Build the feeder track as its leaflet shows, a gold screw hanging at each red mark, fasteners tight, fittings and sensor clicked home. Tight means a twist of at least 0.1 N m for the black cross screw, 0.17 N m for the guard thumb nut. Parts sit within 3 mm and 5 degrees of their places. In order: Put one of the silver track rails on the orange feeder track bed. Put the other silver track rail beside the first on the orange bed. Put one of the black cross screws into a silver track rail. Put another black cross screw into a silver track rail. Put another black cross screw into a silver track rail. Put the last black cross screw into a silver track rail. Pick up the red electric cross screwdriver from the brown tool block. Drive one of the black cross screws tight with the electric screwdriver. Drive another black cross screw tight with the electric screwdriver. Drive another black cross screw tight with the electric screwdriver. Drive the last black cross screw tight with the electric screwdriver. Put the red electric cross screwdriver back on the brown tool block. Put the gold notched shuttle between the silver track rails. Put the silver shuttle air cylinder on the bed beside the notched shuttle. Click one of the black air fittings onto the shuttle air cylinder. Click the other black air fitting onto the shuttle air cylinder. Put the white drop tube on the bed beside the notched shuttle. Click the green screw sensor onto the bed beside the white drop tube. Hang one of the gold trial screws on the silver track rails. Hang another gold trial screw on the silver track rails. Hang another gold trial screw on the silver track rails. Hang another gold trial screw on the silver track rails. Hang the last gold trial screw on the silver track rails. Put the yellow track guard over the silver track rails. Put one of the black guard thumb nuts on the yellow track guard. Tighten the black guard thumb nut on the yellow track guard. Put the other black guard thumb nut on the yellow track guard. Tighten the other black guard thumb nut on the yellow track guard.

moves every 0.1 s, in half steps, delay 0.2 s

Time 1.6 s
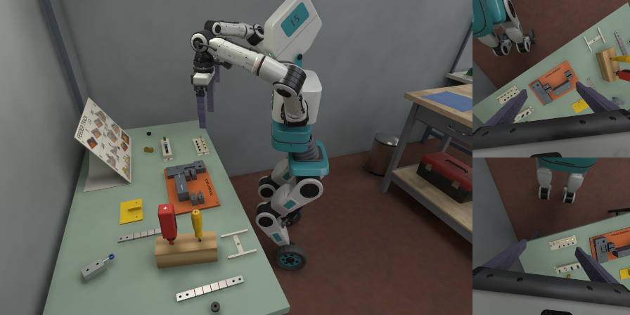C534 R474616586500600500488500401128e526565638 L474610479500600500488500401128e542568459

hold
R500496500 L500496500
R500484500e500484500 L500484500e500484500
R500468500e500466500 L500468500e500466500
R500456500e500458500 L500456500e500456500
R500448500e500458496 L500448500e499454503
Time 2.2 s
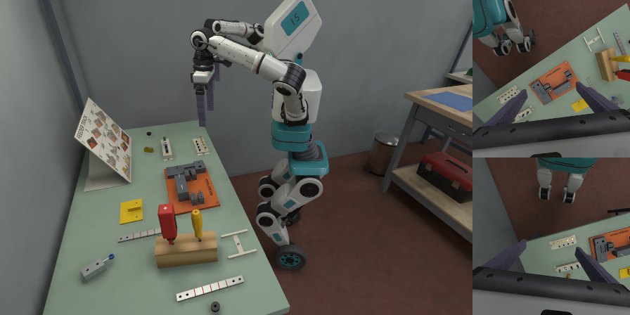C534 R474613586500600500488500401128e526561637 L474606479500600500488500401128e542564459

R500450500e500458496 L500450500e499456503
R502458499e500458500 L500458500e500458500
R500460500e500458500 L500460500e500460500
R500460500e500460500 L500460500e500460500
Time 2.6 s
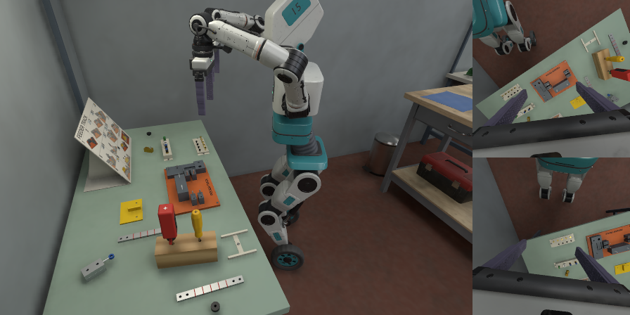C534 R475602585500600500488500401128e526552637 L474596479500600500488500401128e542554460

R500462500e500460500 L500462500e500460500
R500462500e498460501 L500462500e502460499
R500468500e499460503 L500470500e502462495
R500484500e500472504 L500484500e502476495
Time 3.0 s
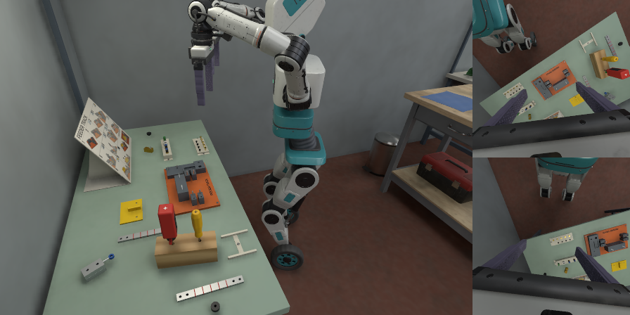C534 R474593585500600500488500401128e526543637 L474587479500600500488500401128e542545460

hold
hold
L500498500
hold
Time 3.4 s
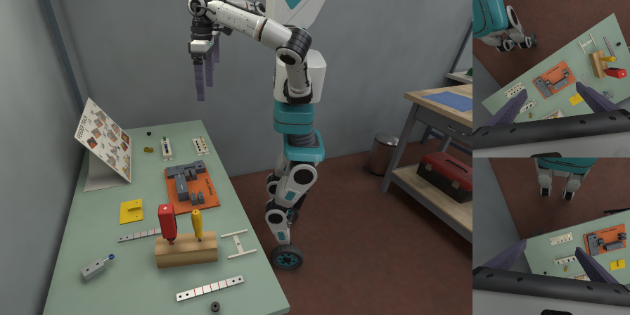C534 R474591585500600500488500401128e526539638 L474585479500600500488500401128e543542459

hold
hold
L499500498
L498500496502500504500
L499502494504500504500
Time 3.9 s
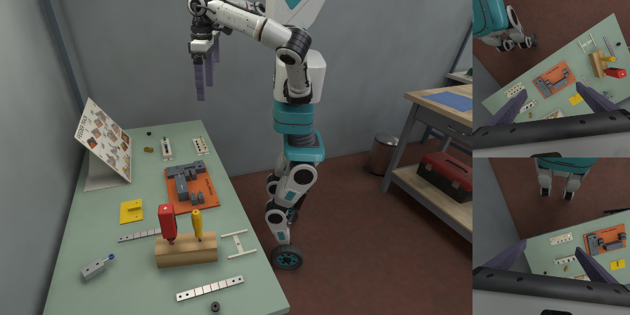C534 R474591585500600500488500401128e526539638 L474585479500600500488500401128e543542459

L499502494505500506500
L496502493506500508500e515508486
L496502491507500510500e519508484
L496504491510500511500e520514481
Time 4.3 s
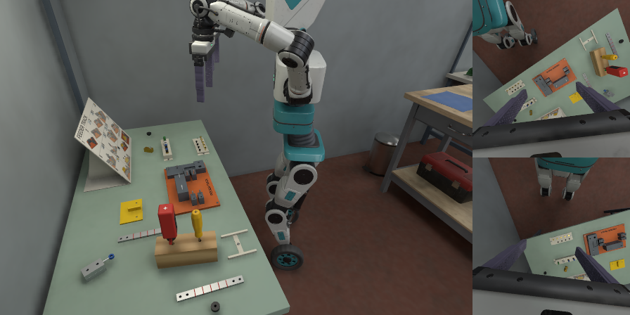C534 R474591585500600500488500401128e526539638 L474585477495600504488503401128e545544456

L495504489511502513500e522518478
L493504490512502514500e523522475
L493506490514502515500e524526472
L490508494515502517500e525532470
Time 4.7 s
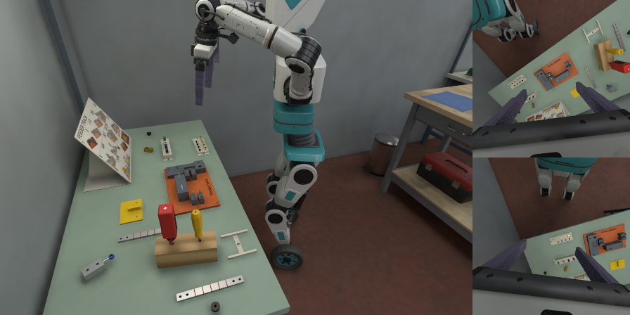C534 R474591585500600500488500401128e526539638 L472586475485598512487510401128e550548451

L487506497516504519500e525536470
L485506501517506521500e523540471
L483506506518506522500e521546470
L482504513520506523500e519550471
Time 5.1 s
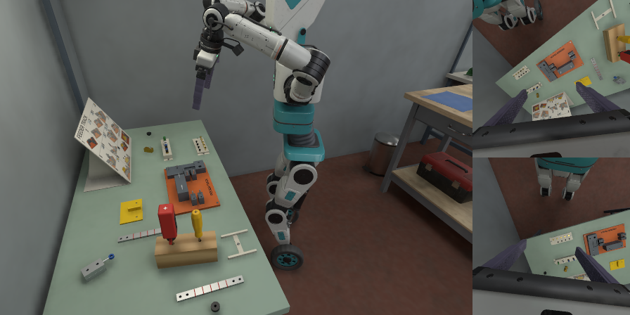C534 R474591585500600500488500401128e526539638 L470588474472593524482520404128e556556445

L478502520521508525500e514556471
L476500528520512528500e509560473
L470508535517518530500e502560477
L464532531504524531500e501548484
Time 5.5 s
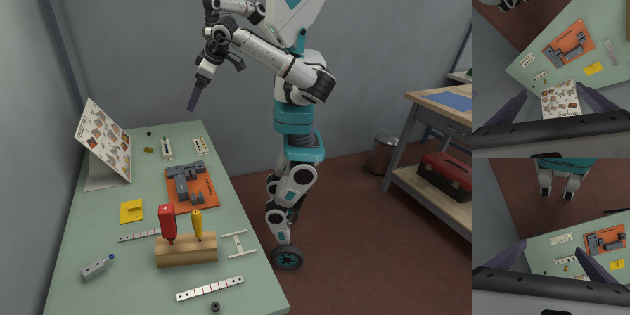C534 R474591585500600500488500401128e526539638 L465588478458581540470530409128e559568438

L461558519490530529500e502530490
L463576511480532528500e502518495
L469584509474534528500e503512496
L477588512472536529500e501512497
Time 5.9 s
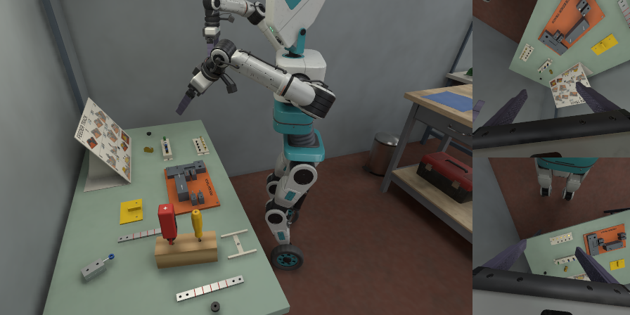C534 R474591585500600500488500401128e526539638 L457600483450573547446516418128e559576436

L482588513472538529500e503512496
L486590518472540529500e503512496
L491590522473540531500e503514496
L486572536477540540500
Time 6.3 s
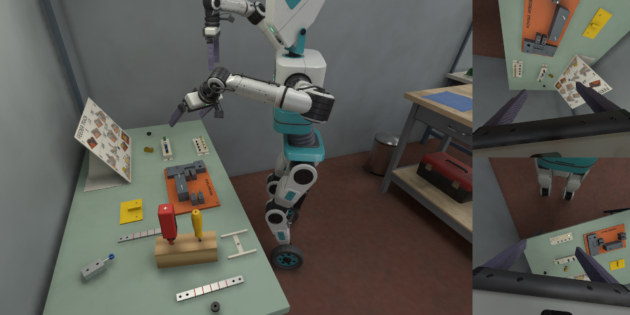C534 R474591585500600500488500401128e526539638 L453619487448572547424486437128e560579435

L470526553483536555500
L458480568490530565500
L454450574494524570500
L461432575495520572500
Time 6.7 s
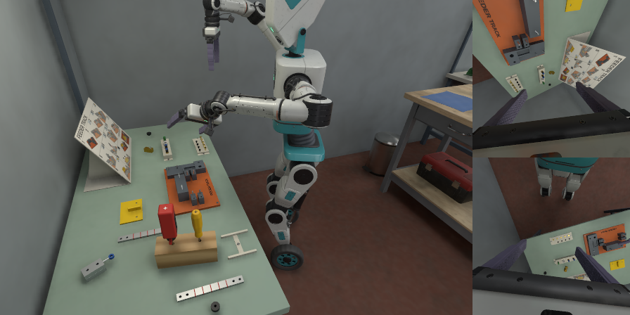C534 R475591585500600500488500401128e526539638 L447626498436555553423448462128e559584434

L472420574496516573500
L483412569495510576500
L487394555492504580500
L486372525484498581500
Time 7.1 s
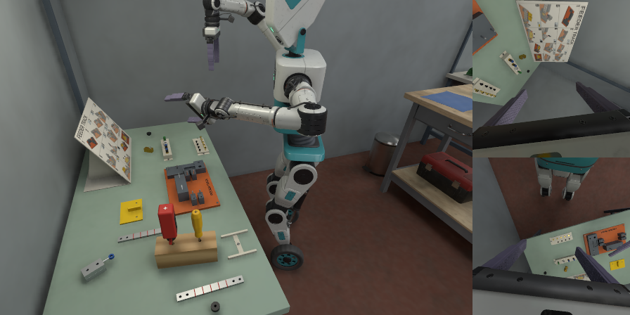C534 R474591585500600500488500401128e526539638 L440610514422518560459413473128e556590433

L487366497477494576500
L492372484475494568500
L502380486476494563500
L513386491475494562500
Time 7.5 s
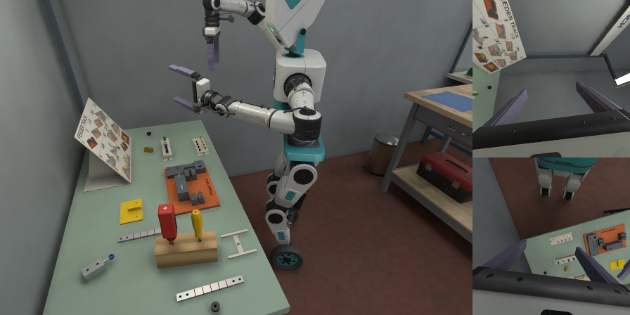C534 R474591585500600500488500401128e526539638 L438582515421482559514402489128e553593434

L524394495472496561500
L531404500471498559500
L539416507470498557500
L544428512469498555500
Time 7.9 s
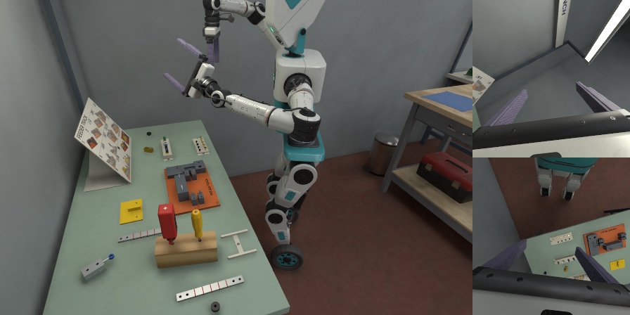C534 R475591585500600500488500401128e526539638 L443559514433460563557418509128e552594434

L545440514468498554500
L544452516465498551500
L540466518463498547500
L536478518463496543500
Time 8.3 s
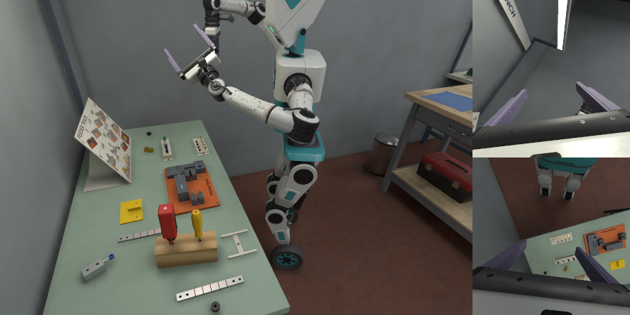C534 R474591585500600500488500401128e526539638 L452545517450454573584452527128e551594434

L530488516462496541500
L525498514461494539500
L523512520460496537500
L532536538453502541500e484504503
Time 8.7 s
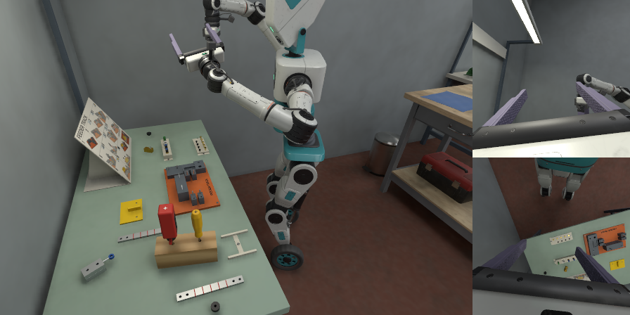C534 R474591585500600500488500401128e526539638 L459542521461462584592490539128e549595434

Re500500500 L552568564443514548500e478496504
L568602583434526552500e471494510
Re500502500 L586638593422538563500e461490511
L578646573426540559500e464488513
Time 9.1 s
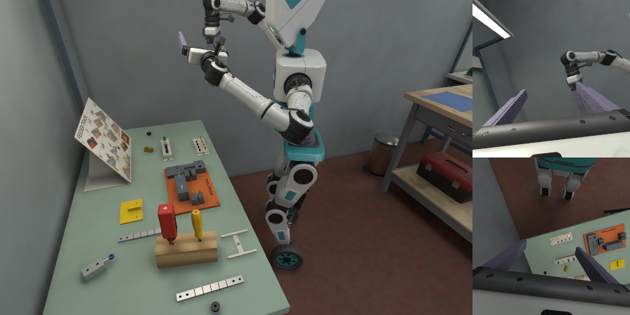C534 R475591585500600500488500401128e526539638 L469555533478487597590535525128e544595435

L567644541432540552500e463492511
L554638515434540548500e465484515
L545630496439540544500e467482514
L534620479439538539500e472484511
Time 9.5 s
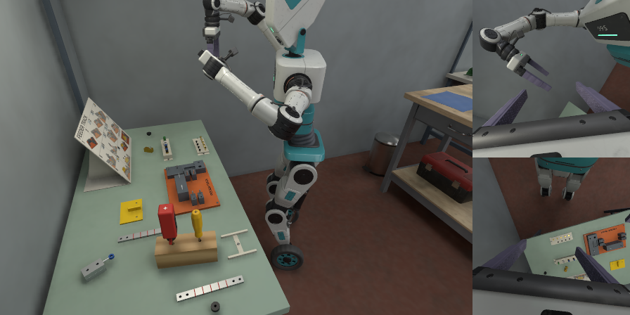C534 R474591585500600500488500401128e526539638 L484587543503535593567569472128e537593438

L522608463442536535500e473480513
L512592452444536532500e475478512
L506580444448534526500e476476514
L499566440451530522500e483476511
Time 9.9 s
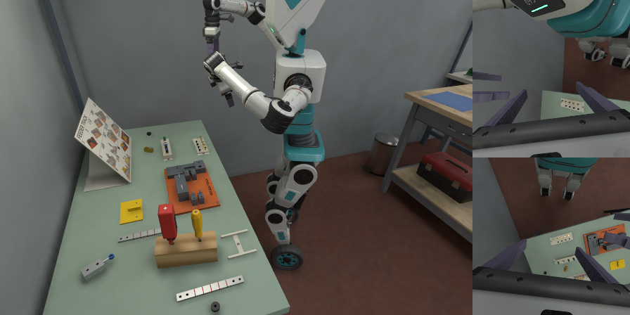C534 R474591585500600500488500401128e526539638 L490611536511573567533561428128e531589440

L493552436454526520500e484476512
L491540437456524519500e486478512
L490528440461522517500e489482510
L490520443464518513500e491482509
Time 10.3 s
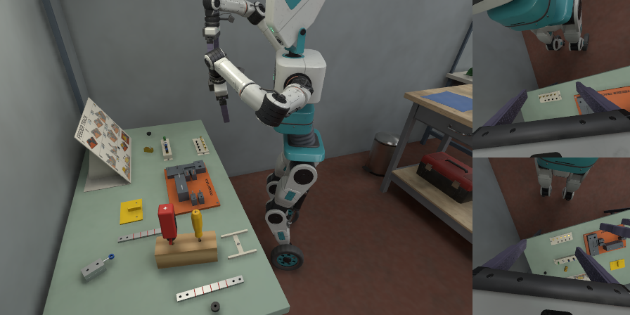C534 R474591585500600500488500401128e526539638 L489623522508593536507535407128e528584443

L490514449470514511500
L489508456473512509500
L490504462477510507500
L492502470480508505500e496488504
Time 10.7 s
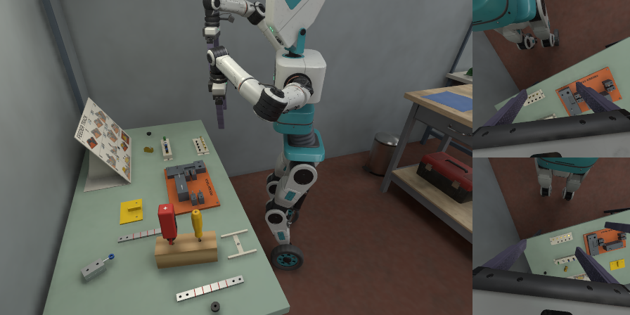C534 R475591585500600500488500401128e526539638 L486626511503599512493512401128e526581444

L495500476486506503500e499488503
L497500484490504503500e499492503
L498500492
hold
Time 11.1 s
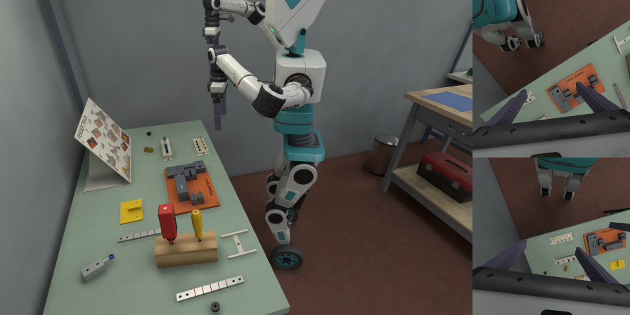C534 R475591585500600500488500401128e526539638 L485626505500600501489501401128e526579445

hold
hold
B495500507
B484500523
B472499540
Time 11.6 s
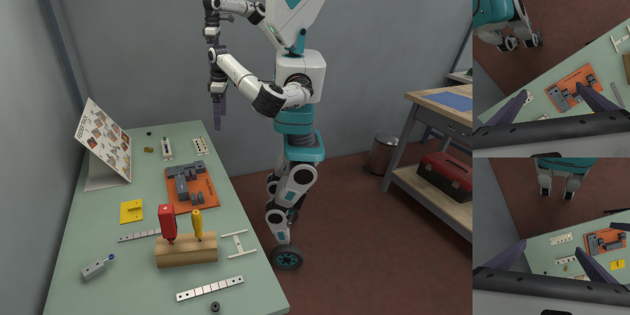C534 R474591585500600500488500401128e526539637 L485626505500600500489500401128e527579445

R508496494 L507498496 B466498549
L505498497 B468499546
B477499533
R493502504 B490500516
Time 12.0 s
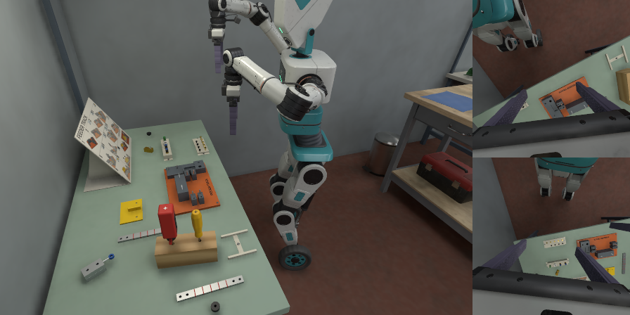C534 R486591571500600500500500400128e531539628 L506626493500600500501500400128e557579438

L493502504 B499500510
R495502503 B502500519
B501500534
L505500497 B500500548
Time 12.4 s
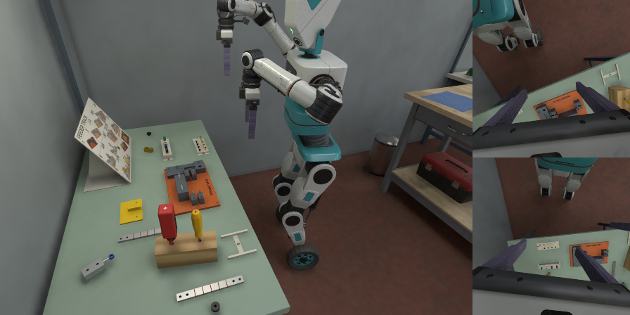C534 R489591565500600500506500400128e530539625 L514626488500600500506500400128e567579436

R503500496 B500500559
B500500567
R499500498 L499500498 B500500571
B499500572
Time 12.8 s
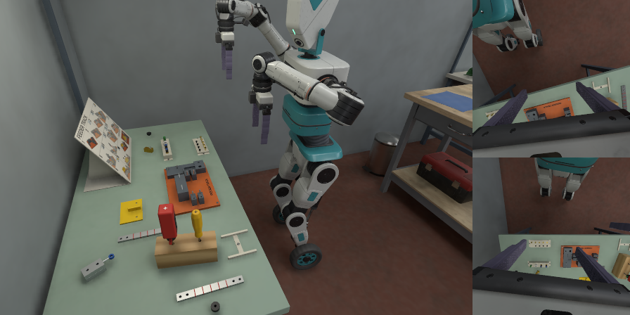C534 R491591548500600500522500402128e522539612 L528626476500600500522500402128e590579432

B499500570
B500500565
B500500556
B500500545
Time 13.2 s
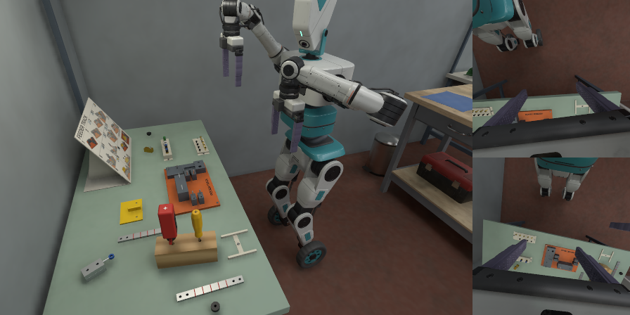C534 R499591525500600500542500409128e514539594 L550626462499600500542500409128e620579433

B500500533
R499500503 L499498503 B500500519
B503500502
R497500504 L496500502 B513500485
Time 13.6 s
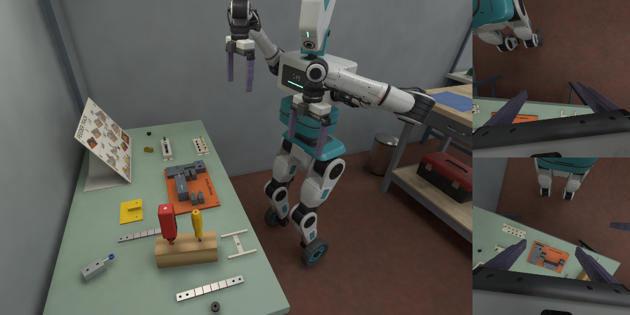C534 R505591512500600500553500415128e512539585 L564626457499600500554500416128e634579436

B526499469
B540498455
L493502499 B551498444
R494502501 B557497437
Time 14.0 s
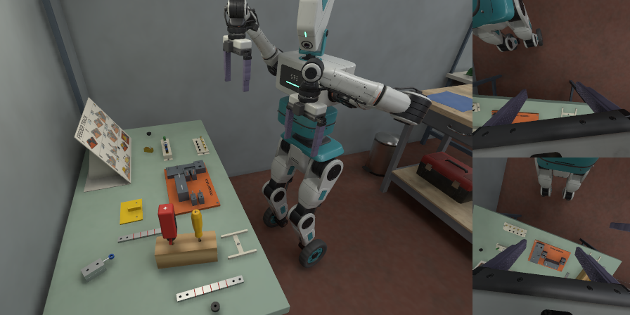C534 R496591515499600500548500412128e505539588 L551626456499600500548500412128e613579429

B558496434
B556496436
B550497443
B541498454
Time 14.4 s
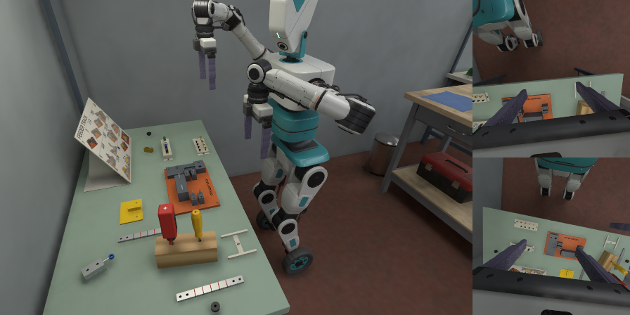C534 R464591525500600500530500405128e488539595 L507626456500600500531500405128e563579417

B528499468
R506498499 B513500484
L506498499
hold
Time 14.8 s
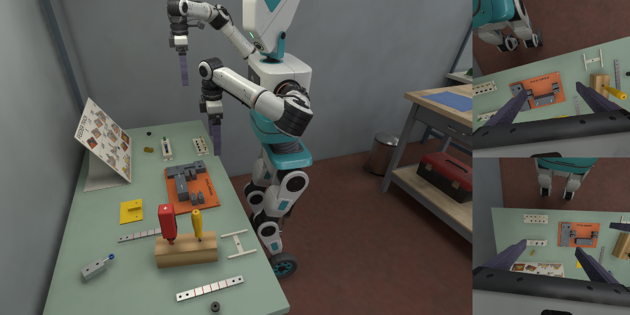C534 R445591535501600500518500402128e479539600 L479627461500600500518500402128e535579416

hold
hold
hold
hold
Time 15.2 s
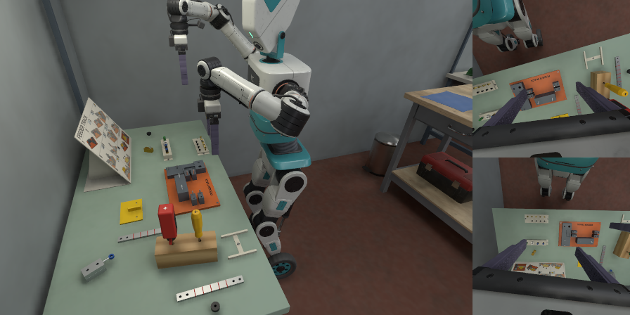C534 R446591534500600500518500402128e480539600 L480626461500600500518500402128e537579416

L490512489500476500460
L480528477500448500460
L471540468500428500460
L465546461500418500500
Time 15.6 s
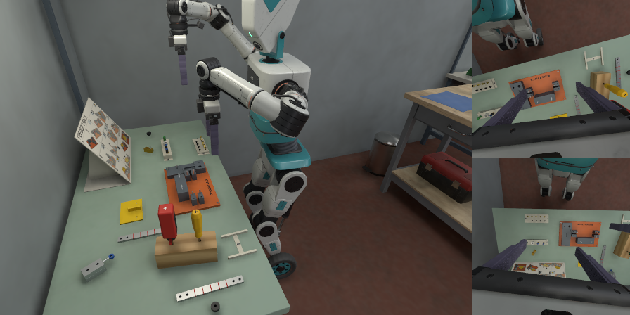C534 R446591535500600500518500402128e480539600 L478628459500600500531500405128e536580415

L463548460500412500460e497508499
L463548460500410500460
L463546460498412501460
L464548460498412501460
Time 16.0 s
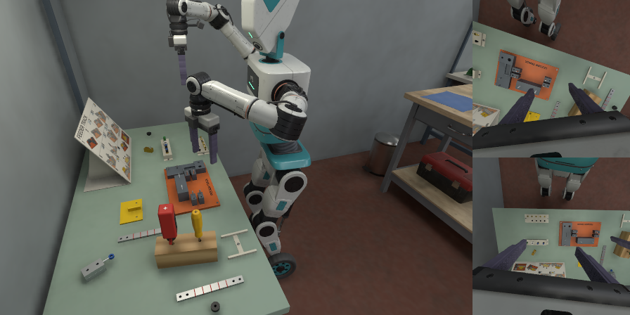C534 R446591535500600500518500402128e480540600 L471638451501600500581500442088e535582415

L463548460499410503460
L463548460499410503500e486506503
L463546460498412501460e482504504
L464546460500412500478e480506505
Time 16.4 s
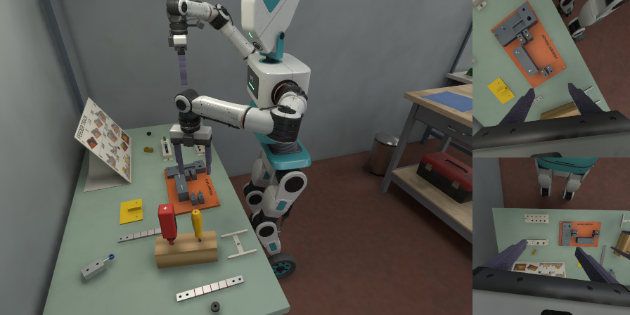C534 R446591535500600500518500402128e480539600 L462649442500600500600500506072e532585416

L464548460501410502500e480508505
L463548460499410503500
L463548460498412501500
L463548460498412501500
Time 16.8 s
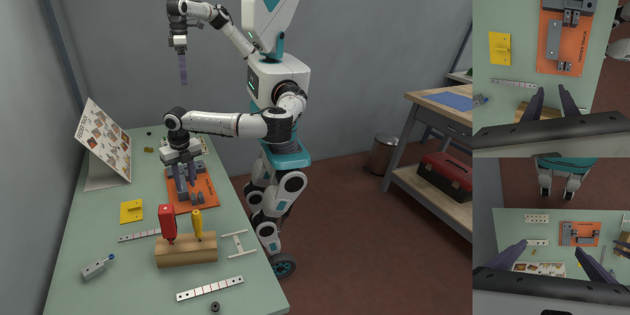C534 R446591535500600500518500402128e480539600 L455659433501600501574499568039e526586417

L463546460498410501500
L464546462498412501500
L468548467499416503500
L474550470499426503500
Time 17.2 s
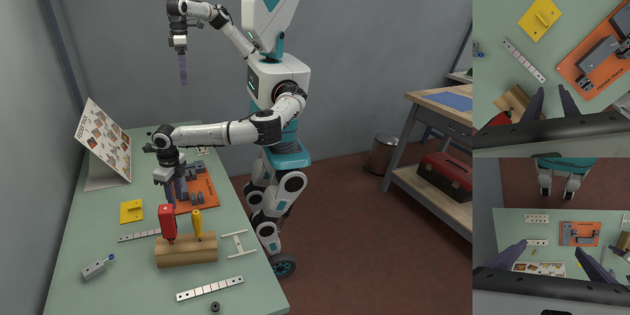C534 R446591535500600500518500402128e480539600 L446670425501600500515500599039e518590420

L484548481498456501500e477516512
L491544491498486501500e482512509
L496528497
L499514498
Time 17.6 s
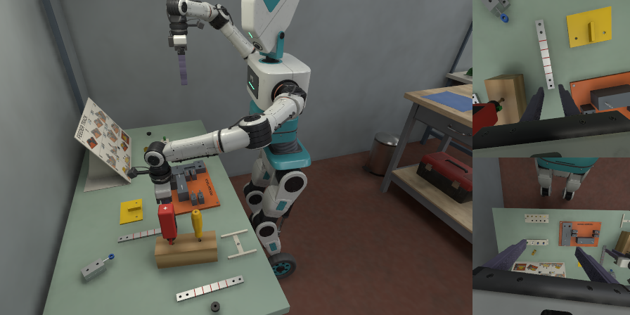C534 R446591535500600500518500402128e480540600 L442681419501600500471500596039e513594423

hold
hold
L498500501
hold
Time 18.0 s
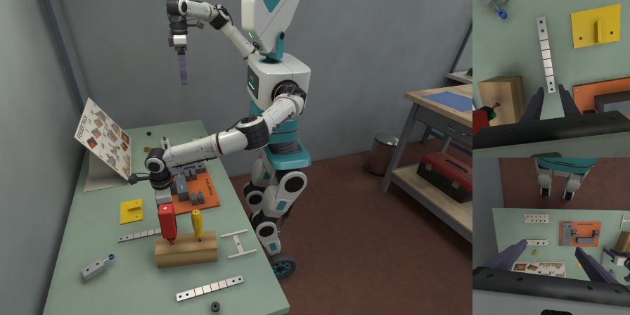C534 R446591535500600500518500402128e480540600 L441684419500600500472500596039e513595423

L500500500
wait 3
L500520500
L500540500
L502544499
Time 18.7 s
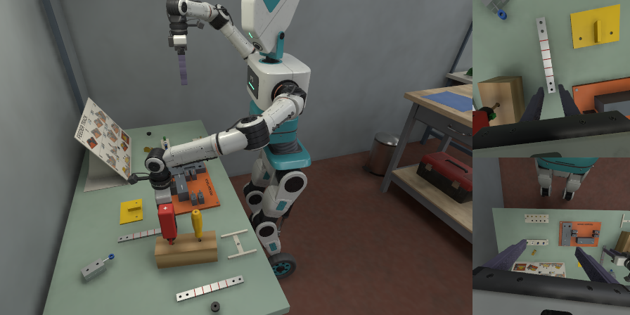C534 R446591535500600500518500402128e480540600 L441685419500600500472500596039e513595423

L499532498
L500516500
hold
hold
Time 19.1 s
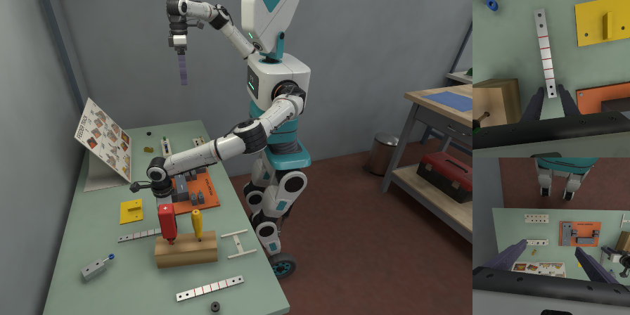C534 R446591535500600500518500402128e480540600 L441692419500600500472500596039e511599424

L500500500500500500462
hold
L500502500
hold
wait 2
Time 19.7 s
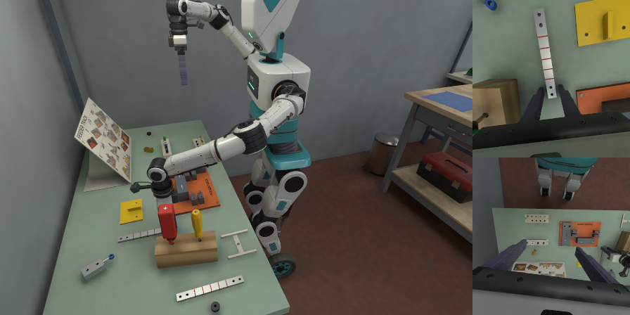C534 R446591535500600500518500402128e480540600 L441692419500600500472500596022e511599424

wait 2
L500470500
L501440502500502500500
L505426515501516502500
L514432529501536502500
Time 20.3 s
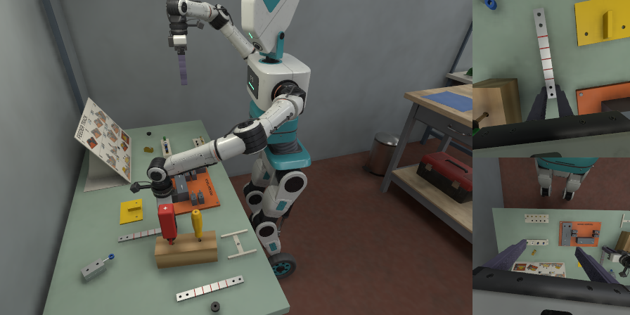C534 R446591534500600500518500402128e480540600 L441689419501600500472500596022e513596423

L524446544498562501500
L530462557498580501500e527478487
L535470565500588500500e530480488
L535470567502590499500e524486490
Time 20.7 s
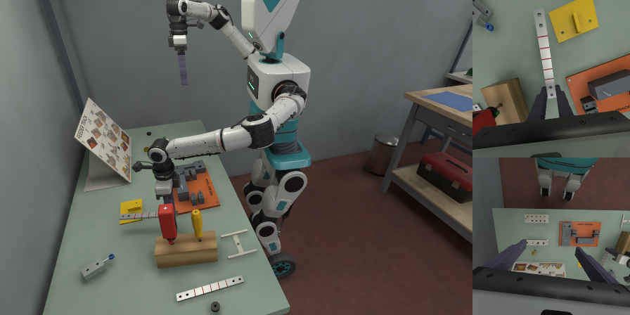C534 R446591534500600500518500402128e480539600 L446676427500600499507501600022e519591420

L535470567502590499500e521490492
L533472566503588501500e517490494
L533478562503588501500
L529488555500580500500
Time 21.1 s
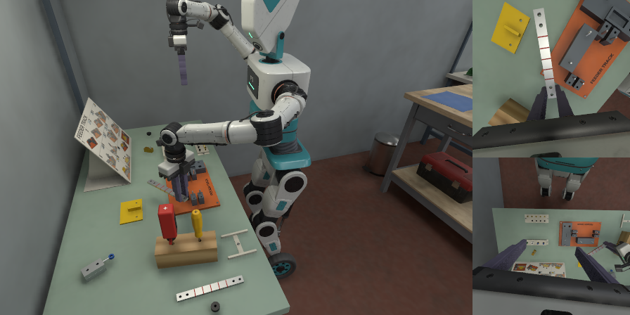C534 R446591535500600500518500402128e480539600 L453669441500600499569500572022e524588418

L519510538500550500500
L511526522502520499500
L504524509504506500500
L502512504
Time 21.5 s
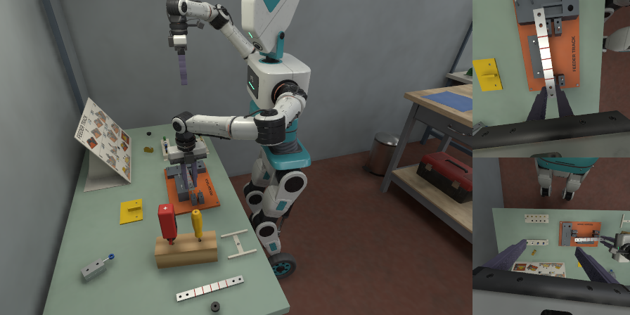C534 R446591535500600500518500402128e480539600 L458669451500600499595500532022e524588418

hold
hold
hold
L500512500503500501500
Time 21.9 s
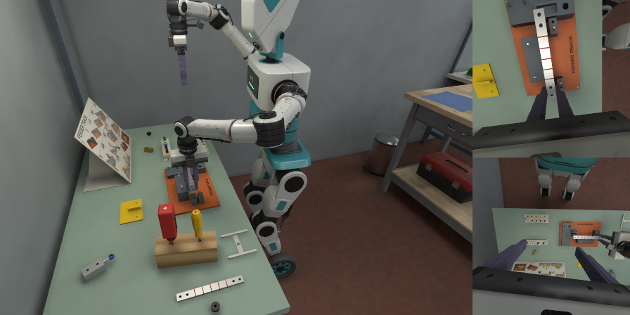C534 R446591535500600500518500402128e480539600 L459672452500600500595500530022e524589418

L500526500
L502526499503500501500
L500520500
L501522502
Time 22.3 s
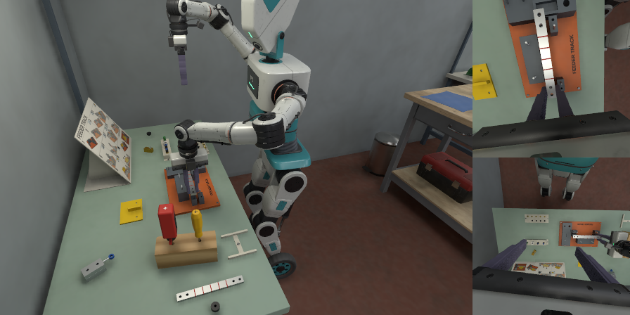C534 R446591534500600500518500402128e480539600 L459676452500600501595500530022e524591418

L500526500
L498518501
hold
hold
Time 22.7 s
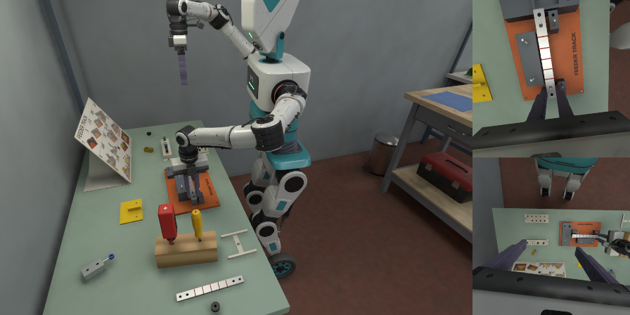C534 R446591535500600500518500402128e480539600 L459681452500600501595500530022e523593418

hold
L500502500500500500510
L500502500500500500505
hold
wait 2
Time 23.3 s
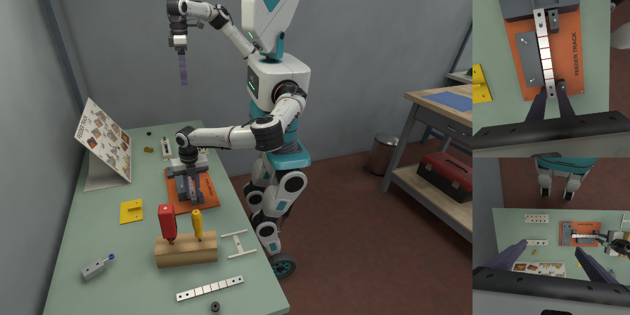C534 R446591535500600500518500402128e480539600 L459681452500600501595500530032e523593418

hold
L500484500
L500456500
L503432492500496500511e516472497
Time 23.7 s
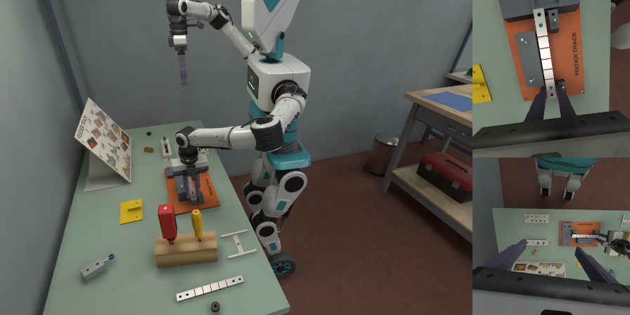C534 R446591535500600500518500402128e480539600 L459680452500600501595500530027e523592418

L507422474500488500500
L514424451500476500500
L520434428499462498500
L524442412499454498500
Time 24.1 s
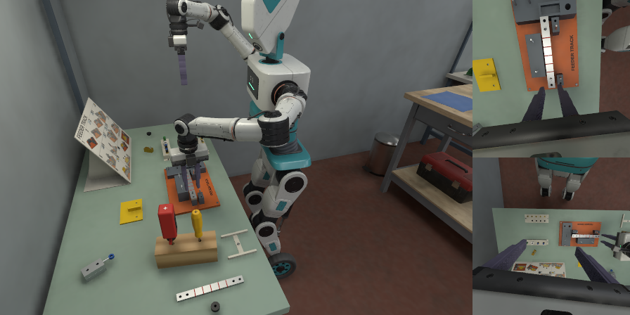C534 R446591535500600500518500402128e480540599 L460664446499600501592501539038e530588416

L524444408499454498500
L524444408499454498500
L525444410499454498500
L526444409499454498500e525490497
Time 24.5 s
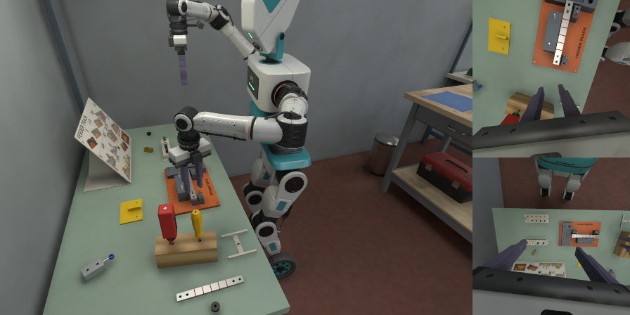C534 R446591535500600500518500402128e480540600 L466652426499600501573500568038e540588413

L526448407497454499500
L526458403497452499500
L527472397497450499500
L526488395497448499500
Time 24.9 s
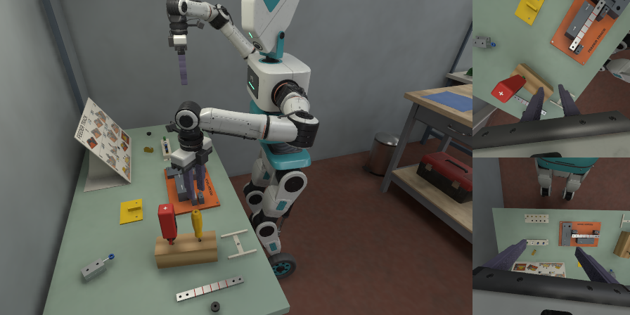C534 R446591535500600500518500402128e480539600 L471640406500600501544499590038e545587413

L527506397497444499500
L526532403497448499500
L520558414498460501500
L518578424498466501500
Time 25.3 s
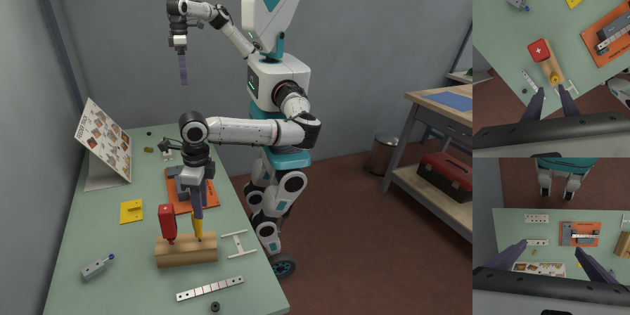C534 R446591535500600500518500402128e480539600 L478642384500600501505499600038e545588413

L516588434497470499500
L513592440497472499500
L511594445497472499500
L510588457498478501500e473520504
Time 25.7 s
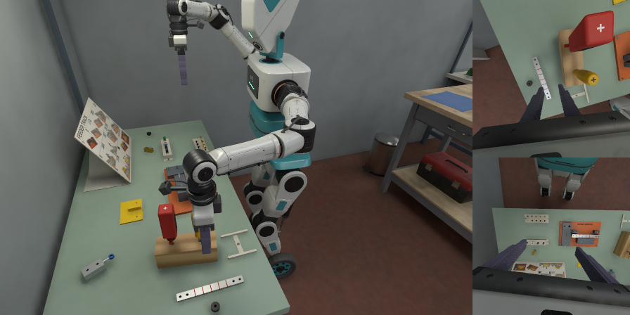C534 R446591535500600500518500402128e480539600 L482659369500600501481499598038e542591413

L505580473496488502500e479518502
L500568487e485518501
L500558496498500501500
L499542498
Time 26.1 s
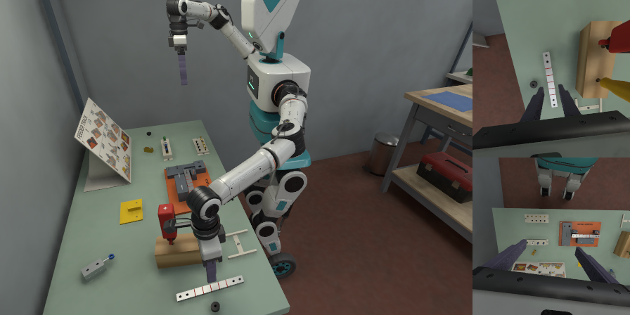C534 R446591535500600500518500402128e480539600 L483677362500600500470500595038e536596413

L500522500
L500508500
L500502500
L500502500
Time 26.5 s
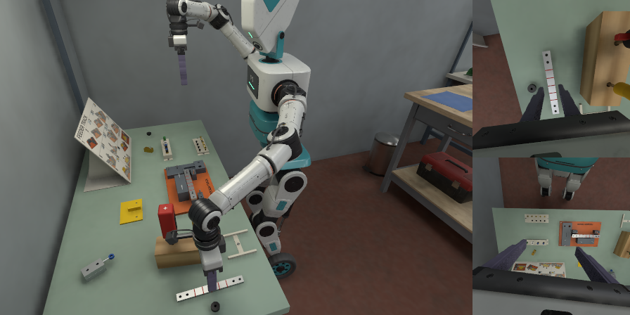C534 R446591535500600500518500402128e480539600 L483683362500600500470500595038e535598414

hold
hold
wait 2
L500522500
L498540501
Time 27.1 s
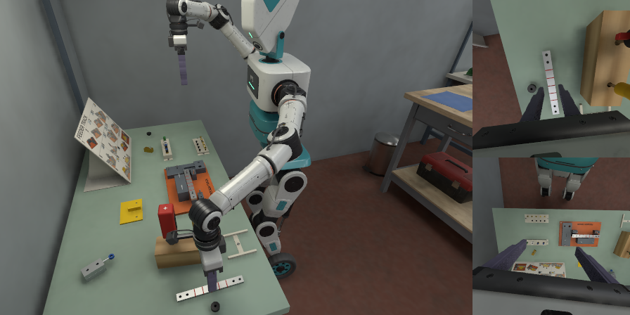C534 R446591535500600500518500402128e480539600 L483683362500600500470500595038e535598414

L498542501
L498532501
L500516500
L500504500
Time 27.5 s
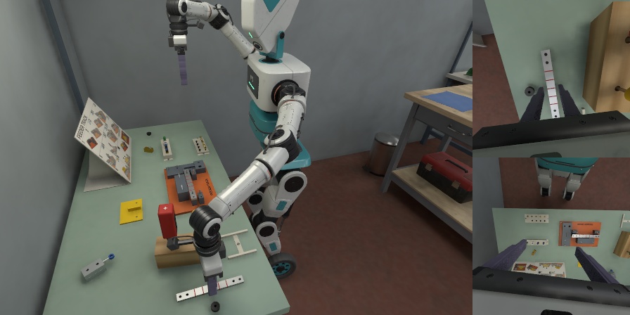C534 R446591534500600500518500402128e480539600 L483691363500600500470500595038e532602415

hold
L500500500500498500462
hold
L500500500500500500500
hold
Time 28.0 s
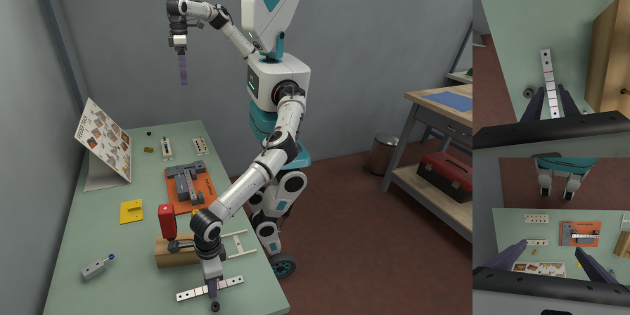C534 R446591535500600500518500402128e480539600 L483692363500600500469500595038e532602415

hold
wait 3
L500472500
L500440500
L500418500
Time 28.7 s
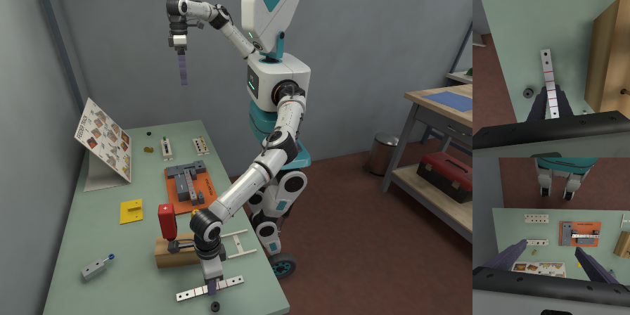C534 R446591535500600500518500402128e480539600 L483691363500600500470500595022e533601414

L499408503
L495404512500504500500
L488404521500510500500
L483404533502514499500
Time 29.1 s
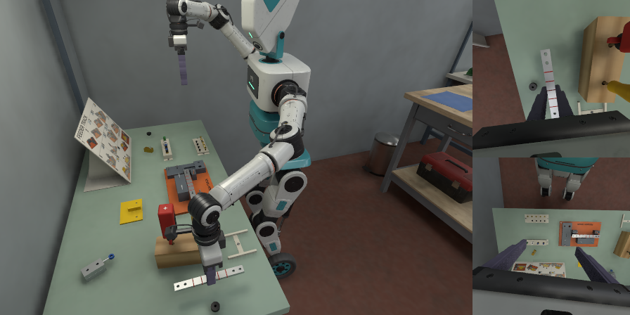C534 R446591534500600500518500402128e480539600 L483673363500600500470500595022e539594413

L478402542502518499500
L476400545500520500500e501468502
L476402545500520500500e494462505
L474408551502520499500e491468509
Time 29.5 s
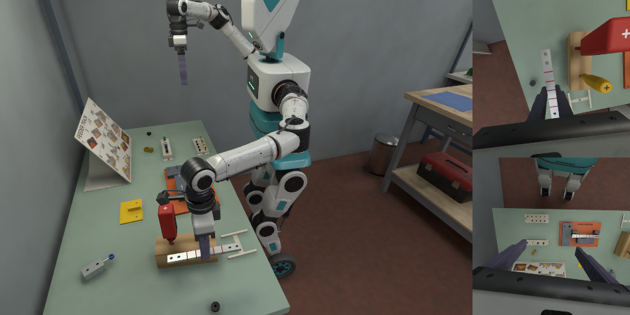C534 R446591534500600500518500402128e480539600 L479652370500600500482500598022e541588413

L471418559502522499500
L467442570500528500500
L467470579500534500500
L468494585502538499500
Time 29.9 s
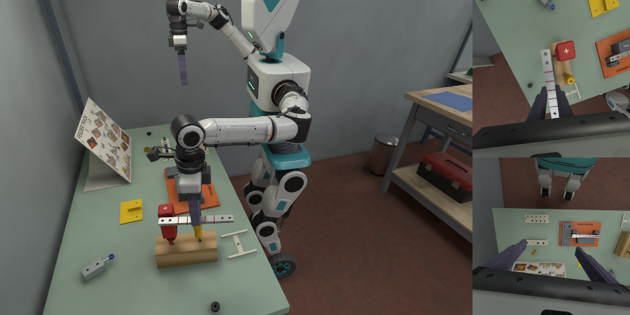C534 R446591534500600500518500402128e480539600 L473633382500600500498500600022e539582414

L467510587502538499500
L471526590500538500500
L474534593501538502500
L477540594503538501500e492502502
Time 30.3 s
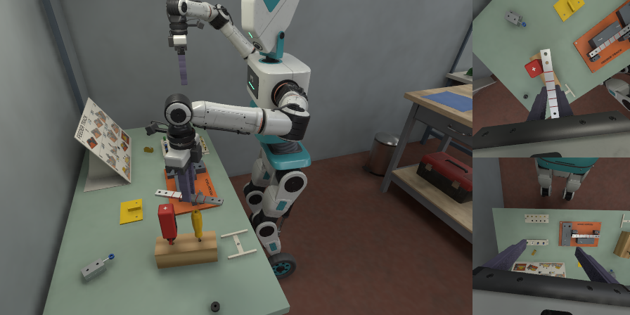C534 R446591534500600500518500402128e480539600 L466633401500600499526501596022e537583415

L482542594502538499500e484500503
L484542595502538499500e484502503
L487544596503538501500e482502504
L491544594503538501500
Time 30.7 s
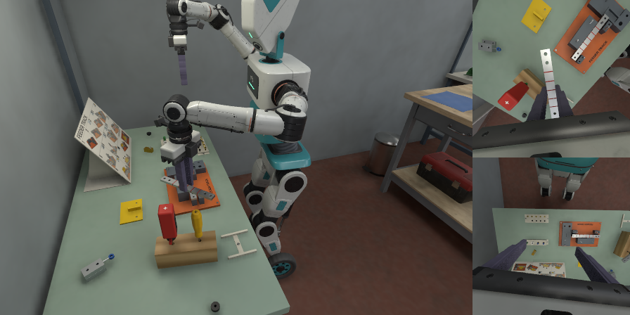C534 R446591535500600500518500402128e480539600 L461642421500600499553501585022e535583415

L493544595502538499500
L496542596502536499500
L499542597500536500500
L501542598500538500500
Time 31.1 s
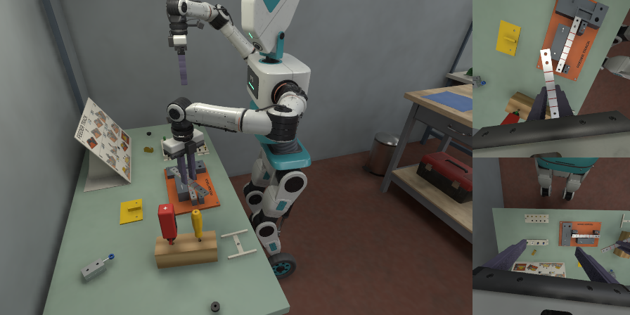C534 R446591534500600500518500402128e480540600 L459653442500600500575500566022e528584417

L503544597502538499500e457502517
L504544589503536501500e458504519
L504546576501532502500e459506520
L503546547500520500500e470510515
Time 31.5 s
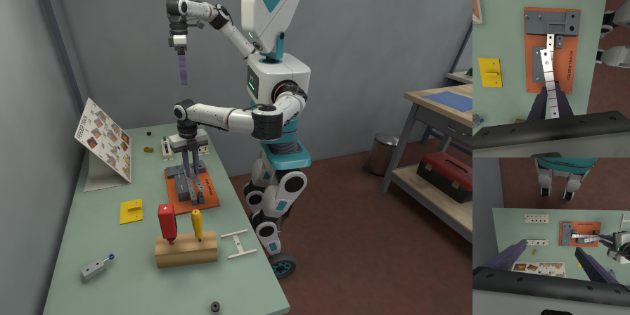C534 R446591534500600500518500402128e480539600 L459662463500600500591500542022e518585421

L502542521
L501528506
L501512502
hold
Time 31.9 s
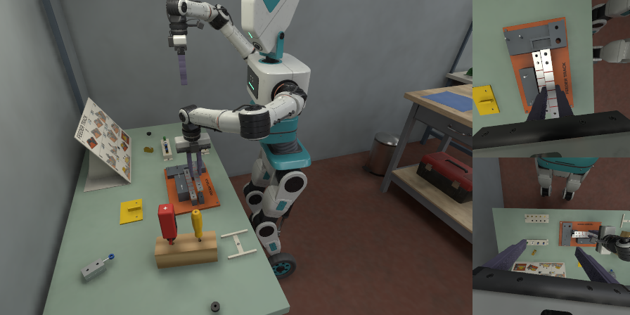C534 R446591535500600500518500402128e480540600 L460672472500600499595500530022e513587423

L500500500
hold
L500498500
hold
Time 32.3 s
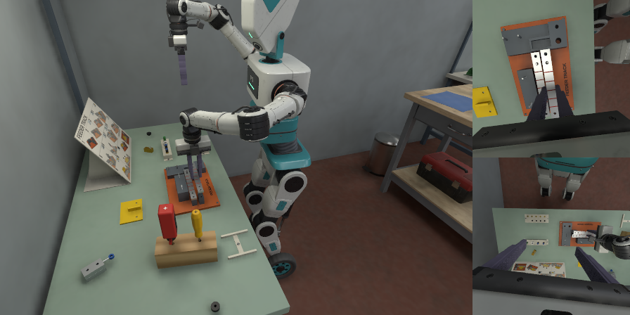C534 R446591535500600500518500402128e480540600 L460674473500600500595500531022e513588423

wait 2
L500506500
L500514500
L502514499
L503512501
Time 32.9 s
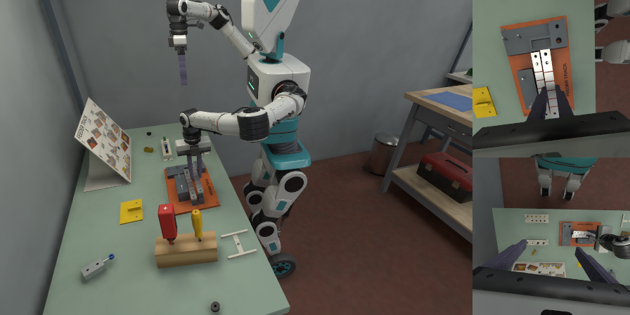C534 R446591535500600500518500402128e480540600 L460675473500600500595500531022e513588423

L501516502
L500520500
L500512500
L500504500
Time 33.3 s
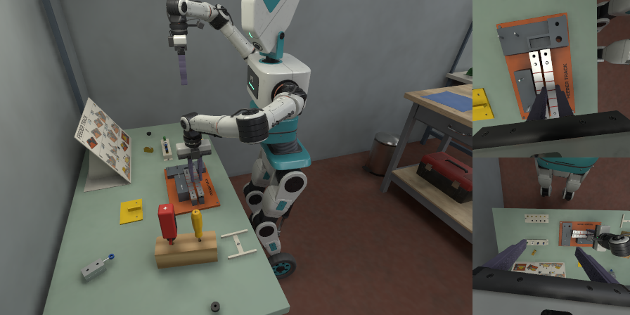C534 R446591535500600500518500402128e480540600 L460679473500600500595500531022e512590424

hold
hold
L500500500500500500510
L500500500500500500506
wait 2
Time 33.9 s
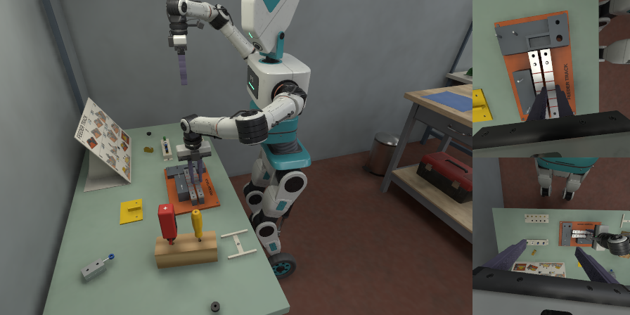C534 R446591535500600500518500402128e480540600 L460680473500600500595500531022e512590424

R500504504
R504520522
R507538546 L501496502500500500491
R509556564 L499476516
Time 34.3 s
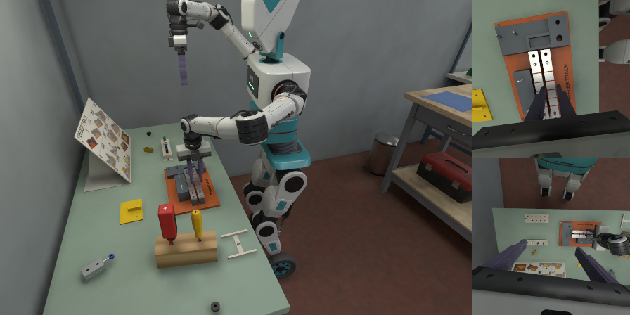C534 R446592535500600500518500402128e479540602 L460680473500600500595500531028e512590424

R511566577e499506588 L497460535
R512570583e504510589 L494470565
R514570582e505516587 L493488595
R511572581e505522582 L491498609
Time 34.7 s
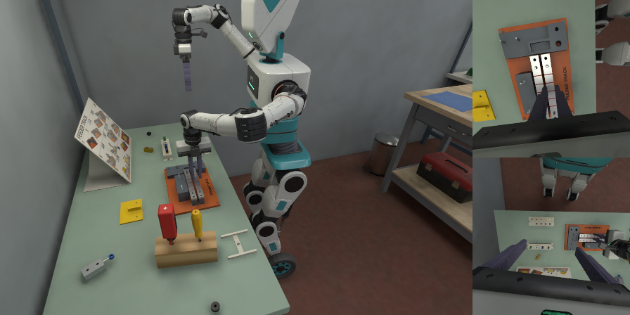C534 R448605550500600500518500402128e479541621 L459674478500600500595500531019e508588427

R511570581 L490500610
R514570582 L491500609
R514570582 L491500609e441496576
R513570581 L491502609e444496586
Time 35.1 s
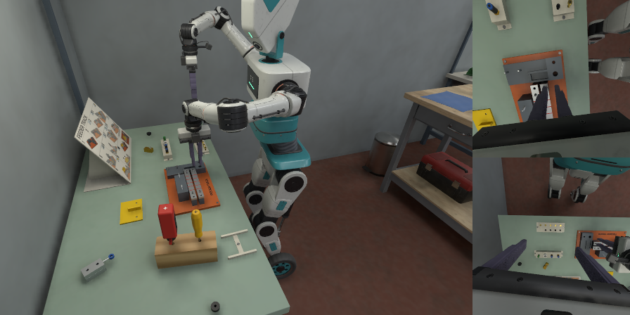C534 R451621568500600500518500402128e481547639 L457674502500600499595500531019e493587442

R513570581 L491500609
R511572581e514568578 L491500609
R511572581e516588581 L491500609
R512570583e525594577 L492506606
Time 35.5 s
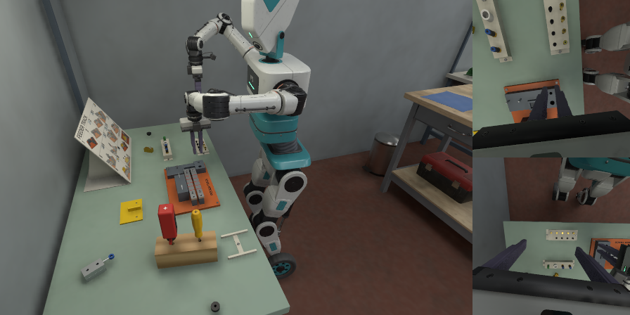C534 R454636586500600500518500402128e484559656 L456674526500600499595500531019e481587461

R514570582e537590571 L493512595
R513570581e547590564 L495524563
R511568577 L496534529
R509558564 L497530508
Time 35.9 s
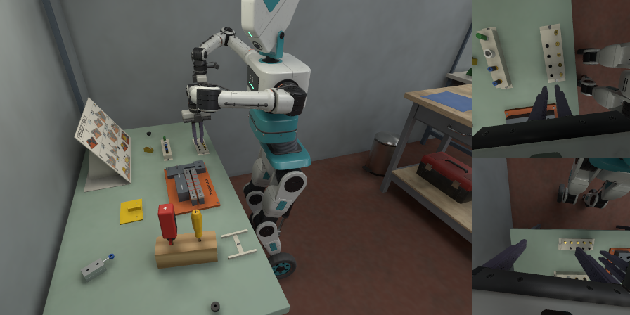C534 R457652604500600499518499402128e492580673 L454676547500600499595500531019e477590480

R509542549 L499514503
R504522527e523528515
L500502500
R500500500
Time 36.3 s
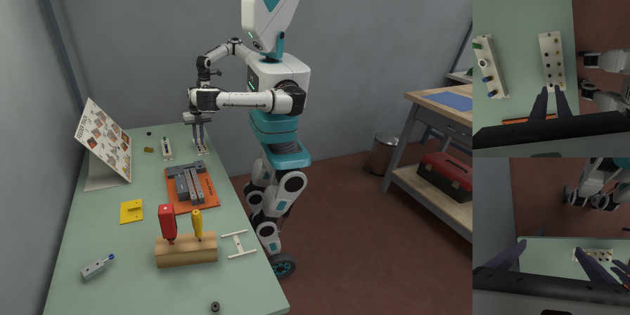C534 R459663617500600499518499402128e501590679 L454680550500600500595500531019e476593481

hold
R500500500
hold
L499504498
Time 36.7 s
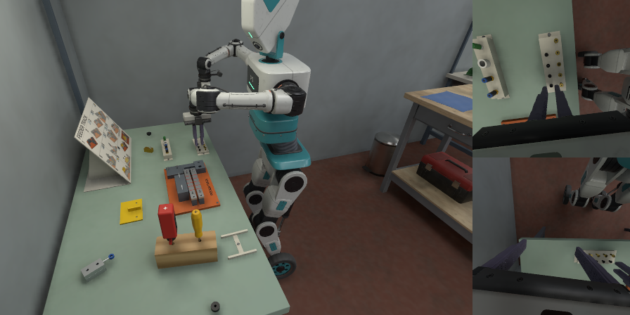C534 R459664617500600500518500402128e501590679 L454681550500600500595500531019e476593481

L500520500
L500538500
L500538500
L500530500
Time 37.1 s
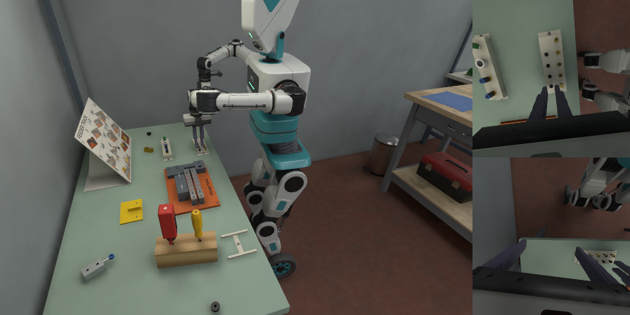C534 R459664617500600500518500402128e501590679 L454685549500600500595500531019e476595481

L500516500
hold
hold
L501500502500502500481
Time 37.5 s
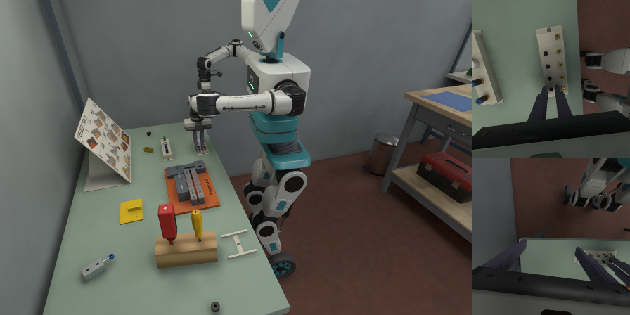C534 R459664617500600500518500402128e501590679 L454689549500600500595500531019e476598482

hold
hold
hold
hold
hold
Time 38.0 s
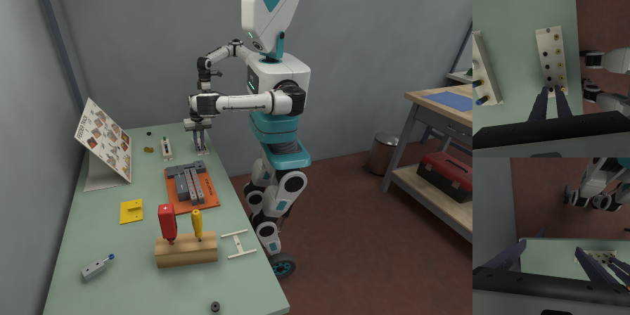C534 R459664617500600500518500402128e501590679 L454689550500600500595500530011e476598482

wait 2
L499474498
L500448491
L502442463
L503452434
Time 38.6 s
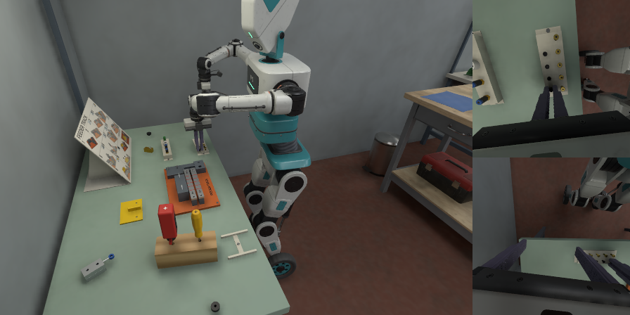C534 R459664617500600500518500402128e501590679 L454685549500600500595500530010e476594481

L505466411
R500500500 L507480401
L507486396
L505486397
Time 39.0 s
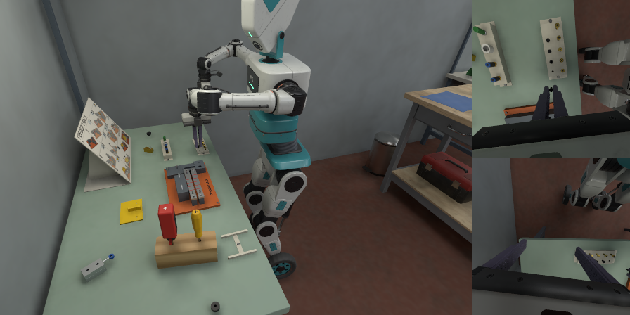C534 R459664617500600500518500402128e501590679 L455676534499600500595501530010e481589463

L505486397499498498500e545486420
L507488396e552486421
L507488396e557490425
L507488396e559496431
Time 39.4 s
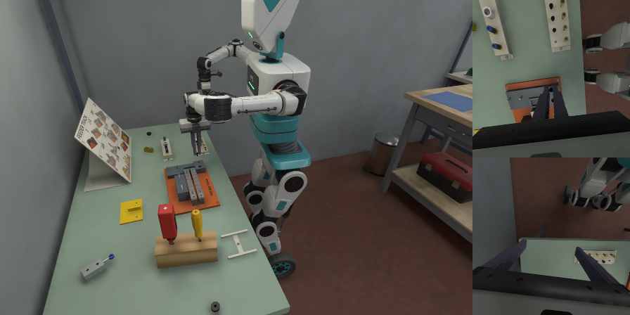C534 R459664617500600500518500402128e501590679 L456673511500600500595500531010e491586444

L505488397e562496436
L507490396e565498441
L506490394e566502448
L506492394e565502455
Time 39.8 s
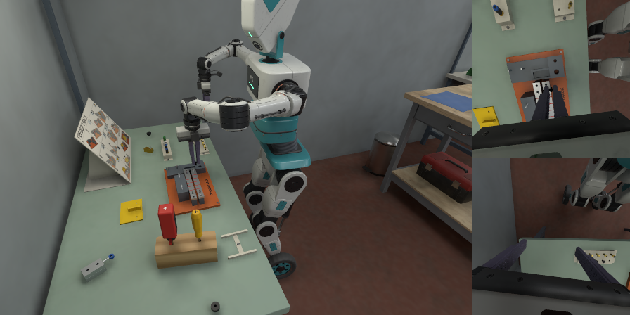C534 R459664617500600500518500402128e501590679 L457670488500600501595500531010e505585429

L507494396
L505494397
L505500402
L506508412
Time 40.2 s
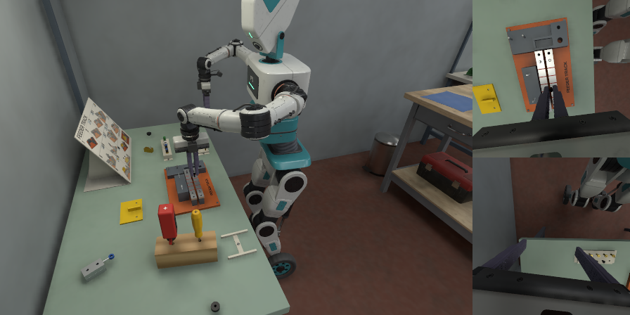C534 R459664617500600500518500402128e501590679 L459669465500600500595500531010e519587420

L505524442
L500534473
L498528492
L499514498
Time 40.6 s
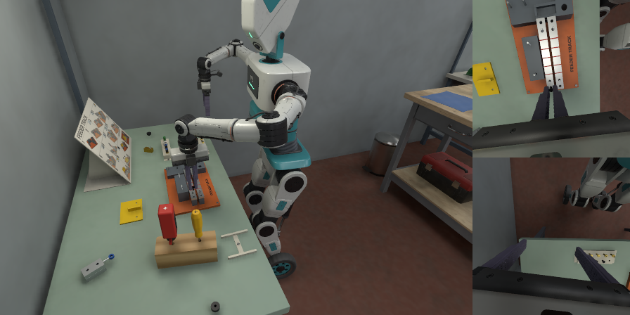C534 R459664617500600500518500402128e501590679 L460672450500600500595500531010e526590417

hold
hold
hold
L500508500
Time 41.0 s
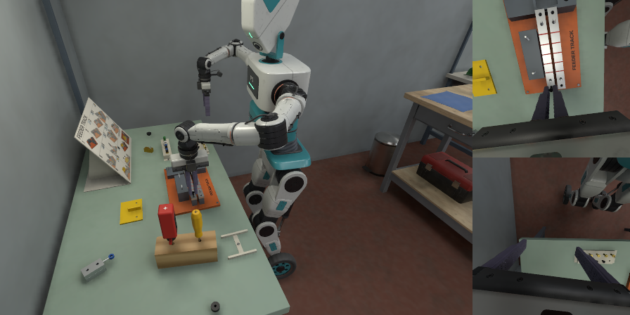C534 R459664617500600500518500402128e501590679 L460675449500600500595500531010e525591417

L500516500
L500520500
L501518502
L501512502
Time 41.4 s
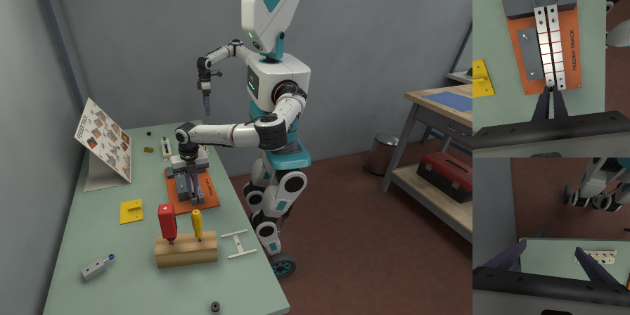C534 R459664617500600500518500402128e501590679 L460678449500600500595500531010e525591417

hold
L500504500
hold
L500504500500500500510
L500504500500500500509
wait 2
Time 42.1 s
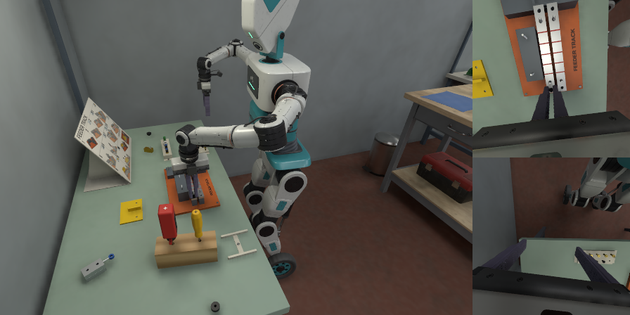C534 R459664617500600500518500402128e501590679 L460679449500600500595500531010e525592417

L500496500
L499474507
L497454521e496476504
L495460554
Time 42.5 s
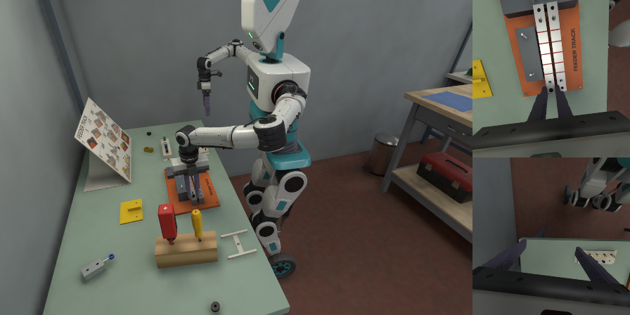C534 R459664617500600500518500402128e501590679 L460678449500600500595500531019e525591417

L494480583
L493498599
L493506604
L491506605
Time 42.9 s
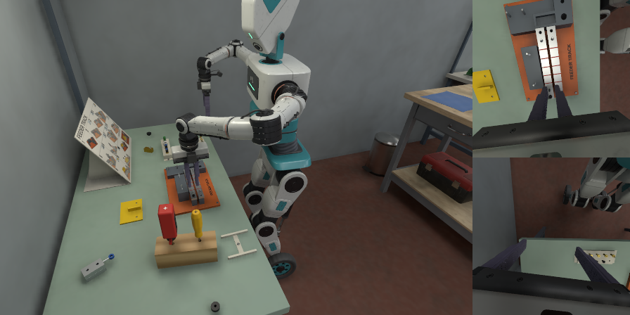C534 R459664617500600500518500402128e501590679 L459672463500600500595500531019e517588421

L491508605
L491508605e434492552
L491508605
L493510604
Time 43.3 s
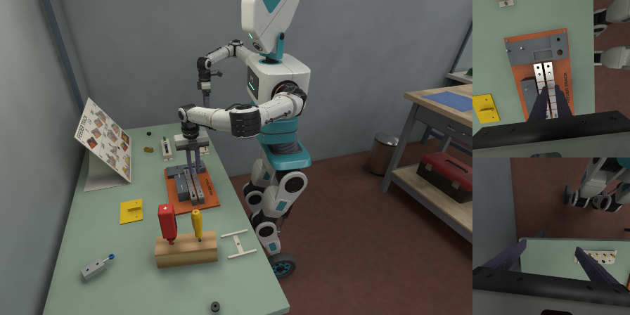C534 R459664617500600500518500402128e501590679 L457673486500600499595500531019e502587432

L491510605
L491510605
L491510605
L491510605
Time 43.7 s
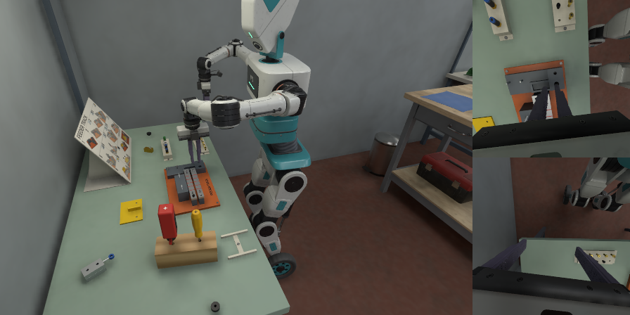C534 R459664617500600500518500402128e501590679 L455675509500600499595500531019e488588448

L491510605e460508587
L493510604e466508590
L493510604e474510591
L491510603
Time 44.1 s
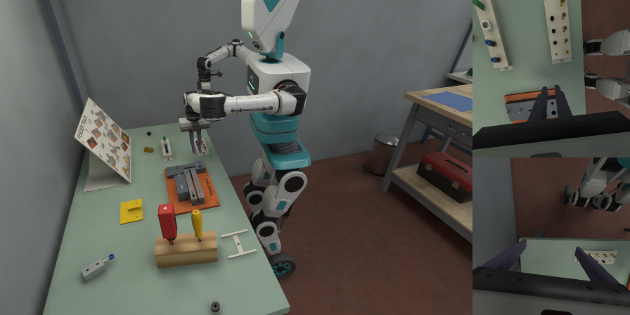C534 R459664617500600500518500402128e501589679 L453677532500600499595500531019e479590468

L490512597
L494530570
L497544539
L499544516
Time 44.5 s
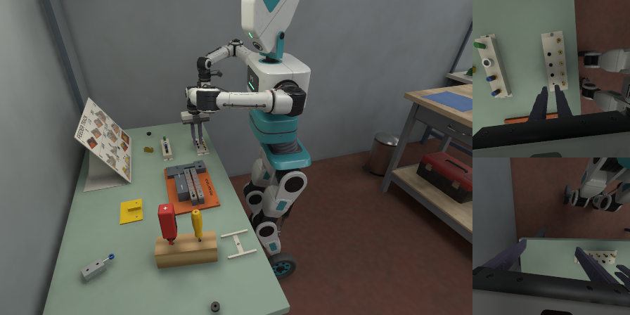C534 R459664617500600500518500402128e501590679 L452680553501600499595500531019e476595487

L499534503
L500518500
L500506500
hold
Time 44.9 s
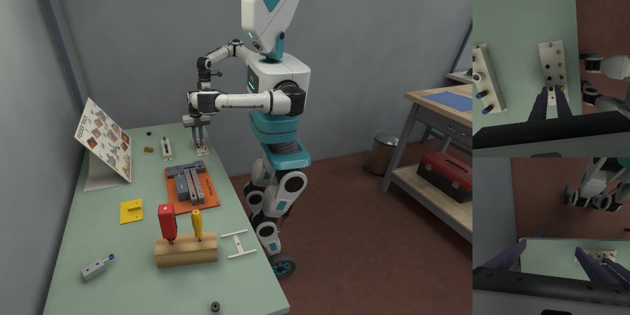C534 R459664617500600500518500402128e501590679 L452689557500600500595500531019e476599490

L499500498500502500481
hold
hold
hold
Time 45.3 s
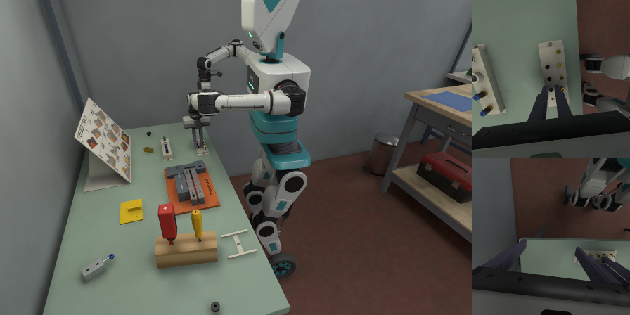C534 R459664617500600500518500402128e501590679 L452689557500600500595500530019e476599489

hold
hold
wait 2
L499472498
L500444491
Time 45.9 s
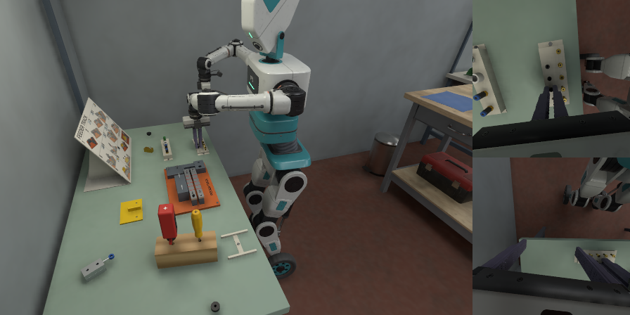C534 R459664617500600500518500402128e501590679 L452689557500600500595500530010e476599489

L506440463
L512454429
L512470407
L516482396
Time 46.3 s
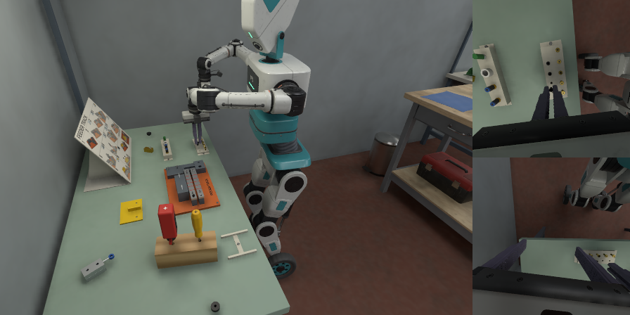C534 R459664617500600500518500402128e501590679 L452679551499600500595501530010e476592480

L518490391
L517492389
L515490390e545484406
L516490392e551484413
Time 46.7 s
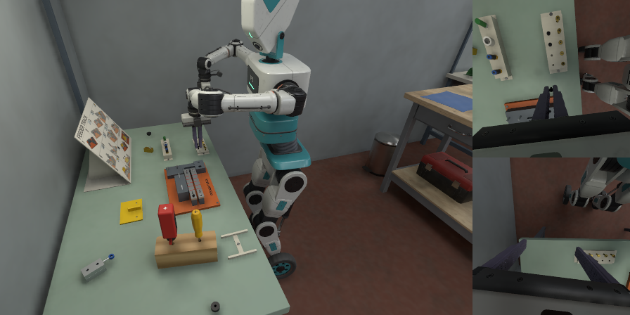C534 R459664617500600500518500402128e501590679 L456675528499600500595500530010e483588457

L516490392e557490416
L516490392e563494420
L518492391e569496423
L516490392e573498431
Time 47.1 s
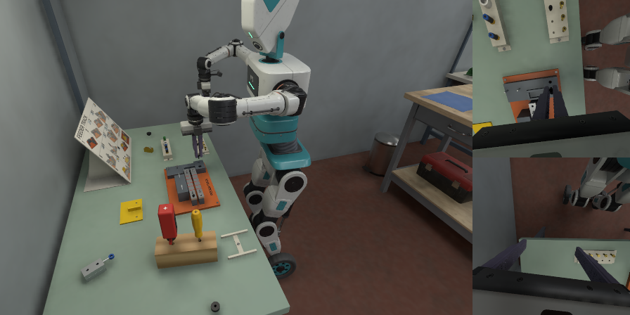C534 R459664617500600500518500402128e501590679 L459672505500600500595500530010e496586438

L516490392e575502439
L516490392e579502443
L516490392e577502453
L516490392
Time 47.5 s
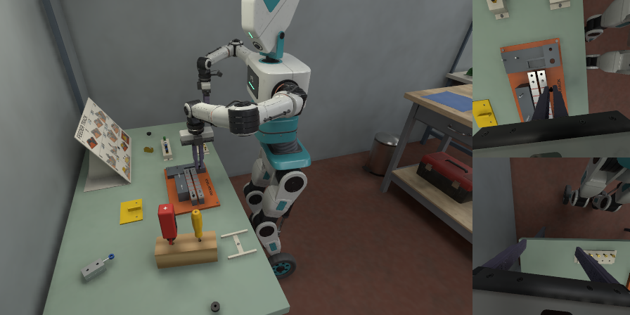C534 R459664617500600500518500402128e501590679 L462670481500600500595500530010e513586424

L515496395
L514504406
L509522437
L504534471
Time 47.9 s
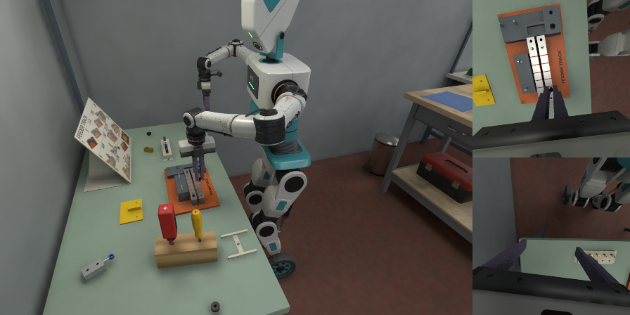C534 R459664617500600500518500402128e501590679 L466669457500600501595500530010e529589416

L499528489498498501500
L498514496
hold
hold
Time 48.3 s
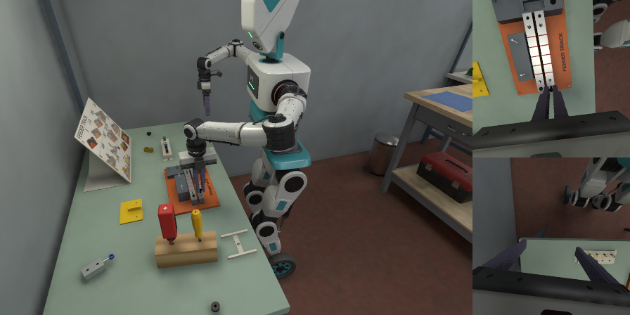C534 R459664617500600500518500402128e501590679 L467674451500600500595500531010e531591415

hold
L501508502
L501516502
L501520502
L500520500
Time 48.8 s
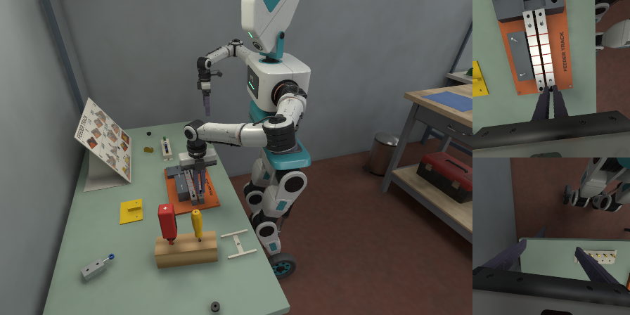C534 R459664617500600500518500402128e501590679 L467676451500600500595500531010e530591415

L500512500
L500504500
hold
hold
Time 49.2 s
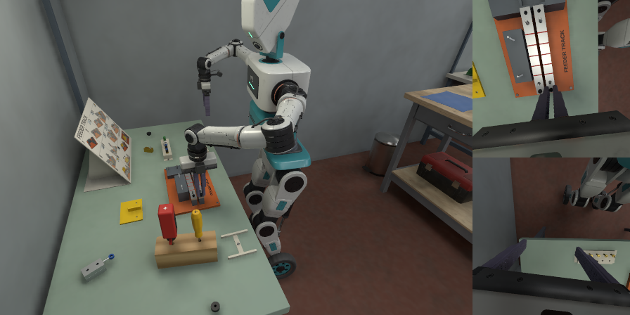C534 R459664617500600500518500402128e501590679 L467679451500600500595500531010e530592415

L500504500500500500510
L500504500500500500509
hold
hold
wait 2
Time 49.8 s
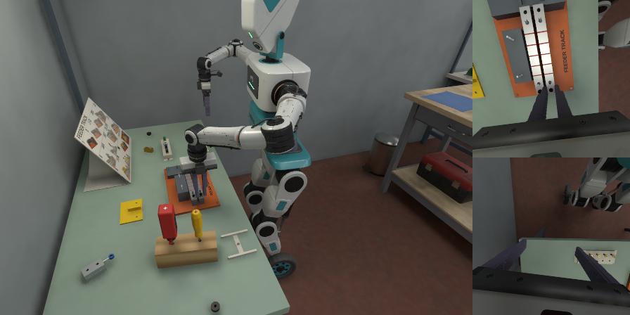C534 R459664617500600500518500402128e501590679 L467679451500600500595500531019e530592415

R498502487500488500460 L503486501
R494506465500468500460 L504466500
R489510441500448500460 L519452502
R484514423500430500500 L541450506
R484516414500422500460e418468438 L563456511e555492489
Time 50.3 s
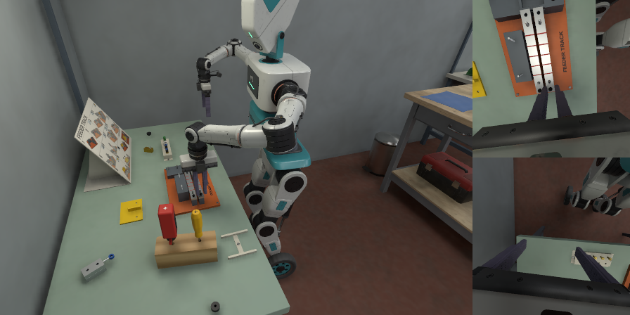C534 R458665612500600500534500406127e493587675 L468674451499600500595501531019e533591415

R485516411498420501460e423470431 L578468513
R485516411498418501460 L572478511
R485516411498418501462 L558484509
R484516410498418501500 L537490506
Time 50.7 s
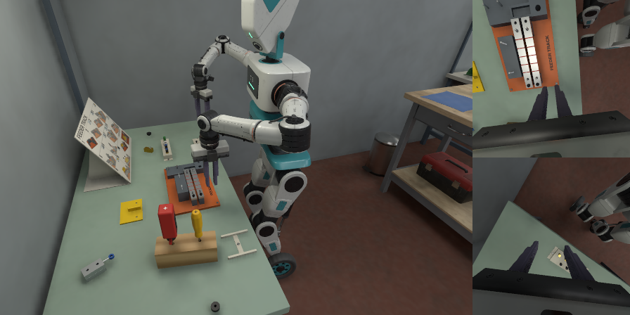C534 R454668593500600501581500441047e476581659 L482666454499600500595501531019e546591412

R483516410498420501500 L517496503
R483518417498422501500e454504420
R487524428498428501500e465508433
R492530448498446501500e475516450
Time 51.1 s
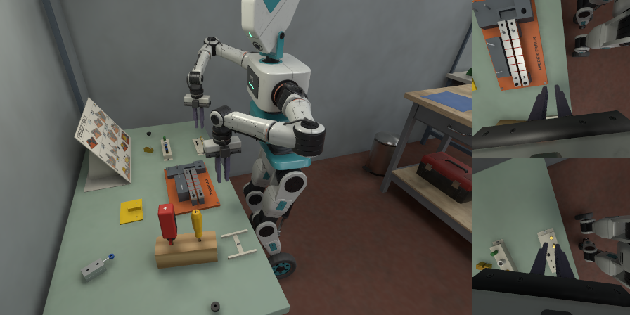C534 R451672574500600501600500499019e463582641 L489664455499600500595501531019e550592412

R496536473e485520470
R496532488
R498520496498500501500
hold
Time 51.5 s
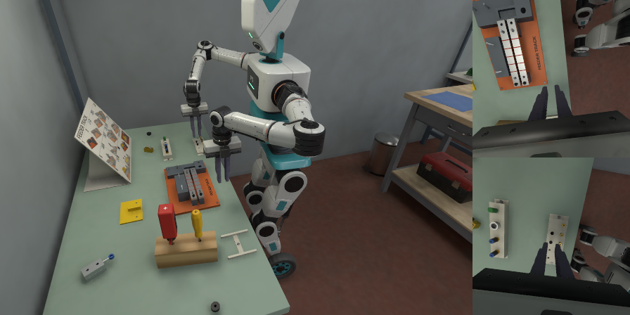C534 R449679564500600500595500530019e459585633 L489664455500600500595500531019e550592412

hold
hold
hold
R501522502
R501542502
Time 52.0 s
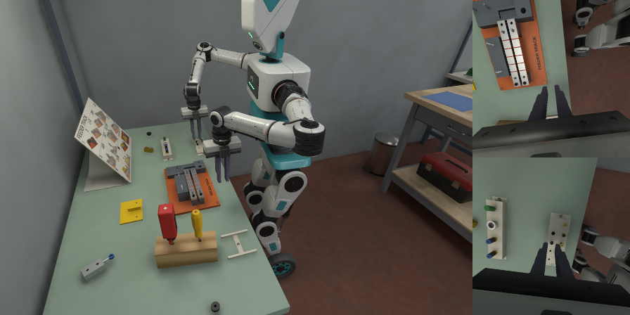C534 R449680564500600500595500531019e459586633 L489664455500600500595500531019e550592412

R501542502
R500530500
R500516500
hold
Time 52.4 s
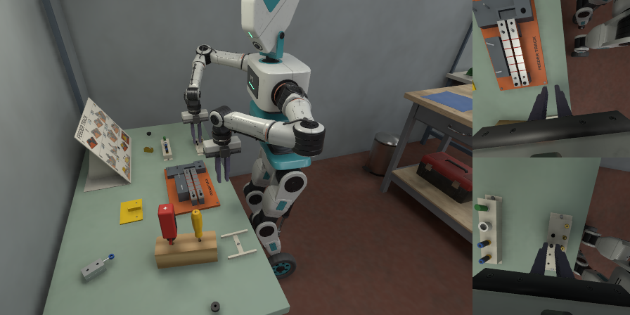C534 R449688564500600500595500530019e458590632 L489664455500600500595500531019e550592412

hold
R500500500500500500481
hold
hold
hold
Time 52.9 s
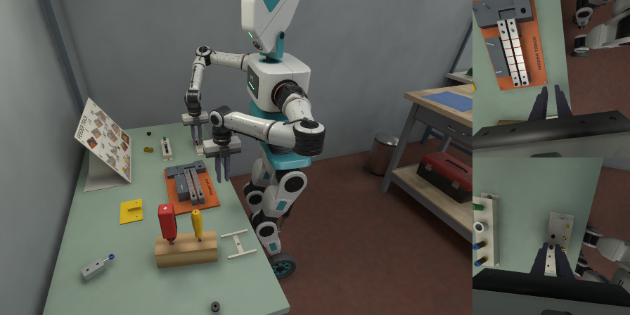C534 R449689564500600500595500530013e458591632 L489664455500600500595500531019e550592412

hold
hold
R500474500
R501448497
R507436479500502500500e501464488 L500500500
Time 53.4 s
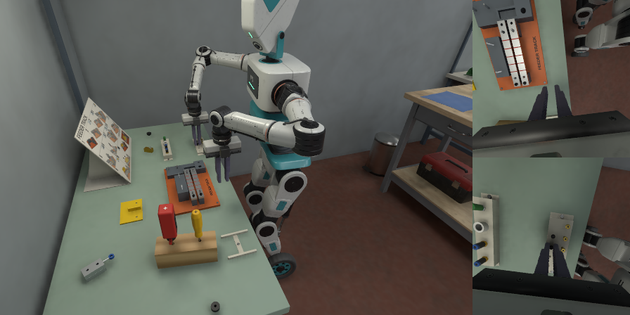C534 R449687564500600500595500530010e458590633 L489664455500600500595500531019e550592412

R515440454e494462461
R523458429502504499500
R527478411502506499500
R532490402500508500500
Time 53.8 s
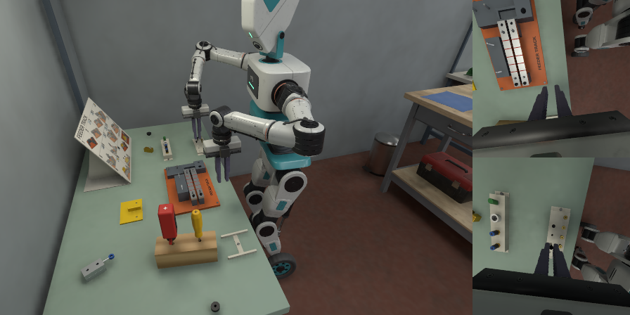C534 R452675555500600500596500529010e457583626 L489664455500600500595500531019e550592412

R532490402498506501500e492498408
R530488403498506501500e500496409
R530488403497506499500e505498411
R532488402497506499500
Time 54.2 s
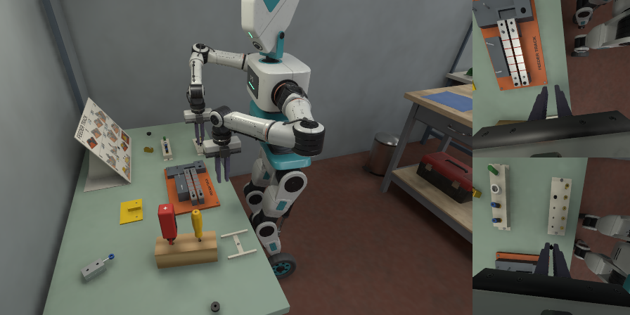C534 R459672534500600501597500524010e455582605 L489664455500600500595500531019e550592412

R530490407498506501500
R525492423500506500500
R519494444
R510496471498502501500
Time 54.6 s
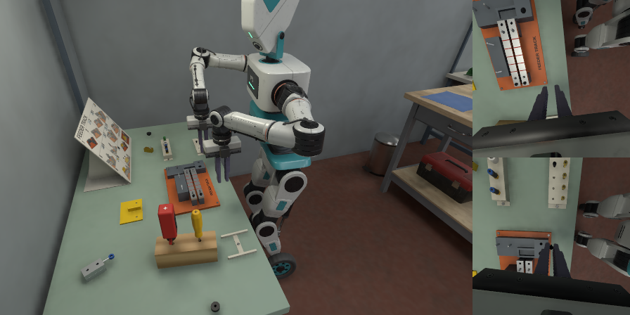C534 R465670514500600501598500519010e458584586 L489664455500600500595500531019e550592412

R502498490
hold
hold
B501500501
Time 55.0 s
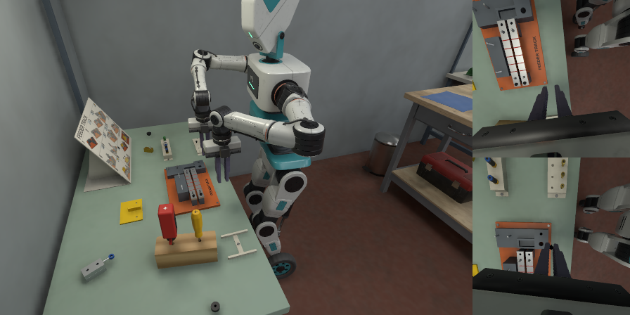C534 R467670510500600500598500518010e459584582 L488664455500600500595500531019e550592412

B509500509
B524500522
B538501534
R496504497 L496504497 B543502538
B537501533
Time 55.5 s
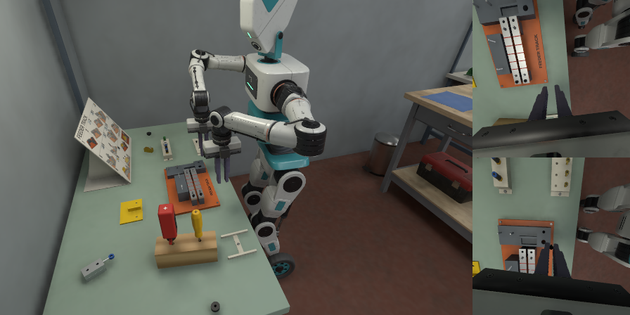C534 R462669505499600500597501522010e449584575 L487664451499600500594501535019e549592410

B523500520
hold
R502498504 L501498502
R501498502
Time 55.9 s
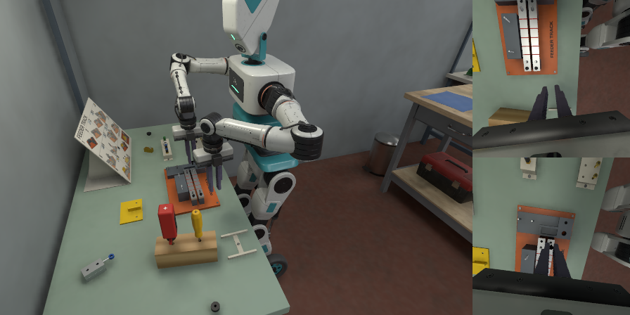C534 R452670494500600501595500530010e436584565 L481664442500600500590500543019e548592407

L500500500
hold
hold
hold
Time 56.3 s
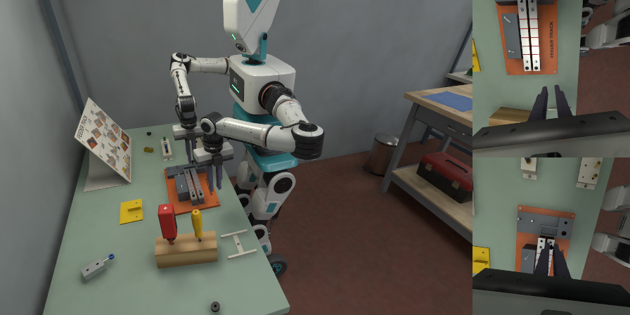C534 R453670495500600500595500530010e437584566 L482664443500600500591500542019e548592408

R500516500
R500530500
R500526500
R499512498
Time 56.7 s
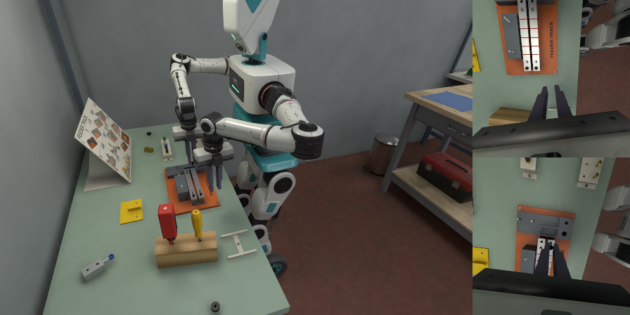C534 R453673495500600500595500530010e437586565 L482664443500600500591500542019e548592408

R499504498
hold
hold
hold
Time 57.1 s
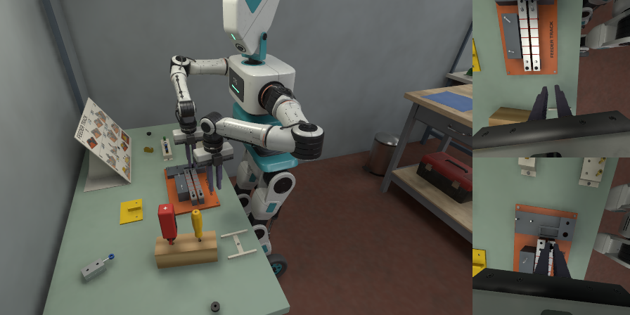C534 R453675494500600500595500530010e437587565 L482664443500600500591500542019e548592408

R500508500
R500516500
R500522500
R501520502
R501512502
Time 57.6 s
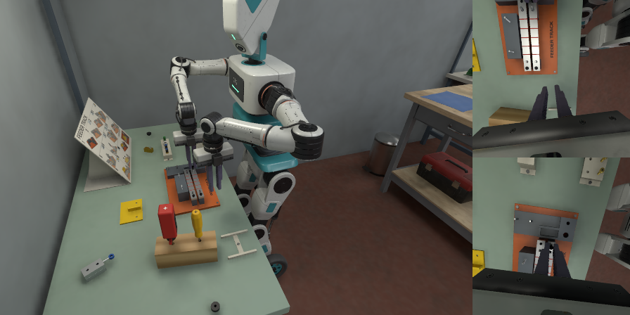C534 R453678494500600500595500530010e437589564 L482664443500600500591500542019e548592408

R500504500
hold
hold
R500504500500500500510
R500504500500500500509
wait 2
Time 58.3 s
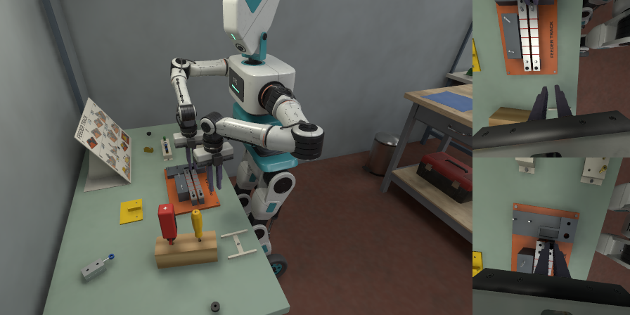C534 R453679495500600500595500530010e437589564 L482664443500600500591500542019e548592408

R499486503
R499464512
R496458533e488466535
R495472567e479466562
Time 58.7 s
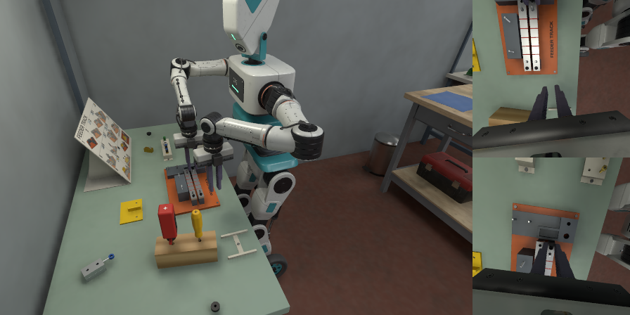C534 R453677495500600500595500530019e436588566 L482664443500600500591500542019e548592408

R492486589e475476579
R492498597e476484588
R493504599e482488589
R491504600e487490591
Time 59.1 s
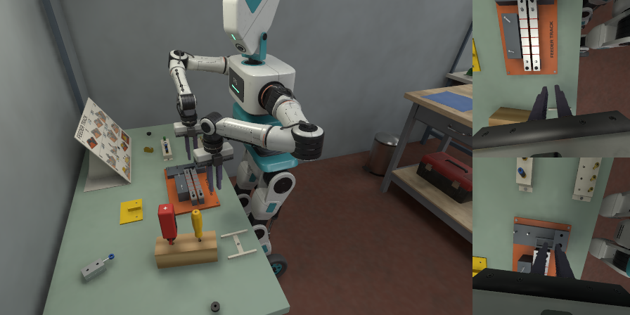C534 R452672510499600499595501530019e431582582 L482664443500600500591500542019e548592408

R492504602e492494593
R493504599e499492597
R493504599
R491502600
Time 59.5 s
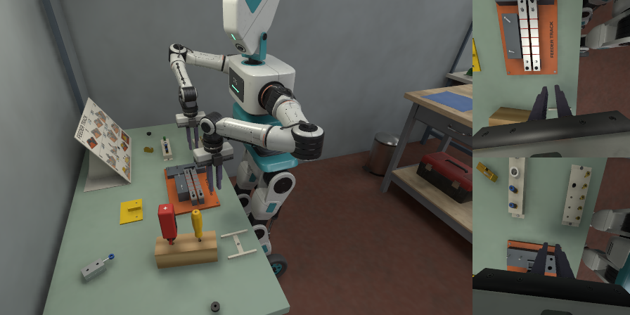C534 R450672532500600499595501530019e430580603 L482664443500600500591500542019e548592408

R491502600
R493504599
R493508595e536506600
R492514589e541510591
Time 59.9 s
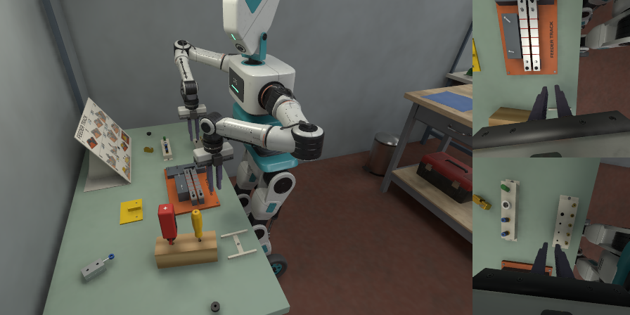C534 R448673554500600499595500530019e434581627 L482664443500600500591500542019e548592408

R493522568e533516566
R498534537e513518531
R500532513
R497518504
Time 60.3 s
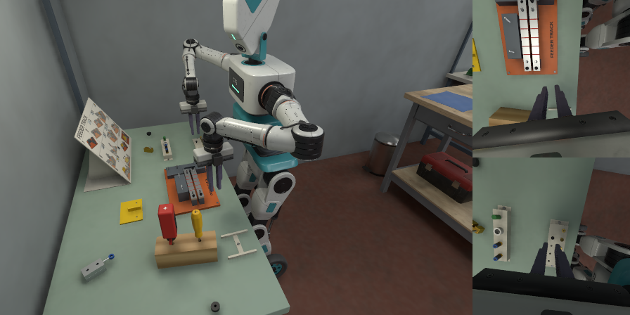C534 R447677571500600499595500530019e441584642 L482664443500600500591500542019e548592408

R498508501
hold
R500500500
hold
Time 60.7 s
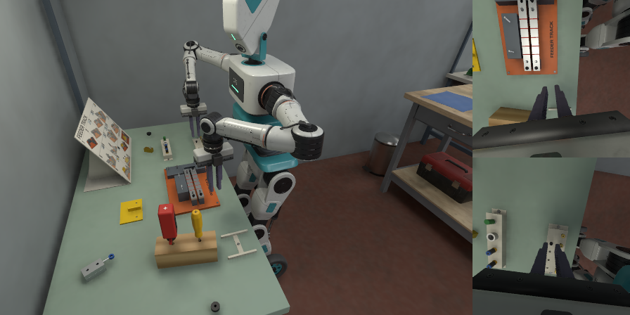C534 R447681572500600500595500530019e441586641 L482664443500600500591500542019e548592408

hold
R501520497
R501540497
R501542497
R500530500
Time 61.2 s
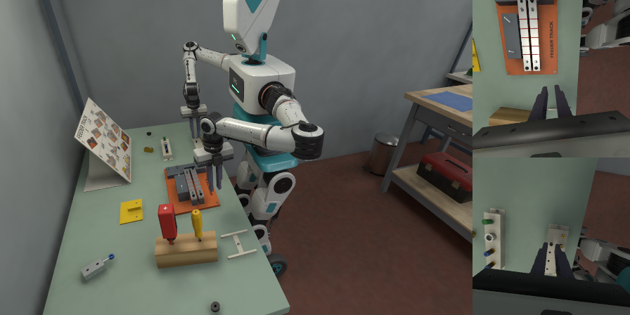C534 R447685571500600500595500530019e439588640 L482664443500600500591500542019e548592408

R500516500
hold
hold
R500500500500500500481
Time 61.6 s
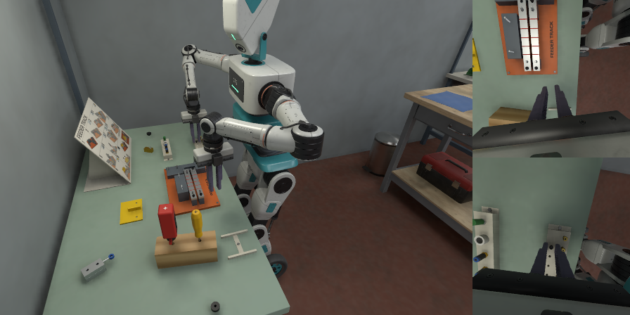C534 R447689571500600500595500530019e439590639 L482664443500600500591500542019e548592408

hold
hold
hold
hold
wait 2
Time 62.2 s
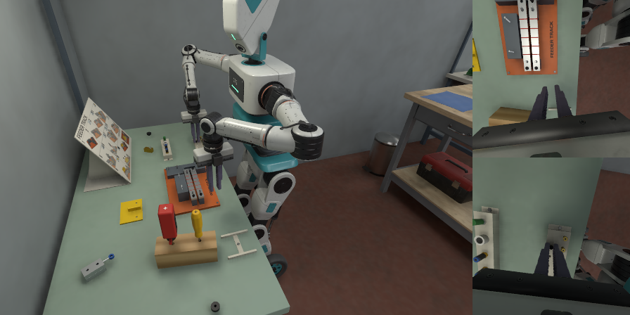C534 R447689571500600500595500530010e439590639 L482664443500600500591500542019e548592408

hold
R499474498
R500446491
R500442464e489464474
R499452436e472466434
R498468410e462476409
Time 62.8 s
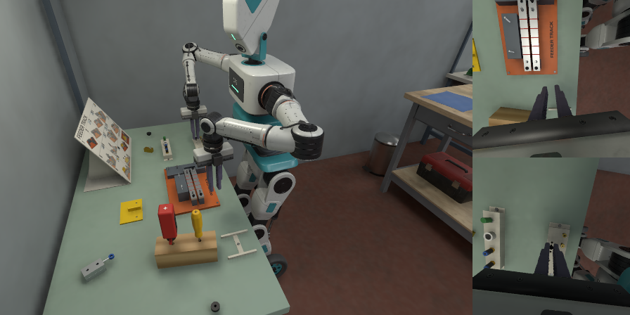C534 R447680568500600500595500530010e438585637 L482664443500600500591500542019e548592408

R499480398e465486397
R500486395e472492398
R500486395e481496402
R500486395e489498401
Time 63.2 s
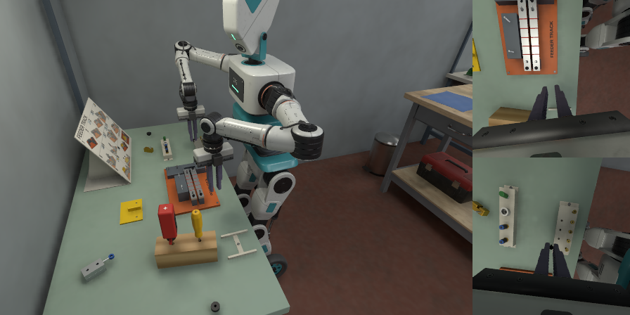C534 R447675547500600501595500530010e431581615 L482664443500600500591500542019e548592408

R499486394e495500404
R497486394e502504405
R498488396e509504409
R500488395e514508411
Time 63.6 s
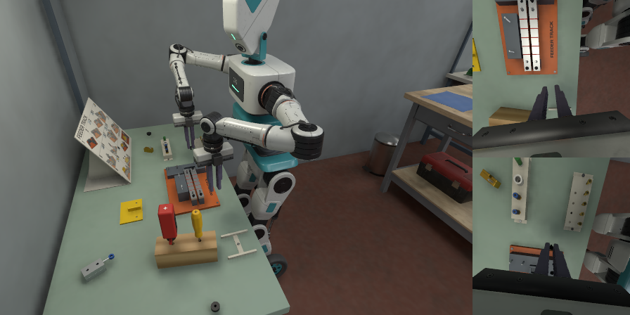C534 R447672524500600501595500530010e430582593 L482664443500600500591500542019e548592408

R498486396e519510412
R497492399e525508416
R500500409
R499518440
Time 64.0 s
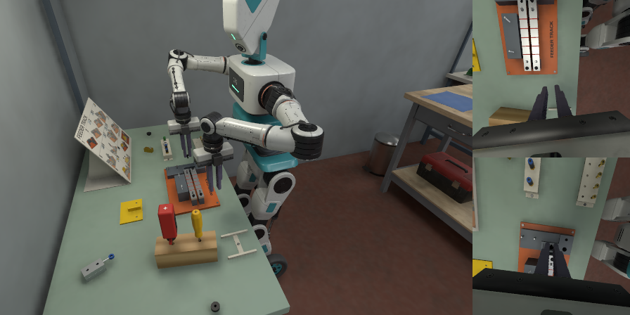C534 R446669501501600501595499530010e434583572 L482664443500600500591500542019e548592408

R497532472
R496528491
R498512496
R500504500
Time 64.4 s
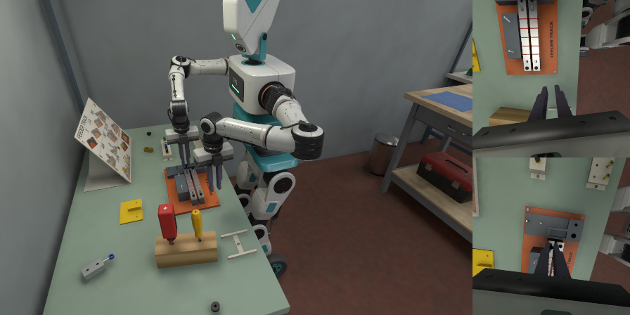C534 R446674492500600500595500530010e437588564 L482664443500600500591500542019e548592408

hold
hold
hold
R500508500
R498516501
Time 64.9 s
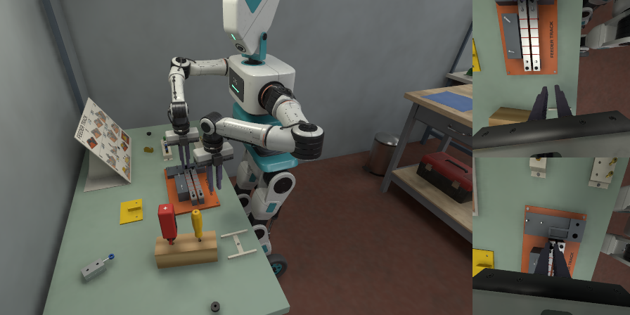C534 R446675492500600500595500530010e437588564 L482664443500600500591500542019e548592408

R498522501
R500520500
R500512500
hold
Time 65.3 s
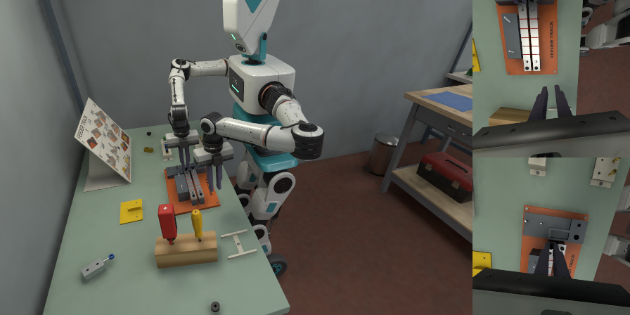C534 R446679492500600500595500530010e437591564 L482664443500600500591500542019e548592408

hold
R500504500500500500510
R500504500500500500509
hold
hold
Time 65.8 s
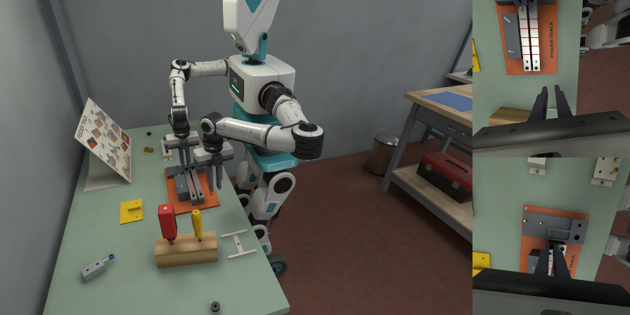C534 R446679492500600500595500530020e437591564 L482664443500600500591500542019e548592408

R500494500 L498498496500498500540
R500472504 L489484483500488500540
R497450513 L479468466500476500540
R494450541e485460543 L470452448500464500540
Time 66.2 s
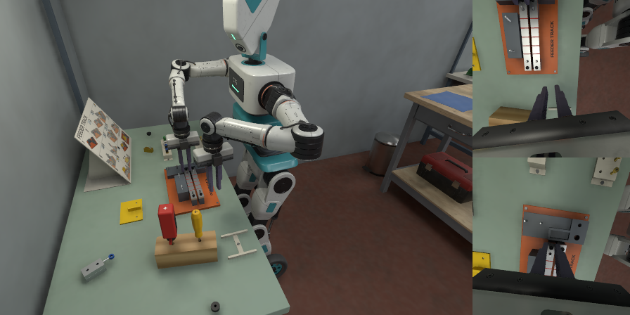C534 R446677493500600500595500530019e437590565 L481663441500600500589500546023e548592408

R490464574e476462570 L465442437500456500500
R486480594e473474589 L461440435500452500500
R488490602e477482594 L460440433500452500500
R487496605e483484597 L459440431499452498500
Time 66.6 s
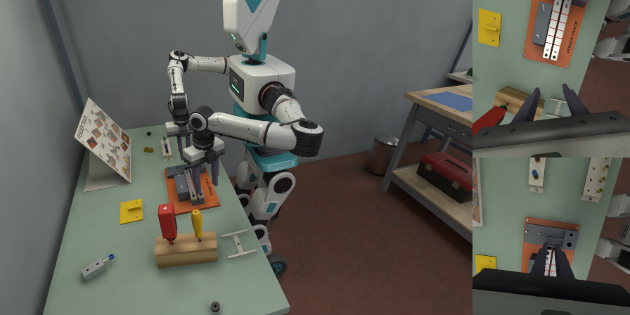C534 R444669507499600499595501530019e432582579 L473651428500600500570500571063e546589408

R487496605e490488601 L459440431497454499500
R485496605e497492602 L460440433498454501500
R487496605e504492603 L461444430498452501500
R487496605e512492606 L457450426498448501500
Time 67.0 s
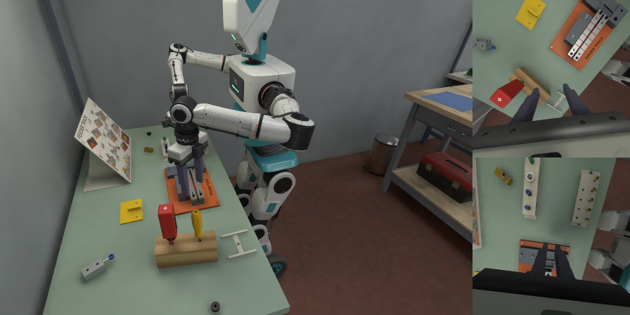C534 R441667529500600499595501530019e430579601 L465638413500600501541499591063e538584408

R485496605 L453460423497446499500
R487496605 L456474424497444499500
R486496603 L458488429497446499500
R486494603 L473512451496466502500
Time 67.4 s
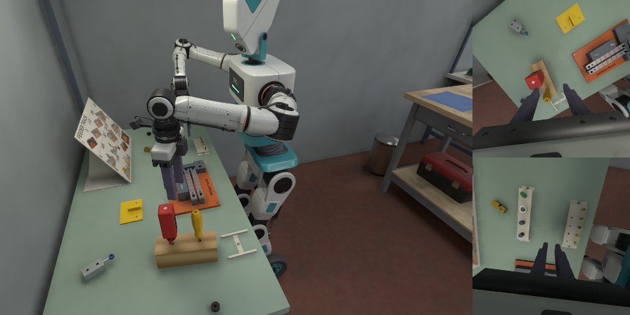C534 R438666552500600499595500530019e434579625 L455629397501600502501498600063e526579411

R487496605e555512602 L486530476496488502500
R487496605e563514596 L496526491
R486494603e570522592 L498514496
R486494603e576526583
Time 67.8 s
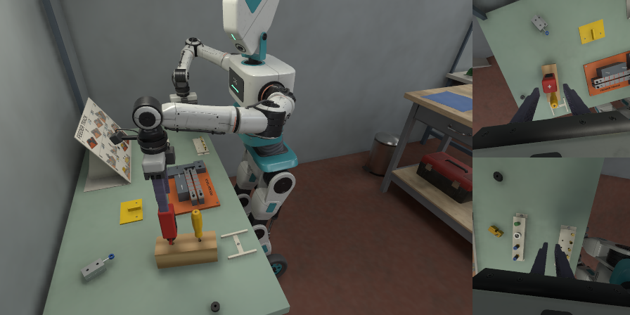C534 R435665575500600499595500530019e446583648 L451632390500600501485499599063e521579412

R487496600
R489496581
R491498563
R493498535
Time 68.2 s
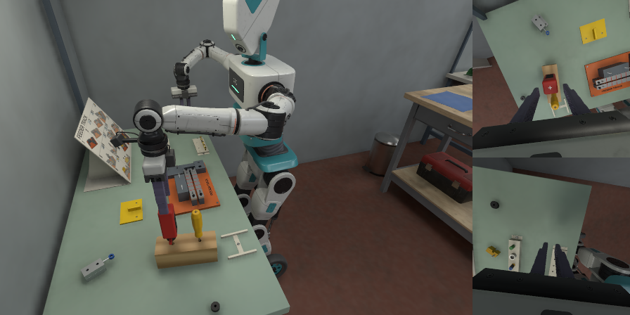C534 R433664596500600499595500530019e463590665 L451633390500600500485500599063e522580412

hold
hold
hold
L500524500
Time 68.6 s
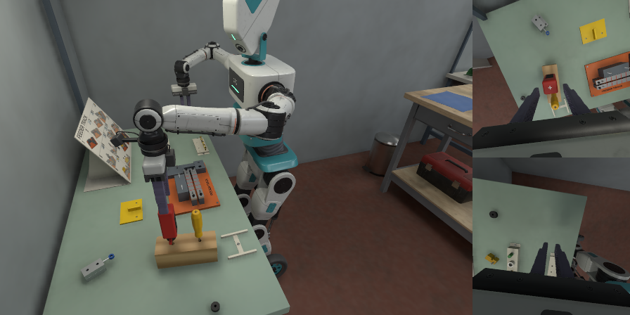C534 R432664600500600500595500530019e466591667 L451633390500600500485500599063e522580412

L499550498
L500566496
L499570498e506516495
L500566500
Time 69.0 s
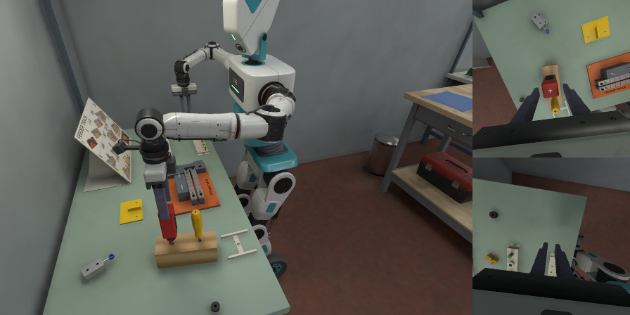C534 R432664600500600500595500530019e466591667 L451642390500600500485500599063e523583411

L500558500
L500544500
L500530500
L500514500
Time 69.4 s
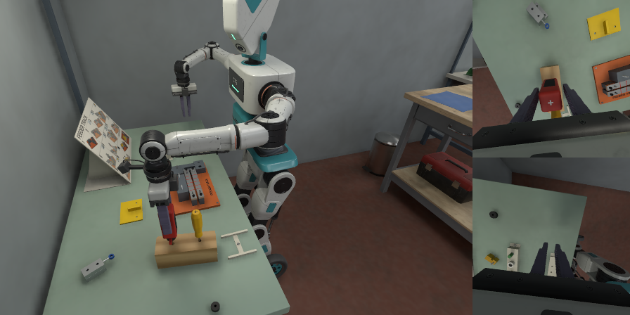C534 R432664600500600500595500530019e466591667 L451655390500600500485500599063e523586410

hold
L500500500
L500500500500498500460
L500500500500498500460
L500500500500500500460
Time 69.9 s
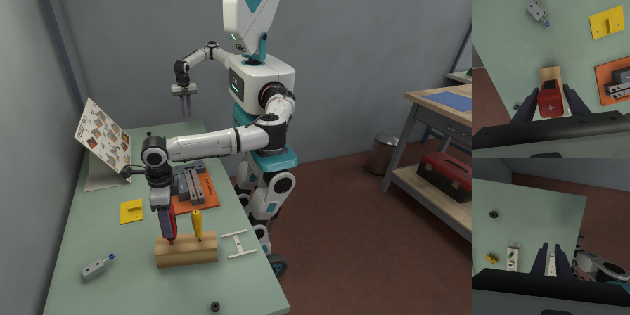C534 R432664600500600500595500530019e466591667 L451656389500600500485500599063e524587410

hold
L500500500500500500460
L500500500500500500490
L500500500500500500490
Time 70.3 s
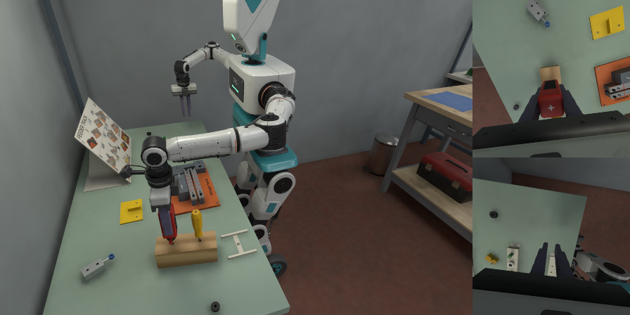C534 R432664600500600500595500530019e466591667 L451656389500600500485500599042e524587410

L500500500500500500490
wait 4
L500472500
L500440500
L498416501
L500408504498502501500
L499414521500508500500
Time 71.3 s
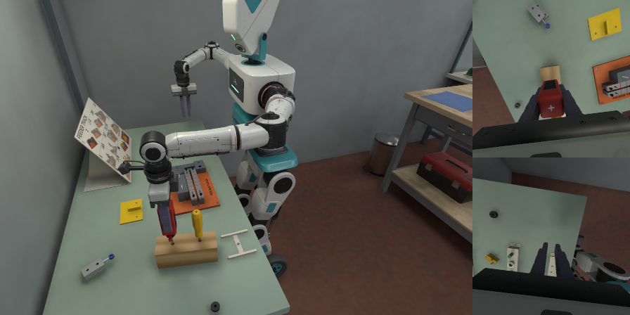C534 R432664600500600500595500530019e466591667 L451648389500600500485500599042e523584411

L497428544502516499500
L496460573500528500500
L493486599500540500500e509490500
L496500609502544499500e503492501
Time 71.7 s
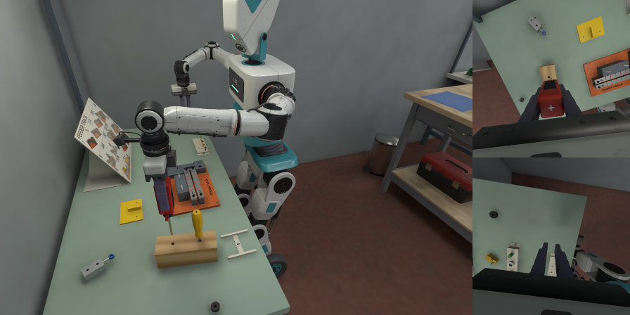C534 R432664600500600500595500530019e466591667 L451632396500600500493500600042e524579411

L495502612502544499500e493492504
L495502612502544499500e489492505
L493500613502544499500
L495502612502544499500
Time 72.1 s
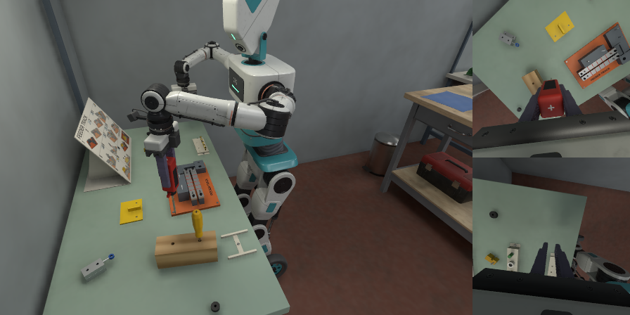C534 R432664600500600500595500530019e466591667 L450632420500600499526501597042e523577412

L495502612502544499500
L494502610503542501500
L495500612503542501500
L495502612502544499500e451482527
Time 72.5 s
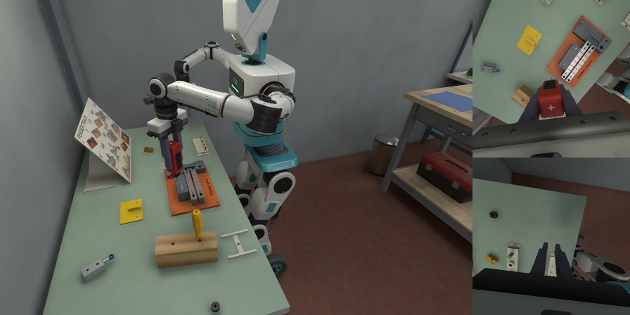C534 R432664600500600500595500530019e466591667 L448632444500600500556500583042e515576415

L494500610500544500500e447478533
L494500610500544500500e443484537
L494502610503544501500e441488543
L494506606503544501500e442492544
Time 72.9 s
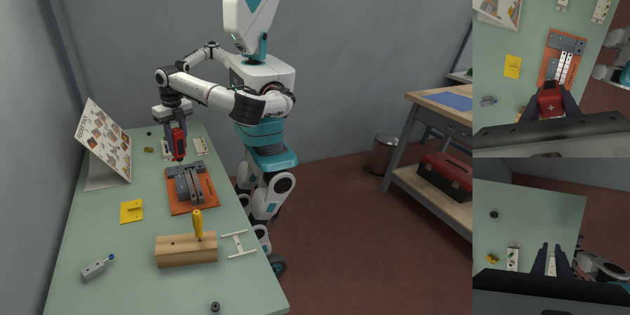C534 R432664600500600500595500530019e466591667 L447633468500600499580500560042e503572422

L496512596501540502500e446494544
L498524563500524500500e461504530
L499534530502510499500e481512512
L500526509
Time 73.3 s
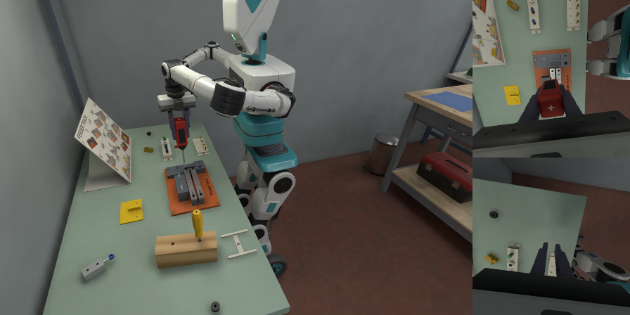C534 R432664600500600500595500530019e466591667 L446635490500600500595500532042e492571431

L499512503
hold
L500500500
hold
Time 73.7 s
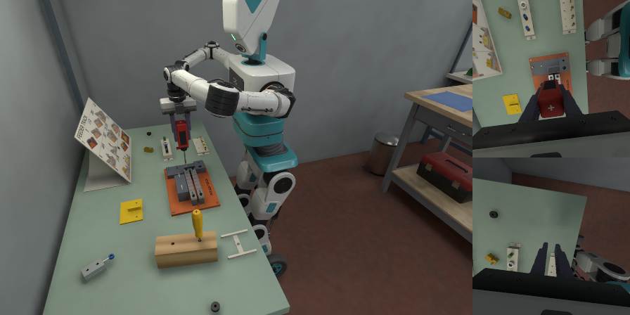C534 R432664600500600500595500530019e466591667 L446640492500600501595500530042e491572432

hold
hold
L502506499
L501514497
L499514498
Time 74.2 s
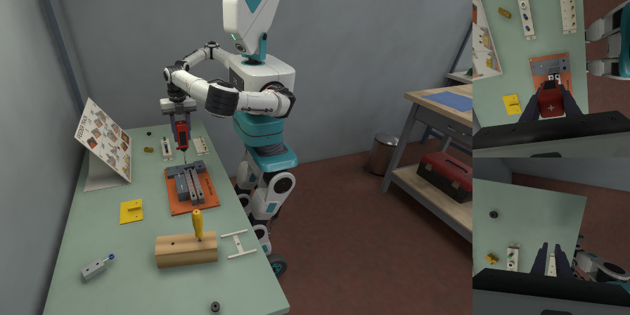C534 R432664600500600500595500530019e466591667 L446641492500600501595500530042e491573431

L500510500
L500510500
L500512500
hold
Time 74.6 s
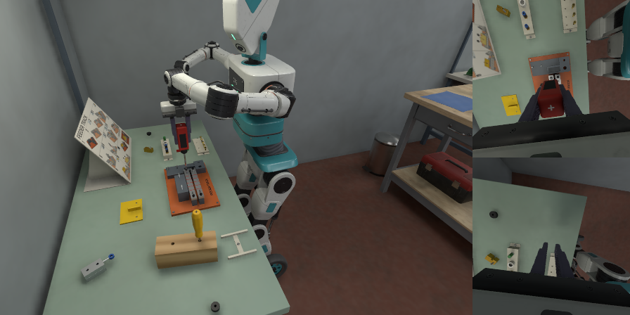C534 R432664600500600500595500530019e466591667 L446643492500600500595500530042e491574431

L500514500
hold
hold
L500514500500500500500
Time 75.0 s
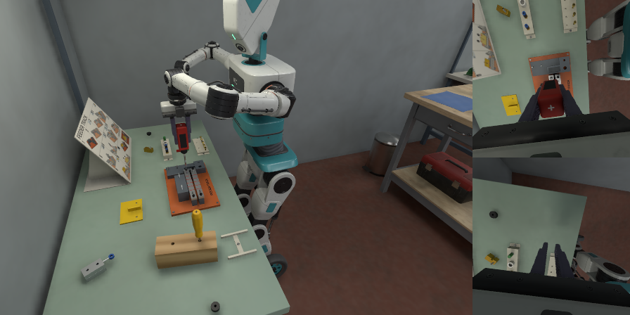C534 R432664600500600500595500530019e466591667 L446643492500600500595500530042e490574431

hold
hold
L500514500
hold
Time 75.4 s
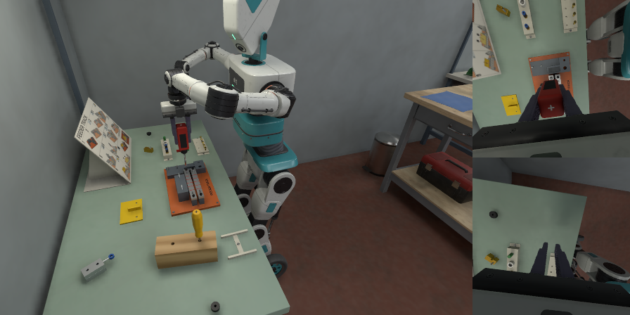C534 R432664600500600500595500530019e466591667 L446643492500600500595500530042e490574431

hold
L499514498
hold
L500514500
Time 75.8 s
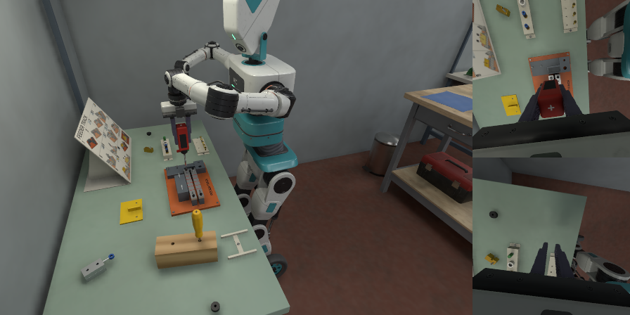C534 R432664600500600500595500530019e466591667 L446644492500600500595500530042e490574431

hold
L500514500
hold
L500514500
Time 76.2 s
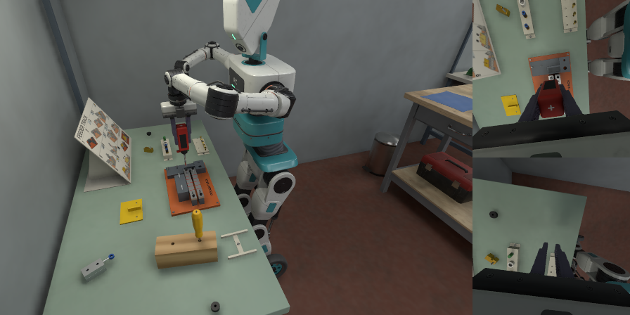C534 R432664600500600500595500530019e466591667 L446644492500600500595500530042e490574431

hold
L501514497
L499514498
L500514500
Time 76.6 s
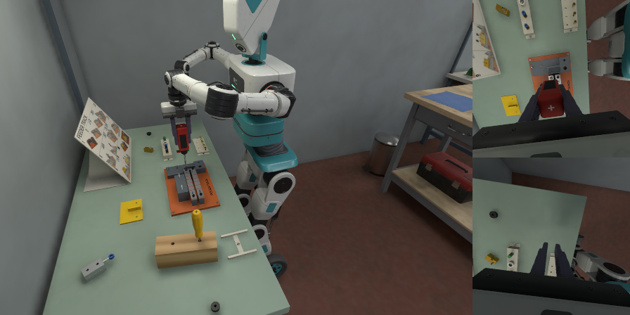C534 R432664600500600500595500530019e466591667 L446644492500600500595500530042e490574431

L500514500
hold
hold
hold
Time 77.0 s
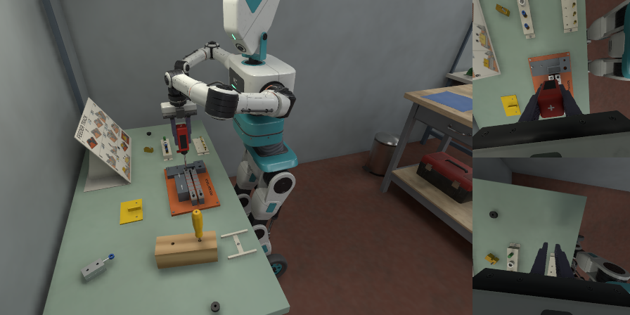C534 R432664600500600500595500530019e466591667 L446644492500600500595500530042e490574431

hold
hold
hold
hold
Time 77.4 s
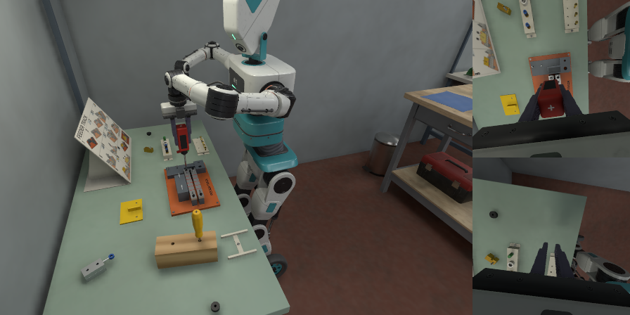C534 R432664600500600500595500530019e466591667 L446644492500600500595500533042e490574431

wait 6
L500504500
L500496500
L500492500500500500500
L500490500500496500500
L500484500500494500500
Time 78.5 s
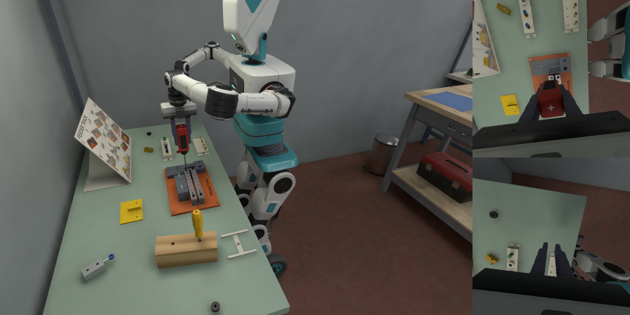C534 R432664600500600500595500530019e466591667 L446644492500600500595500532042e490574431

L503480501500494500500
L513476505500500500500
L526470507500504500500
L531484509500506500500
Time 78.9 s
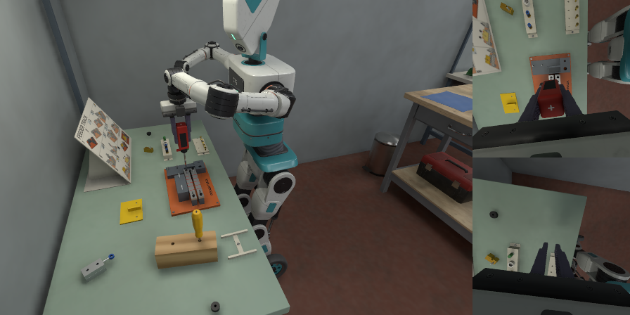C534 R432664600500600500595500530019e466591667 L447641492500600501593500536042e491573431

L527506509500506500500
L516514505
L508508503499502498500
L503500501500502500500
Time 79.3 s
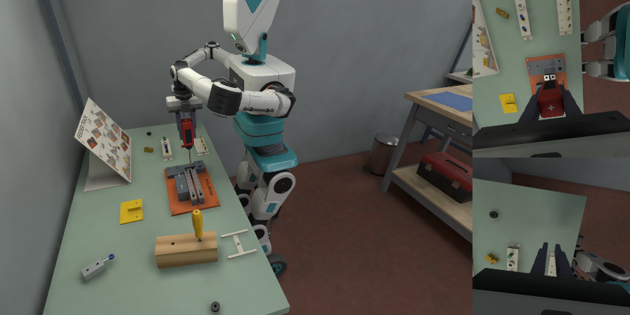C534 R432664600500600500595500530019e466591667 L452640494500600501595500532042e493572430

hold
L500498500
hold
hold
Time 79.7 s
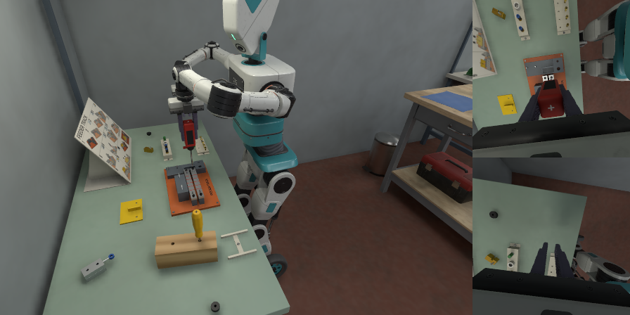C534 R432664600500600500595500530019e466591667 L453640494500600501595500531042e493572430

L501506502
L501514502
L501514502
L500512500
L500510500
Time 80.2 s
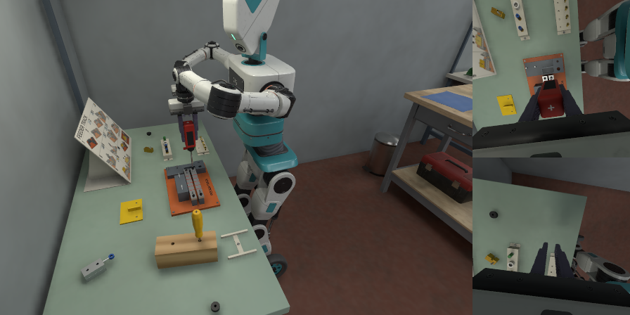C534 R432664600500600500595500530019e466591667 L453643494500600500595500531042e492573430

L500514500
hold
L500514500
hold
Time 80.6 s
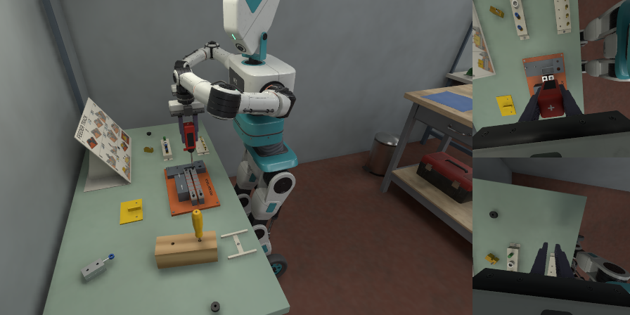C534 R432664600500600500595500530019e466591667 L453643494500600500595500531042e492574430

hold
L500514500
hold
L500514500
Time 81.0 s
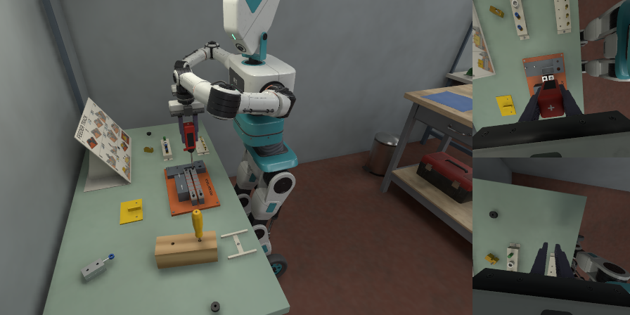C534 R432664600500600500595500530019e466591667 L453643494500600500595500531042e492574430

L500516500
hold
hold
hold
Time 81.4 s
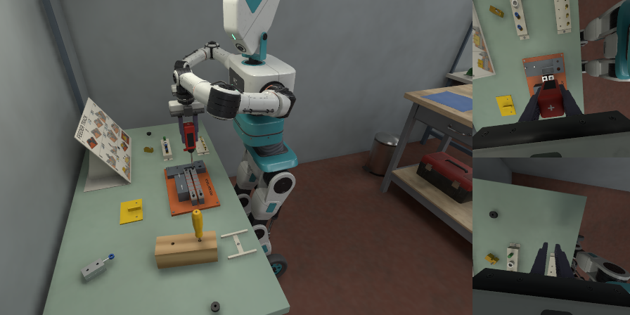C534 R432664600500600500595500530019e466591667 L453644494500600500595500531042e492574430

hold
L500516500
hold
hold
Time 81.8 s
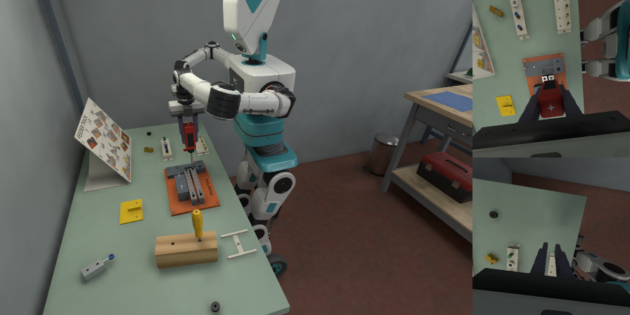C534 R432664600500600500595500530019e466591667 L453644494500600500595500531042e492574430

hold
Le502500499
L500516500
hold
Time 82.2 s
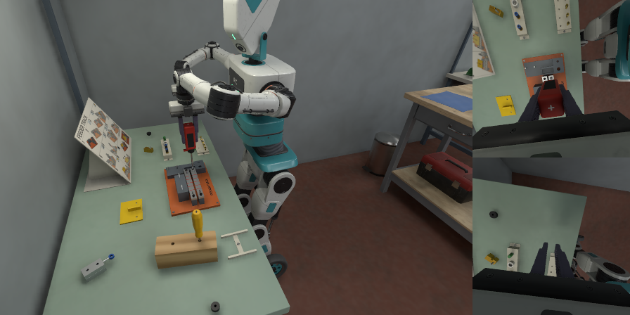C534 R432664600500600500595500530019e466591667 L453644494500600500595500531042e492573430

hold
hold
hold
hold
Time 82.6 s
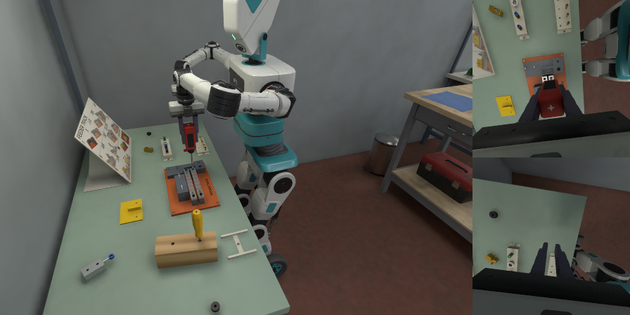C534 R432664600500600500595500530019e466591667 L453644494500600500595500531042e492573430

L500514500
hold
hold
hold
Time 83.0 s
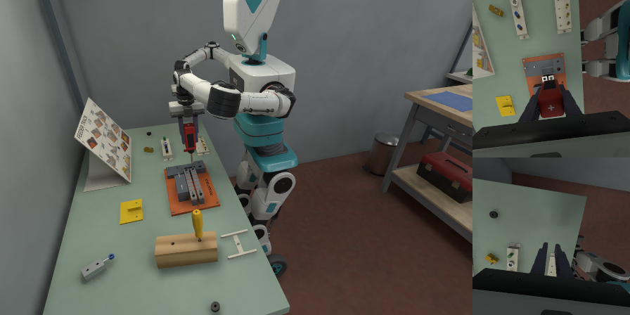C534 R432664600500600500595500530019e466591667 L453644494500600500595500531042e492573430

hold
hold
hold
hold
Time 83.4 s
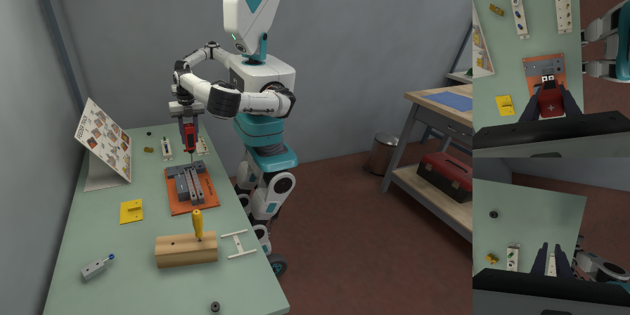C534 R432664600500600500595500530019e466591667 L453644494500600500595500532042e492573430

hold
hold
hold
hold
L500504500
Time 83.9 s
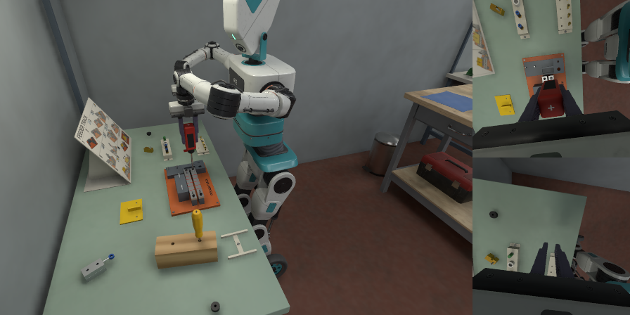C534 R432664600500600500595500530019e466591667 L453644494500600500594500533042e492573430

L500498500
L500494500502500499500
L500490500502496499500
L500484500500494500500
L502480499500494500500
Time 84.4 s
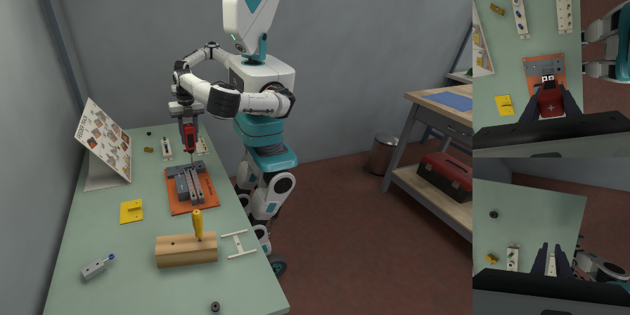C534 R432664600500600500595500530019e466591667 L453644494500600501594500534042e492573430

L503470492
L507458479
L515464450500502500500
L526478422500504500500
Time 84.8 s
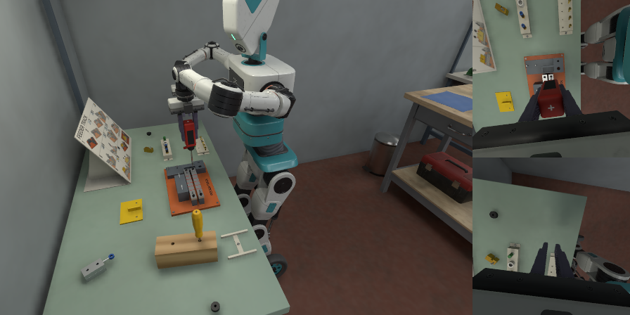C534 R432664600500600500595500530019e466591667 L454638492500600501593500536042e495571429

L530490407500504500500e575516445
L529494405500504500500e578518450
L530494407e577520457
L530496407497504499500e576522465
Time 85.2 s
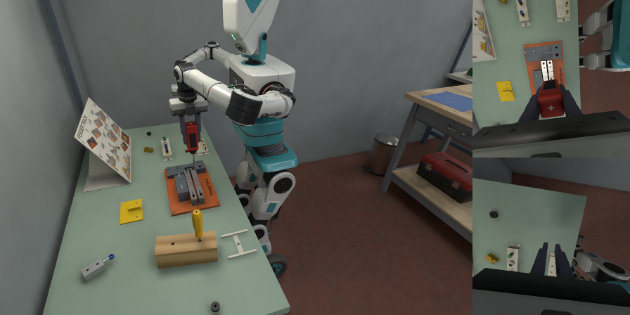C534 R432664600500600500595500530019e466591667 L460635473499600501594500533042e510574417

L528502412e571522472
L525510423499504498500
L515522450
L507532479
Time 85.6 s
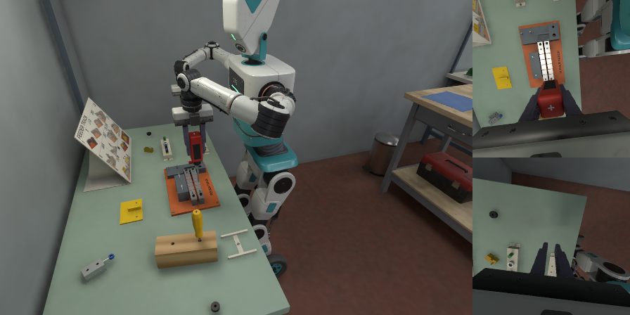C534 R432664600500600500595500530019e466591667 L466635455500600501595500531042e526580411

L502524495
L502510499
hold
hold
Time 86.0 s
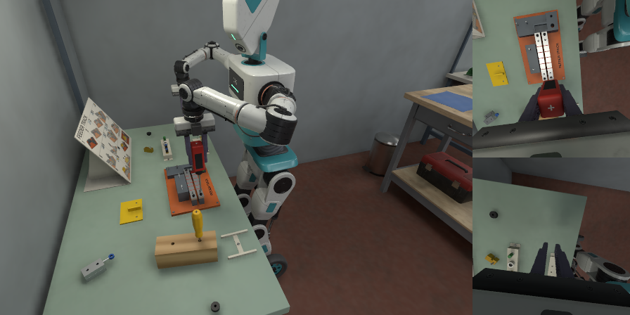C534 R432664600500600500595500530019e466591667 L467641452500600501595500530042e529582410

L498498501
hold
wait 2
L500506500
L500514500501500502500
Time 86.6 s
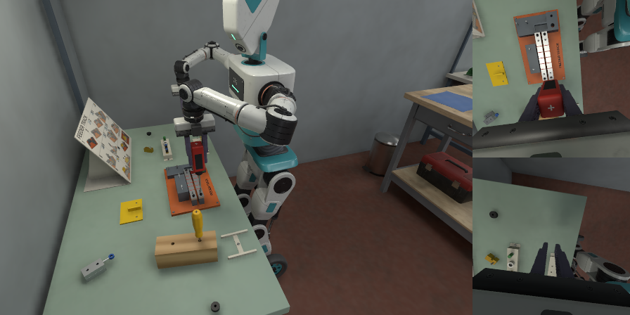C534 R432664600500600500595500530019e466591667 L467641451500600501595500530042e529582410

L502514499
L502510499
L500510500
L498512501
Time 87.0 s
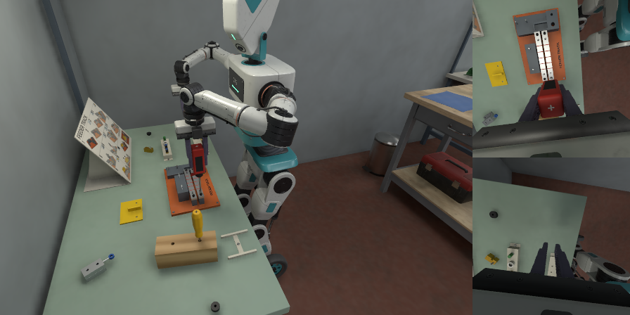C534 R432664600500600500595500530019e466591667 L467643451499600501595500530042e529584409

L498514501
hold
L500514500
hold
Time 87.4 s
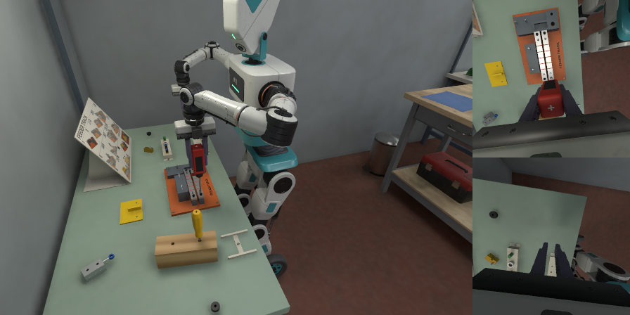C534 R432664600500600500595500530019e466591667 L467643451500600500595500531042e529584409

L500514500
hold
L500516500
hold
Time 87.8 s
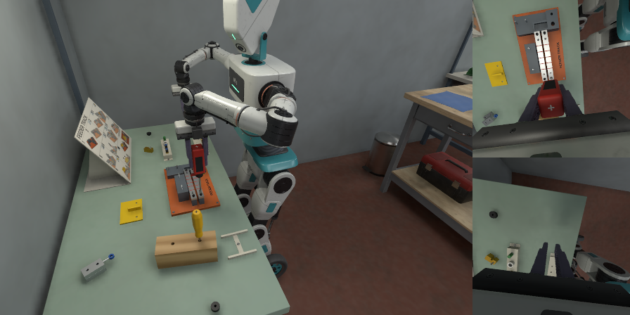C534 R432664600500600500595500530019e466591667 L467643451500600500595500531042e529584409

hold
hold
hold
hold
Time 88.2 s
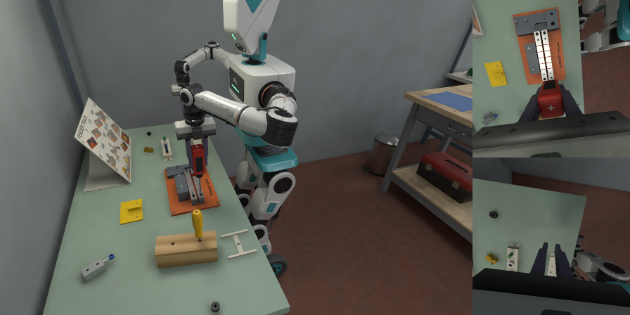C534 R432664600500600500595500530019e466591667 L467644451500600500595500531042e529584409

L500514500
L500514500
L500516500
hold
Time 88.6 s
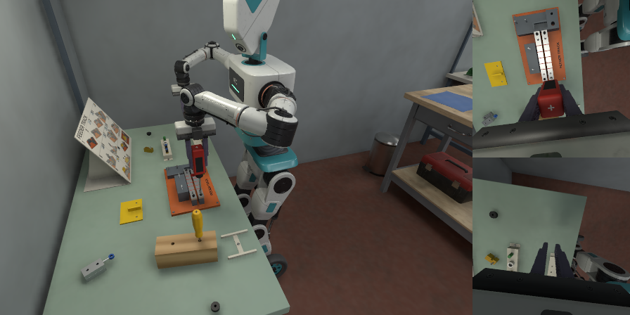C534 R432664600500600500595500530019e466591667 L467644451499600500595500531042e529584409

hold
hold
hold
L500516500
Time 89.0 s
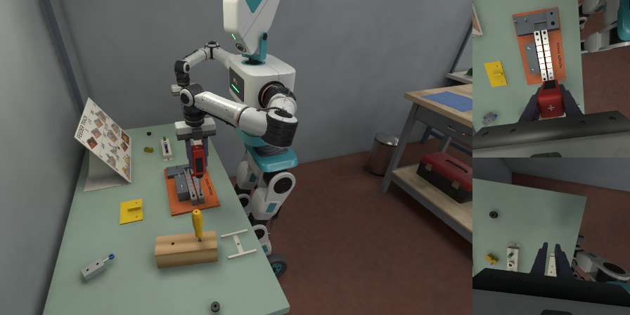C534 R432664600500600500595500530019e466591667 L467644451500600500595500531042e529584409

hold
hold
hold
hold
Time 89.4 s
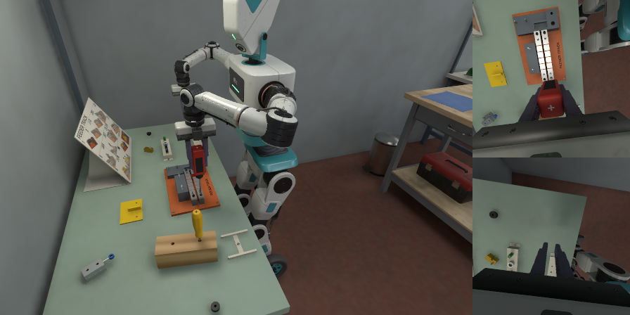C534 R432664600500600500595500530019e466591667 L467644451500600500595500531042e529584409

hold
hold
hold
hold
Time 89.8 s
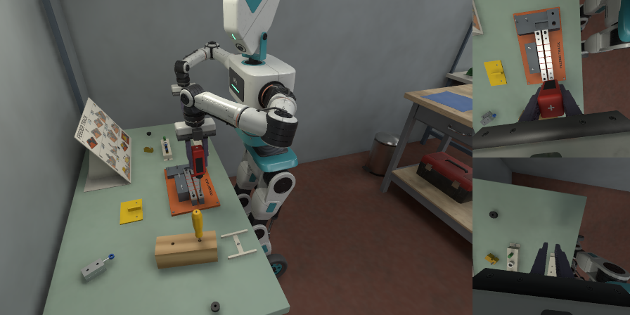C534 R432664600500600500595500530019e466591667 L467644451500600501595500533042e529584409

hold
hold
hold
hold
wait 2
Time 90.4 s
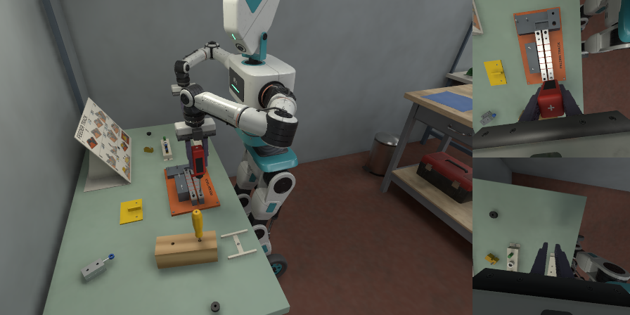C534 R432664600500600500595500530019e466591667 L467644451500600501595500532042e529584409

hold
L500506500
L500498500
L500492500500500500500
L500490500500496500500
L500484500500494500500
L497480499500494500500
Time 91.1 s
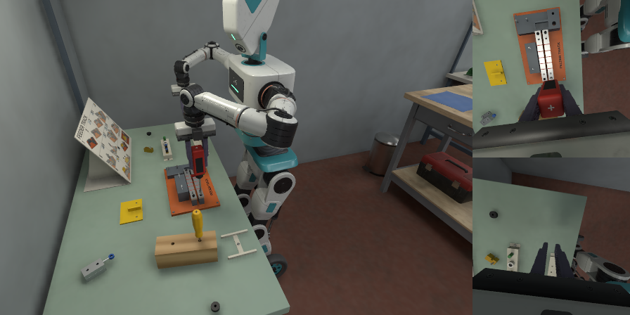C534 R432664600500600500595500530019e466591667 L467644451500600501594500533042e529584409

L485474496500500500500
L474470493500506500500
L471486492500508500500
L473508491500506500500
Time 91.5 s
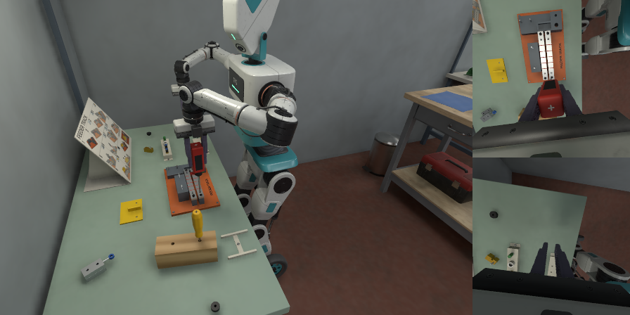C534 R432664600500600500595500530019e466591667 L465640451500600501594500534042e527582410

L483514493500504500500
L492506497
hold
hold
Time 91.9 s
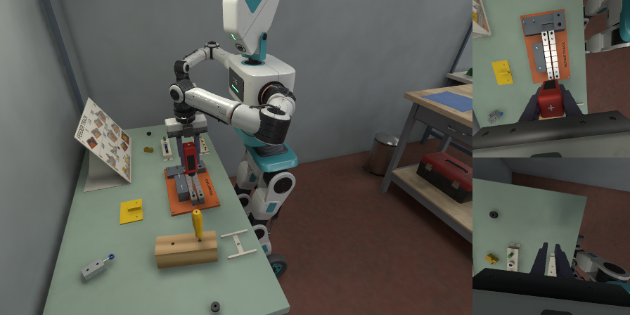C534 R432664600500600500595500530019e466591667 L460641449500600501595500531042e524582411

hold
L500508500
L501514502498500501500
L501514502
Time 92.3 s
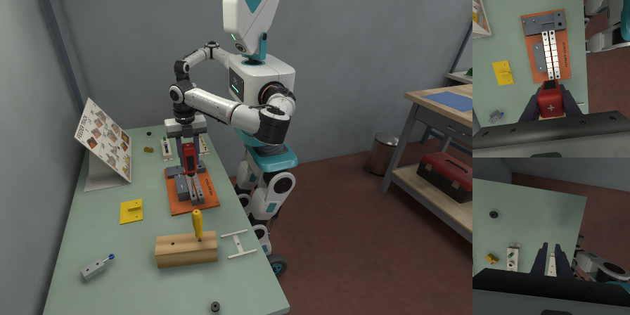C534 R432664600500600500595500530019e466591667 L460641449500600501595500531042e524583410

L501512502
L500512500
L500512500e503496501
L500514500
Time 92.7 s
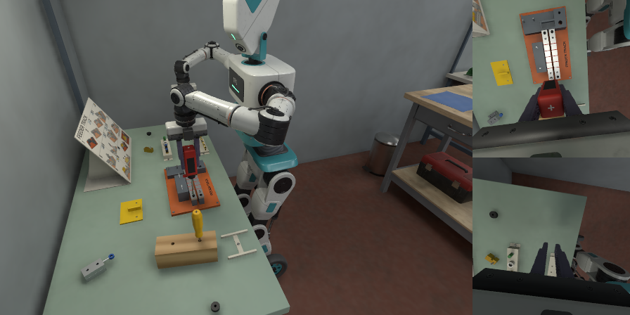C534 R432664600500600500595500530019e466591667 L460643449499600500595500531042e524583410

hold
hold
L499514498
hold
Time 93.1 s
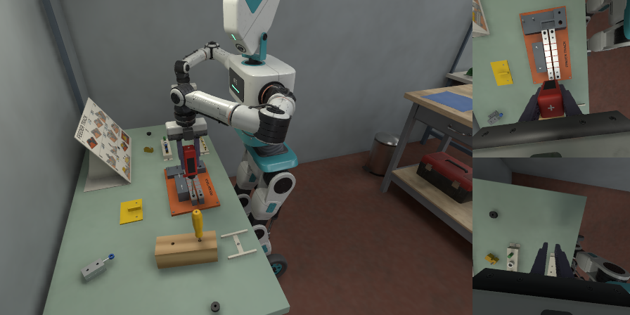C534 R432664600500600500595500530019e466591667 L460643449500600500595500531042e524582411

L500516500
hold
hold
hold
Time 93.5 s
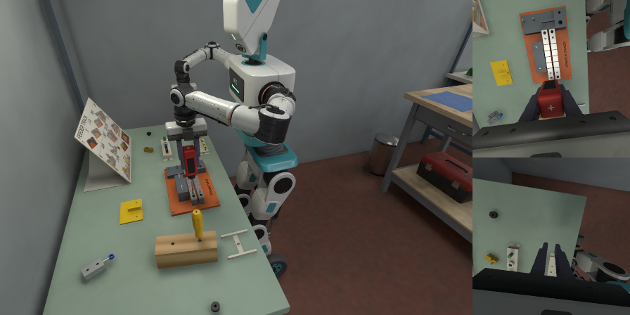C534 R432664600500600500595500530019e466591667 L460644449500600500595500531042e524582411

hold
hold
L499516498
hold
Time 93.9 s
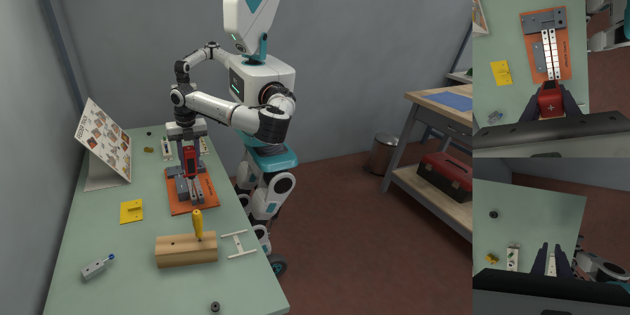C534 R432664600500600500595500530019e466591667 L460644449500600500595500531042e524583411

hold
hold
hold
L500516500
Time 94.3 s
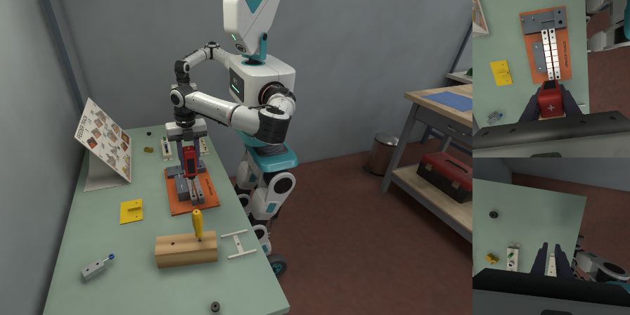C534 R432664600500600500595500530019e466591667 L460644449500600500595500531042e524583411

hold
hold
hold
hold
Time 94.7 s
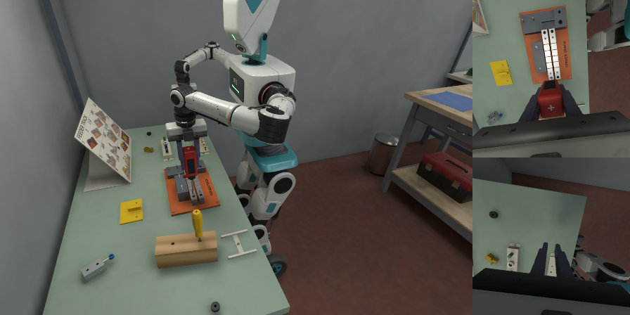C534 R432664600500600500595500530019e466591667 L460644449500600500595500531042e524583411

hold
L500514500
hold
hold
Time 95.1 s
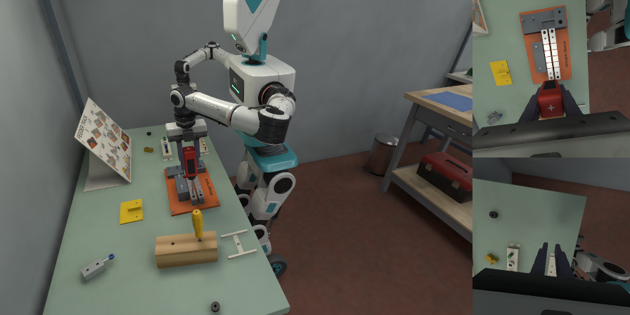C534 R432664600500600500595500530019e466591667 L460644449500600500595500531042e524583411

hold
hold
hold
hold
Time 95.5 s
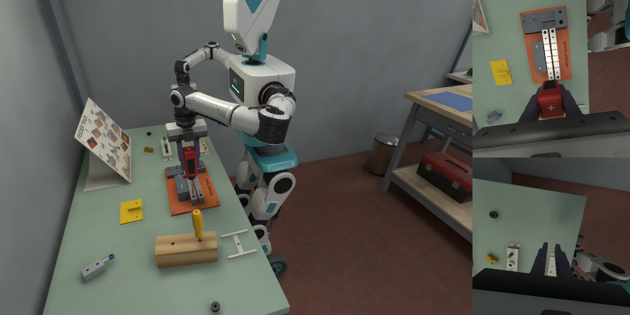C534 R432664600500600500595500530019e466591667 L460644449500600500595500532042e524583411

hold
hold
hold
hold
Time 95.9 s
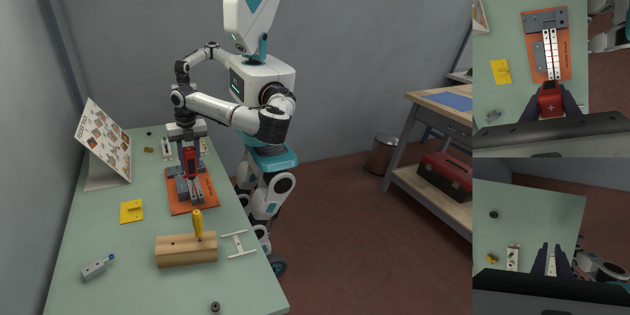C534 R432664600500600500595500530019e466591667 L460644449500600500594500533042e524583411

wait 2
L500506500
L500498500
L500492500500502500500
L500490500500496500500
L500484500500494500500
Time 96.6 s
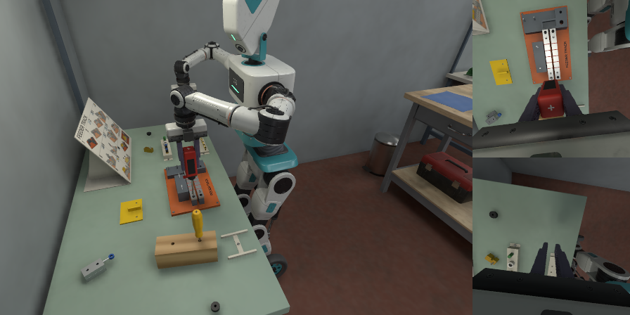C534 R432664600500600500595500530019e466591667 L460644449500600500594500533042e524583411

L499478498500494500500
L497472486500488500500
L495464467500476500500
L493470436500458500500
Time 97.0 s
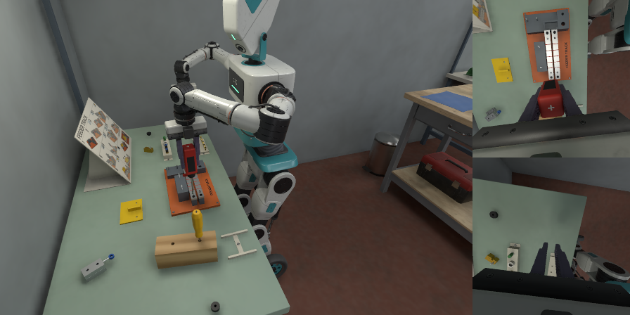C534 R432664600500600500595500530019e466591667 L459640448500600500592500539042e524582411

L490482411500442500500
L486488400500436500500
L485490398498436501500
L485490398498434501500e506496499
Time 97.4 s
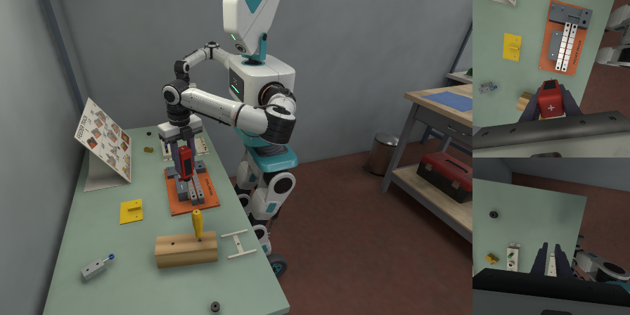C534 R432664600500600500595500530019e466591667 L457635431500600501570499571042e528582410

L487490397498434501500e498492501
L484488396498434501500e490494503
L485488398498434501500e482494504
L486494404497434499500e477494507
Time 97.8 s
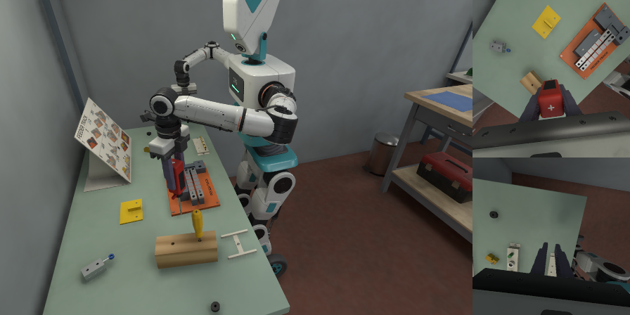C534 R432664600500600500595500530019e466591667 L454633408499600501527499596042e528582410

L487502415497438499500e470494508
L490520444498462501500
L494530474496488502500
L497524490
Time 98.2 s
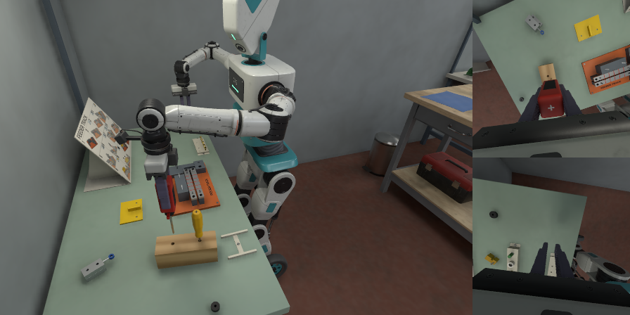C534 R432664600500600500595500530019e466591667 L452635391499600501486499599042e523581411

L498510496
L500502500500500500500
hold
hold
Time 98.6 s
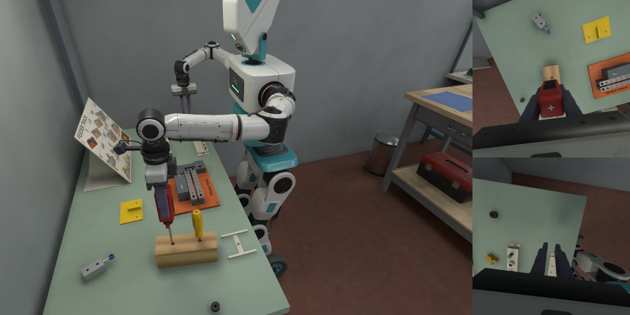C534 R432664600500600500595500530019e466591667 L452638389499600500485500599042e523582411

L500498500
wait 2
L499508503
L500522504
L501532502
L500540500
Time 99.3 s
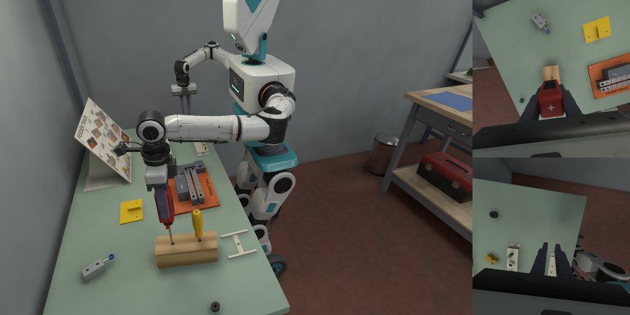C534 R432664600500600500595500530019e466591667 L451641389499600500485500599042e524583411

L501552502
L501558502
L500546500
L500528500
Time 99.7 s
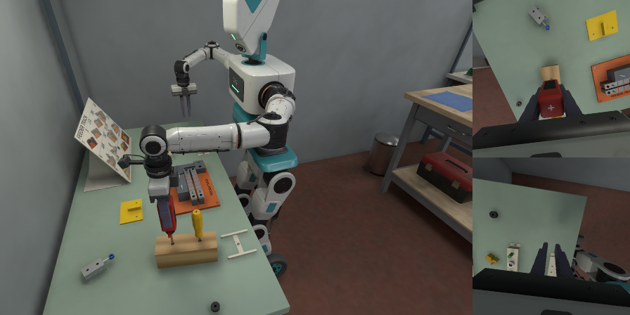C534 R432664600500600500595500530019e466591667 L451652390499600500485500599042e524587410

L500512500
hold
hold
L500500500500500500520
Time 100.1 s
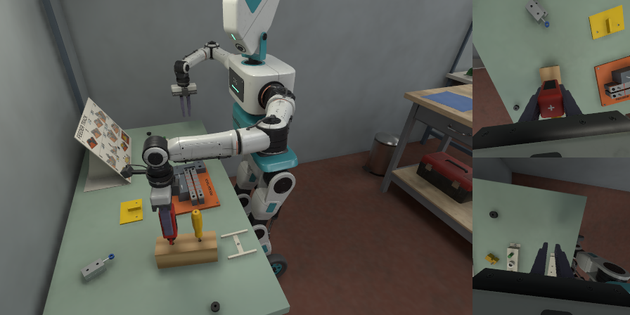C534 R432664600500600500595500530019e466591667 L451656389499600500485500599042e524589410

hold
hold
hold
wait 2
R495502494500514500540 L500486500
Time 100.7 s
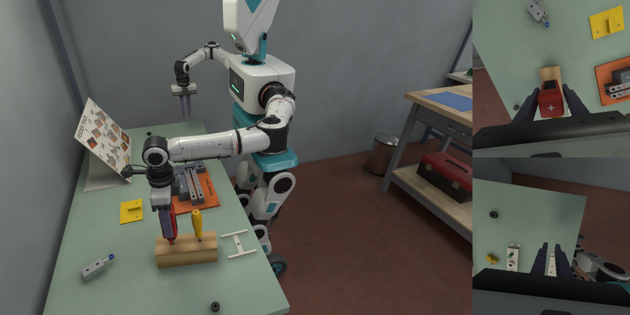C534 R432664600500600500595500530019e466591667 L451656390499600500485500599062e524589410

R485504483500538500540 L500458500
R472506471500560500540 L500432500
R464506464500578500540 L500420500
R462508459500588500540e452480461 L504418507
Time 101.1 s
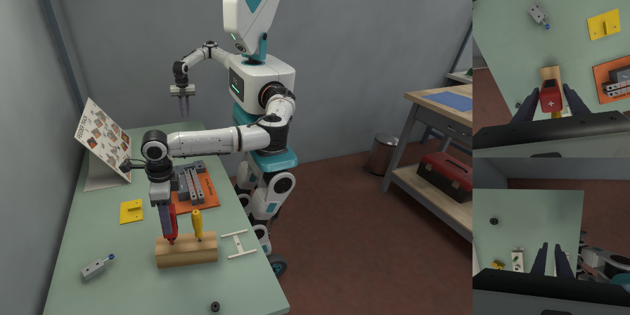C534 R429665596500600500600500504019e462589663 L452648390499600500485500599062e524586410

R459508458498592501529e455480458 L512422521
R460508460498592501500e459482458 L524448544
R462508459500592500500 L539490570501500497500
R461506457500592500500 L548526583
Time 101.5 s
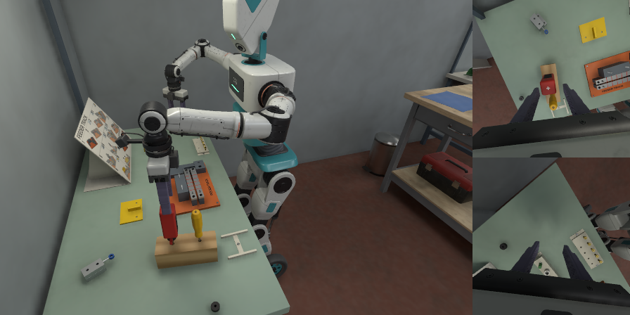C534 R420667588500600500580500440062e451585654 L454633395499600500485500599062e527582410

R461508457498592501500 L551548584e556518490
R462508459499592503500 L548556583
R460508460501592502500e470488452 L547560582
R459508458500592500500 L546564580
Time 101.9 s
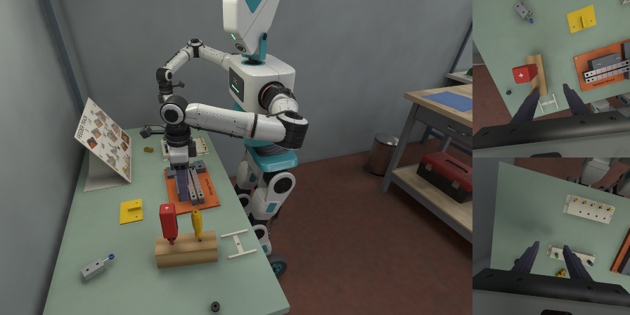C534 R412668578500600500523500403062e443584644 L464640412500600499485501599062e539586408

R461508457498590501500 L545564578
R462508459498590501500 L546562580
R463508460500592500500e478494451 L546562580
R460508460501592502500 L540554572
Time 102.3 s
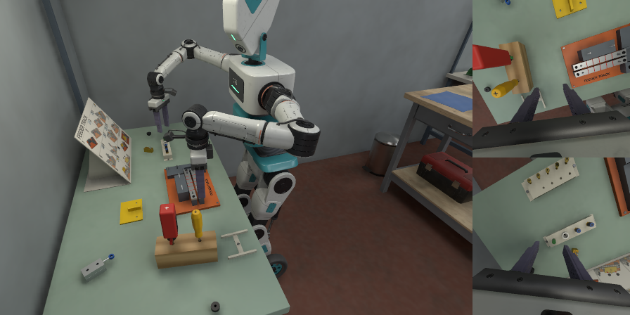C534 R403670569501600500455500411062e437583633 L474654430500600499485501599062e546591408

R459508458499592503500 L533544557
R461508457498592501500 L521528539
R462506459498590501500e484500445 L509512518
R464510462501588502500
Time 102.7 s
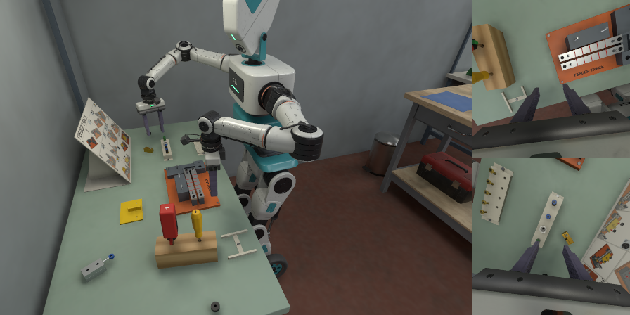C534 R394672560501600500408500461062e432583621 L481663442500600499485501599062e548593408

R467514465501588502500
R476526474498568501500
R484536486498532501500
R492534493
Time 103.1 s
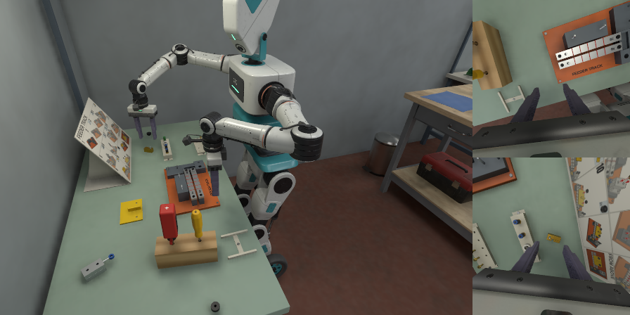C534 R387676552501600500402501521062e429585610 L482664443500600500485500599062e548593408

R496520496
R496508497499500503500
hold
hold
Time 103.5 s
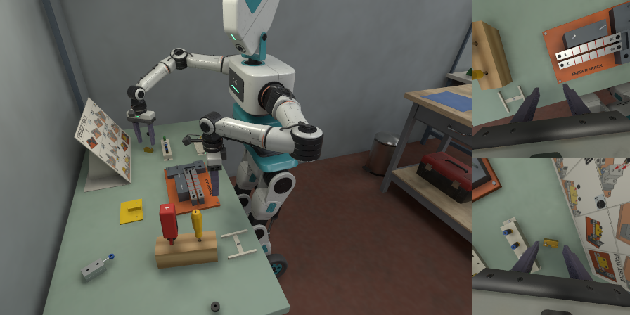C534 R386681551500600500403500525062e429588608 L482664443500600500485500599062e548593408

hold
R503522501
R504544503e497518495
R504548503e496516488
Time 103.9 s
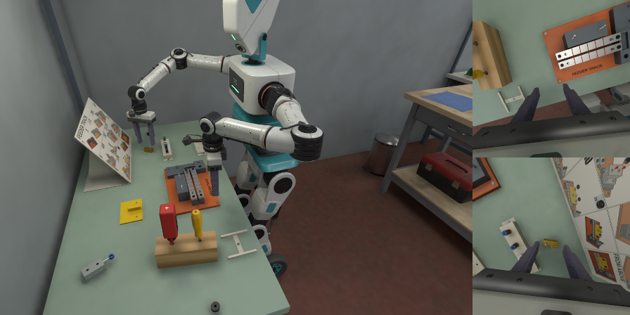C534 R386682551500600500403500525062e429589608 L482664443500600500485500599062e548593408

R501534502e497512490
R500518500e500510500
R500504500
hold
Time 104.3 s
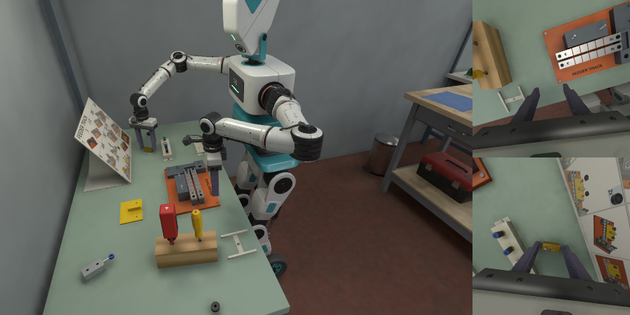C534 R387690552500600500403500525062e428592607 L482664443500600500485500599062e548593408

R500500500500500500460
R500500500500500500460
R500500500500500500460
R500500500500500500460
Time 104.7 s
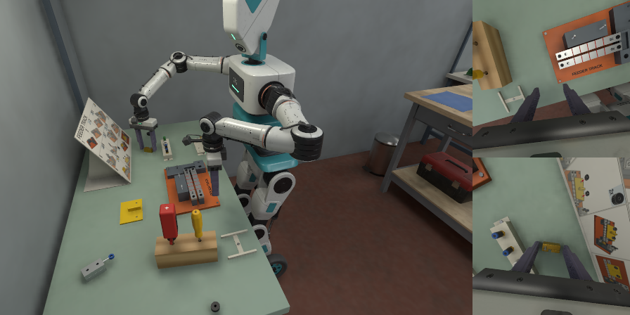C534 R387690552500600500403500525052e428592607 L482664443500600500485500599062e548593408

R500500500500500500490
R500500500500500500490
R500500500500500500490
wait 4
R500474500
R502448499500498500500
R511438490500484500500
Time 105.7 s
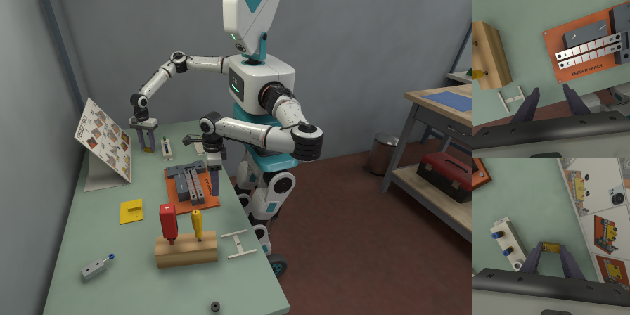C534 R387688552500600500403500525045e428592608 L482664443500600500485500599062e548593408

R523444480502464499500
R535460472502440499500
R543478465500424500500e502484495
R546486462500416500500e500488487
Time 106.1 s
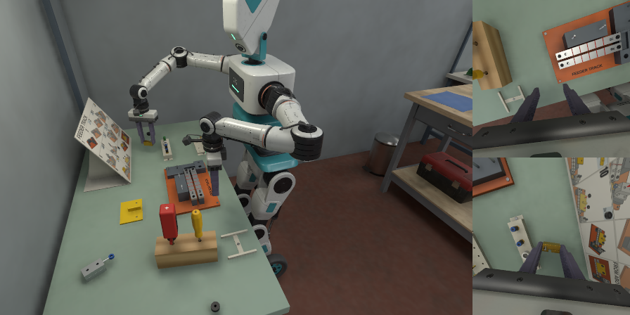C534 R391677548500600500400500498045e429586609 L482664443500600500485500599062e548593408

R549488458500416500500e498496483
R549490458499416498500e498500483
R549492460499416498500e499496480
R549492460500416500500
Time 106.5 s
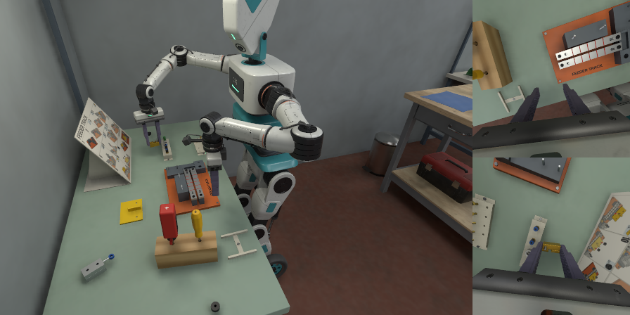C534 R402674539500600500421500439045e429584606 L482664443500600500485500599062e548593408

R549490458500416500500
R549492460502414499500
R548494461500414500500e500498473
R549494460500416500500e501496470
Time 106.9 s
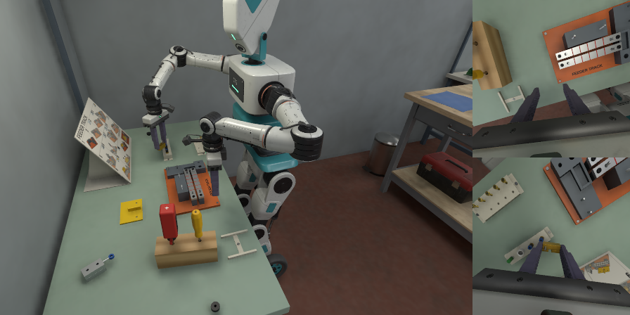C534 R412673530500600500474500403045e429584601 L482664443500600500485500599062e548593408

R549494460500416500500e501500466
R549494460499416498500e501504466
R549494460499416498500e502504468
R549494458500416500500e504502462
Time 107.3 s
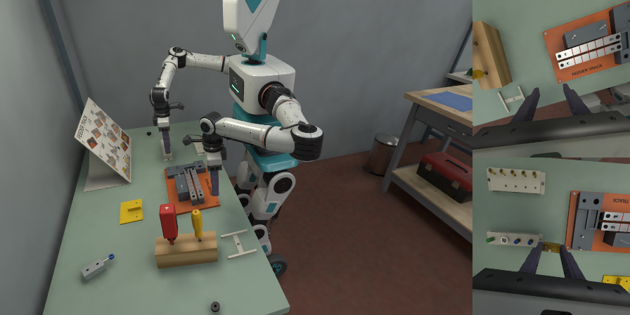C534 R423672522500600500538500407045e429584594 L482664443500600500485500599062e548593408

R547494459500414500500e506502457
R547494459500414500500
R549494460498416501500
R549494460498416501500
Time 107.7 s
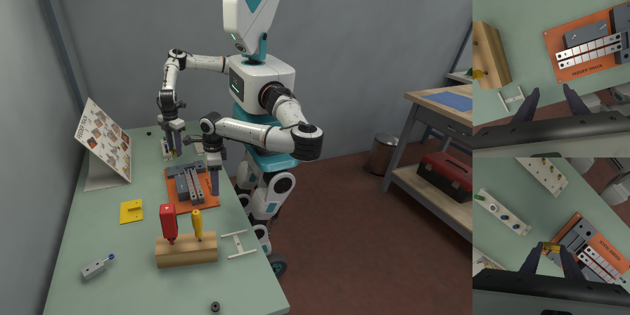C534 R434670512500600500586500449045e430585585 L482664443500600500485500599062e548593408

R548496461500416500500e510506457
R541502466500418500500e511504459
R534508470500426500500e510506466
R523522480500454500500
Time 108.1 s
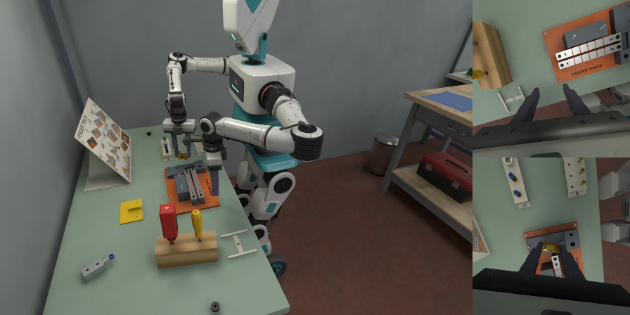C534 R444670504500600500599500511045e432586577 L482664443500600500485500599062e548593408

R513532489
R506526495
R504512498
R502504499
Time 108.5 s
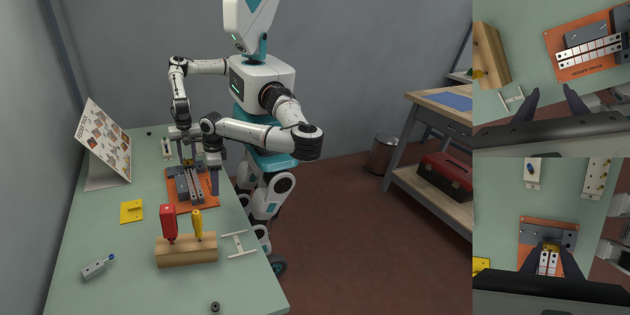C534 R447675501500600500595500530045e433590572 L482664443500600500485500599062e548593408

hold
hold
R501504502492500497500
R501510502484500495500
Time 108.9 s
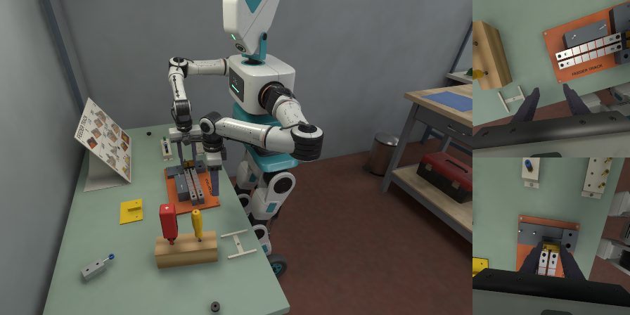C534 R448676501500600500595500530045e433590572 L482664443500600500485500599062e548593408

R499512503479500495500
R499510503482500495500 L500500500
R501510502489500496500
R503512501
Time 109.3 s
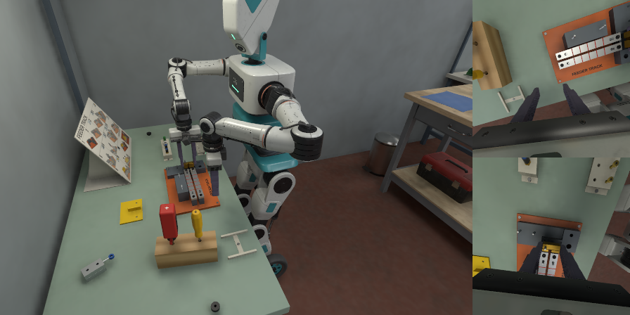C534 R448679501503599487595501530045e430593581 L482664443500600500485500599062e548593408

R499508503
R497502504
R497500504503500501500
R501500502508500503500
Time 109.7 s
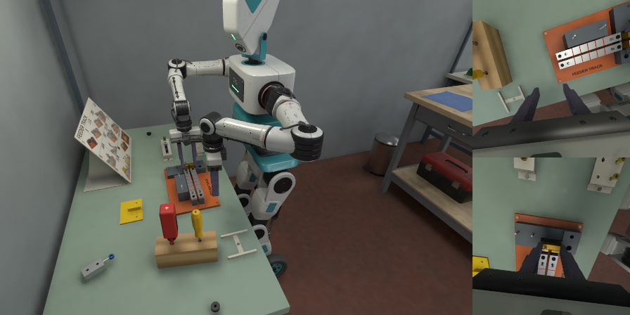C534 R448680502504599485595500530045e430595583 L482664443500600500485500599062e548593408

R501502502515500504500
R500504500519500506500
R500508500514500506500
R499510498508500503500
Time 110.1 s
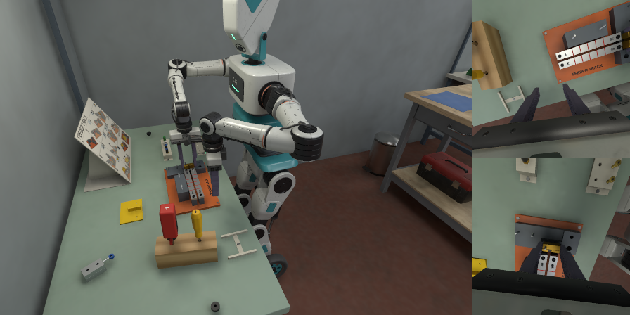C534 R448681502502600495595500531045e432594576 L482664442500600500485500599062e548593408

R500506500503500501500
R500502500
hold
hold
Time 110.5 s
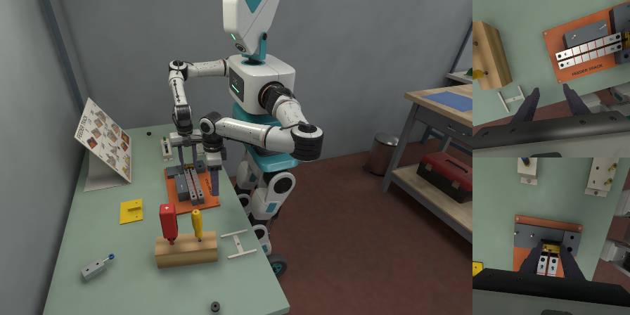C534 R448682501500600499595500531045e433594573 L482664443500600500485500599062e548593408

R500502500500500500510
R500502500500500500507
hold
hold
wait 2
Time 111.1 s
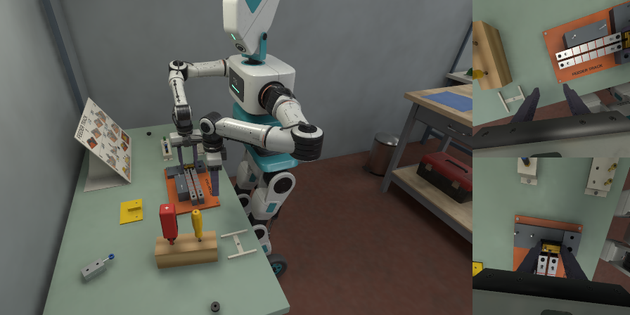C534 R448682501500600499595500531052e433594573 L482664443500600500485500599062e548593408

R500488500
R500468500
R500454500503500501500e503466501
R500454500
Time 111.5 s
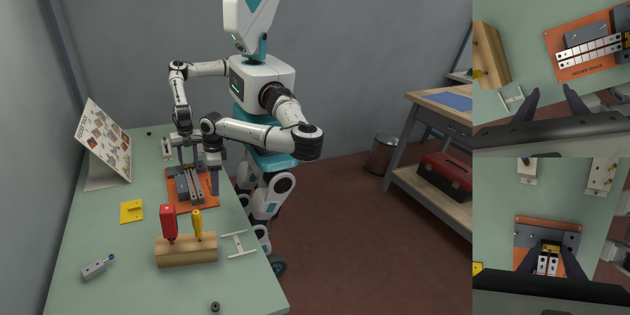C534 R448681501500600499595500531052e433593574 L482664443500600500485500599062e548593408

R500466500
R500484500
hold
R500500500
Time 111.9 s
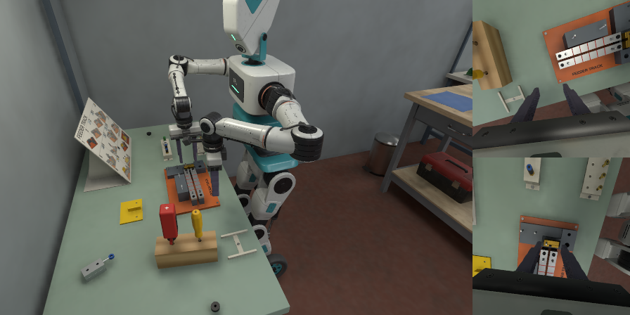C534 R448672501500600500595501531052e433588573 L482664443500600500485500599062e548593408

hold
B497500503
B489500513
B478499528
L506498499 B466499542
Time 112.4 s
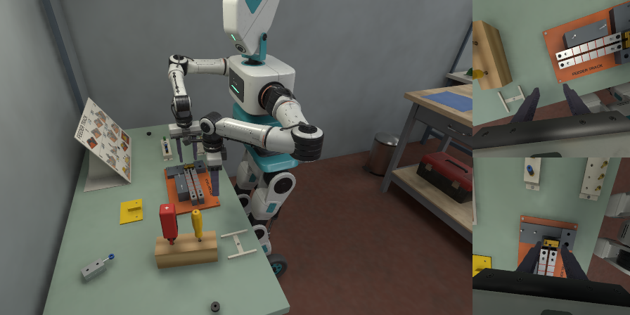C534 R449672501500600500595500531052e434588572 L483664442500600500485500599062e552593408

R504498500 B456498553
R504498498 B449497562
B445497569
L503500501500498500500 B443496572
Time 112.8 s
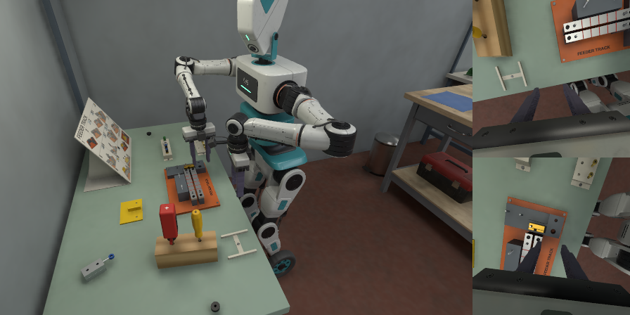C534 R471672495500600500590500544052e448588563 L513664442500600500471500596062e590593419

L502500499 B443496572
B445496569
B450497562
B457498553
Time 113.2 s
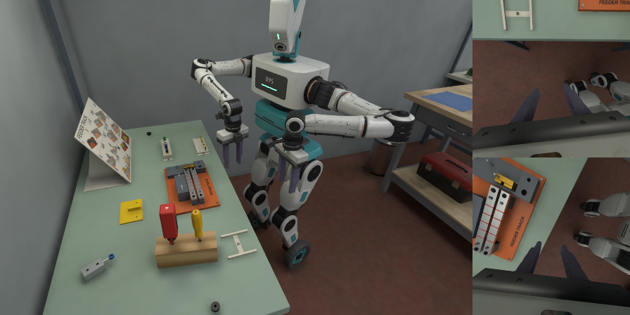C534 R507672492500600500578500562052e470588553 L560664449500600500450500587062e640594444

B467499542
L496500500 B477499530
R497502499 B489499515
R496502500 L495502498 B500500507
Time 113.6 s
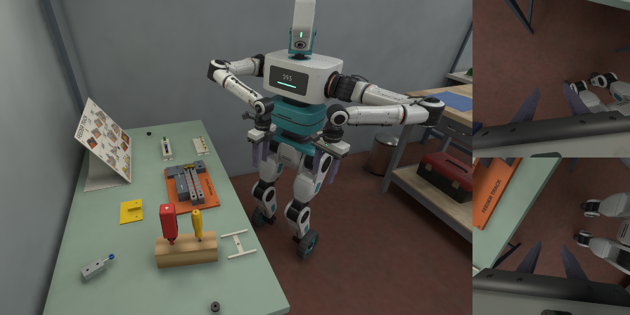C534 R532672495499600500568501574052e484588550 L590664461500600500438500578062e667594465

B511500510
L499502498500502500500 B521501522
B530501534
L501500497500500500500 B539502545
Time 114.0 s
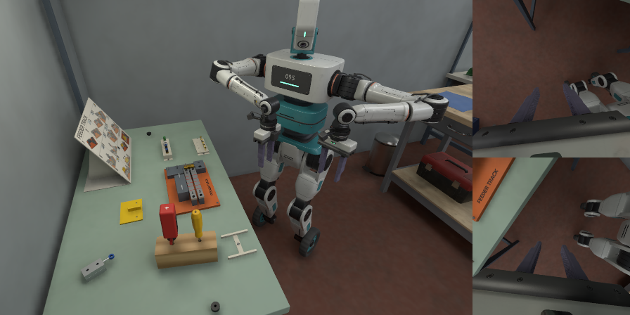C534 R533672493500600499565501576052e482588544 L593664460500600500435500576062e668593465

B547502553
R501502497 L501502497 B554503561
L502502499 B559504567
R502500499 B563505572
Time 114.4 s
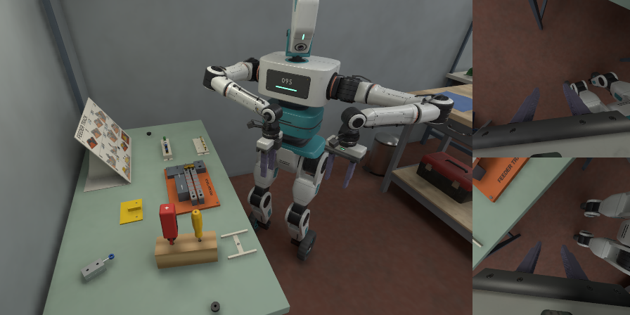C534 R535672471500600500553500585052e477588512 L599664448500600500425500566062e673594464

B566505575
B567505577
B567504576
B565504574
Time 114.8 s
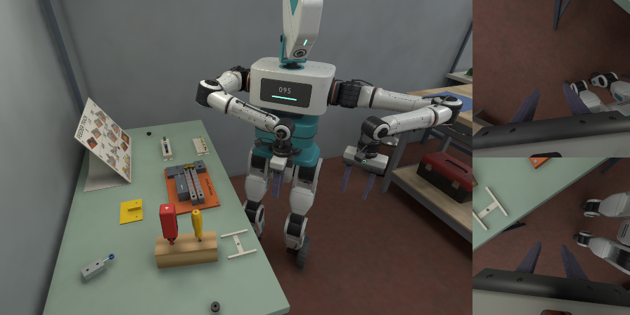C534 R544672440500600500533500594052e478588465 L611664431500600500412500548062e680594463

B561504570
B556504564
B551503557
B544502549
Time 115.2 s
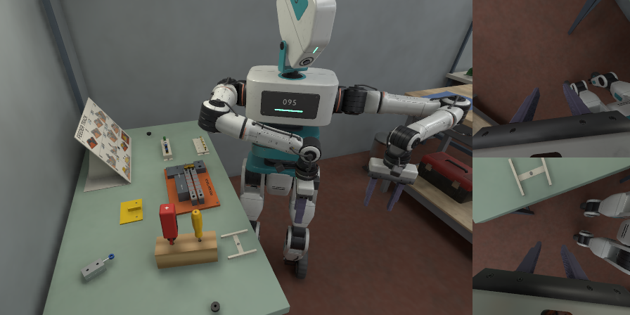C534 R559672411500600500512500599052e489588423 L627664417500600500404500527062e687594464

B535501540
B525501529
L498498501 B516500518
B506500508
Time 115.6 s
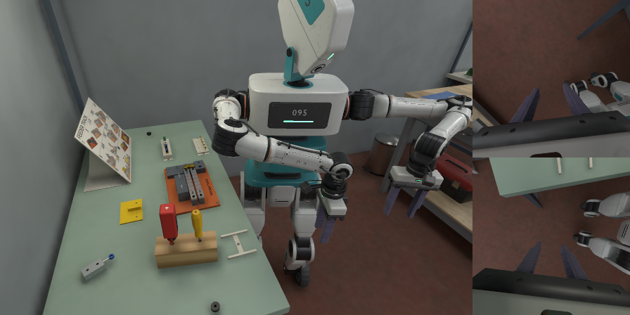C534 R572672394500600500498500600052e500588399 L638664410500600500401500514062e691594465

R496500502
hold
R500500500
L499502498
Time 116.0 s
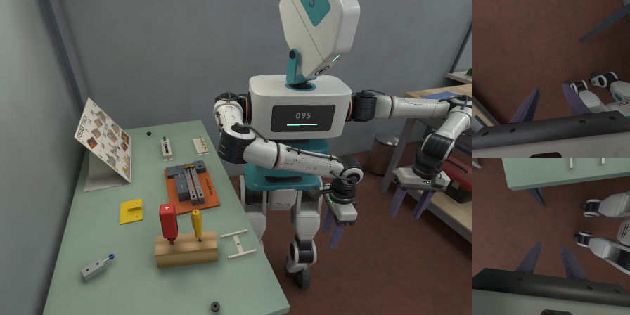C534 R574672393500600500495500600052e501588397 L640664410500600500401500511062e691593465

hold
hold
hold
R474490497500510500500
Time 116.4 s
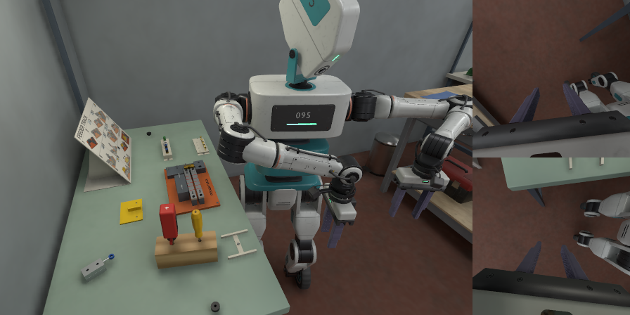C534 R574672392500600500495500600052e501588397 L640664410500600500401500511062e691593465

R444480494500522500500
R420470491500530500500
R408466490500534500500e411472510
R403464490500536500500e404470518
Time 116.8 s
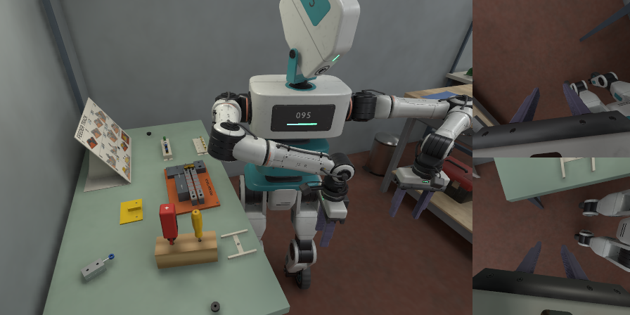C534 R563668391500600499510501600052e490585397 L640664410500600500401500511062e691593465

R403464488501538502500e405474525
R401464489503538501500e410478531
R402464491503538501500
R402464491501538502500
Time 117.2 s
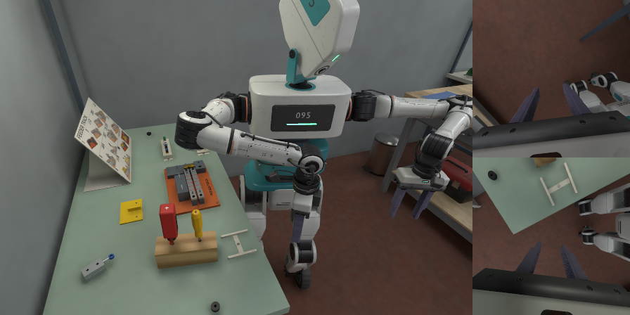C534 R542660389501600499537500593052e469579402 L640664410500600500401500511062e691594465

R403462490501536502500
R403462488501536502500
R403464488501538502500e429490555
R403464490501538502500e434492557
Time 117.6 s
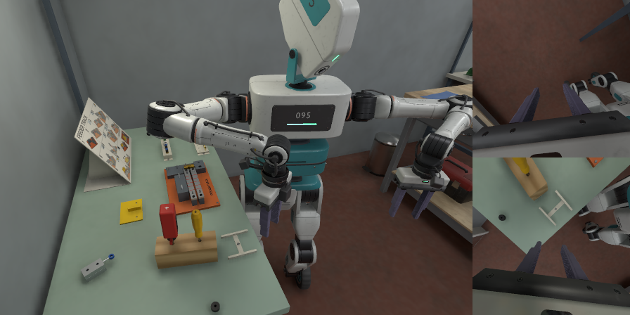C534 R520652386501600499562500579052e450577413 L640664410500600500401500511062e691594465

R402464491501536502500e442496558
R401464489501536502500
R403464488501538502500
R403464490501538502500
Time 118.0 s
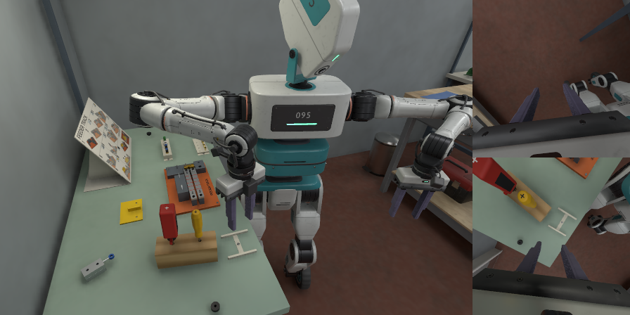C534 R499644384500600500581500558052e436577426 L640664410500600500401500511062e691594465

R403466490501536502500
R403470488501536502500
R401472489501538502500e473508545
R401480489501538502500e477508540
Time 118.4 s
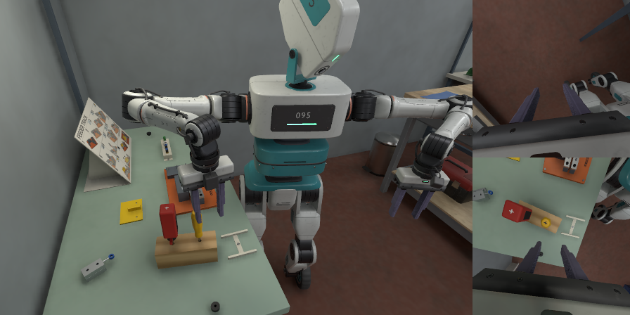C534 R477636382501600500594499533052e428580437 L640664410500600500401500511062e691594465

R403488490499538503500e481514534
R403496490499536503500e485516528
R403502488501536502500e487514524
R405512489501538502500e490512521
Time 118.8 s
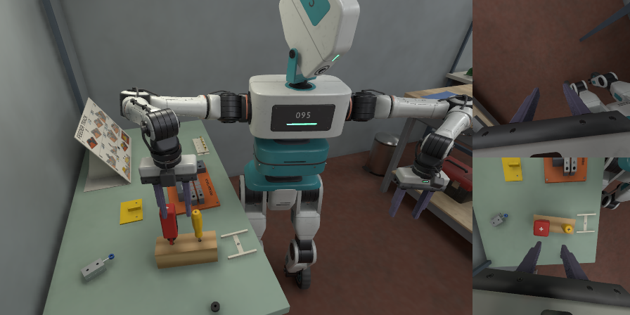C534 R456633380500600500600500505052e423583445 L640664410500600500401500511062e691593465

R410522489499536503500
R410538489498534501500
R411556491500532500500
R415566491501532502500
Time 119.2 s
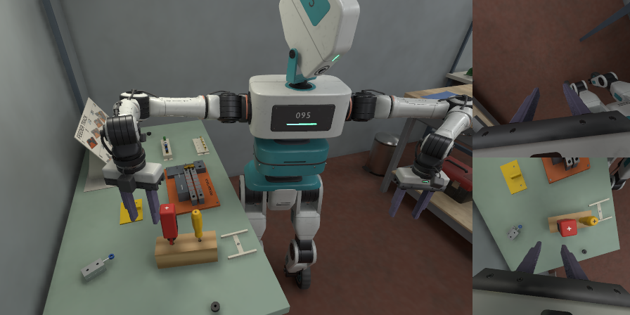C534 R436638377501600500597499477052e421586449 L640664410500600500401500511062e691593465

R419570489499532503500
R420572491498530501500
R420572491498530501500
R420572488499530503500
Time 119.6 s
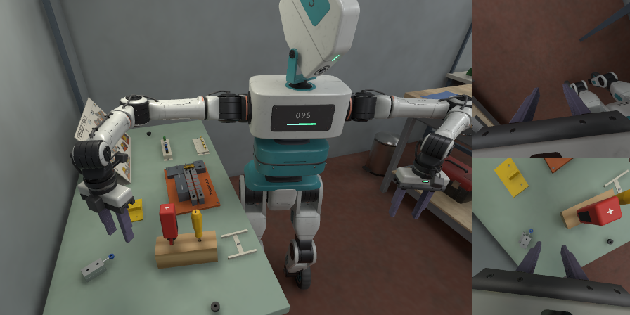C534 R417653375501600501589500455052e420590450 L640664410500600500401500511062e691593465

R423572489499530503500e509506473
R428572491498528501500e511508468
R439570490498526501500e514514466
R462562492498516501500
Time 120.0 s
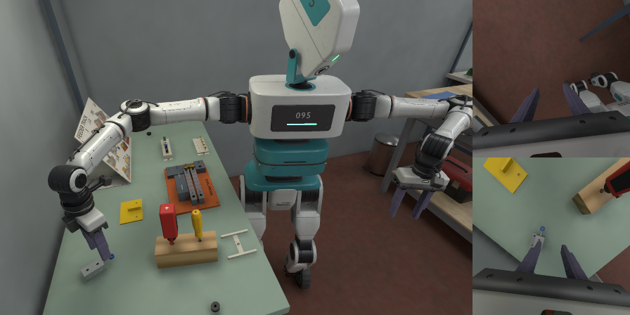C534 R400669374501600501576500436052e422592444 L640664410500600500401500511062e691594465

R484550495
R496530496
R498514496
hold
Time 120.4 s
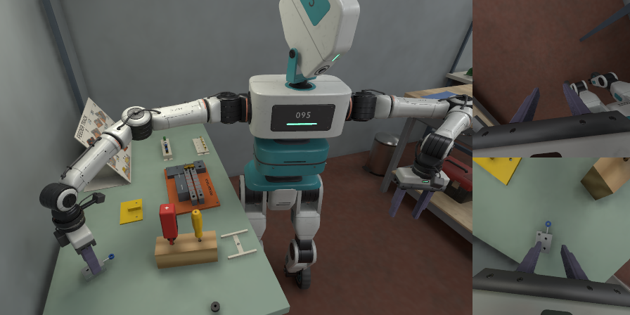C534 R394680373501600500572500430052e424596439 L640664410500600500401500511062e691593465

hold
hold
R490508512500502500500
R480518519500506500500
R483528515
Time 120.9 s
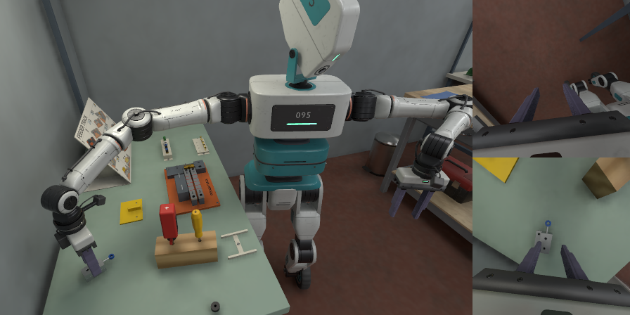C534 R394681373500600500572500430052e424596440 L640664410500600500401500511062e691593465

R494532505
R498530501
R500522500
R500512500
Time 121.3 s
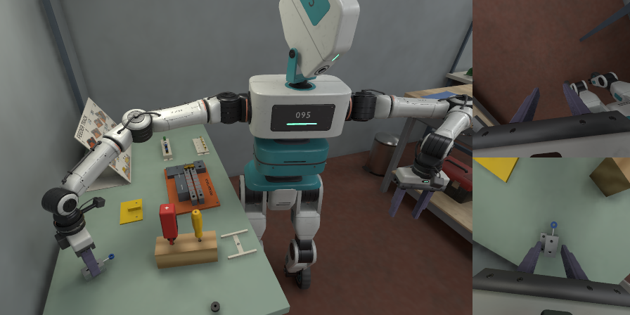C534 R391687376500600500570500428052e424599439 L640664410500600500401500511062e691593465

hold
hold
R498500501501500502460
R498500501500500500460
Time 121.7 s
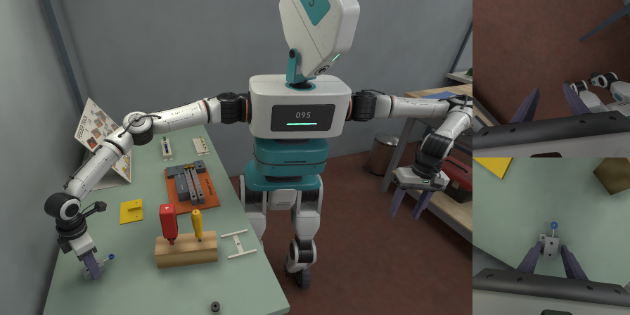C534 R392689376500600500570500429052e425599439 L640664410500600500401500511062e691593465

R500500500500500500460
hold
R500500500500500500463
hold
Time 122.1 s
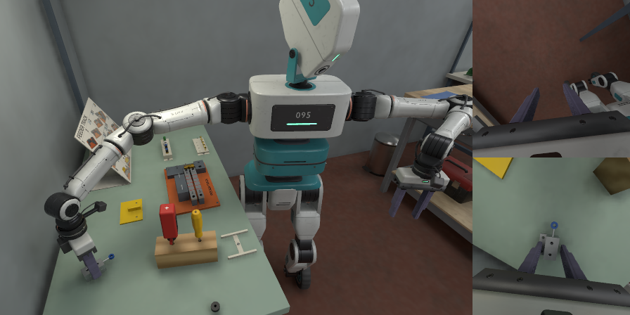C534 R391689376500600500570500428031e425599439 L640664410500600500401500511062e691593465

hold
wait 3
R500472500
R504444500500498500500
R519424497500494500500
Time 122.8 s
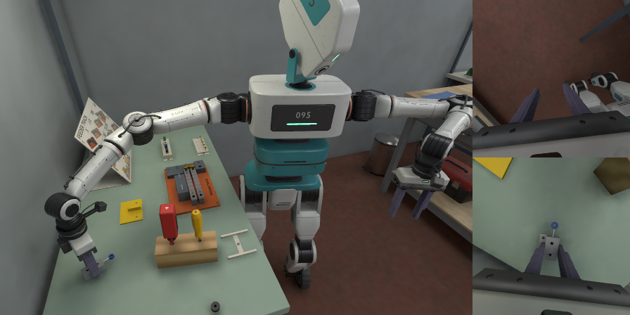C534 R391687376500600500570500429032e424599440 L640664409500600500401500511062e691593465

R535418494500488500500
R556422492500480500500e492470524
R573430491500474500500
R581432487500470500500
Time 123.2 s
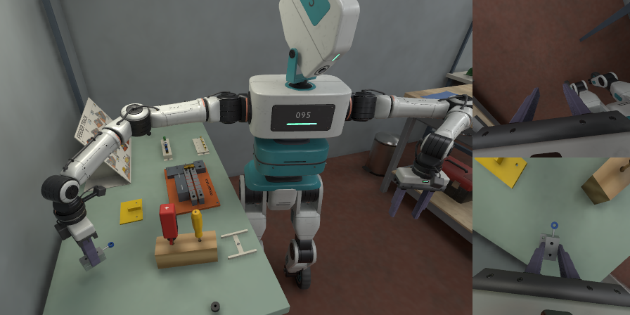C534 R399671375499600500576500435032e422593446 L640664410500600500401500511062e691593465

R582432486502470499500
R582432486501470497500
R582432486501470497500
R581434489502470499500
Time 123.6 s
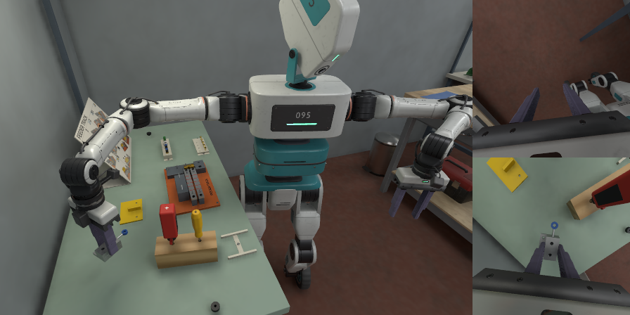C534 R416656372499600500589500454032e422589447 L640664409500600500401500511062e691593465

R583434488502470499500
R584434485499472498500e515468477
R585438487499470498500
R588448488500468500500
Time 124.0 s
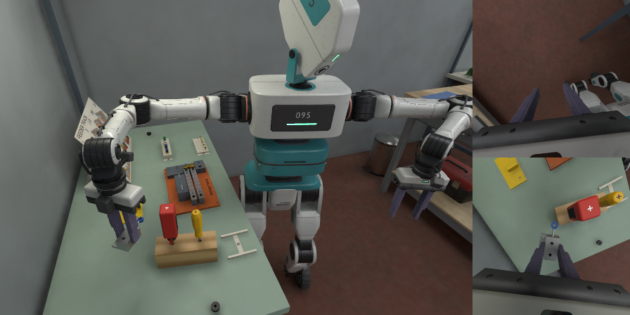C534 R434641369500600500597500475032e424584443 L640664409500600500401500511062e691593465

R593458485502466499500
R597468484502466499500
R595476484500466500500
R579484488500470500500e527478469
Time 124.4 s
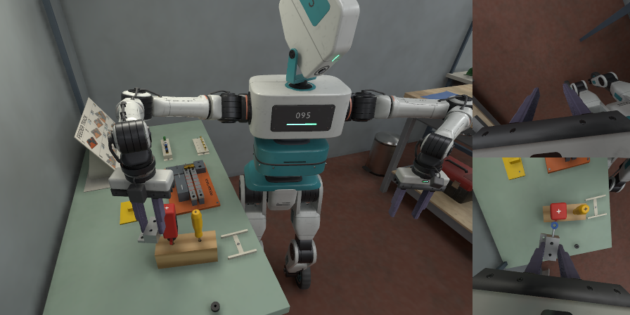C534 R455632366500600500600500500032e430578435 L640664409500600500401500511062e691594465

R558488491499478498500
R531492496499488498500
R511498499
hold
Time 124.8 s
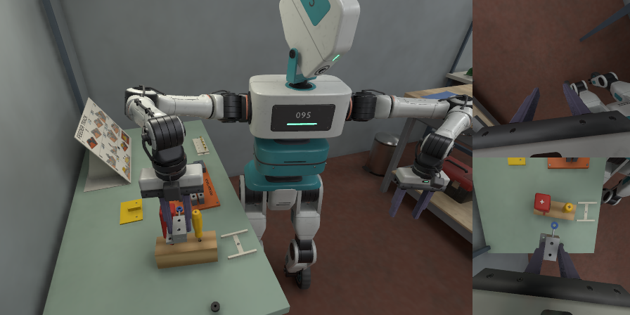C534 R468629364500600500598500517032e434575429 L640664409500600500401500511062e691593465

hold
hold
B499500496
B498500490
B498500482
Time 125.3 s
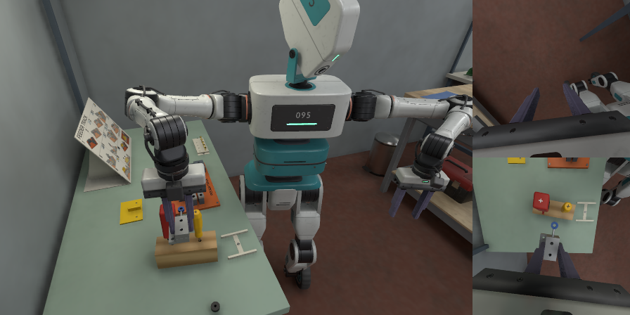C534 R467629364500600500599500517032e434575430 L639664409500600500401500512062e691593464

B497500475
L499500498 B496500468
R498498501 B495500461
B495500455
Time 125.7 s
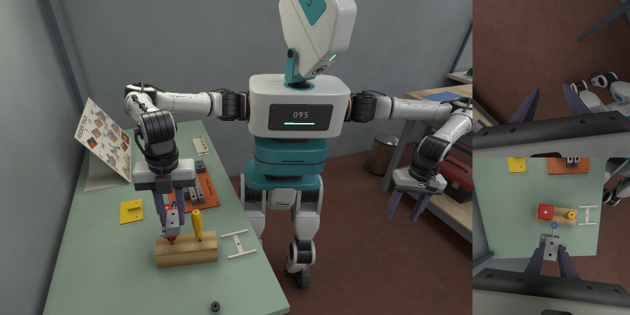C534 R459629372500600500600500510032e430575440 L633664404500600500402500519062e689593456

R498498501 B494501449
B493501443
L500500500 B492500438
R499498503500502500500 B492500434
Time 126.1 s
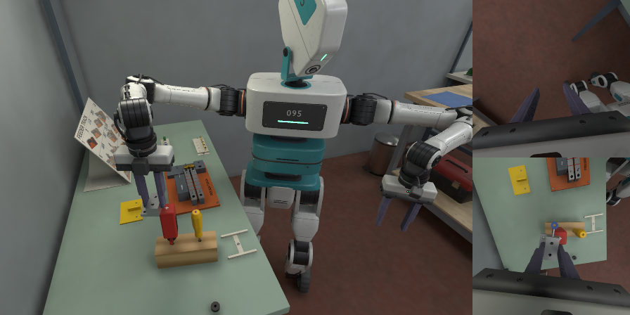C534 R442629391500600500600500494032e424575463 L620664396500600500406500534062e682593438

B492501430
L500500500 B491501426
L500500500 B491501422
B490500420
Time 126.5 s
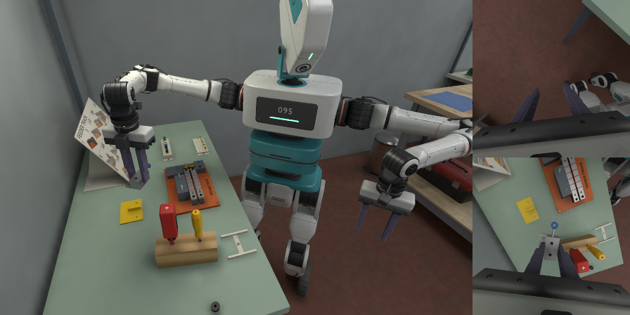C534 R424629421500600500596500472032e422575495 L598664388500600500415500553062e668593415

R498500501 B490500419
B490501418
B490501417
B490501417
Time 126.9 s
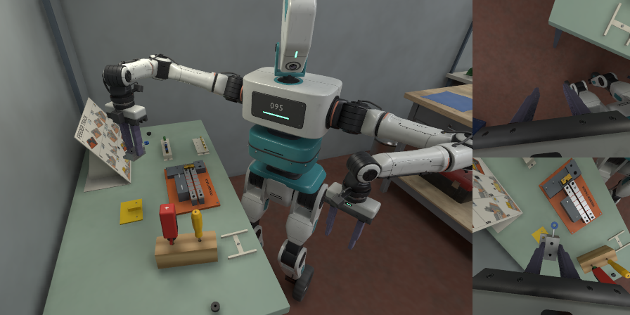C534 R411629460500600500586500450032e427575532 L572664384500600500431500572062e647593393

B490501418
B490501420
R502498499 B491501422
B491500425
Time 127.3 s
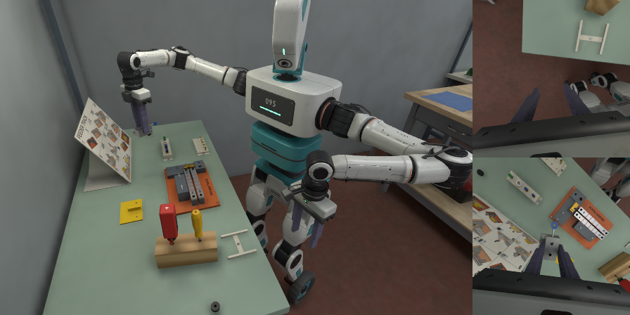C534 R409629501500600500571500430032e443575566 L546664387500600500451500587062e620593378

L500500500 B491500428
B492500432
B493501437
B493501442
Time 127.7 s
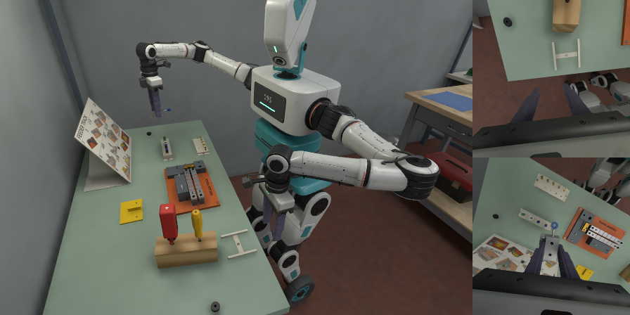C534 R415629536500600500554500416032e463575593 L524664396500600500472500596062e594593370

B493500448
B494500453
R499500498 L502500499 B495500459
B496500466
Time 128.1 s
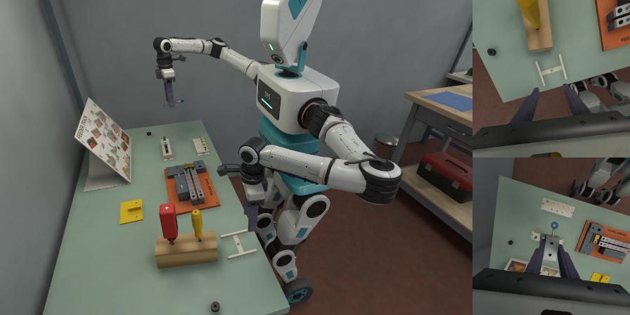C534 R425629561500600500539500408032e481575609 L509664405500600500488500599062e575593367

B497500474
B498500481
R499498498 B499500487
L502500499
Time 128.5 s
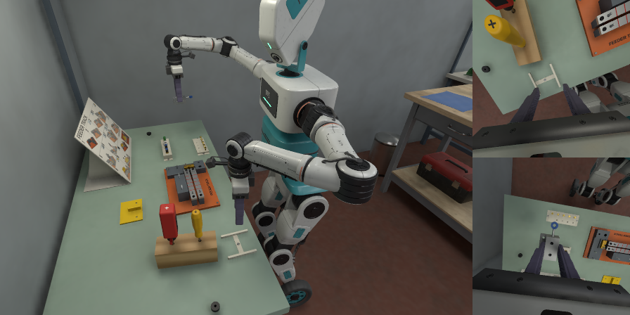C534 R431629573500600500531500405032e491575616 L502664410500600500496500600062e564593367

hold
R501498497500498500500
hold
hold
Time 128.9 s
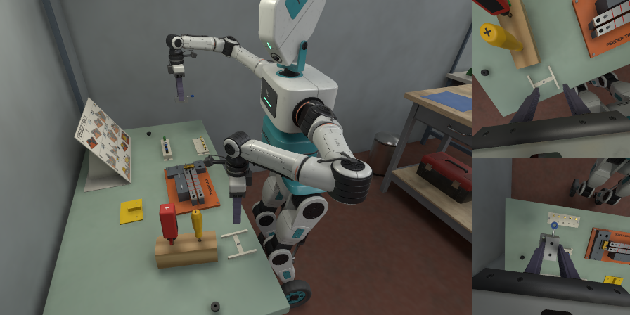C534 R432629574500600500531500405032e492575617 L502664410500600500497500600062e563593367

hold
R501512475
R500526446
R498536423
R497542412
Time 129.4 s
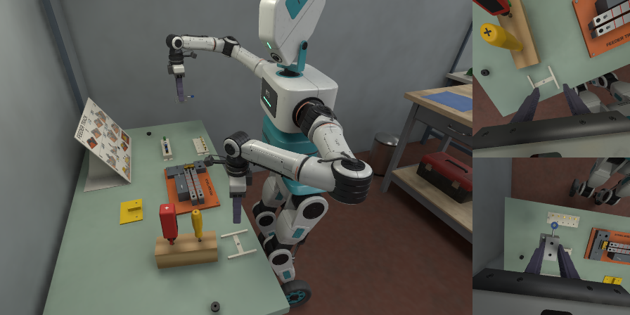C534 R432631570500600500531500405032e490576615 L502664411500600500497500600062e563593368

R499546407e463500452
R500546406e463500447
R500544406e461508443
R498546405e463508438
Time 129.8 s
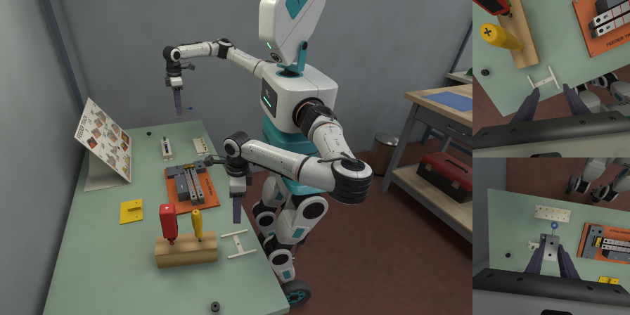C534 R432641551500600500531500405032e482576604 L502664410500600500497500600062e563593368

R496546406
R499546407
R499544407
R499546407
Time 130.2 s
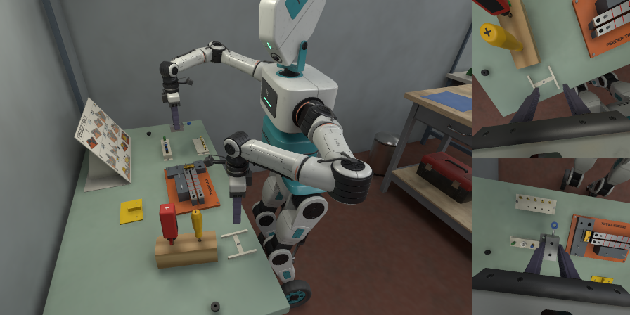C534 R431651530500600500531500405032e474579589 L502664410500600500497500600062e563593367

R499546407e477520418
R499546407e483520415
R498548414e488524417
R498550428498502501500
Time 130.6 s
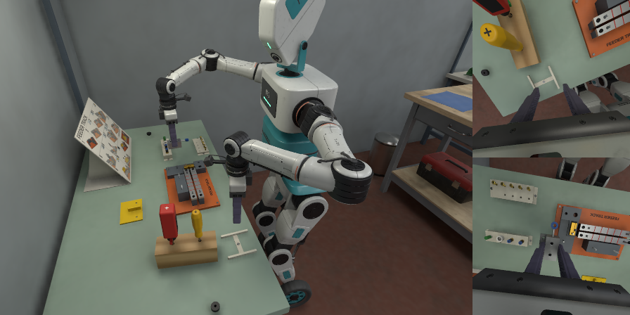C534 R431661510500600500531500405032e468584571 L502664410500600500497500600062e563593368

R499548453
R499542480
R498526496
R500512500
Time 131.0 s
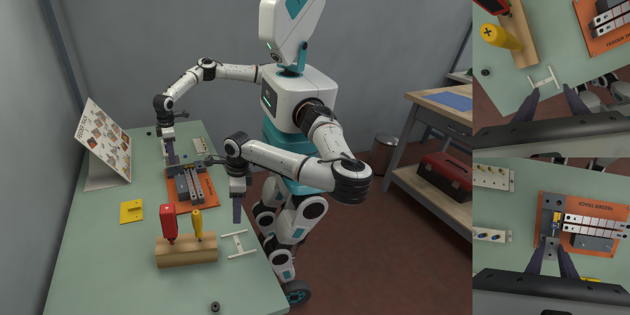C534 R431672496500600500530500405032e467590560 L502664410500600500497500600062e563593368

hold
R500500500
hold
hold
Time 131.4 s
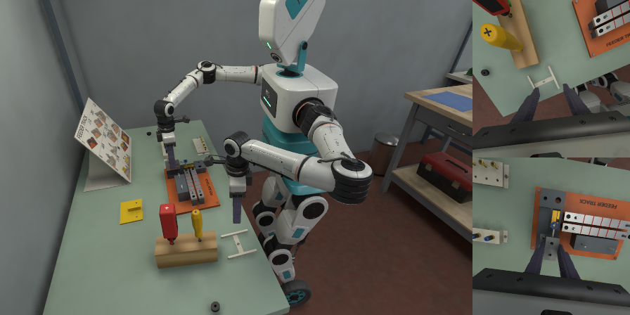C534 R431675496500600500530500405032e467591560 L502664410500600500497500600062e563593367

hold
R500506500
R500512500
R500516500
R497516499
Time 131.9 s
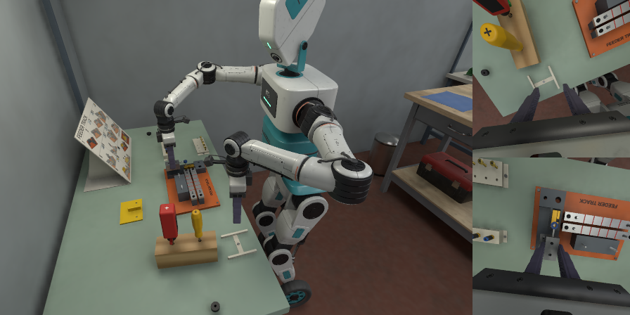C534 R431677496500600500530500405032e467592560 L502664410500600500497500600062e563593367

R500520500
R500522500
R500514500
hold
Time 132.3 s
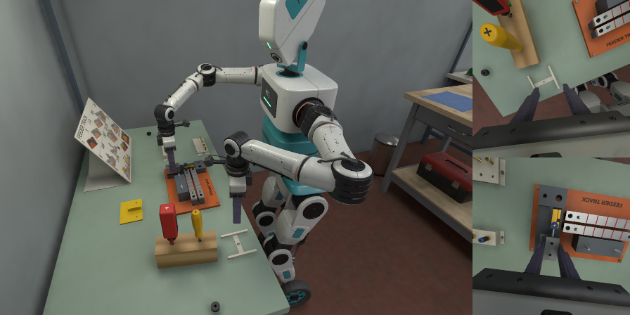C534 R430681496500600500530500405032e467595559 L502664410500600500497500600062e563593367

hold
R500504500500500500510
hold
hold
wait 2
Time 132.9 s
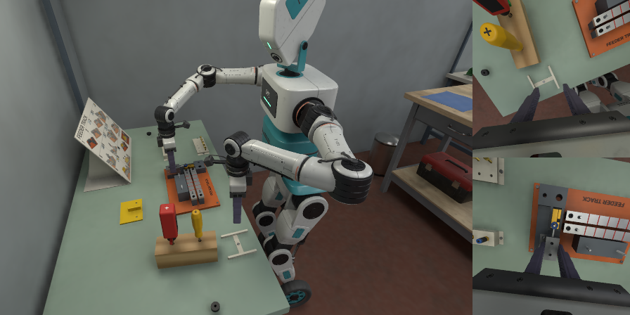C534 R430681496500600500530500405033e467595559 L502664410500600500497500600062e563593368

hold
R501484502
R499456503
R491444522500500500481e500464518
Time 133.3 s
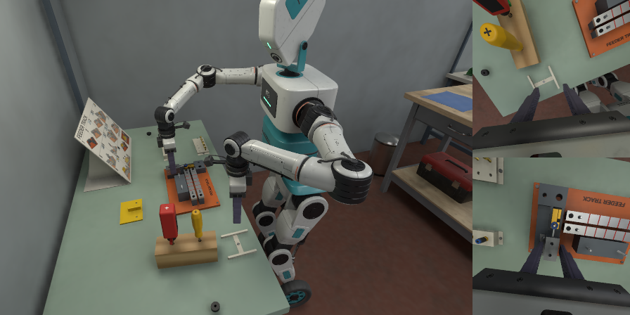C534 R430681496500600500530500405042e467595559 L502664410500600500497500600062e563593367

R481450552
R470466579
R464484594
R462494599
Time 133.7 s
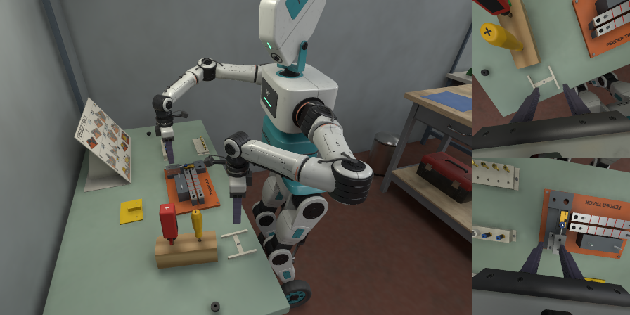C534 R426670506500600500530500405042e468589568 L502664410500600500497500600062e563593367

R463496601e510496560
R462500599e510498553
R463504596e509504545
R473516576
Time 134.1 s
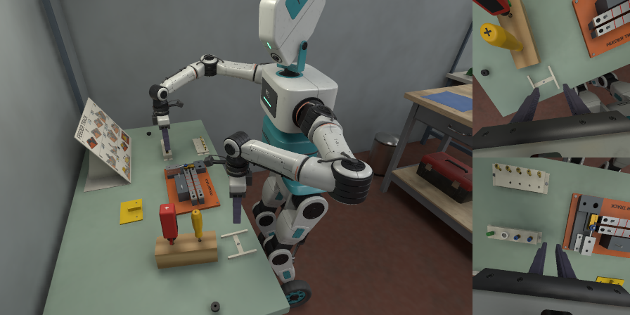C534 R418669528500600499530499405023e470589582 L502664410500600500497500600062e563593368

R485532541
R494534514
R497520504
R499508503
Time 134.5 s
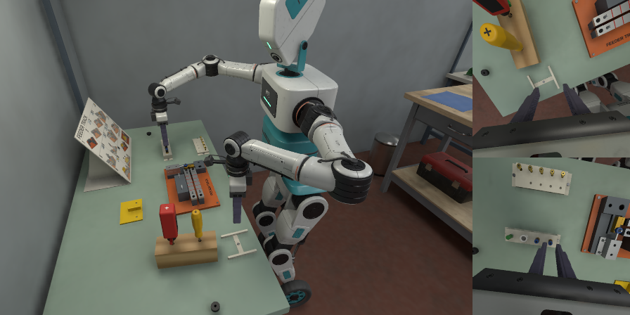C534 R414675539501600500530499405023e470592586 L502664410500600500497500600062e563593368

hold
hold
hold
R500520500
R502540499
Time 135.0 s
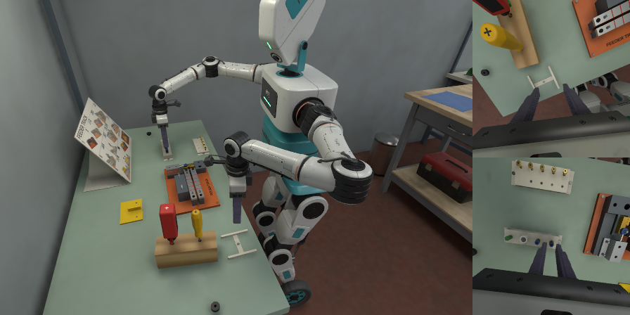C534 R414676539500600500530500405023e471592586 L502664410500600500497500600062e563593368

R502542499
R500530500
R500516500
hold
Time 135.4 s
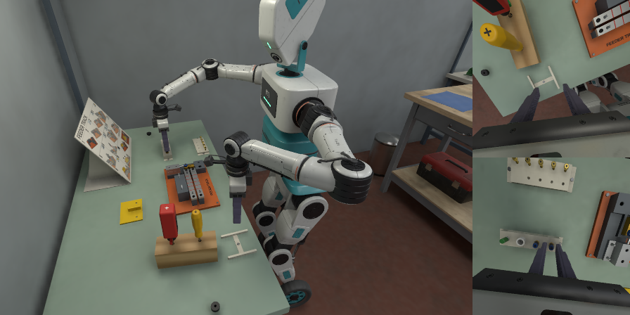C534 R414683539500600500530500405023e470596585 L502664410500600500497500600062e563593368

hold
R500500500500500500477
hold
hold
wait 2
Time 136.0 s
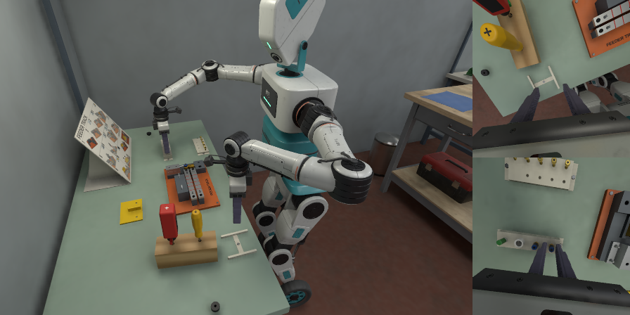C534 R414684539500600500530500405023e470597585 L502664410500600500497500600062e563593368

hold
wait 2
R502474495e500480500 Le500502500
R506448486
R521444456
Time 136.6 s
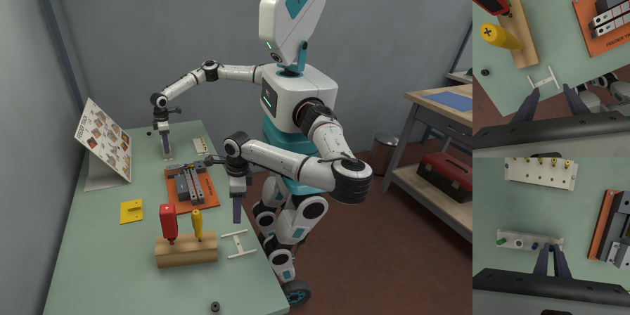C534 R414684539500600500530500405013e470595585 L502664410500600500497500600062e563594367

R533456432
R541464415
R544472409e493476454
R543476407
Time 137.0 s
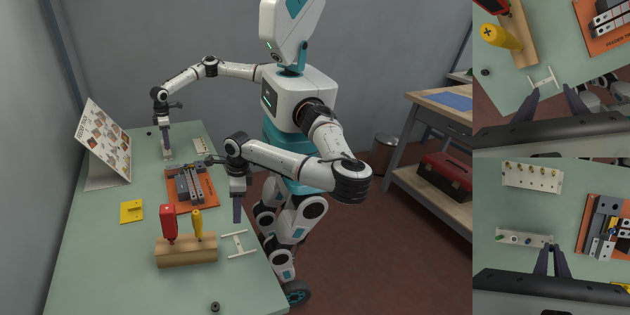C534 R419673528500600500530500405013e469590581 L502664410500600500497500600062e563594367

R544476409
R544480409
R540490418
R526512445
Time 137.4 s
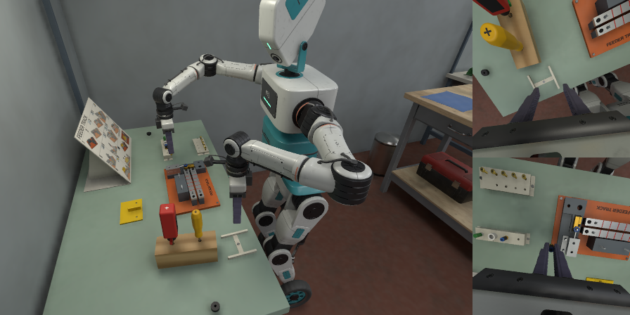C534 R429667508500600500530500405013e468586569 L502664410500600500497500600062e563594367

R512530474e498508479
R503528492e499508494
R501512497
hold
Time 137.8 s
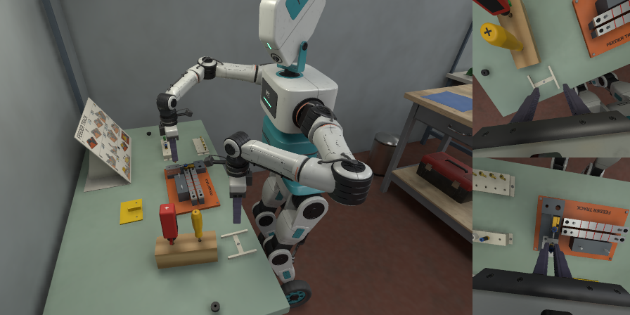C534 R434671498500600500530500405013e468588563 L502664410500600500497500600062e563594367

R500502500
hold
R500500500
hold
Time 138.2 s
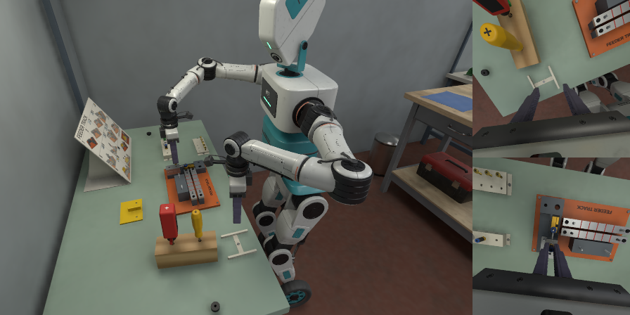C534 R434672498500600500530500405013e467588563 L502664410500600500497500600062e563594367

hold
R500506500
R502514499
R502518499
R500514500
R498508501
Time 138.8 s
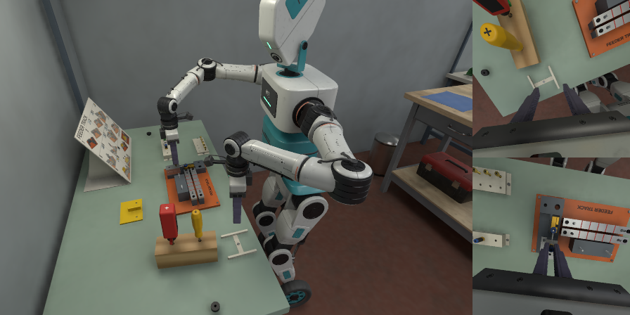C534 R434674497500600500530500405013e467590563 L502664410500600500497500600062e563594367

hold
hold
R500508500
R500514500
R500520500
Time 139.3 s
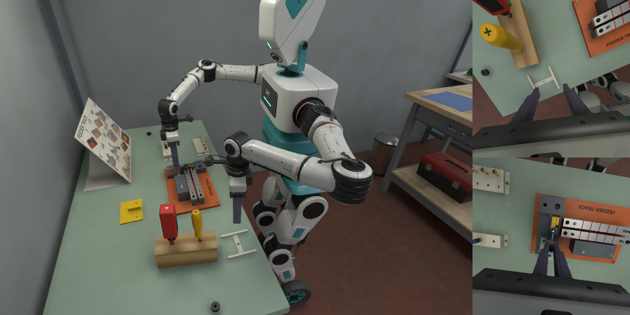C534 R434675497500600500530500405013e467590563 L502664410500600500497500600062e563594367

R500524500
hold
hold
R500516500
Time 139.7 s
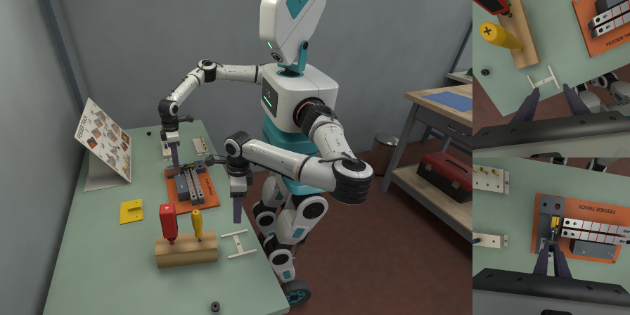C534 R434675497500600500530500405013e467591562 L502664411500600500497500600062e563594368

R500508500
R500502500
R500496500
R500494500
hold
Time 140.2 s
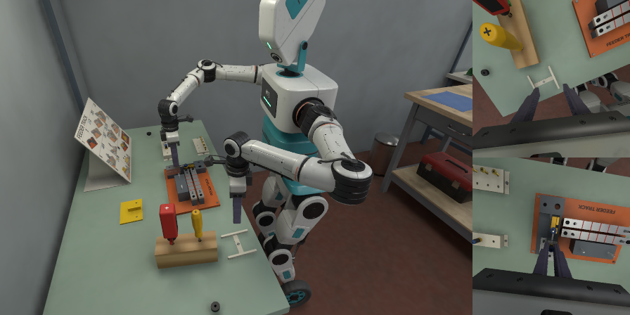C534 R434675497500600500530500405013e467591563 L502664410500600500497500600062e563594367

R500496500
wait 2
R500502500
R500504500500500500510
hold
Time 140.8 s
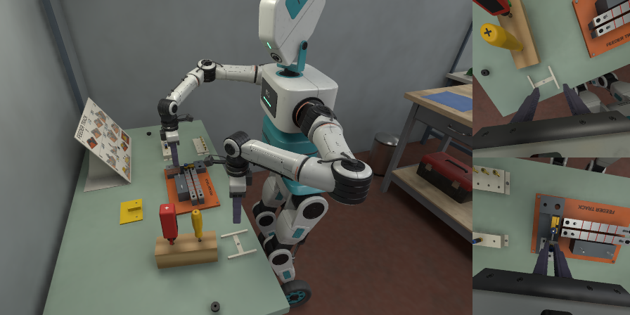C534 R434674497500600500530500405013e467590563 L502664410500600500497500600062e563594367

hold
hold
R500496500
R500472500
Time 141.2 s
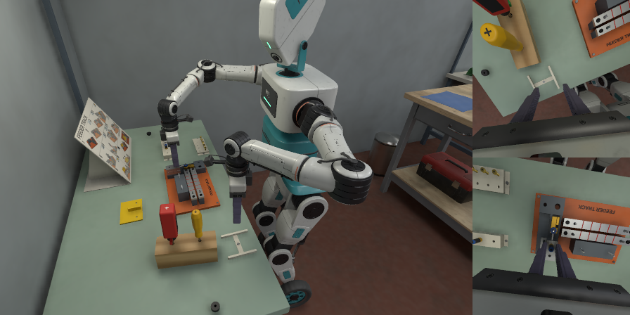C534 R434675497500600500530500405023e467591563 L502664410500600500497500600062e563594367

R498448505e504468507
R487446529
R475460557
R464488580500500500500
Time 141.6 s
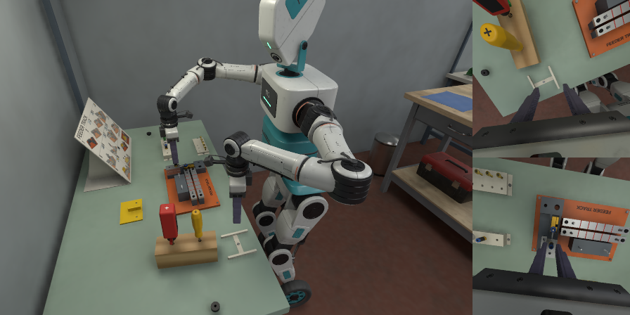C534 R434667498500600500530500405023e468586565 L502664410500600500497500600062e563594367

R458512592
R458524596e508508556
R457524597
R456524595
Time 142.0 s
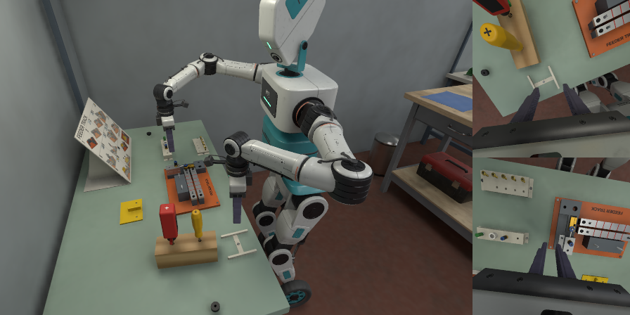C534 R426666516500600500530500405023e469586578 L502664411500600500497500600062e563594368

R457524597
R457524597
R459528589e506516526
R472542561e504516513
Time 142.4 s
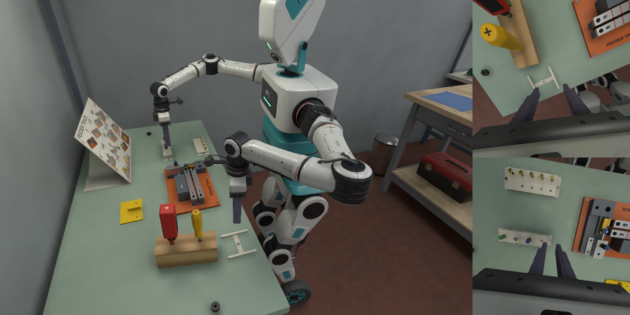C534 R416671538500600499530499405023e471591588 L502664410500600500497500600062e563594367

R486554531
R495550512
R498538501
R499518498
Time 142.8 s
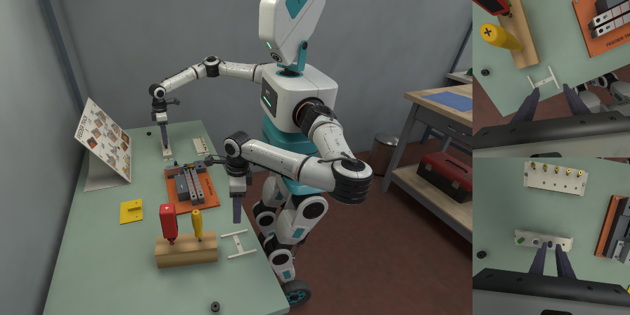C534 R411681549501600500530500405023e471596590 L502664410500600500497500600062e563594367

R500506500
hold
R500500500500500500477
hold
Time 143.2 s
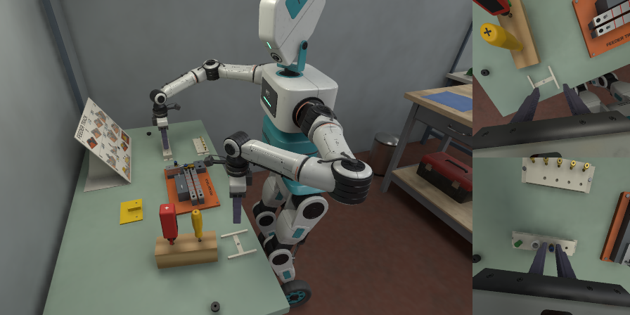C534 R411684549500600500530500405023e471597589 L502664410500600500497500600062e563594367

hold
hold
hold
hold
hold
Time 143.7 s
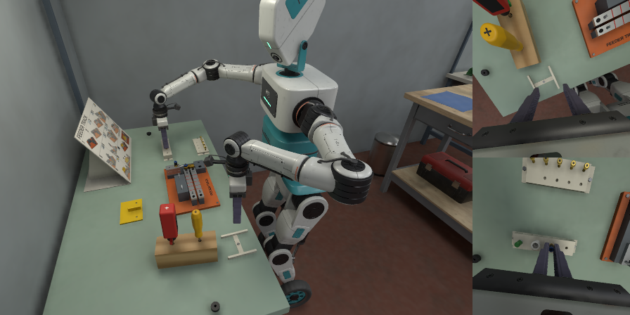C534 R411684549500600500530500405013e471597589 L502664410500600500497500600062e563594367

hold
R501474497
R503448487
R512442461
R522454431e494470474
R526468413
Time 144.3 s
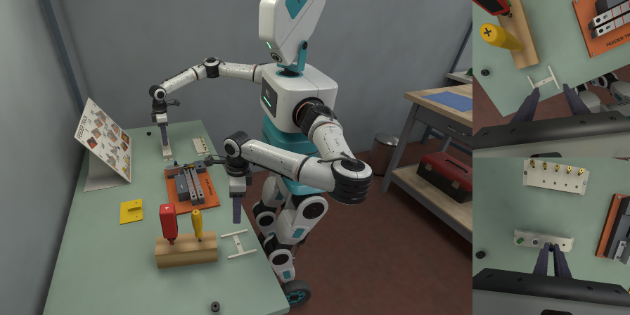C534 R412676545500600500530500405013e471593589 L502664411500600500497500600062e563594367

R528478404
R529482401
R529482401e490486440
R529482401
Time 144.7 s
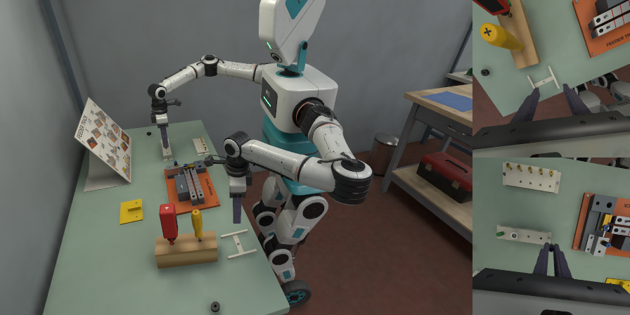C534 R418670525500600500530500405013e469589579 L502664410500600500497500600062e563594367

R529482401
R527488406
R525496414
R516516443
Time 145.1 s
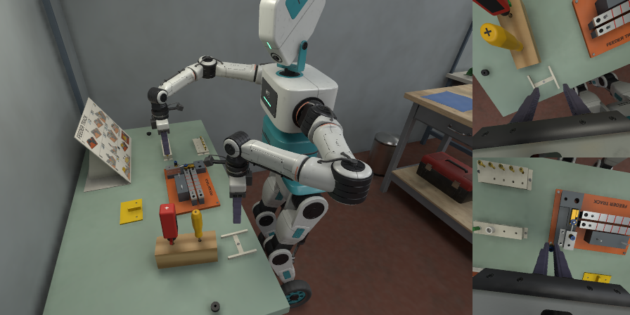C534 R424666504500600500530500405013e468588564 L502664410500600500497500600062e563594367

R508530471
R502526490e500508491
R501514497
hold
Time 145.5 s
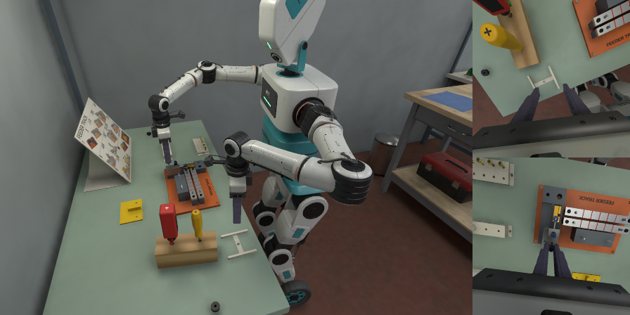C534 R427671495500600500530500405013e468590557 L502664411500600500497500600062e563594367

hold
hold
R500506500
R500514500
R500518500
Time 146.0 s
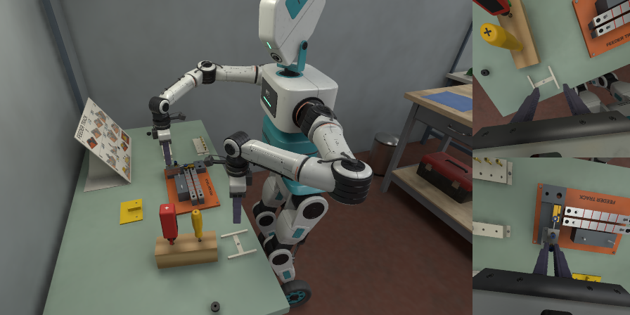C534 R427672495500600500530500405013e468591557 L502664410500600500497500600062e563594367

R500516500
hold
hold
hold
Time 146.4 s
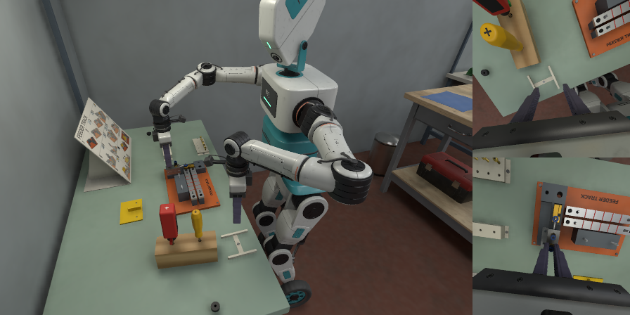C534 R427675495500600500530500405013e467592557 L502664410500600500497500600062e563594367

R500508500
R500514500
R500520500
R500524500
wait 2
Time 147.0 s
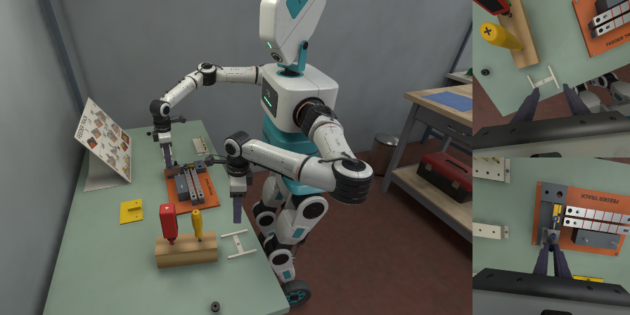C534 R427675495500600500530500405013e467593557 L502664411500600500497500600062e563594367

R500516500
R500508500
R500502500
R500496500
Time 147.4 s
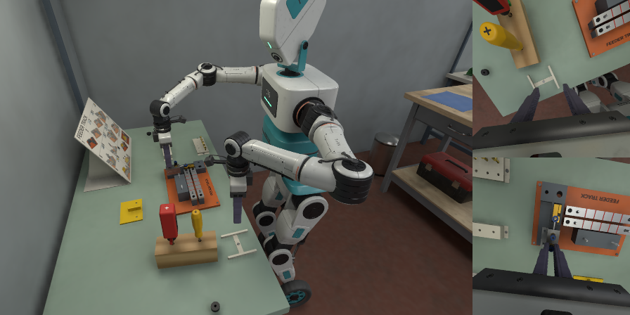C534 R427675495500600500530500405013e467593557 L502664411500600500497500600062e563594367

hold
R500494500
hold
hold
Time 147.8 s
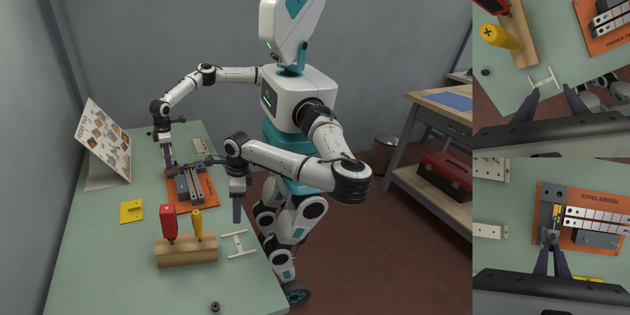C534 R427675495500600500530500405013e467593557 L502664410500600500497500600062e563594367

hold
R500502500
R500504500500500500510
hold
hold
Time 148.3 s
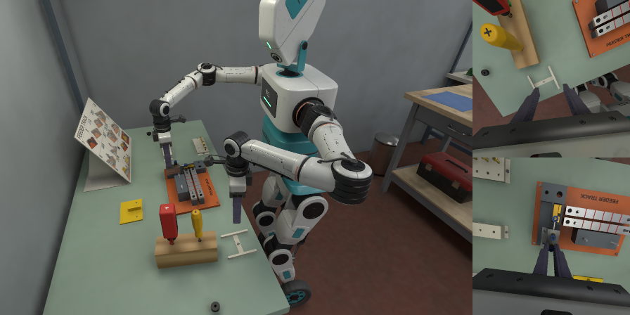C534 R427675495500600500530500405013e467593557 L502664410500600500497500600062e563594367

R500500500
hold
hold
R500496500
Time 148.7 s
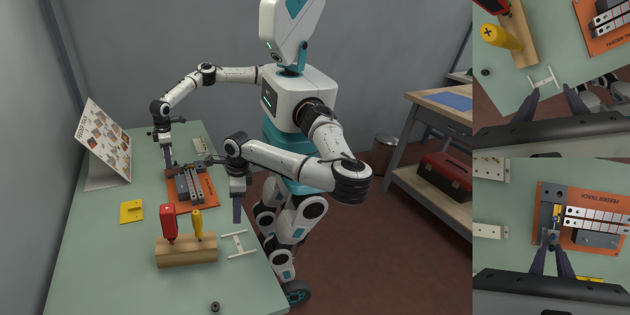C534 R427675495500600500530500405023e467593557 L502664410500600500497500600062e563594367

R500472500
R498448505500500500510e502466504
R492446529
R485460554
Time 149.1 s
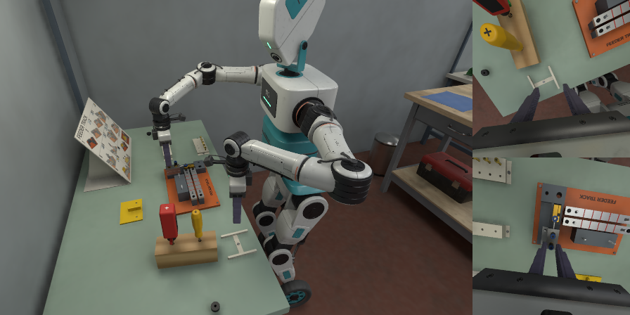C534 R427669495500600500530500405033e468589557 L502664410500600500497500600062e563594367

R476486579
R473512594
R471524599
R471526599e505510560
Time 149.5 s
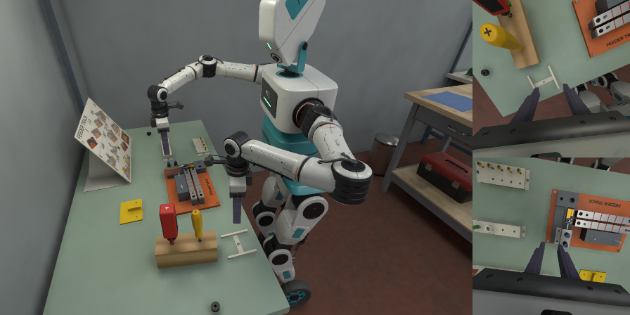C534 R422665511500600500530500405033e468587570 L502664410500600500497500600062e563594368

R471524599e511504559
R471524599
R471524599
R470524597
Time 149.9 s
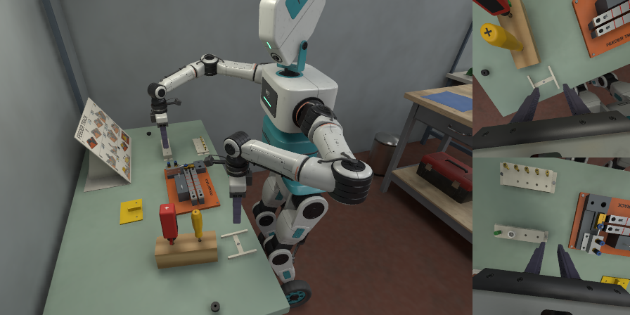C534 R416671533500600500530500405033e470589583 L502664410500600500497500600062e563594367

R470524597
R472526592e510512529
R482538567
R489548537
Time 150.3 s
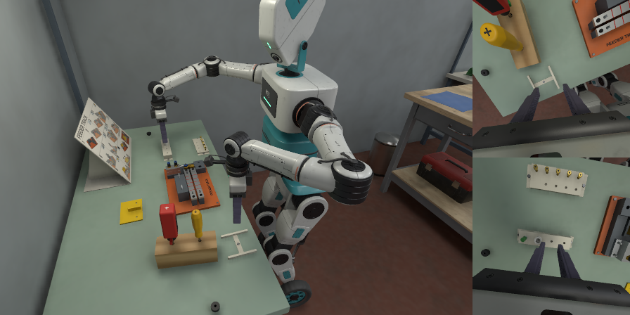C534 R409676554500600499530499405033e472593592 L502664410500600500497500600062e563594367

R495548513
R497534504
R500518500
hold
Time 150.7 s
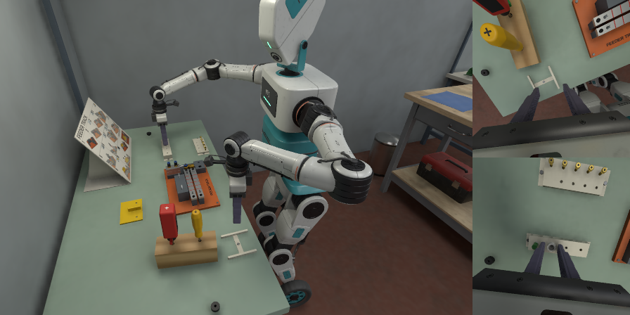C534 R408685559500600500530500405033e472598592 L502664410500600500497500600062e563593367

hold
R499498498500500500467
R500500500
hold
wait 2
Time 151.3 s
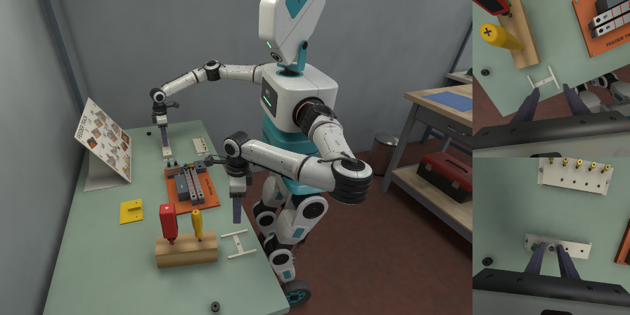C534 R408686559500600500530500405033e472599592 L502664410500600500497500600062e563593367

hold
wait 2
R500472500
R501444497
R514432484
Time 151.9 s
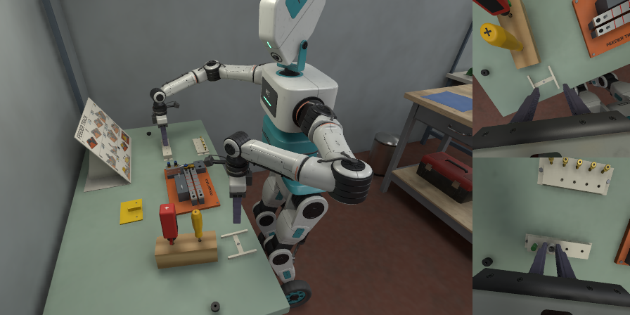C534 R408686559500600500530500405022e473598593 L502664410500600500497500600062e563593367

R531440469e510460515
R550460448e508464512
R567484431
R573496426
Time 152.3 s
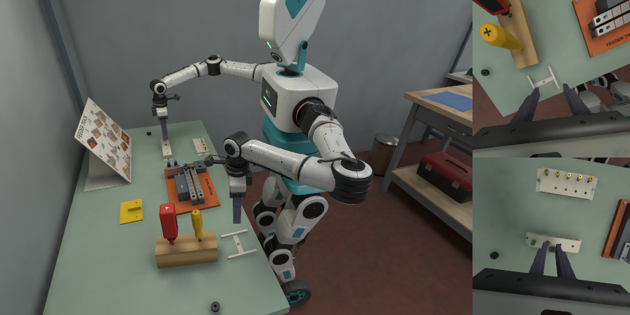C534 R412672554499600500530500405022e474590596 L502664410500600500497500600062e563594367

R572496424
R572496424
R574498423e492488479
R574498423e490484471
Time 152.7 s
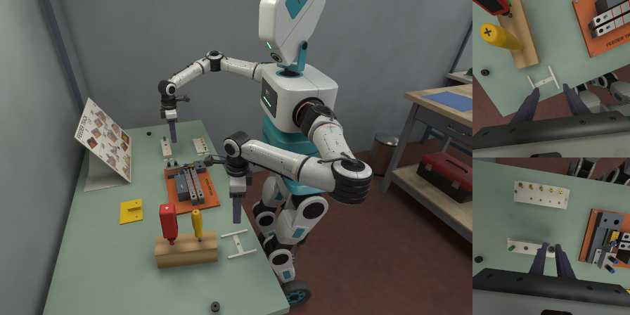C534 R428671538500600500530500405022e474588595 L502664410500600500497500600062e563594367

R572496424e489484465
R572496424
R572496424
R569502428
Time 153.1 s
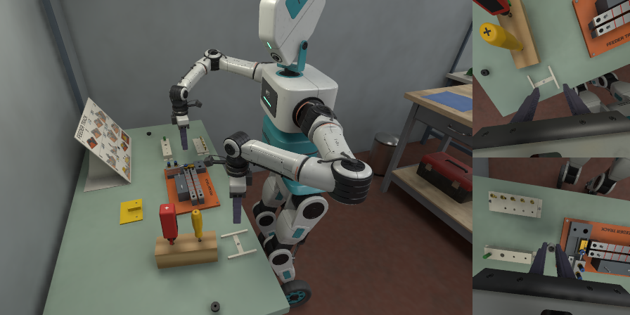C534 R444670521500600500530500405022e472584587 L502664410500600500497500600062e563594367

R562512436
R541524457
R520534481
R506528495
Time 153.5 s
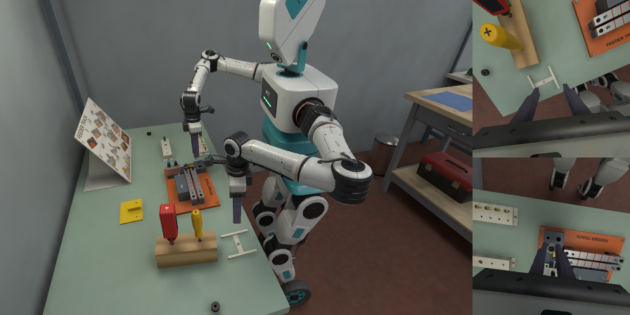C534 R458672507500600500530500405022e469585578 L502664410500600500497500600062e563594367

R501514497
hold
hold
hold
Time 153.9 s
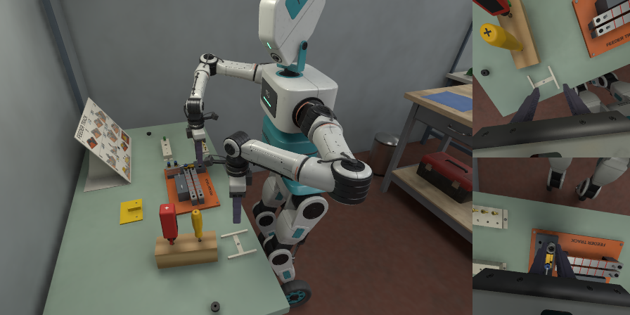C534 R460676505500600500530500405022e469587577 L502664410500600500497500600062e563594367

R500506500e500494496
R500512500e499498494
R500516500
R500518500
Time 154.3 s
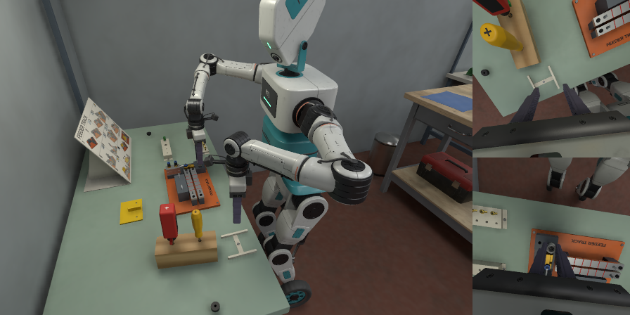C534 R460678505500600500530500405022e469587576 L502664410500600500497500600062e563594367

R500520500
R500522500
R500514500
hold
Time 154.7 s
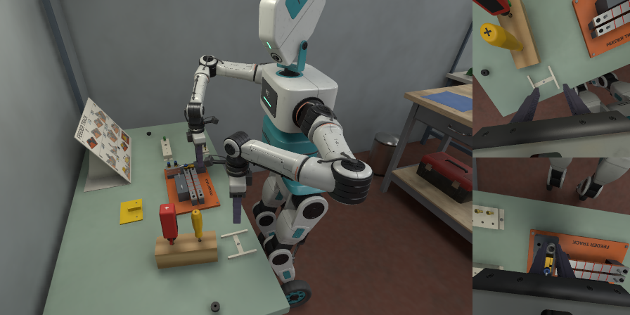C534 R460682505500600500530500405022e468590575 L502664410500600500497500600062e563594367

hold
R500504500500500500510
R500504500500500500509
hold
hold
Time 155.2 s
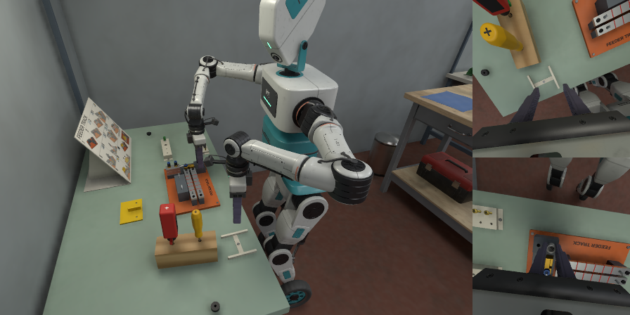C534 R460682505500600500530500405025e468590575 L502664410500600500497500600062e563594367

R498484501
R499454503
R485442519500512500491
R461450544500532500500
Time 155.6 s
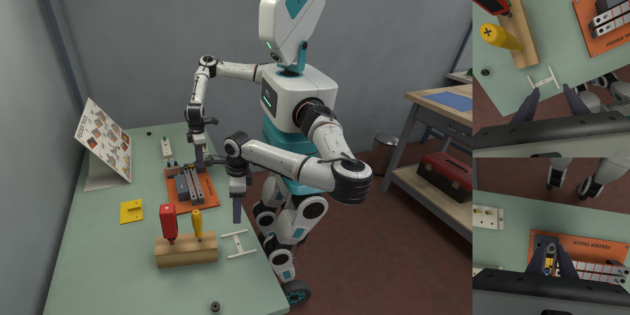C534 R460678505500600500530500405031e469588576 L502664410500600500497500600062e563594367

R443468566500548500500e516484555
R432484578500556500500e518488554
R430494584502558499500
R428496585502558499500
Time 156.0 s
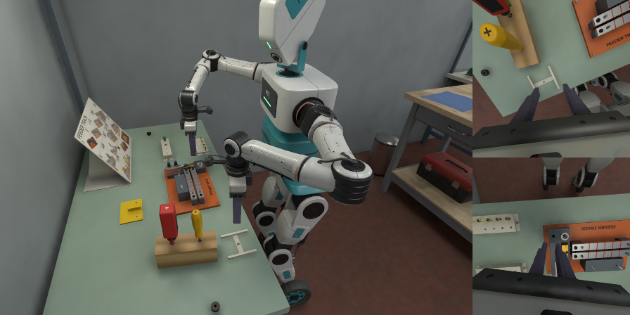C534 R449671518500600500498500400022e472584587 L502664411500600500497500600062e563594367

R428496585500558500500
R428498585500560500500
R427498583501560502500e512498525
R427496583501558502500
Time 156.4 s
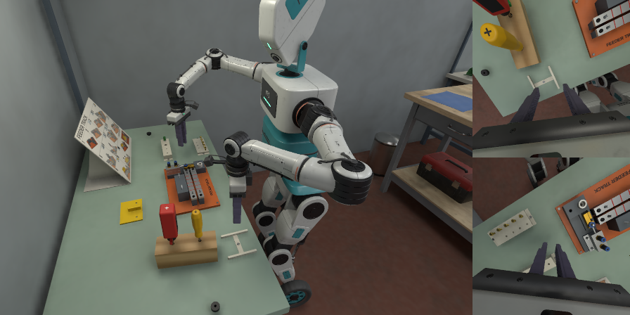C534 R433670537501600499455500411022e475586596 L502664410500600500497500600062e563594367

R427494583501558502500
R428498585502560499500
R427500583502560499500
R430504579501558502500
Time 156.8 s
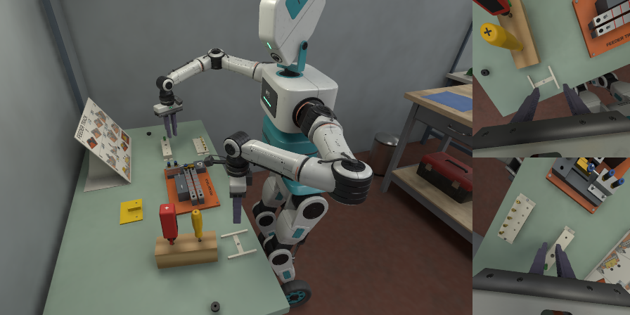C534 R417669555501600500420500440022e476587599 L502664410500600500497500600062e563594367

R446514562501546502500
R469530533501524502500e492512484
R487534513e496510491
R496522504
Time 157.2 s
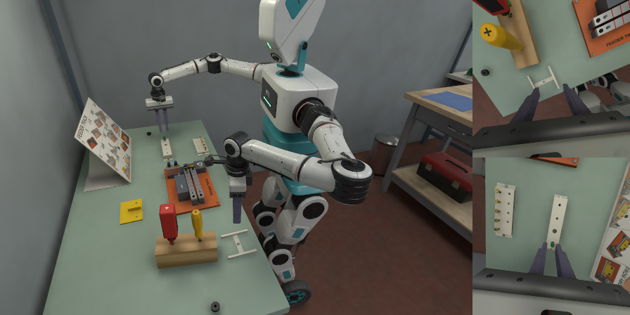C534 R405672569501600499405501470022e474591595 L502664411500600500497500600062e563594367

R498508501501500502500
hold
R500500500
hold
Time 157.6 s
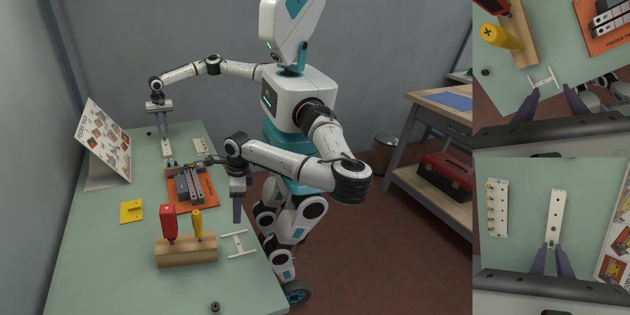C534 R405675569500600500405500470022e474592595 L502664410500600500497500600062e563594367

hold
R500522500
R500540500
R499542498
R497530499
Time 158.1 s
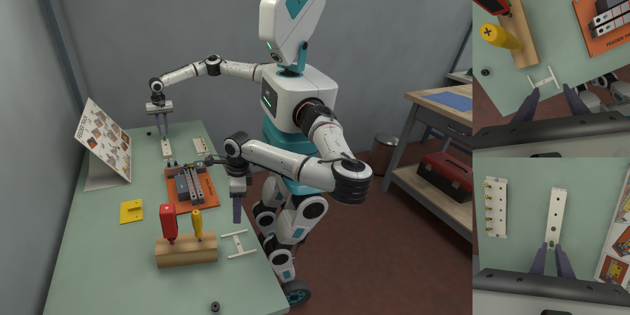C534 R405680569500600500405500470022e473594594 L502664410500600500497500600062e563594367

R500516500
hold
hold
R500500500500500500478
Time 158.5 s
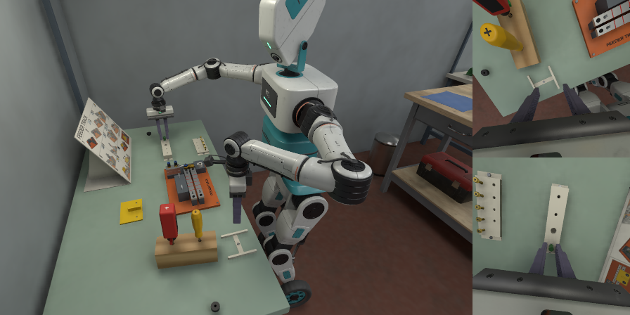C534 R405684569500600500405500470022e473597593 L502664410500600500497500600062e563594367

R500502500
hold
hold
hold
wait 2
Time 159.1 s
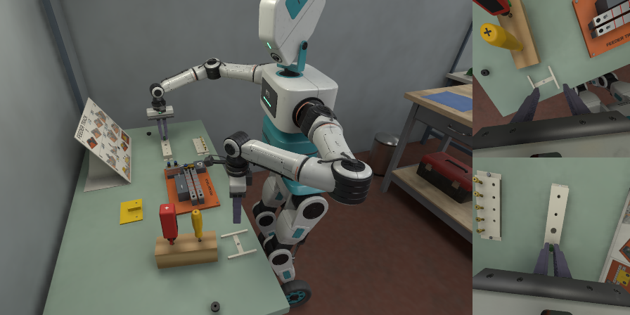C534 R405684569500600500405500470012e473597593 L502664410500600500497500600062e563594367

hold
R504474498
R509450491
R528446471
R549460449e511460517
R560476437e510468515
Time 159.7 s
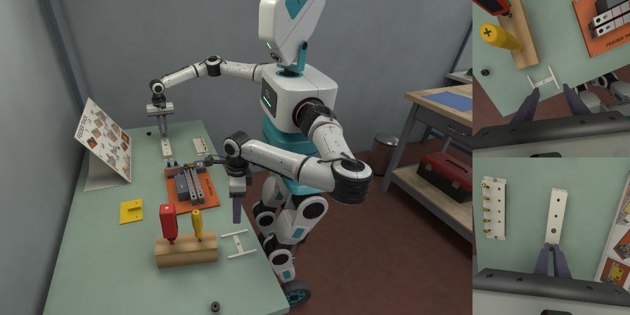C534 R407676566500600500405500470012e474592596 L502664410500600500497500600062e563594367

R567486429e507478510
R570490425
R568492426
R568492426
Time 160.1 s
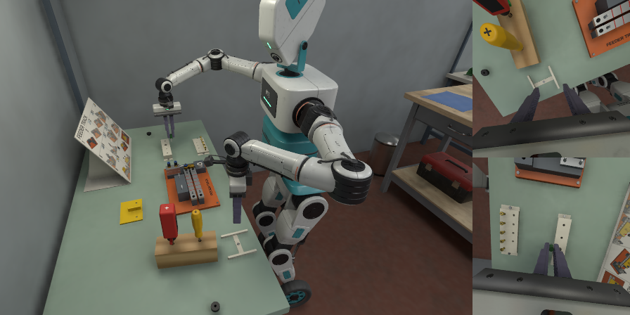C534 R422672551499600500405500470012e476586599 L502664410500600500497500600062e563594367

R571492427
R570490425e493480477
R568490426
R568492426
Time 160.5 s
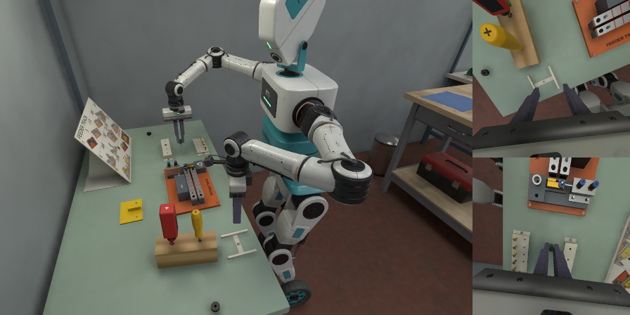C534 R437670535499600500405500470012e476583596 L502664411500600500497500600062e563594367

R568494426
R566498430
R558506438e487492455
R538522459
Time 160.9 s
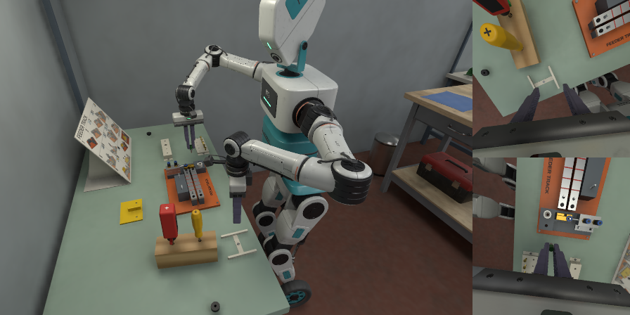C534 R452669519500600500405500470012e473580588 L502664410500600500497500600062e563594367

R517532480
R506526495
R502512499
R500504500
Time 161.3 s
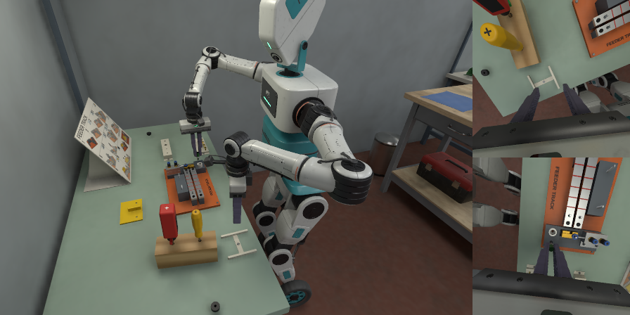C534 R457674513500600500405500470012e471581583 L502664410500600500497500600062e563594367

hold
hold
R500500500
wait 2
R500508500
R500516500
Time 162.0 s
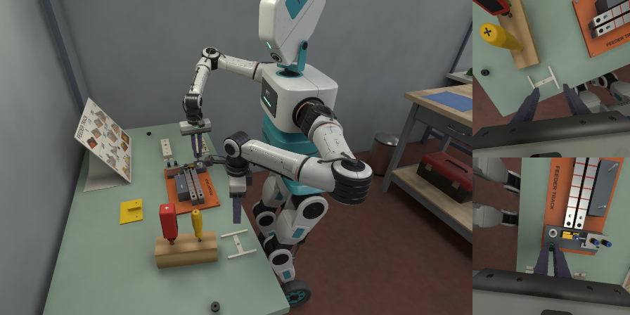C534 R457675513500600500405500470012e471582583 L502664410500600500497500600062e563594367

R500524500
R500528500
R500518500
R500506500
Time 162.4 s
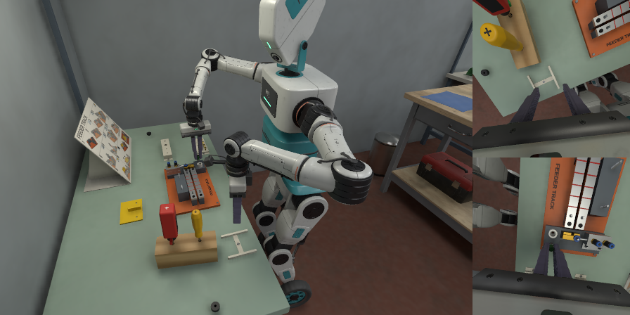C534 R457679513500600500405500470012e470585582 L502664410500600500497500600062e563594367

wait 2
R501508502
R501512502
R501518502
R501522502
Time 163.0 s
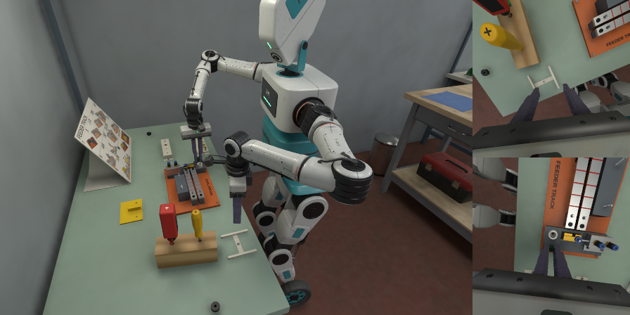C534 R457680513500600500405500470012e470585582 L502664410500600500497500600062e563594367

hold
hold
R501514502
R501508502
R500502500
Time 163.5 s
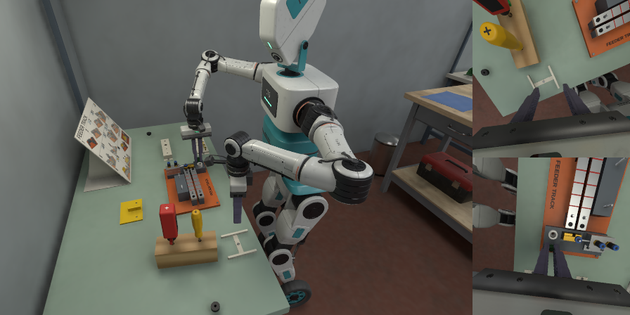C534 R457680513500600500405500470012e470585582 L502664410500600500497500600062e563594367

R500496500
R500494500
hold
hold
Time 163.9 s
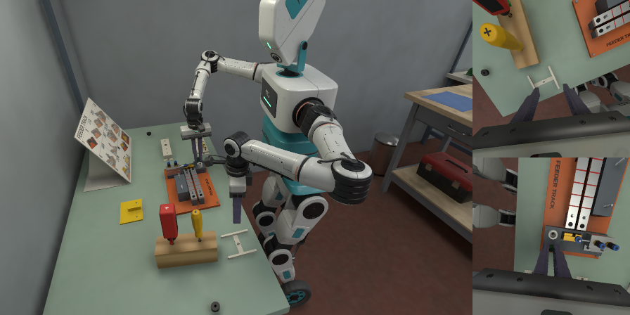C534 R457680513500600500405500470012e470585582 L502664410500600500497500600062e563594367

hold
hold
R500496500
R500500500500500500510
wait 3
R501498502
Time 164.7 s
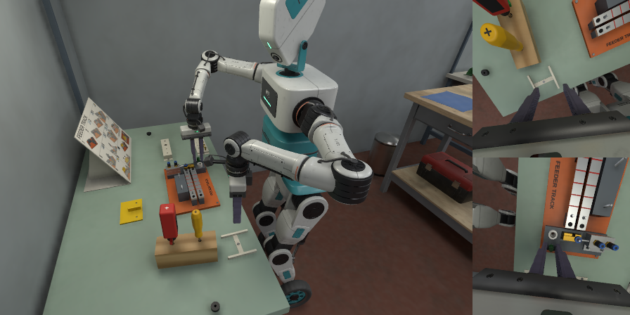C534 R457680513500600499405500470022e470585582 L502664410500600500497500600062e563594367

R502478504e504480498
R503456510500500500497e509472513
R504454536e517474539
R507468564
R509486582502500499500
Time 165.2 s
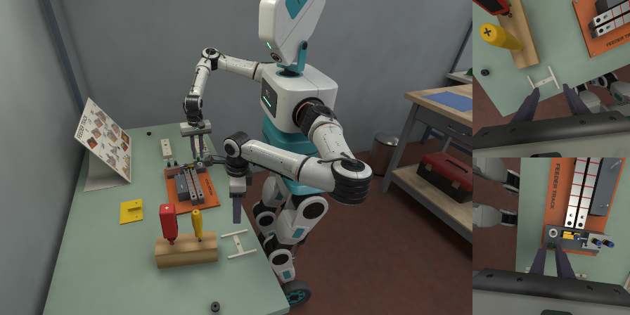C534 R457674515500600499405500470022e472580587 L502664410500600500497500600062e563594367

R509500591
R508504594
R510506593
R512512588e550508569
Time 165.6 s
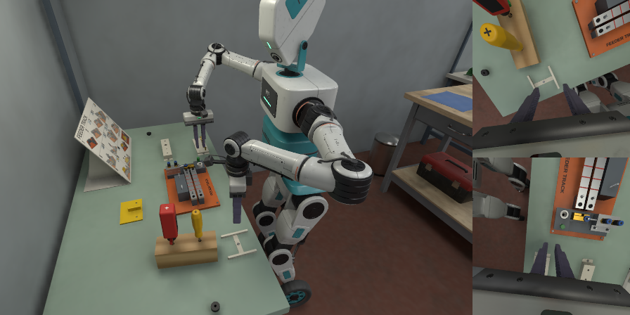C534 R459671533500600500405500470019e481581604 L502664410500600500497500600062e563594367

R509520573
R505528547
R502534521
R499526507
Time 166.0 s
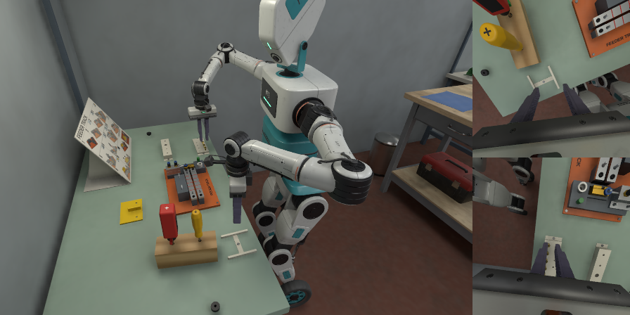C534 R461674551500600500405500470019e490584617 L502664410500600500497500600062e563594367

R499512503
R500504500
hold
hold
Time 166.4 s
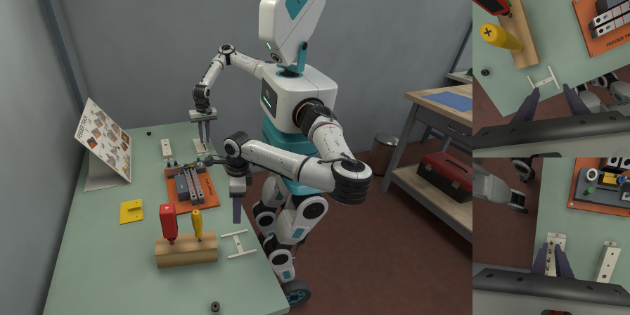C534 R461679552500600500405500470019e489585617 L502664410500600500497500600062e563594367

hold
R500520500
R498540501
R498542501
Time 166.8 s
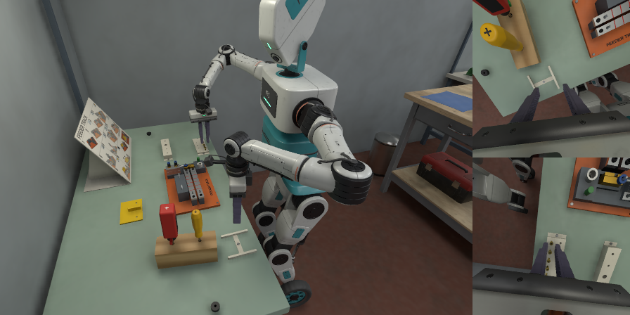C534 R461681552500600500405500470019e489586616 L502664410500600500497500600062e563594367

R500530500
R500516500
hold
hold
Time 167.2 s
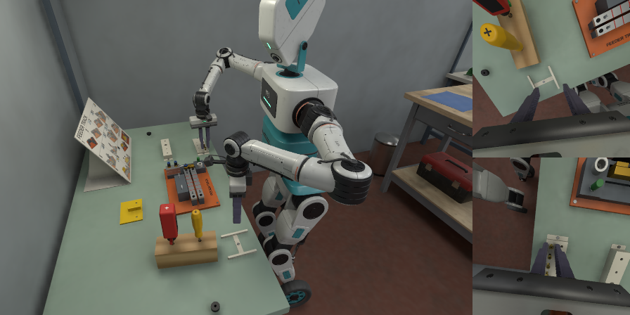C534 R461687552500600500405500470019e487589615 L502664410500600500497500600062e563594367

R500500500500500500481
hold
hold
hold
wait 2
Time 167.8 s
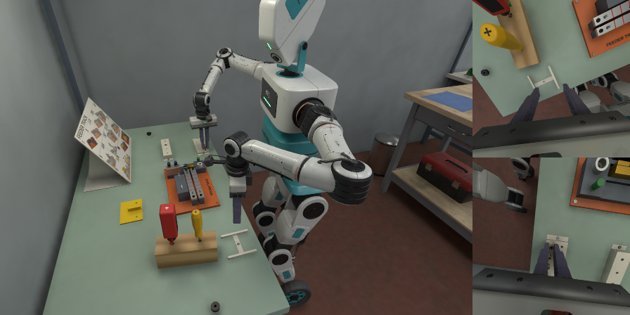C534 R461687552500600500405500470010e487589615 L502664410500600500497500600062e563594367

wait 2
R500472496
R498446487
R496440460
R492448430
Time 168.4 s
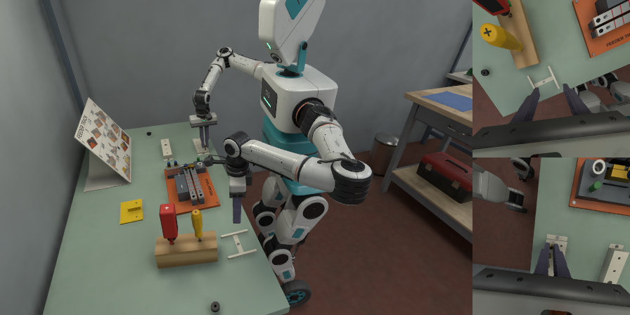C534 R461682551500600500405500470010e488587616 L502664411500600500497500600062e563594367

R488458408
R487468397
R488474394e454482411
R488476394e461482408
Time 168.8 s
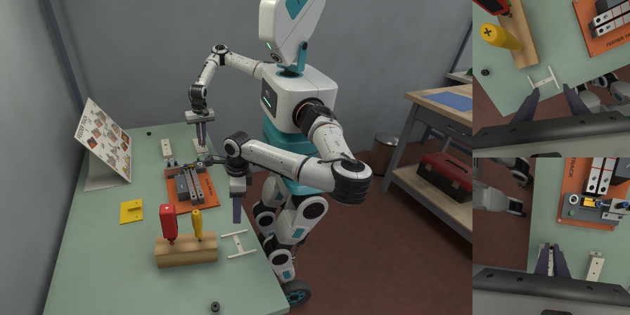C534 R459672533500600501405501470010e478582601 L502664410500600500497500600062e563594367

R488480394e468490409
R488486394e474498406
R487488393e480500405
R487492393e486506404
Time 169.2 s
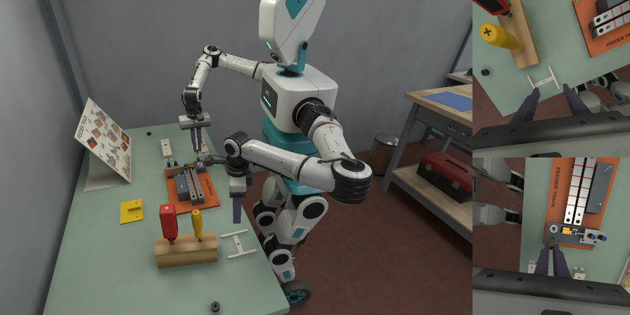C534 R456668509501600501405501470010e471580580 L502664410500600500497500600062e563594367

R488500399e493508405
R489510410
R490524440
R496536473
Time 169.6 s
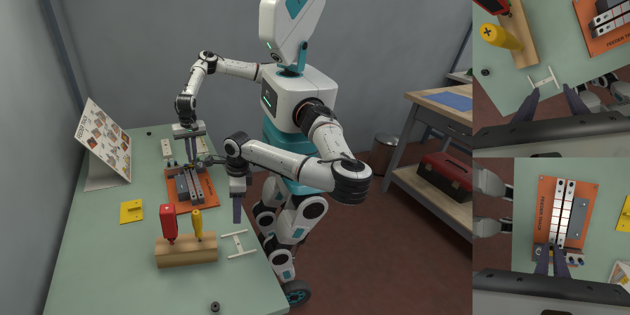C534 R454667487501600501405501470010e469582558 L502664410500600500497500600062e563594367

R496528493
R497514499
hold
R500502500
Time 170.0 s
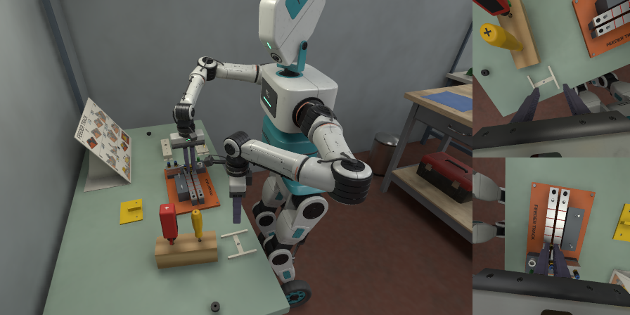C534 R453673484500600500405500470010e468586554 L502664411500600500497500600062e563594368

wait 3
R500508500
R500514500
R500518500
R500518500
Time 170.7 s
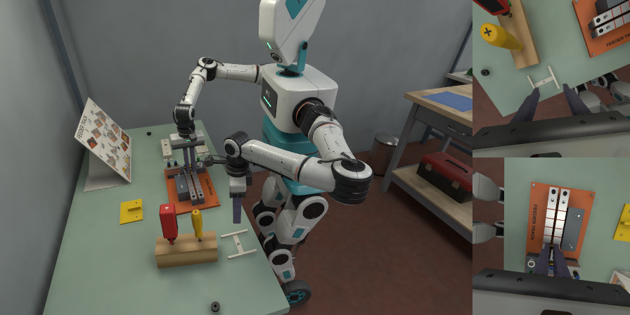C534 R453674483500600500405500470010e468587554 L502664410500600500497500600062e563594367

R500522500
R500524500
R500516500
hold
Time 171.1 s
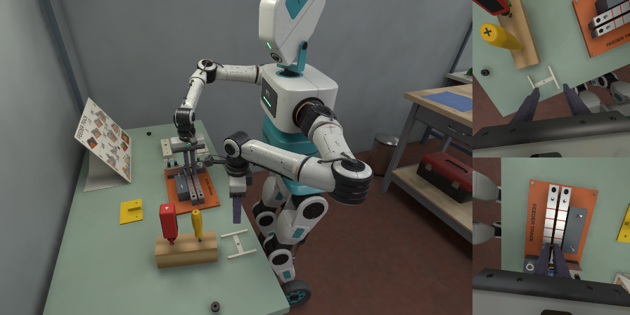C534 R453679483500600500405500470010e468589553 L502664410500600500497500600062e563594367

hold
R500502500500500500510
R500502500500500500508
hold
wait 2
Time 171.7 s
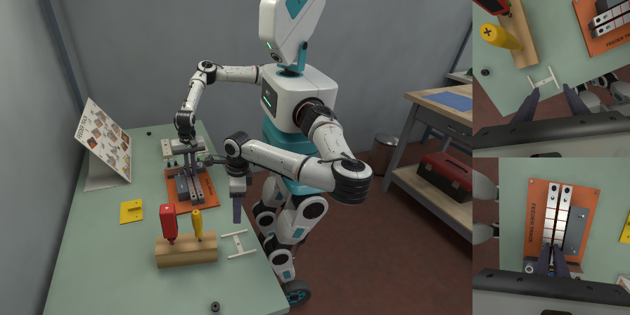C534 R453680483500600500405500470010e468590553 L502664410500600500497500600062e563594367

hold
R500488504
R501462511
R501452533
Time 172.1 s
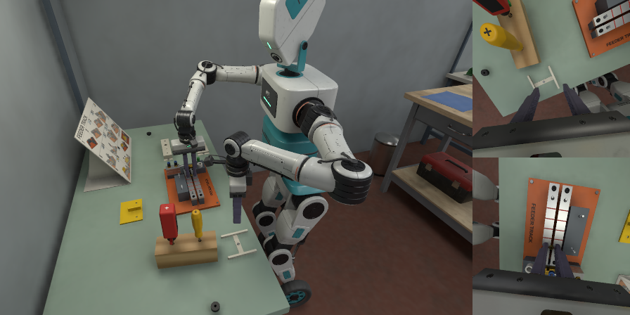C534 R453679484500600500405500470018e468589554 L502664410500600500497500600062e563594367

R505468569e501466571
R508488597e504474594
R508500607e508486598
R508506607e516494604
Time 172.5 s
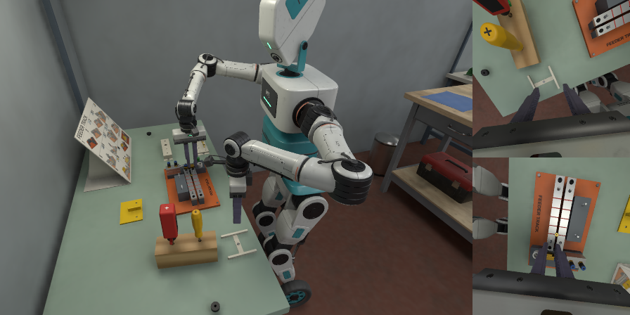C534 R454672497500600500405500470018e468583568 L502664410500600500497500600062e563594367

R508510607e522498599
R509512609e529502599
R508512607e534502592
R508514607
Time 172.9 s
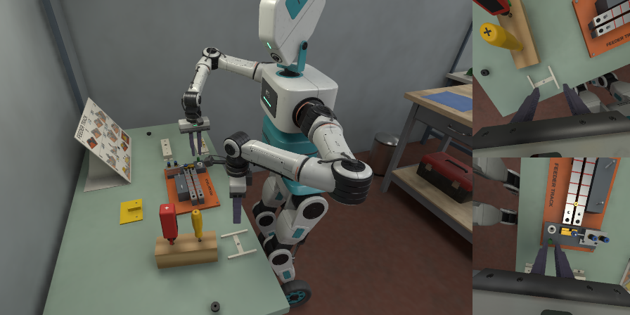C534 R456674521500600500405499470018e473582590 L502664410500600500497500600062e563594367

R508514607
R508512607
R508514607
R508524592e553514563
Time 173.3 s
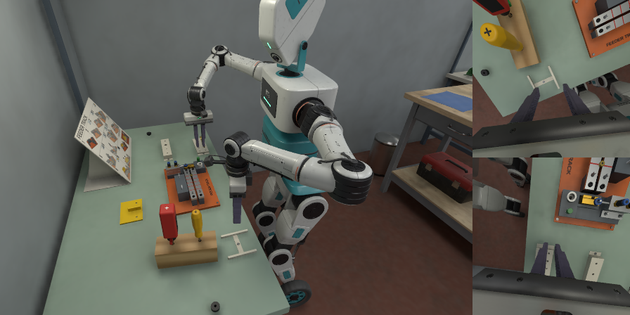C534 R458677544500600499405500470018e484585611 L502664410500600500497500600062e564594367

R504538563
R503544532
R502540513
R499526503
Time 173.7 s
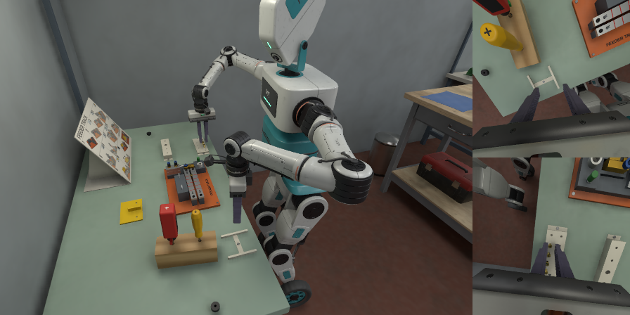C534 R459684559500600500405500470018e492589620 L502664410500600500497500600062e563594367

R500512500
hold
hold
R500500500500500500482
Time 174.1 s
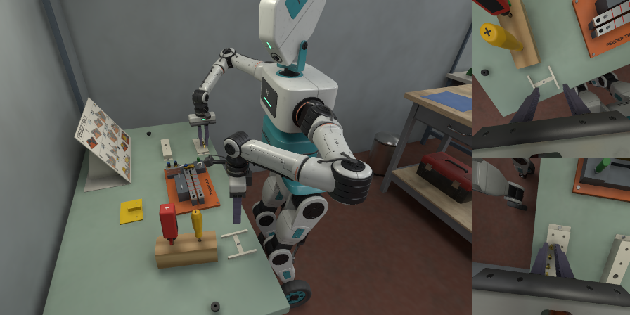C534 R459687559500600500405500470018e492590620 L502664410500600500497500600062e563594367

hold
hold
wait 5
R498472496
R498446487
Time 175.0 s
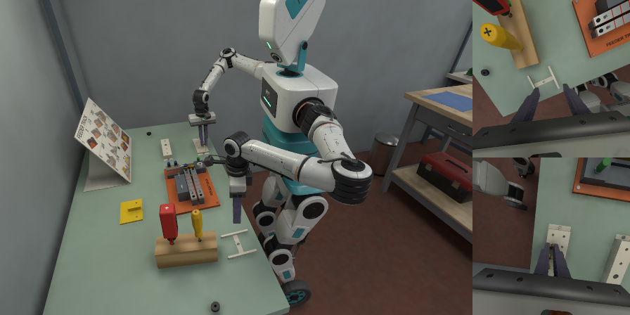C534 R459687559500600500405500470010e492590620 L502664410500600500497500600062e563594367

R498440459
R498450428e459470453
R496464406e446466431
R494472398
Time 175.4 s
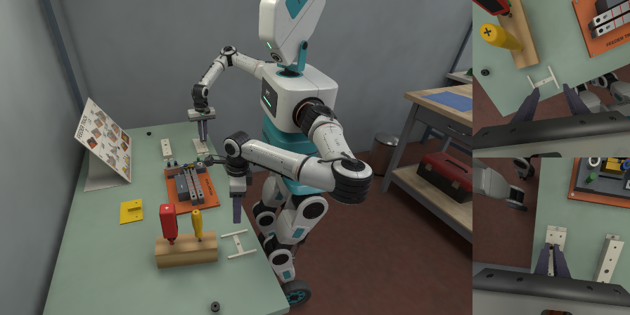C534 R458677553500600500405500470010e488585615 L502664411500600500497500600062e563593368

R495476395
R496478393
R494482394
R494482394e467488405
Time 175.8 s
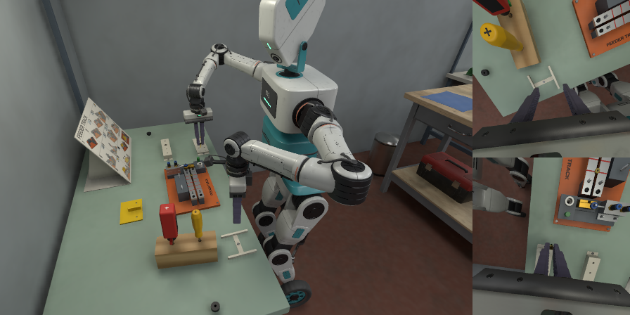C534 R457671531500600501405501470010e476581596 L502664410500600500497500600062e563594367

R494486394e473490404
R493490392e479498403
R494496394e485506402
R494496394e492508403
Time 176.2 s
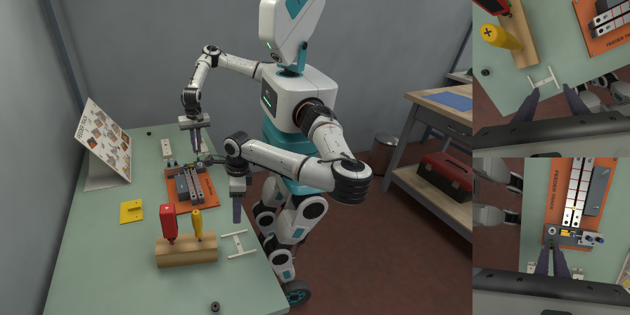C534 R456667507501600501405501470010e470579575 L502664410500600500497500600062e563594367

R495500395e499512407
R496508406e503518411
R496524437e504520440
R497534470
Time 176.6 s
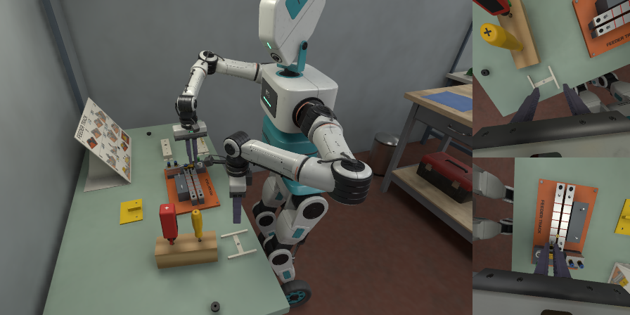C534 R455667484501600501405501470010e469582553 L502664410500600500497500600062e563594367

R496528493
R497514499
hold
R500502500
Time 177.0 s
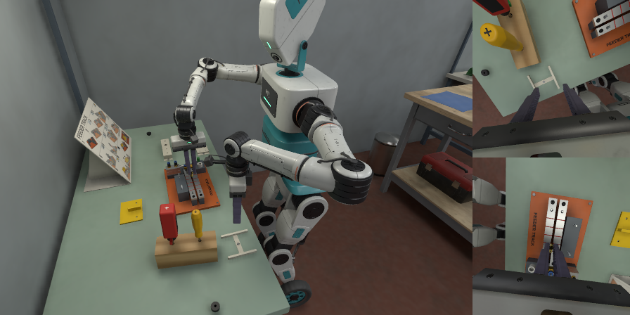C534 R455673478500600500405500470010e469586549 L502664411500600500497500600062e563594367

hold
hold
hold
R500506500
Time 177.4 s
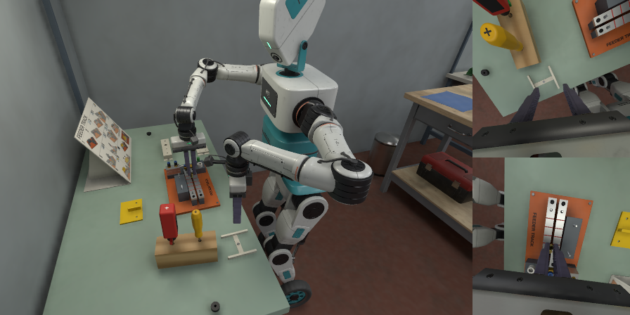C534 R455673478500600500405500470010e469586549 L502664410500600500497500600062e563594367

R498514501
R498518501
R500518500
R500522500
R500524500
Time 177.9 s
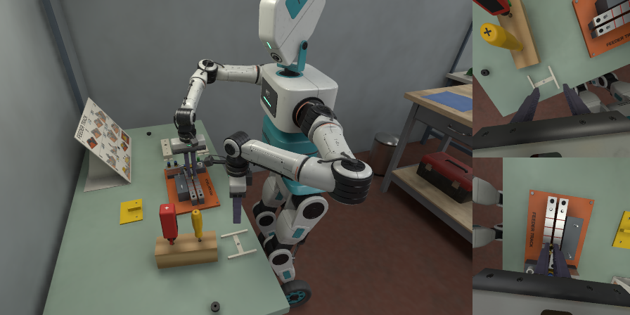C534 R455676478500600500405500470010e469588548 L502664410500600500497500600062e563594367

R500516500
hold
hold
R500502500500500500510
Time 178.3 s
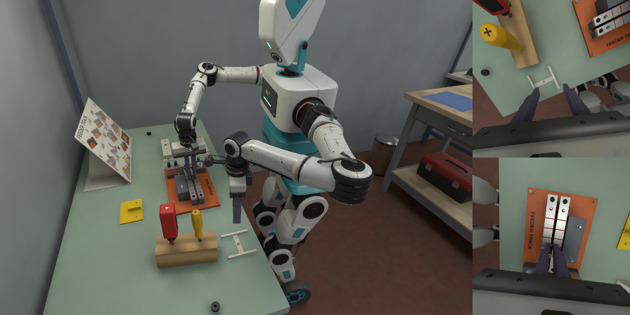C534 R455680478500600500405500470010e469590548 L502664410500600500497500600062e563594367

R500502500500500500508
hold
hold
hold
hold
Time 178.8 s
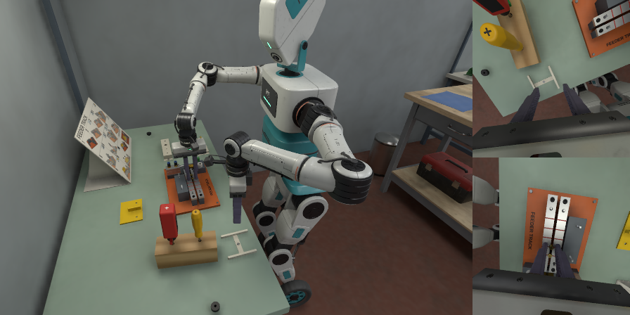C534 R455680478500600500405500470020e469590548 L502664410500600500497500600062e563594367

R500488504
R500464513
R500456540
R502472577e495470576
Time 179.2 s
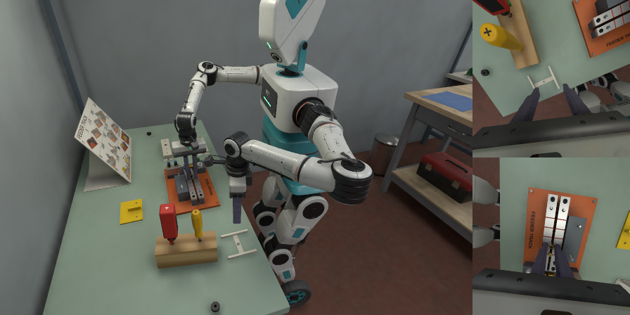C534 R455676479500600500405500470018e469588550 L502664410500600500497500600062e563594367

R503490601e499474597
R502500608e504484603
R502504608e510490602
R502504608e517490598
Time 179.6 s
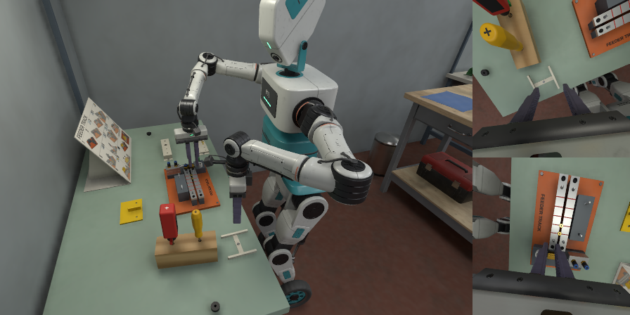C534 R455673499500600500405499470018e469582569 L502664411500600500497500600062e563594367

R502506608
R502508608
R504510607
R504510607
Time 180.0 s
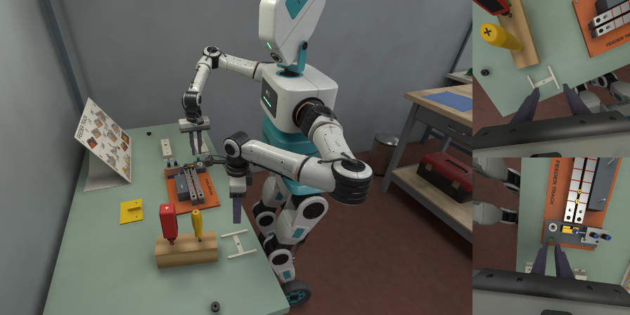C534 R456674523500600499405500470018e474582591 L502664410500600500497500600062e564594367

R501510606e549506585
R501512606e554508583
R501512606e558512576
R502512608
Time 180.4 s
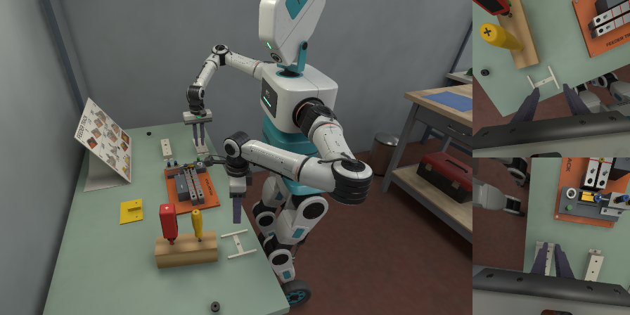C534 R456676546500600499405500470018e485584611 L502664410500600500497500600062e564594367

R502522590
R502538559
R500544531e515530517
R499538512
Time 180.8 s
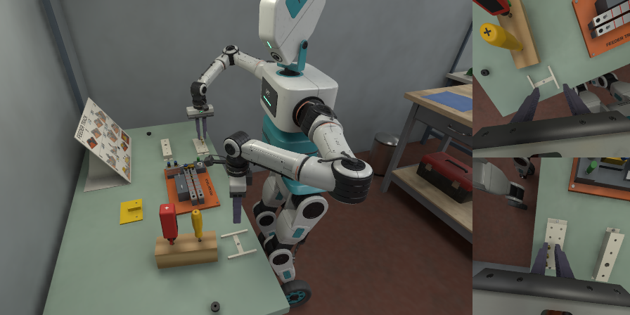C534 R457682565500600500405500470018e496588624 L502664411500600500497500600062e563593367

R500526504
R500512500
hold
hold
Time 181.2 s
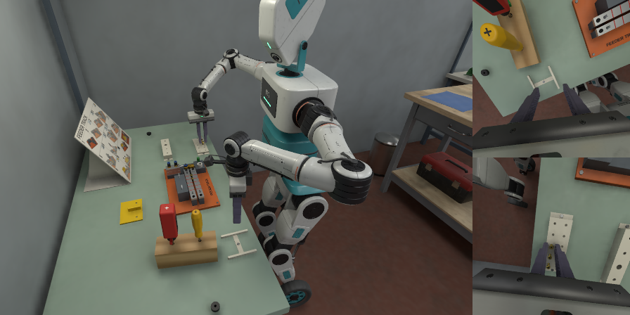C534 R457688567500600500405500470018e496592624 L502664410500600500497500600062e563594367

R500500500500500500482
hold
hold
hold
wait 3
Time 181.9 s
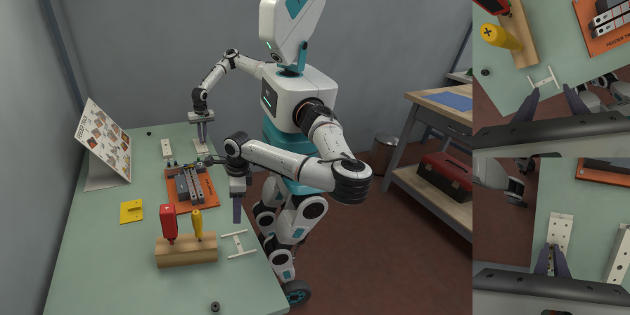C534 R457688567500600500405500470010e496592624 L502664410500600500497500600062e563594367

hold
R499470498
R499442489
R501438462500500500500
R500450433
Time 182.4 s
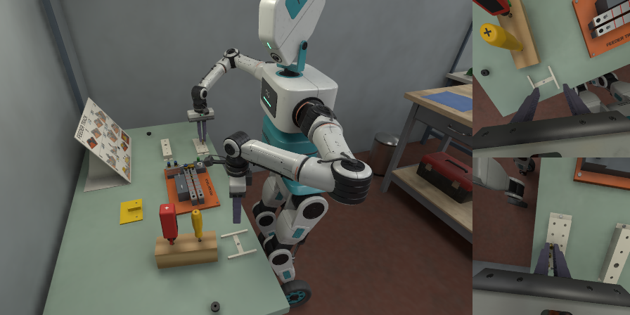C534 R457681566500600500405500470010e497591625 L502664411500600500497500600062e563594367

R500464411e445470442
R501476397e438470428
R500482391
R500484391
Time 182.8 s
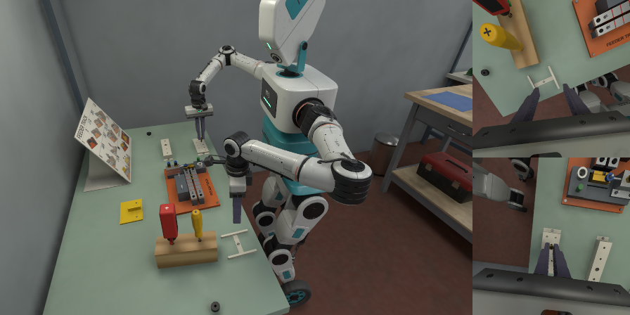C534 R457673548500600501405500470010e486585613 L502664410500600500497500600062e563594367

R500484391
R500484391e457486408
R500486391
R500490391
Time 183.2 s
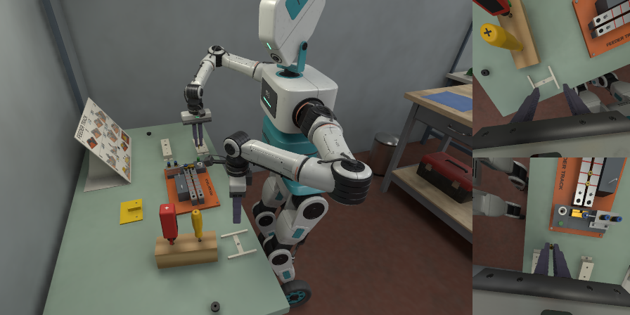C534 R457669523501600501405501470010e474582593 L502664410500600500497500600062e563594367

R501494390
R500494391
R499494389e491504400
R500498391e499502398
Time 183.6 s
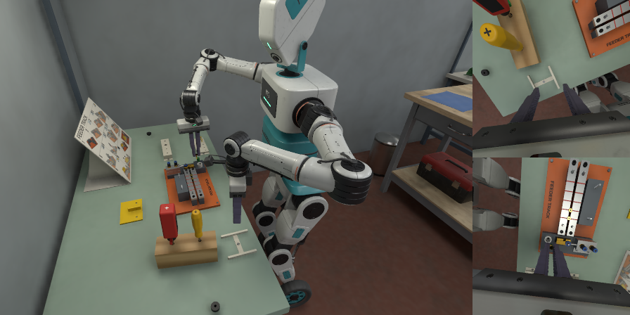C534 R457667499501600501405501470010e469582571 L502664410500600500497500600062e563594367

R500502395
R500508404
R498522436
R497534470
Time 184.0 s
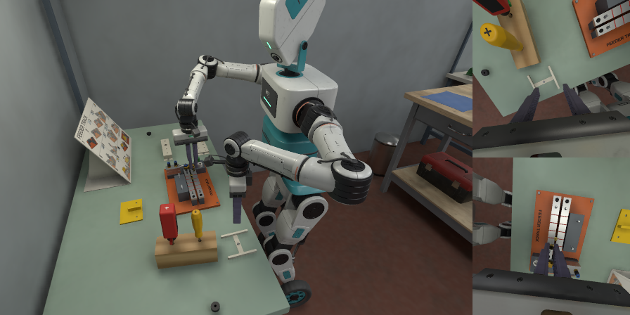C534 R457668476501600501405501470010e470585548 L502664410500600500497500600062e563594367

R497528490
R498514496
hold
hold
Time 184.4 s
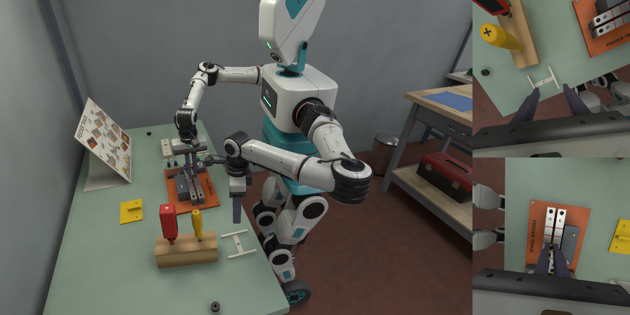C534 R457673472500600500405500470010e470589544 L502664411500600500497500600062e563594367

R499502503
hold
hold
hold
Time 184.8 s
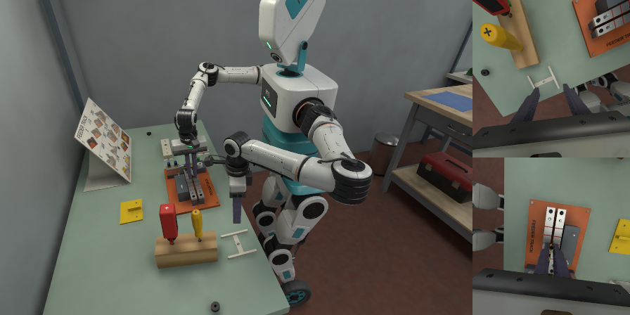C534 R456673472500600500405500470010e470589544 L502664410500600500497500600062e563594367

R500506500
R499514498
R499518498
R500518500
R500522500
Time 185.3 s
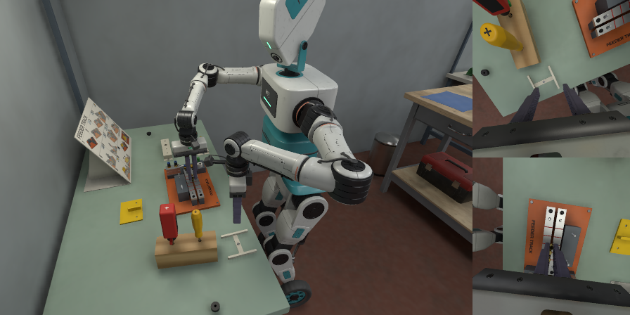C534 R456676472500600500405500470010e470590543 L502664410500600500497500600062e563594367

R500524500
R502516499
hold
hold
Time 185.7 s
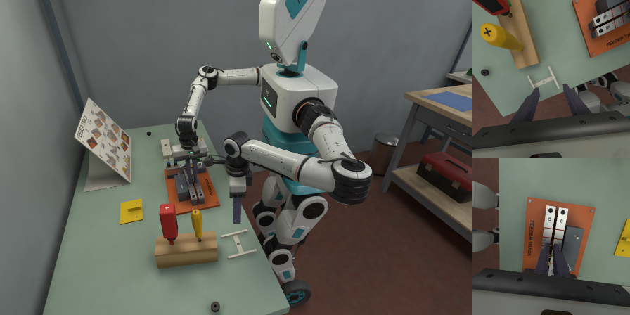C534 R456680472500600500405500470010e470593543 L502664411500600500497500600062e563594367

hold
R500504500500500500510
R500504500500500500508e501496497
Re501494497
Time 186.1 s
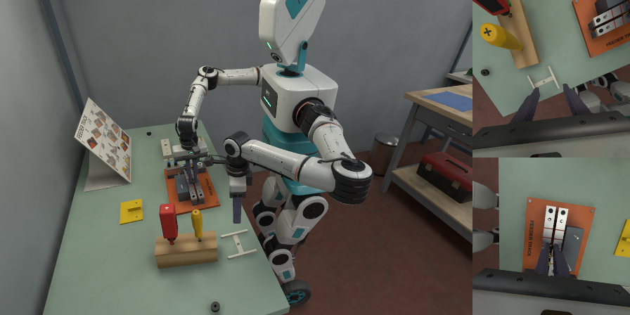C534 R456680472500600500405500470010e470593543 L502664410500600500497500600062e563594367

hold
hold
hold
R501490506
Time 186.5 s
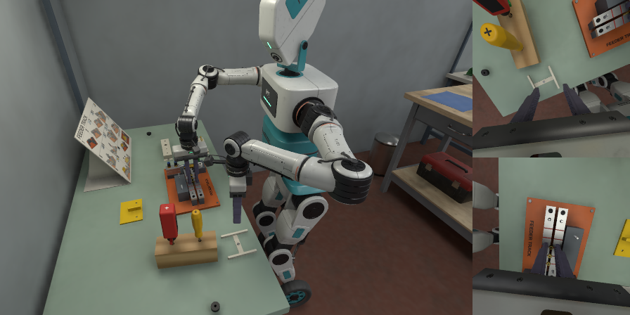C534 R456680472500600500405500470018e470592543 L502664410500600500497500600062e563594367

R499464516
R497456539
R497472575
R499490601e491476600
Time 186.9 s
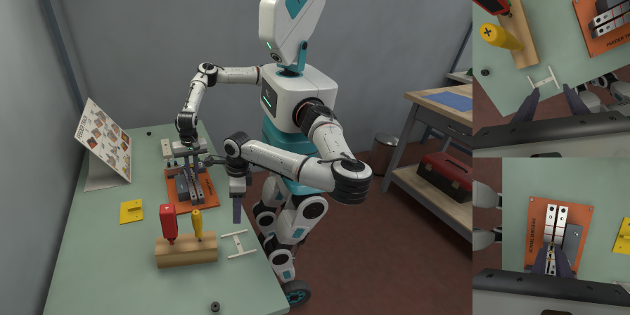C534 R456674476500600500405500470018e469588548 L502664410500600500497500600062e563594367

R498498608e498480604
R498500608e504490603
R498502608e511490599
R499504610
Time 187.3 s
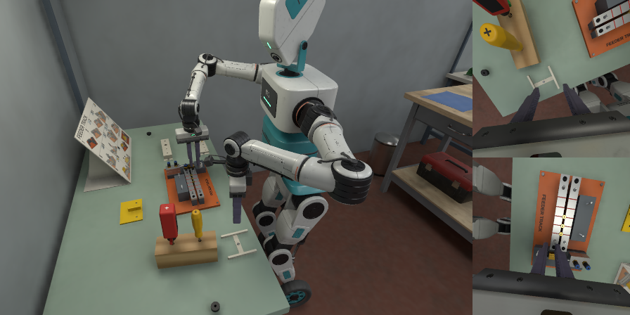C534 R456673499499600499405499470018e468584571 L502664410500600500497500600062e563594367

R499504610
R499508610
R498510608
R498510608e544506590
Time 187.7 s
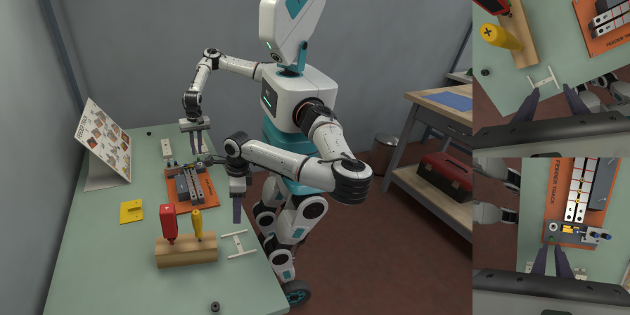C534 R455674523500600499405499470018e474584593 L502664410500600500497500600062e564594367

R498510608e550504583
R498510608e553508576
R498510608e559514574
R496510609e563514569
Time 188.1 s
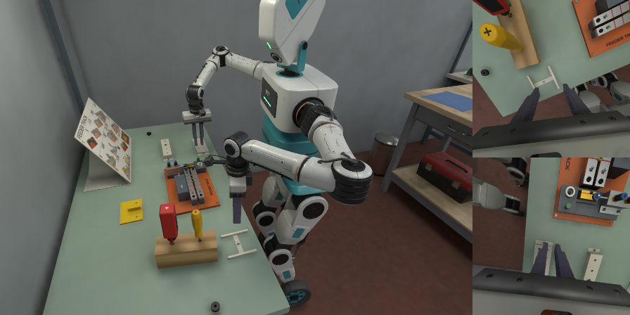C534 R455676547500600499405500470018e485586612 L502664410500600500497500600062e563594367

R498510608
R498520590
R498538563
R499544534
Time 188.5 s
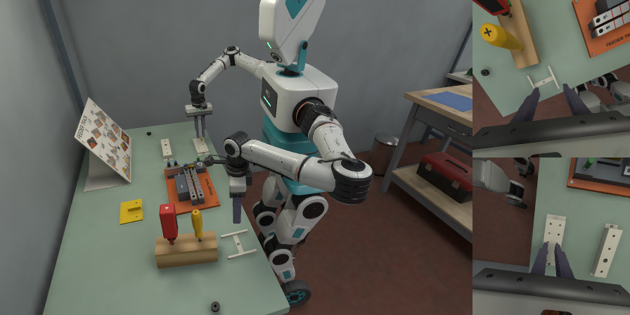C534 R455679569500600499405500470018e499590626 L502664411500600500497500600062e563593367

R499540512
R499526503
R500512500
hold
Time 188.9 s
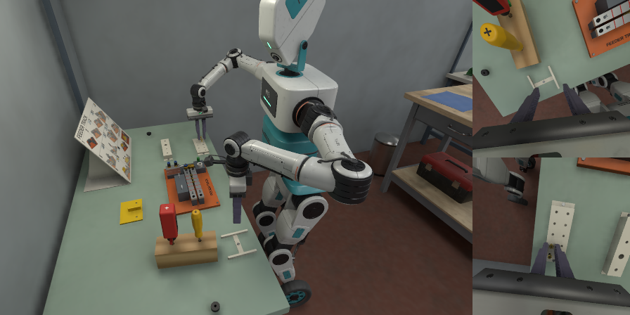C534 R454687574500600500405500470018e500593627 L502664410500600500497500600062e563593367

hold
R499500498500500500482
hold
hold
hold
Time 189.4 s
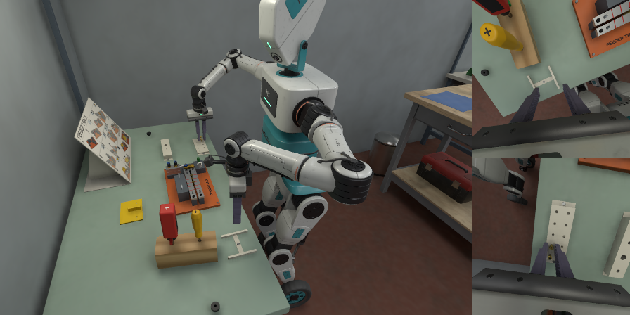C534 R454688574500600500405500470018e500593627 L502664410500600500497500600062e563593367

hold
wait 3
R501470497
R500442491
R502440463e488474488
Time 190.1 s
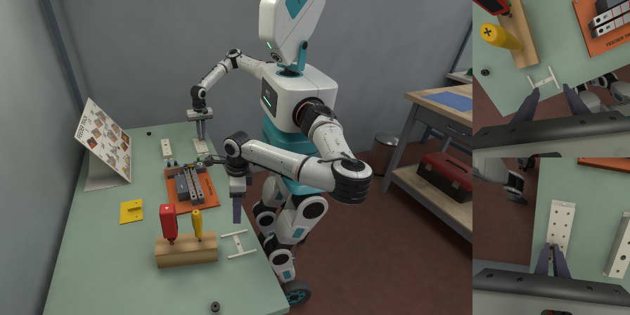C534 R454687574500600500405500470010e500592627 L502664410500600500497500600062e563593367

R503452429e463470469
R503466407e445470451
R504478395
R504484391
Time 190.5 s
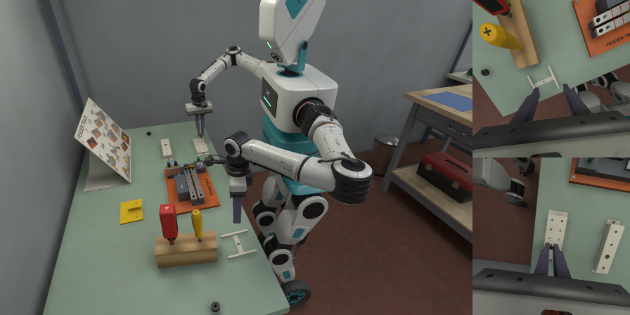C534 R455675563500600500405500470010e493586621 L502664410500600500497500600062e563594367

R503486389
R503484389e445480416
R506484390
R504486391
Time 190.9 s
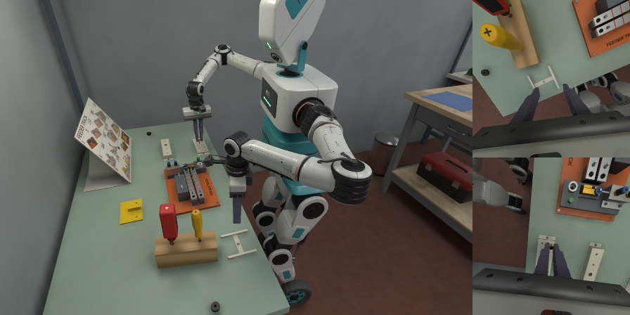C534 R456671539500600501405501470010e480582603 L502664410500600500497500600062e563594367

R504490391
R504492391
R504492391e477496404
R503494389e484496401
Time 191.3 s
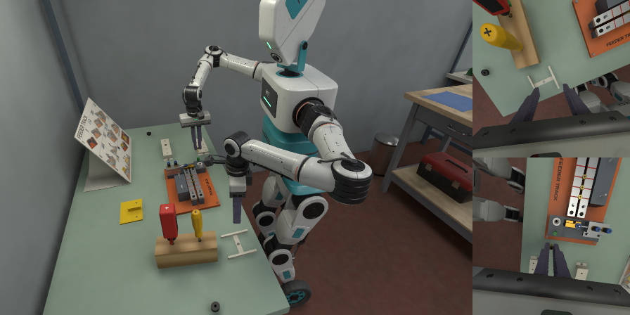C534 R457668515500600501405501470010e471581582 L502664410500600500497500600062e563594367

R503496389e491502400
R504496391e497508399
R504496391e504514400
R503502394e511516401
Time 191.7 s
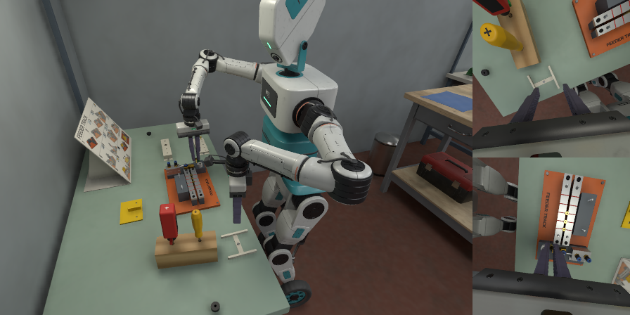C534 R457667491501600501405501470010e469582559 L502664410500600500497500600062e563594367

R501508403e517516409
R502524437
R499536471
R496528491
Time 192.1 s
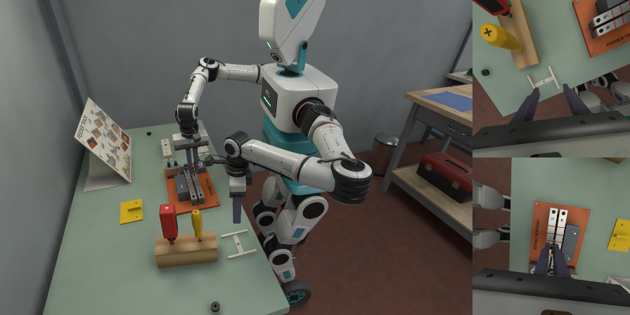C534 R459668469501600501405501470010e472586539 L502664410500600500497500600062e563594367

R496514497
hold
R502502499
hold
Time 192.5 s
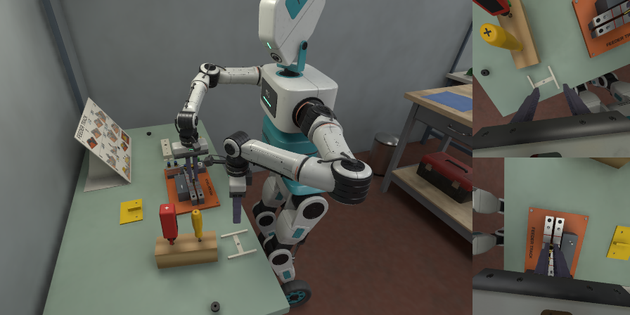C534 R458673466500600500405500470010e472588538 L502664410500600500497500600062e563594367

hold
hold
R498506501
R498514501
R500518500
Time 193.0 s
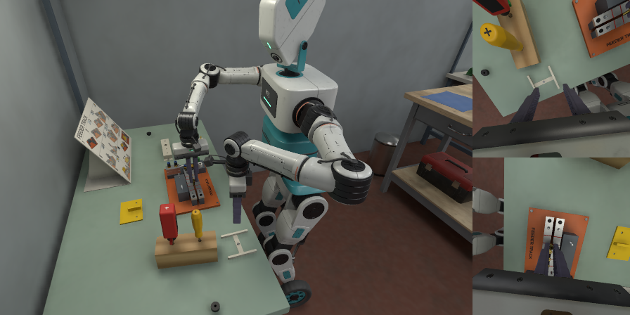C534 R458674466500600500405500470010e472589538 L502664410500600500497500600062e563594367

R500520500
R500522500
R500524500
R500516500
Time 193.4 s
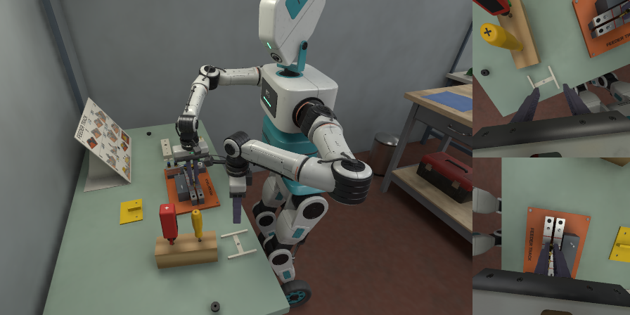C534 R458678466500600500405500470010e472591538 L502664410500600500497500600062e563594367

hold
hold
R500504500500500500510
R500504500500500500508
hold
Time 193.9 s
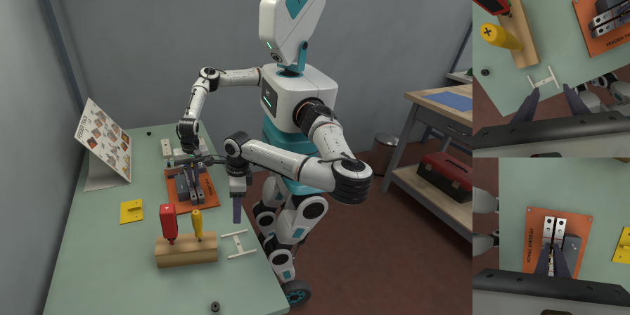C534 R458680466500600500405500470010e472592537 L502664411500600500497500600062e563594367

hold
R501500502
R501478511
R497456526
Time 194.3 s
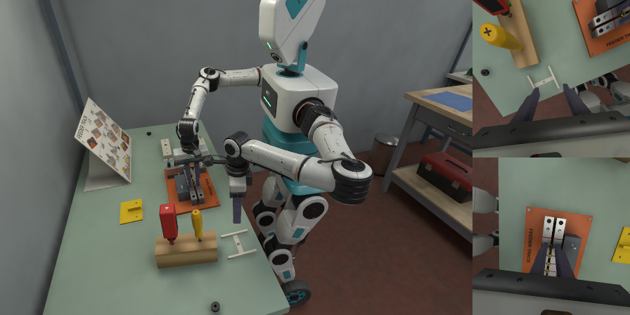C534 R458680466500600500405500470018e472592538 L502664410500600500497500600062e563594367

R495460558e487462560
R494480592e483468588
R495494607e486478603
R494500610e493484604
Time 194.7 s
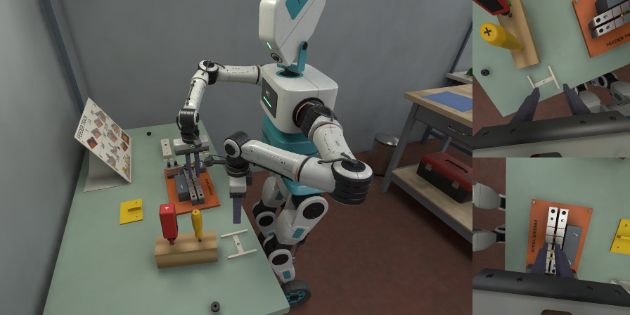C534 R457673479499600500405499470018e469585550 L502664410500600500497500600062e563594367

R494502610
R494504610
R494504610
R494504610e522492594
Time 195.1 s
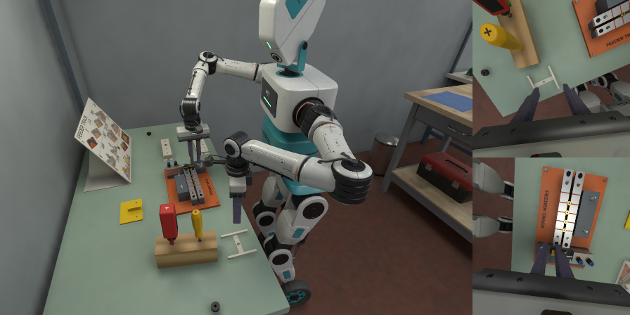C534 R456673503499600499405499470018e469583574 L502664410500600500497500600062e563594367

R494506610
R493506608
R494508610
R494510610
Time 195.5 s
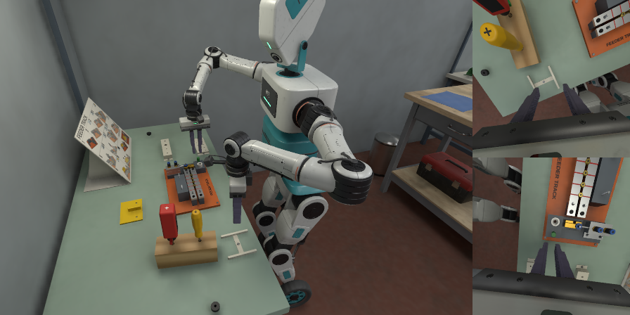C534 R455674527500600499405499470018e475583595 L502664410500600500497500600062e564594367

R496510609e551510582
R493508608e558506576
R493508608e558512567
R493510608e564516567
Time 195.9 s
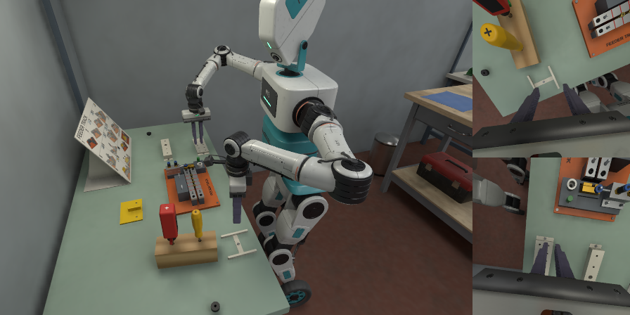C534 R454676551500600499405500470018e487585614 L502664410500600500497500600062e563594367

R494510610e564518558
R496512605e559520547
R496526578
R497542548
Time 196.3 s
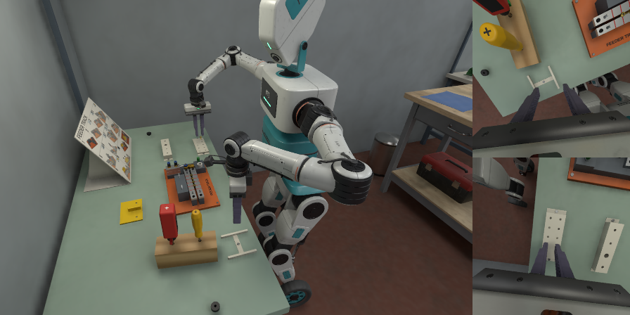C534 R452678574500600499405500470018e501589628 L502664410500600500497500600062e563594367

R498544523
R499534507e498518501
R500520500
hold
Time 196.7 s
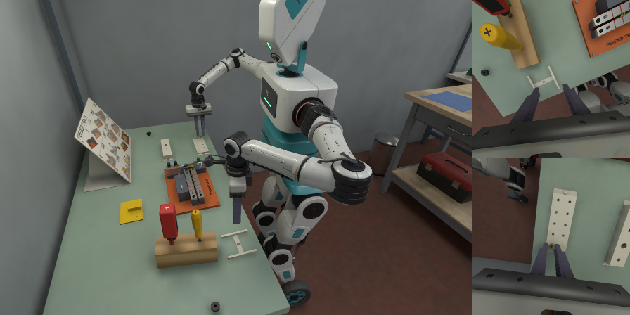C534 R452687581500600500405500470018e503593629 L502664410500600500497500600062e563594367

hold
R499498498500500500482
hold
R500500500
hold
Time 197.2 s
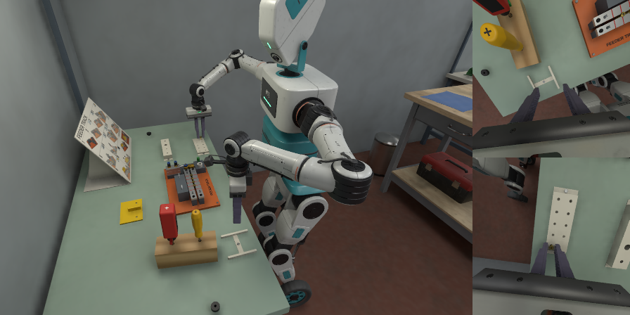C534 R452687581500600500405500470018e503594629 L502664410500600500497500600062e563594367

hold
hold
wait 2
R500474500
R500448496
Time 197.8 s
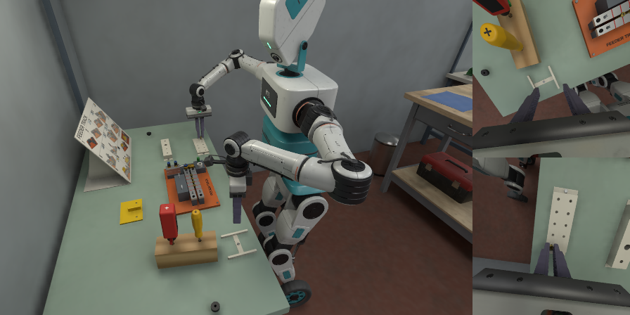C534 R452687581500600500405500470010e503594629 L502664410500600500497500600062e563594367

R501438475
R503442447
R504462422
R507480405e441476453
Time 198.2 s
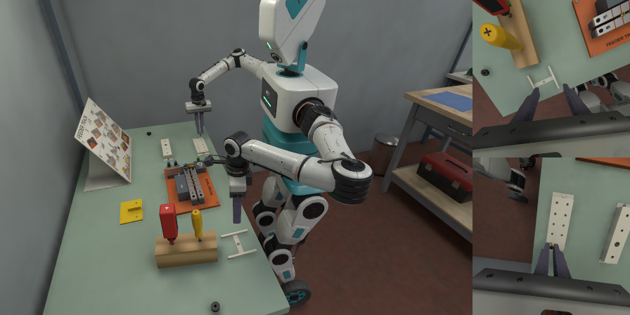C534 R452677577500600500405500470010e503591629 L502664411500600500497500600062e563594367

R508488398e437478444
R509488395e439480441
R509490395e441486435
R507490396e445484429
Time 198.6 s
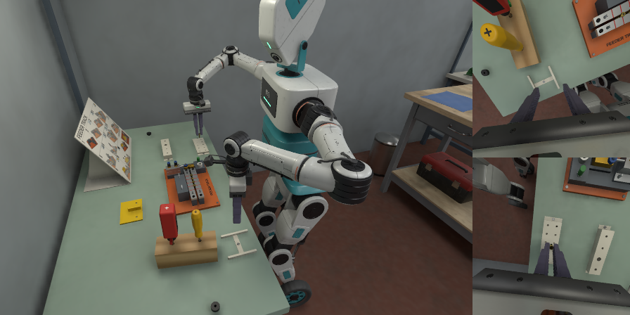C534 R454672556500600501405500470010e489586617 L502664410500600500497500600062e563594367

R505490397
R505488397
R508490398
R508492398
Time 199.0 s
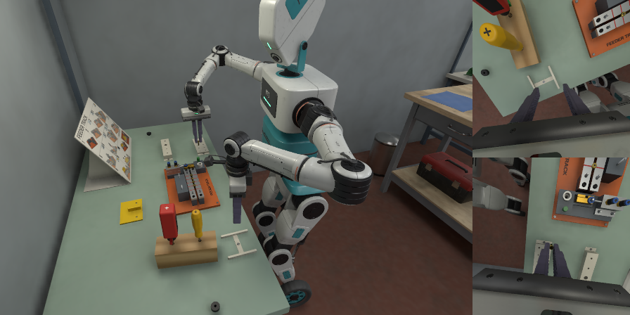C534 R455670534500600501405501470010e477583600 L502664410500600500497500600062e563594367

R507492396e469492410
R507494396e475490405
R507494396
R507496396
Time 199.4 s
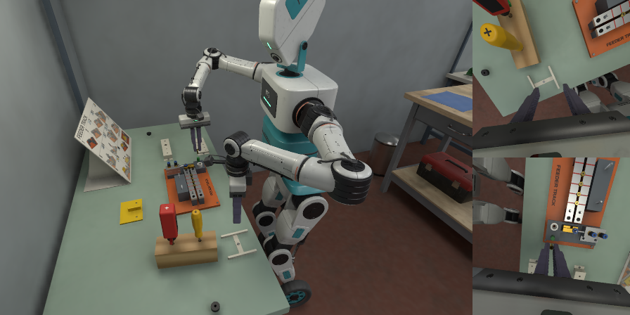C534 R457668511500600501405501470010e470582579 L502664410500600500497500600062e563594367

R508498398
R508498398
R505496397e507508401
R505498397e514508402
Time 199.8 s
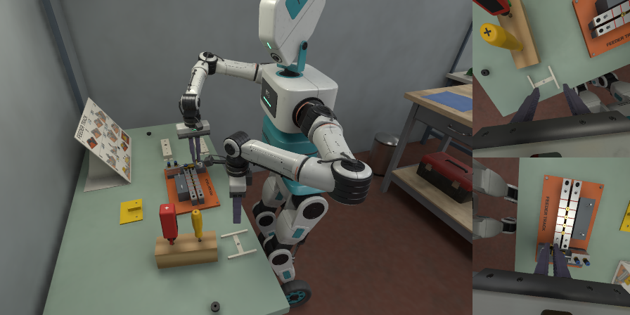C534 R458667488501600501405501470010e468584558 L502664410500600500497500600062e563594367

R506504403e519512408
R506512412
R503524443
R498532474
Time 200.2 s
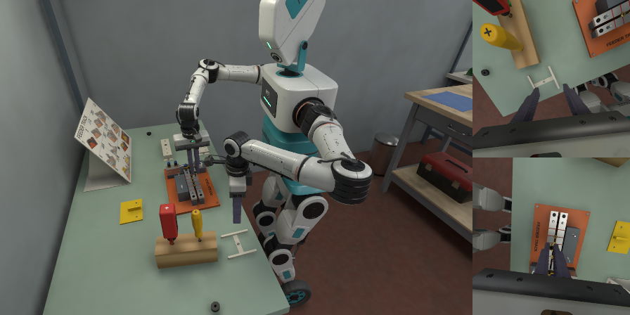C534 R460667466501600501405501470010e473587536 L502664410500600500497500600062e563594367

R496526493
R499514498
R500506500
hold
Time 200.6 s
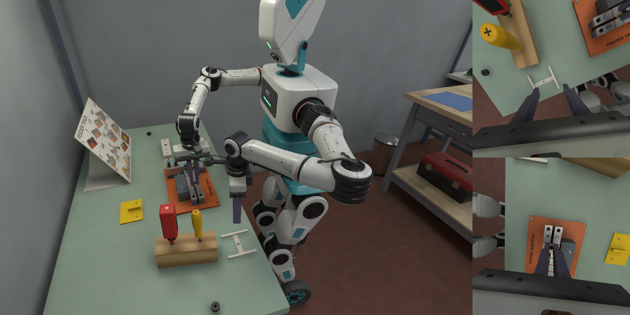C534 R460673461500600500405500470010e474591533 L502664411500600500497500600062e563594367

hold
R500506500
R500514500
R500518500
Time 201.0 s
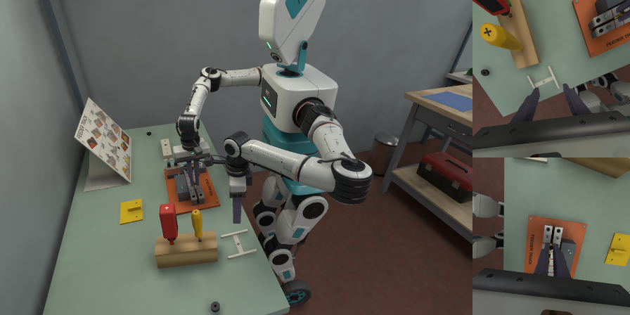C534 R460674461500600500405500470010e474591533 L502664410500600500497500600062e563594367

R500518500
R500522500
R500524500
R500516500
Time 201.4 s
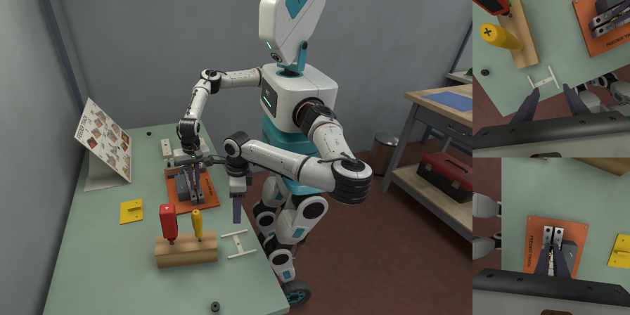C534 R460678461500600500405500470010e474594532 L502664410500600500497500600062e563594367

hold
hold
R498504501500500500510
R498504501500500500508
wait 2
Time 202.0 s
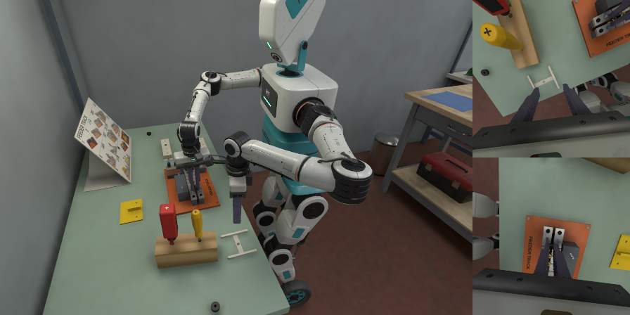C534 R460680461500600500405500470010e474595532 L502664410500600500497500600062e563594367

hold
hold
R497490504
R494466505
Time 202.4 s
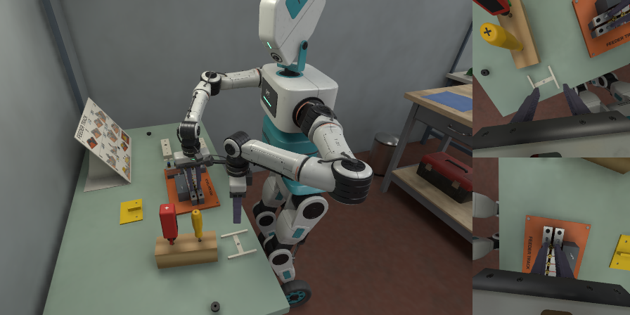C534 R460680460500600500405500470018e474595532 L502664410500600500497500600062e563594367

R478452515500484500512e495470518
R460456531500456500500e491474527
R437470544500436500500e487490533
R425484552500426500500e486502536
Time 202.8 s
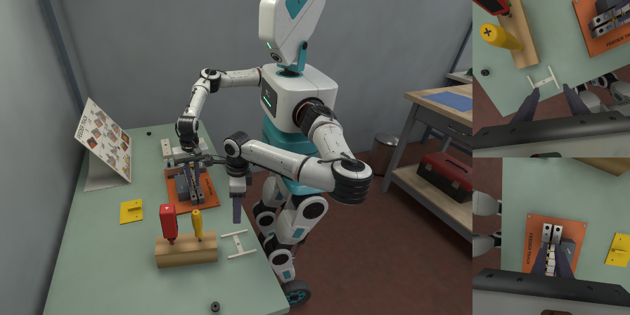C534 R457673463500600500408500461018e472590536 L502664410500600500497500600062e563594367

R422492559500422500500e486508536
R420492560500420500500e489508532
R418492560500422500500e492508524
R419492558500422500500e495508518
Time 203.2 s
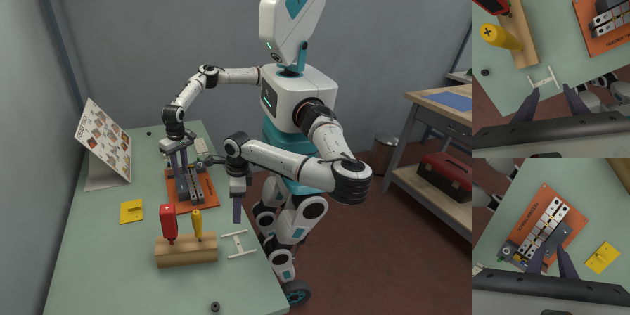C534 R440669475500600500443500418030e470591544 L502664410500600500497500600062e563594367

R429492551501430502500
R444492541501444502500
R466496526501464502500
R485500510501484502500
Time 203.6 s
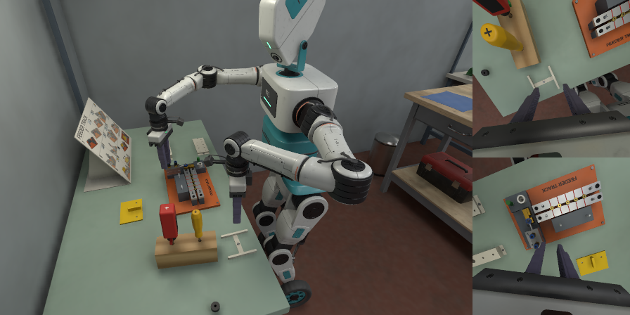C534 R424667487500600499494500400030e469593547 L502664410500600500497500600062e563594367

R496500502
hold
hold
B504500505
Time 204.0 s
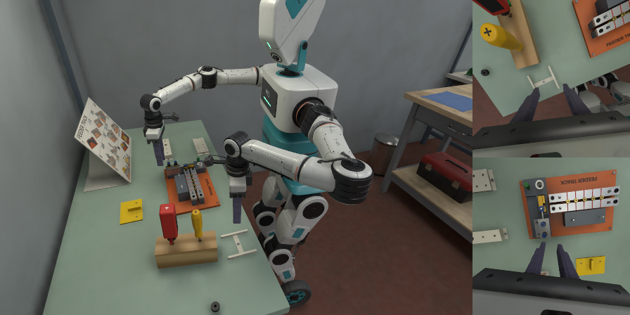C534 R421667489500600500505500400030e469593547 L502664410500600500497500600062e563594367

B516500518
R498502496 B532501535
L496504497 B545502549
L498504496 B552503557
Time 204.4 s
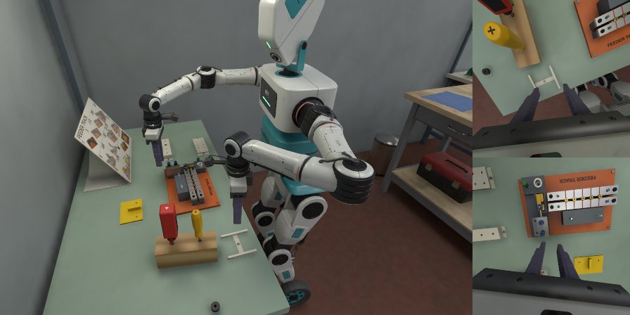C534 R418666483499600499509499400030e460593540 L501663408499600500494500600062e564594366

B551503557
B544502550
B532501536
L501498502 B516500518
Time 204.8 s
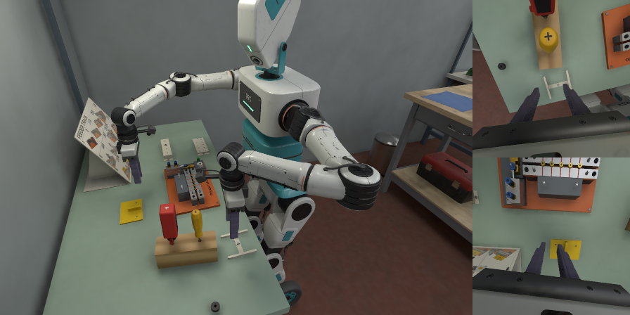C534 R402667452500600500525500403030e435593516 L497664391500600500477500597062e567594362

hold
R503496505 L502496504
hold
hold
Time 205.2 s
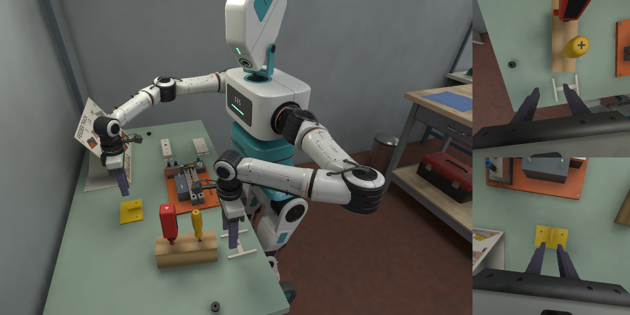C534 R399667443500600500530500405030e431593511 L497664387500600500472500596062e568594361

hold
R500500500
hold
hold
R501518497
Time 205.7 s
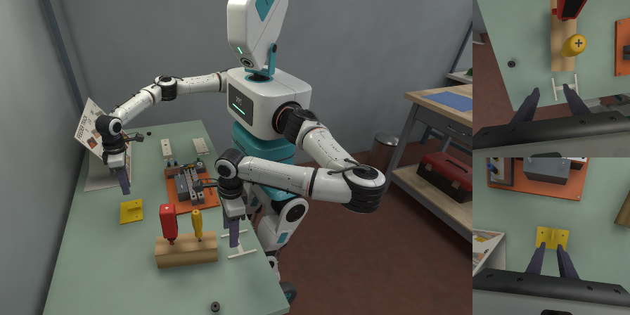C534 R399667443500600500530500405030e431593511 L497664387500600500472500596062e568594361

R502536495
R502552495500498500500
R503560492
R502552495500498500500
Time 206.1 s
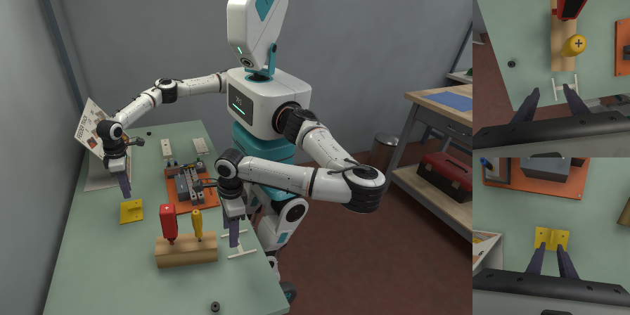C534 R400674442500600500530500405030e432597510 L497664387500600500472500596062e567594361

R500536496
R499518498
R500508500
hold
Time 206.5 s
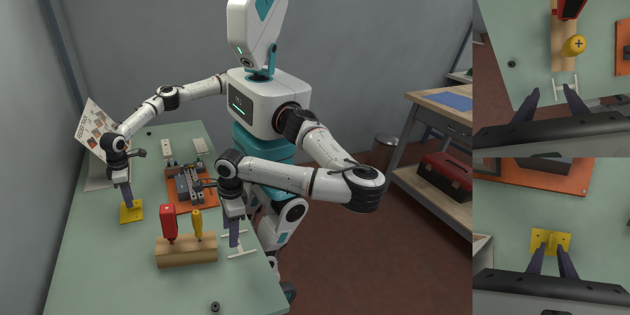C534 R400682441500600500531500405030e433602508 L497664387500600500472500596062e567594361

R500502500
hold
hold
R497520504
R494540505500502500500
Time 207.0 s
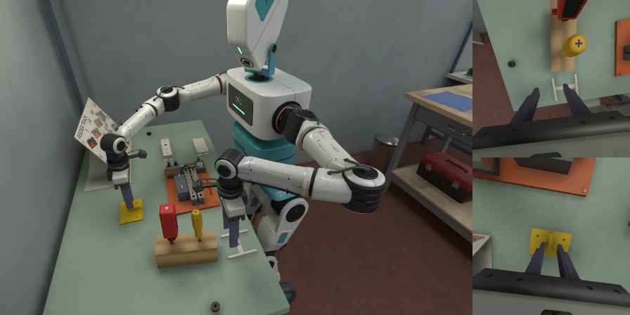C534 R400683441500600500531500405030e433602508 L497664387500600500472500596062e567594361

R496542504
R500532500
R500518500
R500506500
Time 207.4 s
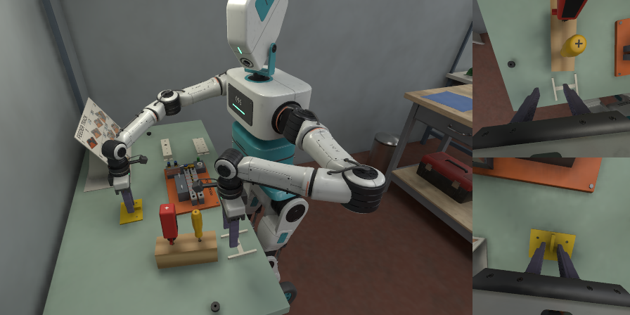C534 R399691442500600500530500405030e434607507 L497664387500600500472500596062e567594361

hold
R500498500500500500470
R500500500
hold
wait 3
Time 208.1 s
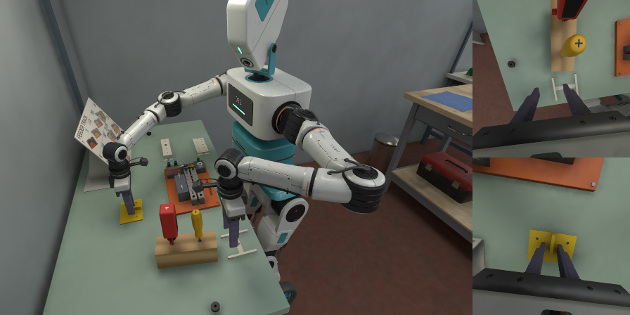C534 R399691442500600500530500405030e434608507 L497664387500600500472500596062e567594361

hold
hold
hold
hold
hold
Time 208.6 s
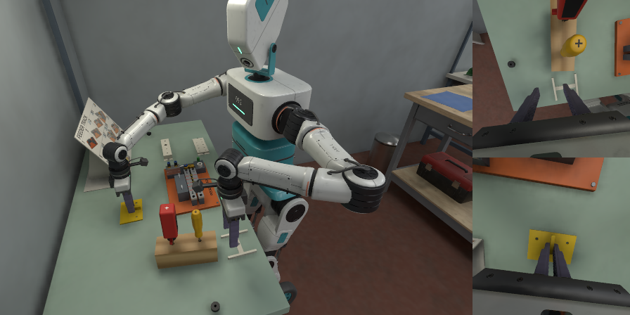C534 R399692442500600500530500405009e434608507 L497664387500600500472500596062e567594361

hold
R500472500e494480505
R503444501500496500500e487462511
R512434507500482500500e481456525
R524442513500464500500e478458533
R534454519500440500500
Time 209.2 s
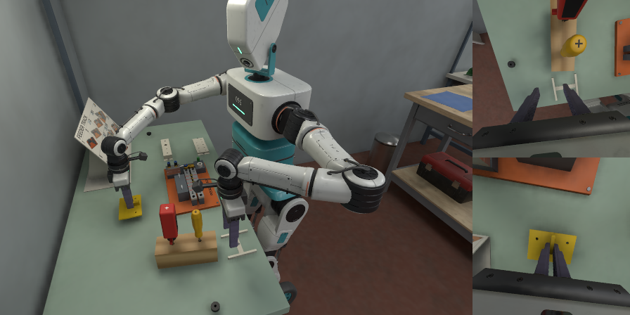C534 R400682443499600500536500407009e432601510 L497664387500600500472500596062e567593361

R540468523502422499500
R544474525501414497500
R546476526501412497500
R548478525502414499500e490478534
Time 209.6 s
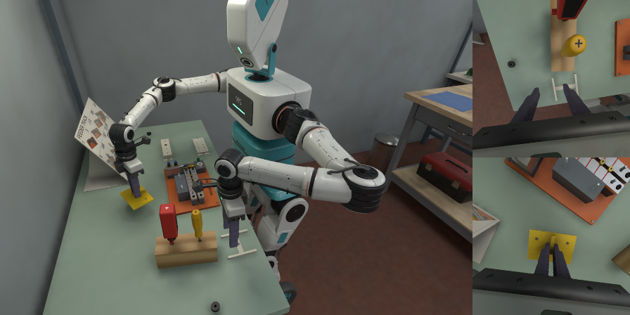C534 R409674447500600500579500439009e427595520 L497664387500600500472500596062e567593361

R548480525502414499500
R548480525502412499500
R548484525500412500500
R546484526500414500500e494486529
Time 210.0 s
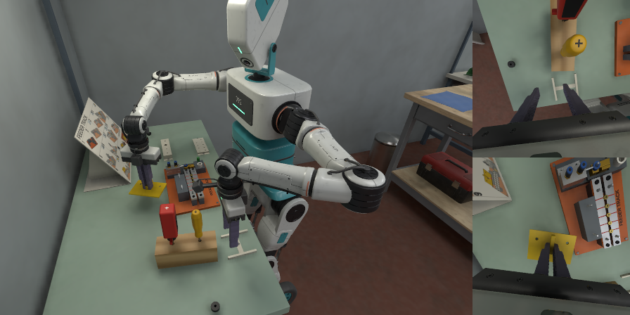C534 R419669453500600500600500501009e425592527 L497664387500600500472500596062e567593361

R546486526502414499500
R548488525502414499500
R548490525501412497500
R546490526501412497500e497494521
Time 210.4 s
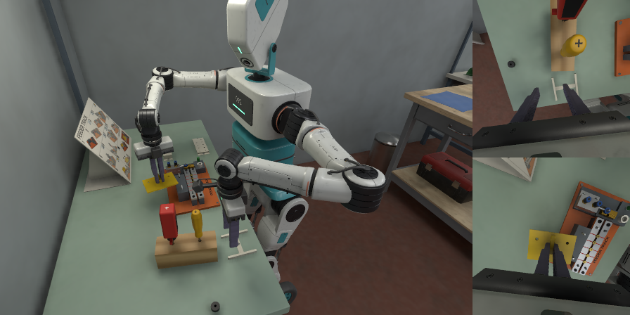C534 R430666459499600500578501562009e424590533 L497664387500600500472500596062e567593361

R546490526500414500500e499490516
R548490525500414500500e499492516
R547490524502414499500
R539498521502416499500
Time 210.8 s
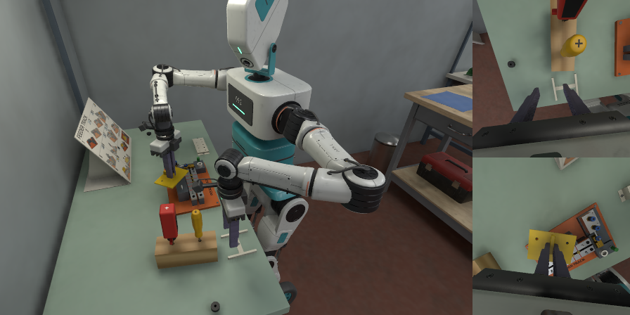C534 R440664464500600499523501597009e424589538 L497664387500600500472500596062e567594361

R534508519500422500500
R524520513500452500500
R515530508500482500500
R509526505
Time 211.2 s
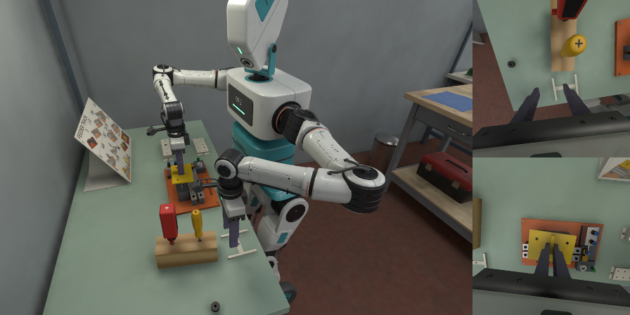C534 R447666468499600500470500596009e423590539 L497664387500600500472500596062e567594361

R504514503
R500504500
hold
hold
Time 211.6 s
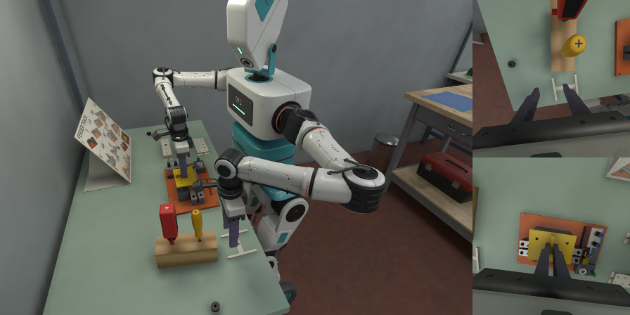C534 R448670469500600500469500595009e423592539 L497664387500600500472500596062e567594361

hold
R498508501
R497516504498502501500
R497520504e499502507
R498520501
R500524500
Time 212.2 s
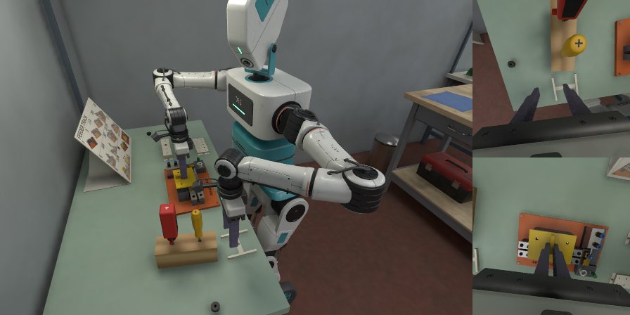C534 R448672469499600499470501595009e423593540 L497664387500600500472500596062e567594361

R500526500
R500516500
hold
R500504500
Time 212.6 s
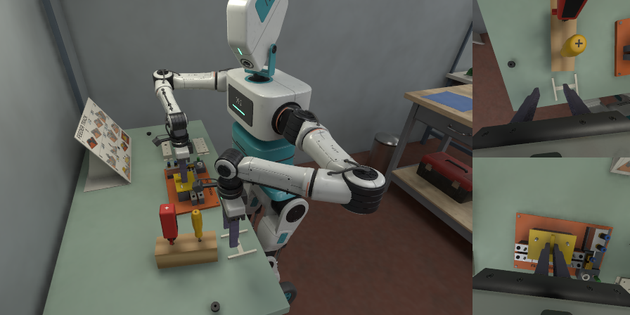C534 R448677469499600499470500595009e423595539 L497664387500600500472500596062e567594361

hold
R500504500499500498515
hold
hold
hold
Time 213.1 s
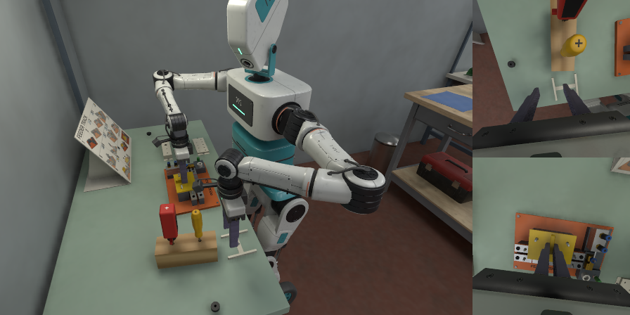C534 R448677469500600499470501595009e423596539 L497664387500600500472500596062e567594361

hold
hold
R501498502
R499476503
R494452510500502500516
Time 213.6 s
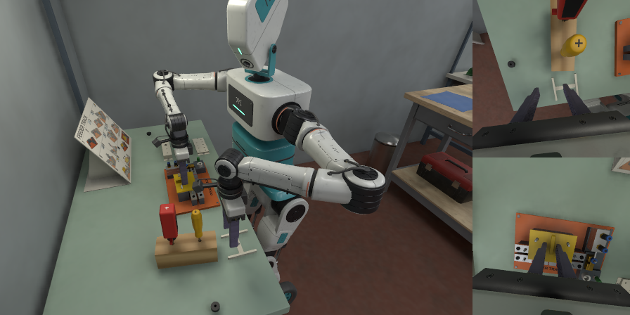C534 R448677469500600499470501595024e423596539 L497664387500600500472500596062e567594361

R480450532500512500500
R467464559500522500500
R456482578500528500500
R451496587502530499500e510494598
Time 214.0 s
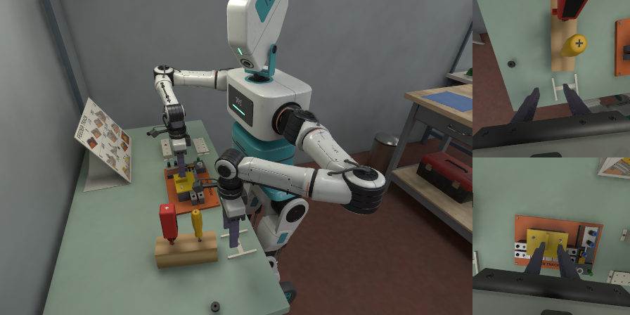C534 R444668476499600499478501598040e423591549 L497664387500600500472500596062e568594361

R449504590502532499500e518496596
R449504590502532499500
R447504591502532499500
R447504591502532499500
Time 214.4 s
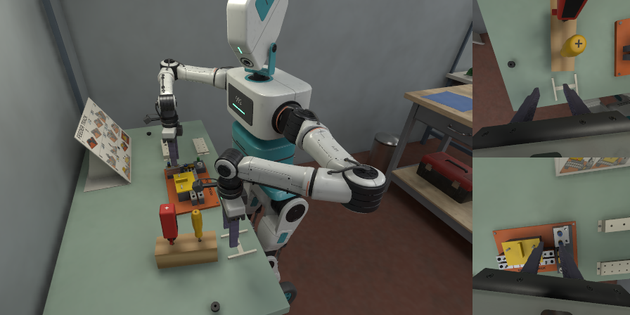C534 R433667496500600499502501600040e427591571 L497664387500600500472500596062e568594361

R449506590503532501500
R448508588503532501500
R446508589502532499500e543502566
R447508591502532499500
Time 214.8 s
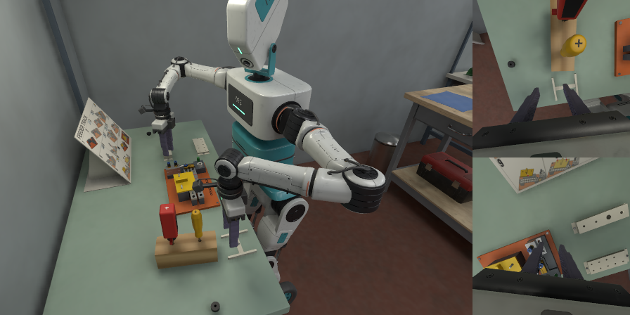C534 R421669515500600499526501596040e436594589 L497664387500600500472500596062e568594361

R449508590501532502500
R449510590501532502500
R449510590501532502500
R448510588503532501500
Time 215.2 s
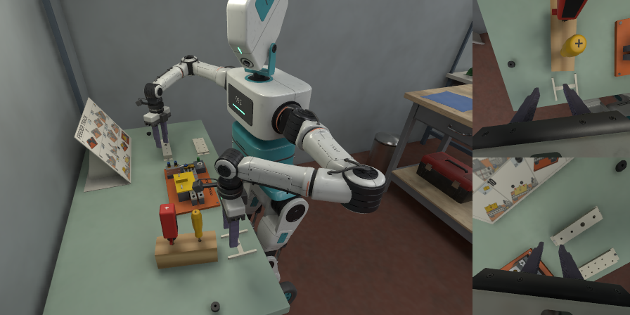C534 R410671535500600499549501587040e446595601 L497664387500600500472500596062e568594361

R446508589502530499500
R447508591500532500500
R449510590501532502500
R449510590501532502500
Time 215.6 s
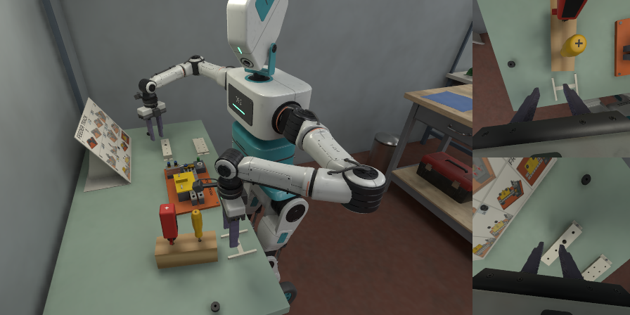C534 R398673555501600499569500573040e452596607 L497664387500600500472500596062e568594361

R448508588501532502500
R448508588503532501500
R447508591503532501500e490494494 Le501500502
R448510588501532502500
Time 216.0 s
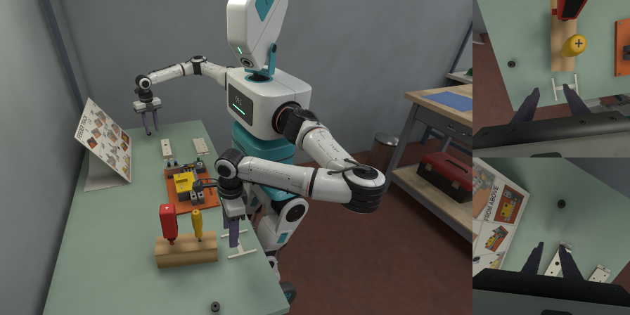C534 R387674575500600499584500554040e454597608 L497664387500600500472500596062e568594361

R450514580501530502500
R458522572503528501500
R471530545503518501500
R487536520
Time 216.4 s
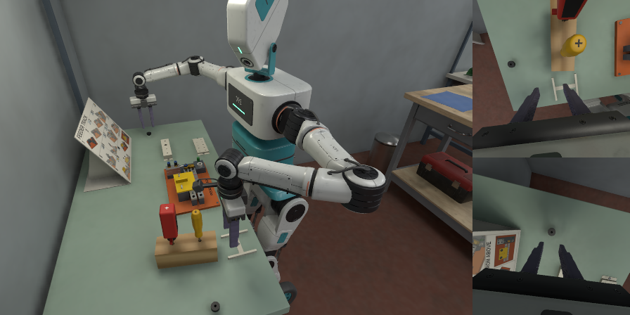C534 R377678593501600500594500533040e449597605 L497664387500600500472500596062e568594361

R496528506
R496514502
hold
hold
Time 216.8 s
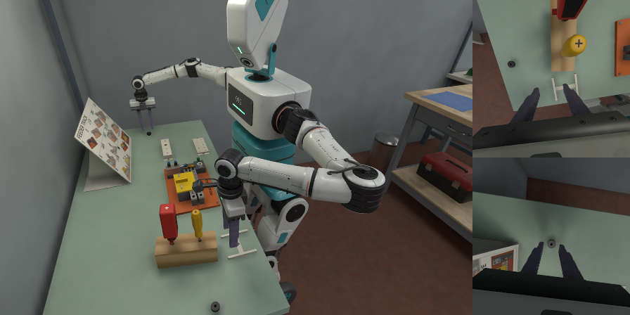C534 R375683596500600500595500530040e447599603 L497664387500600500472500596062e567594361

R500500500
hold
hold
R502522499
R504542498
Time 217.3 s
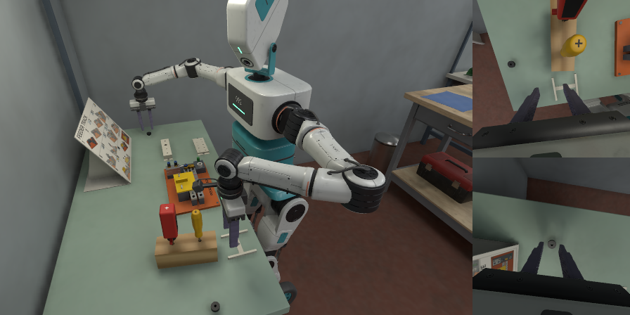C534 R375684596500600500595500530040e447599603 L497664387500600500472500596062e567594361

R502542499
R500530500
R500516500
hold
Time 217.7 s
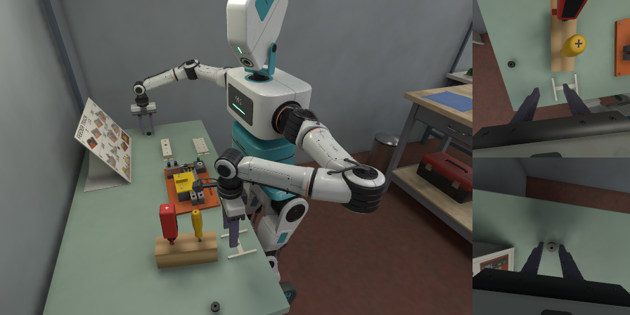C534 R375692596500600500595500530040e446601602 L497664387500600500472500596062e567594361

hold
R500500500498500501460
hold
hold
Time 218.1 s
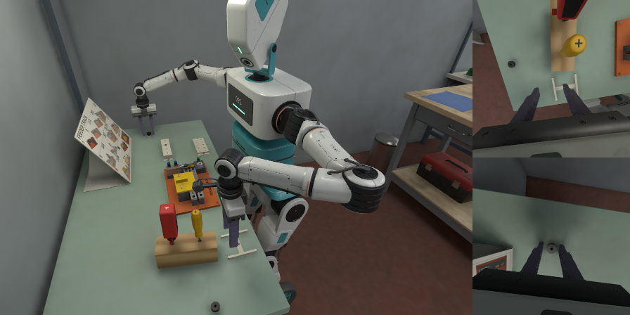C534 R375692596500600500595500530040e446601602 L497664387500600500472500596062e567594361

hold
hold
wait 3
R500472500
R503444496500498500500
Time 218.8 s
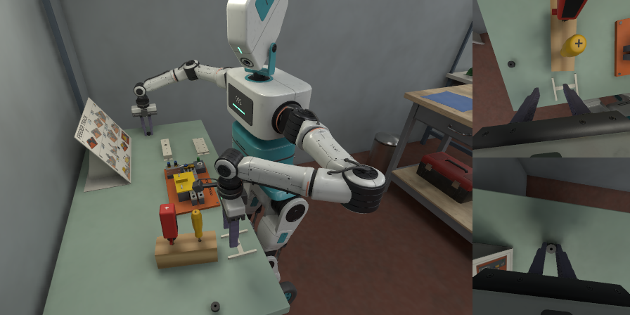C534 R375692596500600500595500530024e446601602 L497664387500600500472500596062e567594361

R511430481500488500500
R522434463501474497500
R536454438501456497500
R548476416499442498500
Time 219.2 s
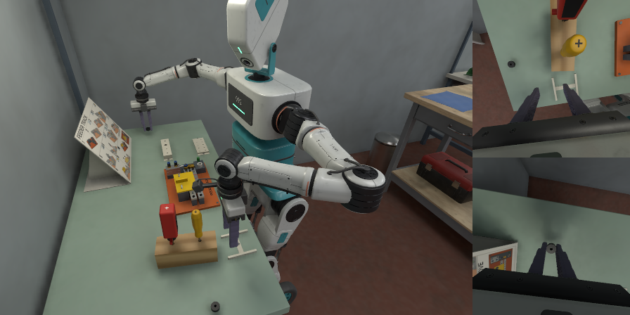C534 R377680593499600500593501536024e450598606 L497664387500600500472500596062e567594361

R552486407500436500500
R551488405499434498500e506492504 Le501500502
R551490405499434498500e496492497
R553490405499434498500e495496494
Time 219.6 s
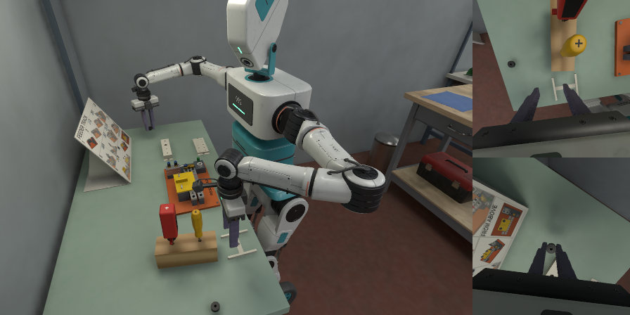C534 R387675575499600501569500573024e454597608 L497664387500600500472500596062e567594361

R554490406499436498500e488498490
R552488407499436498500e481494480
R551488405499436498500
R551488405499436498500
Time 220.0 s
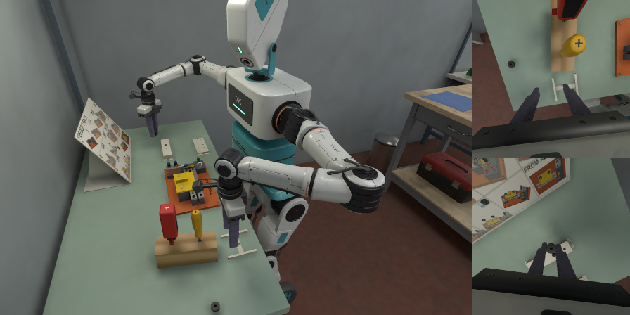C534 R398672554499600501526500597024e451596606 L497664387500600500472500596062e567594361

R552490407499434498500
R552490407499434498500
R551488405499436498500e456490452
R552490407499436498500e455488444
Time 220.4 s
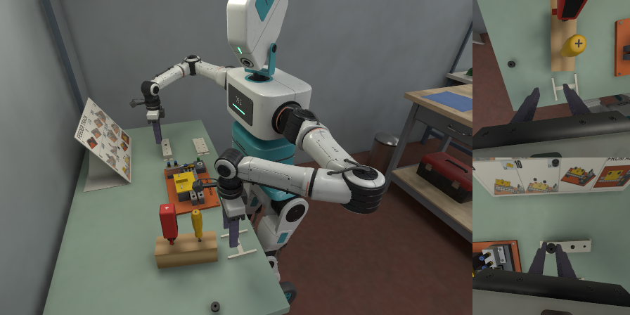C534 R410670534499600501476499597024e443595599 L497664387500600500472500596062e567594361

R552490407497436499500e457486434
R551490405497436499500 Le498508501
R552488407499436498500
R552488407499436498500
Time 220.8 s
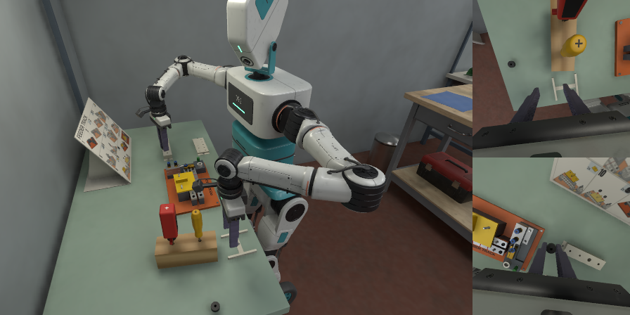C534 R421668513500600500433499574024e433591584 L497664387500600500472500596062e567594361

R552492407499436498500
R551492405498436501500
R549496409498434501500
R545502420499438498500
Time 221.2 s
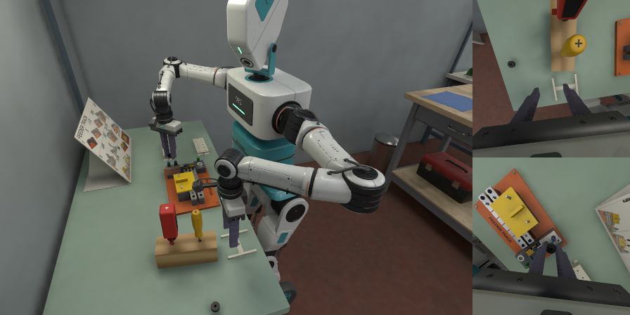C534 R432665493500600501406500533024e425590564 L497664387500600500472500596062e567594361

R530518447499462498500
R514532475497486499500
R505528491
R501514497
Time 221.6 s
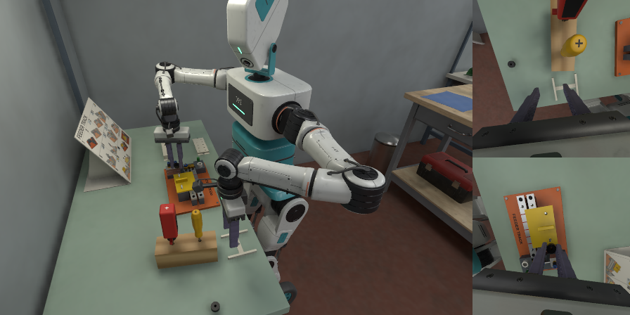C534 R441668478500600501400500497024e423592550 L497664387500600500472500596062e567594361

hold
hold
hold
R500508500
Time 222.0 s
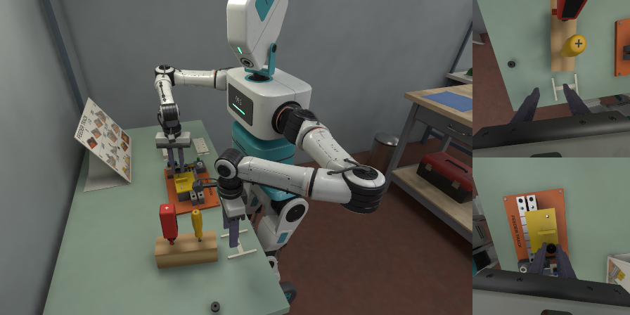C534 R441670477500600500400500496024e423593550 L497664387500600500472500596062e567594361

R500518500
R501524502e500504496
R500524500
R499516498
hold
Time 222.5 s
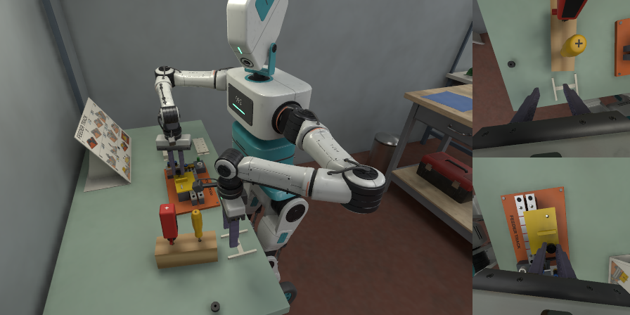C534 R441674478500600500400500497024e423594549 L497664387500600500472500596062e567593361

hold
R500502500500546500500
R500502500500592500500
R500502500500608500500
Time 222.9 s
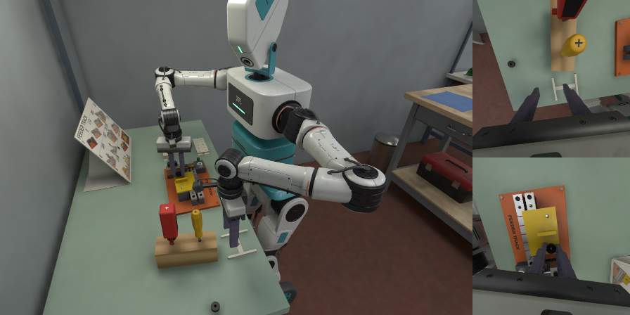C534 R441676478500600500400500501024e423595549 L497664387500600500472500596062e567593361

R500502500500610500500e501498497
R498502501500610500500
R498502501500610500500
R498502501500610500500
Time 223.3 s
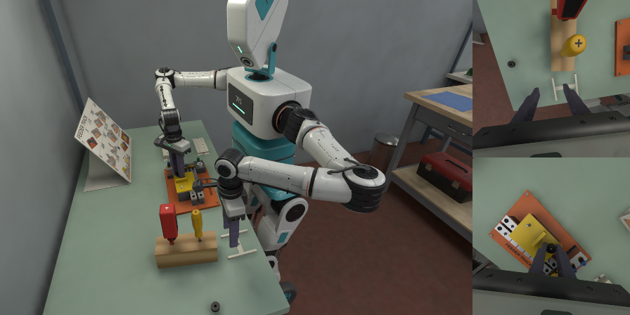C534 R441676478500600500432500573024e423595550 L497664387500600500472500596062e567593361

R498502501500610500500e499502498
R498502501500610500500
R498502501500610500500
R498502501500608500500e499502498
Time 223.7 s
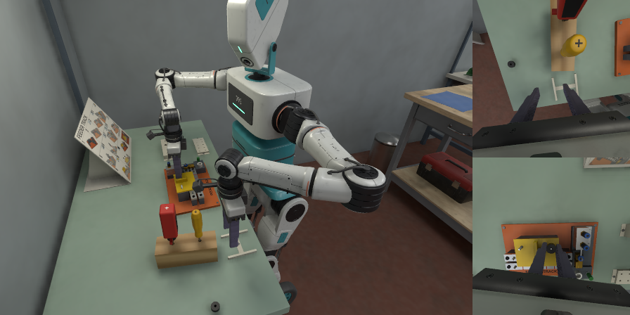C534 R441676478500600500507500600024e423596550 L497664387500600500472500596062e567593361

R498502501500608500500
R498502501500610500500
R498500501500610500500e499500498
R498500501500608500500
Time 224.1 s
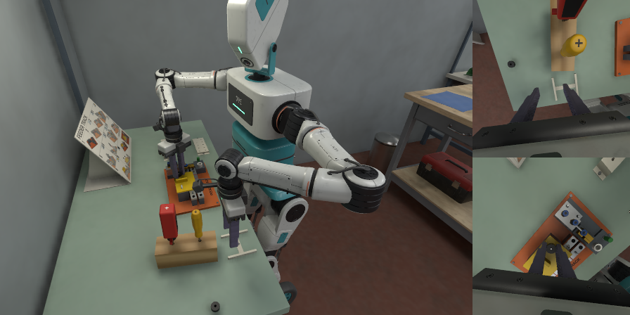C534 R441676478500600500578500563024e423597550 L497664387500600500472500596062e567594361

R498500501500608500500
R498500501499610498500
R498500501499610498500e501502497
R500500500500610500500
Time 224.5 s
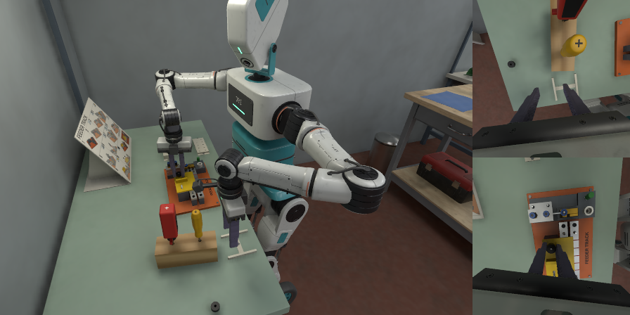C534 R441676478500600500599500485024e423598550 L497664387500600500472500596062e567594361

R500500500500608500500
R500500500499608498500
R500500500500608500500e500502500
R500500500500610500500
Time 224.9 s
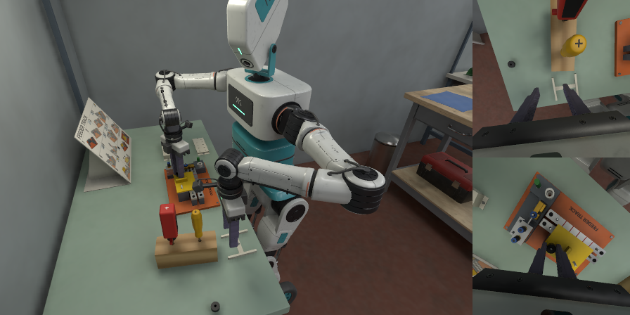C534 R441676478500600500556500417024e423599550 L497664387500600500472500596062e567594361

R500500500499610498500
R500500500500608500500e500502500
R500500500500608500500
R500500500500608500500
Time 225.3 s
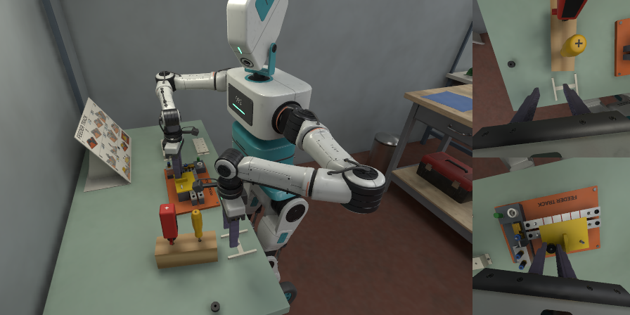C534 R441676478500600500477500403024e423600550 L497664387500600500472500596062e567594361

R500500500500602500510
R500500500500564500500
R500500500500522500500e499494503
hold
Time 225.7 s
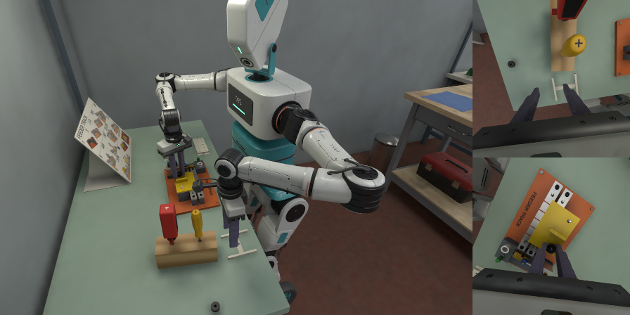C534 R441676478500600500416500445024e423602550 L497664387500600500472500596062e567594361

hold
hold
R500500500500492500500
R500500500500454500500
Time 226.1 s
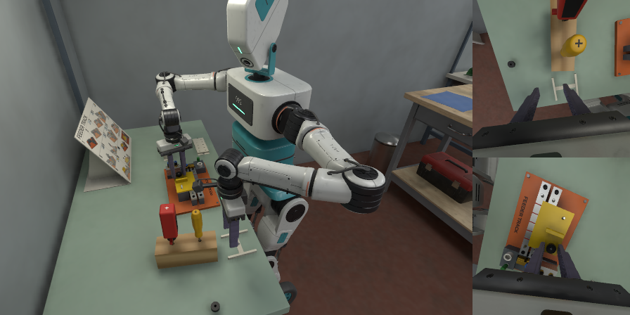C534 R441676478500600500414500448034e423601550 L497664387500600500472500596062e567594361

R500500500500412500500
R500500500500394500500
R500500500500392500500e500492496
R500500500500390500500
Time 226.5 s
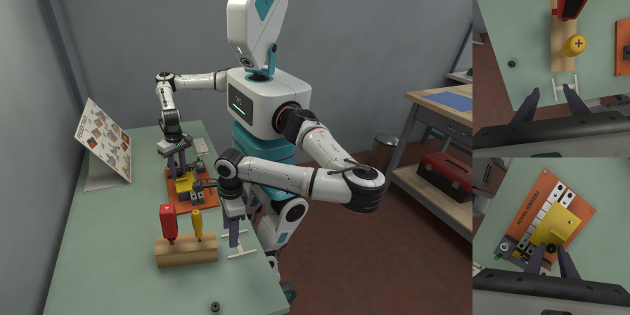C534 R441676478500600500445500417034e423601550 L497664387500600500472500596062e567594361

R500500500500390500500
R500500500500390500500e500492496
R500500500500390500500
R500500500500390500500
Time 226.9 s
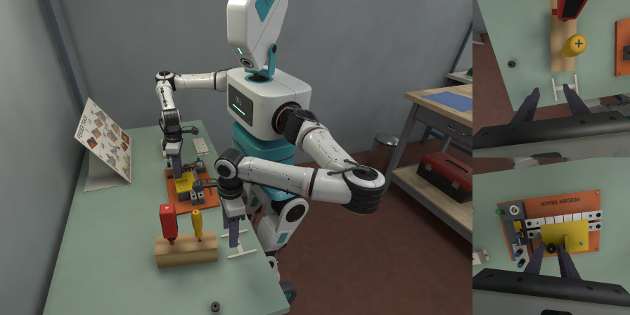C534 R441676478500600500524500403034e423599550 L497664387500600500472500596062e567594361

R500500500500390500500
R500500500500390500500e500492496
R500500500500392500500
R500500500500392500500
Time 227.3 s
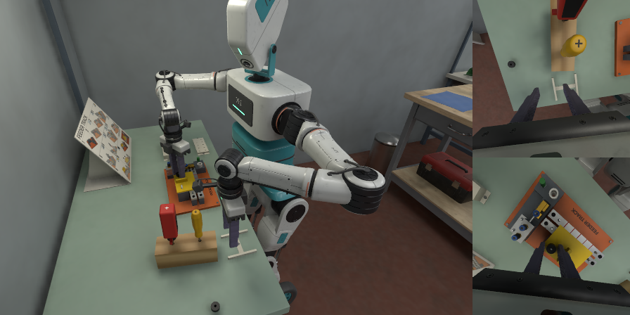C534 R441676478500600500588500453034e423598550 L497664387500600500472500596062e567594361

R498500501500390500500
R500500500500390500500e499492498
R500500500498390501500
R500500500498390501500
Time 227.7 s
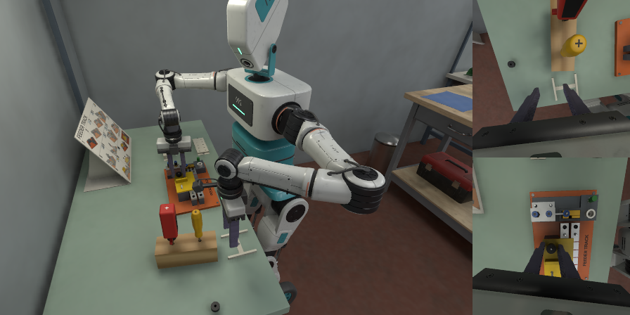C534 R441676478501600500594499533034e423597550 L497664387500600500472500596062e567594361

R500500500501390502500
R500500500501390502500e500492496
R500500500500390500500
R500500500500390500500
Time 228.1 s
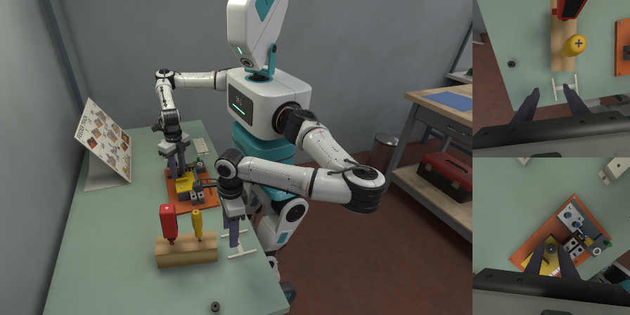C534 R441676478500600500539500592034e423597549 L497664387500600500472500596062e567594361

R499500498500390500500e500496500
R500500500500390500500
R500500500500390500500
R500500500500390500500e500494500
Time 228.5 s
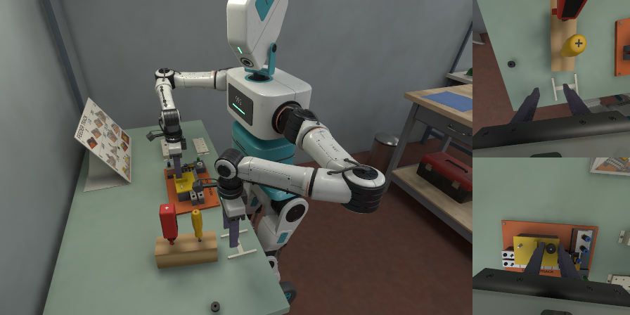C534 R441676478500600500458500591034e423596549 L497664387500600500472500596062e567594361

R500500500499392498500
R500500500500392500500
R500502500500398500500
R500500500500436500500
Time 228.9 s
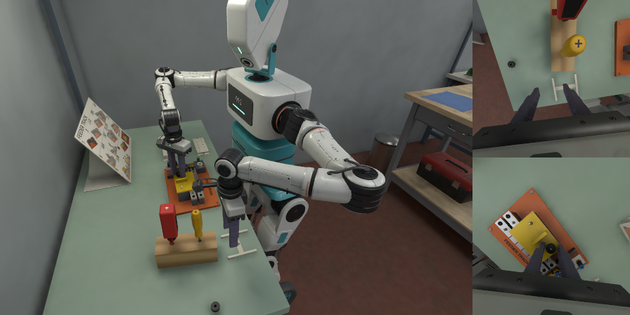C534 R441676478500600500405500530034e423595549 L497664387500600500472500596062e567594361

R500500500500478500500
hold
R500500500500500500467
hold
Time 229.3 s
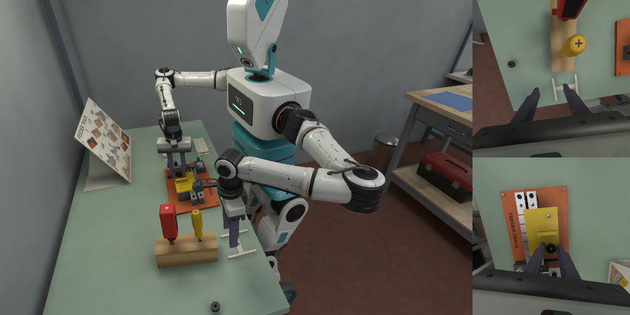C534 R441676478500600500400500491034e423596549 L497664387500600500472500596062e567594361

hold
hold
hold
hold
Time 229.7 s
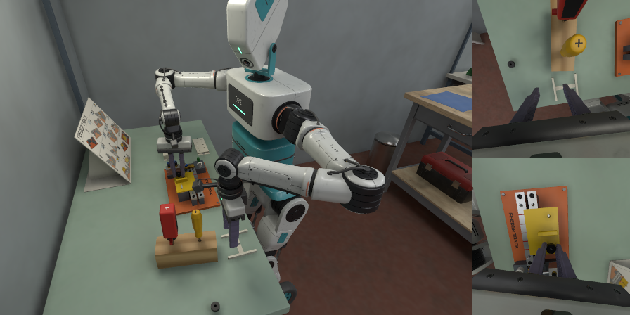C534 R441676478500600500400500491024e423596549 L497664387500600500472500596062e567594361

R500500500500546500500e500494500
R500500500500592500500
R500500500500608500500
R500500500500610500500e500500500
R500500500500610500500
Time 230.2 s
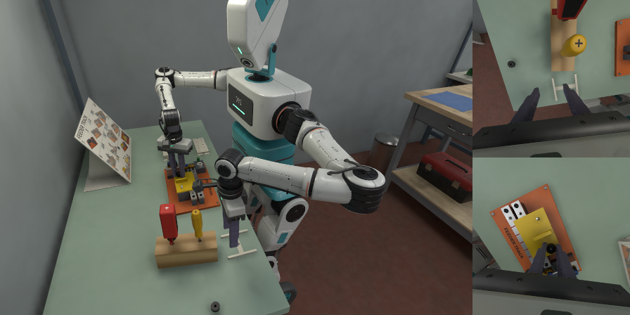C534 R441676478500600500410500544024e423596549 L497664387500600500472500596062e567594361

R500500500500610500500
R498500501500610500500
R498500501500610500500e501502502
R498500501500610500500
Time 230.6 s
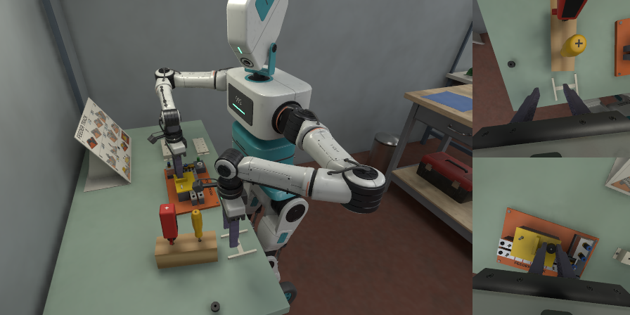C534 R441676478500600500472500596024e423597549 L497664387500600500472500596062e567594361

R498500501500610500500
R498500501500610500500e499500503
R498500501500610500500
R498500501500610500500
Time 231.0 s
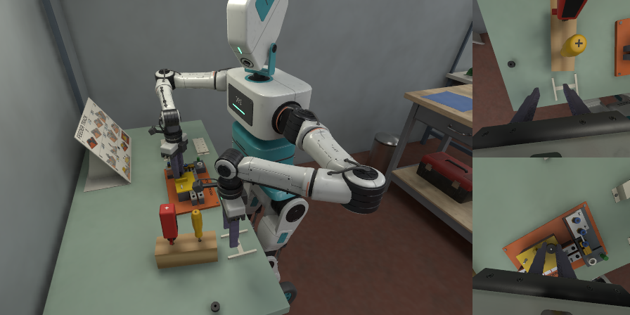C534 R441676478500600500553500585024e423597549 L497664387500600500472500596062e567594361

R498500501500610500500e500500500
R498500501500610500500
R498500501500610500500
R498500501500610500500
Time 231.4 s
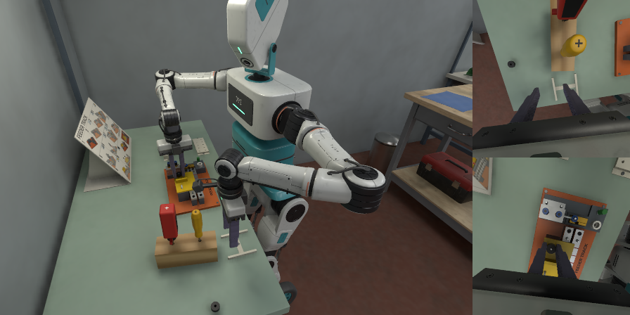C534 R441676478500600500598500518024e423598550 L497664387500600500472500596062e567594361

R498500501500610500500e500498500
R498498501500610500500
R498498501500610500500
R500498500500610500500
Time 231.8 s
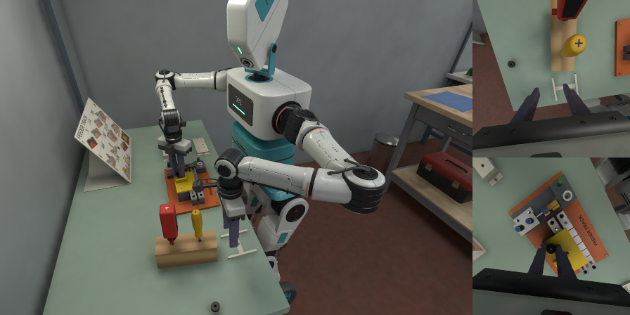C534 R441676478500600500580500440024e423598550 L497664387500600500472500596062e567594361

R500498500500610500500
R500498500500610500500e500502500
R500498500500610500500
R500498500500610500500
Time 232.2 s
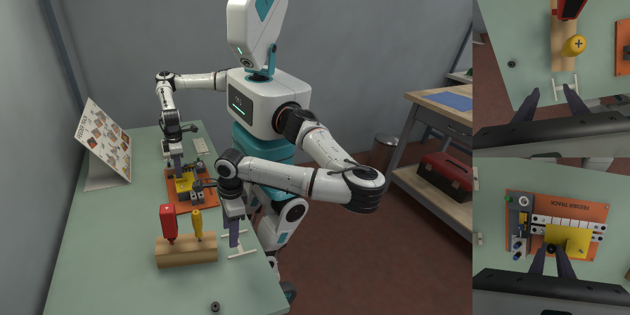C534 R441676478500600500509500400024e423600550 L497664387500600500472500596062e567594361

R500498500500610500500e500502500
R500498500500610500500
R500498500500602500510
R500498500500564500500
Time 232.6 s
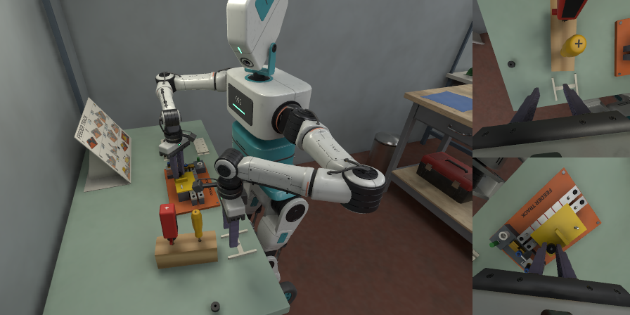C534 R441676478500600500432500426024e423601550 L497664387500600500472500596062e567594361

Re499492498
hold
hold
hold
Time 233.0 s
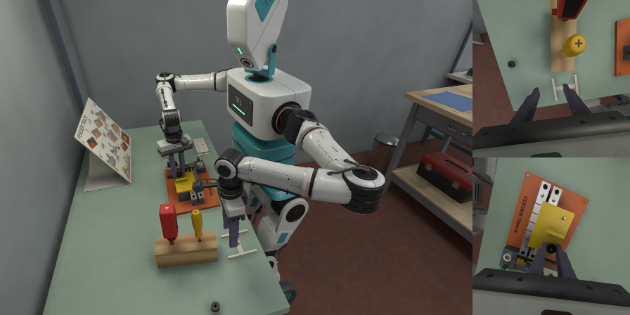C534 R441676478499600500414499448034e423601550 L497664387500600500472500596062e567594361

R500502500499492498500
R500502500500454500500
R500500500500412500500
R500500500500394500500
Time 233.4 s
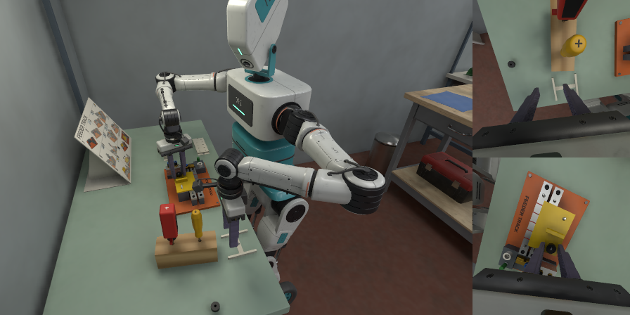C534 R441676477500600500423500436034e423601550 L497664387500600500472500596062e568594361

R498500501500392500500e500490500
R500500500500390500500
R500500500500390500500
R500502500500390500500
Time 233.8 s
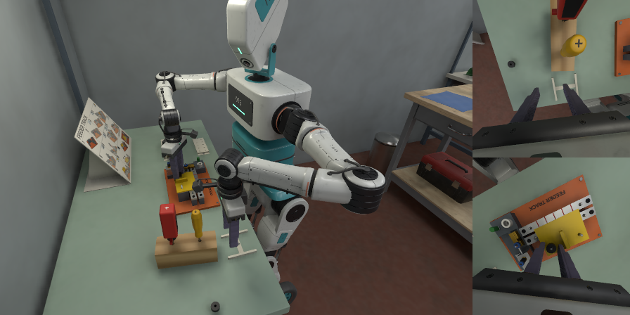C534 R441676478500600500494500400034e423599550 L497664387500600500472500596062e567594361

R500500500501390502500e499492498
R500498500501390502500
R502498499500390500500
R500500500500390500500
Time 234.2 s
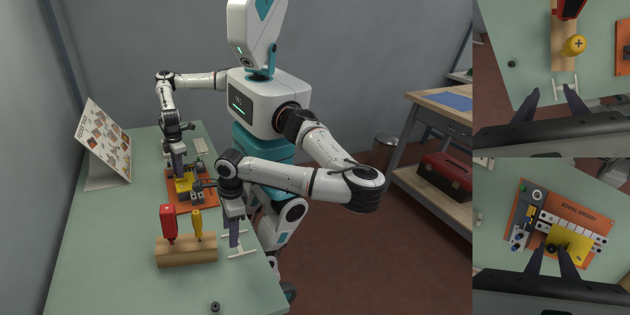C534 R441676478500600500570500428034e423599550 L497664387500600500472500596062e567594361

R500502500500390500500e500492496
R500500500500390500500
R500498500500390500500
R501500502500392500500
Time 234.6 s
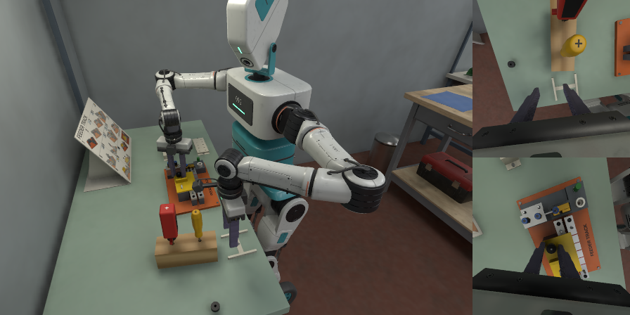C534 R441676477500600500600500504034e423598550 L497664387500600500472500596062e567594361

R500500500500392500500e499492498
R500500500500390500500
R500500500500390500500
R500502500498390501500
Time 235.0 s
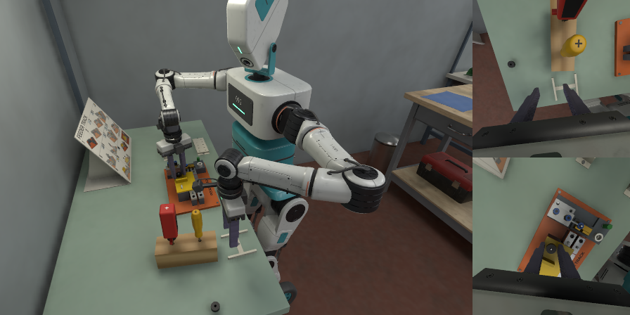C534 R441676478500600500565500576034e423597550 L497664387500600500472500596062e567594361

R500500500498390501500e498496501
R500500500500390500500
R500500500500390500500
R500500500500390500500e501492497
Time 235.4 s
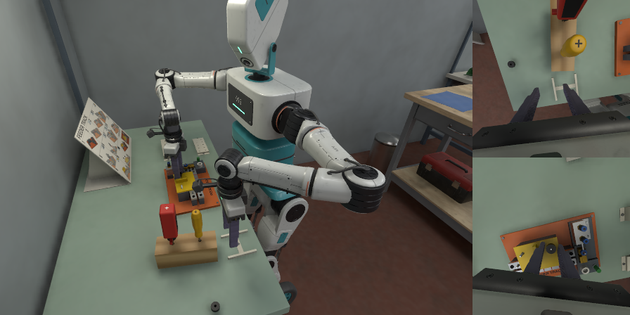C534 R441676478500600500487500599034e423596549 L497664387500600500472500596062e567593361

R500500500500390500500
R500498500498390501500
R500500500500390500500
R500502500500390500500e500496500
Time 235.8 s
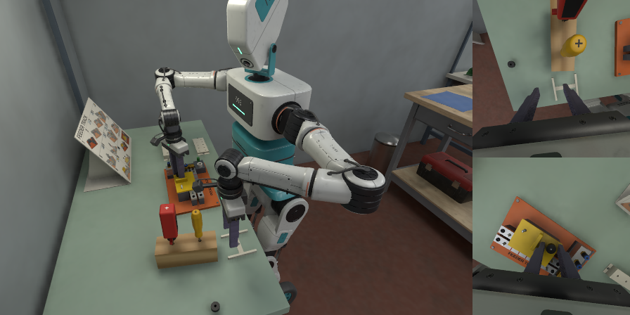C534 R441676478500600500418500557034e423596549 L497664387500600500472500596062e567594361

R500502500500398500500
R500500500500438500500
R500498500500478500500
R500500500
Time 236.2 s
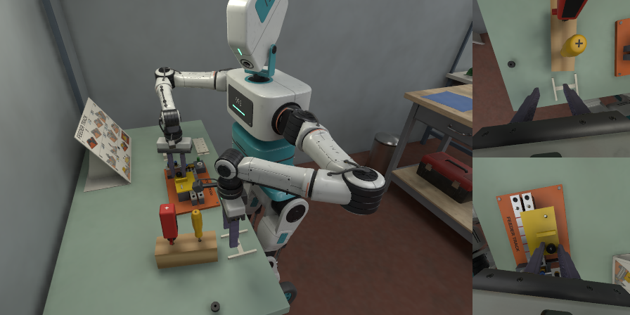C534 R441676478500600500400500492034e423595549 L497664387500600500472500596062e568594361

R500500500500500500466
hold
hold
hold
hold
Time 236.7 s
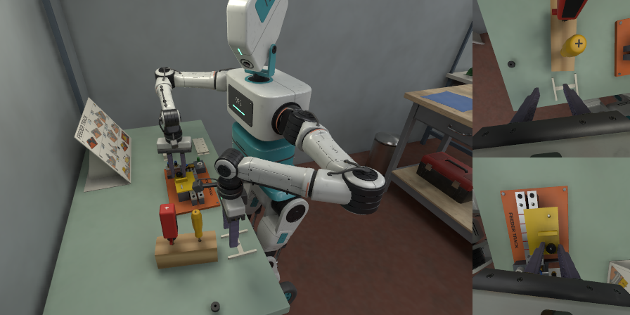C534 R441676478500600500400500491034e423595549 L497664387500600500472500596062e568594361

hold
hold
hold
R500500500500546500500
R500500500500594500500e499498503
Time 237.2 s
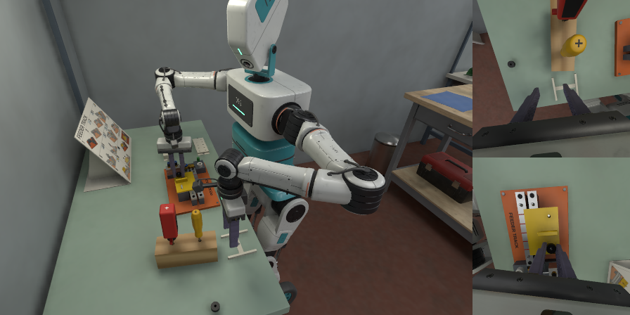C534 R441676478500600500400500491024e423595549 L497664387500600500472500596062e568594361

R500500500500610500500
R500500500500610500500
R500500500500610500500e500504500
R498500501500610500500
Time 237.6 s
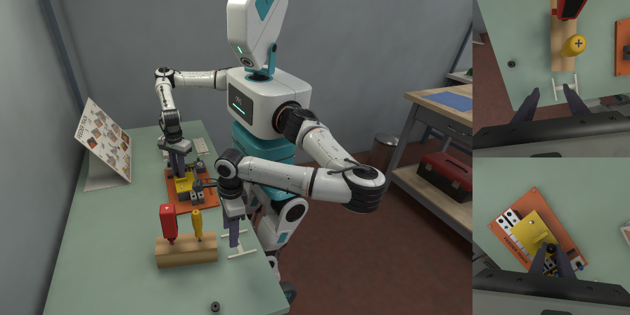C534 R441676478500600500422500562024e423596549 L497664387500600500472500596062e567594361

R498500501500610500500e501500502
R498500501500610500500
R498500501500610500500
R498500501500610500500e500504500
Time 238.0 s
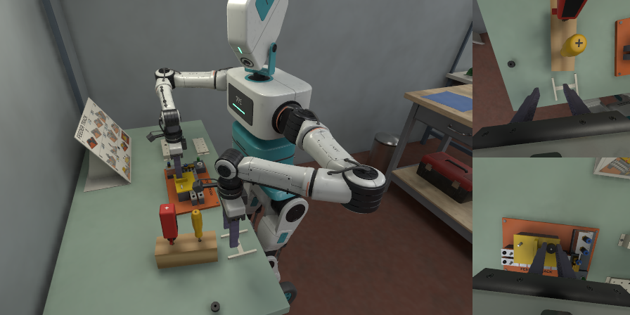C534 R441676478500600500493500600024e423596549 L497664387500600500472500596062e567594361

R498500501500610500500
R498500501500610500500e500500500
R498500501500610500500
R498500501500610500500
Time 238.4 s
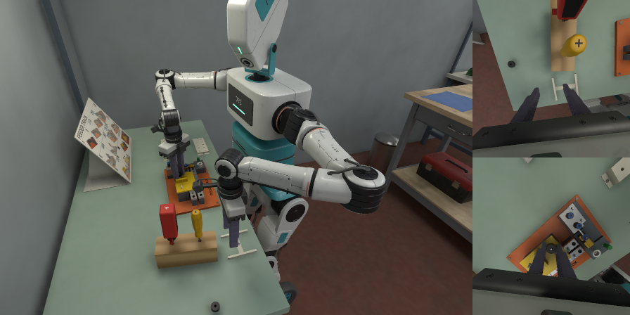C534 R441676478500600500569500572024e423597550 L497664387500600500472500596062e567594361

R498500501500610500500e500500500
R498500501500610500500
R498500501500610500500
R498500501500610500500
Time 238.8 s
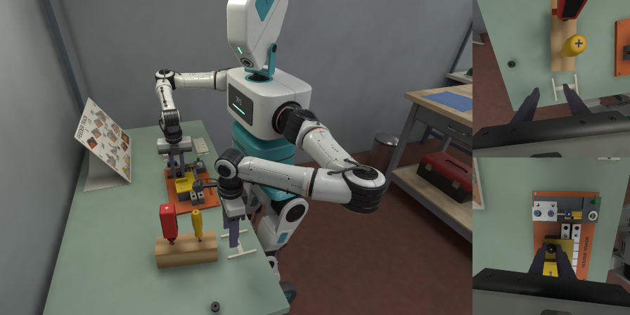C534 R441676478500600500600500498024e423598550 L497664387500600500472500596062e567594361

R498500501500610500500e500502500
R500500500500610500500
R500500500500610500500
R500500500499610498500e500502504
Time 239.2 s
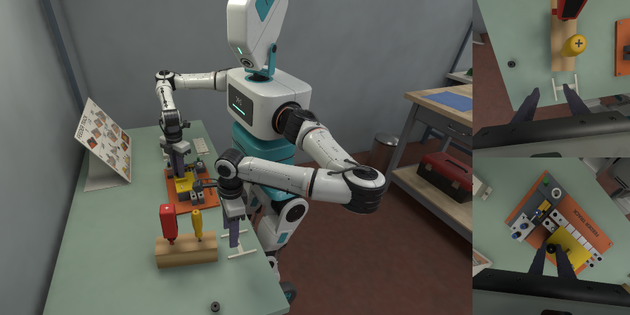C534 R441676478500600500565500424024e423599550 L497664387500600500472500596062e567594361

R500500500499610498500
R500500500500610500500
R500500500500610500500
R500500500500610500500e500502500
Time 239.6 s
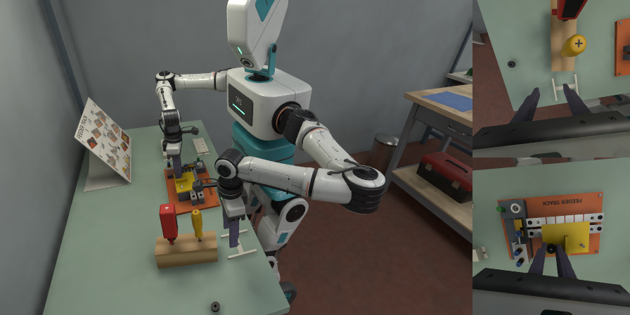C534 R441676478500600500488500401024e423600550 L497664387500600500472500596062e567594361

R500498500500610500500
R500498500500602500510
R500498500500564500500
hold
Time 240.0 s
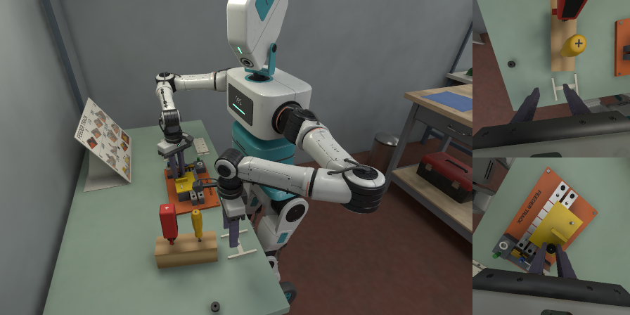C534 R441676478500600500420500440024e423602550 L497664387500600500472500596062e567594361

hold
R500500500500492500500
R500502500500460500500
R500500500500424500500e499492503
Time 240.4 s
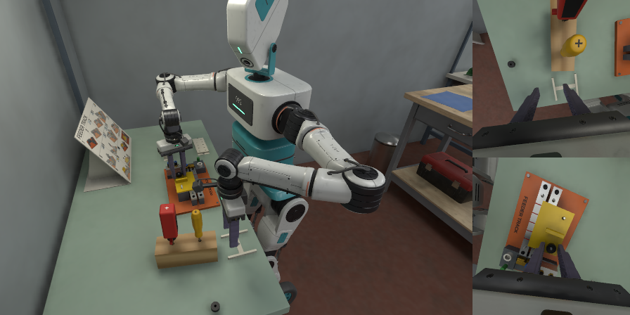C534 R441676478500600500415500447034e423602550 L497664387500600500472500596062e567594361

R500500500500406500500
R500500500500402500500
R500502500502402499500
R500500500502404499500e498490501
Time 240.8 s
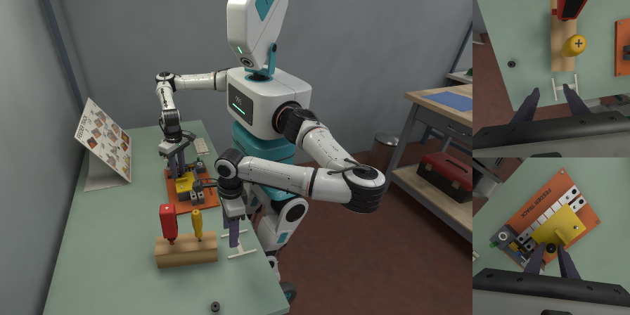C534 R441676477500600500465500406034e423601550 L497664387500600500472500596062e567594361

R501500502500404500500
R500500500500404500500
R500500500500404500500
R500500500500404500500e500492496
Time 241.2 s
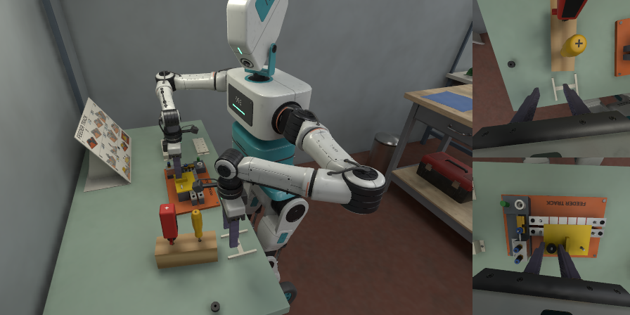C534 R441676478500600500536500407034e423600550 L497664387500600500472500596062e567594361

R500500500500404500500
R500500500500402500500
R500498500500402500500
R500500500500404500500e500492496
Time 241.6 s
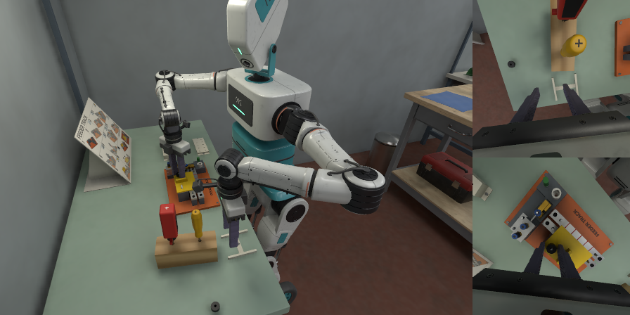C534 R441676478500600500589500455034e423599550 L497664387500600500472500596062e567594361

R500502500500404500500
R500502500500410500500
R500500500500444500500
R500500500
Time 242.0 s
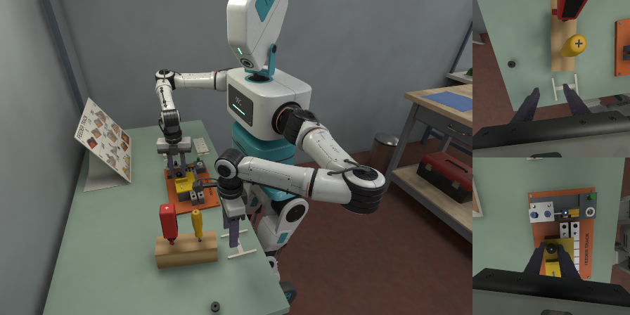C534 R441676478500600500597500525034e423598550 L497664387500600500472500596062e567594361

hold
R500500500500500500466
R500500500
hold
hold
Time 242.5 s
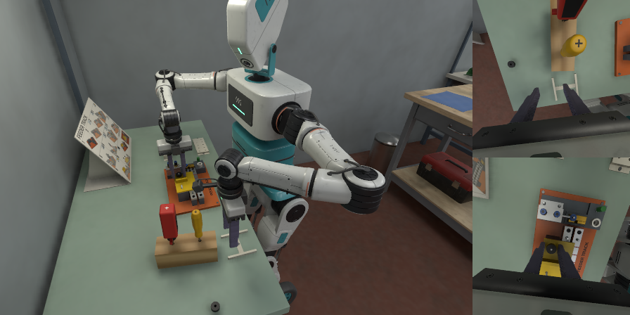C534 R441676478500600500594500533034e423598550 L497664387500600500472500596062e567594361

hold
hold
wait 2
R500500500500544500500
R500500500500590500500e500496500
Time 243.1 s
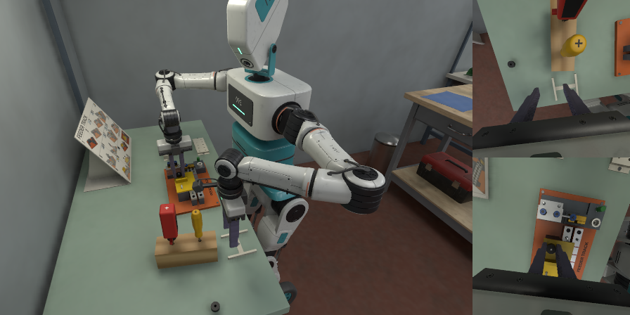C534 R441676478500600500594499533024e423598550 L497664387500600500472500596062e567594361

R500500500500606500500
R500500500501606502500
R500500500501606502500
R500500500500604500500
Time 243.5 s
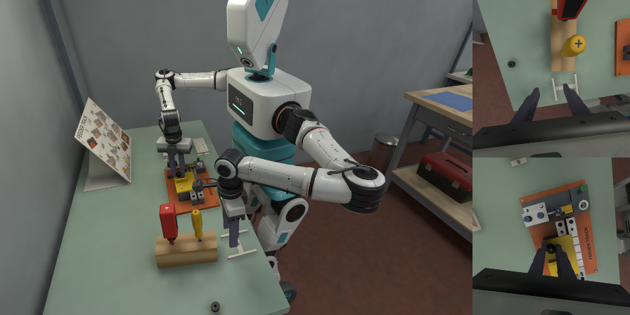C534 R441676478500600500596500471024e423598550 L497664387500600500472500596062e567594361

R498500501500606500500e501502497
R498500501500606500500
R498500501500606500500
R498500501500608500500
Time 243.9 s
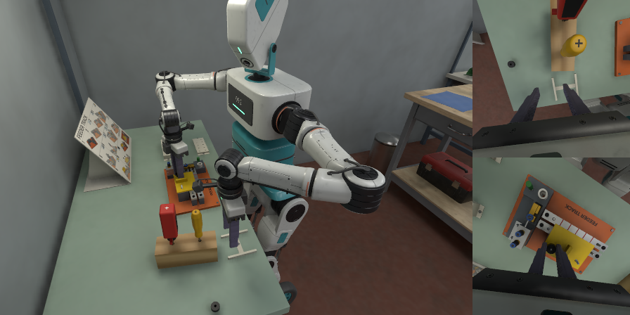C534 R441676478500600500546500411024e423600550 L497664387500600500472500596062e567594361

R498500501500608500500e500498500
R500500500500602500500
R502500499500568500500
R500500500500534500500
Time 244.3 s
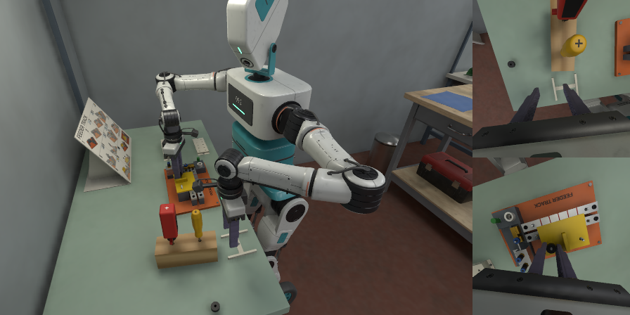C534 R441676478500600500469500405024e423600550 L497664387500600500472500596062e567594361

hold
R500500500500504500500
hold
hold
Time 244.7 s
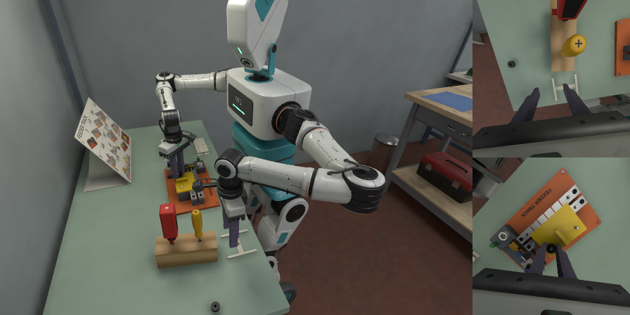C534 R441676478500600500448500415024e423601550 L497664387500600500472500596062e567594361

R500500500500502500510
R500500500500502500509
hold
hold
R501486502 L496504488500496500478
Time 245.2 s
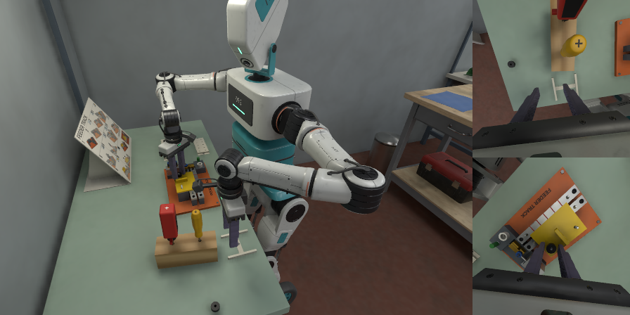C534 R441676478500600500447500415034e423601550 L497664387500600500472500596062e567594361

R500460504 L491510469500488500500
R494450523 L488516448500478500500
R487458555 L484522432500472500500
R482472580 L480526423500468500500
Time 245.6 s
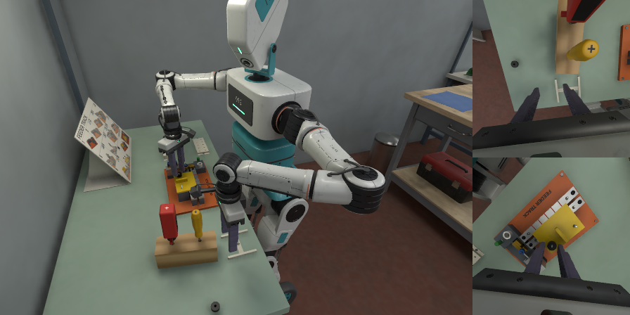C534 R440670480500600500447500415033e423598553 L495666381500600500464500593045e568594361

R477486594 L479526421498466501500
R477494598 L478526419498466501500
R477498598e541494605 L480524418498468501500
R477498598e549492599 L482528427498470501500
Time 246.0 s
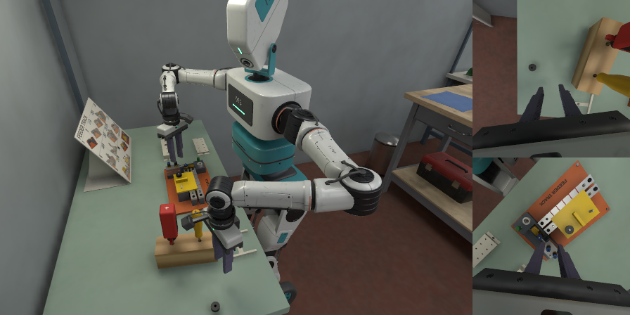C534 R436665499500600499447499415033e428596574 L491672364500600501442500581040e565595361

R477496598 L484532436498472501500e477498498
R478496600 L489538454498480501500
R477496598 L493538477498490501500
R481498588 L498532492
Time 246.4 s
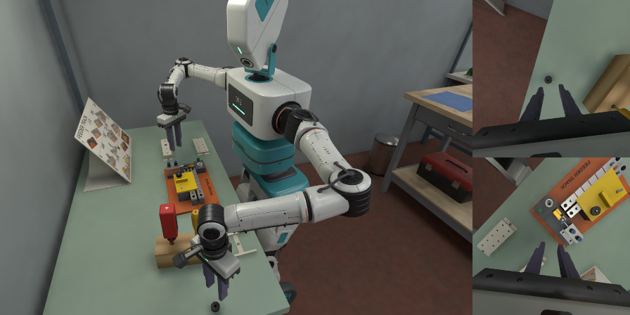C534 R431665521500600499447499415033e441595596 L488679350500600501427500568040e560595360

R484498568 L498518496
R489498546
L500502500
hold
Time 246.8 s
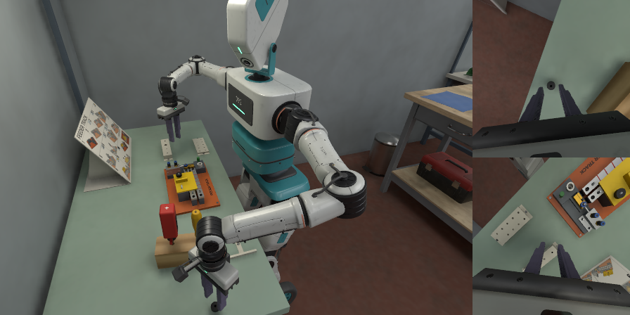C534 R427664536500600499447499415033e453596607 L487683349500600500426500567040e559596360

R500500500
hold
R500500500
hold
L499512498
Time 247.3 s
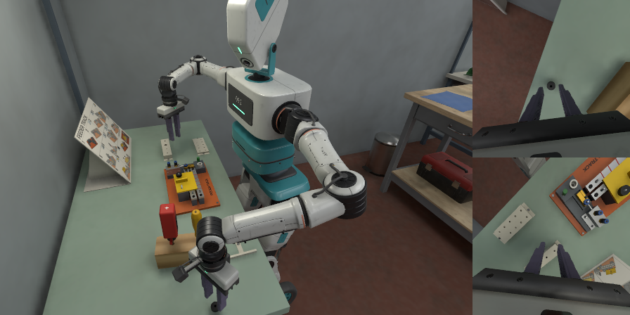C534 R427664537500600500447500415033e453596608 L487683349500600500426500567040e559596360

L499532498
L499542498
L497536499
L499522498
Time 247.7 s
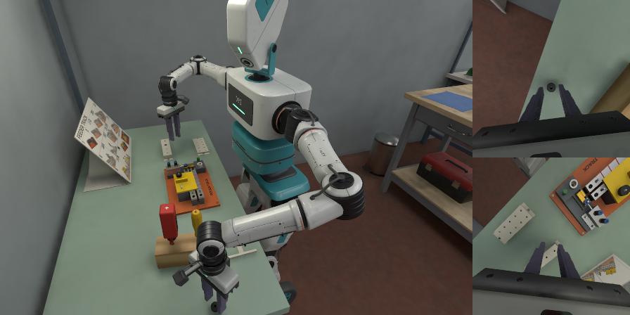C534 R427664537500600500447500415033e453596608 L487689348500600500426500567040e557597359

L500510500
hold
hold
L500500500500500500460
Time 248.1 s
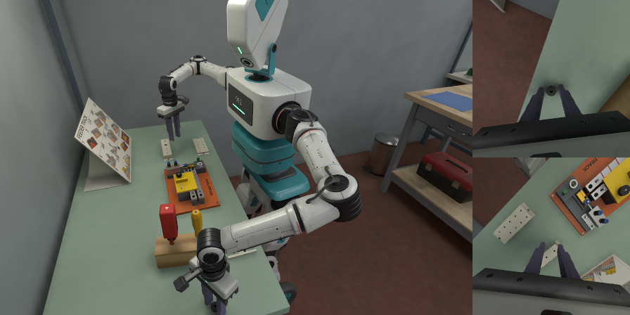C534 R427664537500600500447500415033e453596608 L487692348500600500426500567040e556598359

hold
hold
hold
hold
hold
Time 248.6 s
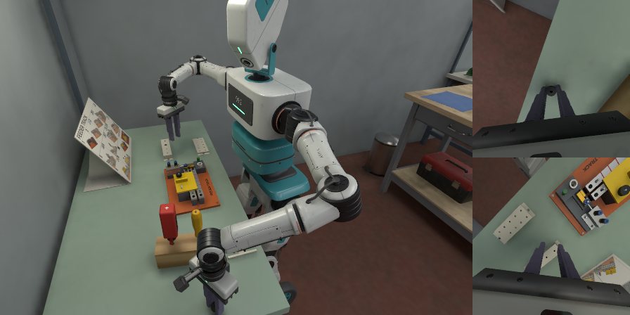C534 R427664537500600500447500415033e453596608 L487692348500600500426500567024e556598359

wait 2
L499472503
L498442505
L492422520500496500500
L487418537500490500500
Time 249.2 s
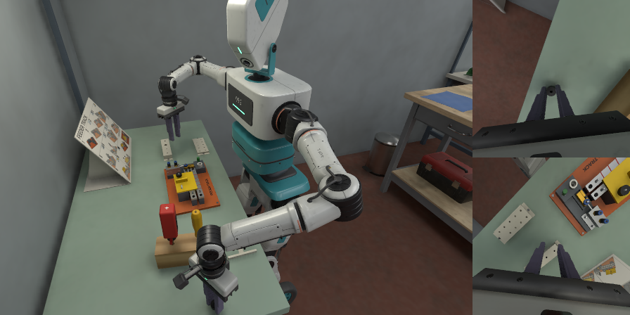C534 R427664537500600500447500415033e453596608 L487686349500600500426500567024e558597360

L482416554499486498500e494476501
L478418564501484497500e484476499
L475418568502484499500e478476500
L475420568502484499500e473476500
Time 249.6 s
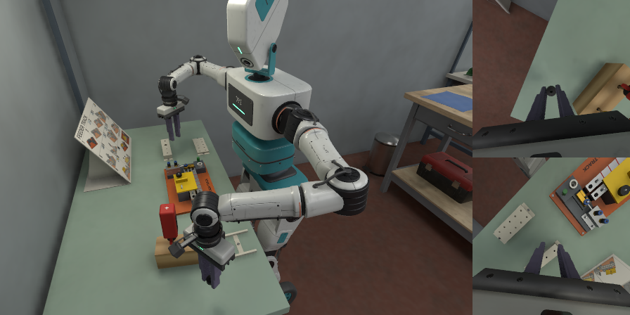C534 R427664537500600500447500415033e453596607 L483667360500600499420500560024e558593360

L475420568502484499500e465470502
L474420569502484499500
L473426571502482499500
L472434579502482499500
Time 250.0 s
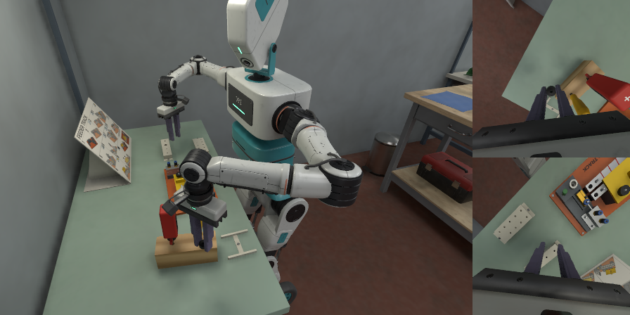C534 R427664537500600500447500415033e453596607 L477650375500600500413500549024e551586360

L469458587500478500500
L465482596500476500500
L463504601502476499500
L465518600502476499500e427478523
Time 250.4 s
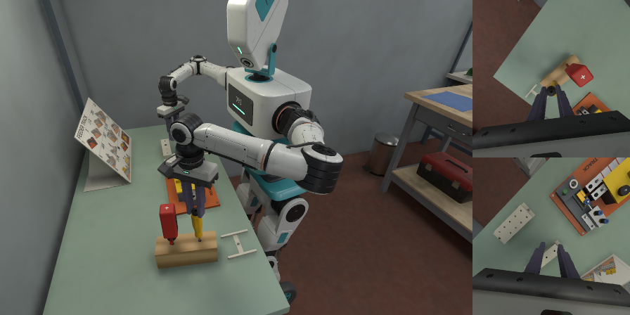C534 R427664537500600500447500415033e453596607 L471640393500600499406500534024e538580362

L465530597501476502500
L465536596501476502500
L465540596503476501500
L464538594503476501500
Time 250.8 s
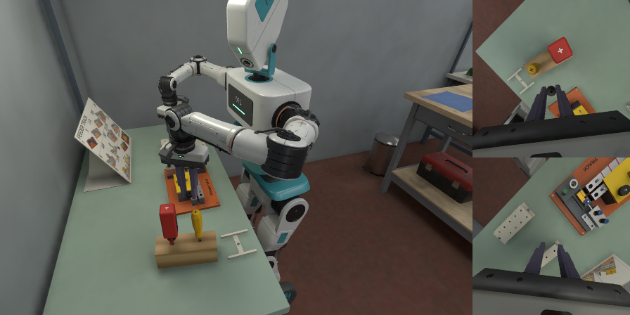C534 R427664537500600500447500415033e453596607 L463646415500600499401501517024e521576368

L466538595501476502500
L465538596501476502500
L465540596501476502500e425504561
L466540593501476502500e429506568
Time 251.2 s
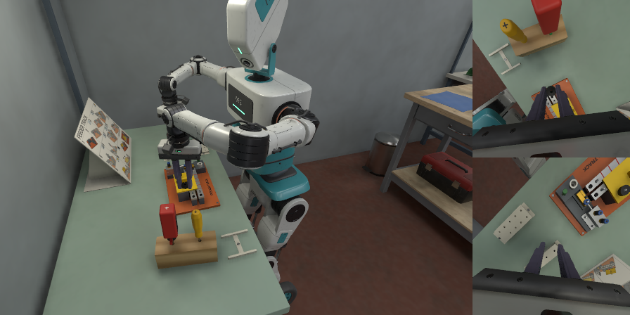C534 R427664537500600500447500415033e453596607 L455654436500600499400500499024e503577379

L467540587501478502500
L471544577501480502500
L482546549503486501500
L491542522
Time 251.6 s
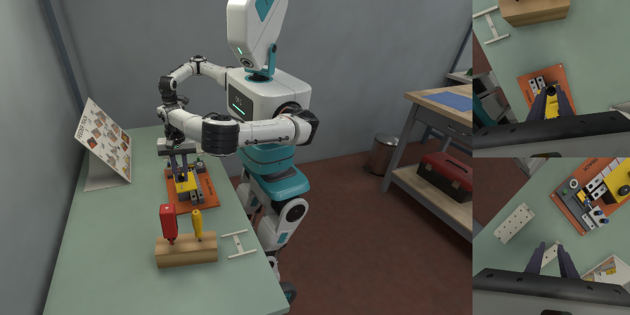C534 R427664537500600500447500415033e453596607 L448664455500600499402500482024e488580394

L496528506
L499514503
hold
hold
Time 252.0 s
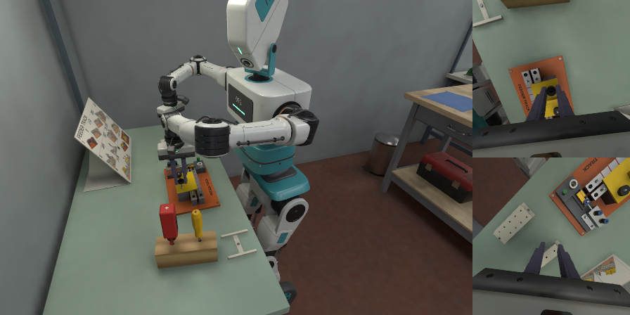C534 R427664537500600500447500415033e453596607 L447670458500600500402500479024e486584397

hold
L501508497
L500516496
L499524498
L500526500
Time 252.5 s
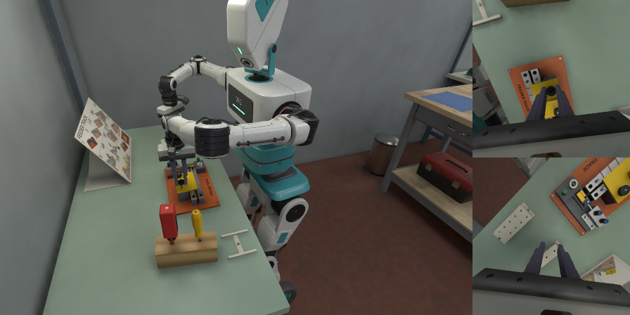C534 R427664537500600500447500415033e453596608 L447672458500600500402500479024e486585396

L500518500
hold
hold
L499502498498546501500
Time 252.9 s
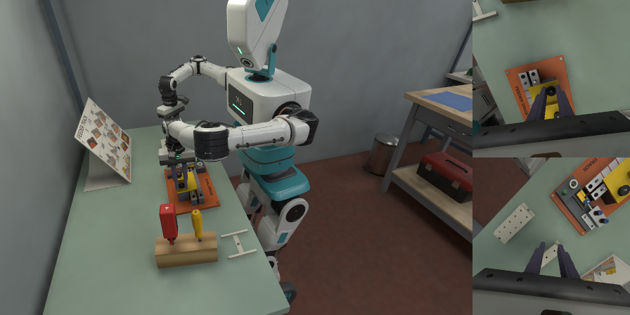C534 R427664537500600500447500415033e453596608 L447675458500600500402500479024e485587397

L499502498498592501500
L499502498500608500500
L499502498500610500500
L499502498500610500500
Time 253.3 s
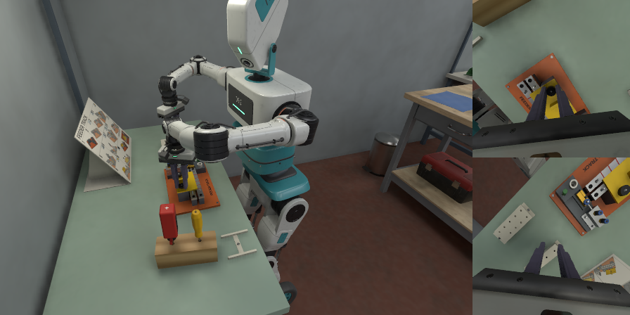C534 R427664537500600500447500415033e453596608 L447675458500600500405500532024e485588397

L500502500500610500500e501504497
L500502500500610500500
L499502498500610500500
L501500497500610500500
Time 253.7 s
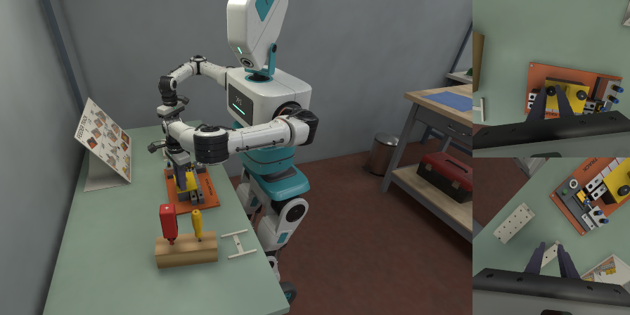C534 R427664537500600500447500415033e453596608 L447675458500600500460500592024e485589397

L501500497500610500500
L501500497500608500500
L501500497500608500500e500500500
L501500497500608500500
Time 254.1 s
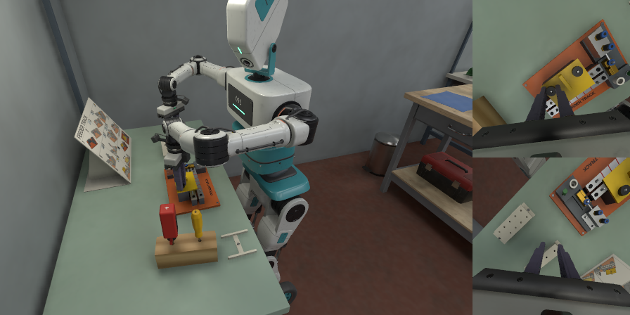C534 R427664537500600500447500415033e453596608 L447675458500600500540500591024e485591396

L501500497500608500500
L501500497500608500500
L501500497500610500500
L501500497500610500500
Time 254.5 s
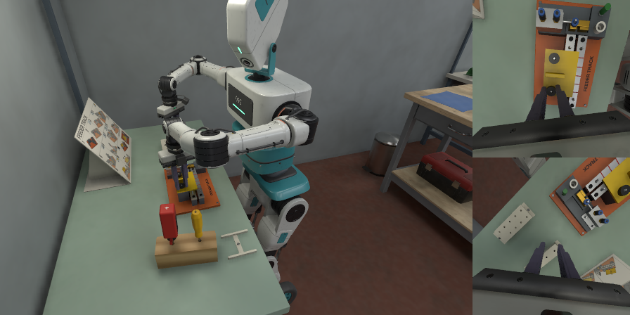C534 R427664537500600500447500415033e453596608 L447675458500600500594500533024e485591396

L499500498500608500500
L499500498500608500500
L499500498500608500500e500496500
L499500498500610500500
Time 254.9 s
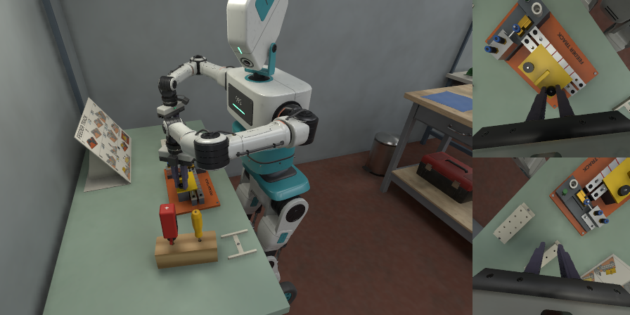C534 R427664537500600500447500415033e453596608 L447675458500600500588500453024e486593395

L499500498498610501500
L499500498498608501500
L499500498500608500500
L499500498500608500500
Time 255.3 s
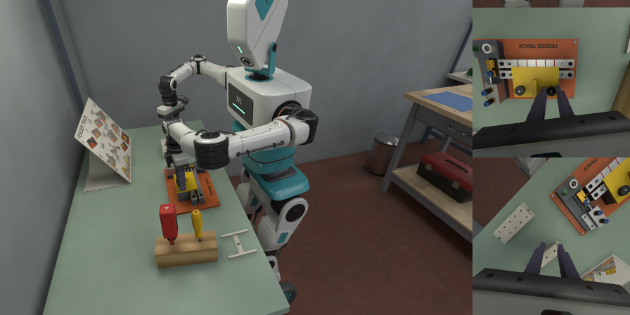C534 R427664537500600500447500415033e453596608 L447675458500600500525500403024e485593395

L499500498500608500500
L499500498500610500500
L499500498500602500510
L499500498500562500500
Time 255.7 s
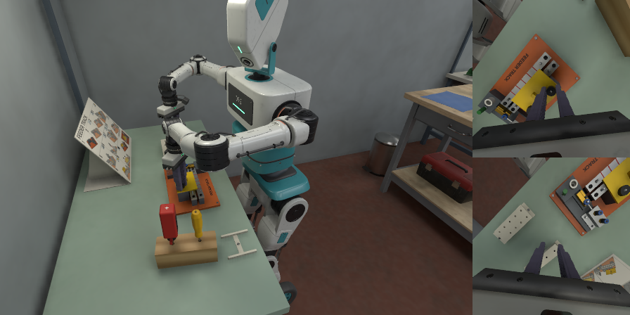C534 R427664537500600500447500415033e453596608 L447675458500600500446500416024e486594395

L499500498501522502500
hold
L499500498500500500500
hold
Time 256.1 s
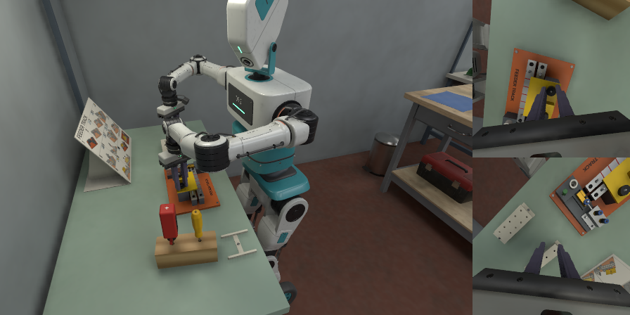C534 R427664537500600500447500415033e453596608 L447675458500600500424500434034e486594395

L501500502500492500500
L501500502500454500500
L500500500500412500500e499490503
L500500500500394500500
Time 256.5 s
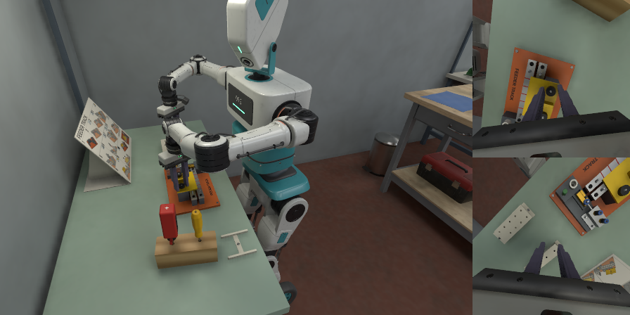C534 R427664537500600500447500415033e453596608 L447675458500600500435500424034e486594395

L500498500500390500500
L501500502500390500500
L501500502500390500500
L500500500502390499500
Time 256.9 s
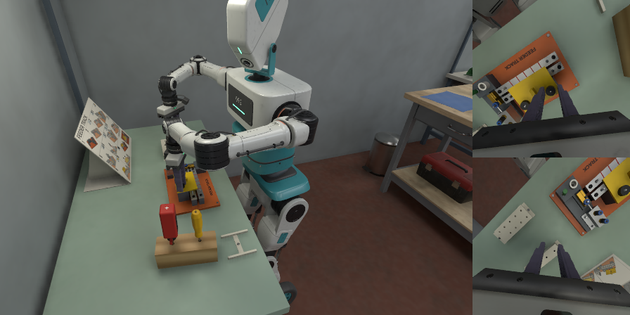C534 R427664537500600500447500415033e453596608 L447675458500600500511500401034e486593395

L500500500502390499500
L500500500500390500500
L500500500500390500500
L500500500500390500500e499490503
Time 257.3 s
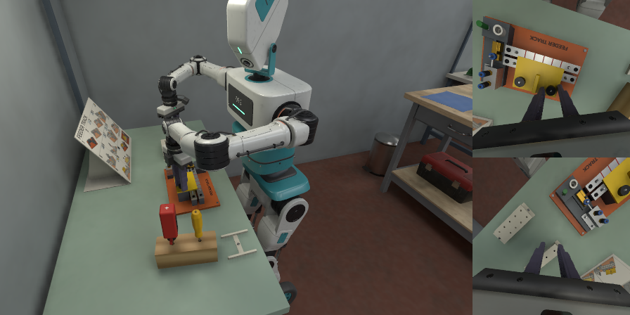C534 R427664537500600500447500415033e453596608 L447675458500600500581500441034e486593395

L500500500500390500500
L500500500500390500500
L500500500500390500500
L500500500500392500500
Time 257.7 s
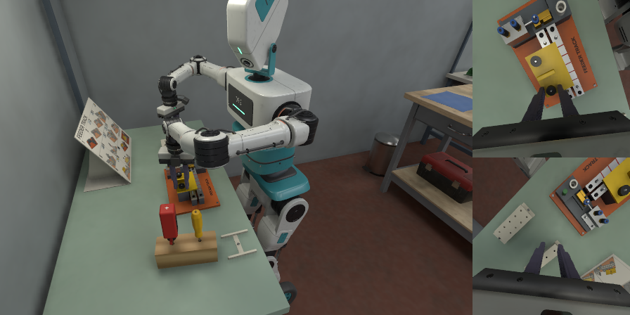C534 R427664537500600500447500415033e453596608 L447675458500600500598500521034e485591396

L500500500500392500500
L500500500500390500500
L500500500500390500500
L500500500500390500500e499490503
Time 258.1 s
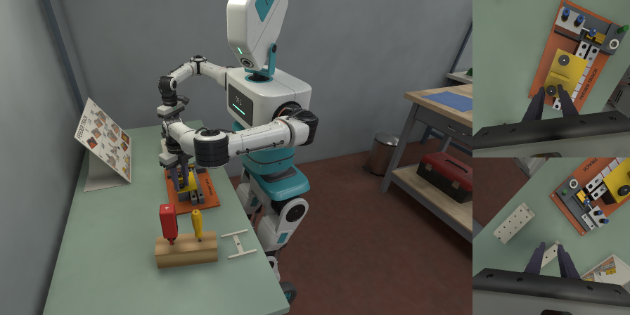C534 R427664537500600500447500415033e453596608 L447675458500600500551500586034e485591396

L500500500500390500500
L500500500500390500500
L500500500500390500500
L500500500500390500500
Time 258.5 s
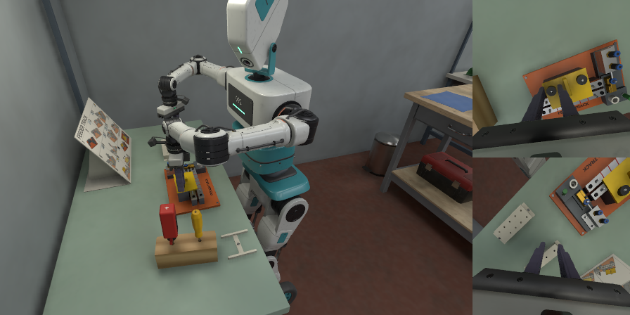C534 R427664537500600500447500415033e453596608 L447675458500600500470500595034e485590396

L500500500500390500500
L500500500500390500500e498488505
L500500500499392498500
L500500500499392498500
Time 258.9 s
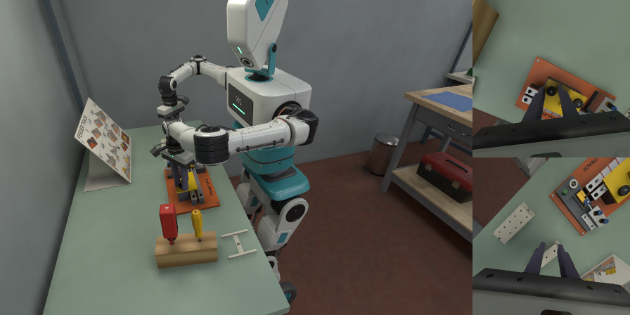C534 R427664537500600500447500415033e453596608 L447675458500600500409499542034e485588396

L500502500500398500500
L500500500500436500500
L500500500500478500500
L500500500500496500500
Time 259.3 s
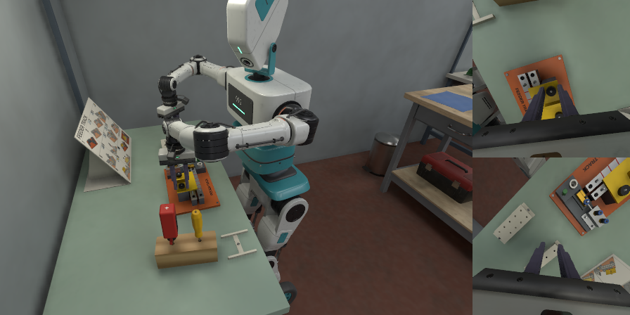C534 R427664537500600500447500415033e453596608 L447676458500600500403500475034e485587397

L500500500500500500466
hold
hold
hold
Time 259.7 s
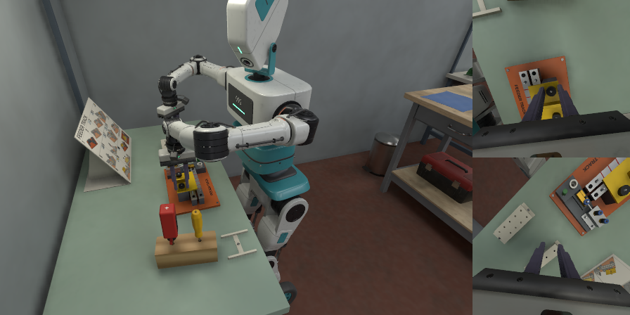C534 R427664537500600500447500415033e453596608 L447676458500600500403500474034e485587397

hold
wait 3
L500500500500546500500
L500500500500592500500
L500500500500608500500
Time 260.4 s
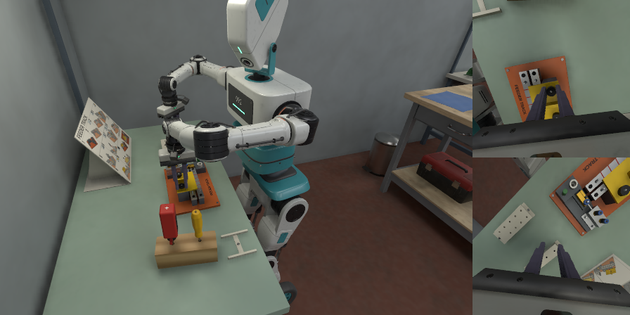C534 R427664537500600500447500415033e453596608 L447676458500600500402500478024e485587397

L500500500500610500500
L500500500500610500500
L500500500500610500500
L500500500500610500500e500500500
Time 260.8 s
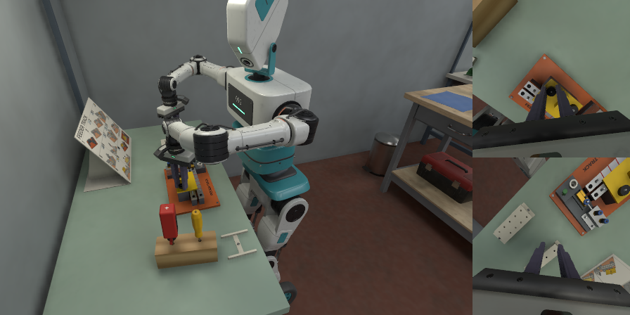C534 R427664537500600500447500415033e453596608 L447676458500600500417500556024e485589396

L502500499500610500500
L502500499500610500500
L502500499500610500500
L502500499500610500500
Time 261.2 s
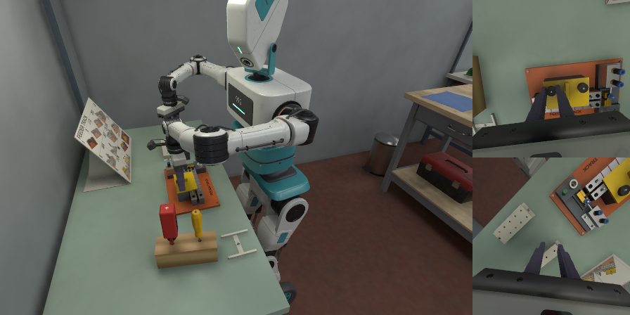C534 R427664537500600500447500415033e453596608 L447676458500600500486500599024e485590396

L501500497500610500500
L501500497500610500500
L501500497500610500500
L501500497500610500500
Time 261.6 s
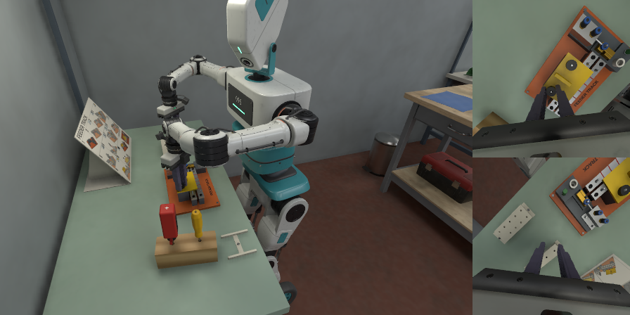C534 R427664537500600500447500415033e453596608 L447676458500600500564500577024e485591396

L501500497500610500500
L501500497500610500500e503496496
L501498497500610500500
L501498497500610500500
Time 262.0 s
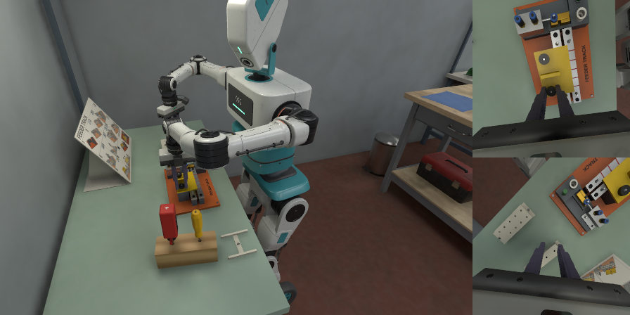C534 R427664537500600500447500415033e453596608 L447676458500600500600500504024e485592396

L498498496500610500500
L498498496500610500500
L498498496498608501500
L498498496498608501500
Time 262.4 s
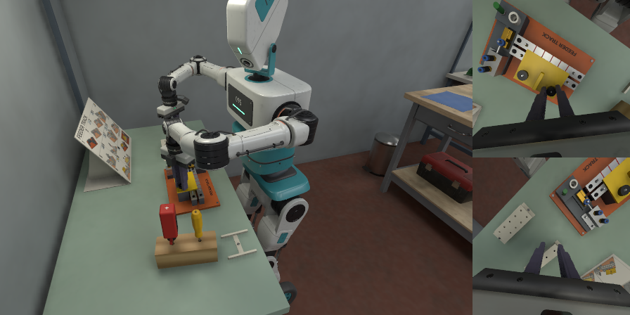C534 R427664537500600500447500415033e453596608 L447676458500600501570500429024e486593395

L499498498500610500500
L499498498500610500500e500498500
L499498498501610502500
L499498498501610502500
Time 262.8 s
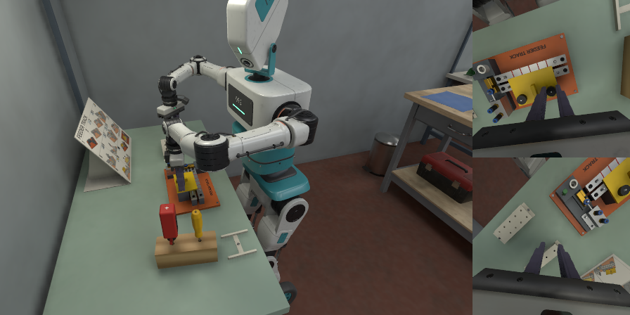C534 R427664537500600500447500415033e453596608 L447676458500600500495500400024e485594395

L499498498500602500510
L499498498500564500509
hold
hold
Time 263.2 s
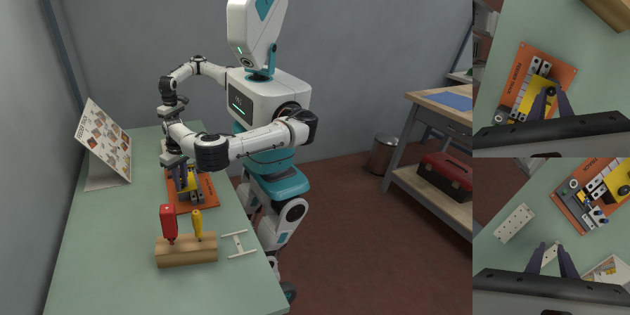C534 R427664537500600500447500415033e453596608 L447676458500600500427500431024e486594395

L499498498500500500500
hold
L501500502500492500500
L501500502500454500500
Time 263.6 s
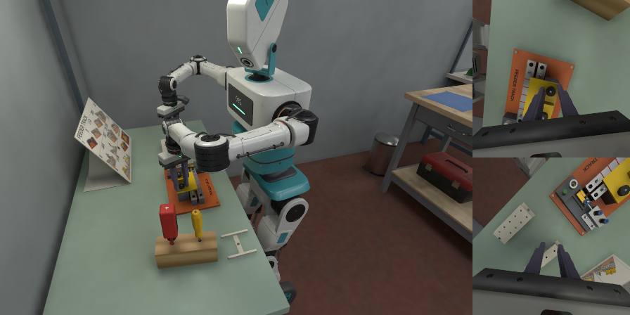C534 R427664537500600500447500415033e453596608 L447675458500600500424500435033e486594395

L500500500500412500500e499490503
L500500500500394500500
L501500502500390500500
L501500502500390500500
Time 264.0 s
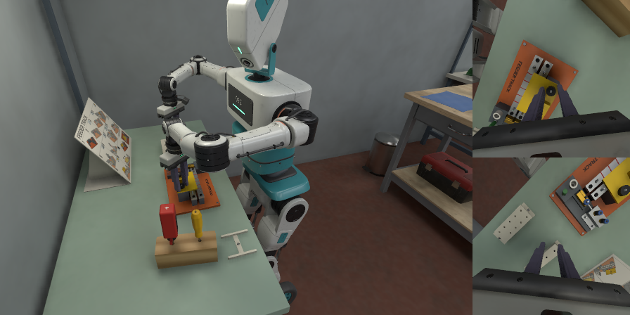C534 R427664537500600500447500415033e453597608 L447676458500600500460500408033e486593395

L500500500500390500500
L500500500500390500500
L500500500500390500500
L500500500500390500500
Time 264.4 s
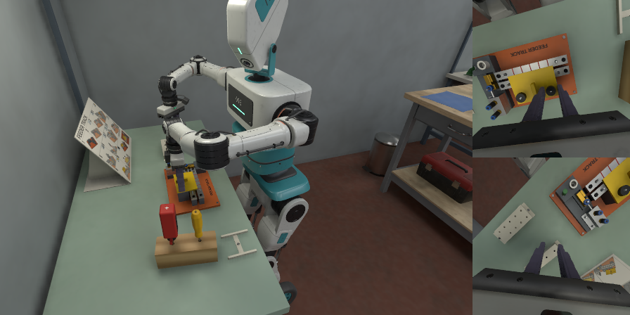C534 R427664537500600500447500415033e453597608 L447675458500600500541500409033e485592396

L500500500500390500500
L500500500500390500500
L500500500500392500500e500494500
L500500500500392500500
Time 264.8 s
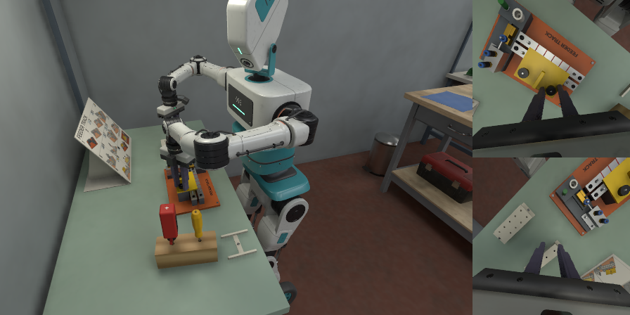C534 R427664537500600500447500415033e453597608 L447675458500600500595500469033e485592396

L500502500500390500500
L500502500500390500500
L500500500501390502500e502490499
L500498500501390502500
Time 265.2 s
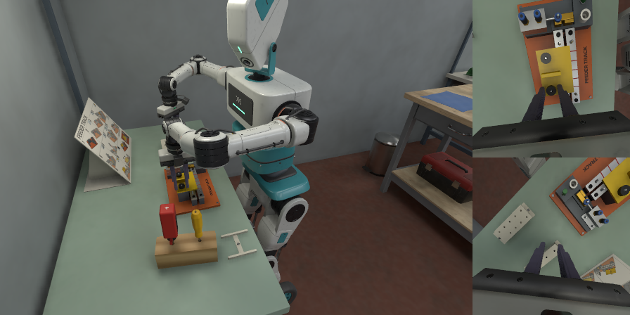C534 R427664537500600500447500415033e453596608 L447676458500600500587500549033e485592396

L500498500500390500500
L500500500500390500500
L500502500500390500500
L500500500500390500500
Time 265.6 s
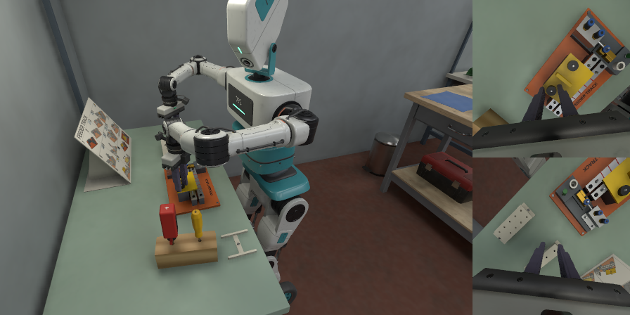C534 R427664537500600500447500415033e453596608 L447675458500600500522500598033e485590396

L500500500500390500500
L500500500500390500500e499492503
L500500500500392500500
L500500500500392500500
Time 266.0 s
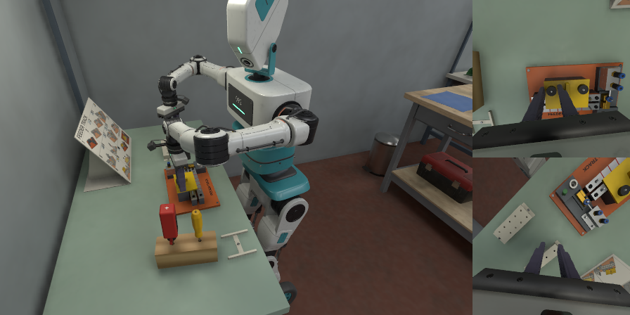C534 R427664537500600500447500415033e453596608 L447676458500600500442500582033e485589396

L500500500500390500500
L500500500500390500500e498490505
L500500500500398500500
L500502500500436500500
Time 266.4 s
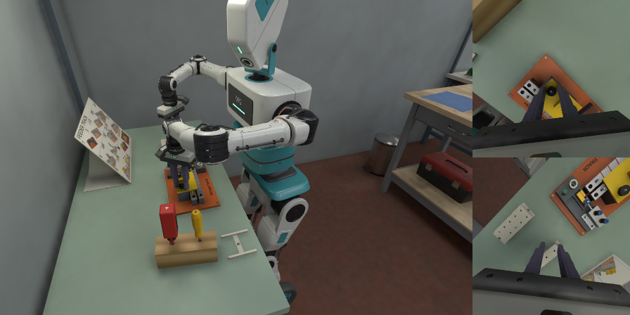C534 R427664537500600500447500415033e453596608 L447676458500600500401500513033e485588397

hold
L500500500
L500500500502500499467
hold
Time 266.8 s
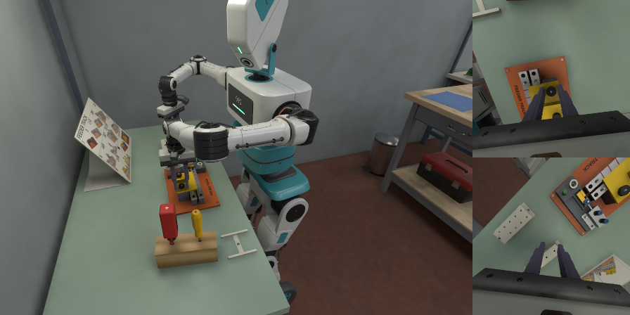C534 R427664537500600500447500415033e453596608 L447676458500600500403499474033e485587397

L500500500500500500500
hold
hold
hold
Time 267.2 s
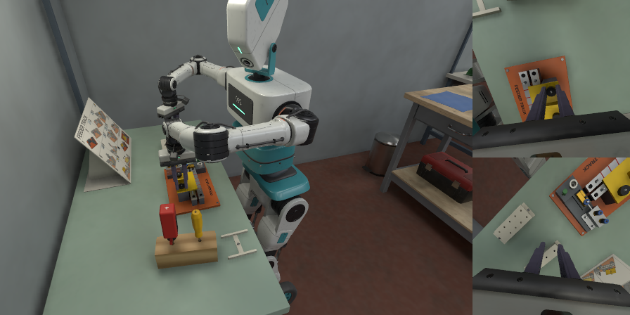C534 R427664537500600500447500415033e453596608 L447676458500600500403500474024e485587397

L500498500500546500500
L500498500500592500500
L500498500500608500500
L500498500500610500500
L500498500500610500500
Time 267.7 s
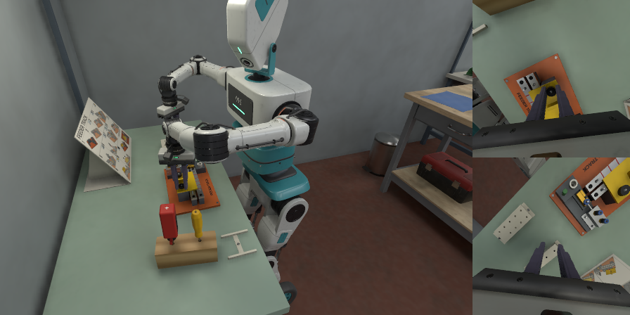C534 R427664537500600500447500415033e453596608 L447676458500600500402500518024e485589396

L500498500500610500500e500500500
L500498500500610500500
L502498499500610500500
L502498499500610500500
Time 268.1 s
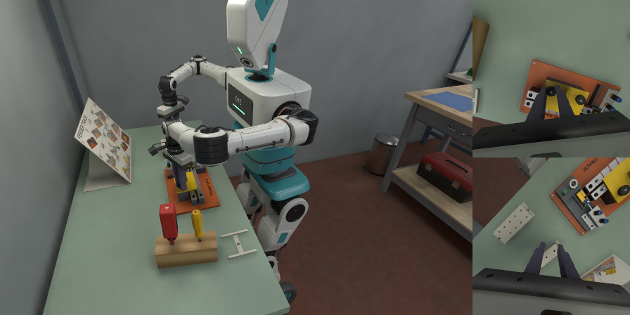C534 R427664537500600500447500415033e453596608 L447676458500600500447500585024e485590397

L502498499500610500500
L502498499500610500500
L501498497500610500500
L501498497500610500500
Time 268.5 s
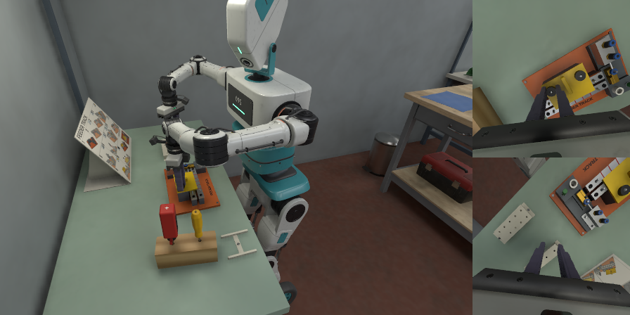C534 R427664537500600500447500415033e453596608 L447676458500600500527500596024e485591396

L501498497500610500500e503496496
L501498497500610500500
L501498497500610500500
L501498497500608500500
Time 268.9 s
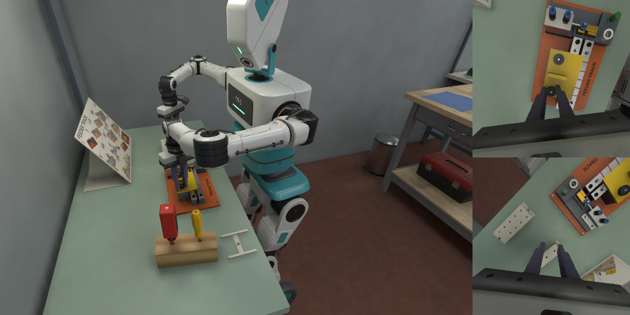C534 R427664537500600500447500415033e453597608 L447676458500600500590500544024e485592396

L500498496500608500500
L500498496500610500500
L500498496500610500500
L498498496500610500500
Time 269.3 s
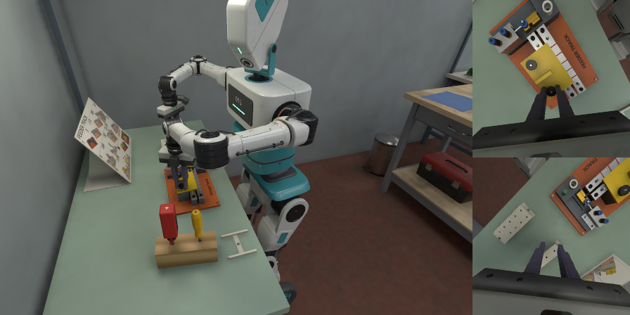C534 R427664537500600500447500415033e453596608 L447676458500600500593500464024e485593395

L498498496500610500500e500496500
L498498496498610501500
L498498496499610503500
L499498498501610502500
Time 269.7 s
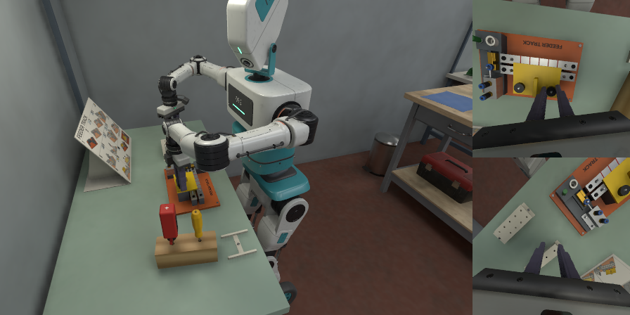C534 R427664537500600500447500415033e453596608 L447676458501600500536500407024e485593396

L499498498500610500500
L497498499500610500500
L497498499500602500510
L497498499500564500500
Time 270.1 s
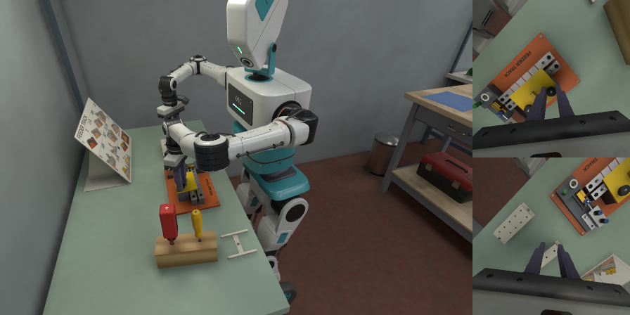C534 R427664537500600500447500415033e453596608 L447676458500600500455500411024e486594395

hold
hold
hold
hold
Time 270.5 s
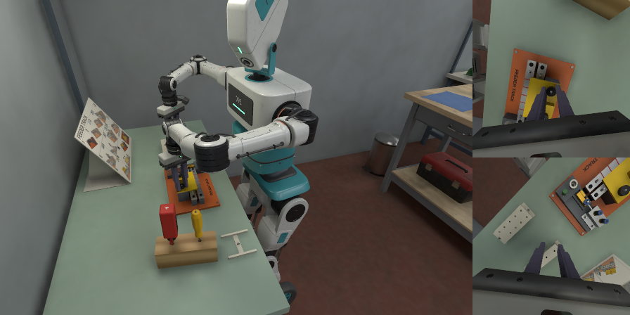C534 R427664537500600500447500415033e453596608 L447676458500600500424500435024e485594395

hold
L502500499500500500500
L503500501500494500500
L501500502500460500500
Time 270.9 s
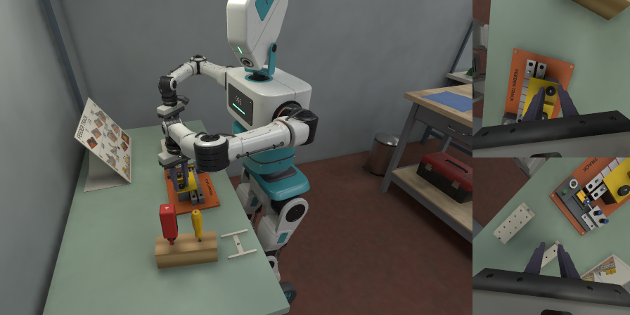C534 R427664537500600500447500415033e453596608 L447676458500600500425500434034e486594395

L500500500500422500500e499490503
L500500500500406500500
L500500500500404500500
L501500502500404500500
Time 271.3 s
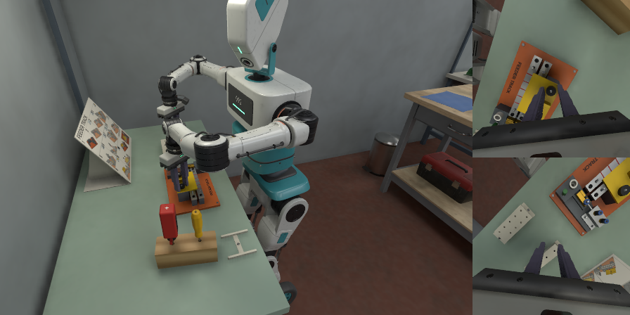C534 R427664537500600500447500415033e453597608 L447676458500600500455500411034e485593395

L500500500500402500500
L500500500500402500500
L500500500500404500500
L500500500500404500500
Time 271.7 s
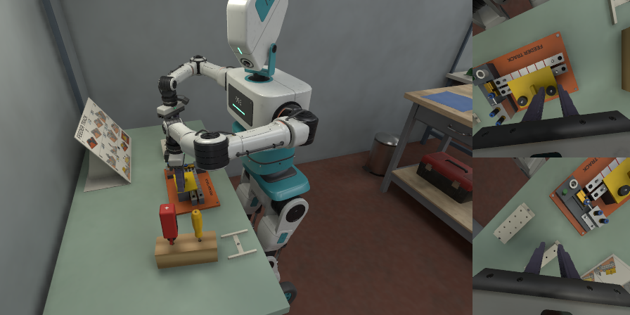C534 R427664537500600500447500415033e453597608 L447676458500600500527500404034e485593396

L500500500502404499500
L500500500502404499500
L500500500500402500500
L500500500500402500500e499490503
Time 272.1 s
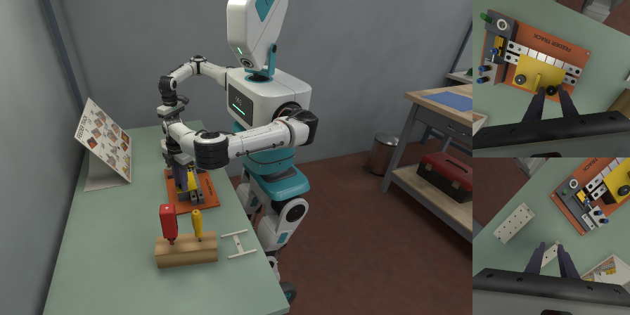C534 R427664537500600500447500415033e453597608 L447676458500600500584500446034e485593395

L500500500500404500500
L500500500500404500500
L500502500500410500500
L500502500500444500500
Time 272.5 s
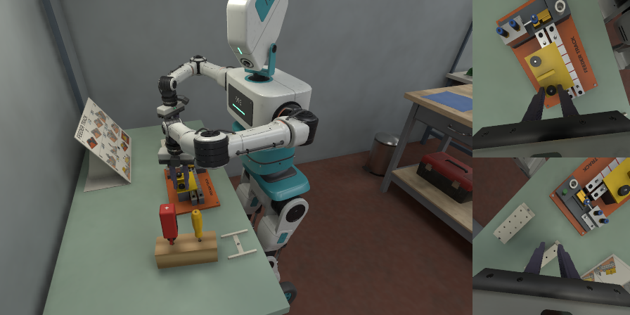C534 R427664537500600500447500415033e453597608 L447676458500600500599500517034e485591396

L500500500
hold
L500500500500500500466
hold
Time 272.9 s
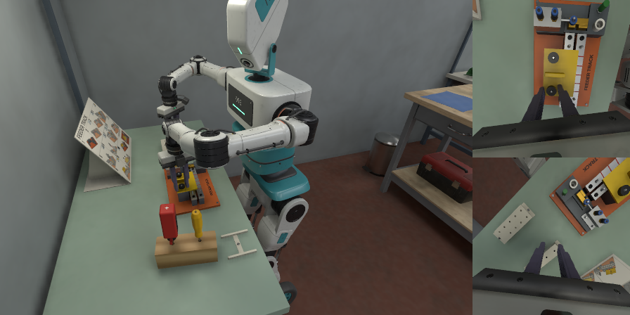C534 R427664537500600500447500415033e453597608 L447676458500600500587500549034e485591396

hold
hold
hold
hold
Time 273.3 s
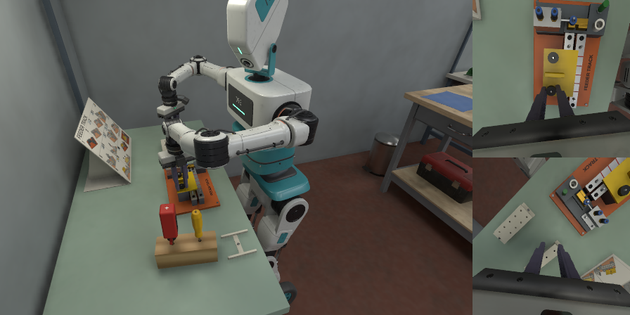C534 R427664537500600500447500415033e453597608 L447676458500600500587499549024e485592396

L500500500498546501500
L500500500500590500500
L500500500501604502500
L500500500501606502500
L500500500500606500500
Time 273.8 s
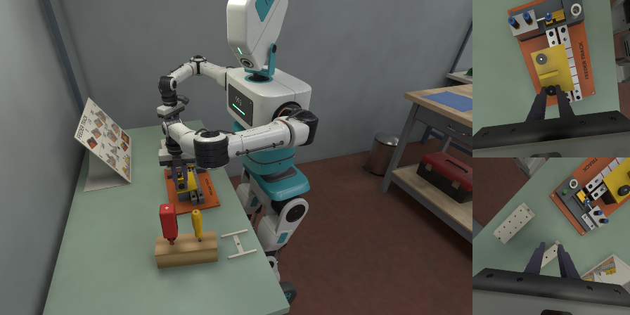C534 R427664537500600500447500415033e453597608 L447676458500600500600500498024e485592396

L500500500500606500500
L500500500500606500500
L500500500500606500500e500496500
L502498499500606500500
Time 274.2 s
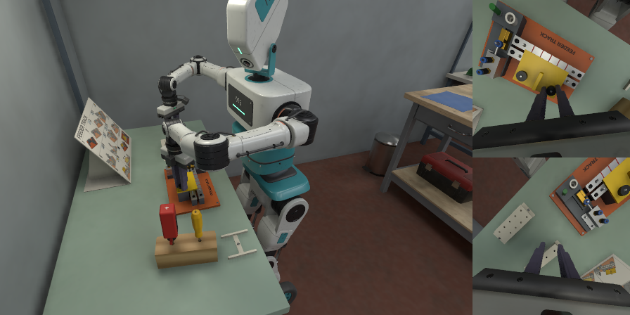C534 R427664537500600500447500415033e453597608 L447676458500600500568500427024e485594395

L502498499500606500500
L502498499500608500500
L499500498500602500500
L499500498500570500500
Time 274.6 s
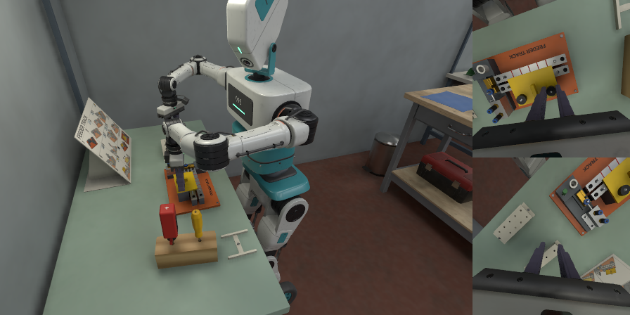C534 R427664537500600500447500415033e453596608 L447676458500600500495500400025e485593395

L499500498500534500500
hold
hold
L499500498498538501500
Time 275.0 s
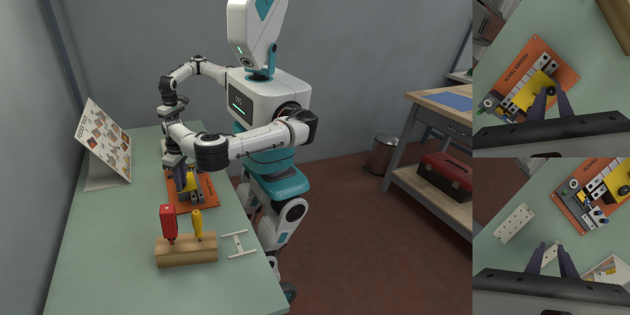C534 R427664537500600500447500415033e453596608 L447676458500600500463501407024e485594395

L499500498498570501500
L501500497500558500500
L501500497500530500500
L499500498
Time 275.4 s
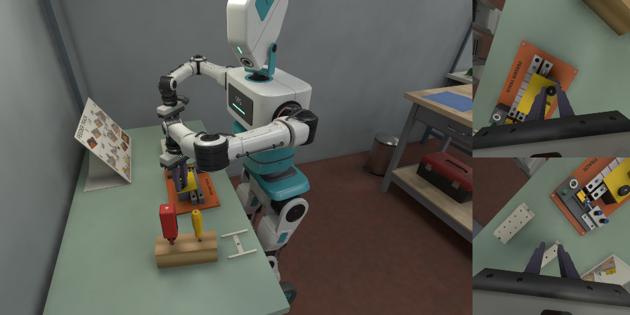C534 R427664537500600500447500415033e453596608 L447676458500600500434500425024e485594395

hold
hold
L499500498500502500510
hold
hold
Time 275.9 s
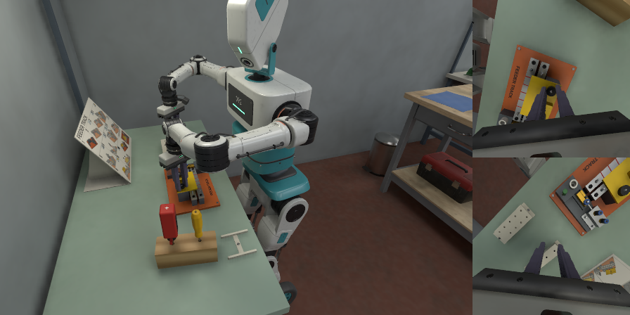C534 R427664537500600500447500415033e453596608 L447676458500600500431500428024e486594395

hold
L500488500
L502466499
L507448492500500500517
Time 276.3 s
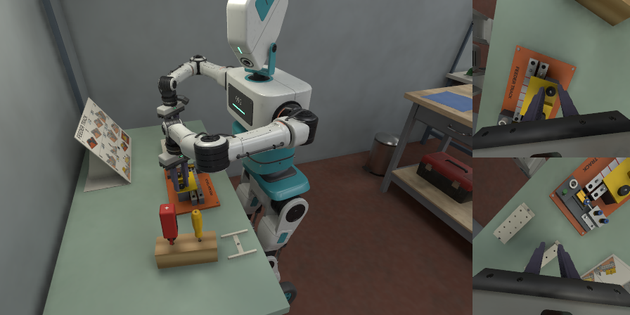C534 R427664537500600500447500415033e453596608 L447676458500600500430500428034e486594395

L516438479e523460473
L528438462
L537442448
L541446442
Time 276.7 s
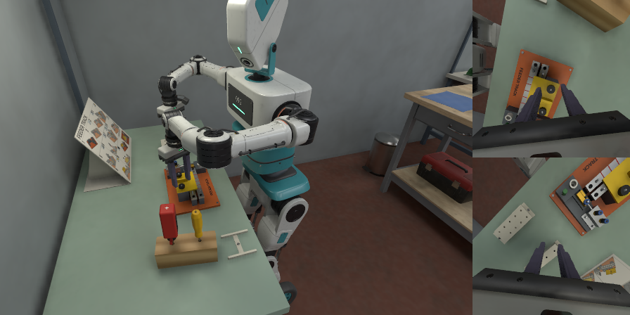C534 R427664537500600500447500415033e453596608 L449664454500600500430500428051e490586390

L542450441
L537456448
L529466459
L517478476
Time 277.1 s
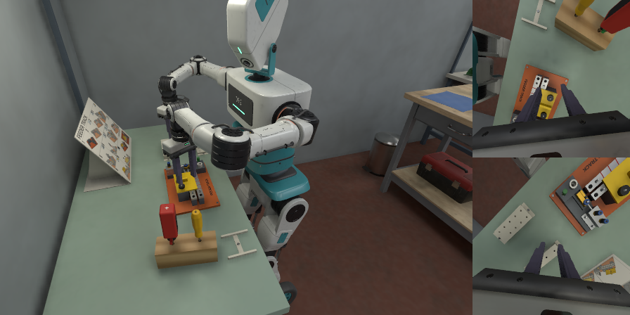C534 R427664537500600500447500415033e453596608 L458653442500600500430500428051e502581379

L506492490
hold
L500500500
hold
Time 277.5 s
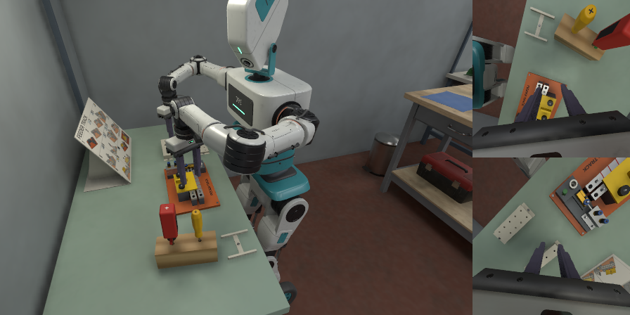C534 R427664537500600500447500415033e453596608 L461649438500600500430500428051e505580377

hold
hold
hold
hold
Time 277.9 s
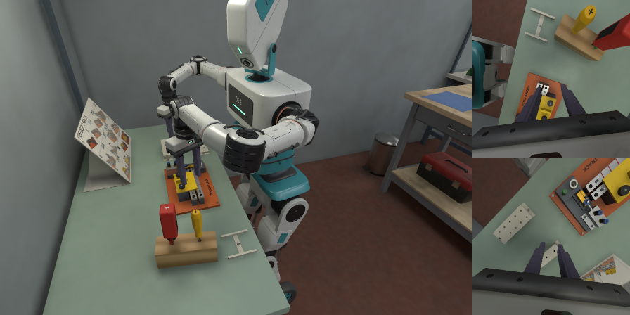C534 R427664537500600500447500415033e453596608 L461649438500600500430500428051e505580377

hold
hold
hold
hold
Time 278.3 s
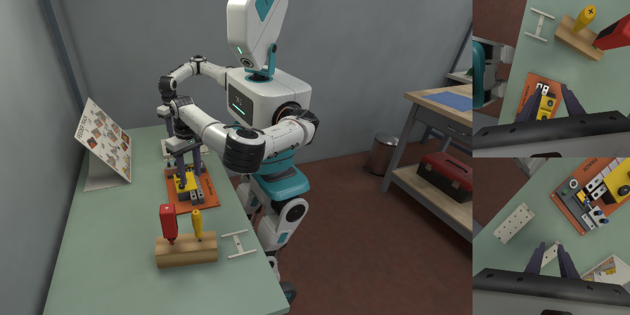C534 R427664537500600500447500415033e453596608 L461649438500600500430500428051e505580377

done
